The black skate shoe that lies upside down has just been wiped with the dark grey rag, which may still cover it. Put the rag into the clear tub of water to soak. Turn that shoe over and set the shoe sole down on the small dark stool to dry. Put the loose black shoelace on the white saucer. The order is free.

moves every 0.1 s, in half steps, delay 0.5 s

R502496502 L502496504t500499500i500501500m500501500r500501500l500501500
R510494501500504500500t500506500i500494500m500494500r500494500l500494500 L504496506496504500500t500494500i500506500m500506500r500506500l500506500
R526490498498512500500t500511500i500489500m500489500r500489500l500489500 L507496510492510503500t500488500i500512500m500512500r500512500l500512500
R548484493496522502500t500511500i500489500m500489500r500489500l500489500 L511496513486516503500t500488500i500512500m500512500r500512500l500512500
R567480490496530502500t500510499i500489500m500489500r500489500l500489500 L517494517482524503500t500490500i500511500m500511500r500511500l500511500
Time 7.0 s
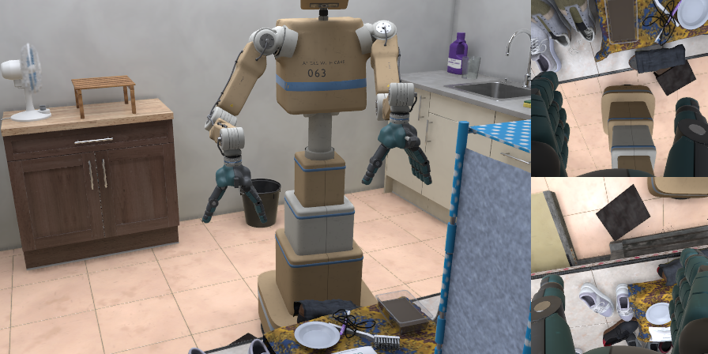C519 R473688696501600500598499519156t500404681i543593684m514593684r486593684l457593684e457628778 L606650685501600500402501480157t500597680i543407683m514407683r486407683l457407683e613611764

R577478487496534500500t500509499i500489500m500489500r500489500l500489500 L519494521478528503500t500490499i500511500m500511500r500511500l500511500
R579480485496536500500t500510499i500490499m500490499r500490499l500490499 L519494521478528503500t500490500i500504500m500504500r500504500l500504500
R577480485496534500500t500510499i500490499m500490499r500490499l500490499 L518494523478528503500t500497500i500504500m500504500r500504500l500504500
R577480487496534500500t500510500i500489500m500489500r500489500l500489500 L517492521480528503500t500497500i500503500m500503500r500503500l500503500
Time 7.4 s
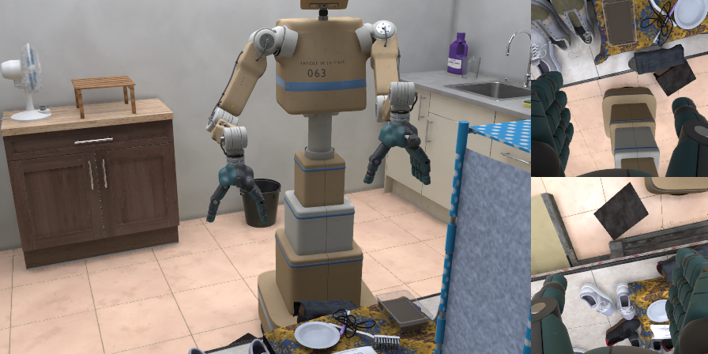C519 R477687696501600500599499513148t500411682i543585684m514585684r486585684l457585684e459629777 L606650686500600496401499485148t500589681i543415684m514415684r486415684l457415684e614613766

R579478487496534500500t500511500i500488500m500488500r500488500l500488500 L518492523480528503500i500501500m500501500r500501500l500501500
R577478485496534500500t500511500i500488500m500488500r500488500l500488500 L520492523480528503500t500488501i500504500m500504500r500504500l500504500
R577480487496536500500t500511500i500488500m500488500r500488500l500488500 L520494525480530503500t500498500i500501500m500501500r500501500l500501500
R579480487496536500500t500511500i500488500m500488500r500488500l500488500 L520492525482530501500t500493500i500504500m500504500r500504500l500504500
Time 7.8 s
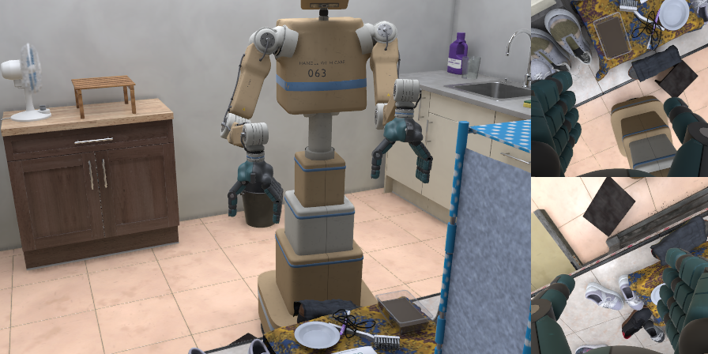C519 R494683692499600497599500487123t500422681i543572684m514572684r486572684l457572684e472633774 L610649690495598480400496506126t500577681i543426684m514426684r486426684l457426684e615622775

R579478487496534500500t500511500i500488500m500488500r500488500l500488500 L520490527482530501500t500502499i500500499m500500499r500500499l500500499
R577480487496534502500t500511500i500488500m500488500r500488500l500488500 L518488527482530503500t500503499i500499500m500499500r500499500l500499500
R577480485494534502500t500511500i500488500m500488500r500488500l500488500 L518488531484532503500
R577478485494534500500t500511500i500488500m500488500r500488500l500488500 L520486533486532503500i500499500m500499500r500499500l500499500
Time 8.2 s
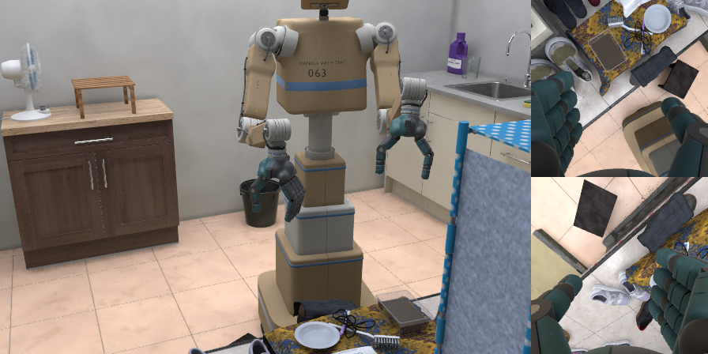C519 R510679688497600495592500461098t500434681i543558684m514558684r486558684l457558684e487634770 L614648694487594467404497529119t500573681i543429684m514429684r486429684l457429684e620630784

R577478487494534500500t500512500i500494500m500494500r500494500l500494500 L520484535486534503500
R577480487496534500500t500512500i500495500m500495500r500495500l500495500 L518482537488534505500
R575480485496534498500t500512500i500496500m500496500r500496500l500496500 L517480539490534505500
R573478485494534498500t500503499i500498499m500498499r500498499l500498499 L517476541490534505500
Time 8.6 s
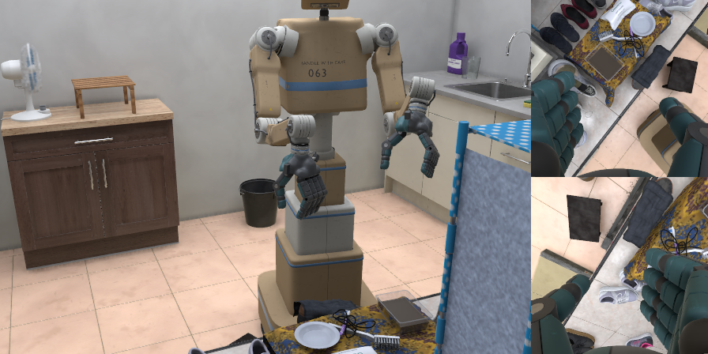C519 R528676685494600493578500437073t500445681i543543684m514543684r486543684l457543684e503633765 L617646699477588459414501551118t500573681i543429683m514429683r486429683l457429683e629635793

R561482488494530500500t500511497i500493499m500493499r500493499l500493499 L517474547494534506500
R546486493496522500500t500505500i500499500m500499500r500499500l500499500 L515472549496536506500
R524490496498512498500t500507499i500498500m500498500r500498500l500498500 L515470549497536508500
R506494500t500515497i500495499m500495499r500495499l500495499 L513470551499534510500
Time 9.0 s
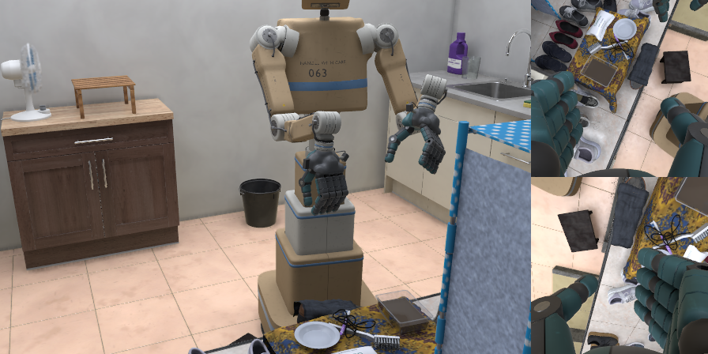C519 R545672681491599492558499419052t500457681i543534684m514534684r486534684l457534684e518628761 L622643707464583458430506571120t500574681i543429683m514429683r486429683l457429683e644635802

Rt500501500i500501500m500501500r500501500l500501500 L511472545501528508500
Rt500498501 L508478536500522506500
L505486520500514504500
L503494508
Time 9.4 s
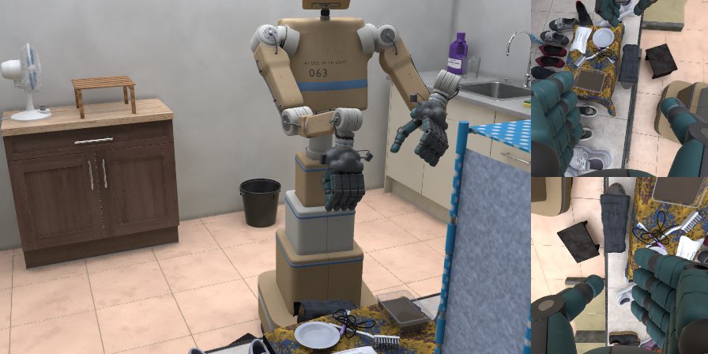C519 R558669679489599491540497409040t500464680i543530683m514530683r486530683l457530683e528622757 L625638717451580465452508587120t500574680i543429683m514429683r486429683l457429683e661630808

hold
hold
hold
hold
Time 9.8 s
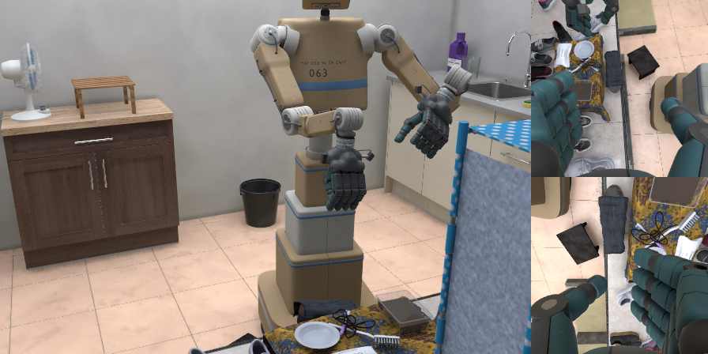C519 R558668679490599491540496408036t500468679i543530683m514530683r486530683l457530683e528621757 L628633725441577476469506595120t500574680i543429683m514429683r486429683l457429683e673623813

hold
R496494504 L496494504
L494494504
R496496504
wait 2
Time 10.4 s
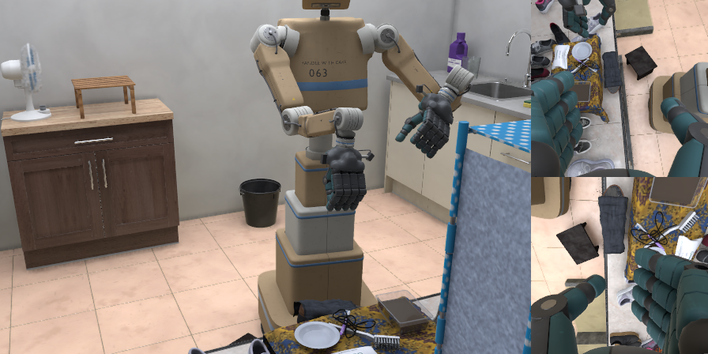C519 R558669678490599491540496408039t500466680i543531683m514531683r486531683l457531683e528621757 L628633726440576476470506595120t500574680i543429683m514429683r486429683l457429683e674622814

hold
R498500502 L498500502
R496506502e501502490 L498506502e495510490
R496516502e501512490 L498516502e497520490
R496524502e501522490 L498524502e497528490
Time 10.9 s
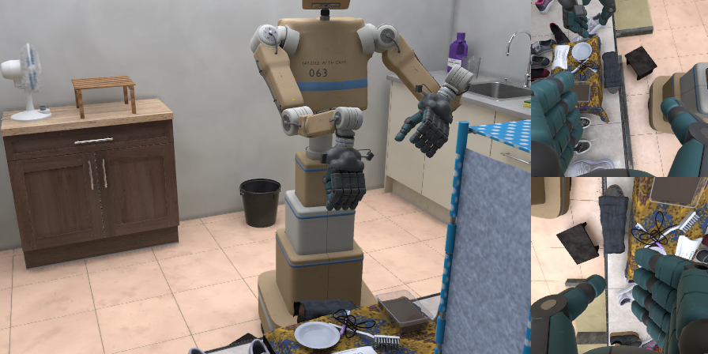C519 R558668679490599491540496408039t500466680i543531683m514531683r486531683l457531683e528622757 L628633726440576476470506595120t500574680i543429683m514429683r486429683l457429683e674622814

R498530502e501528490 L498530502e497536490
R498538502e501534490 L498536502e495542490
R498544502e501536492 L496544502e493546492
R498548502e501536492 L496548502e492548495
R498546504500500500500e499536492 L498546502e494546494
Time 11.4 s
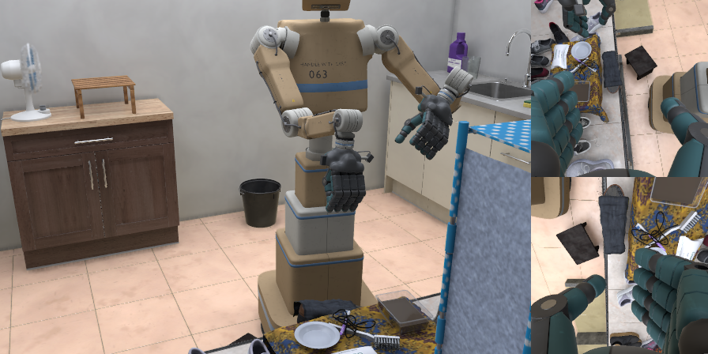C519 R558671679490599491540496408039t500466680i543531683m514531683r486531683l457531683e528624757 L628635726440576477470506595120t500574680i543429683m514429683r486429683l457429683e674625814

R496540504e501536492 L498540502e497542492
R498536502e499536492 L498536502e497540490
R498538502e499536490 L498536502e497542490
R498536502e501536490 L498534502e499540490
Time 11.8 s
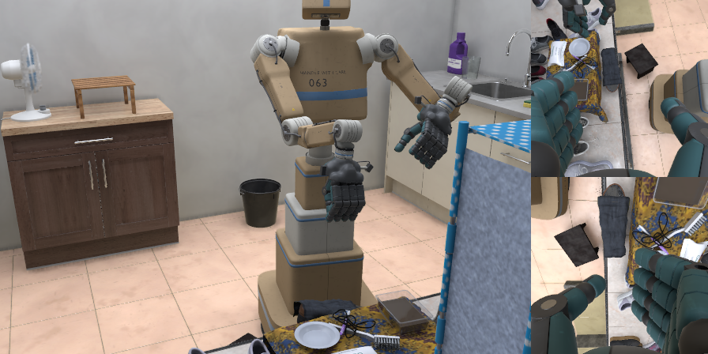C519 R558680679490599491540496408039t500466680i543531683m514531683r486531683l457531683e528632757 L628644726440576477470506595120t500574680i543429683m514429683r486429683l457429683e674633814

R498536502e499536490 L498536502e497540490
R498536502e499536490 L498536502e497540490
R498540502e499536492 L498538502e497542490
R498538502e499536490 L498538502e497540490
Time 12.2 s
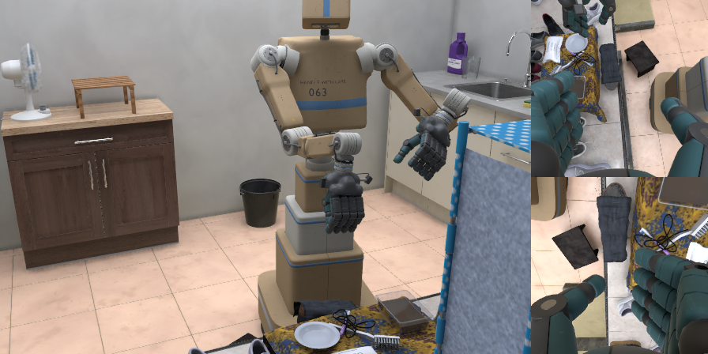C519 R558690679489599491540496408039t500466680i543531683m514531683r486531683l457531683e528642757 L628654726440576477470506595120t500574680i543429683m514429683r486429683l457429683e674643814

R498536502e501536490 L498536502e499540490
R498536502e501536490 L498538502e499542490
R498540502e499538492 L498540502e497544492
R498540502e499538492 L498538502e499542492
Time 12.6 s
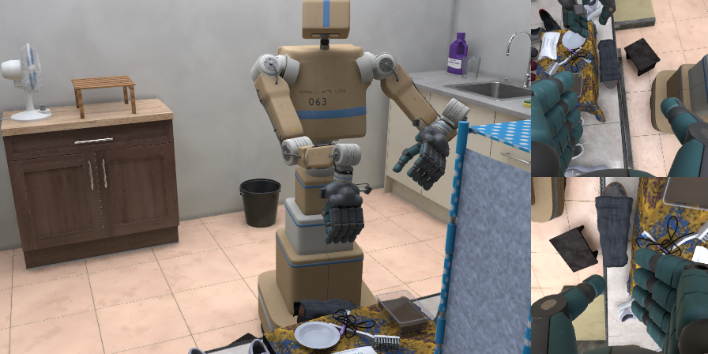C519 R558699679489599491540496408039t500466680i543531683m514531683r486531683l457531683e528651757 L628663726440576477470506595120t500574680i543429683m514429683r486429683l457429683e674652814

R498538502e499538492 L498538502e499540490
R498536504e501538490 L498536502502500500500e499540490
R498536504e501538490 L498536502e499540490
R498538502e499538490 L498536502500500500500e499540492
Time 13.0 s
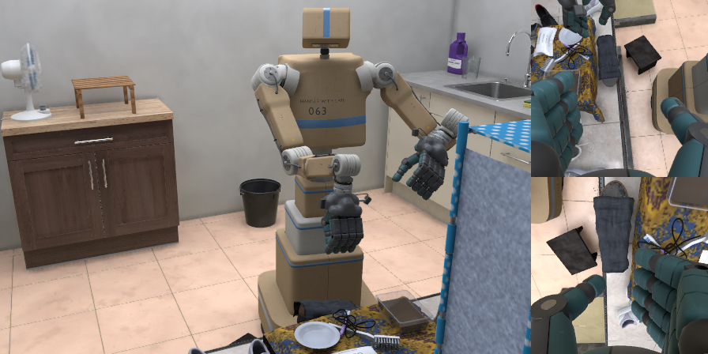C519 R558708679489599491540496408039t500466680i543531683m514531683r486531683l457531683e528661757 L628672726440576477470506595120t500574680i543429683m514429683r486429683l457429683e675661814

R498538502e499536490 L496536502e500540494
R498536502500500500500e499536490 L498536502e500540494
R498534502e501536490 L498534502e504538494
R498534502e501538490 L498534502e503538492
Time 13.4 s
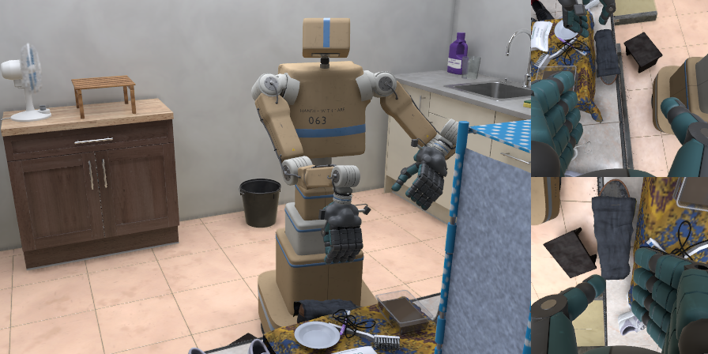C519 R558717679489599491540496408039t500466680i543531683m514531683r486531683l457531683e528671757 L628682726440577477470505595120t500574680i543429683m514429683r486429683l457429683e676669814

R498536500e499538490 L498536502e503540492
R498538500e499540490 L498536500e504540494
R498536502e501540492 L498536500e504540494
R498530502e501540492 L498532502e505536492
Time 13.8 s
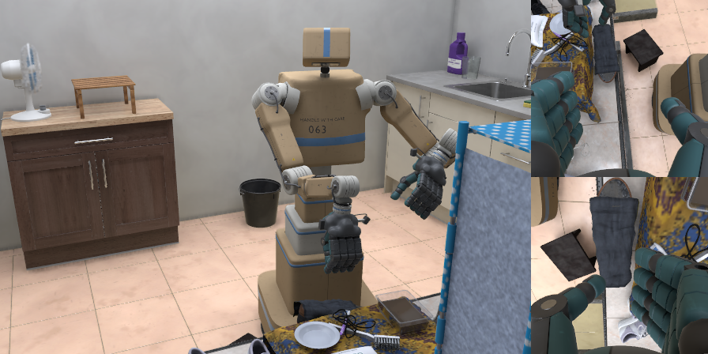C519 R558726679489599491540496408039t500466680i543531683m514531683r486531683l457531683e529680757 L628690726440577477470505595120t500574680i543429683m514429683r486429683l457429683e677678814

R498524502e501538488 L498524502e511532491
R498516502e501526490 L498514502e507522491
R498506500e499510492 L498506500e501512492
hold
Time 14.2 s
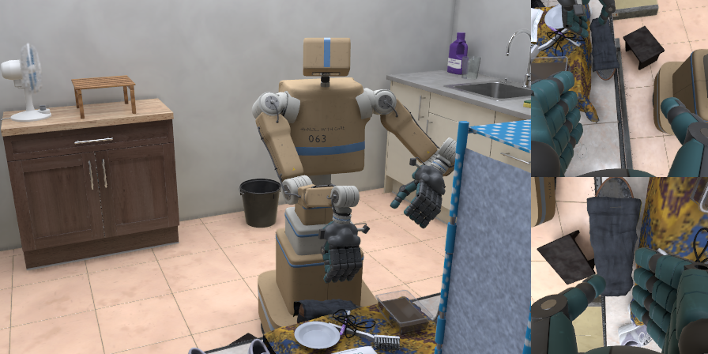C519 R558735679489599491540496408039t500466680i543531683m514531683r486531683l457531683e529690756 L628699726440577477470505595120t500574680i543429683m514429683r486429683l457429683e678686814

L498498502
hold
hold
hold
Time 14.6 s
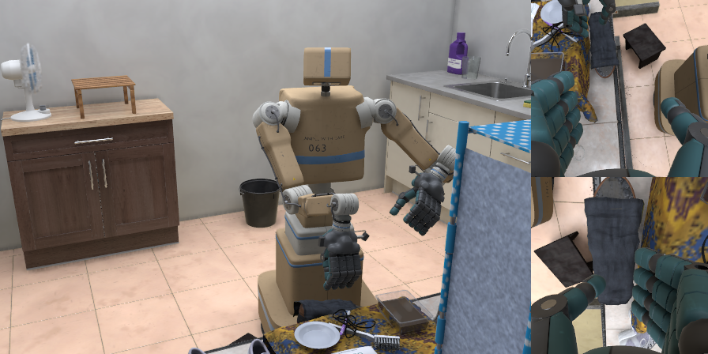C519 R558741679489599492540496408039t500466680i543531683m514531683r486531683l457531683e529699756 L628705726440576477470505595120t500574680i543429683m514429683r486429683l457429683e681692813

R490514499504496502500
R484532497506492504500
R486556503501494508500
R493572510495498512500
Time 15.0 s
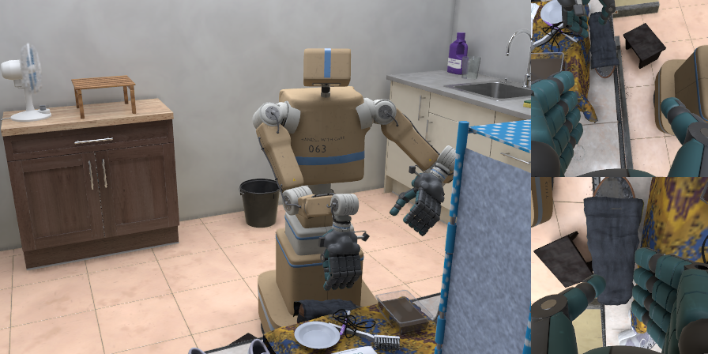C519 R558741679489599491540496408039t500466680i543531683m514531683r486531683l457531683e529699756 L628705726440577477470505595120t500574680i543429683m514429683r486429683l457429683e681693813

R497570514491500515500
R497556510487500511500
R494538502488500507500
R494526500494500502500
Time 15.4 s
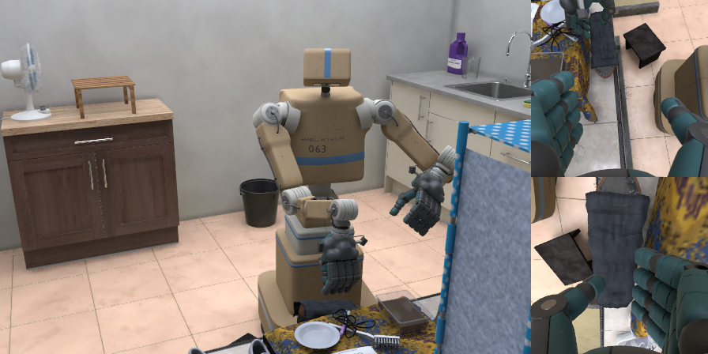C519 R556746678487599494543500410039t500466680i543531683m514531683r486531683l457531683e528699754 L628705726440577477470505595120t500574680i543429683m514429683r486429683l457429683e681693813

R494518500
R494512500
hold
R498504502t500499500
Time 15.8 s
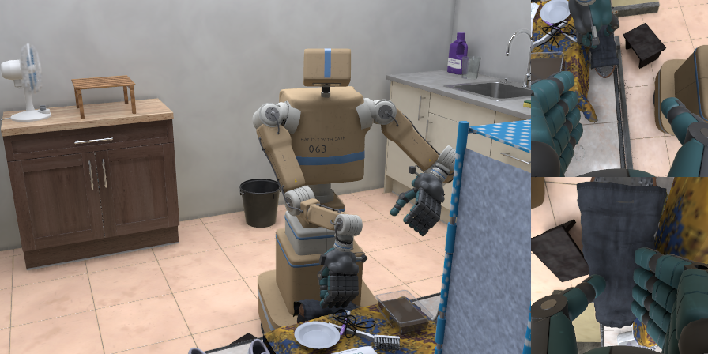C519 R555761680478597487543498410039t500466680i543531683m514531683r486531683l457531683e531702761 L628705726440577477470505595120t500574680i543429683m514429683r486429683l457429683e681693813

hold
Rt500498501i500501501
hold
Rt500501501i500498501m500498501r500498501l500498501
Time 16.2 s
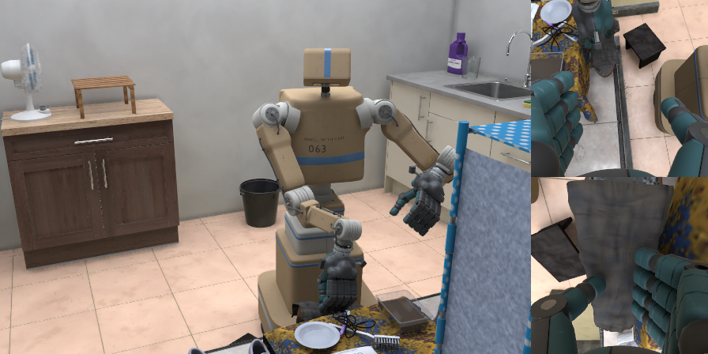C519 R554764679477596486543497410039t500466680i543531683m514531683r486531683l457531683e531703763 L627705726440577477470505595120t500574680i543429683m514429683r486429683l457429683e681693813

Rt500504500i500496500m500496500r500496500l500496500
R498506502t500505500i500495500m500495500r500495500l500495500
Rt500505500i500495500m500495500r500495500l500495500
Rt500505500i500495500m500495500r500495500l500495500
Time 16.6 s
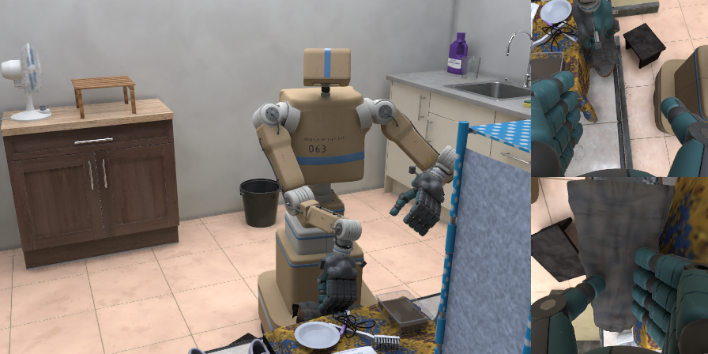C519 R554764679477596486543497410039t500466680i543531683m514531683r486531683l457531683e531703762 L628706726440577477470505595120t500574680i543429683m514429683r486429683l457429683e681693813

Rt500505500i500501500m500495500r500495500l500495500
Rt500505500m500495500r500495500l500495500
Rt500505500m500495500r500495500l500495500
Rt500505500m500495500r500495500l500495500
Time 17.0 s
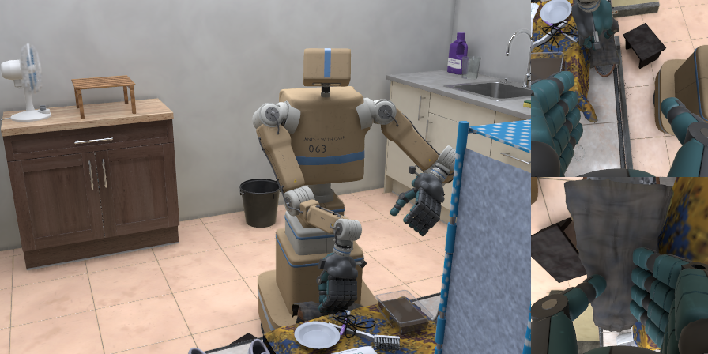C519 R554764679478596485543496410034t500468680i543528683m514528683r486528683l457528683e531703762 L628706726440577477470505595120t500574680i543429683m514429683r486429683l457429683e681693813

Rt500505500m500495500r500495500l500495500
Rt500505500m500495500r500495500l500495500
Rt500505500m500494500r500494500l500494500
Rt500505500
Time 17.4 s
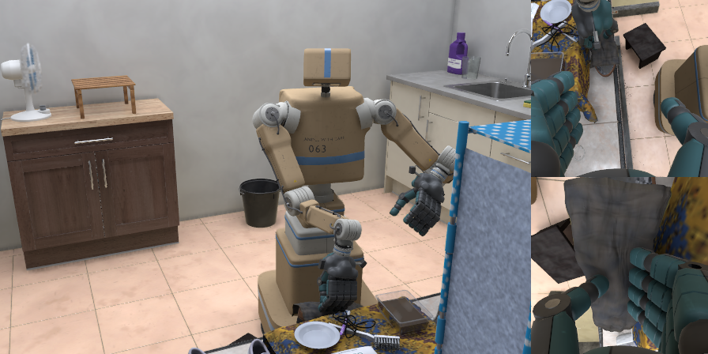C519 R554764679478597485543496410027t500472680i543524684m514524684r486524684l457524684e531703762 L628706726440577477470505595120t500574680i543429683m514429683r486429683l457429683e681693813

Rt500505500m500494500r500494500l500494500
Rt500506500
Rt500506500m500494500r500494500l500494500
Rt500506500
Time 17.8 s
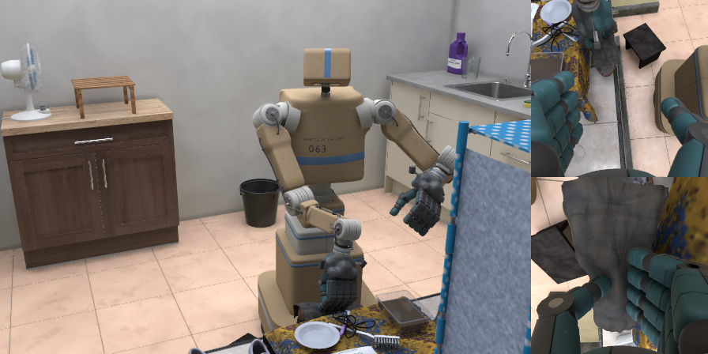C519 R554764679479597485543495410021t500476681i543522684m514522684r486522684l457522684e531703762 L628706726440576477470505595120t500574680i543429683m514429683r486429683l457429683e681693813

R492508507t500506500m500494500r500494500l500494500
Rt500506500
Rt500506499m500494499r500494499l500494499
Rt500506499m500494499r500494499l500494499
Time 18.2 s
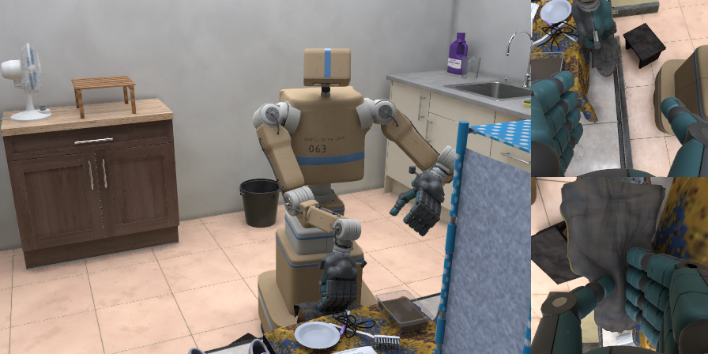C519 R554764679479597485543495410014t500481681i543521684m514521684r486521684l457521684e531703762 L628706726440577477470505595120t500574680i543429683m514429683r486429683l457429683e681693813

Rt500506499
Rt500505500
Rt500504498i500497499m500497499r500497499l500497499
Rt500513494i500492498m500492498r500492498l500492498
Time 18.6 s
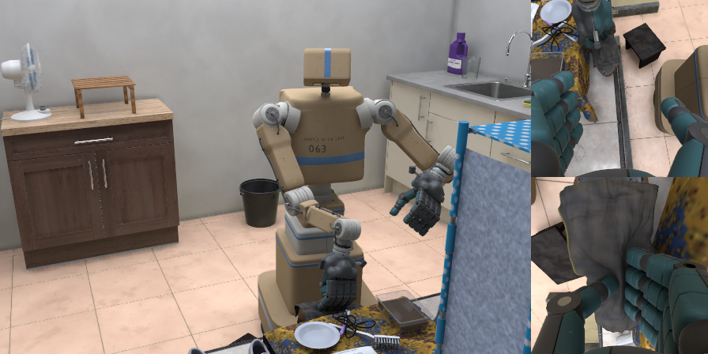C519 R554764679479597485543495410008t500486681i543519684m514519684r486519684l457519684e531703763 L628706726440577477470505595120t500574680i543429683m514429683r486429683l457429683e681693813

Rt500521488i500488496m500488496r500488496l500488496
Rt500521488i500489496m500489496r500489496l500489496
hold
hold
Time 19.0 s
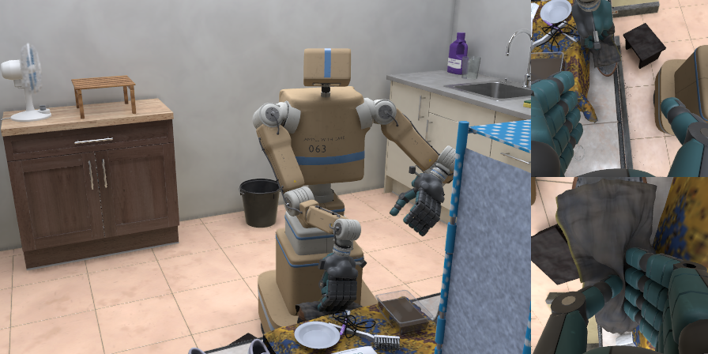C519 R555764679479597485543495410002t500491680i543519684m514519684r486519684l457519684e530703763 L628706726440577477470505595120t500574680i543429683m514429683r486429683l457429683e681693813

hold
hold
hold
hold
hold
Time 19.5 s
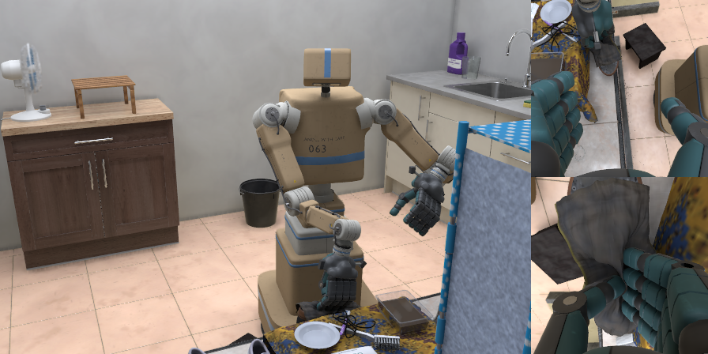C519 R554764679479597485543495410000t500495678i543515683m514515683r486515683l457515683e530703763 L628706726440577477470505595120t500574680i543429683m514429683r486429683l457429683e681693813

R494504506
R494502506
hold
R496500504
hold
R496498504
hold
R498494504
R496484500502498498500
R496472496506496496500
R494464494508496493500
R494462494509496491500
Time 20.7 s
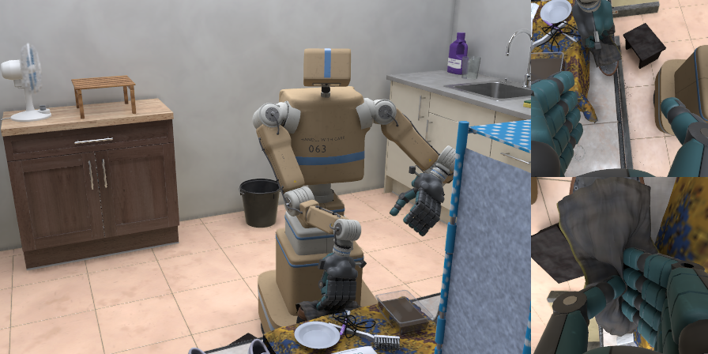C519 R554764679478596485543496410000t500495678i543515683m514515683r486515683l457515683e531703763 L628706726440577477470505595120t500574680i543429683m514429683r486429683l457429683e681693813

R494462496507496491500
R498462500505498492500
R501466508502500494500
R505472512500502496500
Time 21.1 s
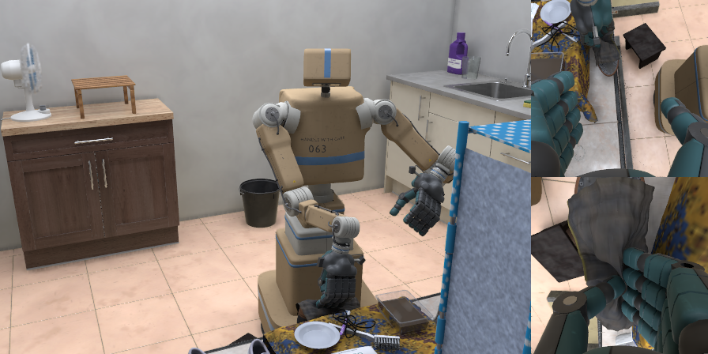C519 R553760679480597488545498411000t500495678i543515683m514515683r486515683l457515683e530703762 L627705726440577477470505595120t500574680i543429683m514429683r486429683l457429683e681693813

R505484510
hold
hold
hold
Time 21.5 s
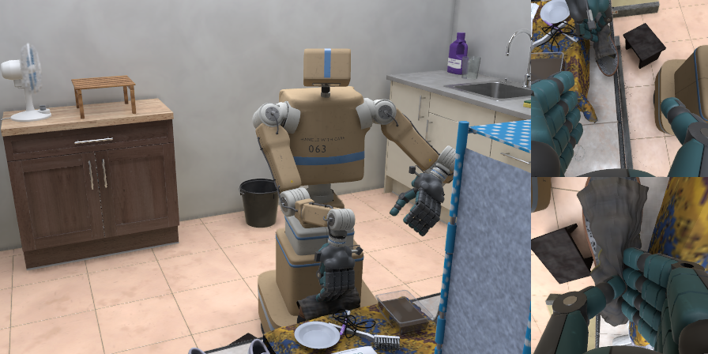C519 R553753678487599492547499412000t500495678i543515683m514515683r486515683l457515683e526701757 L628706726440577477470505595120t500574680i543429683m514429683r486429683l457429683e681693813

hold
hold
R498496500
hold
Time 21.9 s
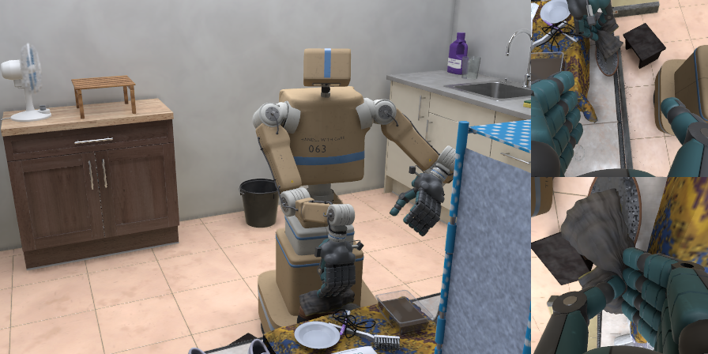C519 R554750679488599492546498411000t500495678i543515683m514515683r486515683l457515683e527702758 L628706726440577477470505595120t500574680i543429683m514429683r486429683l457429683e681693813

hold
hold
hold
R500496502
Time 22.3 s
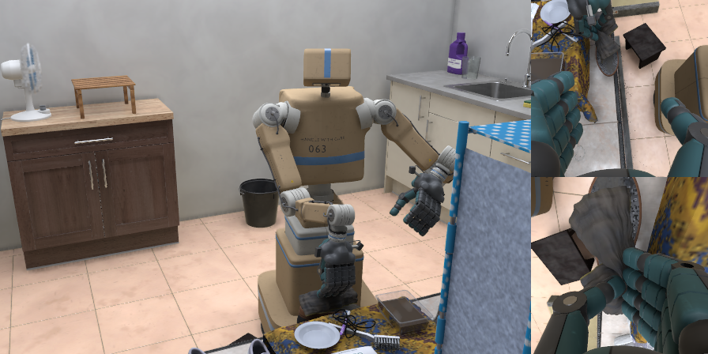C519 R554750679488599492546498411000t500495678i543515683m514515683r486515683l457515683e527702758 L628706726440577477470505595120t500574680i543429683m514429683r486429683l457429683e681693813

R502480498496492498500
R506462496492484497500
R510442493490478497500
R511428491488472497500
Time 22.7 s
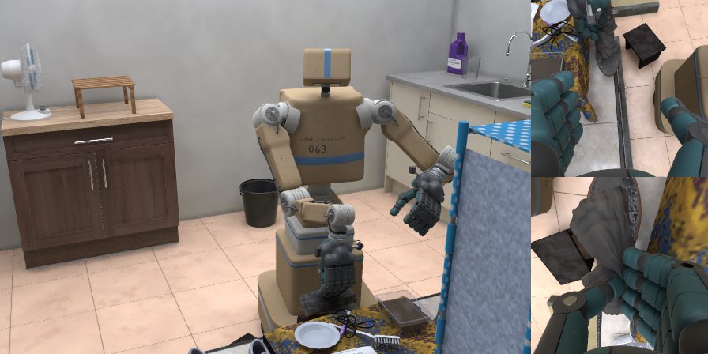C519 R554750679488599492546498411000t500495678i543515683m514515683r486515683l457515683e527702758 L628706726440577477470505595120t500574680i543429683m514429683r486429683l457429683e681693813

R511420491484468495500
R510420493482470493500
R506420496481472491500
R504422498479472491500
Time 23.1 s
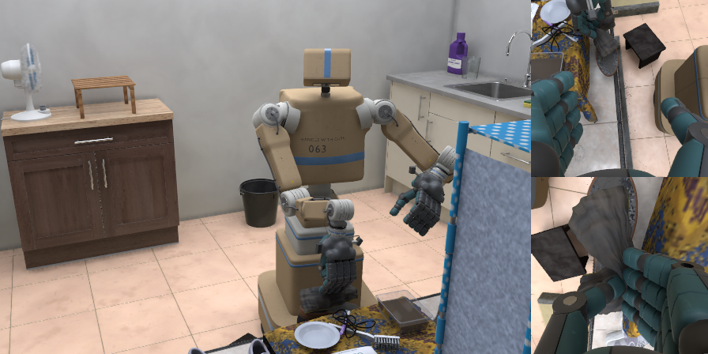C519 R555745678490599487553494415000t500495678i543515683m514515683r486515683l457515683e527702759 L628706726440577477470505595120t500574680i543429683m514429683r486429683l457429683e681693813

R502424500477474491500
R504428502477474489500
R520438493480472493500
R537454480486470499500
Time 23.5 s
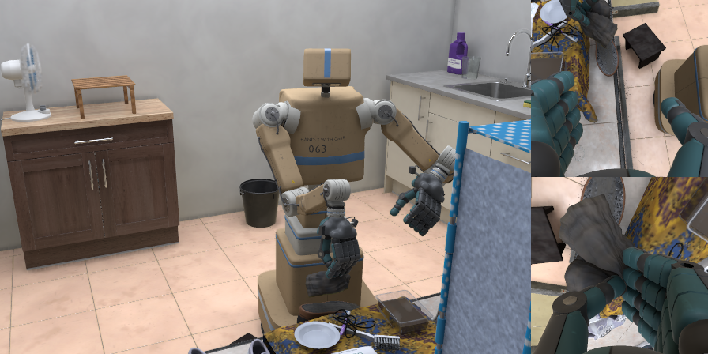C519 R558728676499596473570481431000t500495678i543515683m514515683r486515683l457515683e528703760 L628706726440576477470505595120t500574680i543429683m514429683r486429683l457429683e681693813

R558470466494468502500
R570480459500466506500
R573484457503464508500
R573484457503464508500
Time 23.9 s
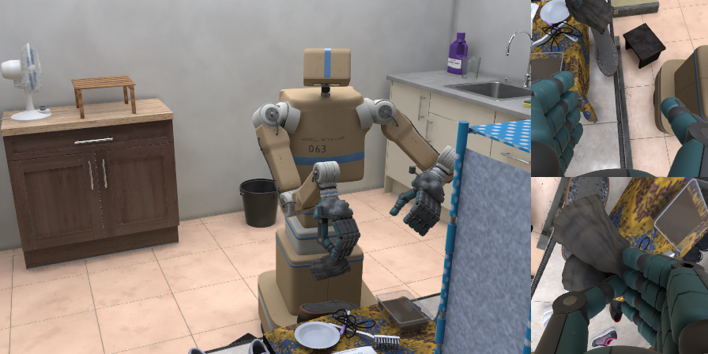C519 R559711675513590458580465452000t500495678i543515683m514515683r486515683l457515683e526704762 L628706726440576477470505595120t500574680i543429683m514429683r486429683l457429683e681693813

R573486457500464506500
R576484459500464506500
R576484459502466506500
R575484457500466506500
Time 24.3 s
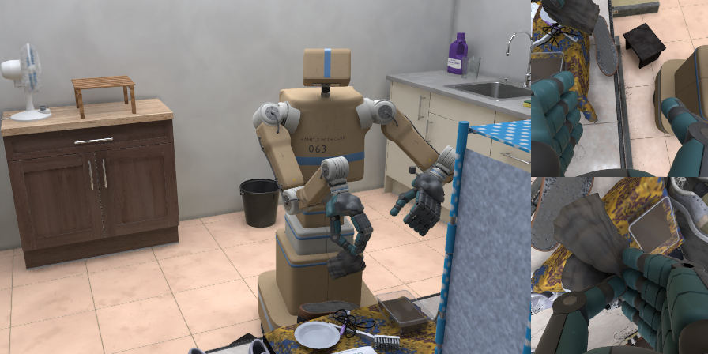C519 R573706667521589459591467475000t500495678i543515683m514515683r486515683l457515683e529699755 L628706726440577477470505595120t500574680i543429683m514429683r486429683l457429683e681693813

R570486459500466506500
R566484462500468504500
R554484468500474502500
R541488477500480502500
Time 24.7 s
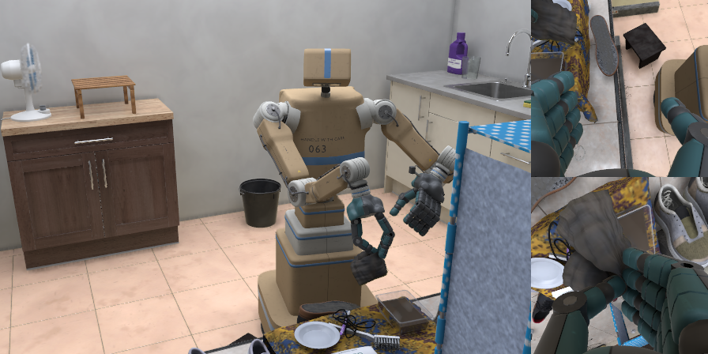C519 R590704658525591467596473500000t500495678i543515683m514515683r486515683l457515683e534685742 L628706726440577477470505595120t500574680i543429683m514429683r486429683l457429683e681693813

R519492489
R502494500498496500500
hold
hold
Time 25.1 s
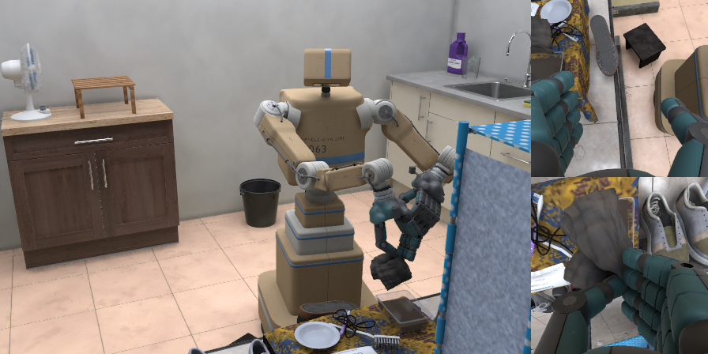C519 R606701649527593476595478524000t500495678i543515683m514515683r486515683l457515683e541665732 L628706726440577477470505595120t500574680i543429683m514429683r486429683l457429683e681693813

hold
hold
hold
hold
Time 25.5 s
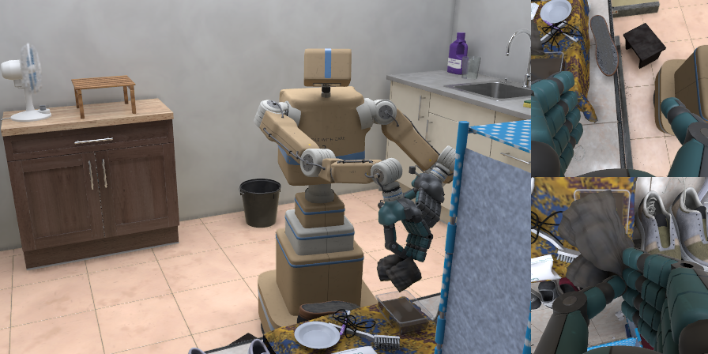C519 R611701646528594478593480531000t500495678i543515683m514515683r486515683l457515683e545652728 L628706726440577477470505595120t500574680i543429683m514429683r486429683l457429683e681693813

hold
hold
hold
hold
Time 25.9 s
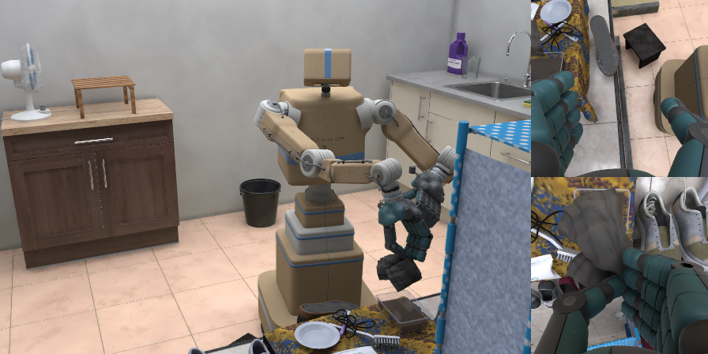C519 R611701646528593478593480531000t500495678i543515683m514515683r486515683l457515683e544652728 L628706726440577477470505595120t500574680i543429683m514429683r486429683l457429683e681693813

hold
hold
hold
hold
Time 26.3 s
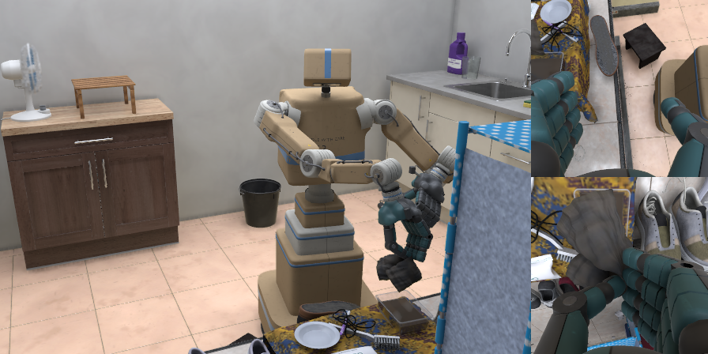C519 R611701646528593478593480531000t500495678i543515683m514515683r486515683l457515683e544652728 L628706726440577477470505595120t500574680i543429683m514429683r486429683l457429683e681693813

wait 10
R504496498496500494500
R509498487493500490500
R515500481491500489500
R517496479489500487500
R515496483489500489500
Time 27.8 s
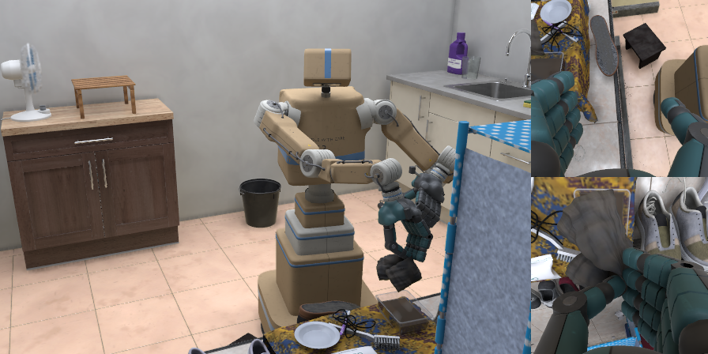C519 R611701646528593478593480531000t500495678i543515683m514515683r486515683l457515683e544652728 L628706726440577477470505595120t500574680i543429683m514429683r486429683l457429683e681693813

R509498487491500491500
R504498496
R498496502
hold
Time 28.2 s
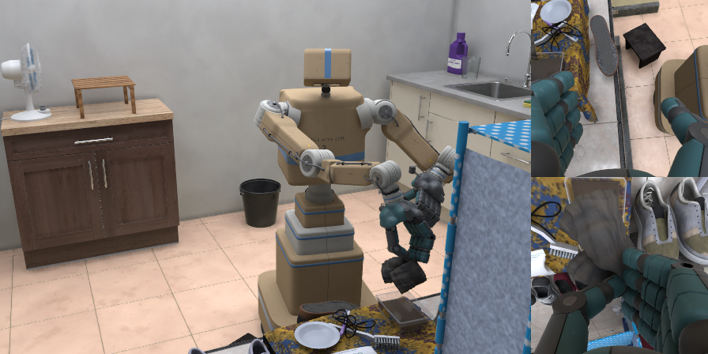C519 R613701643533591474592476531000t500495678i543515683m514515683r486515683l457515683e544652728 L628706726440577477470505595120t500574680i543429683m514429683r486429683l457429683e681693813

hold
hold
hold
R495496508
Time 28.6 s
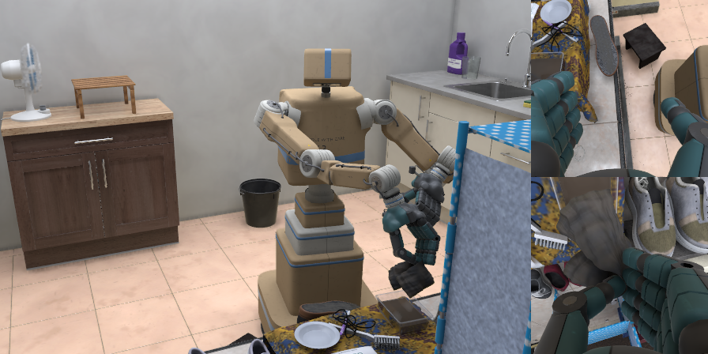C519 R617702639539587469590472533000t500495678i543515683m514515683r486515683l457515683e544652728 L628706726440577477470505595120t500574680i543429683m514429683r486429683l457429683e681693813

R495496510500500498500
hold
hold
hold
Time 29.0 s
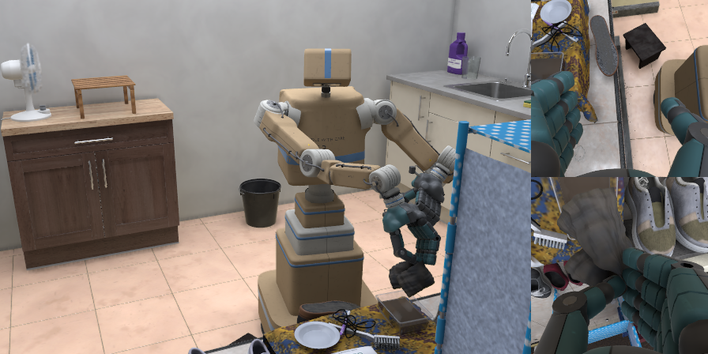C519 R617701638539587469590472533000t500495678i543515683m514515683r486515683l457515683e544652728 L628706726440577477470505595120t500574680i543429683m514429683r486429683l457429683e681693813

hold
R496498506 L498500502
R494510506e506498496 L498510502e498514496
R494526506e504520494 L500524502e502526494
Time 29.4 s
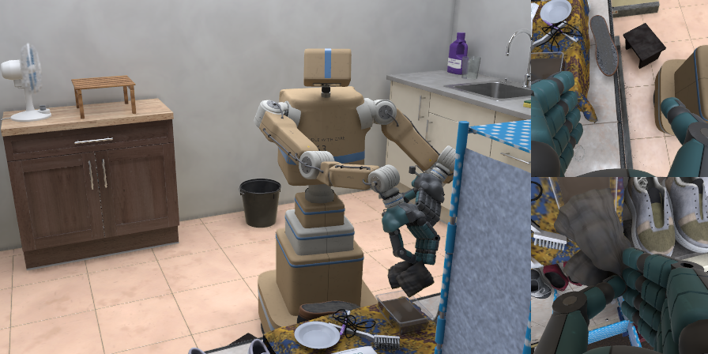C519 R616701639539587469590471533000t500495678i543515683m514515683r486515683l457515683e544654728 L628706726440577477470505595120t500574680i543429683m514429683r486429683l457429683e681693813

R496542506e504538494 L500538502e502538494
R498548504500500500500e506540494 L498546500e498544496
R496546504e504542494 L498546502e498544496
R496538504e503542492 L498538502e504540494
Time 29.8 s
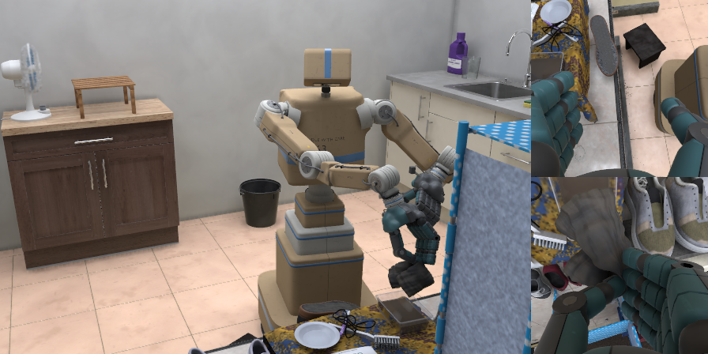C519 R617701639539586469590471533000t500495678i543515683m514515683r486515683l457515683e544654728 L628706726440577477470505595120t500574680i543429683m514429683r486429683l457429683e681693813

R496534506e503542492 L498534502e505538492
R496534504e503542492 L498534502e505538492
R496538504e503542492 L498536502e506538494
R498534504e503540492 L498534502e506536494
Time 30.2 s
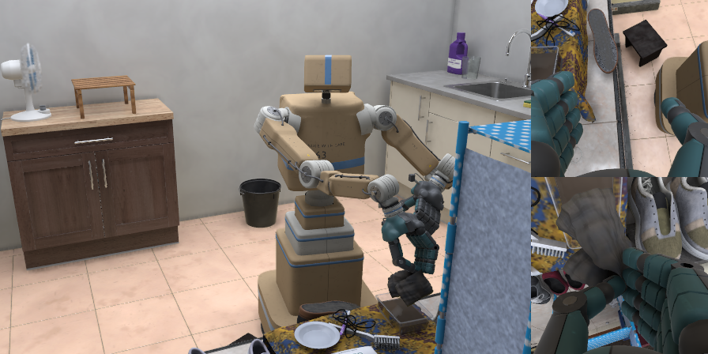C519 R617711639539587469590471533000t500495678i543515683m514515683r486515683l457515683e544664728 L628715726440577477470505595120t500574680i543429683m514429683r486429683l457429683e681700814

R498532504e503540490 L498534502e505536492
R498530504e503540490 L498532502e507534491
R496530502e503542490 L500530500e509532491
R496518502e503540488 L500522500e515526491
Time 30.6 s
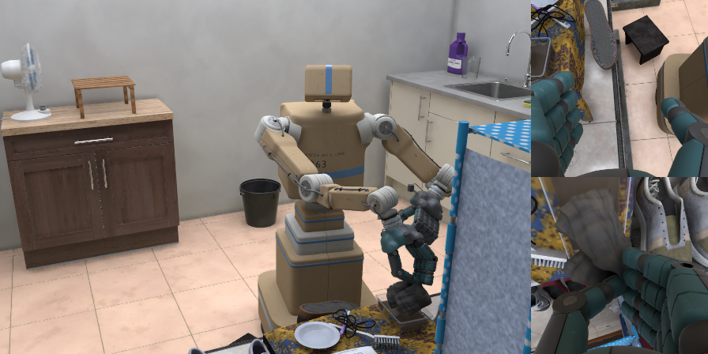C519 R616720639539587469590471533000t500495678i543515683m514515683r486515683l457515683e543677727 L628724726440577477470505595120t500574680i543429683m514429683r486429683l457429683e683708814

Re503522490 Le513514491
R498494502498500500500
hold
R498498504
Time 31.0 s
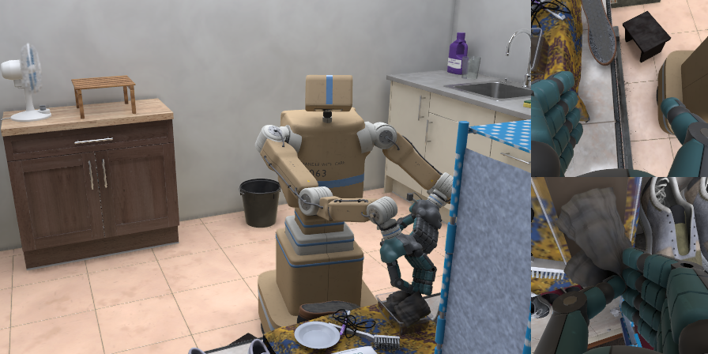C519 R616729639539587469590471533000t500495678i543515683m514515683r486515683l457515683e543689726 L627732726440577477470505595120t500574680i543429683m514429683r486429683l457429683e686715815

hold
hold
L498498502
hold
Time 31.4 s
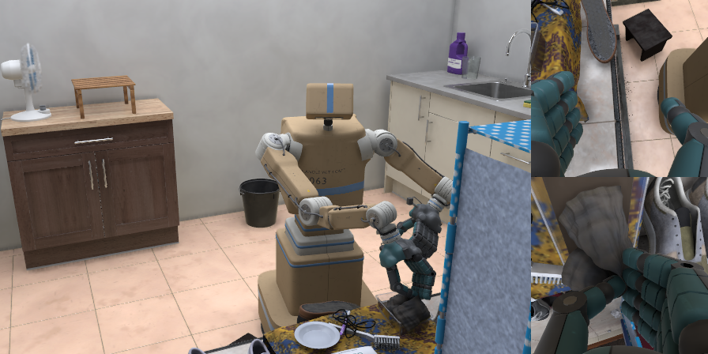C519 R616731639539586468590471533000t500495678i543515683m514515683r486515683l457515683e543696725 L628735726440577477470505595120t500574680i543429683m514429683r486429683l457429683e690717814

hold
hold
R495504508504500504500
R491512515507500508500
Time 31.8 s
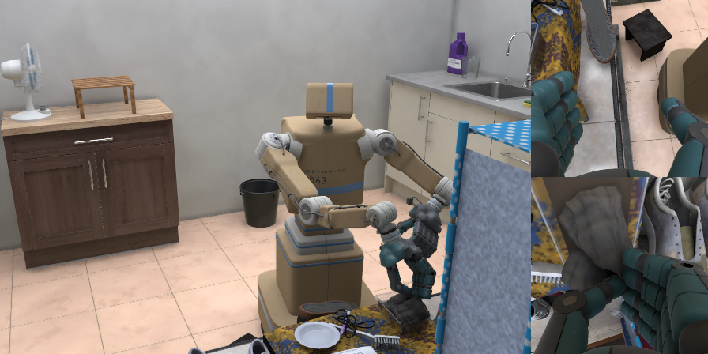C519 R616731639539587468590471533000t500495678i543515683m514515683r486515683l457515683e544696725 L628735726440577477470505595120t500574680i543429683m514429683r486429683l457429683e689717814

R491516517509500509500
R489518517511500511500
R489518517511500511500
R489518519509500511500
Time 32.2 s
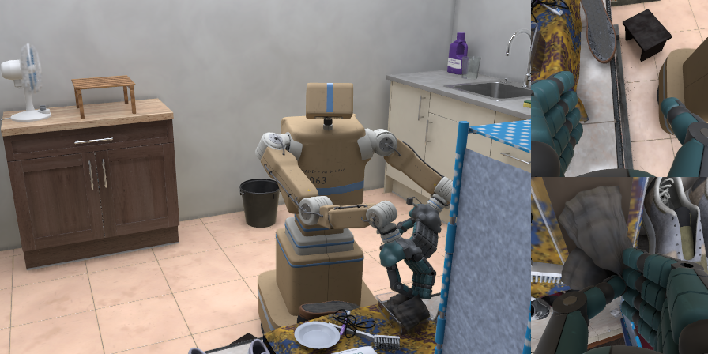C519 R616731639539586468590471533000t500495678i543515683m514515683r486515683l457515683e544696725 L628736726440577477470505595120t500574680i543429683m514429683r486429683l457429683e689717814

R489516519509500511500
R491512515509500509500
Rt500510493i500496498m500496498r500496498l500496498
R496500506t500491500i500504500m500504500r500504500l500504500
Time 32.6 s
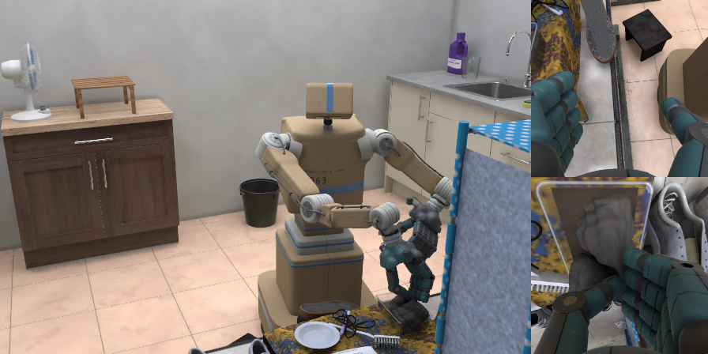C519 R615735642532591474592476531000t500495678i543515683m514515683r486515683l457515683e545693725 L628736726440577477470505595120t500574680i543429683m514429683r486429683l457429683e689717814

Rt500481502i500510501m500510501r500510501l500510501
Rt500476503i500510501m500511501r500511501l500510501
Rt500481502
Rt500489501m500503500r500503500
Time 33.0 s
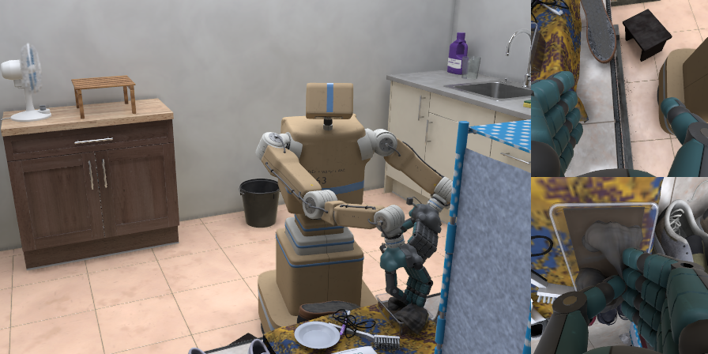C519 R613740645525595481594482529000t500495678i543515683m514515683r486515683l457515683e547689724 L628736726440577477470505595120t500574680i543429683m514429683r486429683l457429683e689717814

hold
R496492504t500498500
R494478506
R492462507
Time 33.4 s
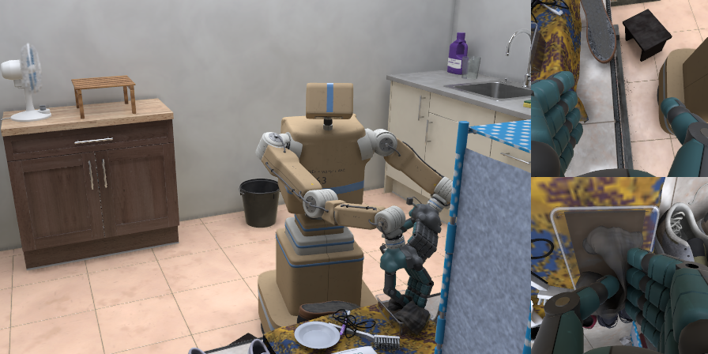C519 R613740645524595481594482529015t500482679i543522683m514522683r486522683l457522683e547689724 L628736726440577477470505595120t500574680i543429683m514429683r486429683l457429683e689717814

R486452507500498502500
R478452505502496506500
R454462503507494512500
R430476501511492517500
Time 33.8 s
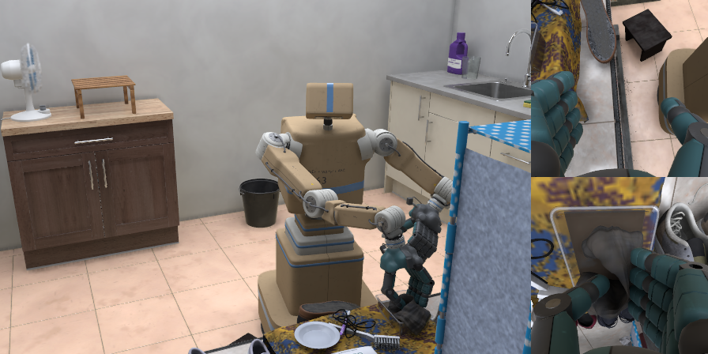C519 R613740645524595481594482529028t500472680i543525683m514525683r486525683l457525683e547688724 L628736726440577477470505595120t500574680i543429683m514429683r486429683l457429683e689717814

R420486501513490521500
R418492501513488521500
R430494503511490519500
R446494503509494515500
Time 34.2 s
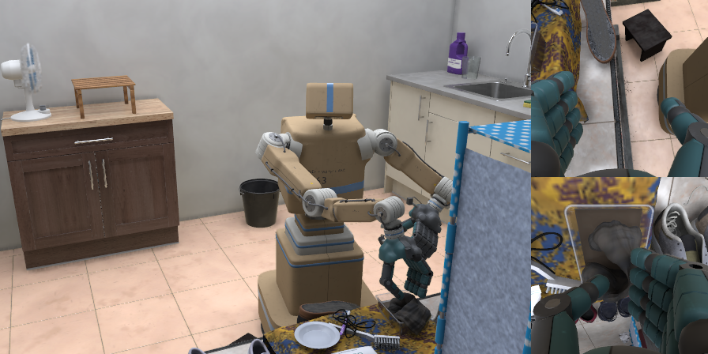C519 R611731646523596482594483531028t500472680i543525683m514525683r486525683l457525683e547687723 L628736726440576477470505595120t500574680i543429683m514429683r486429683l457429683e689717814

R470494506
R488496507502500502500
hold
hold
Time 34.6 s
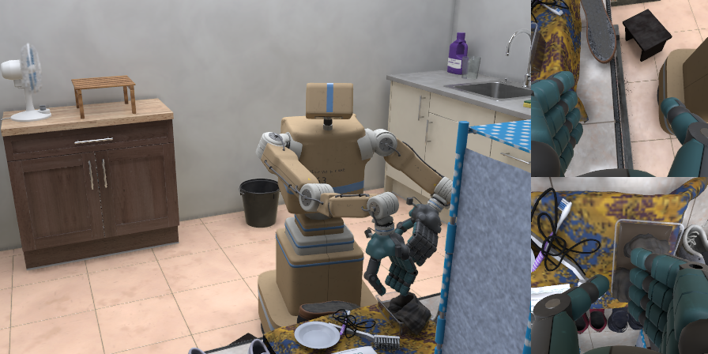C519 R595728645510599491593494537028t500471680i543525683m514525683r486525683l457525683e543680718 L628736726440576477470505595120t500574680i543429683m514429683r486429683l457429683e689717814

hold
hold
hold
R496496504
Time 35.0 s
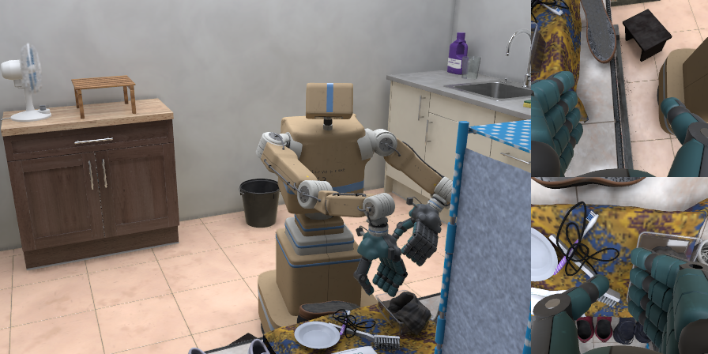C519 R588728645503600496592498539028t500471680i543525683m514525683r486525683l457525683e542677717 L628736726440577477470505595120t500574680i543429683m514429683r486429683l457429683e689717814

hold
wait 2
R486508501498502500500t500505500i500495500m500495500r500495500l500495500
R474518496498506500500
R463528492498510500500t500505500
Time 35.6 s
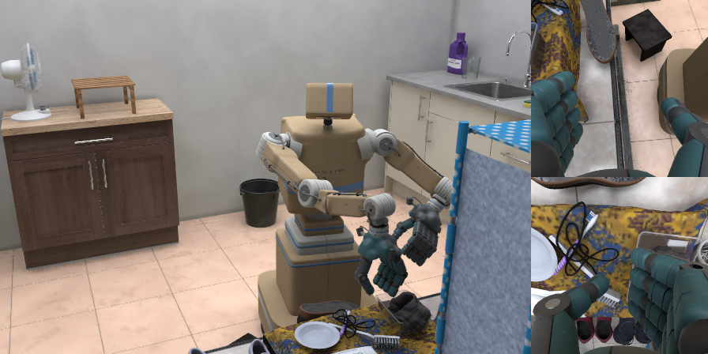C519 R588728645503600496592499539028t500471680i543525683m514525683r486525683l457525683e542676717 L628736726440577477470505595120t500574680i543429683m514429683r486429683l457429683e689717814

R457532489498512498500t500503499i500499500m500499500r500499500l500499500
R457534489496514498500t500509497i500497499m500497499r500497499l500497499
R457532489496512500500t500502500i500499500m500499500r500499500l500499500
R465528492498510500500t500506498i500497499m500497499r500497499l500497499
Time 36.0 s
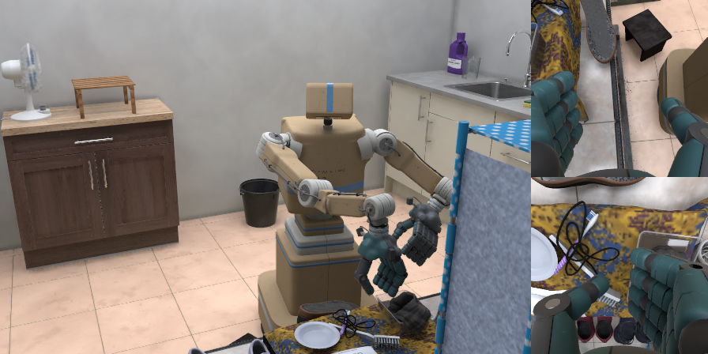C519 R587729644503600496592499539027t500472680i543524683m514524683r486524683l457524683e542677717 L628736726440576477470505595120t500574680i543429683m514429683r486429683l457429683e689717814

R472520496498508498500t500498502i500500501m500500501r500500501l500500501
R484508499t500502500i500499500m500499500r500499500l500499500
Rt500497502i500501501m500501501r500501501l500501501
hold
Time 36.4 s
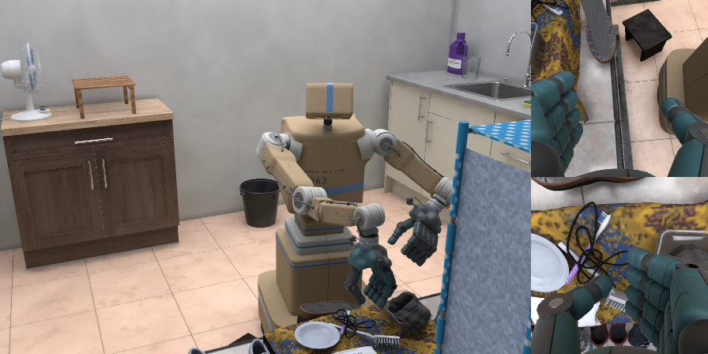C519 R579736641503600494595499530017t500477680i543520683m514520683r486520683l457520683e536684717 L628736726440577477470505595120t500574680i543429683m514429683r486429683l457429683e689717814

hold
R495508508499500508500t500499500i500499500m500499500r500499500l500499500
R493520510499502514500
R493526512499502516500
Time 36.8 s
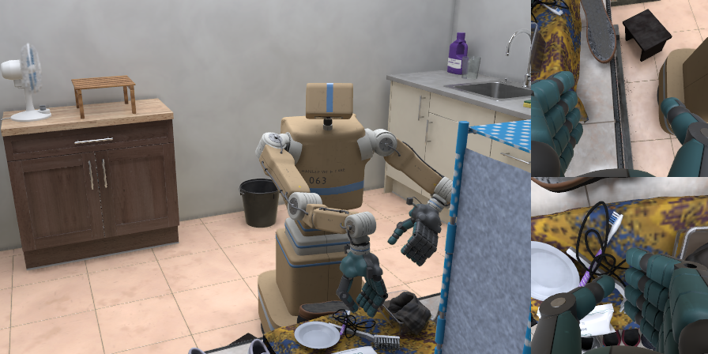C519 R573741639503600492597499525014t500479680i543519683m514519683r486519683l457519683e533688717 L628736726440577477470505595120t500574680i543429683m514429683r486429683l457429683e689717814

R493526510497500516500
R495522510497500510500
R497516510498500506500
R501512510
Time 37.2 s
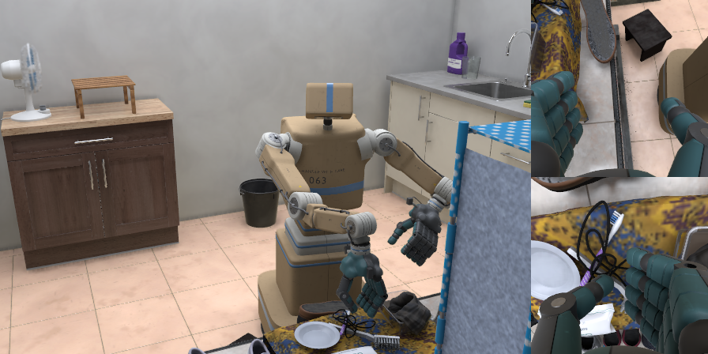C519 R573742639501600492597501525016t500478681i543520684m514520684r486520684l457520684e534688717 L628736726440577477470505595120t500574680i543429683m514429683r486429683l457429683e689717814

R503508508
R502506506
R502504506
hold
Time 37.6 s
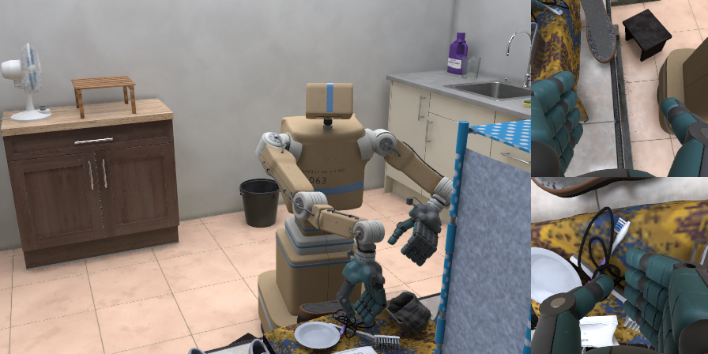C519 R572748640490599491596512524015t500478680i543519684m514519684r486519684l457519684e538689719 L628736726440577477470505595120t500574680i543429683m514429683r486429683l457429683e689717814

hold
hold
hold
hold
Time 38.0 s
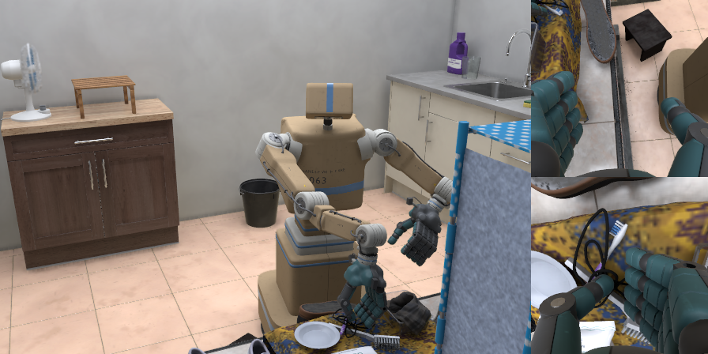C519 R573751641488599490596514524015t500478680i543519684m514519684r486519684l457519684e539688719 L628736726440577477470505595120t500574680i543429683m514429683r486429683l457429683e689717814

hold
hold
hold
hold
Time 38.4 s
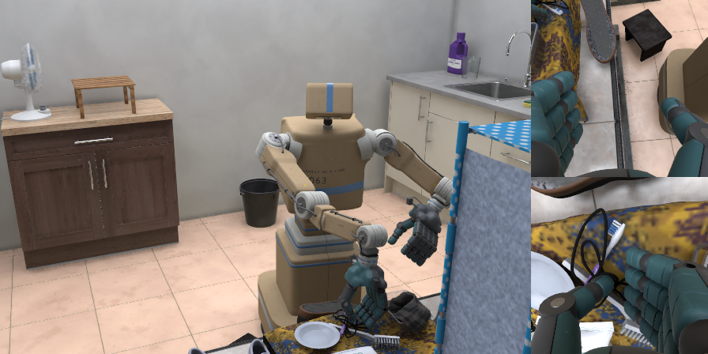C519 R574752641488599490596513524015t500478680i543519684m514519684r486519684l457519684e539688719 L628736726440577477470505595120t500574680i543429683m514429683r486429683l457429683e689717814

hold
Rt500505500i500495500m500495500r500495500l500495500
hold
R496496506t500505500i500495500m500495500r500495500l500495500
Rt500505500i500495500m500495500r500495500l500495500
Rt500505500i500495500m500495500r500495500l500495500
Rt500505500i500495500m500495500r500495500l500495500
Rt500505500i500495500m500495500r500495500l500495500
R494496506t500505500i500495500m500495500r500495500l500495500
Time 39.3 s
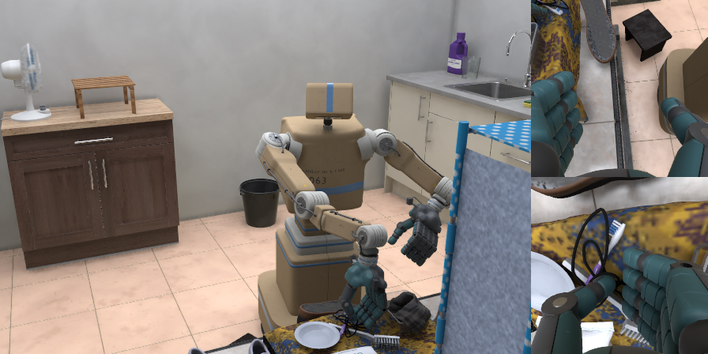C519 R574752641489599491596513524008t500481680i543515684m514515684r486515684l457515684e539688719 L628736726440577477470505595120t500574680i543429683m514429683r486429683l457429683e689717814

Rt500505500i500495500m500495500r500495500l500495500
R492496505t500506500
R492496505t500510496i500495498m500495498r500495498l500495498
Rt500520490i500490496m500490496r500490496l500490496
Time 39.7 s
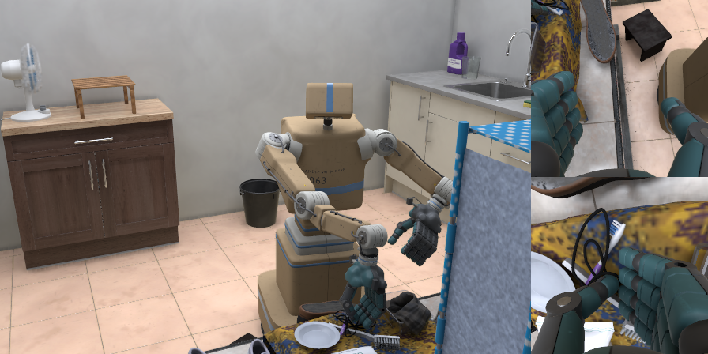C519 R574752641489599491596513524000t500486680i543509684m514509684r486509684l457509684e539688719 L628736726440577477470505595120t500574680i543429683m514429683r486429683l457429683e689717814

R494496506t500528484i500486494m500486494r500486494l500486494
Ri500487494m500487494r500487494l500487494
R494490504
R492478505500500496500
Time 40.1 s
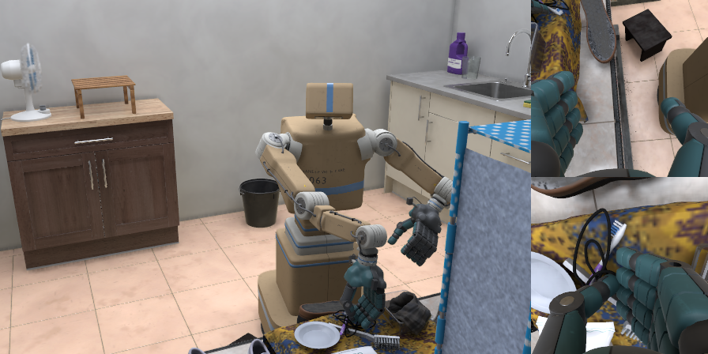C519 R573752641489599490596513524000t500487682i543506685m514506685r486506685l457506685e539689720 L628736726440577477470505595120t500574680i543429683m514429683r486429683l457429683e689717814

R490466503498500494500
R488462503497500492500
R490460503499500492500
R490458503500500494500
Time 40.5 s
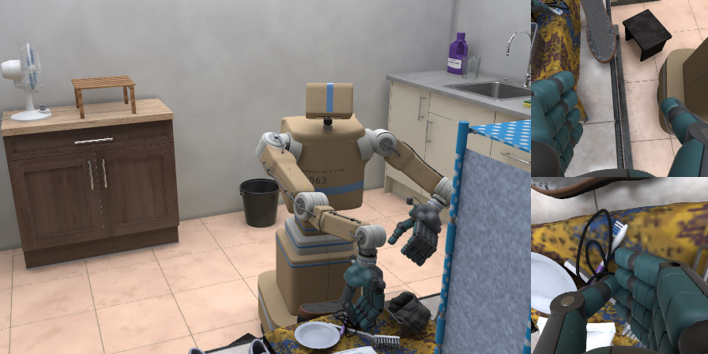C519 R573752641489599491596513524000t500489681i543504684m514504684r486504684l457504684e539689720 L628736726440577477470505595120t500574680i543429683m514429683r486429683l457429683e689717814

R490460503500500494500
R490464503500498494500
R492474503500498496500
R494486502
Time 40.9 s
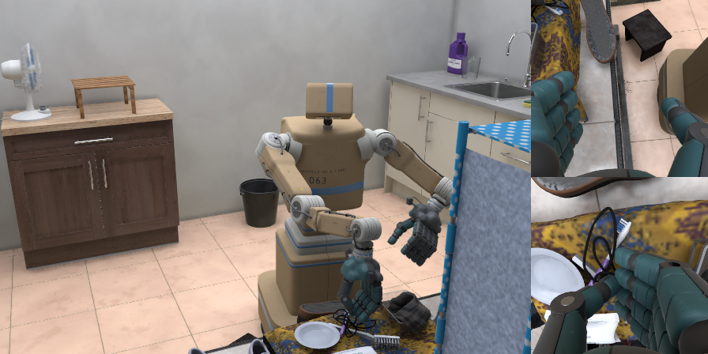C519 R571746641493599489597509524000t500489681i543504684m514504684r486504684l457504684e536692719 L628736726440577477470505595120t500574680i543429683m514429683r486429683l457429683e689717814

hold
hold
hold
R496478502499502492500
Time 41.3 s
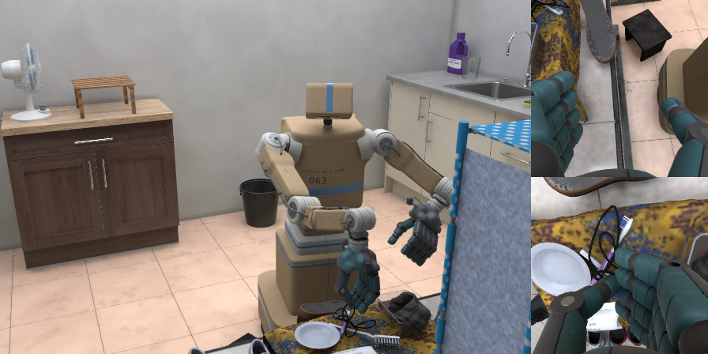C519 R570738640498599489597505525000t500489681i543504684m514504684r486504684l457504684e532693718 L628736726440577477470505595120t500574680i543429683m514429683r486429683l457429683e689717814

R492458503501504484500
R488444501501506478500
R488438501500508476500
R488436501500506474500
R488436501500506474500
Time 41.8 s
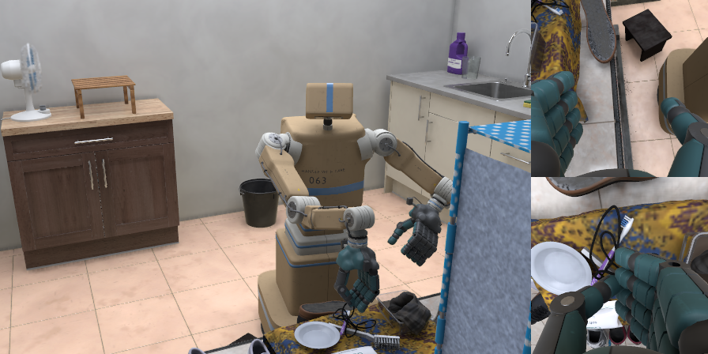C519 R569737640498599489597505525000t500489681i543504684m514504684r486504684l457504684e532692718 L628736726440577477470505595120t500574680i543429683m514429683r486429683l457429683e689717814

R488436499502508474500
R488434499502508474500
R488434499502512476500
R490434501507518478500
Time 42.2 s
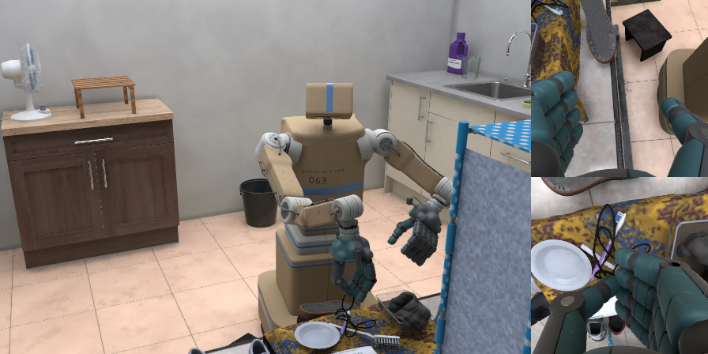C519 R568727640512599489597491520000t500489680i543504684m514504684r486504684l457504684e525692716 L627736726440576477470505595120t500574680i543429683m514429683r486429683l457429683e689717814

R492436501511524479500
R494438500513526483500
R494442502515528485500
R494442502515530487500
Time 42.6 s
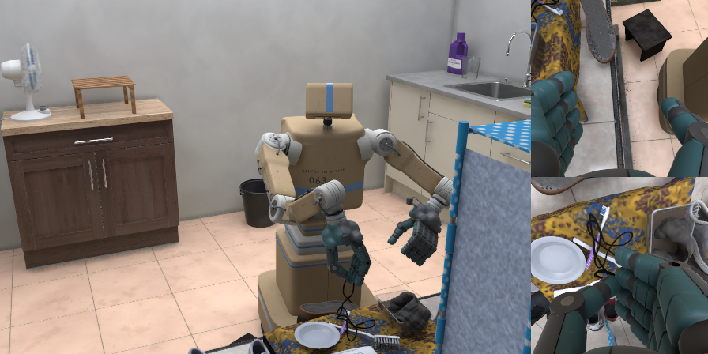C519 R566713639530595488595472515000t500489680i543504684m514504684r486504684l457504684e515690713 L628736726440576477470505595120t500574680i543429683m514429683r486429683l457429683e689717814

R494446502515532487500
R494444500515532487500
R494444502515530487500
R494444502515530487500
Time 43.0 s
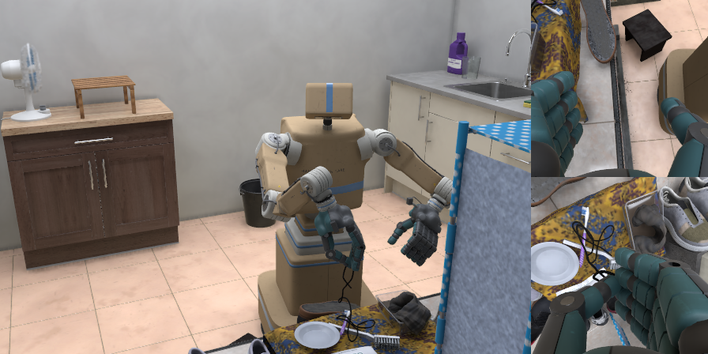C519 R565700639542590488590457496000t500489680i543504684m514504684r486504684l457504684e509684710 L627736726440576477470505595120t500574680i543429683m514429683r486429683l457429683e689717814

R494444502515530487500
R494444502515532487500
R494444502515530487500
R494446502515530487500
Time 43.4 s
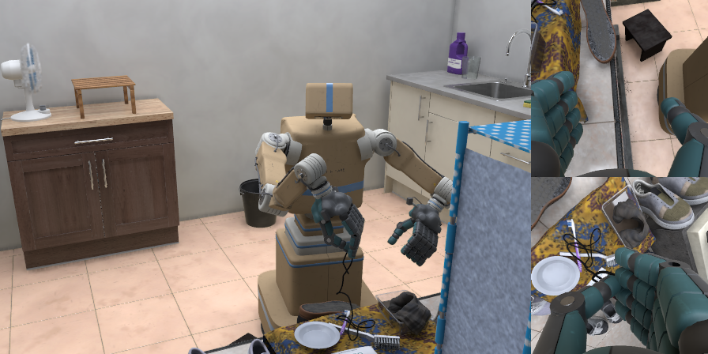C519 R564688639548587488582451470000t500489680i543504684m514504684r486504684l457504684e506678709 L628736726440576477470505595120t500574680i543429683m514429683r486429683l457429683e689717814

R494446502515530487500
R494444502515530487500
R494444502515530487500
R496446502515530487500
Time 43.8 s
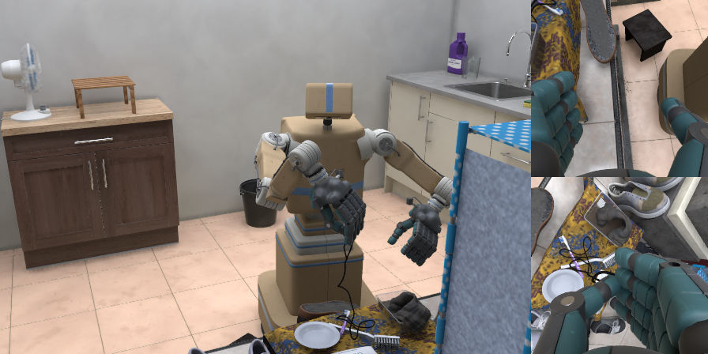C519 R564676639553584486567449446000t500489680i543504684m514504684r486504684l457504684e504672707 L628736726440576477470505595120t500574680i543429683m514429683r486429683l457429683e689717814

R496458502511524489500
R496470504508516493500
R496484504504508496500
hold
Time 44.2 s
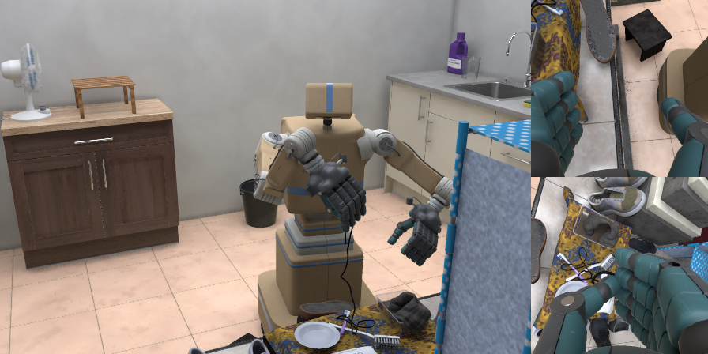C519 R563664639557581484547452426000t500489680i543504684m514504684r486504684l457504684e502666707 L628736726440577477470505595120t500574680i543429683m514429683r486429683l457429683e689717814

hold
hold
hold
hold
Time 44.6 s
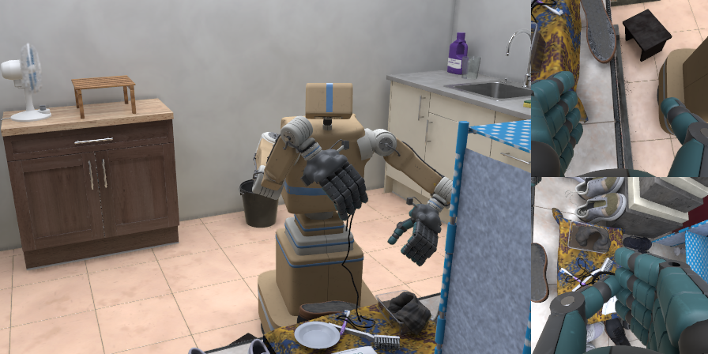C519 R562655639559578480529456415000t500489680i543504684m514504684r486504684l457504684e501661706 L628736726440577477470505595120t500574680i543429683m514429683r486429683l457429683e689717814

hold
hold
hold
hold
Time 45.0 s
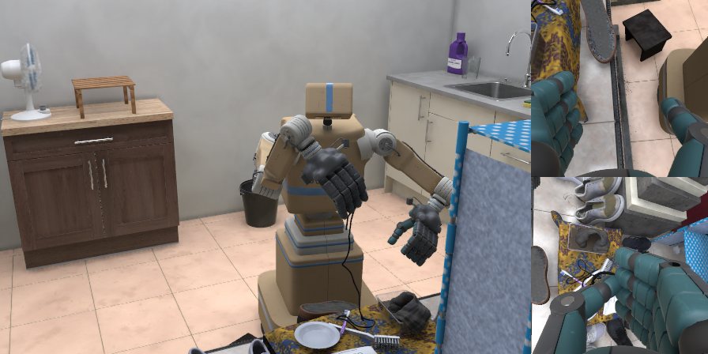C519 R562655639560578480528456414000t500489680i543504684m514504684r486504684l457504684e501661706 L628736726440577477470505595120t500574680i543429683m514429683r486429683l457429683e689717814

hold
hold
hold
hold
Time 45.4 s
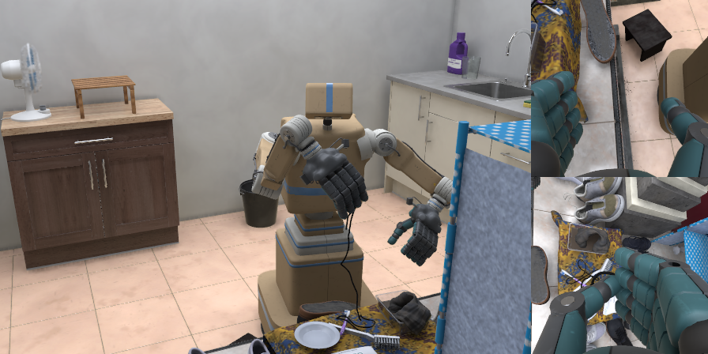C519 R562655639560578480528456415000t500489680i543504684m514504684r486504684l457504684e501661706 L628736726440577477470505595120t500574680i543429683m514429683r486429683l457429683e689717814

hold
hold
R496476502498502498500
R496456502494502496500
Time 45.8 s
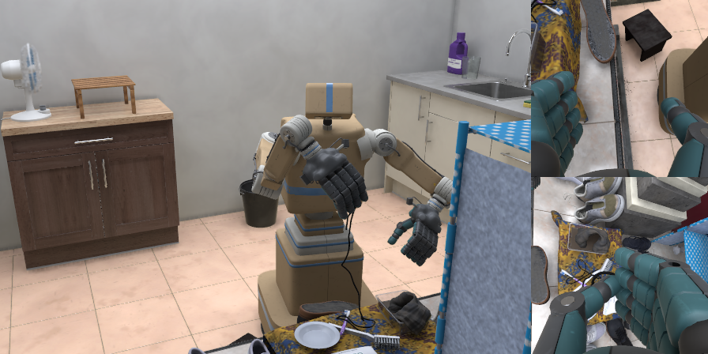C519 R562655639560578480528456415000t500489680i543504684m514504684r486504684l457504684e501661706 L628736726440577477470505595120t500574680i543429683m514429683r486429683l457429683e690717814

R496438504490502495500
R496434502490502493500
R496430502490502493500
R496430502490504493500
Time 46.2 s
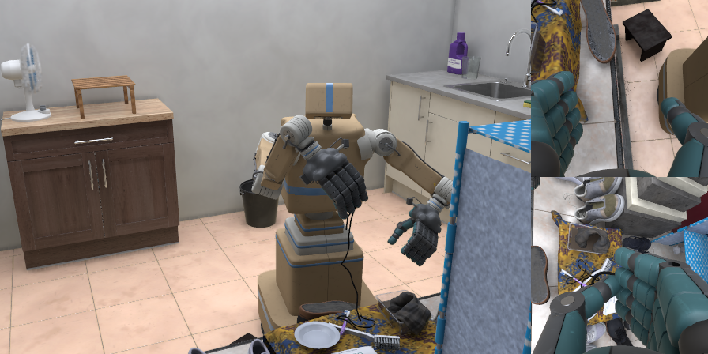C519 R562655639560578480528456415000t500489680i543504684m514504684r486504684l457504684e501661706 L628736726440577477470505595120t500574680i543429683m514429683r486429683l457429683e690717814

R496428502490504493500
R494430502490504493500
R496432502488502493500
R496432502488502493500
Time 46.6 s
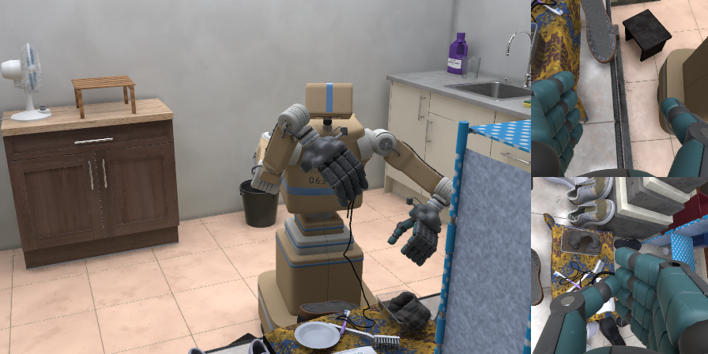C519 R562643638562574474525450417000t500489680i543504684m514504684r486504684l457504684e500655706 L628736726440577477470505595120t500574680i543429683m514429683r486429683l457429683e690717814

R496432502490504493500
R496430502490504493500
R496430502490502493500
R494430502488502493500
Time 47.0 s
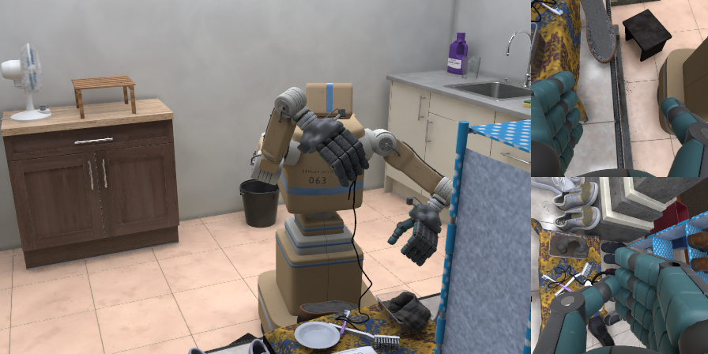C519 R562628638565569467520443420000t500489680i543504684m514504684r486504684l457504684e500647707 L628736726440577477470505595120t500574680i543429683m514429683r486429683l457429683e689717814

R494430502488504493500
R496430502490504493500
R496430502490504493500
R496432504487504491500
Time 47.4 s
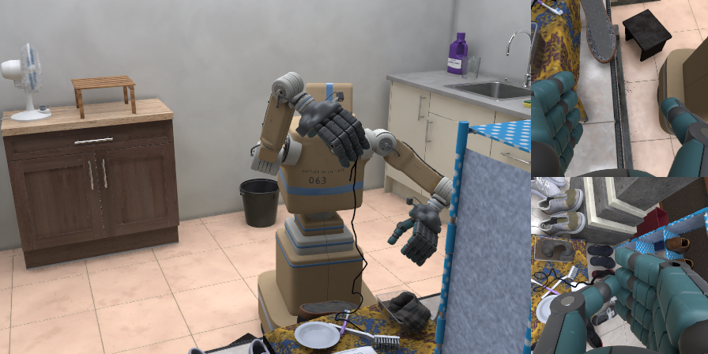C519 R562613638568562461516436425000t500489680i543504684m514504684r486504684l457504684e500639708 L628736726440577477470505595120t500574680i543429683m514429683r486429683l457429683e689717814

R496432504487502491500
R494432502490502493500
R496440502490504495500
R496454502492504495500
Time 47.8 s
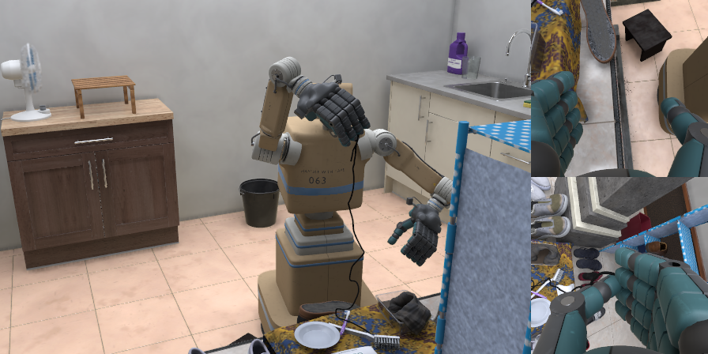C519 R561598638570555455511429430000t500489680i543504684m514504684r486504684l457504684e501630710 L627736726440577477470505595120t500574680i543429683m514429683r486429683l457429683e689717814

R496476502
R496490502
hold
hold
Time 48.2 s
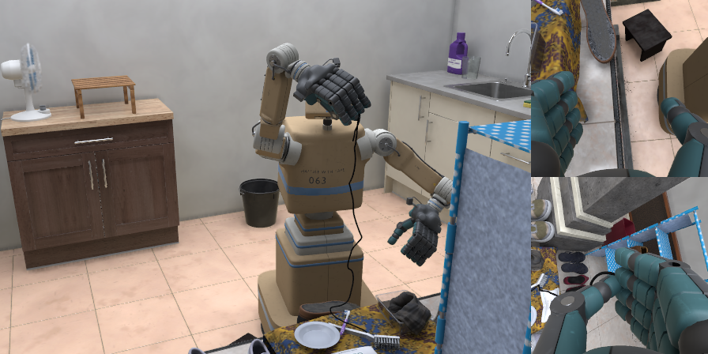C519 R561584637572548449506423436000t500489680i543504684m514504684r486504684l457504684e502622713 L627736726440577477470505595120t500574680i543429683m514429683r486429683l457429683e689717814

hold
hold
hold
hold
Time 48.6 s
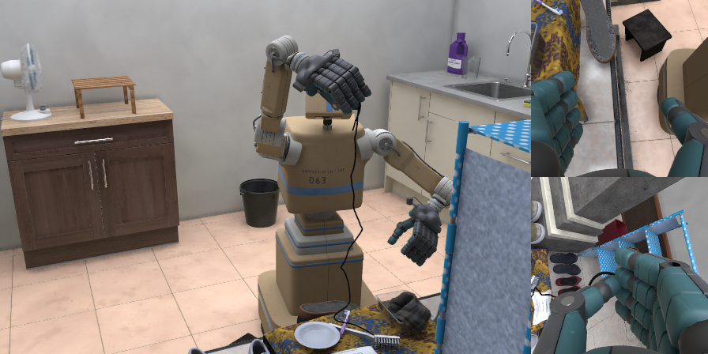C519 R561578637572544447503421439000t500489680i543504684m514504684r486504684l457504684e503618715 L628736726440577477470505595120t500574680i543429683m514429683r486429683l457429683e689717814

hold
hold
hold
hold
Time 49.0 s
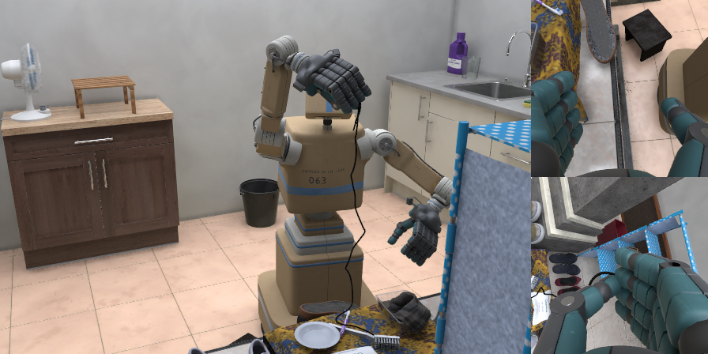C519 R561577637572544446503421439000t500489680i543504684m514504684r486504684l457504684e503618715 L628736726440577477470505595120t500574680i543429683m514429683r486429683l457429683e689717814

hold
hold
hold
hold
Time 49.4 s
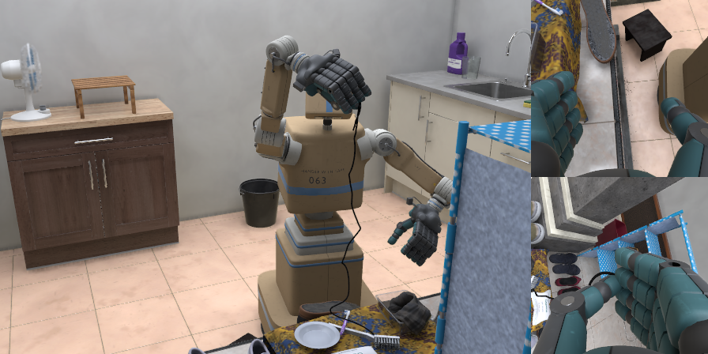C519 R561578637572544446503421439000t500489680i543504684m514504684r486504684l457504684e503618715 L628736726440577477470505595120t500574680i543429683m514429683r486429683l457429683e689717814

hold
hold
hold
hold
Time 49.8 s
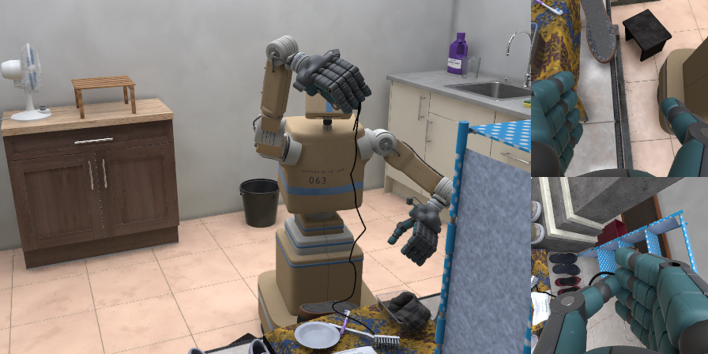C519 R561578637572544446503421439000t500489680i543504684m514504684r486504684l457504684e503618715 L628736726440577477470505595120t500574680i543429683m514429683r486429683l457429683e689717814

hold
hold
hold
hold
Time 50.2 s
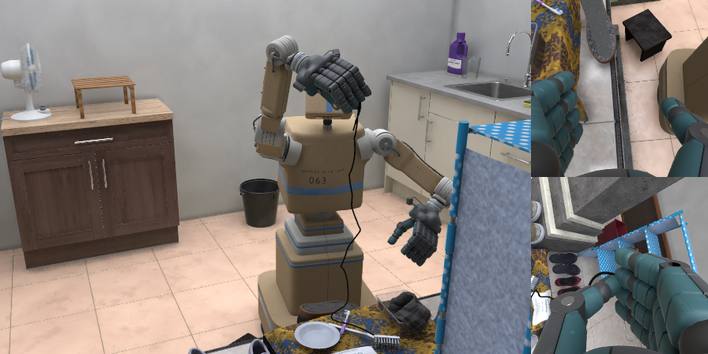C519 R561578637572544446503421439000t500489680i543504684m514504684r486504684l457504684e503618715 L628736726440577477470505595120t500574680i543429683m514429683r486429683l457429683e689717814

hold
hold
hold
hold
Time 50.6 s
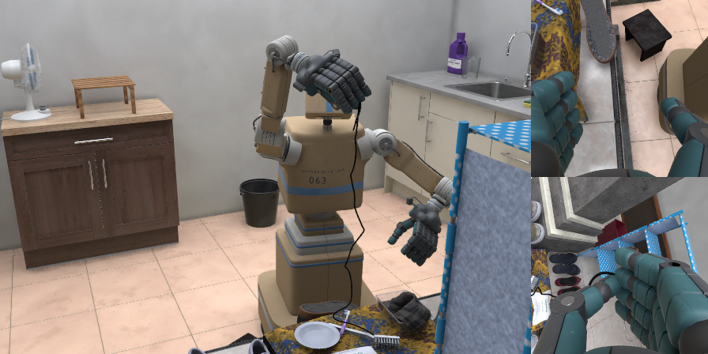C519 R561578637572544446503421439000t500489680i543504684m514504684r486504684l457504684e503618715 L628736726440577477470505595120t500574680i543429683m514429683r486429683l457429683e689717814

hold
hold
hold
hold
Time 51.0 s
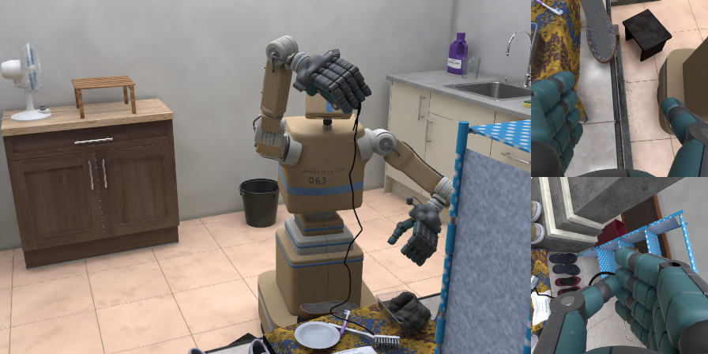C519 R561578637572544446503421439000t500489680i543504684m514504684r486504684l457504684e503618715 L628736726440577477470505595120t500574680i543429683m514429683r486429683l457429683e689717814

hold
hold
hold
hold
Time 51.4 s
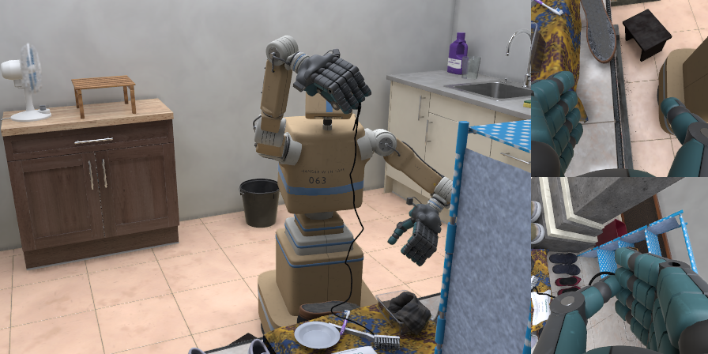C519 R561578637572544446503421439000t500489680i543504684m514504684r486504684l457504684e503618715 L628736726440577477470505595120t500574680i543429683m514429683r486429683l457429683e689717814

hold
hold
hold
hold
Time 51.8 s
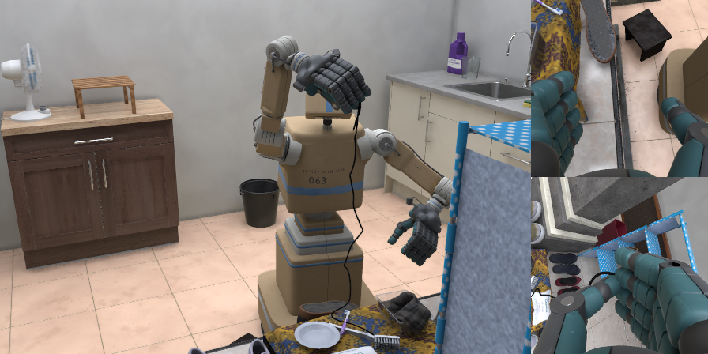C519 R561578637572544446503421439000t500489680i543504684m514504684r486504684l457504684e503618715 L628736726440577477470505595120t500574680i543429683m514429683r486429683l457429683e689717814

hold
R496486502494504504500 L494492494496498504500
R494474502488508507500 L489486487495494508500
R494458506481514511500 L485480479495492512500
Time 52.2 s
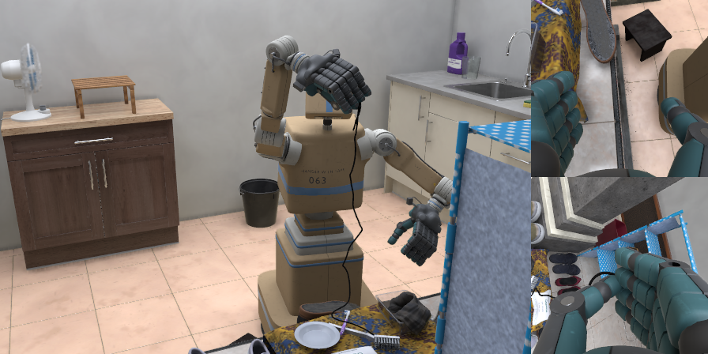C519 R561578637572544446503421439000t500489680i543504684m514504684r486504684l457504684e503618715 L628736726440577477470505595120t500574680i543429683m514429683r486429683l457429683e689717814

R492450503477518516500 L478476469491488517500
R494444502475518518500 L474472464489486519500
R492444503475520518500 L472472464489486521500
R492444501473520518500 L471472462489486521500
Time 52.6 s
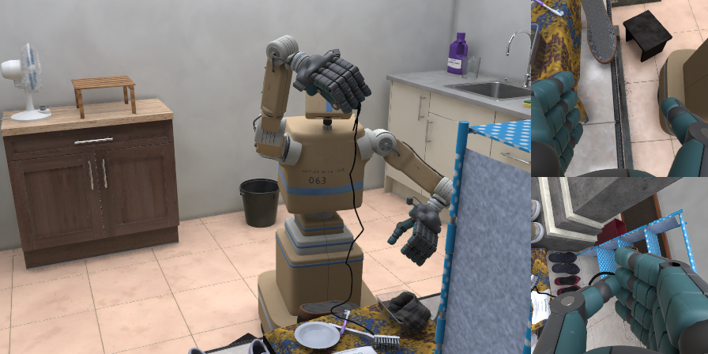C519 R561577637571544445503420440000t500489680i543504684m514504684r486504684l457504684e503617715 L627735725439575476469506595120t500574680i543429683m514429683r486429683l457429683e689717814

R490446501473520518500 L472472464489486521500
R482450499477520516500 L471472462489486523500
R472458498481518515500 L471472462489486523500
R461472492485514515500 L472472464489486521500
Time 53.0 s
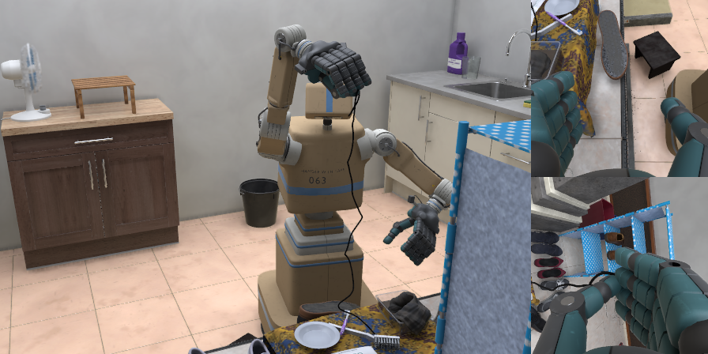C519 R560567637559541431506412453000t500490680i543504684m514504684r486504684l457504684e508612718 L623731719433566467461507592120t500574680i543429683m514429683r486429683l457429683e688719814

R457482489489510511500 L470472464489486521500
R453490487495508508500 L470472464489486521500
R453494489497508508500 L471472462489486521500
R453494491497508508500 L472472464489486521500
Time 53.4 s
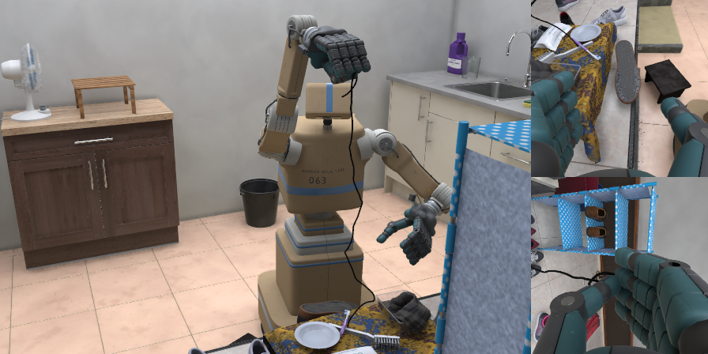C519 R558555636543534416512406469000t500490680i543504684m514504684r486504684l457504684e514608721 L616725710427552455451506587120t500574680i543429683m514429683r486429683l457429683e682725812

R453496491497508508500 L474476470491488519500
R457496491497506508500 L480482477493490512500
R463496490496506506500 L487486485495492508500
R478496497498504504500 L493490492
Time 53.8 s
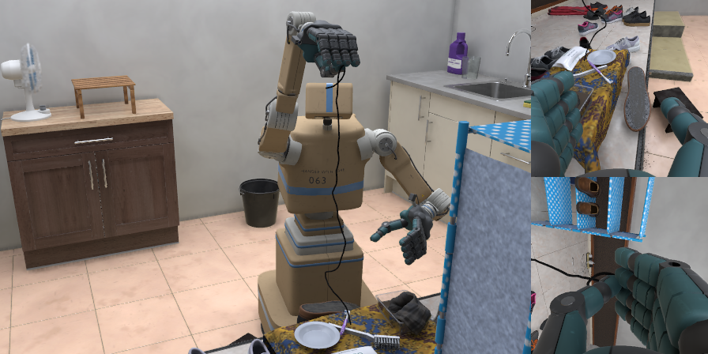C519 R549551633532530410519405475000t500490680i543504684m514504684r486504684l457504684e513606722 L610719701425536444441504581120t500574680i543429683m514429683r486429683l457429683e673733810

R492498503
hold
hold
hold
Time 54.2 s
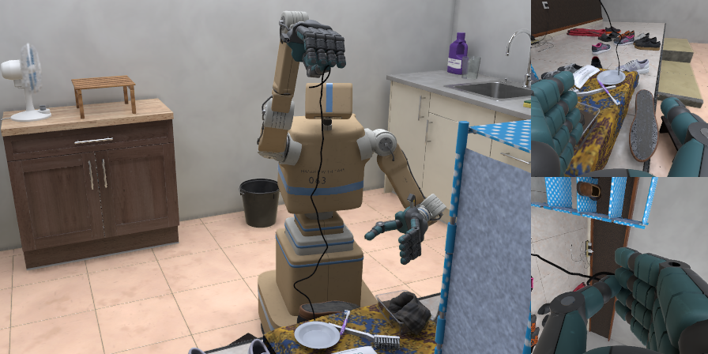C519 R539551630526530408524406476000t500490680i543504684m514504684r486504684l457504684e510606722 L605715693427522436434501575120t500574680i543429683m514429683r486429683l457429683e662739808

hold
L500498502
R500498504
hold
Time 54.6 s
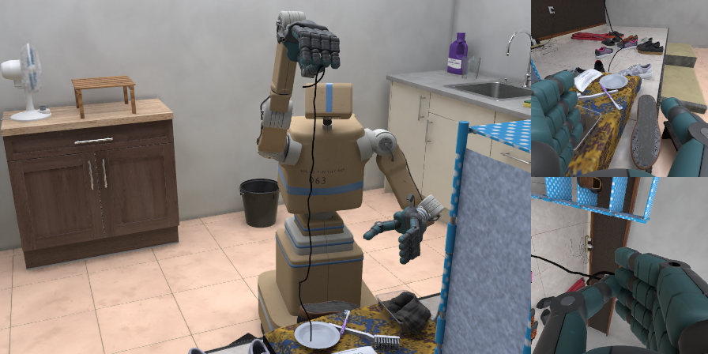C519 R536550629524530407525406476000t500490680i543504684m514504684r486504684l457504684e509605722 L604714692427520434433500574120t500574680i543429683m514429683r486429683l457429683e660740808

hold
hold
hold
hold
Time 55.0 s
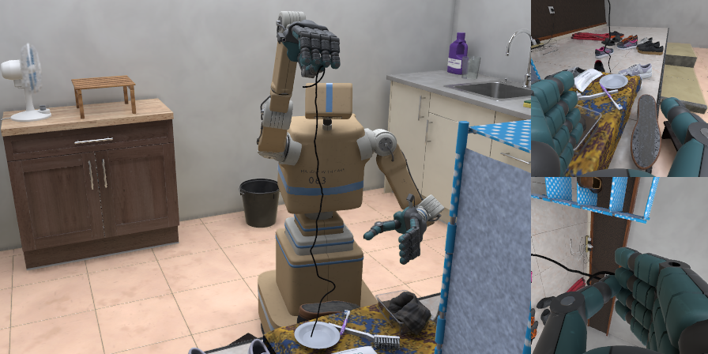C519 R537550629523530407525406476000t500490680i543504684m514504684r486504684l457504684e509605722 L604714692427520434433500574120t500574680i543429683m514429683r486429683l457429683e660740808

hold
hold
hold
hold
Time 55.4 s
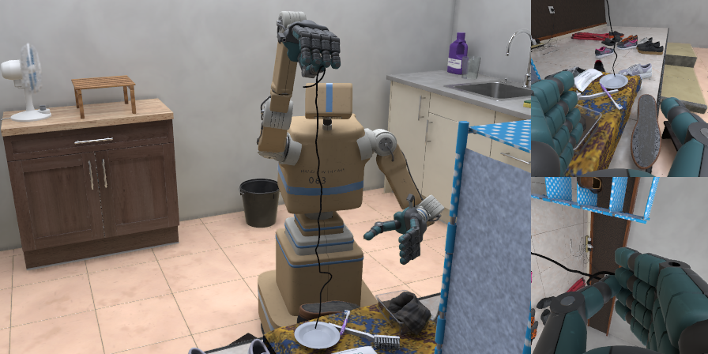C519 R537550629523530407525406476000t500490680i543504684m514504684r486504684l457504684e510605722 L604714692427520434433500574120t500574680i543429683m514429683r486429683l457429683e660740808

hold
hold
hold
hold
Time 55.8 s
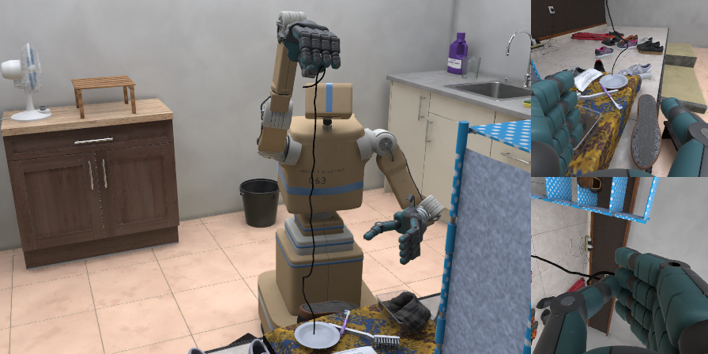C519 R537551629523530407525406476000t500490680i543504684m514504684r486504684l457504684e510605722 L604714692427520434433500574120t500574680i543429683m514429683r486429683l457429683e660740808

hold
hold
hold
hold
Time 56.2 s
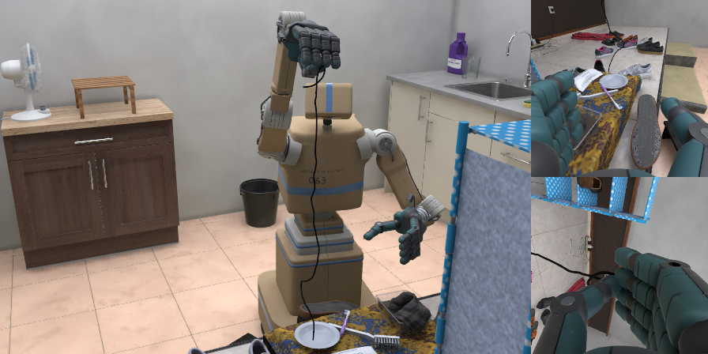C519 R537551629523530407525406476000t500490680i543504684m514504684r486504684l457504684e510605722 L604714692427520434433500574120t500574680i543429683m514429683r486429683l457429683e660740808

hold
hold
hold
hold
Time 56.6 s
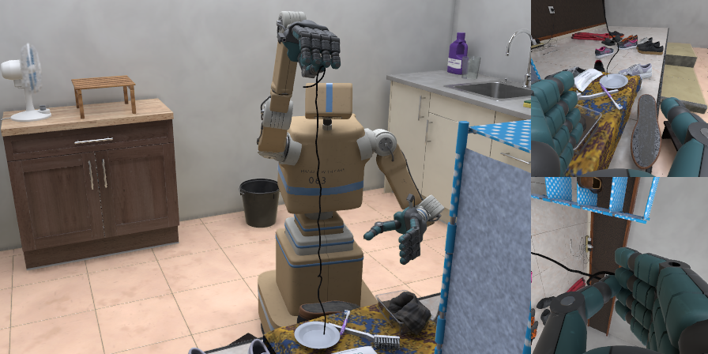C519 R537550629523530407525406476000t500490680i543504684m514504684r486504684l457504684e510605722 L604714692427520434433500574120t500574680i543429683m514429683r486429683l457429683e660740808

hold
hold
hold
hold
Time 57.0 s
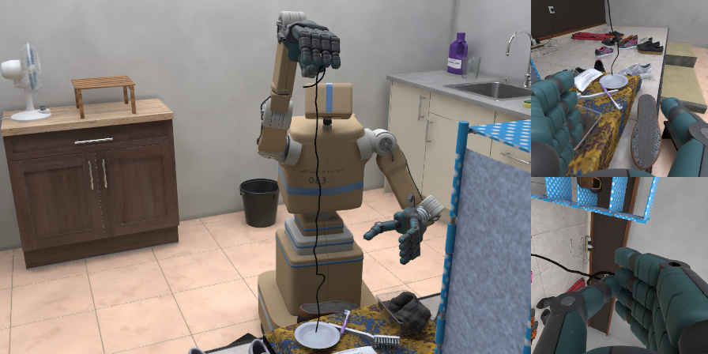C519 R537550629523530407525406476000t500490680i543504684m514504684r486504684l457504684e510605722 L604714692427520434433500574120t500574680i543429683m514429683r486429683l457429683e660740808

hold
hold
hold
hold
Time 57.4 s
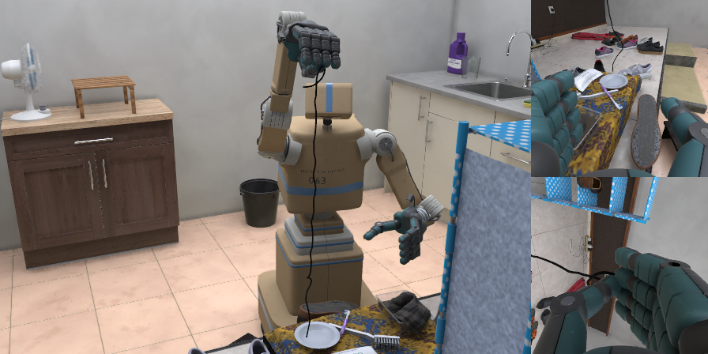C519 R537550629523530407525406476000t500490680i543504684m514504684r486504684l457504684e510605722 L604714692427520434433500574120t500574680i543429683m514429683r486429683l457429683e660740808

hold
hold
hold
hold
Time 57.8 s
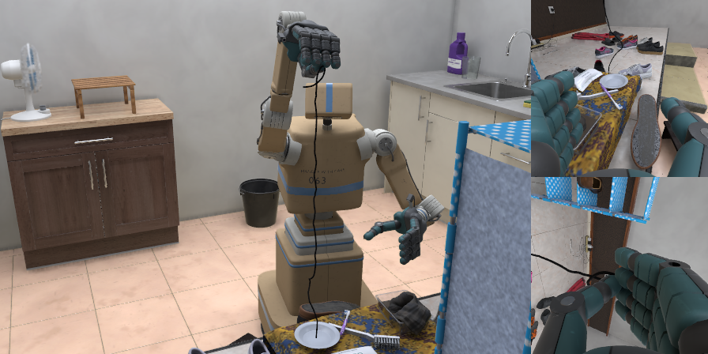C519 R537550629523530407525406476000t500490680i543504684m514504684r486504684l457504684e510605722 L604714692427520434433500574120t500574680i543429683m514429683r486429683l457429683e660740808

hold
hold
hold
hold
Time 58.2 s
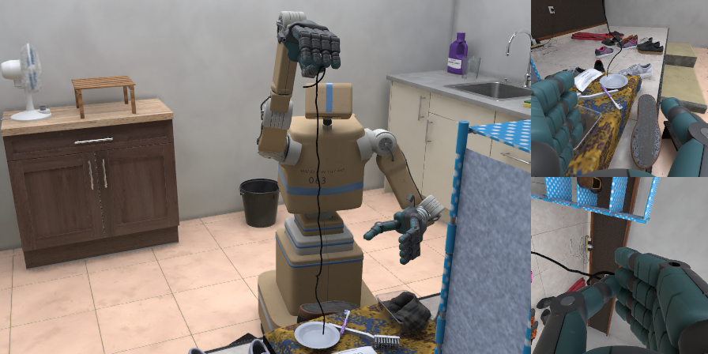C519 R537550629523530407525406476000t500490680i543504684m514504684r486504684l457504684e510605722 L604714692427520434433500574120t500574680i543429683m514429683r486429683l457429683e660740808

hold
hold
R498518502504498500500
R498536502508498499500
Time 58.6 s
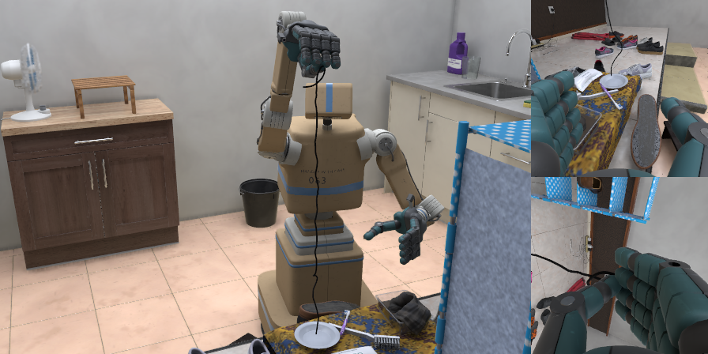C519 R537550629523530407525406476000t500490680i543504684m514504684r486504684l457504684e510605722 L604714692427520434433500574120t500574680i543429683m514429683r486429683l457429683e660740808

R498550500510498499500
R498552500512498501500
R498554500512498501500
R500554502512498499500
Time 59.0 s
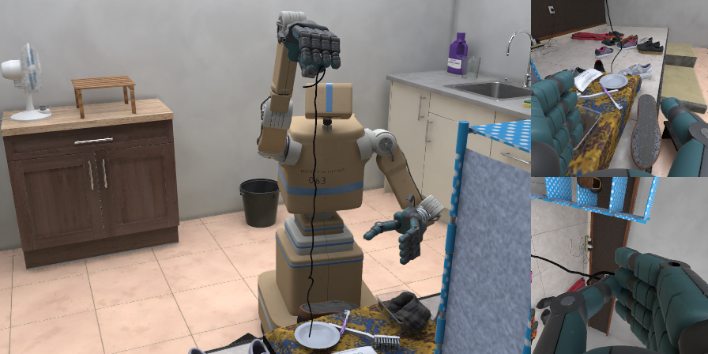C519 R537550629523530407525406476000t500490680i543504684m514504684r486504684l457504684e510605722 L604714692427520434433500574120t500574680i543429683m514429683r486429683l457429683e660740808

R498556502514498499500
R498554502514498501500
R498552502512498501500
R500554500512498501500 L500496502
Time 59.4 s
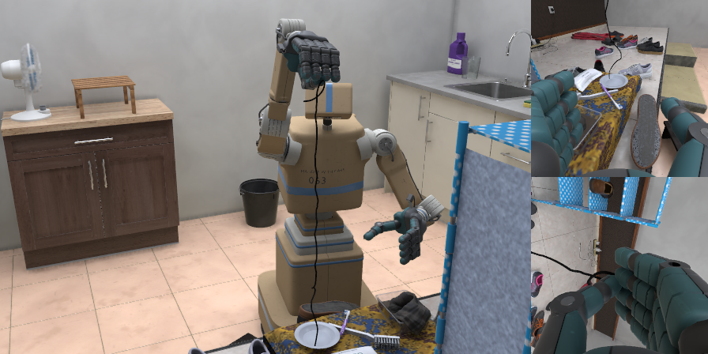C519 R537561629525536410526408470000t500490680i543504684m514504684r486504684l457504684e508612718 L604714692427520434433500574120t500574680i543429683m514429683r486429683l457429683e660740808

R498556500514498501500
R500554500514498499500
R498552500512498499500
R498554502514496501500
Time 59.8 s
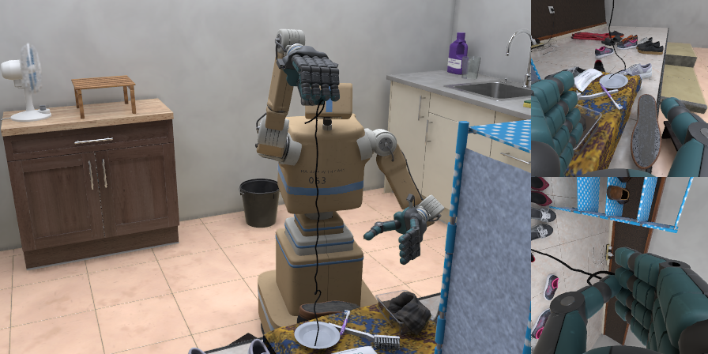C519 R537574628526544414527411462000t500490680i543504684m514504684r486504684l457504684e505619714 L604714692427520434433500574120t500574680i543429683m514429683r486429683l457429683e660740808

R500554502514496501500
R500552502512498499500
R500548500510498499500
R500540500510498501500
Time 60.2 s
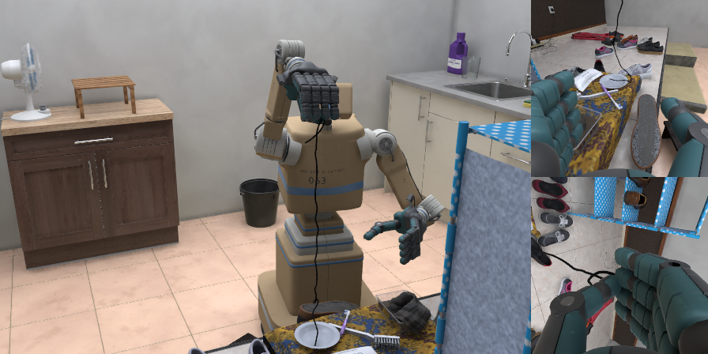C519 R537587628527552419527415454000t500490680i543504684m514504684r486504684l457504684e503626712 L604714692427520434433500574120t500574680i543429683m514429683r486429683l457429683e660740808

R498520502
R500504504502500500500
hold
hold
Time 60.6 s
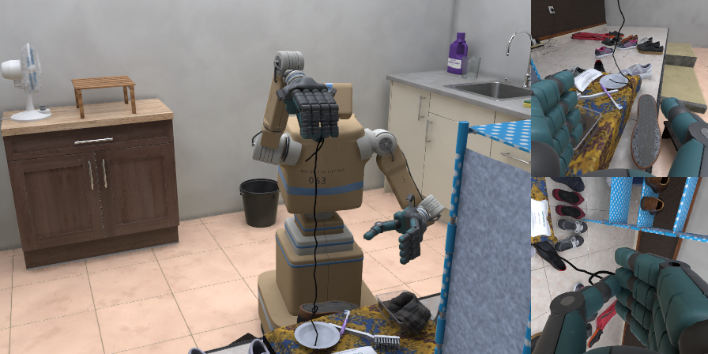C519 R537599628528560425528420447000t500490680i543504684m514504684r486504684l457504684e501633710 L604714692427520434433500574120t500574680i543429683m514429683r486429683l457429683e660740808

hold
hold
hold
hold
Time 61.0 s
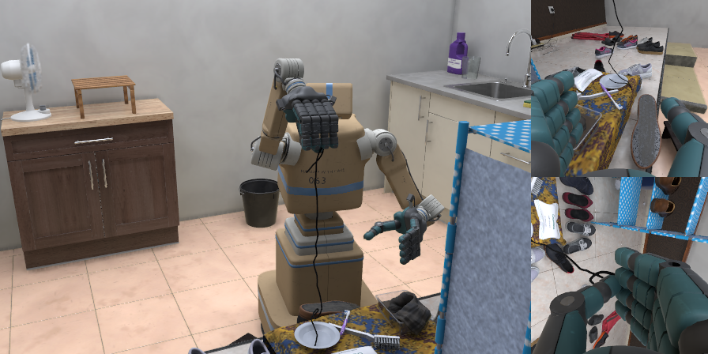C519 R537605628528563428529422444000t500490680i543504684m514504684r486504684l457504684e501636709 L604714692427520434433500574120t500574680i543429683m514429683r486429683l457429683e660740808

hold
hold
hold
hold
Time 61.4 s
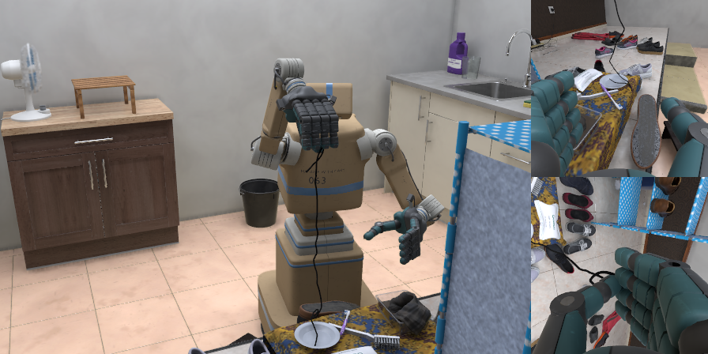C519 R537605628528563428529423444000t500490680i543504684m514504684r486504684l457504684e501636709 L604714692427520434433500574120t500574680i543429683m514429683r486429683l457429683e660740808

hold
hold
hold
hold
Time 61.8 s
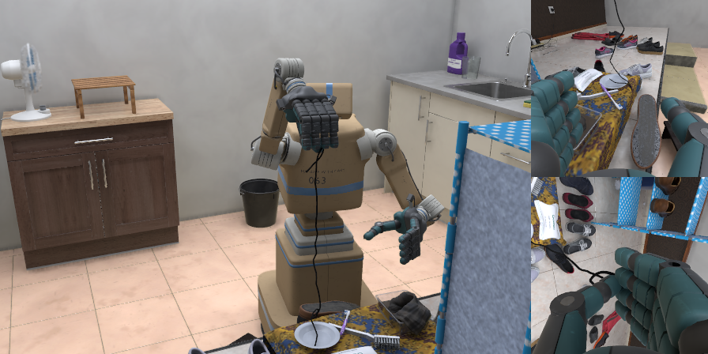C519 R537605628528563428529423444000t500490680i543504684m514504684r486504684l457504684e501636709 L604714692427520434433500574120t500574680i543429683m514429683r486429683l457429683e660740808

hold
hold
hold
R490480501496500498500
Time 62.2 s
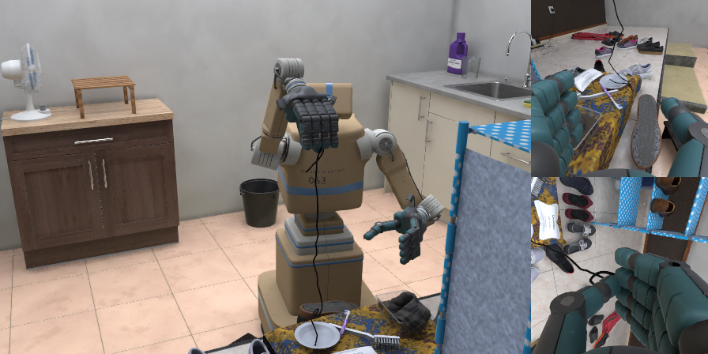C519 R537605628528563428529423444000t500490680i543504684m514504684r486504684l457504684e501636709 L604714692427520434433500574120t500574680i543429683m514429683r486429683l457429683e660740808

R480462499492500497500
R474450498490500497500
R472446496490500495500
R472442496488500495500
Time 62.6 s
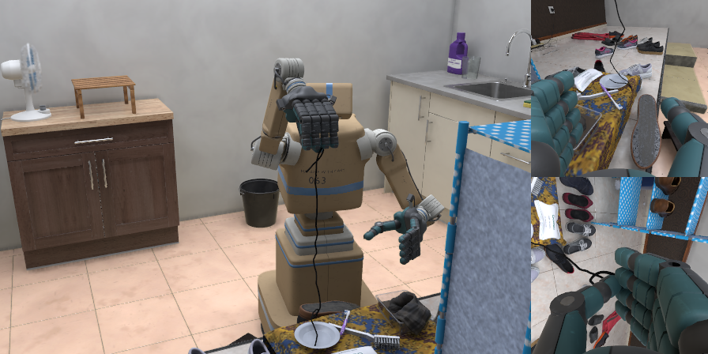C519 R537605628528563428529423444000t500490680i543504684m514504684r486504684l457504684e501636709 L604714692427520434433500574120t500574680i543429683m514429683r486429683l457429683e660740808

R472442496486500495500
R472442496486500495500
R472442496488500495500
R472442496488502495500
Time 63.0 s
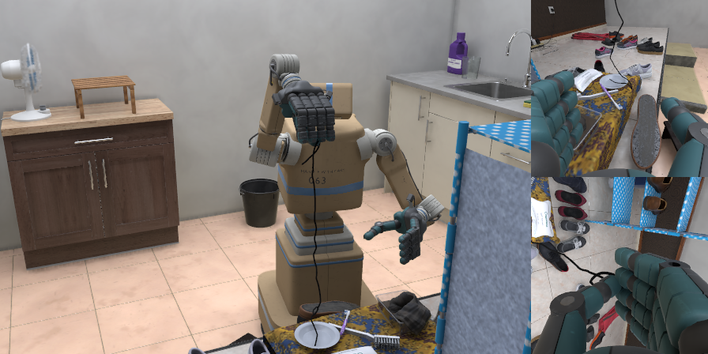C519 R534599627529559425528420448000t500490680i543504684m514504684r486504684l457504684e499633710 L604714692427520434433500574120t500574680i543429683m514429683r486429683l457429683e660740808

R472442498486502495500
R472444498486500495500
R472442496486500495500
R472442496488500495500
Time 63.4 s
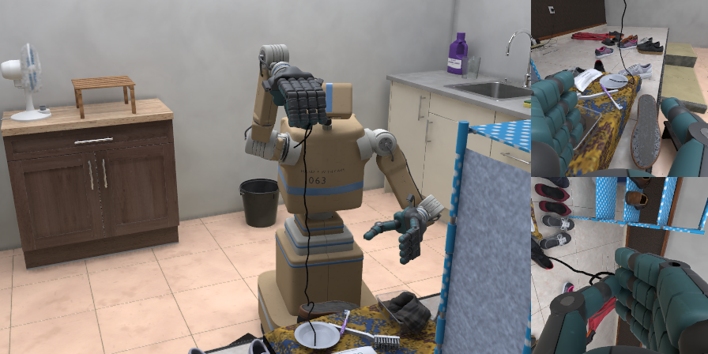C519 R528587625532551420525414455000t500490680i543504684m514504684r486504684l457504684e495626712 L604714692427520434433500574120t500574680i543429683m514429683r486429683l457429683e660740808

R474442496488500497500
R472442498486502497500
R474444498486502495500
R478452497488500495500
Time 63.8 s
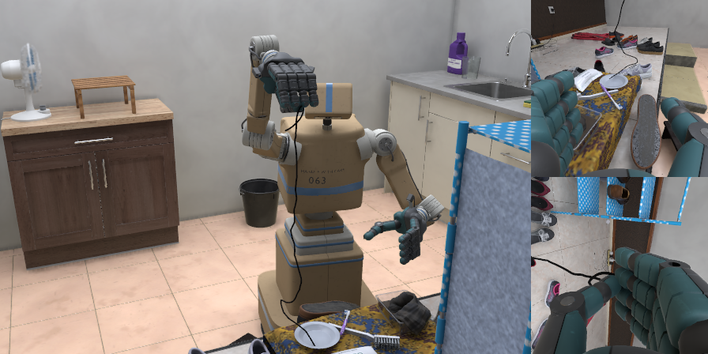C519 R521574623534542416521409463000t500490680i543504684m514504684r486504684l457504684e493620715 L604714692427520434433500574120t500574680i543429683m514429683r486429683l457429683e660740808

R482460499490500497500
R490476501
hold
hold
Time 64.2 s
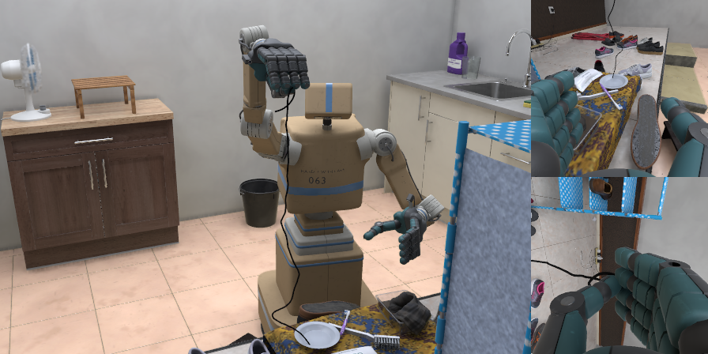C519 R515562621535533412518406472000t500490680i543504684m514504684r486504684l457504684e492611719 L604714692427520434433500574120t500574680i543429683m514429683r486429683l457429683e660740808

hold
hold
hold
hold
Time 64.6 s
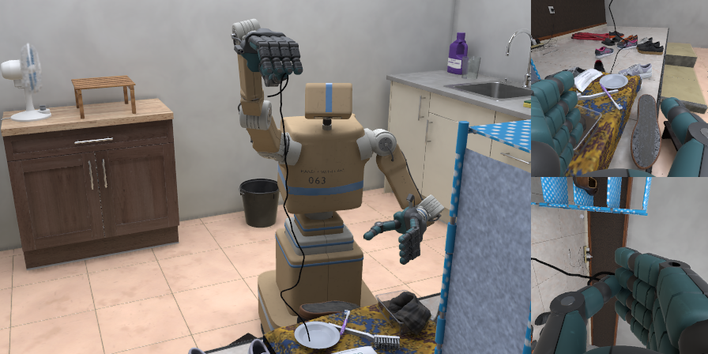C519 R511554620536527410516404478000t500490680i543504684m514504684r486504684l457504684e491606723 L604714692427520434433500574120t500574680i543429683m514429683r486429683l457429683e660740808

hold
hold
hold
hold
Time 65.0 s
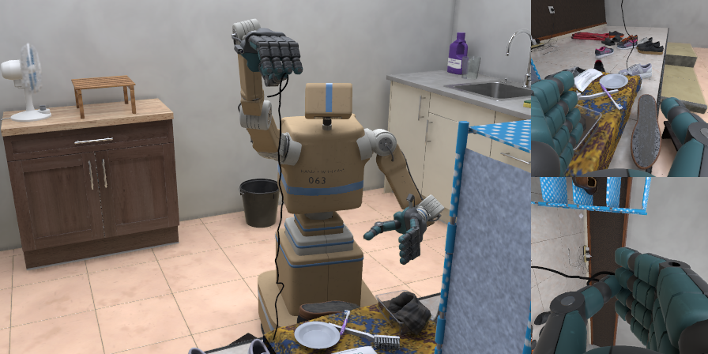C519 R511554620535526410516404478000t500490680i543504684m514504684r486504684l457504684e491606723 L604714692427520434433500574120t500574680i543429683m514429683r486429683l457429683e660740808

hold
hold
hold
hold
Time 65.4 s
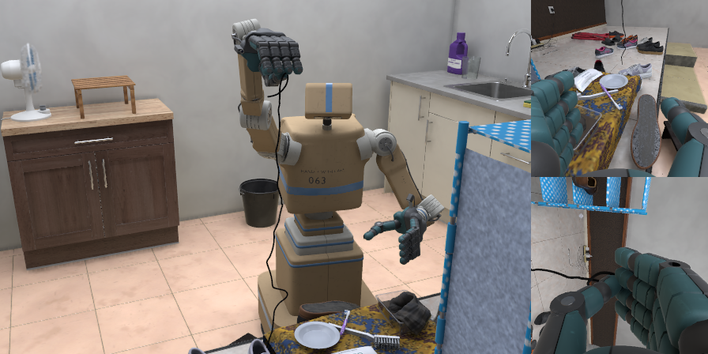C519 R511554620535526410516404478000t500490680i543504684m514504684r486504684l457504684e491606723 L604714692427520434433500574120t500574680i543429683m514429683r486429683l457429683e660740808

hold
hold
hold
hold
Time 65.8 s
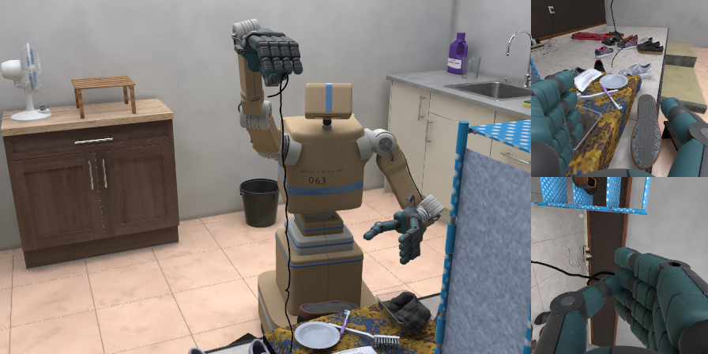C519 R511554620535526410516404478000t500490680i543504684m514504684r486504684l457504684e491606723 L604714692427520434433500574120t500574680i543429683m514429683r486429683l457429683e660740808

hold
hold
hold
hold
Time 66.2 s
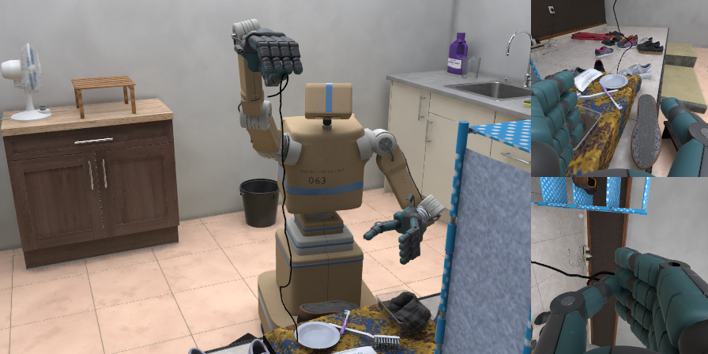C519 R511554620535526410516404478000t500490680i543504684m514504684r486504684l457504684e491606723 L604714692427520434433500574120t500574680i543429683m514429683r486429683l457429683e660740808

hold
hold
hold
hold
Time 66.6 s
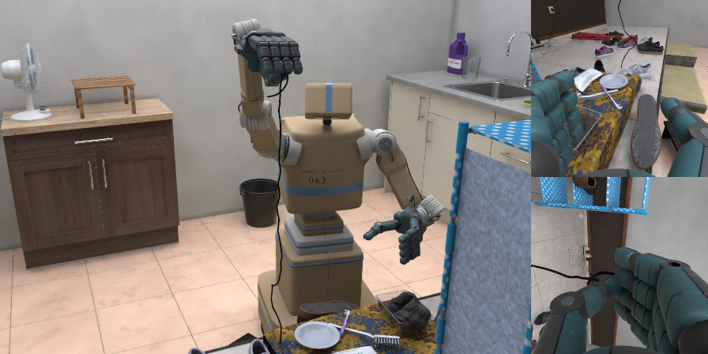C519 R511554620535526410516404478000t500490680i543504684m514504684r486504684l457504684e491606723 L604714692427520434433500574120t500574680i543429683m514429683r486429683l457429683e660740808

hold
hold
hold
hold
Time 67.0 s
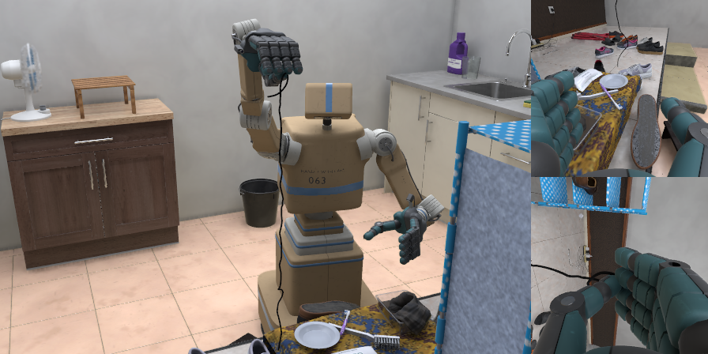C519 R511554620535526410516404478000t500490680i543504684m514504684r486504684l457504684e491606723 L604714692427520434433500574120t500574680i543429683m514429683r486429683l457429683e660740808

hold
hold
hold
hold
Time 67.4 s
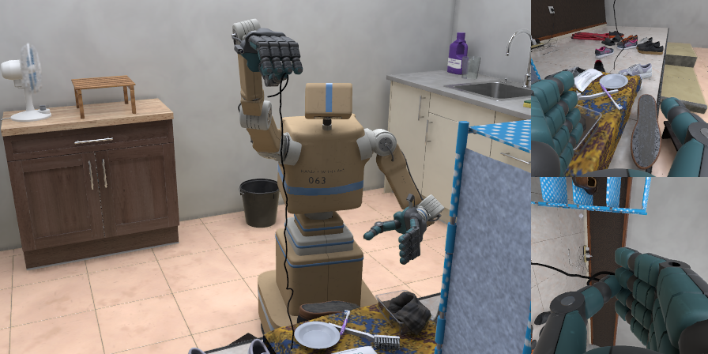C519 R511554620535526410516404478000t500490680i543504684m514504684r486504684l457504684e491606723 L604714692427520434433500574120t500574680i543429683m514429683r486429683l457429683e660740808

hold
hold
hold
hold
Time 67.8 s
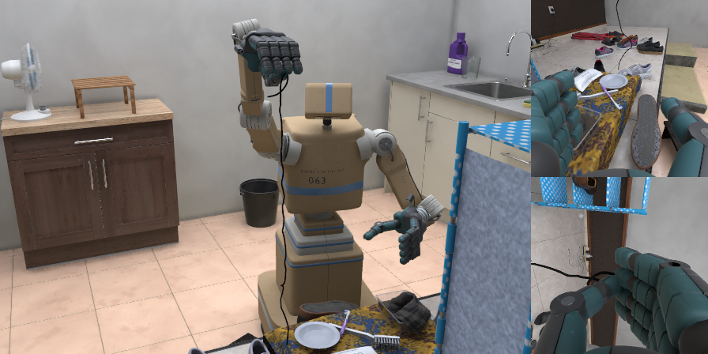C519 R511554620535526410516404478000t500490680i543504684m514504684r486504684l457504684e491606723 L604714692427520434433500574120t500574680i543429683m514429683r486429683l457429683e660740808

hold
hold
hold
hold
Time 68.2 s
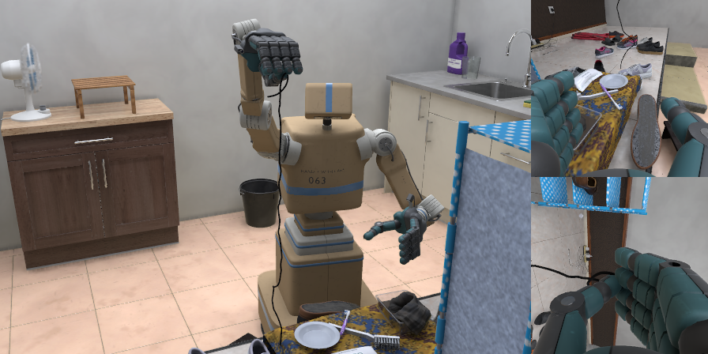C519 R511554620535526410516404478000t500490680i543504684m514504684r486504684l457504684e491606723 L604714692427520434433500574120t500574680i543429683m514429683r486429683l457429683e660740808

hold
hold
hold
hold
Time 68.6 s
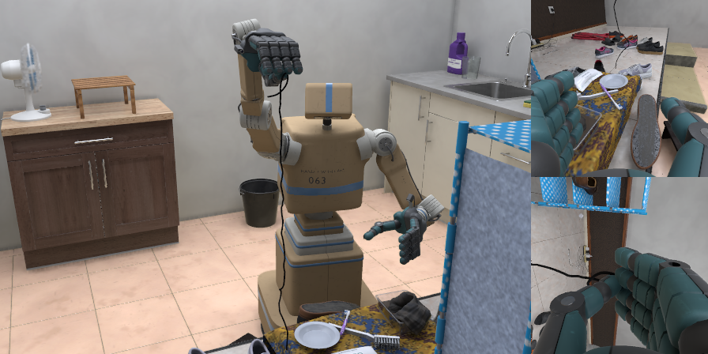C519 R511554620535526410516404478000t500490680i543504684m514504684r486504684l457504684e491606723 L604714692427520434433500574120t500574680i543429683m514429683r486429683l457429683e660740808

hold
hold
hold
hold
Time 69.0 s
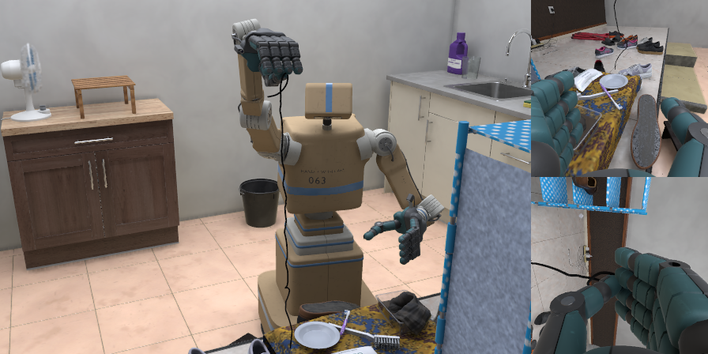C519 R511554620535526410516404478000t500490680i543504684m514504684r486504684l457504684e491606723 L604714692427520434433500574120t500574680i543429683m514429683r486429683l457429683e660740808

hold
hold
hold
hold
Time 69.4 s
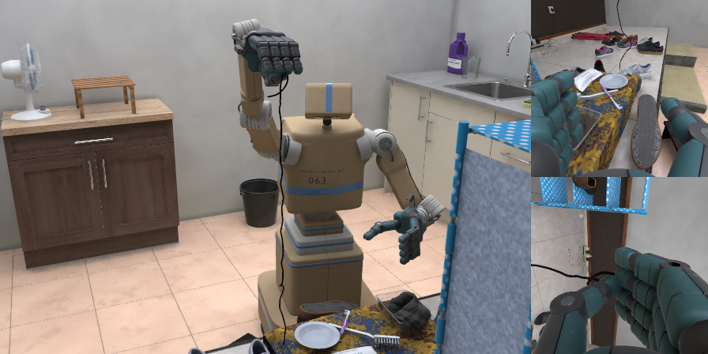C519 R511554620535526410516404478000t500490680i543504684m514504684r486504684l457504684e491606723 L604714692427520434433500574120t500574680i543429683m514429683r486429683l457429683e660740808

hold
hold
hold
hold
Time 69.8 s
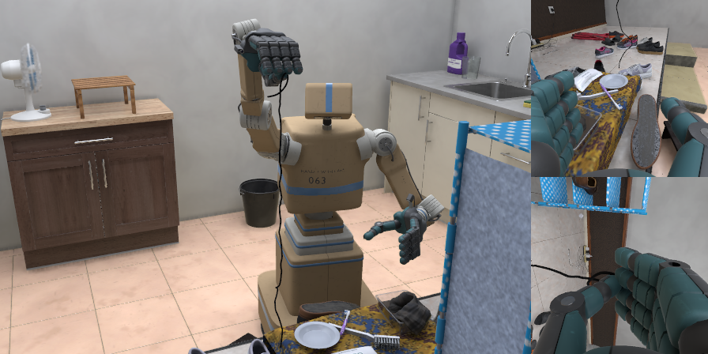C519 R511554620535526410516404478000t500490680i543504684m514504684r486504684l457504684e491606723 L604714692427520434433500574120t500574680i543429683m514429683r486429683l457429683e660740808

hold
hold
hold
hold
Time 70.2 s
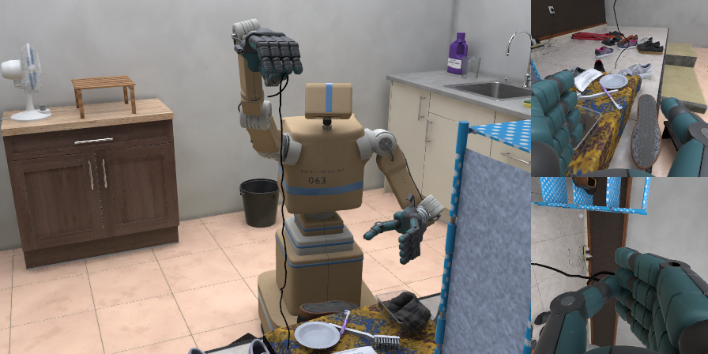C519 R511554620535526410516404478000t500490680i543504684m514504684r486504684l457504684e491606723 L604714692427520434433500574120t500574680i543429683m514429683r486429683l457429683e660740808

hold
hold
hold
hold
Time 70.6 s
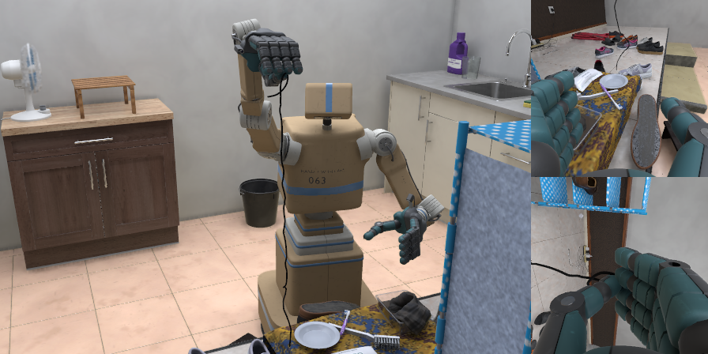C519 R511554620535526410516404478000t500490680i543504684m514504684r486504684l457504684e491606723 L604714692427520434433500574120t500574680i543429683m514429683r486429683l457429683e660740808

hold
hold
hold
hold
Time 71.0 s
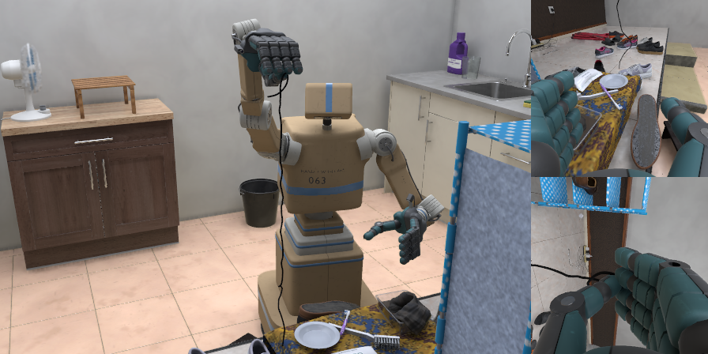C519 R511554620535526410516404478000t500490680i543504684m514504684r486504684l457504684e491606723 L604714692427520434433500574120t500574680i543429683m514429683r486429683l457429683e660740808

hold
hold
hold
hold
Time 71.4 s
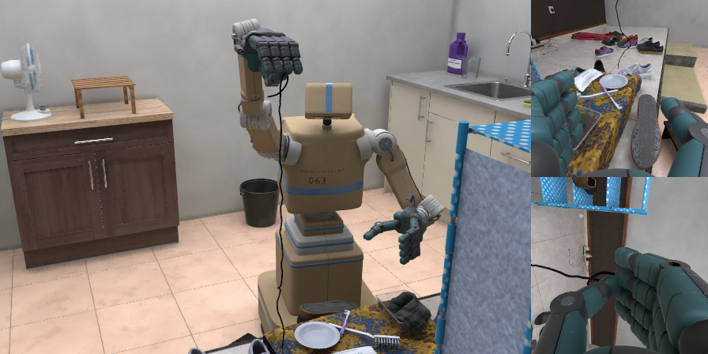C519 R511554620535526410516404478000t500490680i543504684m514504684r486504684l457504684e491606723 L604714692427520434433500574120t500574680i543429683m514429683r486429683l457429683e660740808

hold
hold
hold
hold
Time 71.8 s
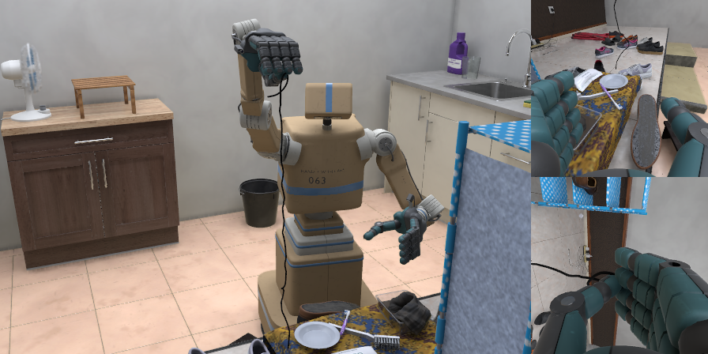C519 R511554620535526410516404478000t500490680i543504684m514504684r486504684l457504684e491606723 L604714692427520434433500574120t500574680i543429683m514429683r486429683l457429683e660740808

hold
hold
hold
hold
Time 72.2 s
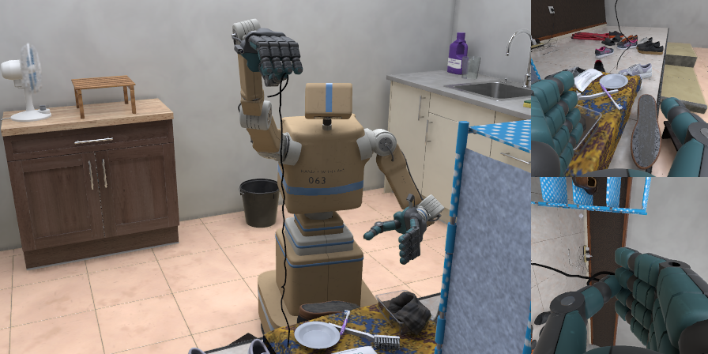C519 R511554620535526410516404478000t500490680i543504684m514504684r486504684l457504684e491606723 L604714692427520434433500574120t500574680i543429683m514429683r486429683l457429683e660740808

hold
hold
hold
hold
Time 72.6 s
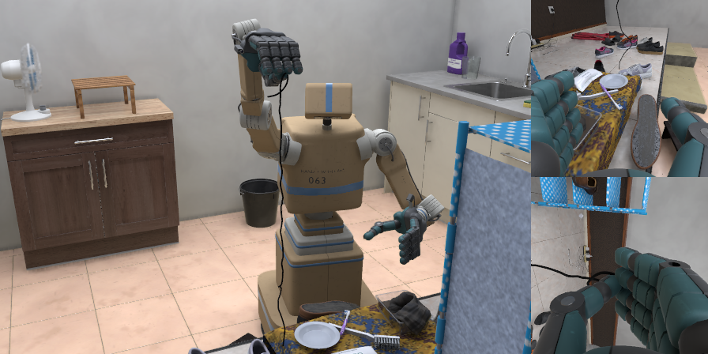C519 R511554620535526410516404478000t500490680i543504684m514504684r486504684l457504684e491606723 L604714692427520434433500574120t500574680i543429683m514429683r486429683l457429683e660740808

hold
hold
hold
hold
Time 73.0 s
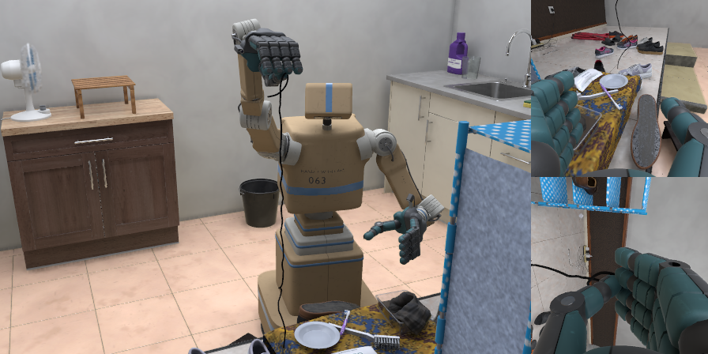C519 R511554620535526410516404478000t500490680i543504684m514504684r486504684l457504684e491606723 L604714692427520434433500574120t500574680i543429683m514429683r486429683l457429683e660740808

hold
hold
hold
hold
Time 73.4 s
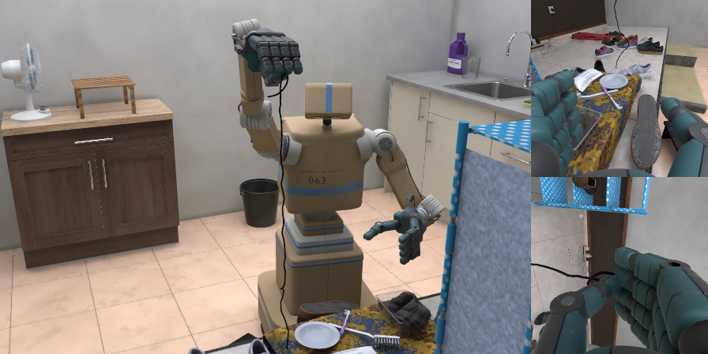C519 R511554620535526410516404478000t500490680i543504684m514504684r486504684l457504684e491606723 L604714692427520434433500574120t500574680i543429683m514429683r486429683l457429683e660740808

hold
hold
hold
hold
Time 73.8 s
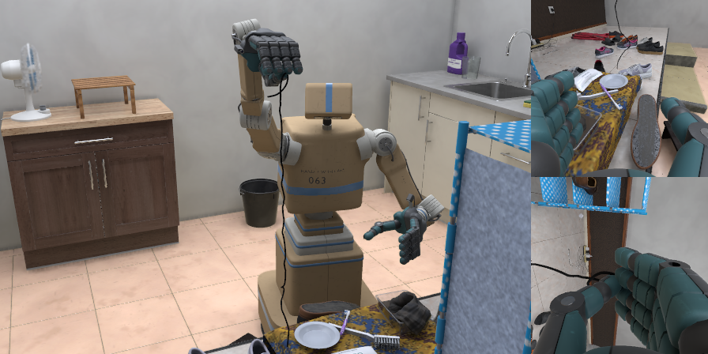C519 R511554620535526410516404478000t500490680i543504684m514504684r486504684l457504684e491606723 L604714692427520434433500574120t500574680i543429683m514429683r486429683l457429683e660740808

hold
hold
hold
hold
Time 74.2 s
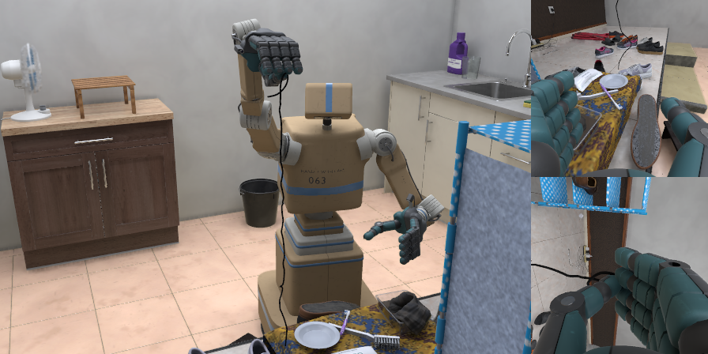C519 R511554620535526410516404478000t500490680i543504684m514504684r486504684l457504684e491606723 L604714692427520434433500574120t500574680i543429683m514429683r486429683l457429683e660740808

hold
hold
hold
hold
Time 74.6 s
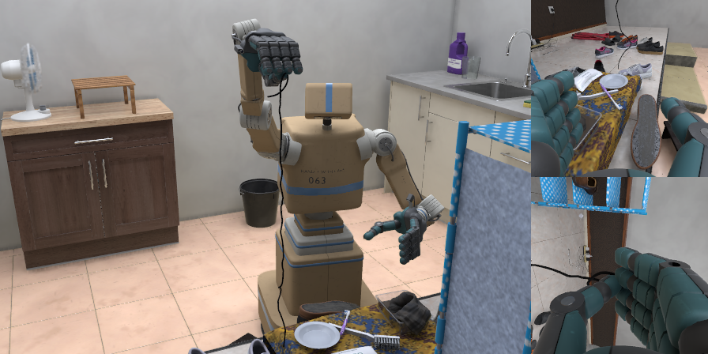C519 R511554620535526410516404478000t500490680i543504684m514504684r486504684l457504684e491606723 L604714692427520434433500574120t500574680i543429683m514429683r486429683l457429683e660740808

hold
hold
hold
hold
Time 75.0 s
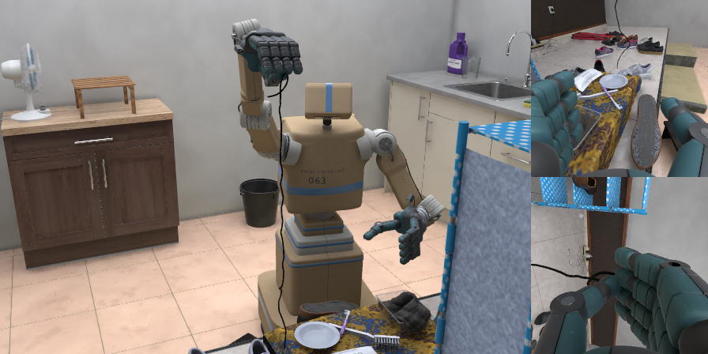C519 R511554620535526410516404478000t500490680i543504684m514504684r486504684l457504684e491606723 L604714692427520434433500574120t500574680i543429683m514429683r486429683l457429683e660740808

hold
R510496505
R520496505
R526496502
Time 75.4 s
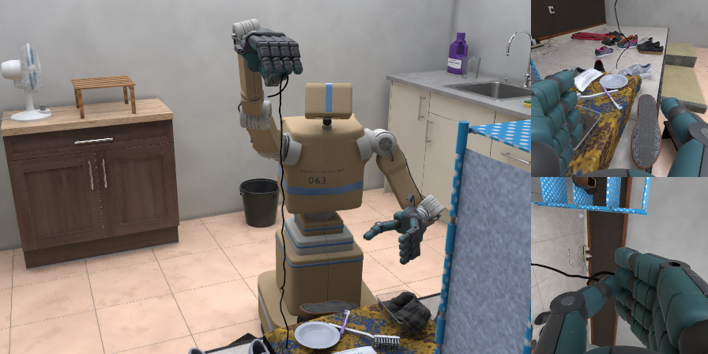C519 R511554620535526410516404478000t500490680i543504684m514504684r486504684l457504684e491606723 L604714692427520434433500574120t500574680i543429683m514429683r486429683l457429683e660740808

R528496502
R530496504
R528496504
R528496504
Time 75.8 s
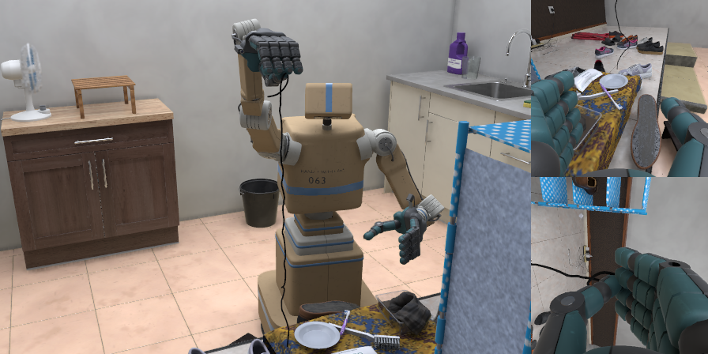C519 R512554620535526410516404478000t500490680i543504684m514504684r486504684l457504684e492606723 L604714692427520434433500574120t500574680i543429683m514429683r486429683l457429683e660740808

R528496502
R528496502
R528496504
R526496504
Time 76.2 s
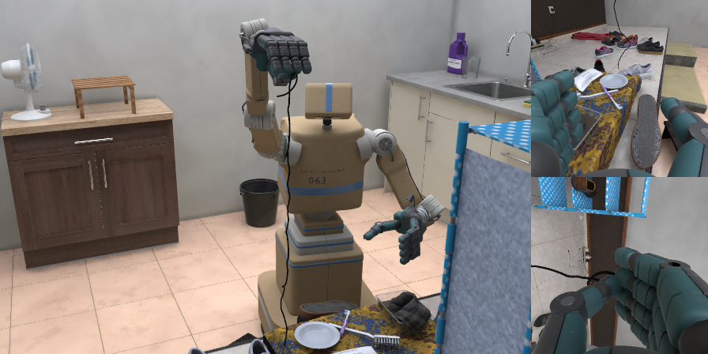C519 R518553620535526410516404478000t500490680i543504684m514504684r486504684l457504684e495606722 L604714692427520434433500574120t500574680i543429683m514429683r486429683l457429683e660740808

R526496502
R528496502
R528496504
R522496505
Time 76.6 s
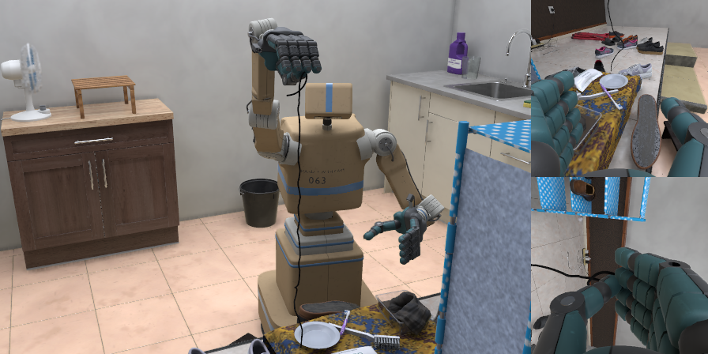C519 R524553619535526410516404478000t500490680i543504684m514504684r486504684l457504684e499605722 L604714692427520434433500574120t500574680i543429683m514429683r486429683l457429683e660740808

R518498503
R510498503
hold
hold
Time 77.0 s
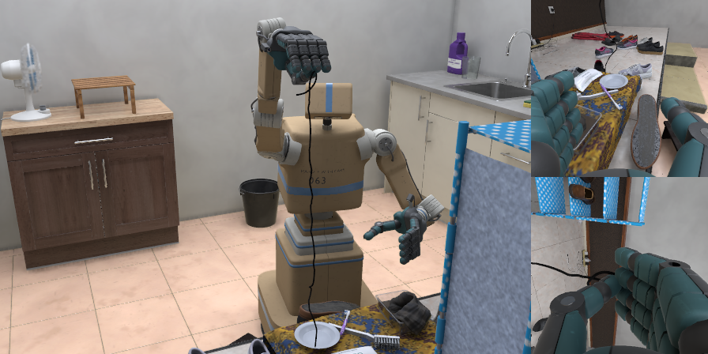C519 R530553619535526410516404478000t500490680i543504684m514504684r486504684l457504684e503604723 L604714692427520434433500574120t500574680i543429683m514429683r486429683l457429683e660740808

hold
hold
hold
R500500502
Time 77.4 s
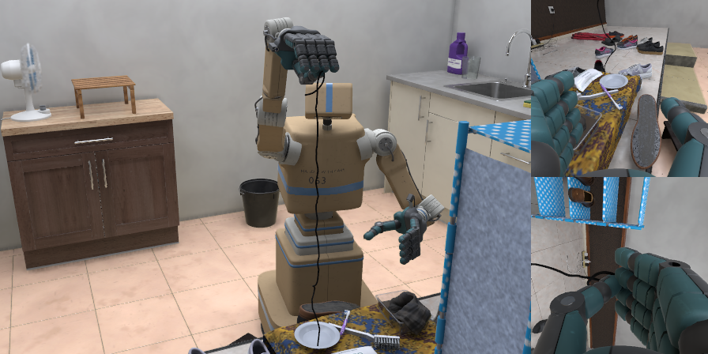C519 R535552619535527410516404478000t500490680i543504684m514504684r486504684l457504684e505603723 L604714692427520434433500574120t500574680i543429683m514429683r486429683l457429683e660740808

R502502498
R504502496
R504502496
R502502498
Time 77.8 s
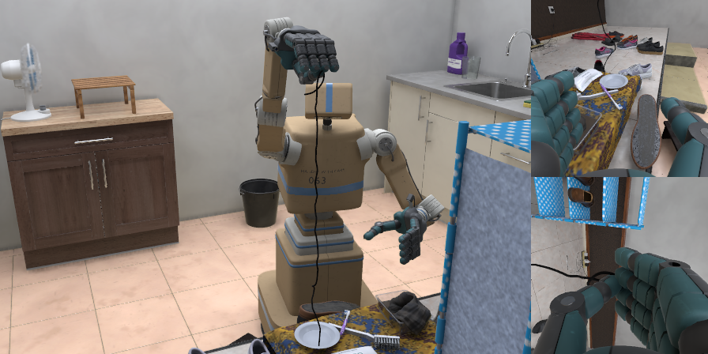C519 R535552619535526410516404478000t500490680i543504684m514504684r486504684l457504684e505603723 L604714692427520434433500574120t500574680i543429683m514429683r486429683l457429683e660740808

R502502498
R502504498
R502504498
R502504498
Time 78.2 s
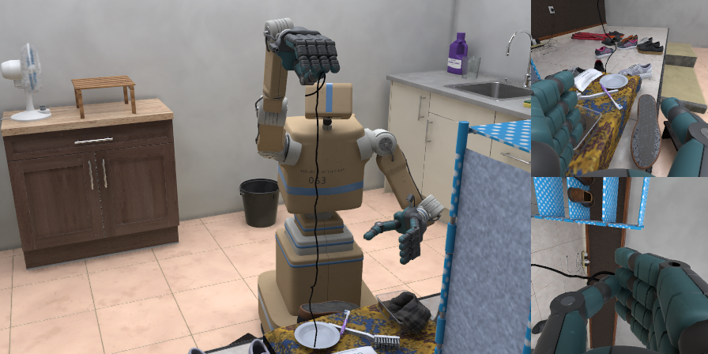C519 R535553617535526410516404478000t500490680i543504684m514504684r486504684l457504684e506603724 L604714692427520434433500574120t500574680i543429683m514429683r486429683l457429683e660740808

R502504500
R502510500
R502516500
R500522500
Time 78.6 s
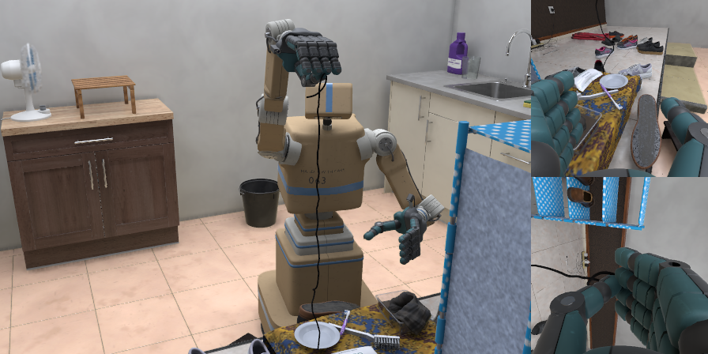C519 R536554616535526410516404478000t500490680i543504684m514504684r486504684l457504684e506602724 L604714692427520434433500574120t500574680i543429683m514429683r486429683l457429683e660740808

R498524504
R498526506
R498526506502500500500
R498532506506500502500
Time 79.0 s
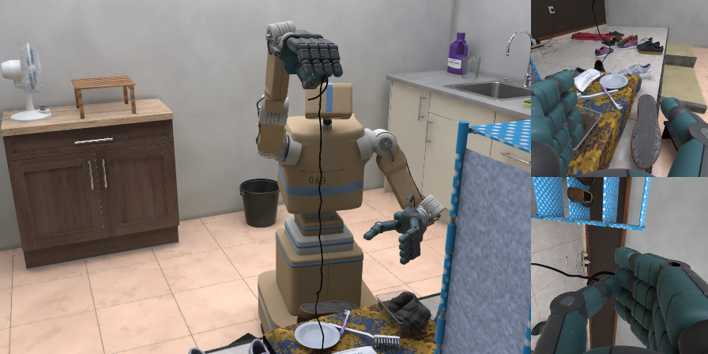C519 R537555614535526410516404478000t500490680i543504684m514504684r486504684l457504684e506603723 L604714692427520434433500574120t500574680i543429683m514429683r486429683l457429683e660740808

R501538510508500503500
R501544510508500503500
R501544510510500503500
R499544510510500503500
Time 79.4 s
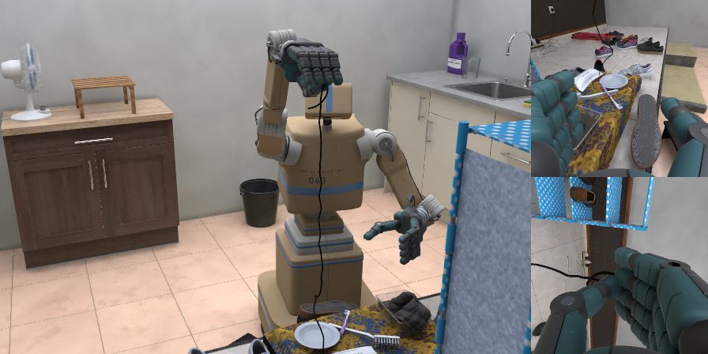C519 R537561614535526410516404478000t500490680i543504684m514504684r486504684l457504684e505612718 L604714692427520434433500574120t500574680i543429683m514429683r486429683l457429683e660740808

R501542512510498503500
R499546512512498505500
R499544512512500505500
R501546512514500505500
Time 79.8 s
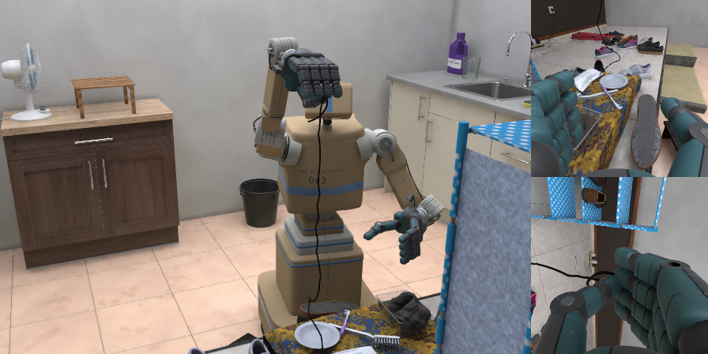C519 R537570615534531411518405474000t500490680i543504684m514504684r486504684l457504684e503620714 L604714692427520434433500574120t500574680i543429683m514429683r486429683l457429683e660740808

R501546512514500505500
R501548512514500505500
R501548512514500505500
R501548512514500505500
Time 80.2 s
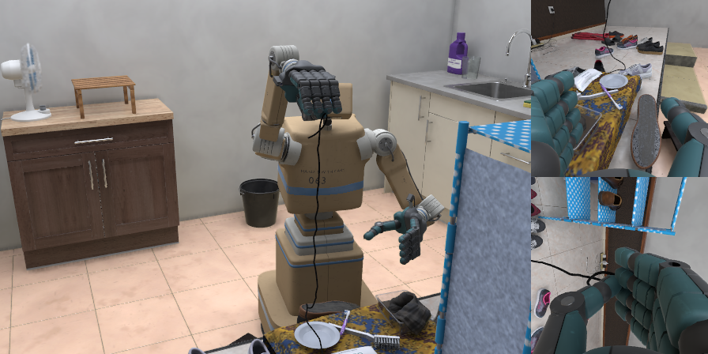C519 R537580617534539414521408466000t500490680i543504684m514504684r486504684l457504684e502626712 L604714692427520434433500574120t500574680i543429683m514429683r486429683l457429683e660740808

R501544514514500505500
R501542512514498505500
R501534510512498505500
R501518508
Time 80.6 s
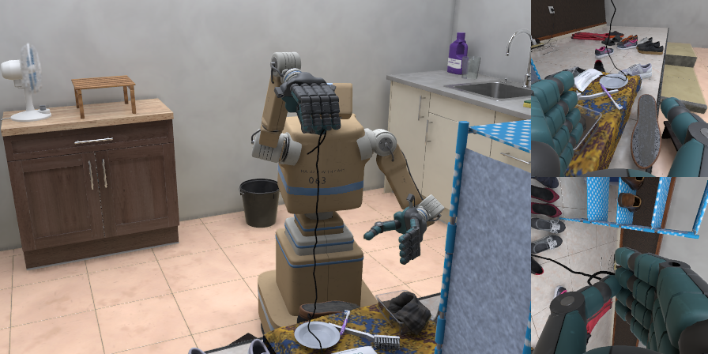C519 R537591619532549419524413457000t500490680i543504684m514504684r486504684l457504684e501631710 L604714692427520434433500574120t500574680i543429683m514429683r486429683l457429683e660740808

hold
hold
hold
hold
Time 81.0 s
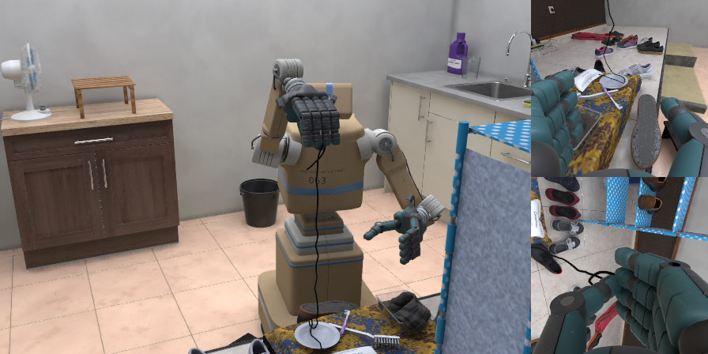C519 R537602621530558424527419448000t500490680i543504684m514504684r486504684l457504684e501635709 L604714692427520434433500574120t500574680i543429683m514429683r486429683l457429683e660740808

R503510512
R505522522
R506528526502500500500
R508528528
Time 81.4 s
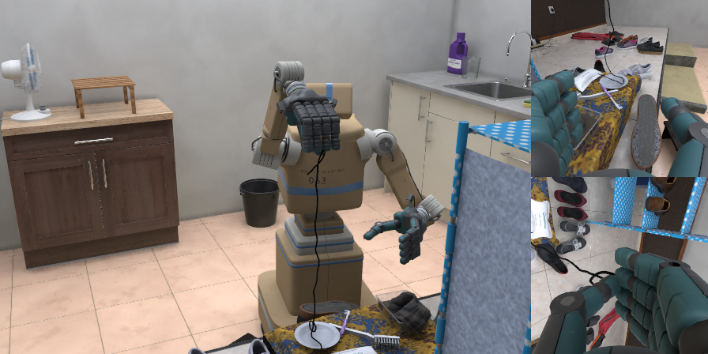C519 R537605622529561426529421446000t500490680i543504684m514504684r486504684l457504684e501635709 L604714692427520434433500574120t500574680i543429683m514429683r486429683l457429683e660740808

R510530529
R508532526
R506534524502500502500
R505536522
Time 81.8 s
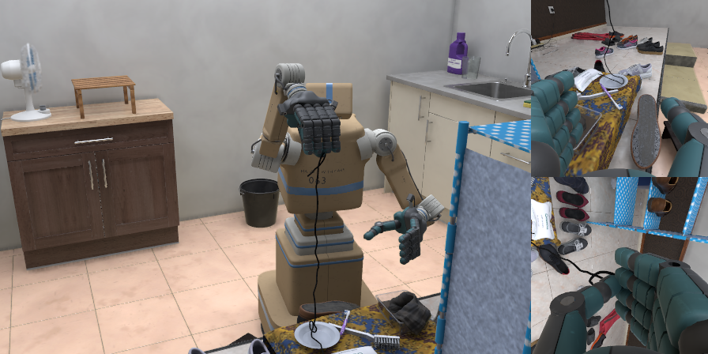C519 R538608624529561426529421446000t500490680i543504684m514504684r486504684l457504684e501639708 L604714692427520434433500574120t500574680i543429683m514429683r486429683l457429683e660740808

R505538518
R503540514
R501542510
R500544506502500500500
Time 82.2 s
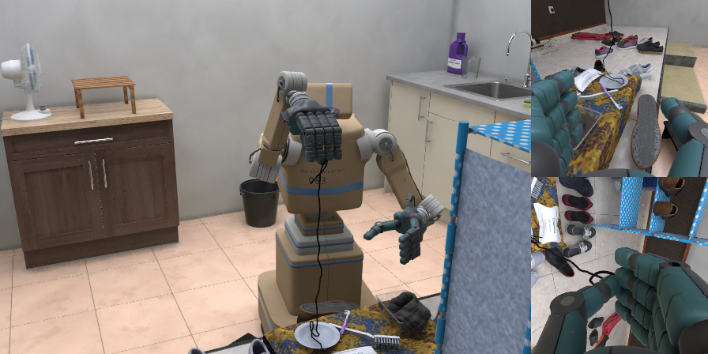C519 R540615630529561426528421446000t500490680i543504684m514504684r486504684l457504684e499648707 L604714692427520434433500574120t500574680i543429683m514429683r486429683l457429683e660740808

R500544504
R500544504502498500500
R498544502
R498544502502500500500
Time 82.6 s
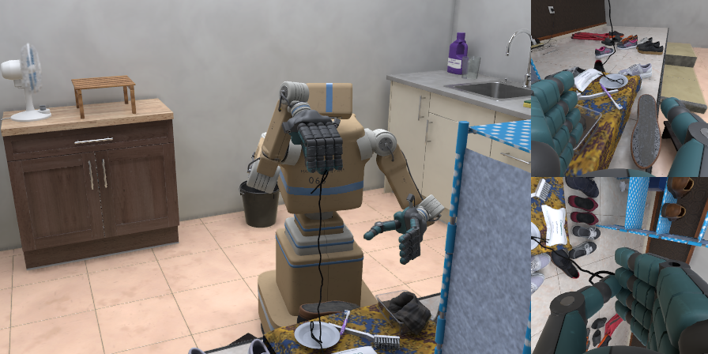C519 R541624633528562426529421445000t500490680i543504684m514504684r486504684l457504684e497657707 L604714692427520434433500574120t500574680i543429683m514429683r486429683l457429683e660740808

R498540502
R498534502
R498518502
hold
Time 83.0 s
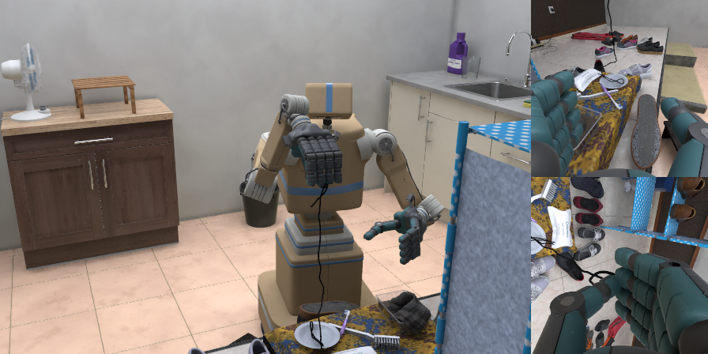C519 R541635634529562427529422445000t500490680i543504684m514504684r486504684l457504684e494666707 L604714692427520434433500574120t500574680i543429683m514429683r486429683l457429683e660740808

hold
R500496504
hold
hold
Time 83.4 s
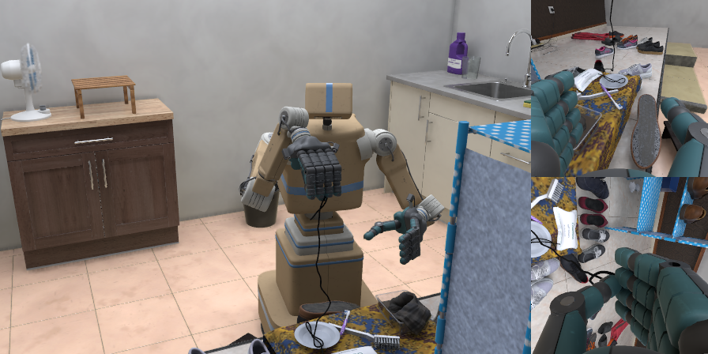C519 R541644634529563427529422444000t500490680i543504684m514504684r486504684l457504684e492674709 L604714692427520434433500574120t500574680i543429683m514429683r486429683l457429683e660740808

R496512496504500502500
R493526490508500503500
R491536489508500503500
R489536489508500503500
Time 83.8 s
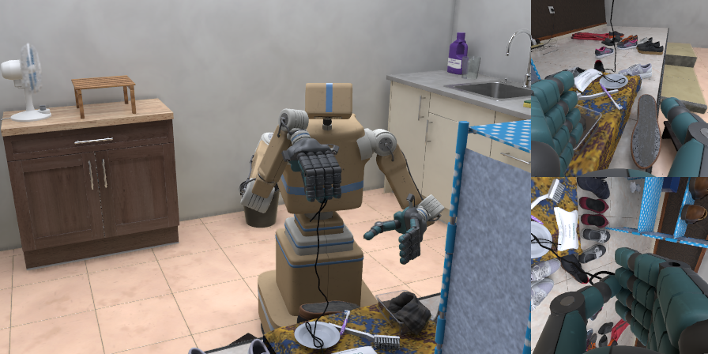C519 R541645634529563428529422444000t500490680i543504684m514504684r486504684l457504684e492674709 L604714692427520434433500574120t500574680i543429683m514429683r486429683l457429683e660740808

R489538489508500503500
R491540491508500503500
R493542492510500503500
R495540492510500503500
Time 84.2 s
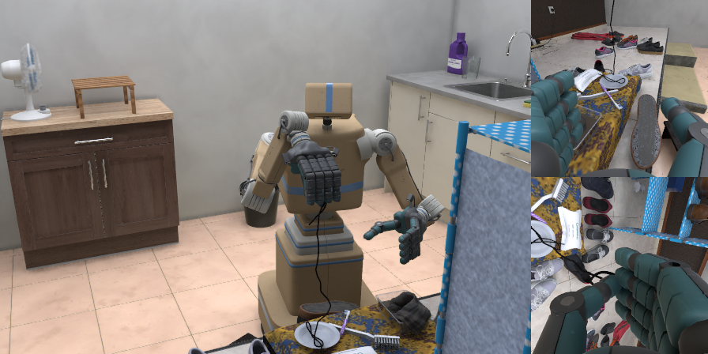C519 R540648633528566430530425441000t500490680i543504684m514504684r486504684l457504684e492675709 L604714692427520434433500574120t500574680i543429683m514429683r486429683l457429683e660740808

R496540494508500503500
R496540496508500503500
R496540496508500503500
R496540496508500503500
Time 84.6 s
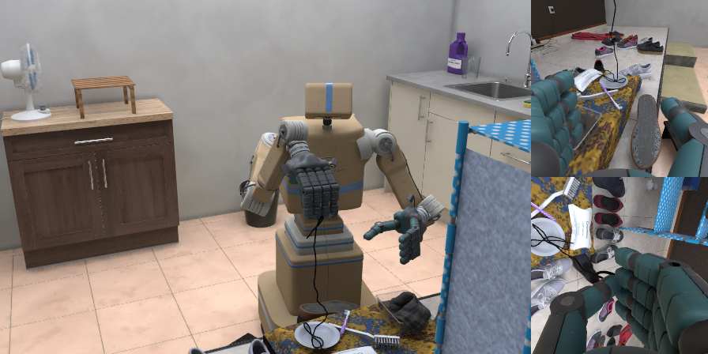C519 R538658630526571434532429437000t500490680i543504684m514504684r486504684l457504684e492678709 L604714692427520434433500574120t500574680i543429683m514429683r486429683l457429683e660740808

R498540498508500503500
R498540498508500503500
R498538498506500504500
R498530498504500502500
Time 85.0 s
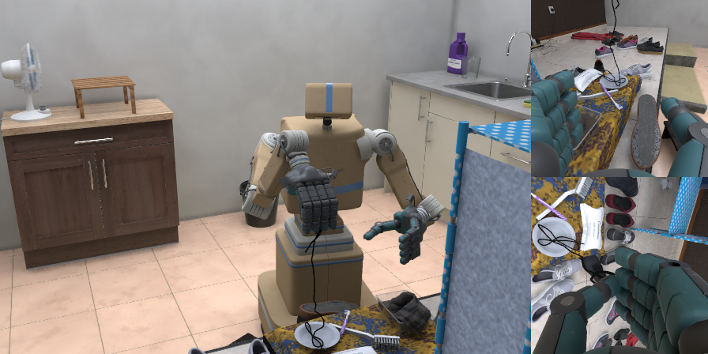C519 R538668628524576440534435432000t500490680i543504684m514504684r486504684l457504684e493681710 L604714692427520434433500574120t500574680i543429683m514429683r486429683l457429683e660740808

R498516500
R498502502502500500500
R500496502
hold
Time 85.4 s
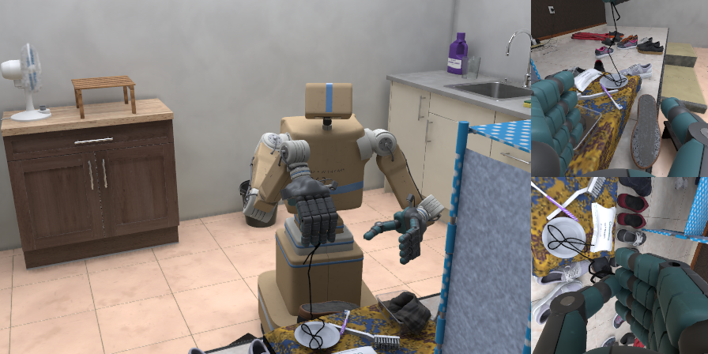C519 R537678627522580445536441428000t500490680i543504684m514504684r486504684l457504684e494685711 L604714692427520434433500574120t500574680i543429683m514429683r486429683l457429683e660740808

hold
R505508508502502502500
R511522515504500502500
R517532519506500502500
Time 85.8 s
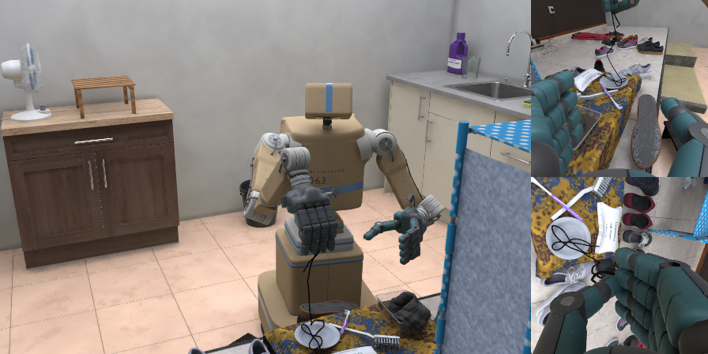C519 R537682626522582447536443426000t500490680i543504684m514504684r486504684l457504684e494687712 L604714692427520434433500574120t500574680i543429683m514429683r486429683l457429683e660740808

R517534519506500504500
R517532517508500503500
R517534517508500503500
R515536515508500503500
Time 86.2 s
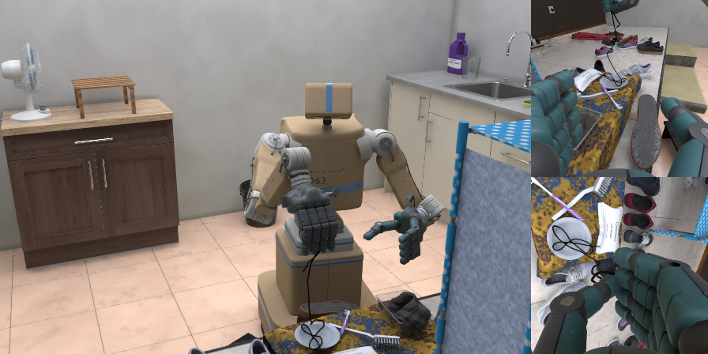C519 R537683627521583448536444426000t500490680i543504684m514504684r486504684l457504684e495687712 L604714692427520434433500574120t500574680i543429683m514429683r486429683l457429683e660740808

R513538513508500501500
R509538511508500501500
R507540510508500503500
R504540506508500503500
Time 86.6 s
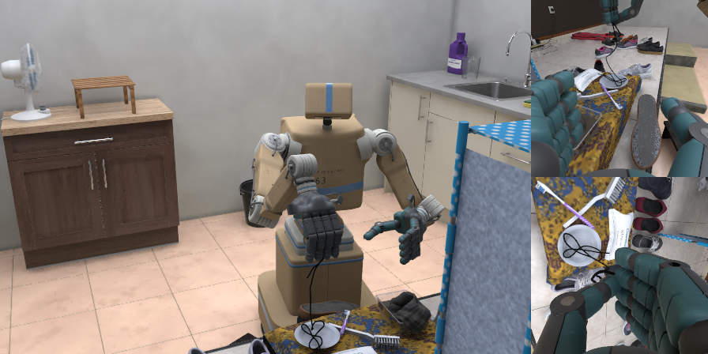C519 R541691630519586452537448423000t500490680i543504684m514504684r486504684l457504684e499692713 L604714692427520434433500574120t500574680i543429683m514429683r486429683l457429683e660740808

R504540502508500503500
R502540500508500503500
R500540498508500503500
R498540498506500502500
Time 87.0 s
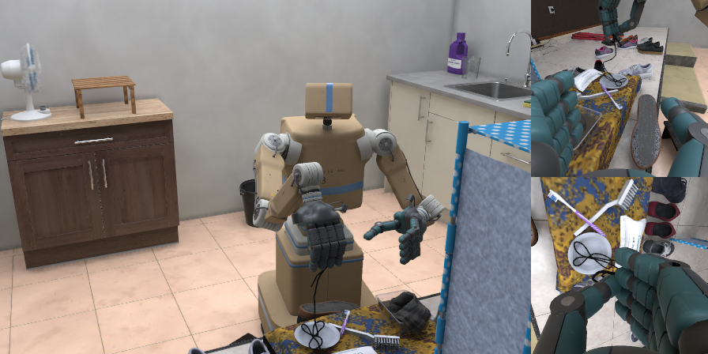C519 R544700633517589457538454420000t500490680i543504684m514504684r486504684l457504684e502696715 L604714692427520434433500574120t500574680i543429683m514429683r486429683l457429683e660740808

R498540498506500502500
R498536498506500504500
R500528498506500504500
R500514500
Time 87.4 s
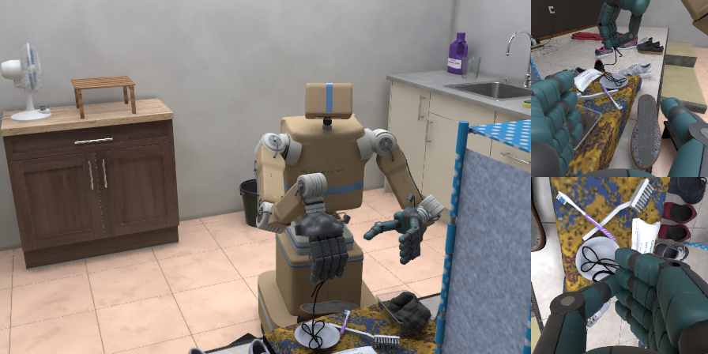C519 R545710633515592463540461417000t500490680i543504684m514504684r486504684l457504684e505699716 L604714692427520434433500574120t500574680i543429683m514429683r486429683l457429683e660740808

R498502502
hold
hold
hold
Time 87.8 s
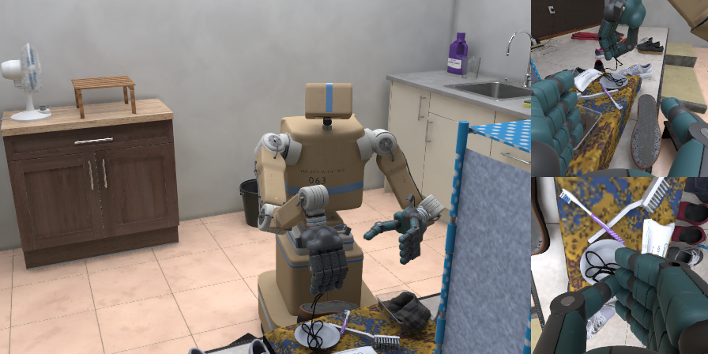C519 R545720632513594468540466415000t500490680i543504684m514504684r486504684l457504684e506701717 L604714692427520434433500574120t500574680i543429683m514429683r486429683l457429683e660740808

hold
R500496500
R500494500
hold
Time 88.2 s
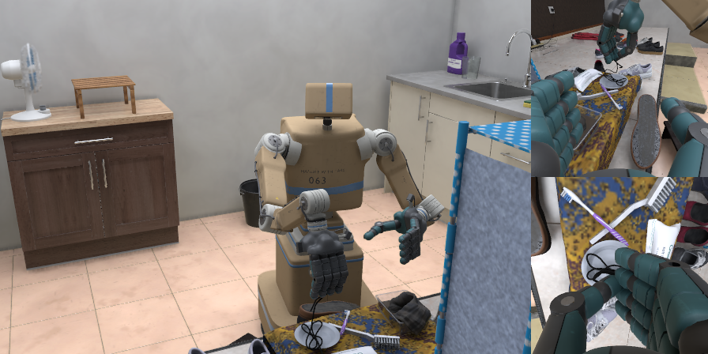C519 R545722632512595470541468415000t500490680i543504684m514504684r486504684l457504684e507701717 L604714692427520434433500574120t500574680i543429683m514429683r486429683l457429683e660740808

hold
hold
R498512500504500500500
R498526496508500501500
R498534494510500503500
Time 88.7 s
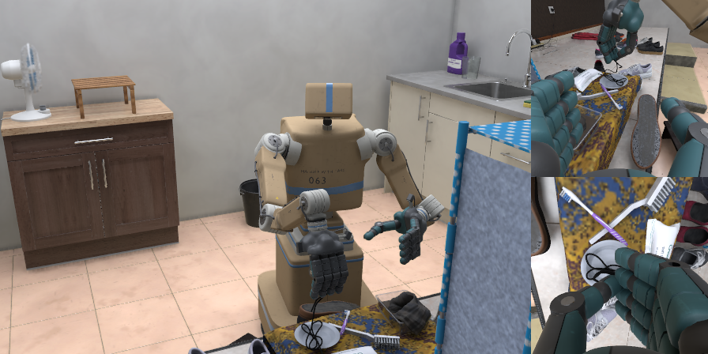C519 R545722632512595470541468415000t500490680i543504684m514504684r486504684l457504684e507701717 L604714692427520434433500574120t500574680i543429683m514429683r486429683l457429683e660740808

R498536494510500505500
R498536496510500505500
R498536496508500503500
R498534496508500503500
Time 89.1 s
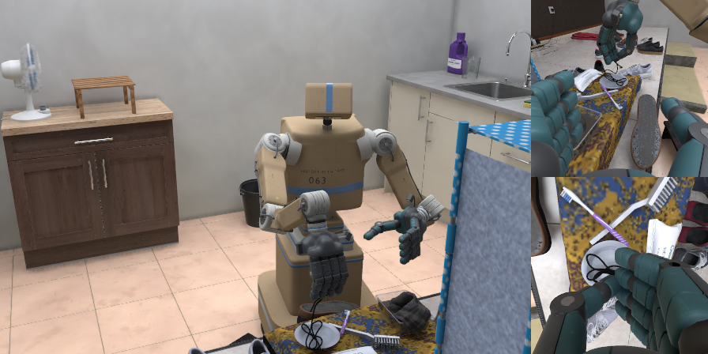C519 R545724632512595472541470414000t500490680i543504684m514504684r486504684l457504684e507700717 L604714692427520434433500574120t500574680i543429683m514429683r486429683l457429683e660740808

R498530496508500503500
R498526496506500502500
R498528498506500502500
R498526498506500504500
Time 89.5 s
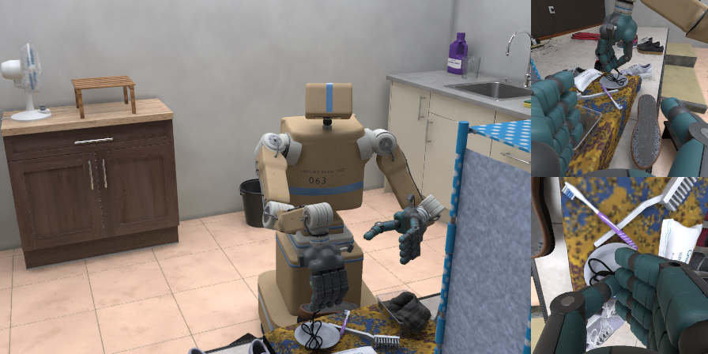C519 R545733630508598480542479412000t500490680i543504684m514504684r486504684l457504684e510697716 L604714692428520434433500574120t500574680i543429683m514429683r486429683l457429683e660740808

R498524498506500504500
R498520498506500502500
R496516502504500502500
R496506504t500515491i500497497m500496497r500497497l500497497
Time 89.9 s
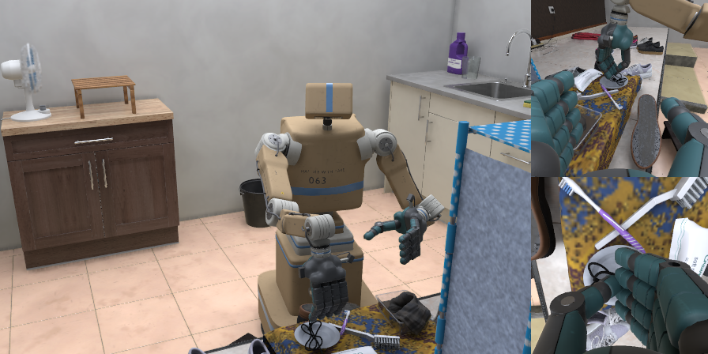C519 R544741629506599487542485411000t500490680i543504684m514504684r486504684l457504684e513694714 L604714692428520434433500574120t500574680i543429683m514429683r486429683l457429683e660740808

Rt500496497i500512499m500507499r500507499l500512499
Rt500483500i500520500m500525502r500526502l500520500
Rt500479501i500518500m500522501r500521501l500518500
Rt500481502i500514500m500515500r500514500l500514500
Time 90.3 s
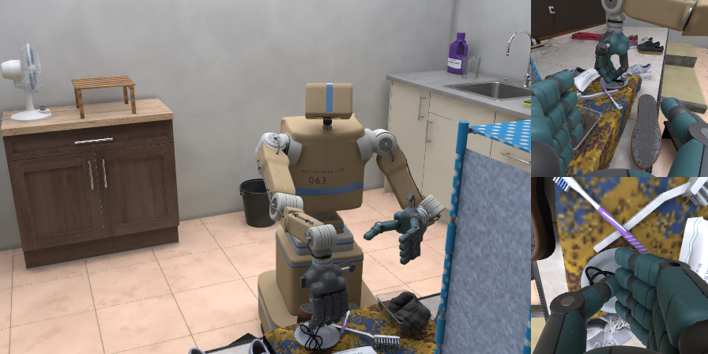C519 R544747627504600492542492410000t500490680i543504684m514504684r486504684l457504684e517688712 L604714692428520434433500574120t500574680i543429683m514429683r486429683l457429683e660740808

Rt500490501m500506499
hold
Rm500501500
hold
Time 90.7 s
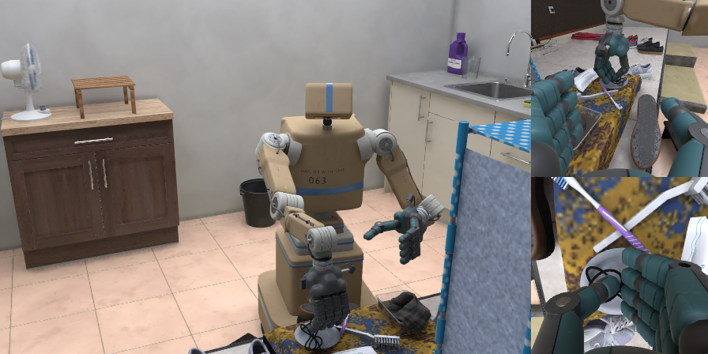C519 R544747627503600492543492410010t500483679i543518684m514518684r486518684l457518684e517687712 L604714692427520434433500574120t500574680i543429683m514429683r486429683l457429683e660740808

hold
hold
R498494506
hold
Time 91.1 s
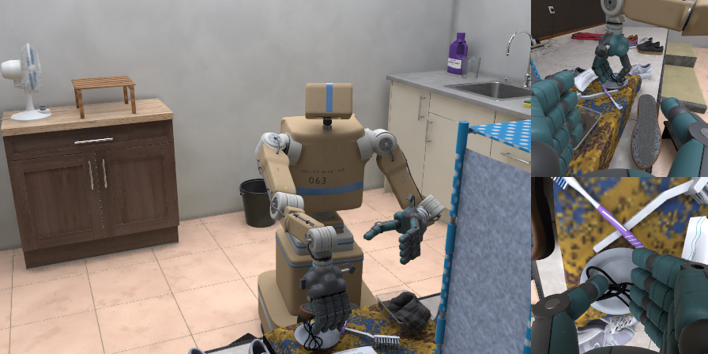C519 R544747627503600492543492410031t500470680i543527684m514527684r486527684l457527684e517687712 L604714692427520434433500574120t500574680i543429683m514429683r486429683l457429683e660740808

R498494506
R498494506
R496492506t500497500i500502500m500502500r500502500l500502500
R497484508498500498500t500496500i500504500m500504500r500504500l500504500
R495478512496500498500t500496500
R493474516496500498500
R493470516496500498500t500498500i500502500m500502500r500502500l500502500
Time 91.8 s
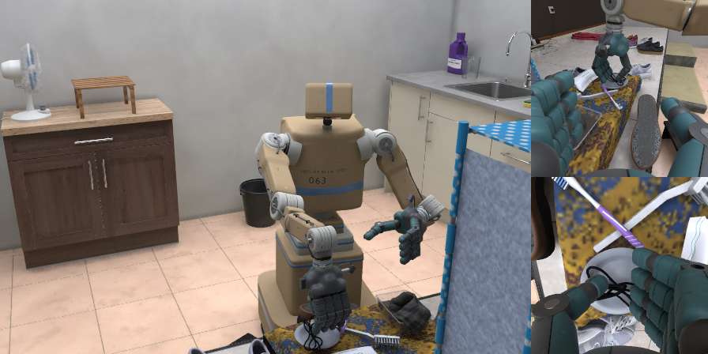C519 R544747627503600492543492410031t500470680i543527684m514527684r486527684l457527684e517687712 L604714692427520434433500574120t500574680i543429683m514429683r486429683l457429683e660740808

R495464516494500496500t500494500i500505500m500505500r500505500l500505500
R497460518492500497500i500505500m500505500r500505500l500505500
R495452520490500495500
R495446522488500495500
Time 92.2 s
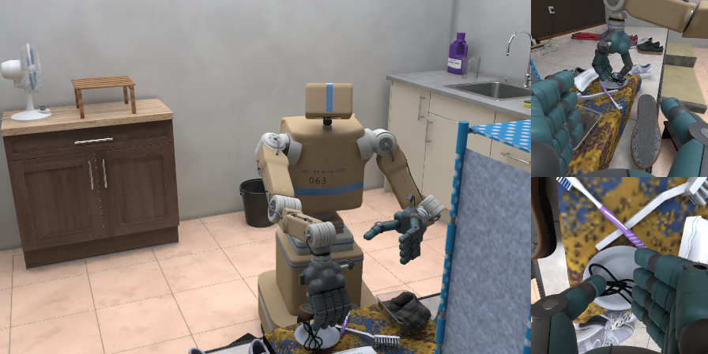C519 R543744629504599490543489410038t500467681i543531684m514531684r486531684l457531684e515690713 L604714692427520434433500574120t500574680i543429683m514429683r486429683l457429683e660740808

R497448520490500497500
R499458516492500497500
R499476510
R498490504
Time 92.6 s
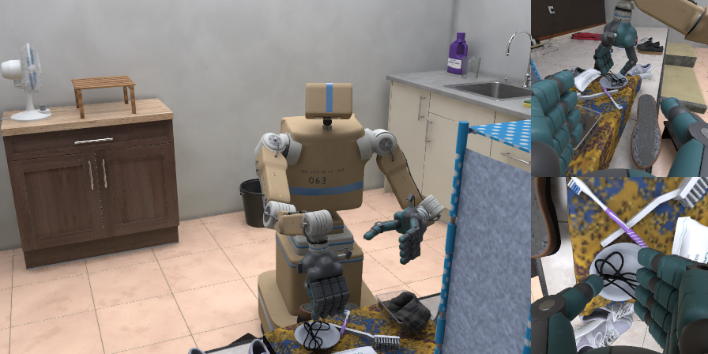C519 R543736632507598484542483411047t500462681i543535684m514535684r486535684l457535684e511697715 L604714692427520434433500574120t500574680i543429683m514429683r486429683l457429683e660740808

hold
hold
R497496516494498494500t500498500i500502500m500502500r500502500l500502500 L492500503500506498500
R496496534489496489500t500492500i500508500m500508500r500508500l500508500 L484504501502514494500
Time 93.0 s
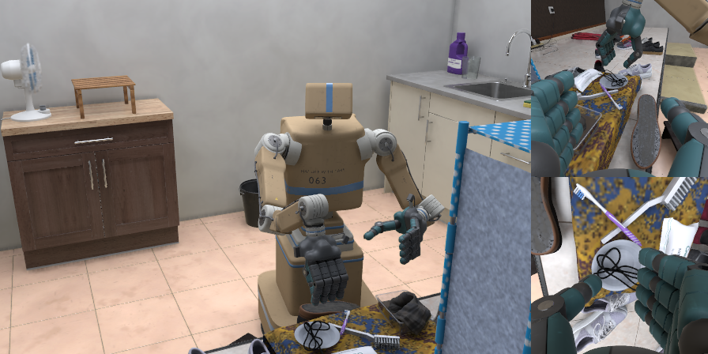C519 R542727635510597476541474413050t500461681i543536684m514536684r486536684l457536684e506702718 L604714692427520434433500574120t500574680i543429683m514429683r486429683l457429683e660740808

R500506564487494491500t500487500i500513500m500513500r500513500l500513500 L476510502503520490500
R510514588486492495500t500482500i500517500m500517500r500517500l500517500 L470512502503526486500
R518526599490494501500t500481500i500517500m500517500r500517500l500517500 L468514502503528484500
R522536597494496502500 L466514502505530484500
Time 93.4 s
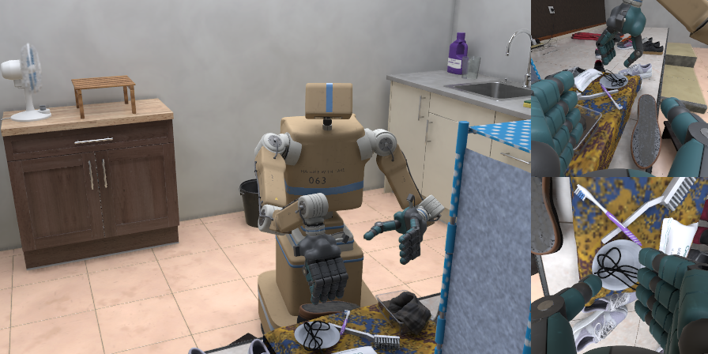C519 R542726635510596476541474413050t500461681i543536684m514536684r486536684l457536684e506702717 L604714692427520435433501575120t500574680i543429683m514429683r486429683l457429683e660740808

R521552583490496495500 L466516502505530484500
R515562571485496485500 L466514502505530482500
R511562573487496491500 L466514502503528482500
R509556580492494505500 L468514500503528484500
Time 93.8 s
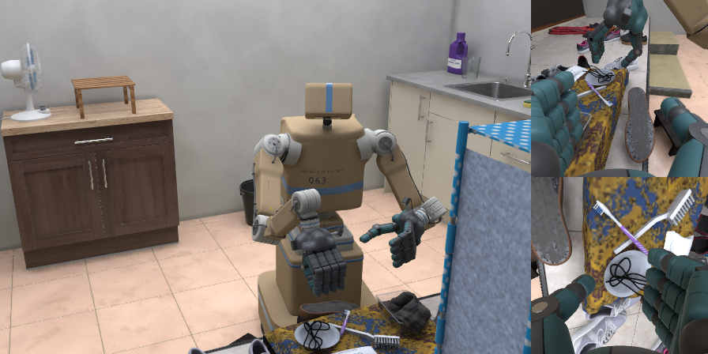C519 R543728650517592466544462418077t500448681i543551684m514551684r486551684l457551684e500716727 L598717692419528448447504585120t500574680i543429683m514429683r486429683l457429683e658739800

R508540568499494512500 L476510502503522488500
R507526550503494512500 L484504501503514492500
R504512528503496508500 L492502503502506494500
R501502510502500504500 L496498502500502498500
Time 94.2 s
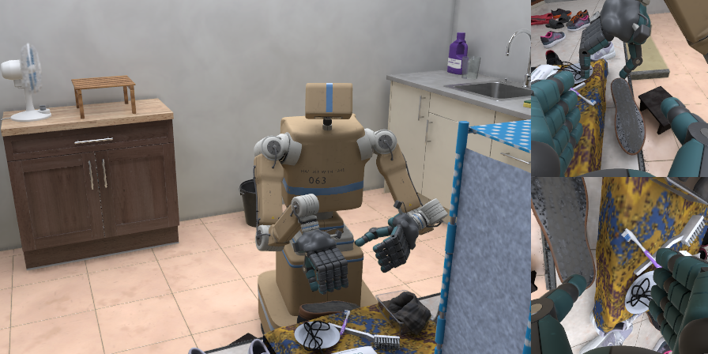C519 R547740667522588457543452424096t500438681i543559684m514559684r486559684l457559684e503734747 L591722693414540468468506595120t500574680i543429683m514429683r486429683l457429683e653737787

hold
hold
hold
hold
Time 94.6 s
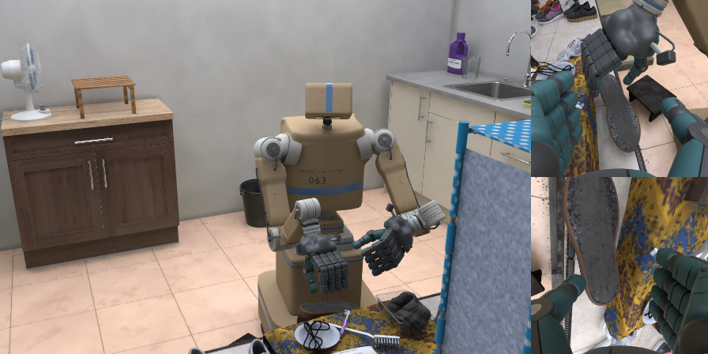C519 R549748680519588456549453427096t500437681i543560684m514560684r486560684l457560684e514744766 L586724693413547482483506598120t500574680i543429683m514429683r486429683l457429683e646734777

hold
R502498500
hold
hold
hold
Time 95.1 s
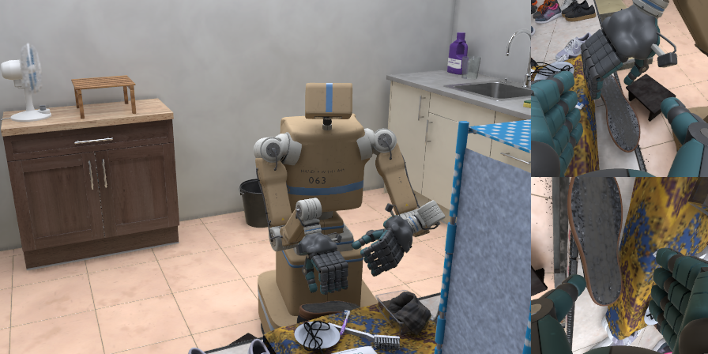C519 R549748680518589457550454426096t500437681i543560684m514560684r486560684l457560684e516744767 L586724693414547482483506598120t500574680i543429683m514429683r486429683l457429683e646734776

R500508502504502504500t500501500
R502522500509504509500t500505500i500498500m500498500r500498500l500498500
R504538498511504515500t500501500i500499500m500499500r500499500l500499500
R504548498515506519500t500506500i500497500m500497500r500497500l500497500
R502552498515506519500t500499500i500499500m500499500r500499500l500499500
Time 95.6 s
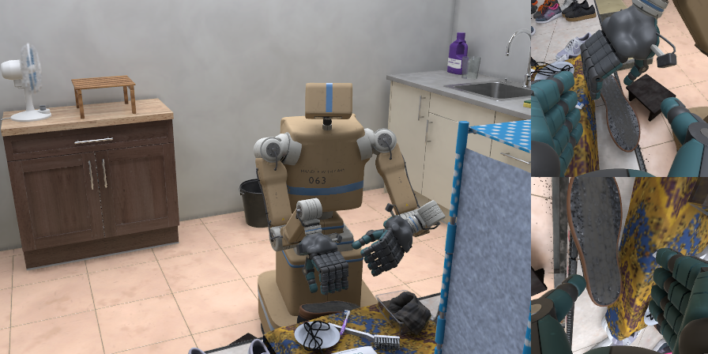C519 R549748680518589457550454426096t500437681i543560684m514560684r486560684l457560684e516744767 L586724693414547482483506598120t500574680i543429683m514429683r486429683l457429683e646734777

R502550498511506515500
R502546498505504512500
R500540498501502508500
R498536498500500506500
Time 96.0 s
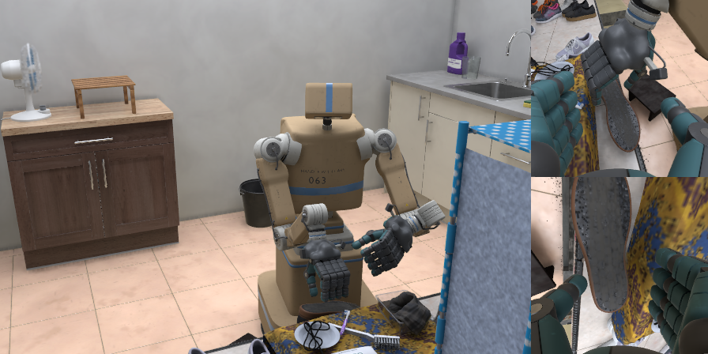C519 R549755680509593464551464422094t500439681i543559684m514559684r486559684l457559684e520743767 L586725693414547482483506598120t500574680i543429683m514429683r486429683l457429683e646734777

R498528498500500504500
R500514500
hold
hold
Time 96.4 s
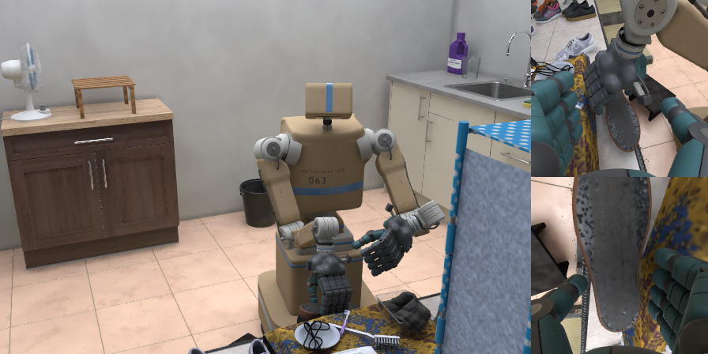C519 R550767679497596471551476418093t500439681i543558684m514558684r486558684l457558684e526741767 L586724693414547482483506598120t500574680i543429683m514429683r486429683l457429683e646734777

Rt500502500i500498500m500498500r500498500l500498500
Rt500507500i500492500m500492500r500492500l500492500
Rt500511500i500488500m500488500r500488500l500488500
Rt500511500i500488500m500488500r500488500l500488500
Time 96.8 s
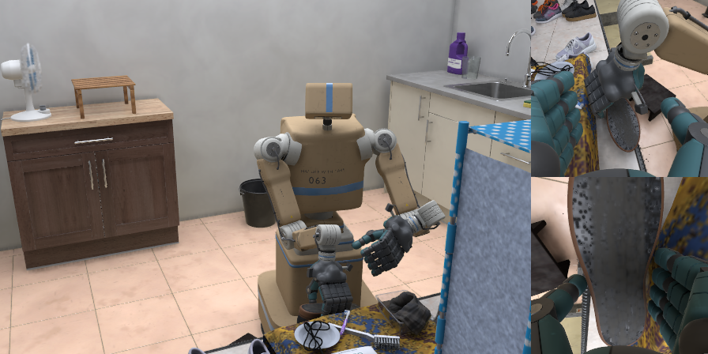C519 R550772679494596471552478417093t500439681i543558684m514558684r486558684l457558684e527742769 L586724693414547482483506598120t500574680i543429683m514429683r486429683l457429683e646734777

Rt500511500i500488500m500488500r500488500l500488500
Rt500499500i500501500m500488500r500488500l500501500
Rm500488500r500488500
Rm500487499r500487499
Rt500500499
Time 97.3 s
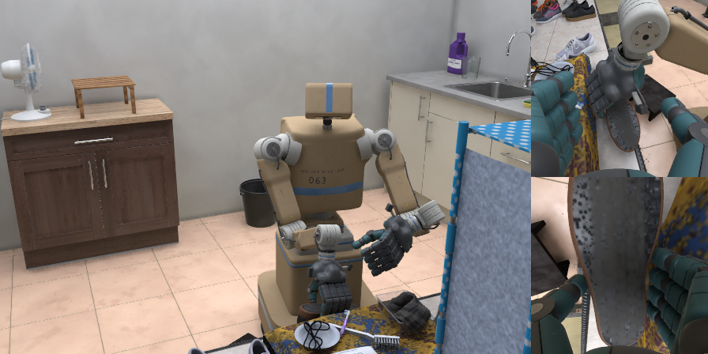C519 R550772679495595471552478417082t500443681i543551684m514551684r486551684l457551684e527742769 L586724693414547482483506598120t500574680i543429683m514429683r486429683l457429683e646734777

Rt500499499m500487499r500487499
hold
Rm500487499r500487499
R498498500
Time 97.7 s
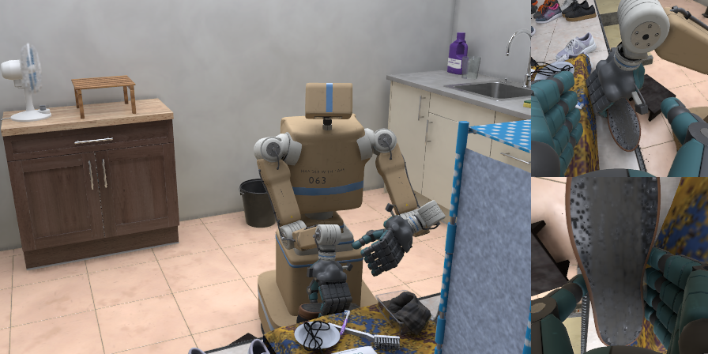C519 R550772679495595471552478417074t500444681i543545684m514545684r486545684l457545684e527742769 L586724693414547482483506598120t500574680i543429683m514429683r486429683l457429683e646734777

Rt500501500m500487499r500487499
hold
hold
Rm500487499r500487499
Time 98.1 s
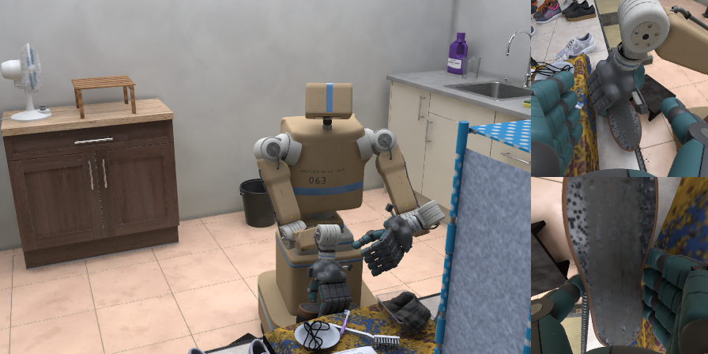C519 R550772679495595471552478417075t500442680i543542684m514542684r486542684l457542684e527742769 L586724693414547482483506598120t500574680i543429683m514429683r486429683l457429683e646734777

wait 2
Rt500506500i500497499m500497499r500497499l500497499
Rt500517499i500493498m500493498r500493498l500493498
Rt500528497i500489498m500489498r500489498l500489498
Rt500530496i500488498m500488498r500488498l500488498
Rt500530496i500487498m500487498r500487498l500487498
Ri500487498l500487498
hold
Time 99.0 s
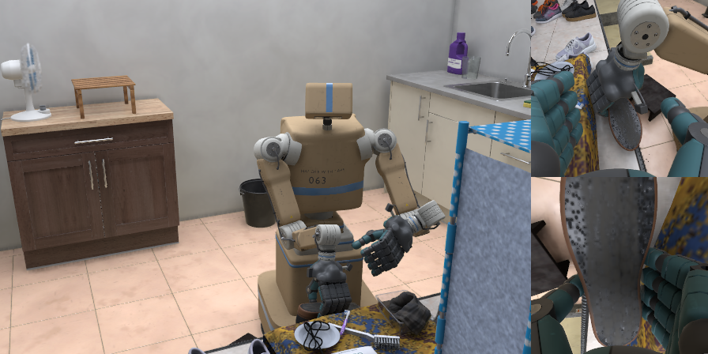C519 R550772678495596471552478417074t500441680i543540684m514540684r486540684l457541684e527742769 L586724693414547482483506598120t500574680i543429683m514429683r486429683l457429683e646734777

hold
R494476500500500494500
R490452501499500486500
R488434507497502478500
R489432515492504474500
R489444519492510472500
R489462521496514472500
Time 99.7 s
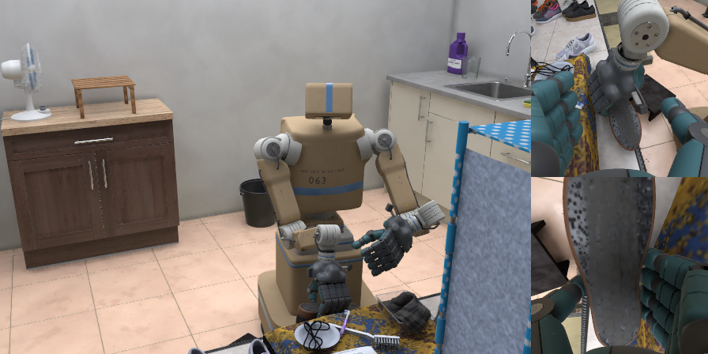C519 R550772678495595471552478417067t500445680i543538684m514538684r486538684l457538684e527742769 L586724693414547482483506598120t500574680i543429683m514429683r486429683l457429683e646734777

R485474513506514472500
R478480505514514471500
R476480502518514471500
R476480504518514469500
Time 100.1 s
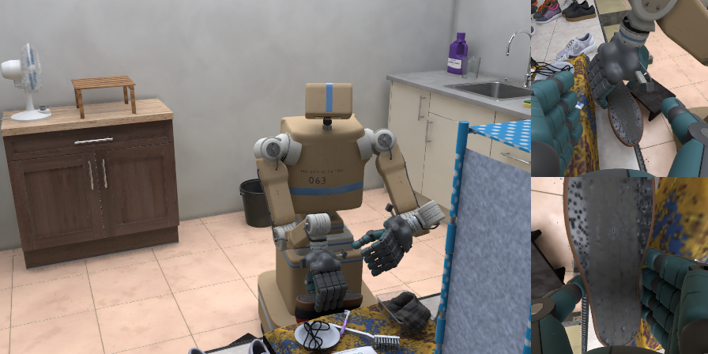C519 R548761680508594467547468418067t500445680i543538684m514538684r486538684l457538684e519743766 L586724693414547482483506598120t500574680i543429683m514429683r486429683l457429683e646734777

R476480504518512469500
R474482504520512469500
R476480504520514469500
R476480504518514469500
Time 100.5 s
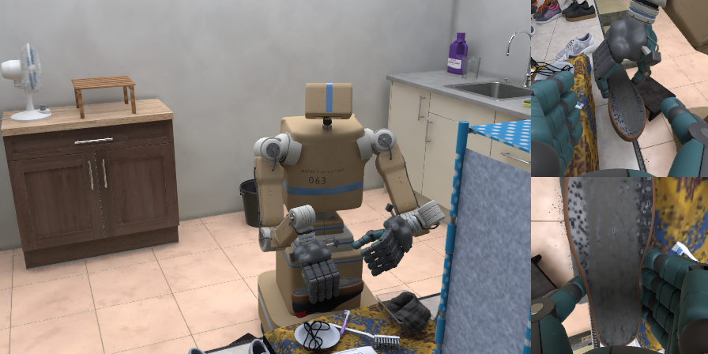C519 R545755682524592468530462412067t500445680i543538684m514538684r486538684l457538684e503744764 L586724693414547482483506598120t500574680i543429683m514429683r486429683l457429683e646734777

R480484503512510475500
R486488503509506481500
hold
hold
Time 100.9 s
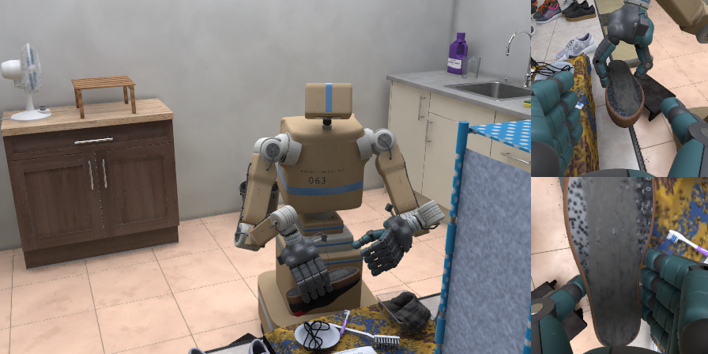C519 R540752683541588478513470405067t500445680i543538684m514538684r486538684l457538684e479738759 L586724693414547482483506598120t500574680i543429683m514429683r486429683l457429683e646734777

hold
hold
L486506501
L468516498
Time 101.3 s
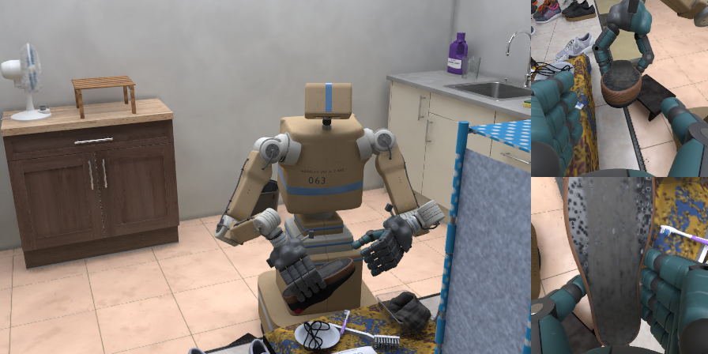C519 R536750684555582483501479402067t500445680i543538684m514538684r486538684l457538684e463731759 L586724693414547482483506598120t500574680i543429683m514429683r486429683l457429683e646734777

L448528495
L435536492
R500494502502500498500 L435534494500500498500
L446528496
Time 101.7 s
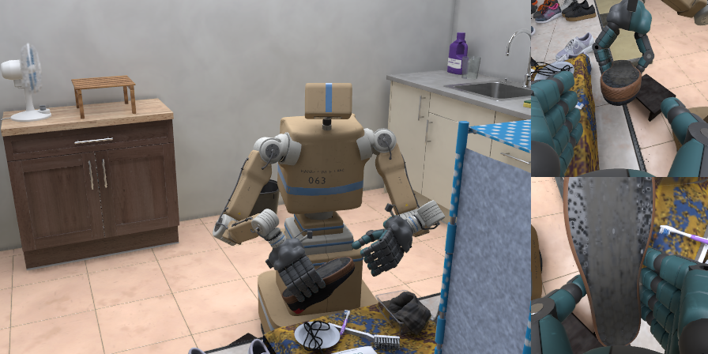C519 R536750684556581484500480402067t500445680i543538684m514538684r486538684l457538684e462731760 L586725693414547482483506598120t500574680i543429683m514429683r486429683l457429683e646734777

L456522495
L464518496
L468516496
L470514496
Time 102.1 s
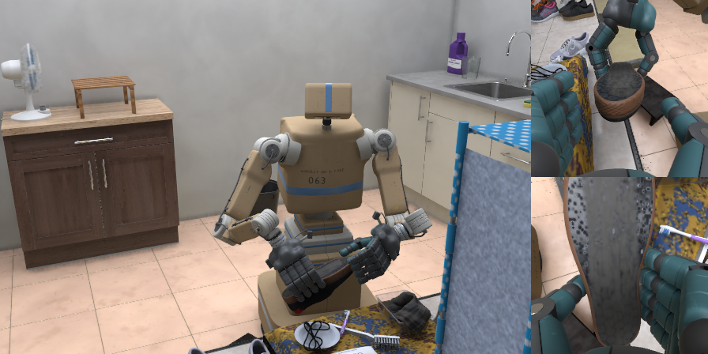C519 R536750684556581484501480402067t500445680i543538684m514538684r486538684l457538684e462731760 L573732691414547482483506598120t500574680i543429683m514429683r486429683l457429683e633737777

L474512496
L478510497
L486502499
hold
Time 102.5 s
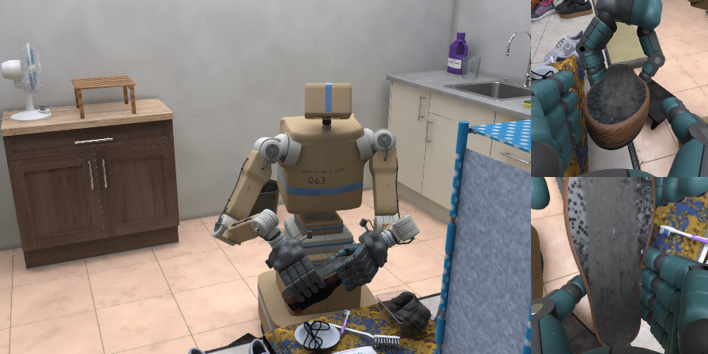C519 R536749684556581484500481402067t500445680i543538684m514538684r486538684l457538684e462731759 L563738690414548483483506598120t500574680i543429683m514429683r486429683l457429683e622739777

L502496502
Lt500498500i500503500m500503500r500503500l500503500
Lt500492500i500509500m500509500r500509500l500509500
Lt500488500i500512500m500512500r500512500l500512500
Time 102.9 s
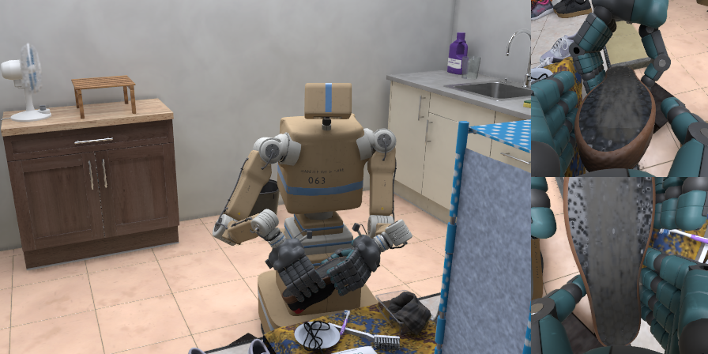C519 R536749684556581484500481402067t500445680i543538684m514538684r486538684l457538684e462731759 L558741689414548483483506598120t500574680i543429683m514429683r486429683l457429683e615739778

Lt500488500i500512500m500512500r500512500l500512500
Lt500488500i500512500m500512500r500512500l500512500
Lt500488500i500512500m500512500r500512500l500512500
Lt500488500i500512500m500499500r500512500l500512500
Lt500501500i500512500m500497500r500512500l500512500
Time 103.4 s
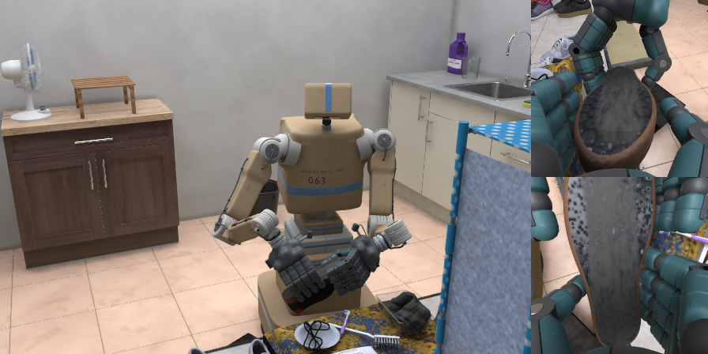C519 R536749684556581484500481402067t500445680i543538684m514538684r486538684l457538684e462731759 L558741689414548482483506598111t500571680i543434683m514434683r486434683l457434683e615739778

Li500512500r500500499l500512500
R500494500500502500500 Li500512500r500499500l500512500
L500498504500500500500i500512500l500512500
Lt500500499
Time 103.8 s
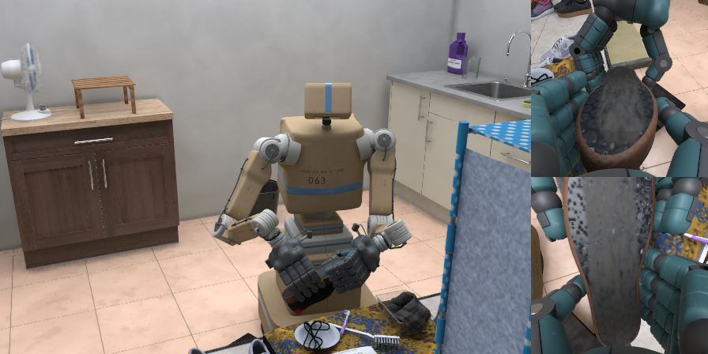C519 R536749684557581484501480402067t500445680i543538684m514538684r486538684l457538684e462731759 L558741689414548482483506598088t500560680i543446684m514446684r486446684l457447684e615739778

Lt500499500
Lt500499500
L500496506i500512500l500512500
Lt500499500
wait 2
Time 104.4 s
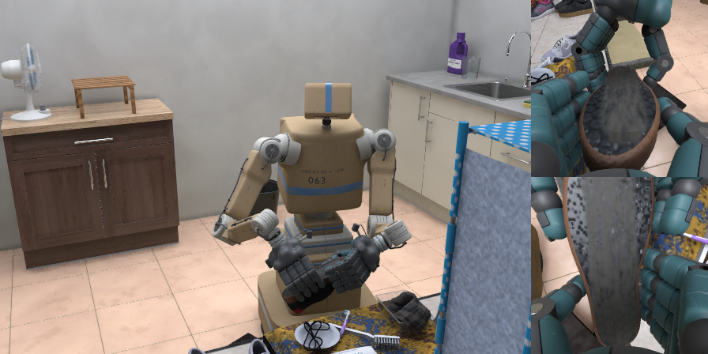C519 R536749684556581484501480402066t500445680i543537684m514537684r486537684l457537684e462731760 L558741688414548482482506598088t500563680i543449684m514449684r486449684l457449684e615739778

Lt500495500i500502499m500502499r500502499l500502499
Lt500484500i500506499m500506499r500506499l500506499
Lt500473498i500511498m500511498r500511498l500511498
Lt500471497i500513498m500513498r500513498l500513498
Lt500471496i500514498m500515498r500515498l500514498
Lt500472497
Li500513499l500513499
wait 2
R500498498t500514499i500495499m500495499r500495499l500495499
Rt500499500i500501500m500501500r500501500l500501500
R500496500
Rt500499500i500502500m500502500r500502500l500502500
Rt500499500i500502500m500502500r500502500l500502500
Rt500499500i500503500m500503500r500503500l500503500
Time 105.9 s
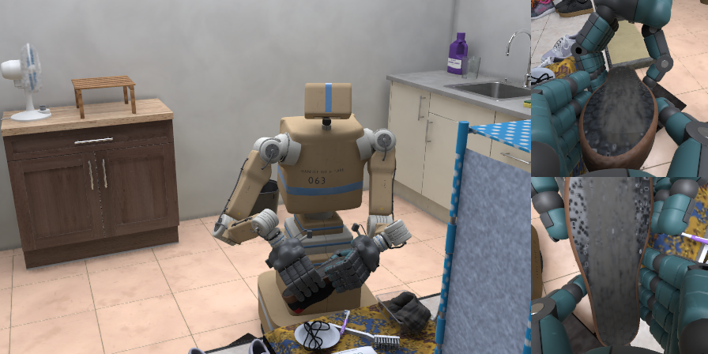C519 R536749684556581484501480402065t500446680i543537684m514536684r486536684l457537684e462731760 L558741688414548482482506598082t500558680i543451683m514451683r486451683l457451683e615739778

Rt500494500i500512500m500512500r500512500l500513500 Lm500513499
Rt500489500i500519500m500519500r500519500l500519500
Rt500488500
Rt500492501i500509500m500509500r500509500l500509500
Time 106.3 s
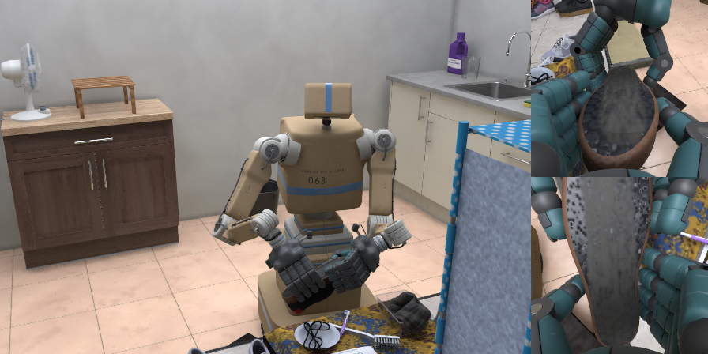C519 R536750684557581484500480402070t500442680i543538684m514538684r486538684l457538684e462731760 L558741689414548482482506598083t500559680i543450683m514450683r486450683l457450683e615739778

Rt500499501
Rt500504500
Rt500506500
Rt500506500
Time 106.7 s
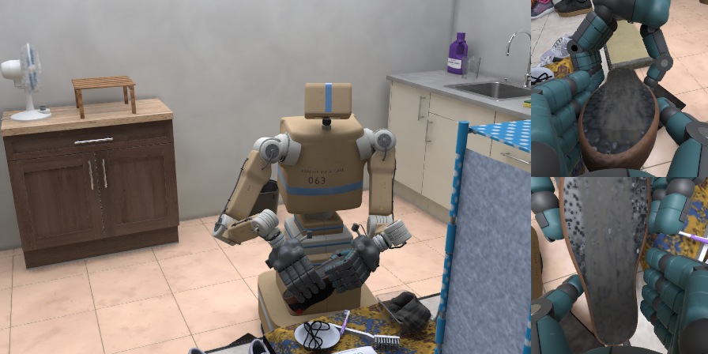C519 R536749684557581484500480402086t500437680i543549684m514549684r486549684l457549684e462731760 L558741689414548482483506598084t500560680i543450683m514450683r486450683l457450683e615739778

Rt500506500
hold
hold
hold
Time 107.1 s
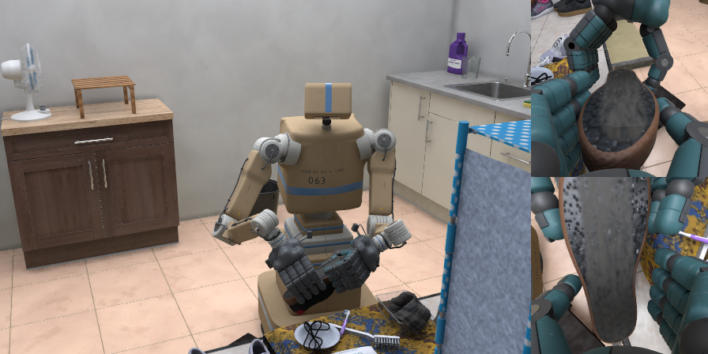C519 R536749684556581484500480402099t500432681i543557684m514557684r486557684l457557684e462731760 L558741689414548482483506598084t500560680i543450683m514450684r486450683l457450683e615739778

R494488502
R484472507
R473454510
R463440514
R461440513
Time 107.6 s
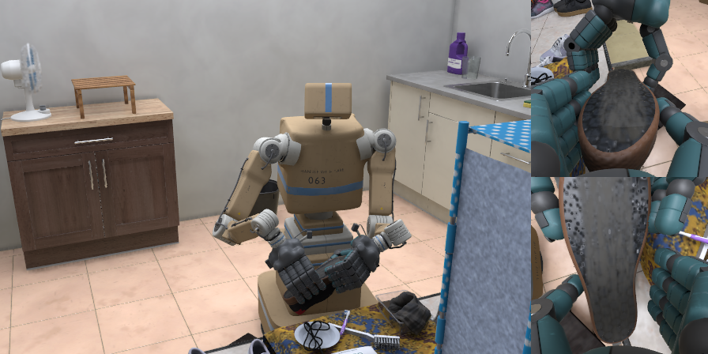C519 R536749684556581484500481402094t500438680i543557684m514557684r486557684l457557684e462731760 L558741689414548482483506598084t500560680i543450683m514450684r486450683l457450683e615739778

R469452510
R482468507
R494484504
hold
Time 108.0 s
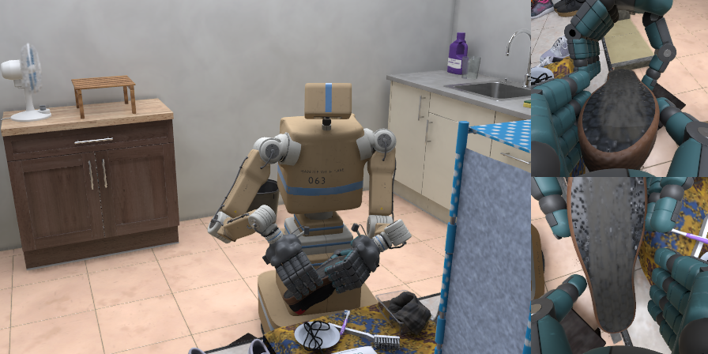C519 R532744685556581484500480402093t500438680i543557684m514557684r486557684l457557684e456726759 L557741689414548482483506598084t500560680i543450683m514450684r486450683l457450683e615739778

R500496502
hold
R498494502500498500500t500498500i500503500m500503500r500503500l500503500
R496492498502496502500
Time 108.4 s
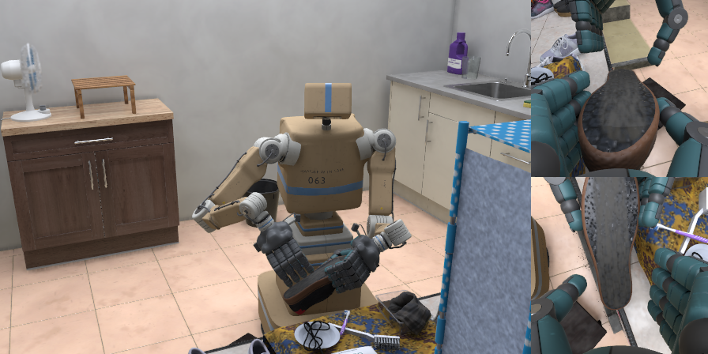C519 R526735687556581484500480402093t500439680i543557684m514557684r486557684l457557684e443715758 L558741689414548482483506598084t500560680i543450683m514450684r486450683l457450683e615739778

R490488495504494502500 L502496502490506499500
R486484493506492502500 L502496502472516496500
R481482491510490503500 L500494502449528491500
R479478487512488503500 L500494502427538487500
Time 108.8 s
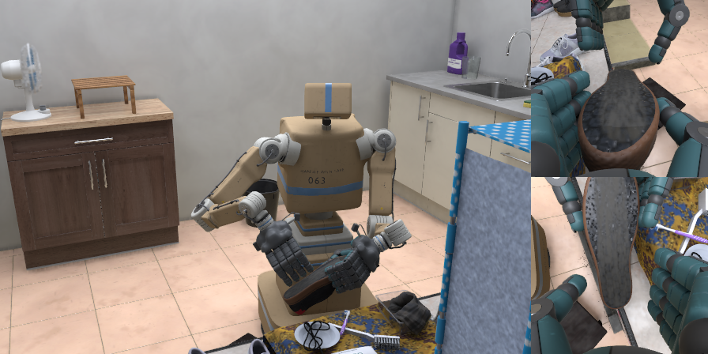C519 R525734687557581484500481402093t500438680i543558684m514558684r486558684l457558684e443714758 L558741689414548482483506598084t500560680i543450683m514450684r486450683l457450683e615739778

R479478487510488503500 L502496502415546483500m500515499
R481480491508488503500 L502496504413548482500
R486482493506490504500 L502494502413548482500
R490486497504494502500 L500494502413548484500
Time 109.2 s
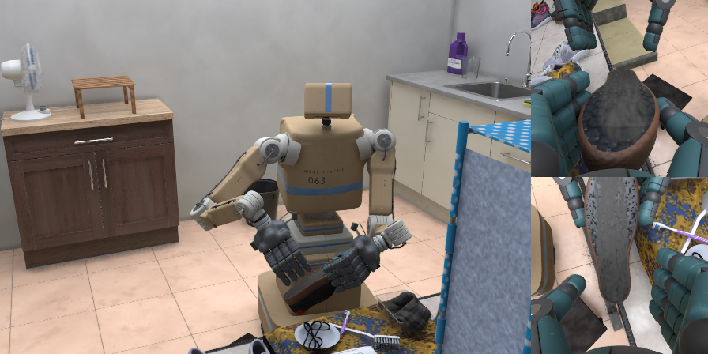C519 R523732685556582490505485401097t500437680i543560684m514560684r486560684l457560684e443712755 L558741689414548482492521597084t500560680i543450683m514450684r486450683l457450683e615739778

R494490498504498502500 L500494502411550484500
L502496502413548482500
L502496502413548482500
R502496502498500500500 L500494502411548484500
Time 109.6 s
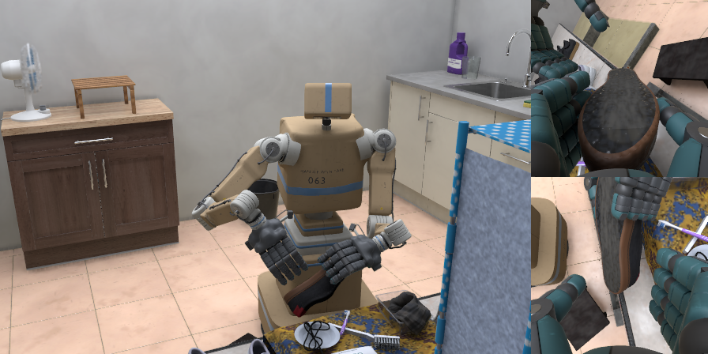C519 R518728683555584502515493401097t500437680i543560684m514560684r486560684l457560684e445708748 L558741689414548482528573562084t500560680i543450684m514450684r486450684l457450684e615739778

L500494502411548484500
L502496504413548482500
L502496504413548482500
L500494502411548482500
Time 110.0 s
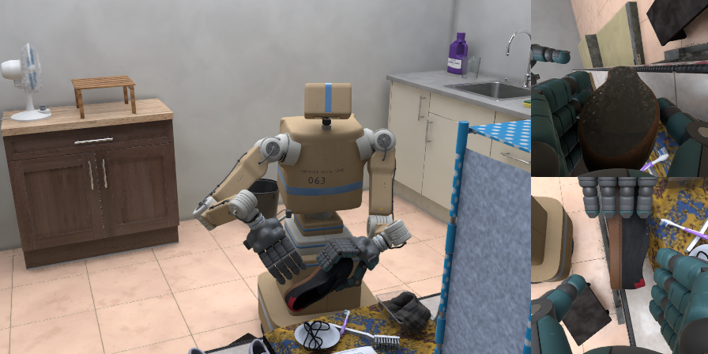C519 R517727682554584505517495402097t500437680i543560684m514560684r486560684l457560684e447707745 L558741689414548482551586491084t500560680i543450684m514450684r486451684l457451684e615739778

L500494502421544485500
L500494502439534488500
L502496502464520494500
L502496502484508499500
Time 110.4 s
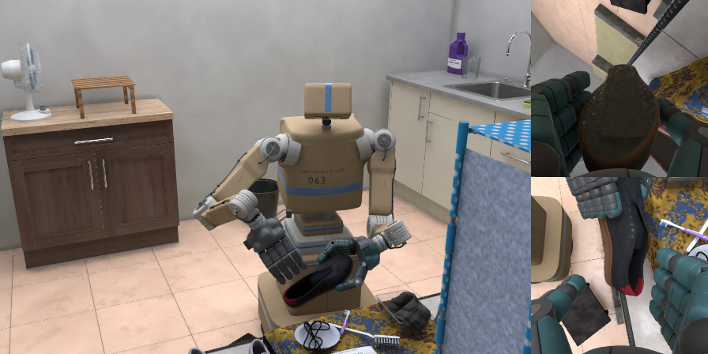C519 R517727682554584505517495402097t500437680i543560684m514560684r486560684l457560684e447707745 L558741689414548482543549424084t500560680i543450684m514450684r486451684l457451684e615739778

hold
hold
hold
hold
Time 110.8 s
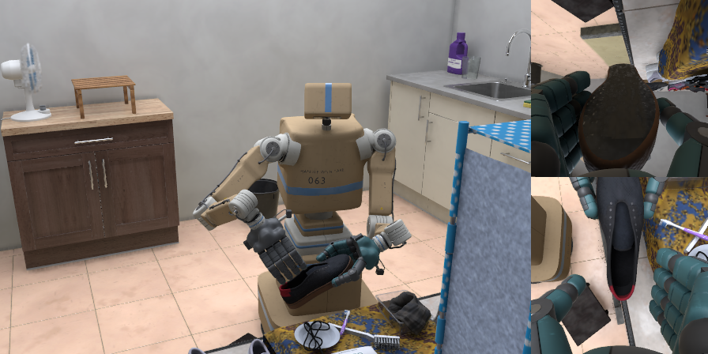C519 R517727682554584505517495402097t500437680i543560684m514560684r486560684l457560684e447707745 L557741689414548482519497402084t500560680i543450684m514450684r486450684l457451684e615739778

L502494502
hold
hold
L502494504
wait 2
R514516503
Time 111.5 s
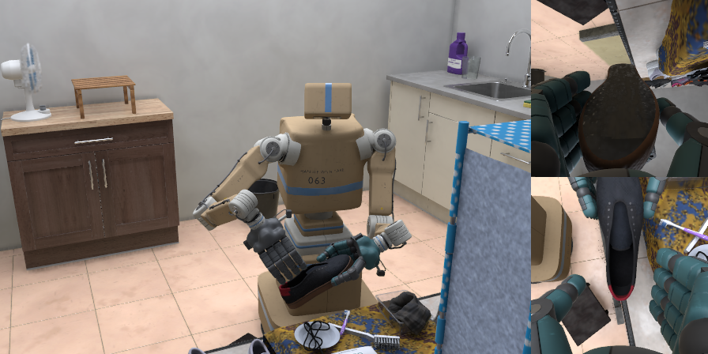C519 R517727682554584505517495402097t500437680i543560684m514560684r486560684l457560684e447707745 L558741689414548482517494402084t500560680i543450684m514450684r486450684l457451684e615739778

R528538502500500502500
R542558501
R550566501498500502500
R544560503 L500494502
R532544504498500502500
R524534502
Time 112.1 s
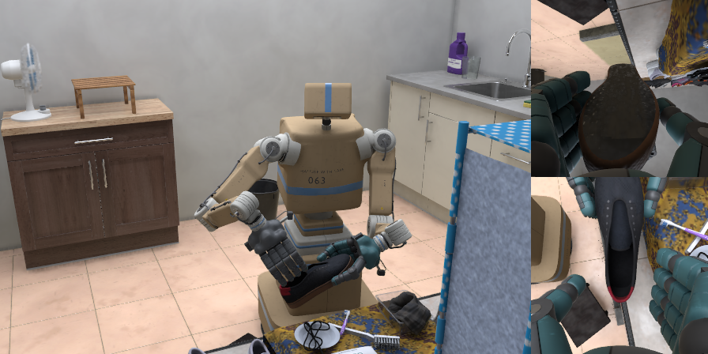C519 R519730682554584505517495402097t500437680i543560684m514560684r486560684l457560684e448708745 L558741689414548482517494402084t500560680i543450684m514450684r486450684l457451684e615739778

R524534502
R522532503
R518524505
R510512503
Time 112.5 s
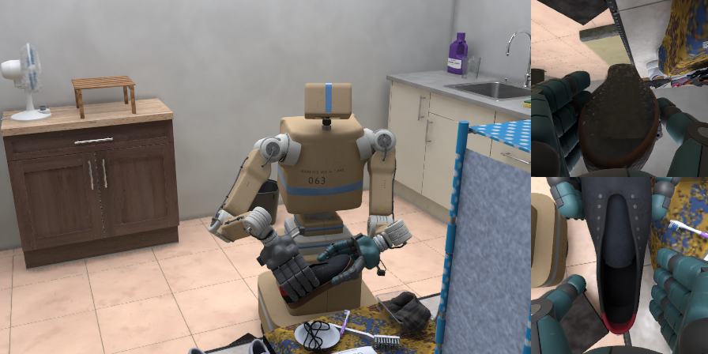C519 R528744682553585505517495402097t500437680i543560684m514560684r486560684l457560684e460721747 L558741689414548482517494402084t500560680i543450684m514450684r486450684l457451684e615739778

hold
hold
Rt500502500i500498500m500498500r500498500l500498500
R502496502t500508500i500492500m500492500r500492500l500492500
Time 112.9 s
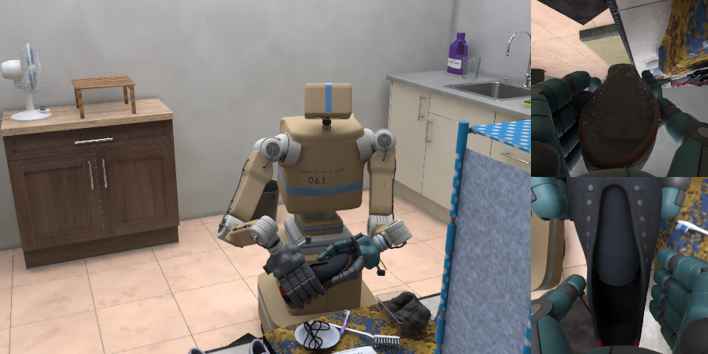C519 R533752682553585505517495402097t500437680i543560684m514560684r486560684l457560684e467727749 L558741689414548482517494402084t500560680i543450684m514450684r486450684l457451684e615739778

Rt500512500i500489500m500489500r500489500l500489500
Rt500512500i500489500m500489500r500489500l500489500
Rt500512500i500488500m500488500r500488500l500488500
Rt500512500i500488500m500488500r500488500l500488500
Rt500512500i500501500m500488500r500488500l500488500
R500496504t500500499m500487499r500487499l500487499
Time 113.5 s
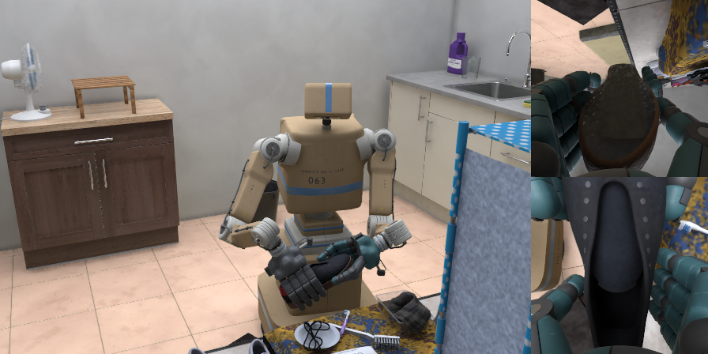C519 R534753682553585504517494402093t500439680i543558684m514558684r486558684l457558684e469728749 L558741689414548482517494402084t500560680i543450684m514450684r486450684l457451684e615739778

Rm500487499r500487499l500487499
Ri500505499m500487499r500487499l500487499
Rt500501500m500486499r500486499l500486499
Rt500501500m500486499r500486499l500486499
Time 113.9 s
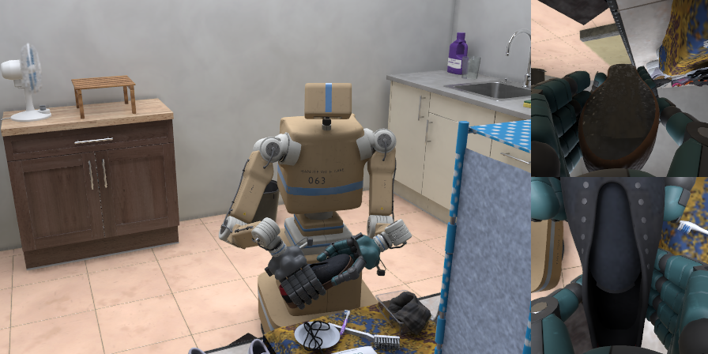C519 R534753682553585504517494402068t500451681i543545684m514545684r486545684l457545684e469728749 L558741689414548482517494402084t500560680i543450684m514450684r486450684l457450684e615739778

Rt500505500i500497499m500497499r500497499l500497499
Rt500517498i500494498m500493498r500493498l500493498 Lm500513499
Rt500527495i500490497m500489497r500489497l500489497
Rt500529494i500487497m500487497r500487497l500487497
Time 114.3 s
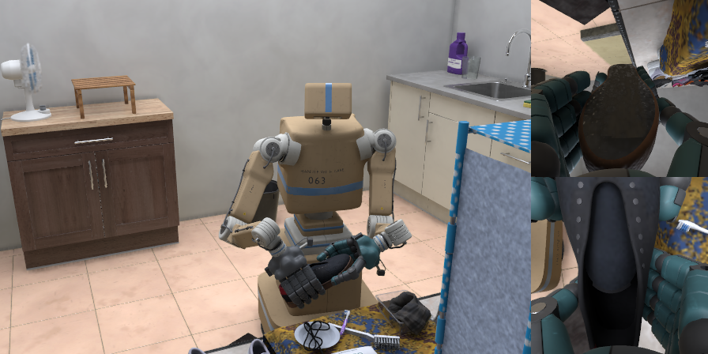C519 R534753682553585504516495401066t500448680i543540684m514540684r486540684l457540684e469728749 L558741689414548483517495402084t500560680i543450684m514450684r486450684l457450684e615739778

Ri500486497m500486497 Lm500514498
Rr500486497
Rl500487497
hold
hold
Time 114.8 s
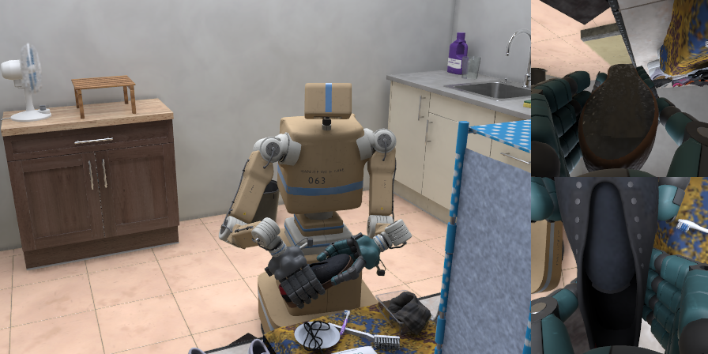C519 R534753682553585504516495401063t500451680i543539684m514539684r486539684l457539684e469728749 L558741689414548483517495402083t500559680i543450684m514450684r486450684l457450684e615739778

Lt500486499i500507499m500507499r500507499l500507499
Lt500501500i500499500m500499500r500499500l500499500
hold
Lt500502500i500499500m500499500r500499500l500499500
Lt500502500i500499500m500499500r500499500l500499500
Lt500503500i500499500m500499500r500499500l500499500
Lt500508500i500491500m500490500r500491500l500491500
Lt500511501i500488500m500485500r500488500l500488500
Lt500507500m500484499
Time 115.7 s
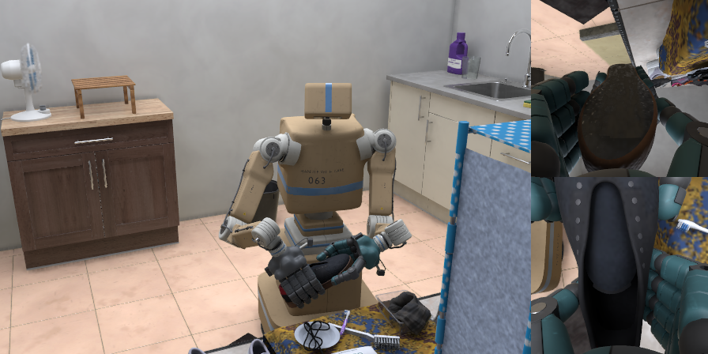C519 R534754682553585504516495401063t500451680i543539684m514539684r486539684l457539684e469728750 L558741689414548482517494402087t500560680i543448684m514447684r486448684l457448684e615739778

Lm500491500
Lt500501500m500498500
hold
L512492505
L531482508
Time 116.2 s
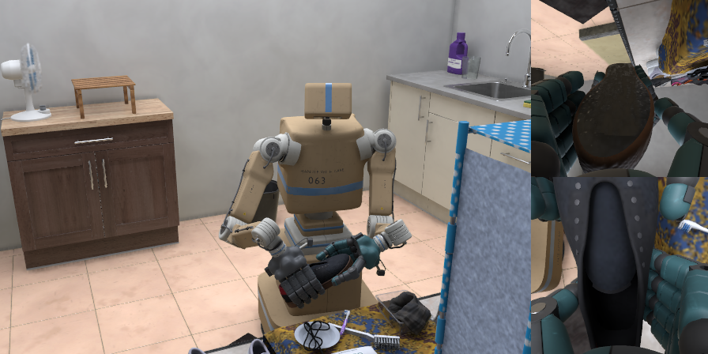C519 R534754682553585504517495402063t500451679i543539684m514539684r486539684l457539684e469728750 L558741689414547482517494402102t500566680i543439684m514439684r486439684l457439684e615739778

L551470513
L567460516
R488496505500498502500 L575454517
R469502510498496504500 L577454519
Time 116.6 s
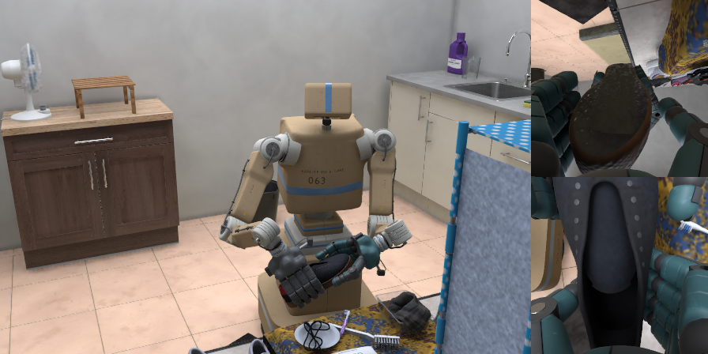C519 R534754682552585504517494402063t500450679i543539684m514539684r486539684l457539684e469728750 L558741689414548482517494402111t500570680i543434684m514434684r486434684l457434684e615739778

R445508516498494504500 L569458518
R421514523496492506500 L555466512
R410522528497488510500 L535476508
R408528530497486512500 L514488505
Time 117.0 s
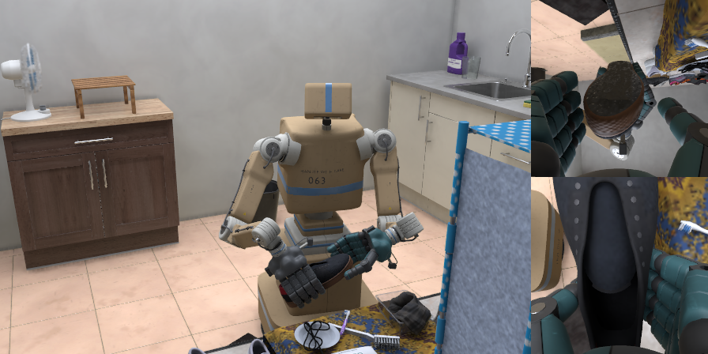C519 R534754682552585504518494402063t500450679i543539684m514539684r486539684l457539684e469728750 L570734691414548482518494402111t500570680i543434684m514434684r486434684l457434684e625739778

R414536528495486512500
R418546529495486512500
R426552531495484512500
R430558533495482514500
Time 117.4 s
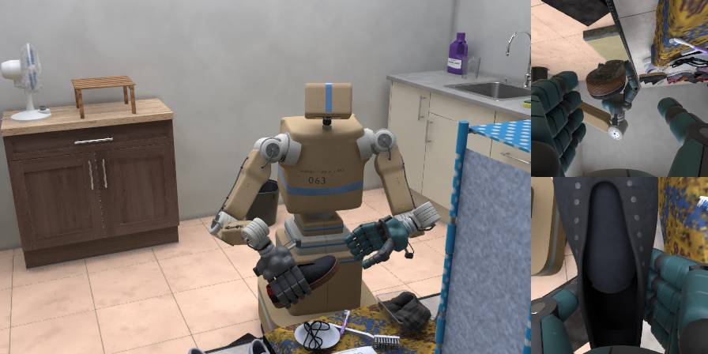C519 R520757686547588505523493403063t500450679i543539684m514539684r486539684l457539684e459726754 L584726694414548482518494402111t500570680i543434684m514434684r486434684l457434684e642736778

R436566532495482516500 L502496502
R444572532495482516500
R448574533495482516500
R450574533493482516500
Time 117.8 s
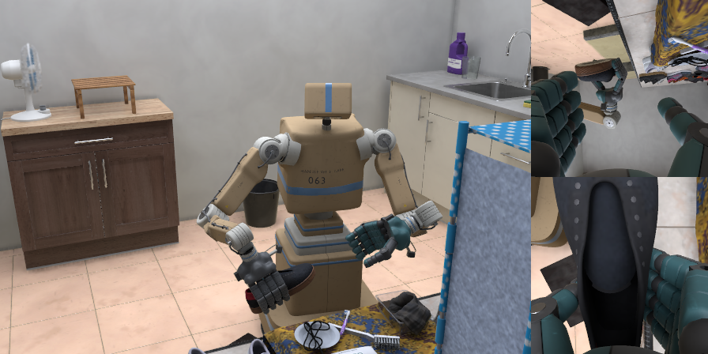C519 R501767692539592506535492407063t500450679i543539684m514539684r486539684l457539684e447722763 L585726694414548482517494402111t500570680i543434684m514434684r486434684l457434684e645735778

R450576531493482516500
R450576531495482516500
R454576531495484514500
R458578527495486514500
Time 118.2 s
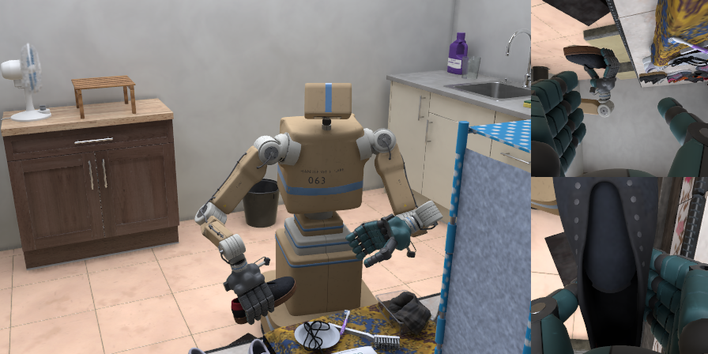C519 R487784699527596507549493413063t500450679i543539684m514539684r486539684l457539684e444724772 L585726694414548482517494402111t500570680i543434684m514434684r486434684l457434684e645735778

R467570520495488512500
R477560516497490508500
R483554511496492506500
R488550507496494506500
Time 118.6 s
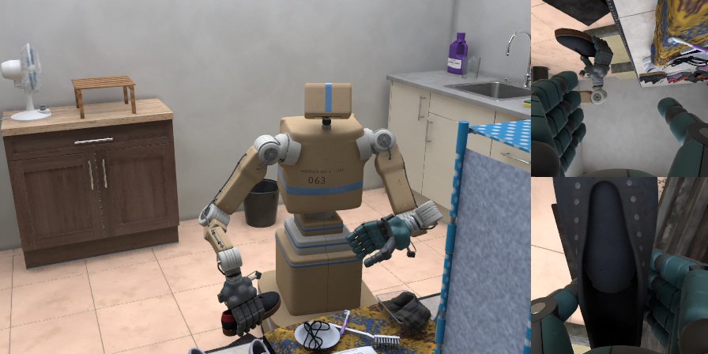C519 R476802706514599505562495421063t500450679i543539684m514539684r486539684l457539684e446729782 L585726694414548482517494402111t500570680i543434684m514434684r486434684l457434684e645735778

R492552505498494506500
R494552502498496504500
R494548502498496502500
R494542504498496502500
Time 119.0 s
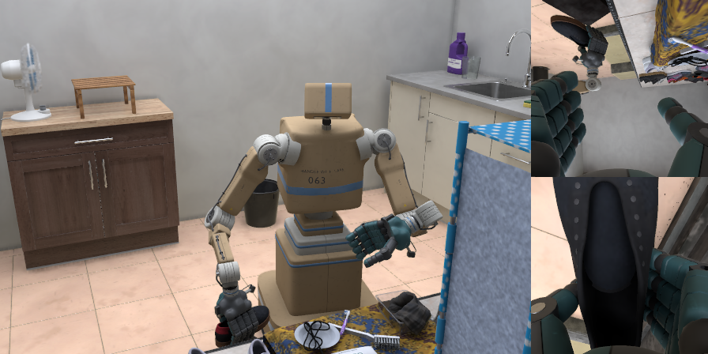C519 R469819710505600502569498427063t500450679i543539684m514539684r486539684l457539684e451734788 L585726694414548482517494402111t500570680i543434684m514434684r486434684l457434684e645735778

R498526502
R500506502
hold
hold
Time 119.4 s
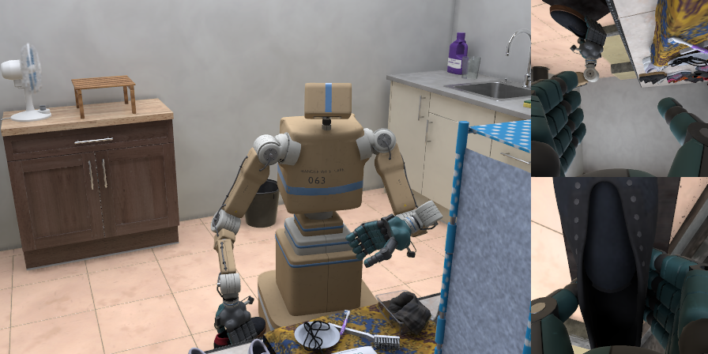C519 R467832711502600501572499430063t500450679i543539684m514539684r486539684l457539684e457738789 L585726694414548482517494402111t500570680i543434684m514434684r486434684l457434684e645735778

R500494500
hold
L500498502
L502500502
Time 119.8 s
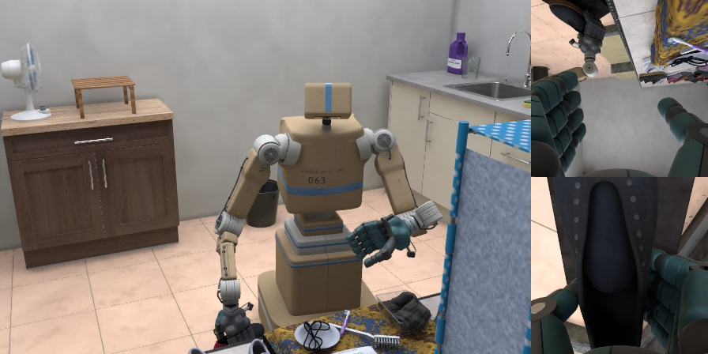C519 R466837711501600500573499431063t500450679i543539684m514539684r486539684l457539684e460740788 L585726694414548482517494402111t500570680i543434684m514434684r486434684l457434684e645735778

hold
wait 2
R502504500
R502514500
R504522500
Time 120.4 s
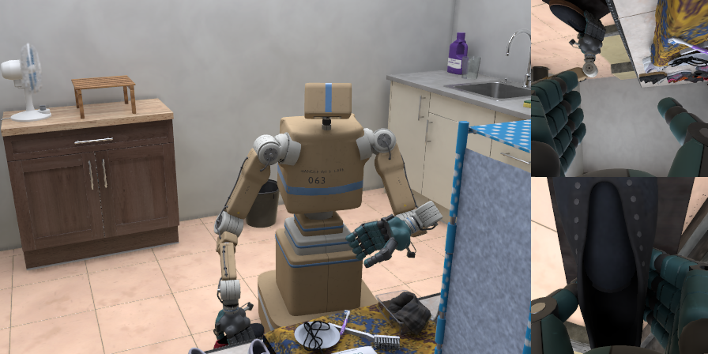C519 R466837711501600500573499431063t500450679i543539684m514539684r486539684l457539684e460740788 L585726694414548482517494402111t500570680i543434684m514434684r486434684l457434684e645735778

R504522500
R502518498 L500496502
R502512498
R502508500
R502508502
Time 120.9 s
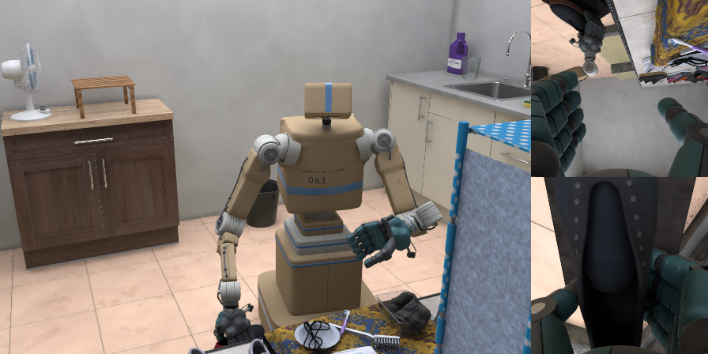C519 R466840711501600500573499431063t500450679i543539684m514539684r486539684l457539684e462740787 L585726694414548482517494402111t500570680i543434684m514434684r486434684l457434684e645735778

R500506502
R500504502
R500498500
hold
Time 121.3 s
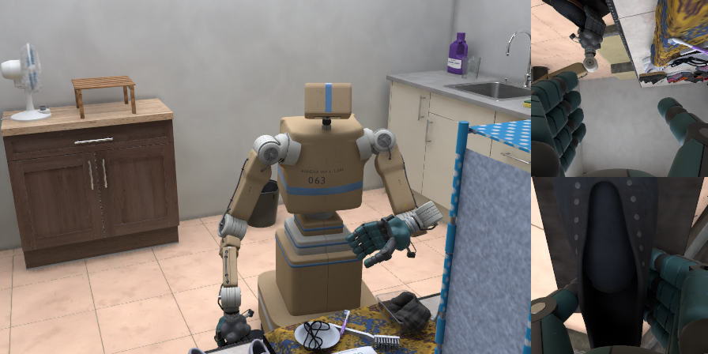C519 R467845710501600500573500431063t500450679i543539684m514539684r486539684l457539684e464741785 L585726694414548482517494402111t500570680i543434684m514434684r486434684l457434684e645735778

hold
hold
hold
hold
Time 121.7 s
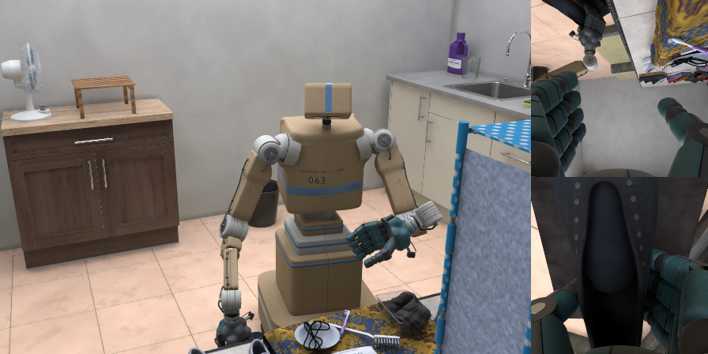C519 R467848711501600500573500431063t500450679i543539684m514539684r486539684l457539684e466742784 L585726694414548482517494402111t500570680i543434684m514434684r486434684l457434684e645735778

R500492502
R500490502
hold
R500494500
hold
Rt500520497i500490498m500490498r500490498l500490498
Rt500507499i500497499m500496499r500496499l500496499
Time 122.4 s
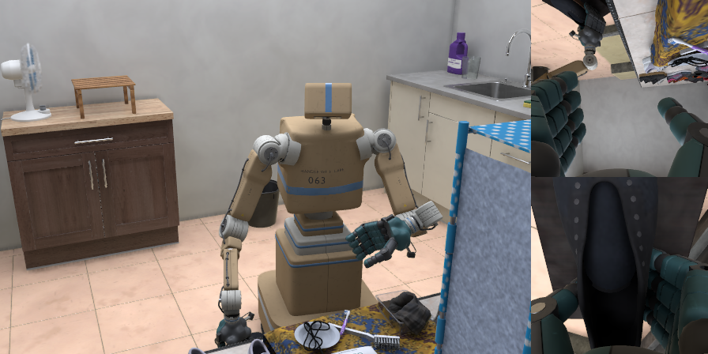C519 R467848710501600500573499431063t500450679i543539684m514539684r486539684l457539684e466742784 L585726694414548482517494402111t500570680i543434684m514434684r486434684l457434684e645735778

R500492500t500499500i500501500m500501500r500501500l500501500 L504496502
R500476500i500501500m500501500r500501500l500501500 L519492511
R500454502t500499500i500502500m500502500r500502500l500502500 L535486520
R500438502t500499500i500502500m500502500r500502500l500502500 L552482529
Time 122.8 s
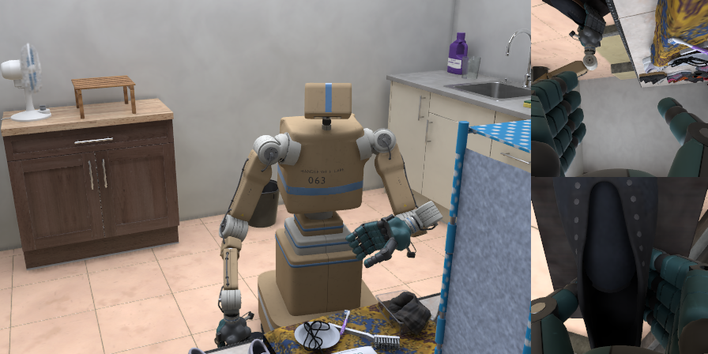C519 R467848711501600500573499431063t500450679i543539684m514539684r486539684l457539684e466742784 L585726694414548482517494402111t500570680i543434684m514434684r486434684l457434684e645735778

R500430502t500496500i500507500m500506500r500507500l500507500 L562480534
R500422500t500490500i500515499m500513499r500516499l500516499 L566480536
R500418502t500489500m500514499 L564480534
R500410500t500494501r500509500l500509500 L564480534
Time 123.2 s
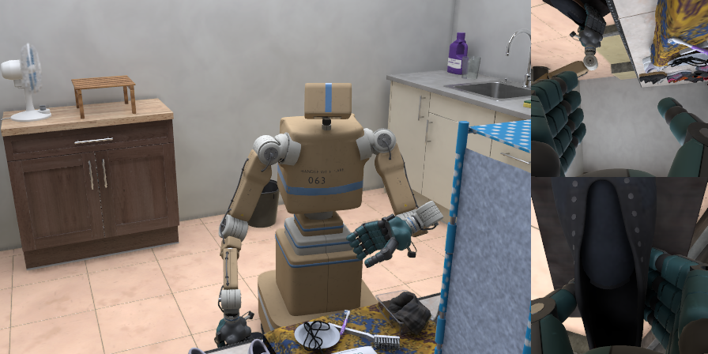C519 R467846710501600500573499431068t500447680i543541684m514541684r486541684l457541684e465741784 L586726695414548482517494402111t500570680i543434684m514434684r486434684l457434684e646735779

R500408502t500499501 L562480534
R500422502i500501500m500501500r500501500l500501500 L552482529
R500446502t500502500 L539486521
R500472500502500500500 L523492513
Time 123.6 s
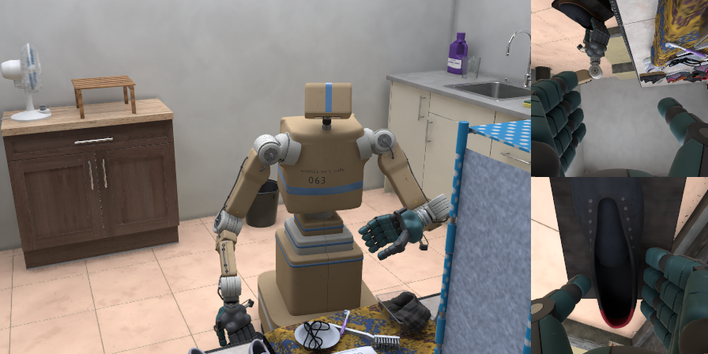C519 R467831710501600500573499431079t500444680i543548684m514548684r486548684l457548684e458739789 L599722702414548482518494402111t500570680i543434684m514434684r486434684l457434684e662731785

hold
R500496500
hold
hold
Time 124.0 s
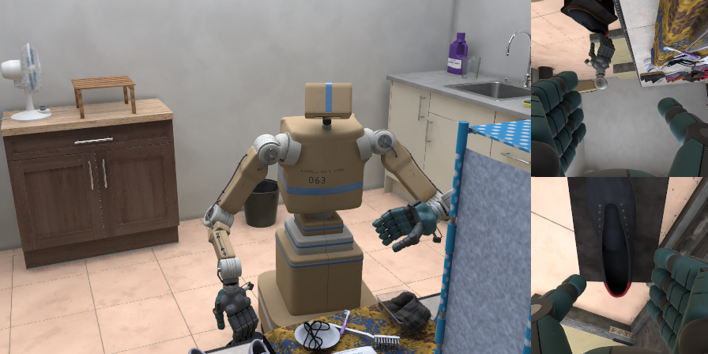C519 R467813711500600499573499431093t500438680i543557683m514557683r486557683l457557683e449733791 L612718709414548482518494402111t500570680i543434684m514434684r486434684l457434684e677724794

hold
R500498500
hold
R500498500
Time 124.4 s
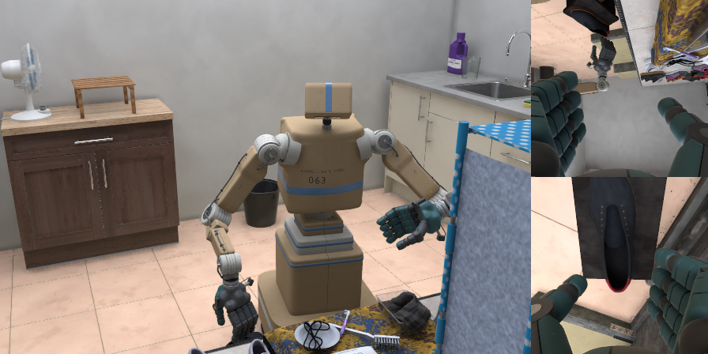C519 R467810710501600500573500431092t500439680i543557683m514557683r486557683l457557683e448732790 L615717710414548482517494402111t500570680i543434684m514434684r486434684l457434684e680722796

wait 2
R510476497498498500500t500503500i500497500m500497500r500497500l500497500
R520454495496494498500t500509500i500491500m500491500r500491500l500491500
R529430490496488498500t500512500i500488500m500488500r500488500l500488500
R537416488496486496500t500512500i500488500m500488500r500488500l500488500
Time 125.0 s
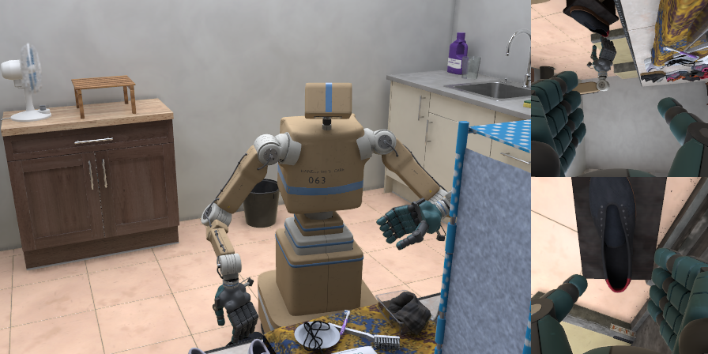C519 R467810710501600501573500431092t500439680i543557683m514557683r486557683l457557683e448732790 L615717710414548482517494402111t500570680i543434684m514434684r486434684l457434684e680722796

R543406483494486496500t500512500i500488500m500488500r500488500l500488500
R541404485494484496500t500512500i500488500m500488500r500488500l500488500
R541404485494484496500t500512500i500488500m500488500r500488500l500488500
R543404483494484496500t500512500i500488500m500488500r500488500l500488500
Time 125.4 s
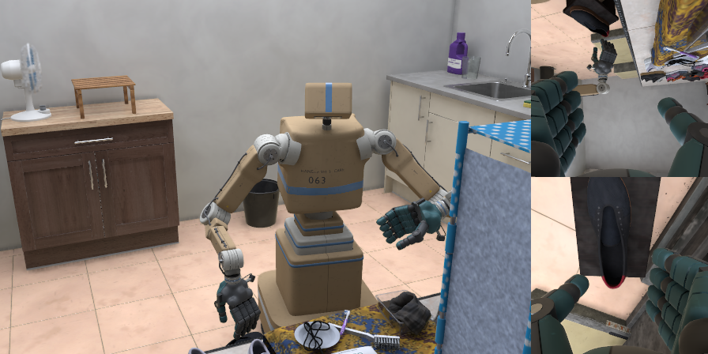C519 R470804709501600499575498434083t500443680i543552683m514552683r486552683l457552683e446731790 L615717710414548482517494402111t500570680i543434684m514434684r486434684l457434684e680722796

R543406483496486496500t500512500i500488500m500488500r500488500l500488500
R543406483496486494500t500512500i500488500m500488500r500488500l500488500
R547410481494484494500t500512500i500489500m500489500r500489500l500489500
R555416476491484493500t500512500i500495500m500495500r500495500l500495500
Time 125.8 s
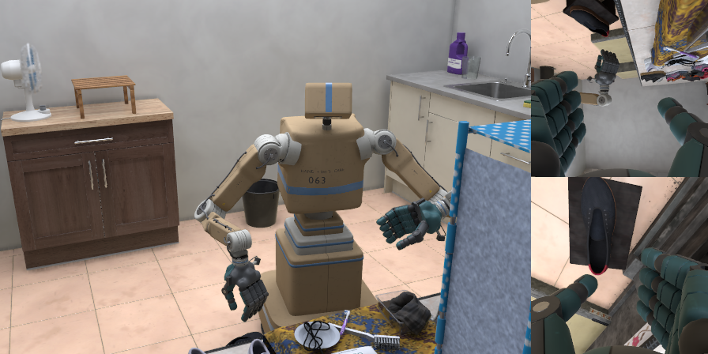C519 R479784706504600494582493443056t500456680i543537684m514537684r486537684l457537684e442726785 L615717710414548482517494402111t500570680i543434684m514434684r486434684l457434684e680722796

R566430470491486489500t500501500i500499500m500499500r500499500l500499500
R576442463489488487500t500507498i500496499m500496499r500496499l500496499
R580450461487488487500t500503500i500498500m500498500r500498500l500498500
R582452461487486487500t500504499
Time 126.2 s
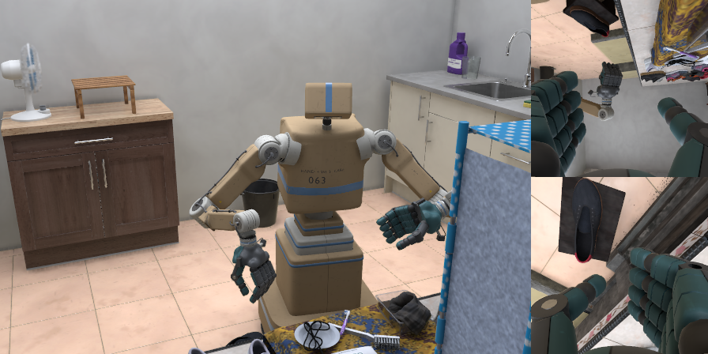C519 R488764702508599490588488454029t500468681i543523684m514523684r486523684l457523684e438720776 L615717710414548482517494402111t500570680i543434684m514434684r486434684l457434684e680722796

R582452463489486487500t500512496i500496499m500496499r500496499l500496499
R582452461489486487500t500500501i500500501m500500501r500500501l500500501
R580454461487488489500t500505498i500497499m500497499r500497499l500497499
R582454463487488489500t500498501i500502500m500502500r500502500l500502500
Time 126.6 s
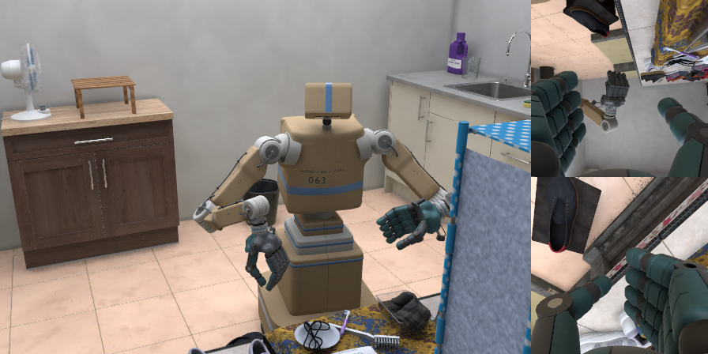C519 R504750694517597483591478464017t500475680i543518683m514518683r486518683l457518683e443719765 L615717710414548482517494402111t500570680i543434684m514434684r486434684l457434684e680722796

R582456465489486489500t500499501i500501500m500501500r500501500l500501500
R584456462489486491500
R584454462489486491500
R584454463489486491500
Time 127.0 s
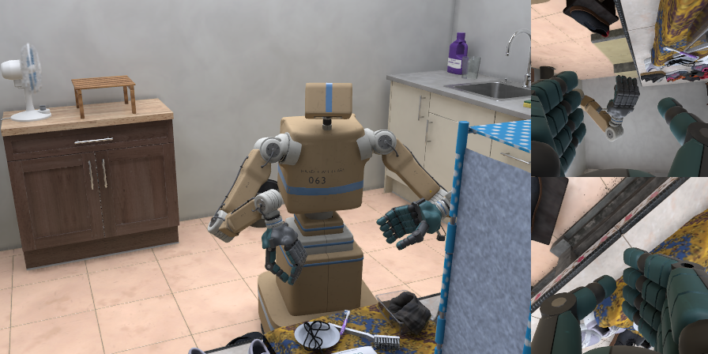C519 R522740685528593478591467477009t500481679i543516683m514516683r486516683l457516683e458725753 L615717710414548482517494402111t500570680i543434684m514434684r486434684l457434684e680722796

R582456463490486493500
R584458464490486493500
R586462464492486495500
R586470460492486501500
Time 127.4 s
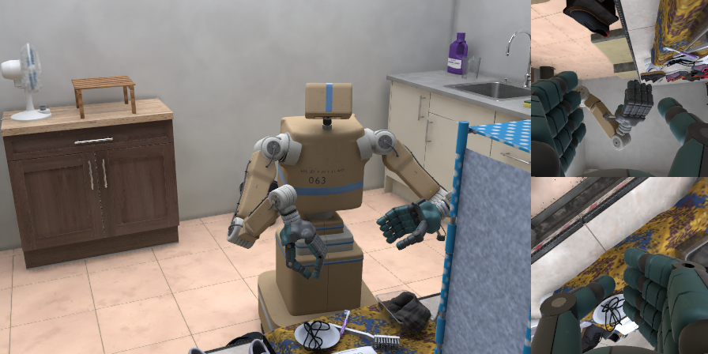C519 R541731676538589474590459489011t500480680i543517683m514517683r486517683l457517683e476727743 L615717710414548482517494402111t500570680i543434684m514434684r486434684l457434684e680722796

R589482458494486506500
R591494458497486512500
R589502456497486516500
R589504456497488516500
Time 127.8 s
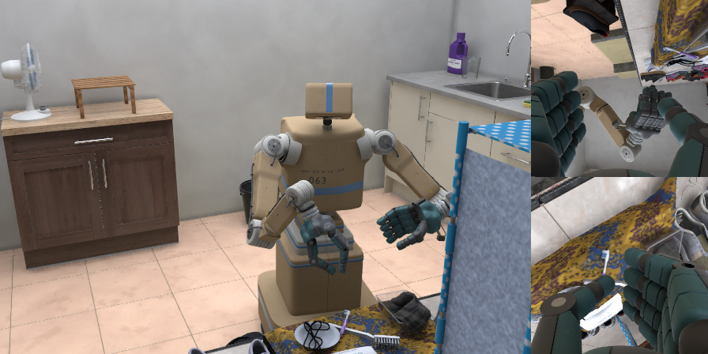C519 R560722668545585473589454502011t500480680i543517683m514517683r486517683l457517683e495724735 L615717710414548482517494402111t500570680i543434684m514434684r486434684l457434684e680722796

R589504456497488516500
R587504458497488518500
R578504461497490516500
R568502466497492512500
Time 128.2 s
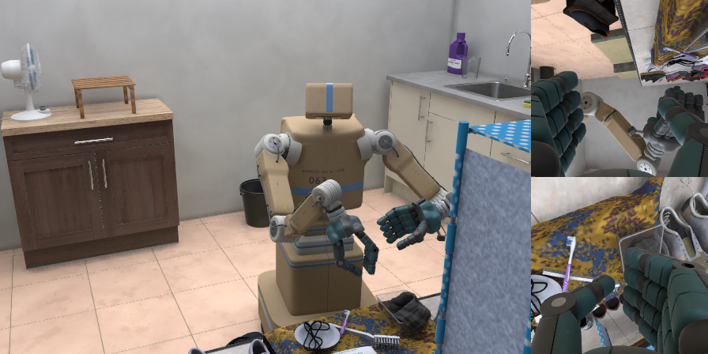C519 R580719658542588477591460513011t500480680i543517683m514517683r486517683l457517683e516716728 L615717710414548482517494402111t500570680i543434684m514434684r486434684l457434684e680722796

R558502470497492510500
R548500475497492508500
R533500484496496506500
R512498493
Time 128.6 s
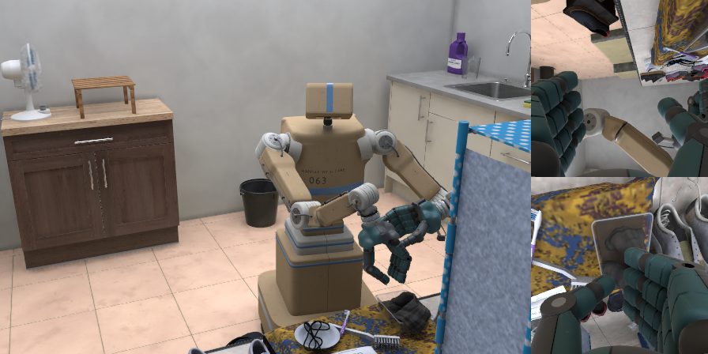C519 R601721649531593481594473523011t500480680i543517683m514517683r486517683l457517683e536700723 L615717710414548482517494402111t500570680i543434684m514434684r486434684l457434684e680722796

R496496498498500498500
hold
R494496504
R494498506500504498500
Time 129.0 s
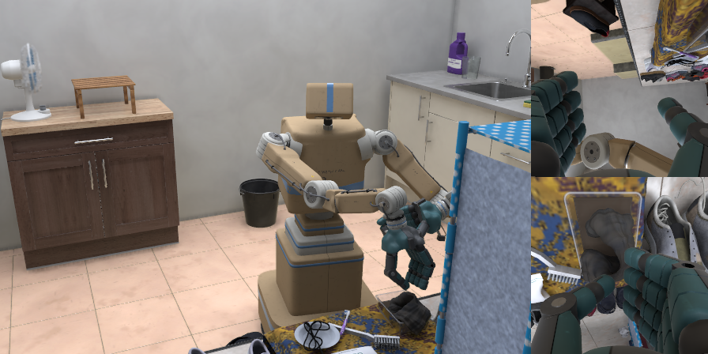C519 R614723643524595482594482530011t500480680i543517683m514517683r486517683l457517683e548678721 L615717710414547482517494402111t500570680i543434684m514434684r486434684l457434684e680722796

R494500506502510498500
R492502507502518498500
R492504507504526498500
R490508507506532498500
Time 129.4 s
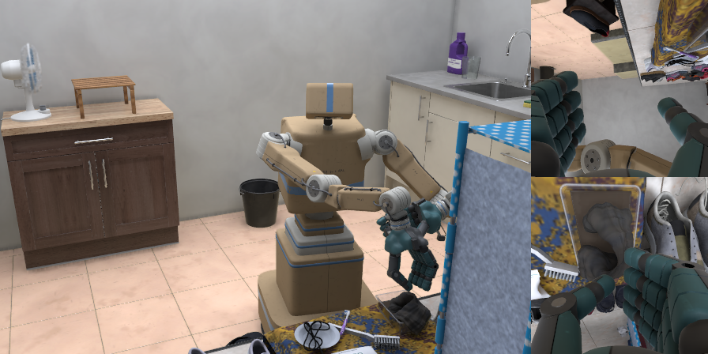C519 R615723641524595481594482530011t500480680i543517683m514517683r486517683l457517683e550673720 L615717710414548482517494402111t500570680i543434684m514434684r486434684l457434684e680722796

R490508507506534498500
R490508507506534498500
R492508507506534496500
R493506509506536496500
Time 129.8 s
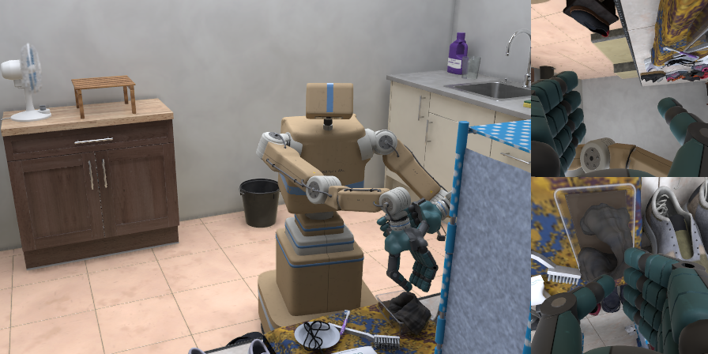C519 R614724642523595480596481520011t500480680i543517683m514517683r486517683l457517683e550674721 L615717710414547482517494402111t500570680i543434684m514434684r486434684l457434684e680722796

R491508509508536497500
R490506507506532498500
R488506507504526498500
R489512509504520498500
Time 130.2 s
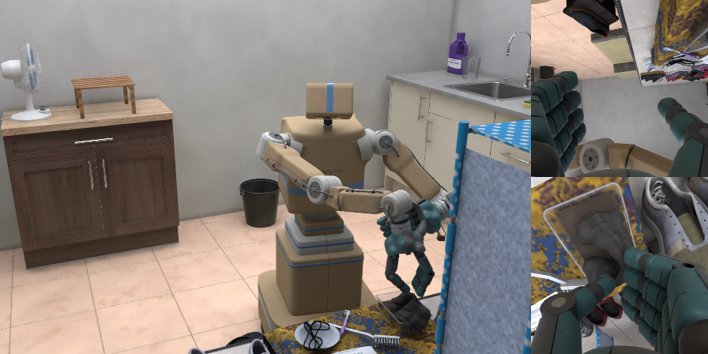C519 R613726641520596479597479493011t500480680i543517683m514517683r486517683l457517683e550674721 L615717710414547482517494402111t500570680i543434684m514434684r486434684l457434684e680722796

R489516511
R487520515500504498500
R487522515
R487520513
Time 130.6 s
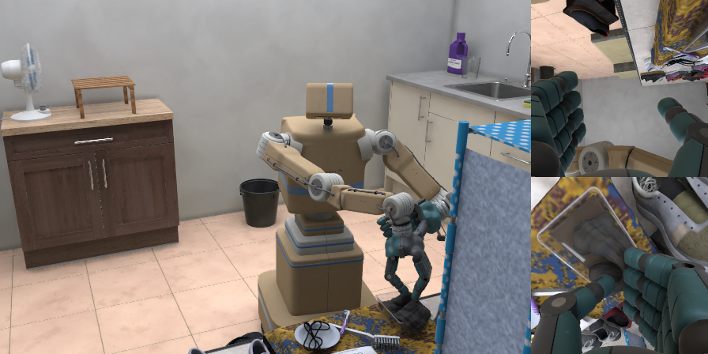C519 R613729641516597480592478467011t500480680i543517683m514517683r486517683l457517683e552672722 L615717710414547482517494402111t500570680i543434684m514434684r486434684l457434684e680722796

R489520513
R491522511
R493518509
R493516509
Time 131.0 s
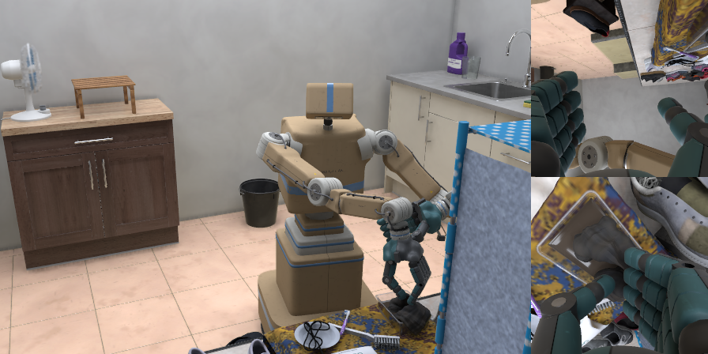C519 R611733642516597480589477460011t500480680i543517683m514517683r486517683l457517683e551676722 L615717710414547482517494402111t500570680i543434684m514434684r486434684l457434684e680722796

R493516509
R493516509
R493516509
R495512508
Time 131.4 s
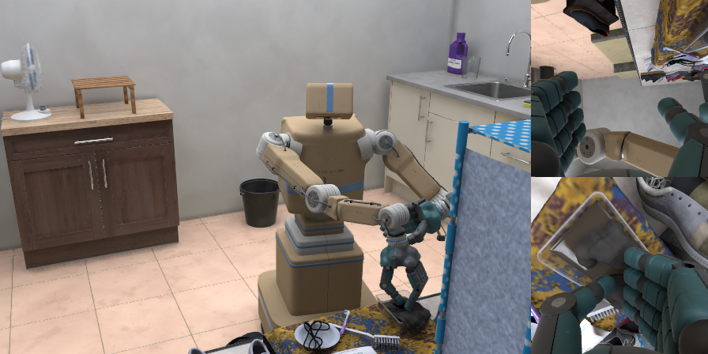C519 R610739643516597480589477460011t500480680i543517683m514517683r486517683l457517683e549683723 L615717710414547482517494402111t500570680i543434684m514434684r486434684l457434684e680722796

R495512508
R492506507
R492490505
R494472504
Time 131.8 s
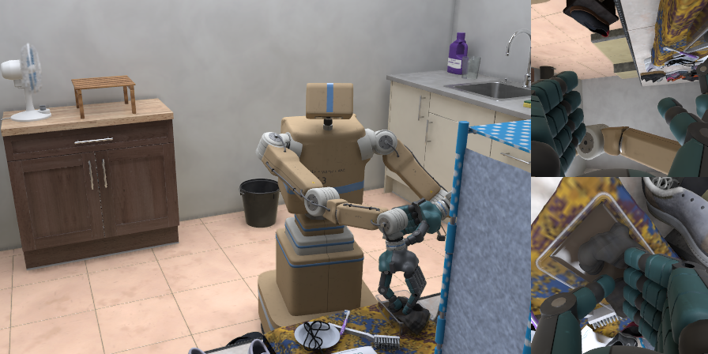C519 R609743644516597480589477460011t500480680i543517683m514517683r486517683l457517683e549687724 L615717710414547482517494402111t500570680i543434684m514434684r486434684l457434684e680722796

R496464506
R494462506
R492462507
R492458507
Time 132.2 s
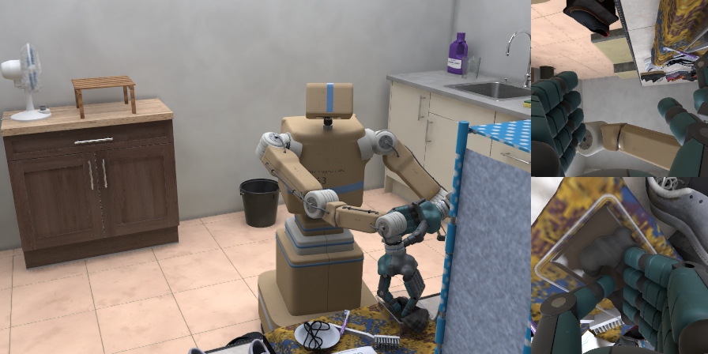C519 R608746645516597480589477460011t500480680i543517683m514517683r486517683l457517683e548689725 L615717710414547482517494402111t500570680i543434684m514434684r486434684l457434684e680722796

R491450509
R487442509
R485438509
R483438509
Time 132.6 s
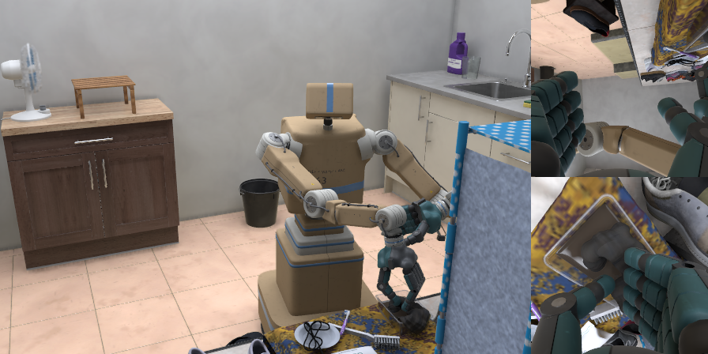C519 R608739645516597479589477460011t500480680i543517683m514517683r486517683l457517683e548689724 L615717710414547482517494402111t500570680i543434684m514434684r486434684l457434684e680722796

R485446509
R489458509
R492476507
hold
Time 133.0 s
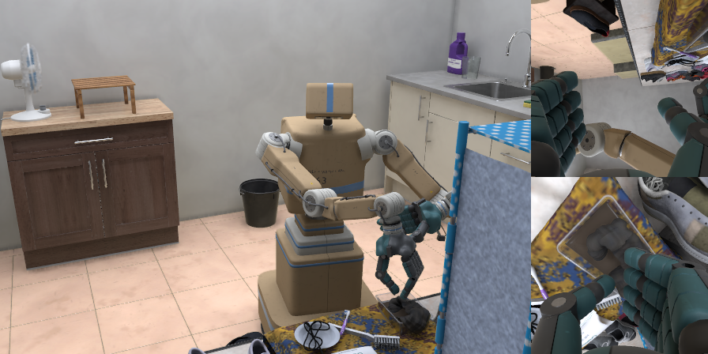C519 R606728646516597479589477460011t500480680i543517683m514517683r486517683l457517683e547688723 L615717710414547482517494402111t500570680i543434684m514434684r486434684l457434684e680722796

hold
hold
R484492505496500494500t500496500i500505500m500505500r500505500l500505500
R468486508489502489500t500490500i500510500m500510500r500510500l500510500
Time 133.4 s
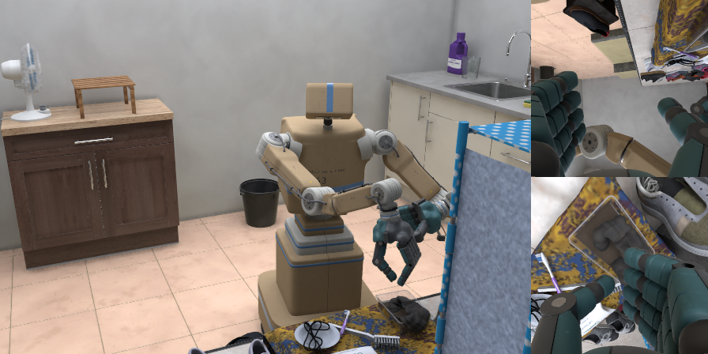C519 R604718647516597479589477460011t500480680i543517683m514517683r486517683l457517683e546685722 L615717710414547482517494402111t500570680i543434684m514434684r486434684l457434684e680722796

R450480509485502483500t500485500i500515500m500515500r500515500l500515500
R439474512482502477500t500482500i500517500m500517500r500517500l500517500
R427474515480504473500t500483500i500515500m500515500r500515500l500515500
R419474517480504473500
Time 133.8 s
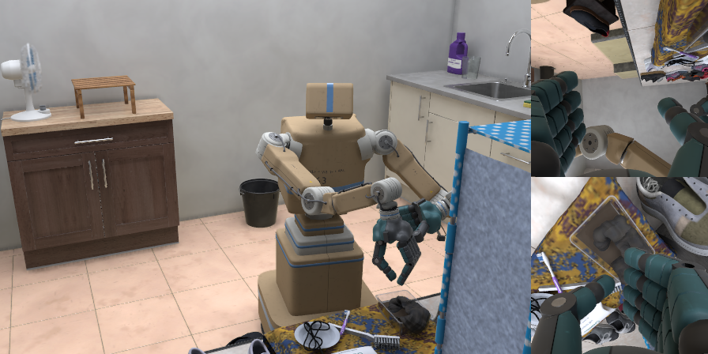C519 R603718647516596479589476460012t500480680i543517683m514517683r486517683l457517683e546685721 L615717710414547482517494402111t500570680i543434684m514434684r486434684l457434684e680722796

R413474520482504475500
R409474522483504479500
R405480526487502483500
R404484528491502487500
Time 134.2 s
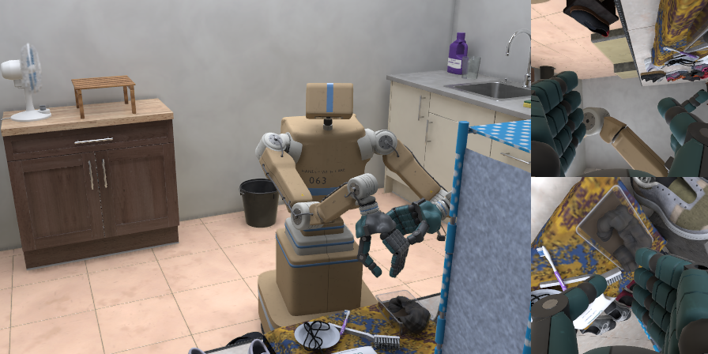C519 R592713649530590467583458463043t500466680i543534684m514534684r486534684l457534684e536701724 L615717710414547482517494402111t500570680i543434684m514434684r486434684l457434684e680722796

R406488528495500492500
R404492532
R406496534502498504500
R406500534505498508500
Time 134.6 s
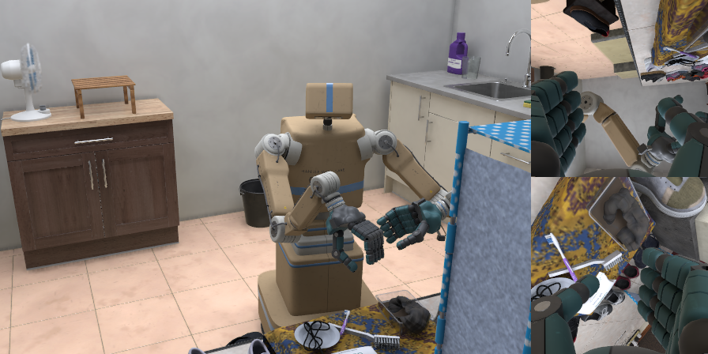C519 R574708653544577454573439468058t500457680i543541684m514541684r486541684l457541684e517716728 L615717710414547482517494402111t500570680i543434684m514434684r486434684l457434684e680722796

R408504534509498509500
R408506536513498513500
R408508538515496517500
R410510538515496519500
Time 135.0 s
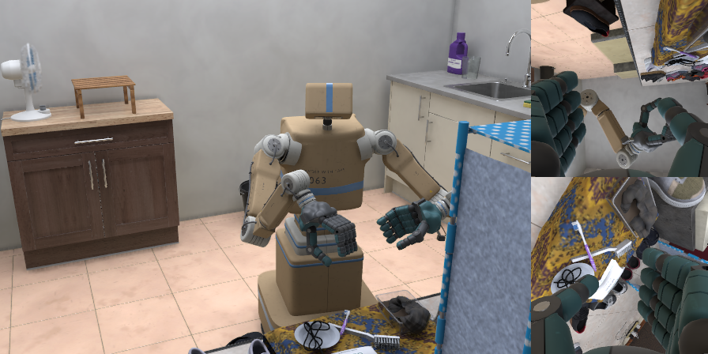C519 R553706659547573451570435470059t500456680i543541684m514541684r486541684l457541684e490720731 L615717710414547482517494402111t500570680i543434684m514434684r486434684l457434684e681722796

R412510538515496519500
R416510537517496519500
R434508530515498517500
R455506521509500511500
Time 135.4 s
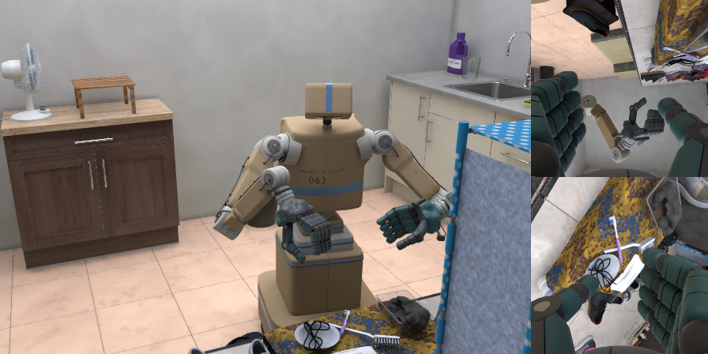C519 R534708667541580457576443467059t500456680i543541684m514541684r486541684l457541684e465713735 L615717710414547482517494402111t500570680i543434684m514434684r486434684l457434684e681722796

R477502510504500506500
hold
R498496502
hold
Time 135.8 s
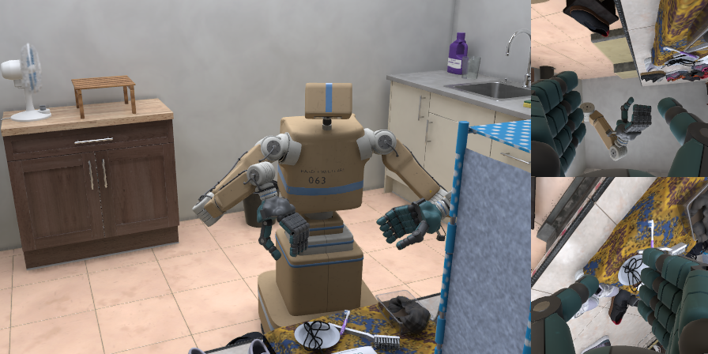C519 R515711675531589467584458464059t500456680i543541684m514541684r486541684l457541684e447701741 L615717710414547482517494402111t500570680i543434684m514434684r486434684l457434684e680722796

hold
hold
hold
hold
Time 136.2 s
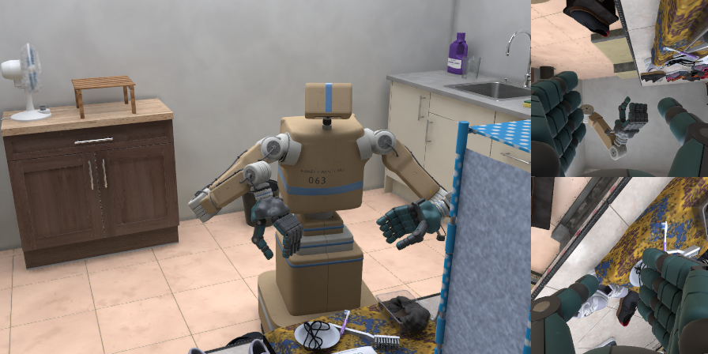C519 R511712676528591470585462463059t500456680i543541684m514541684r486541684l457541684e443698743 L615717710414548482517494402111t500570680i543434684m514434684r486434684l457434684e680722796

hold
hold
hold
hold
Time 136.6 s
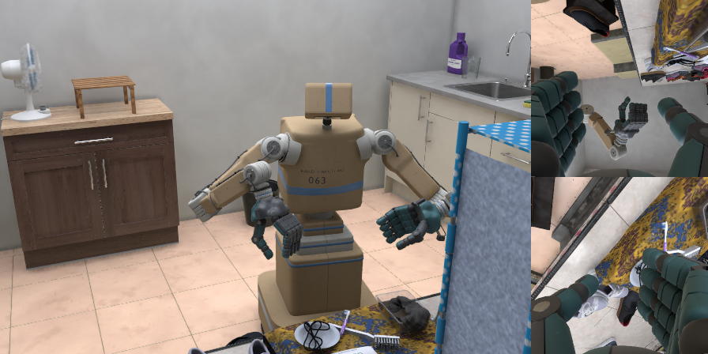C519 R511712677527591470585462463059t500456680i543541684m514541684r486541684l457541684e443698743 L615717710414548482517494402111t500570680i543434684m514434684r486434684l457434684e680722796

hold
hold
hold
hold
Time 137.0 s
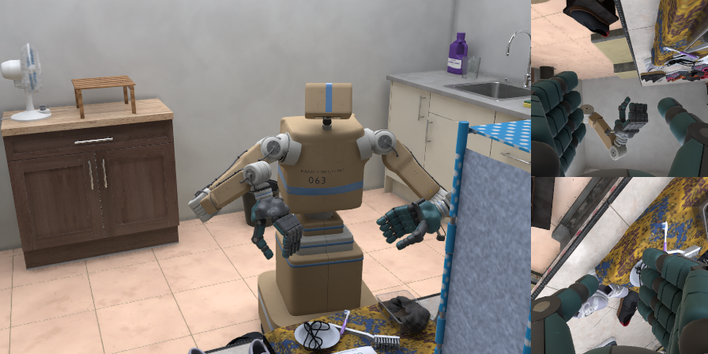C519 R511712677527591470585462463059t500456680i543541684m514541684r486541684l457541684e443698743 L615717710414548482517494402111t500570680i543434684m514434684r486434684l457434684e680722796

done
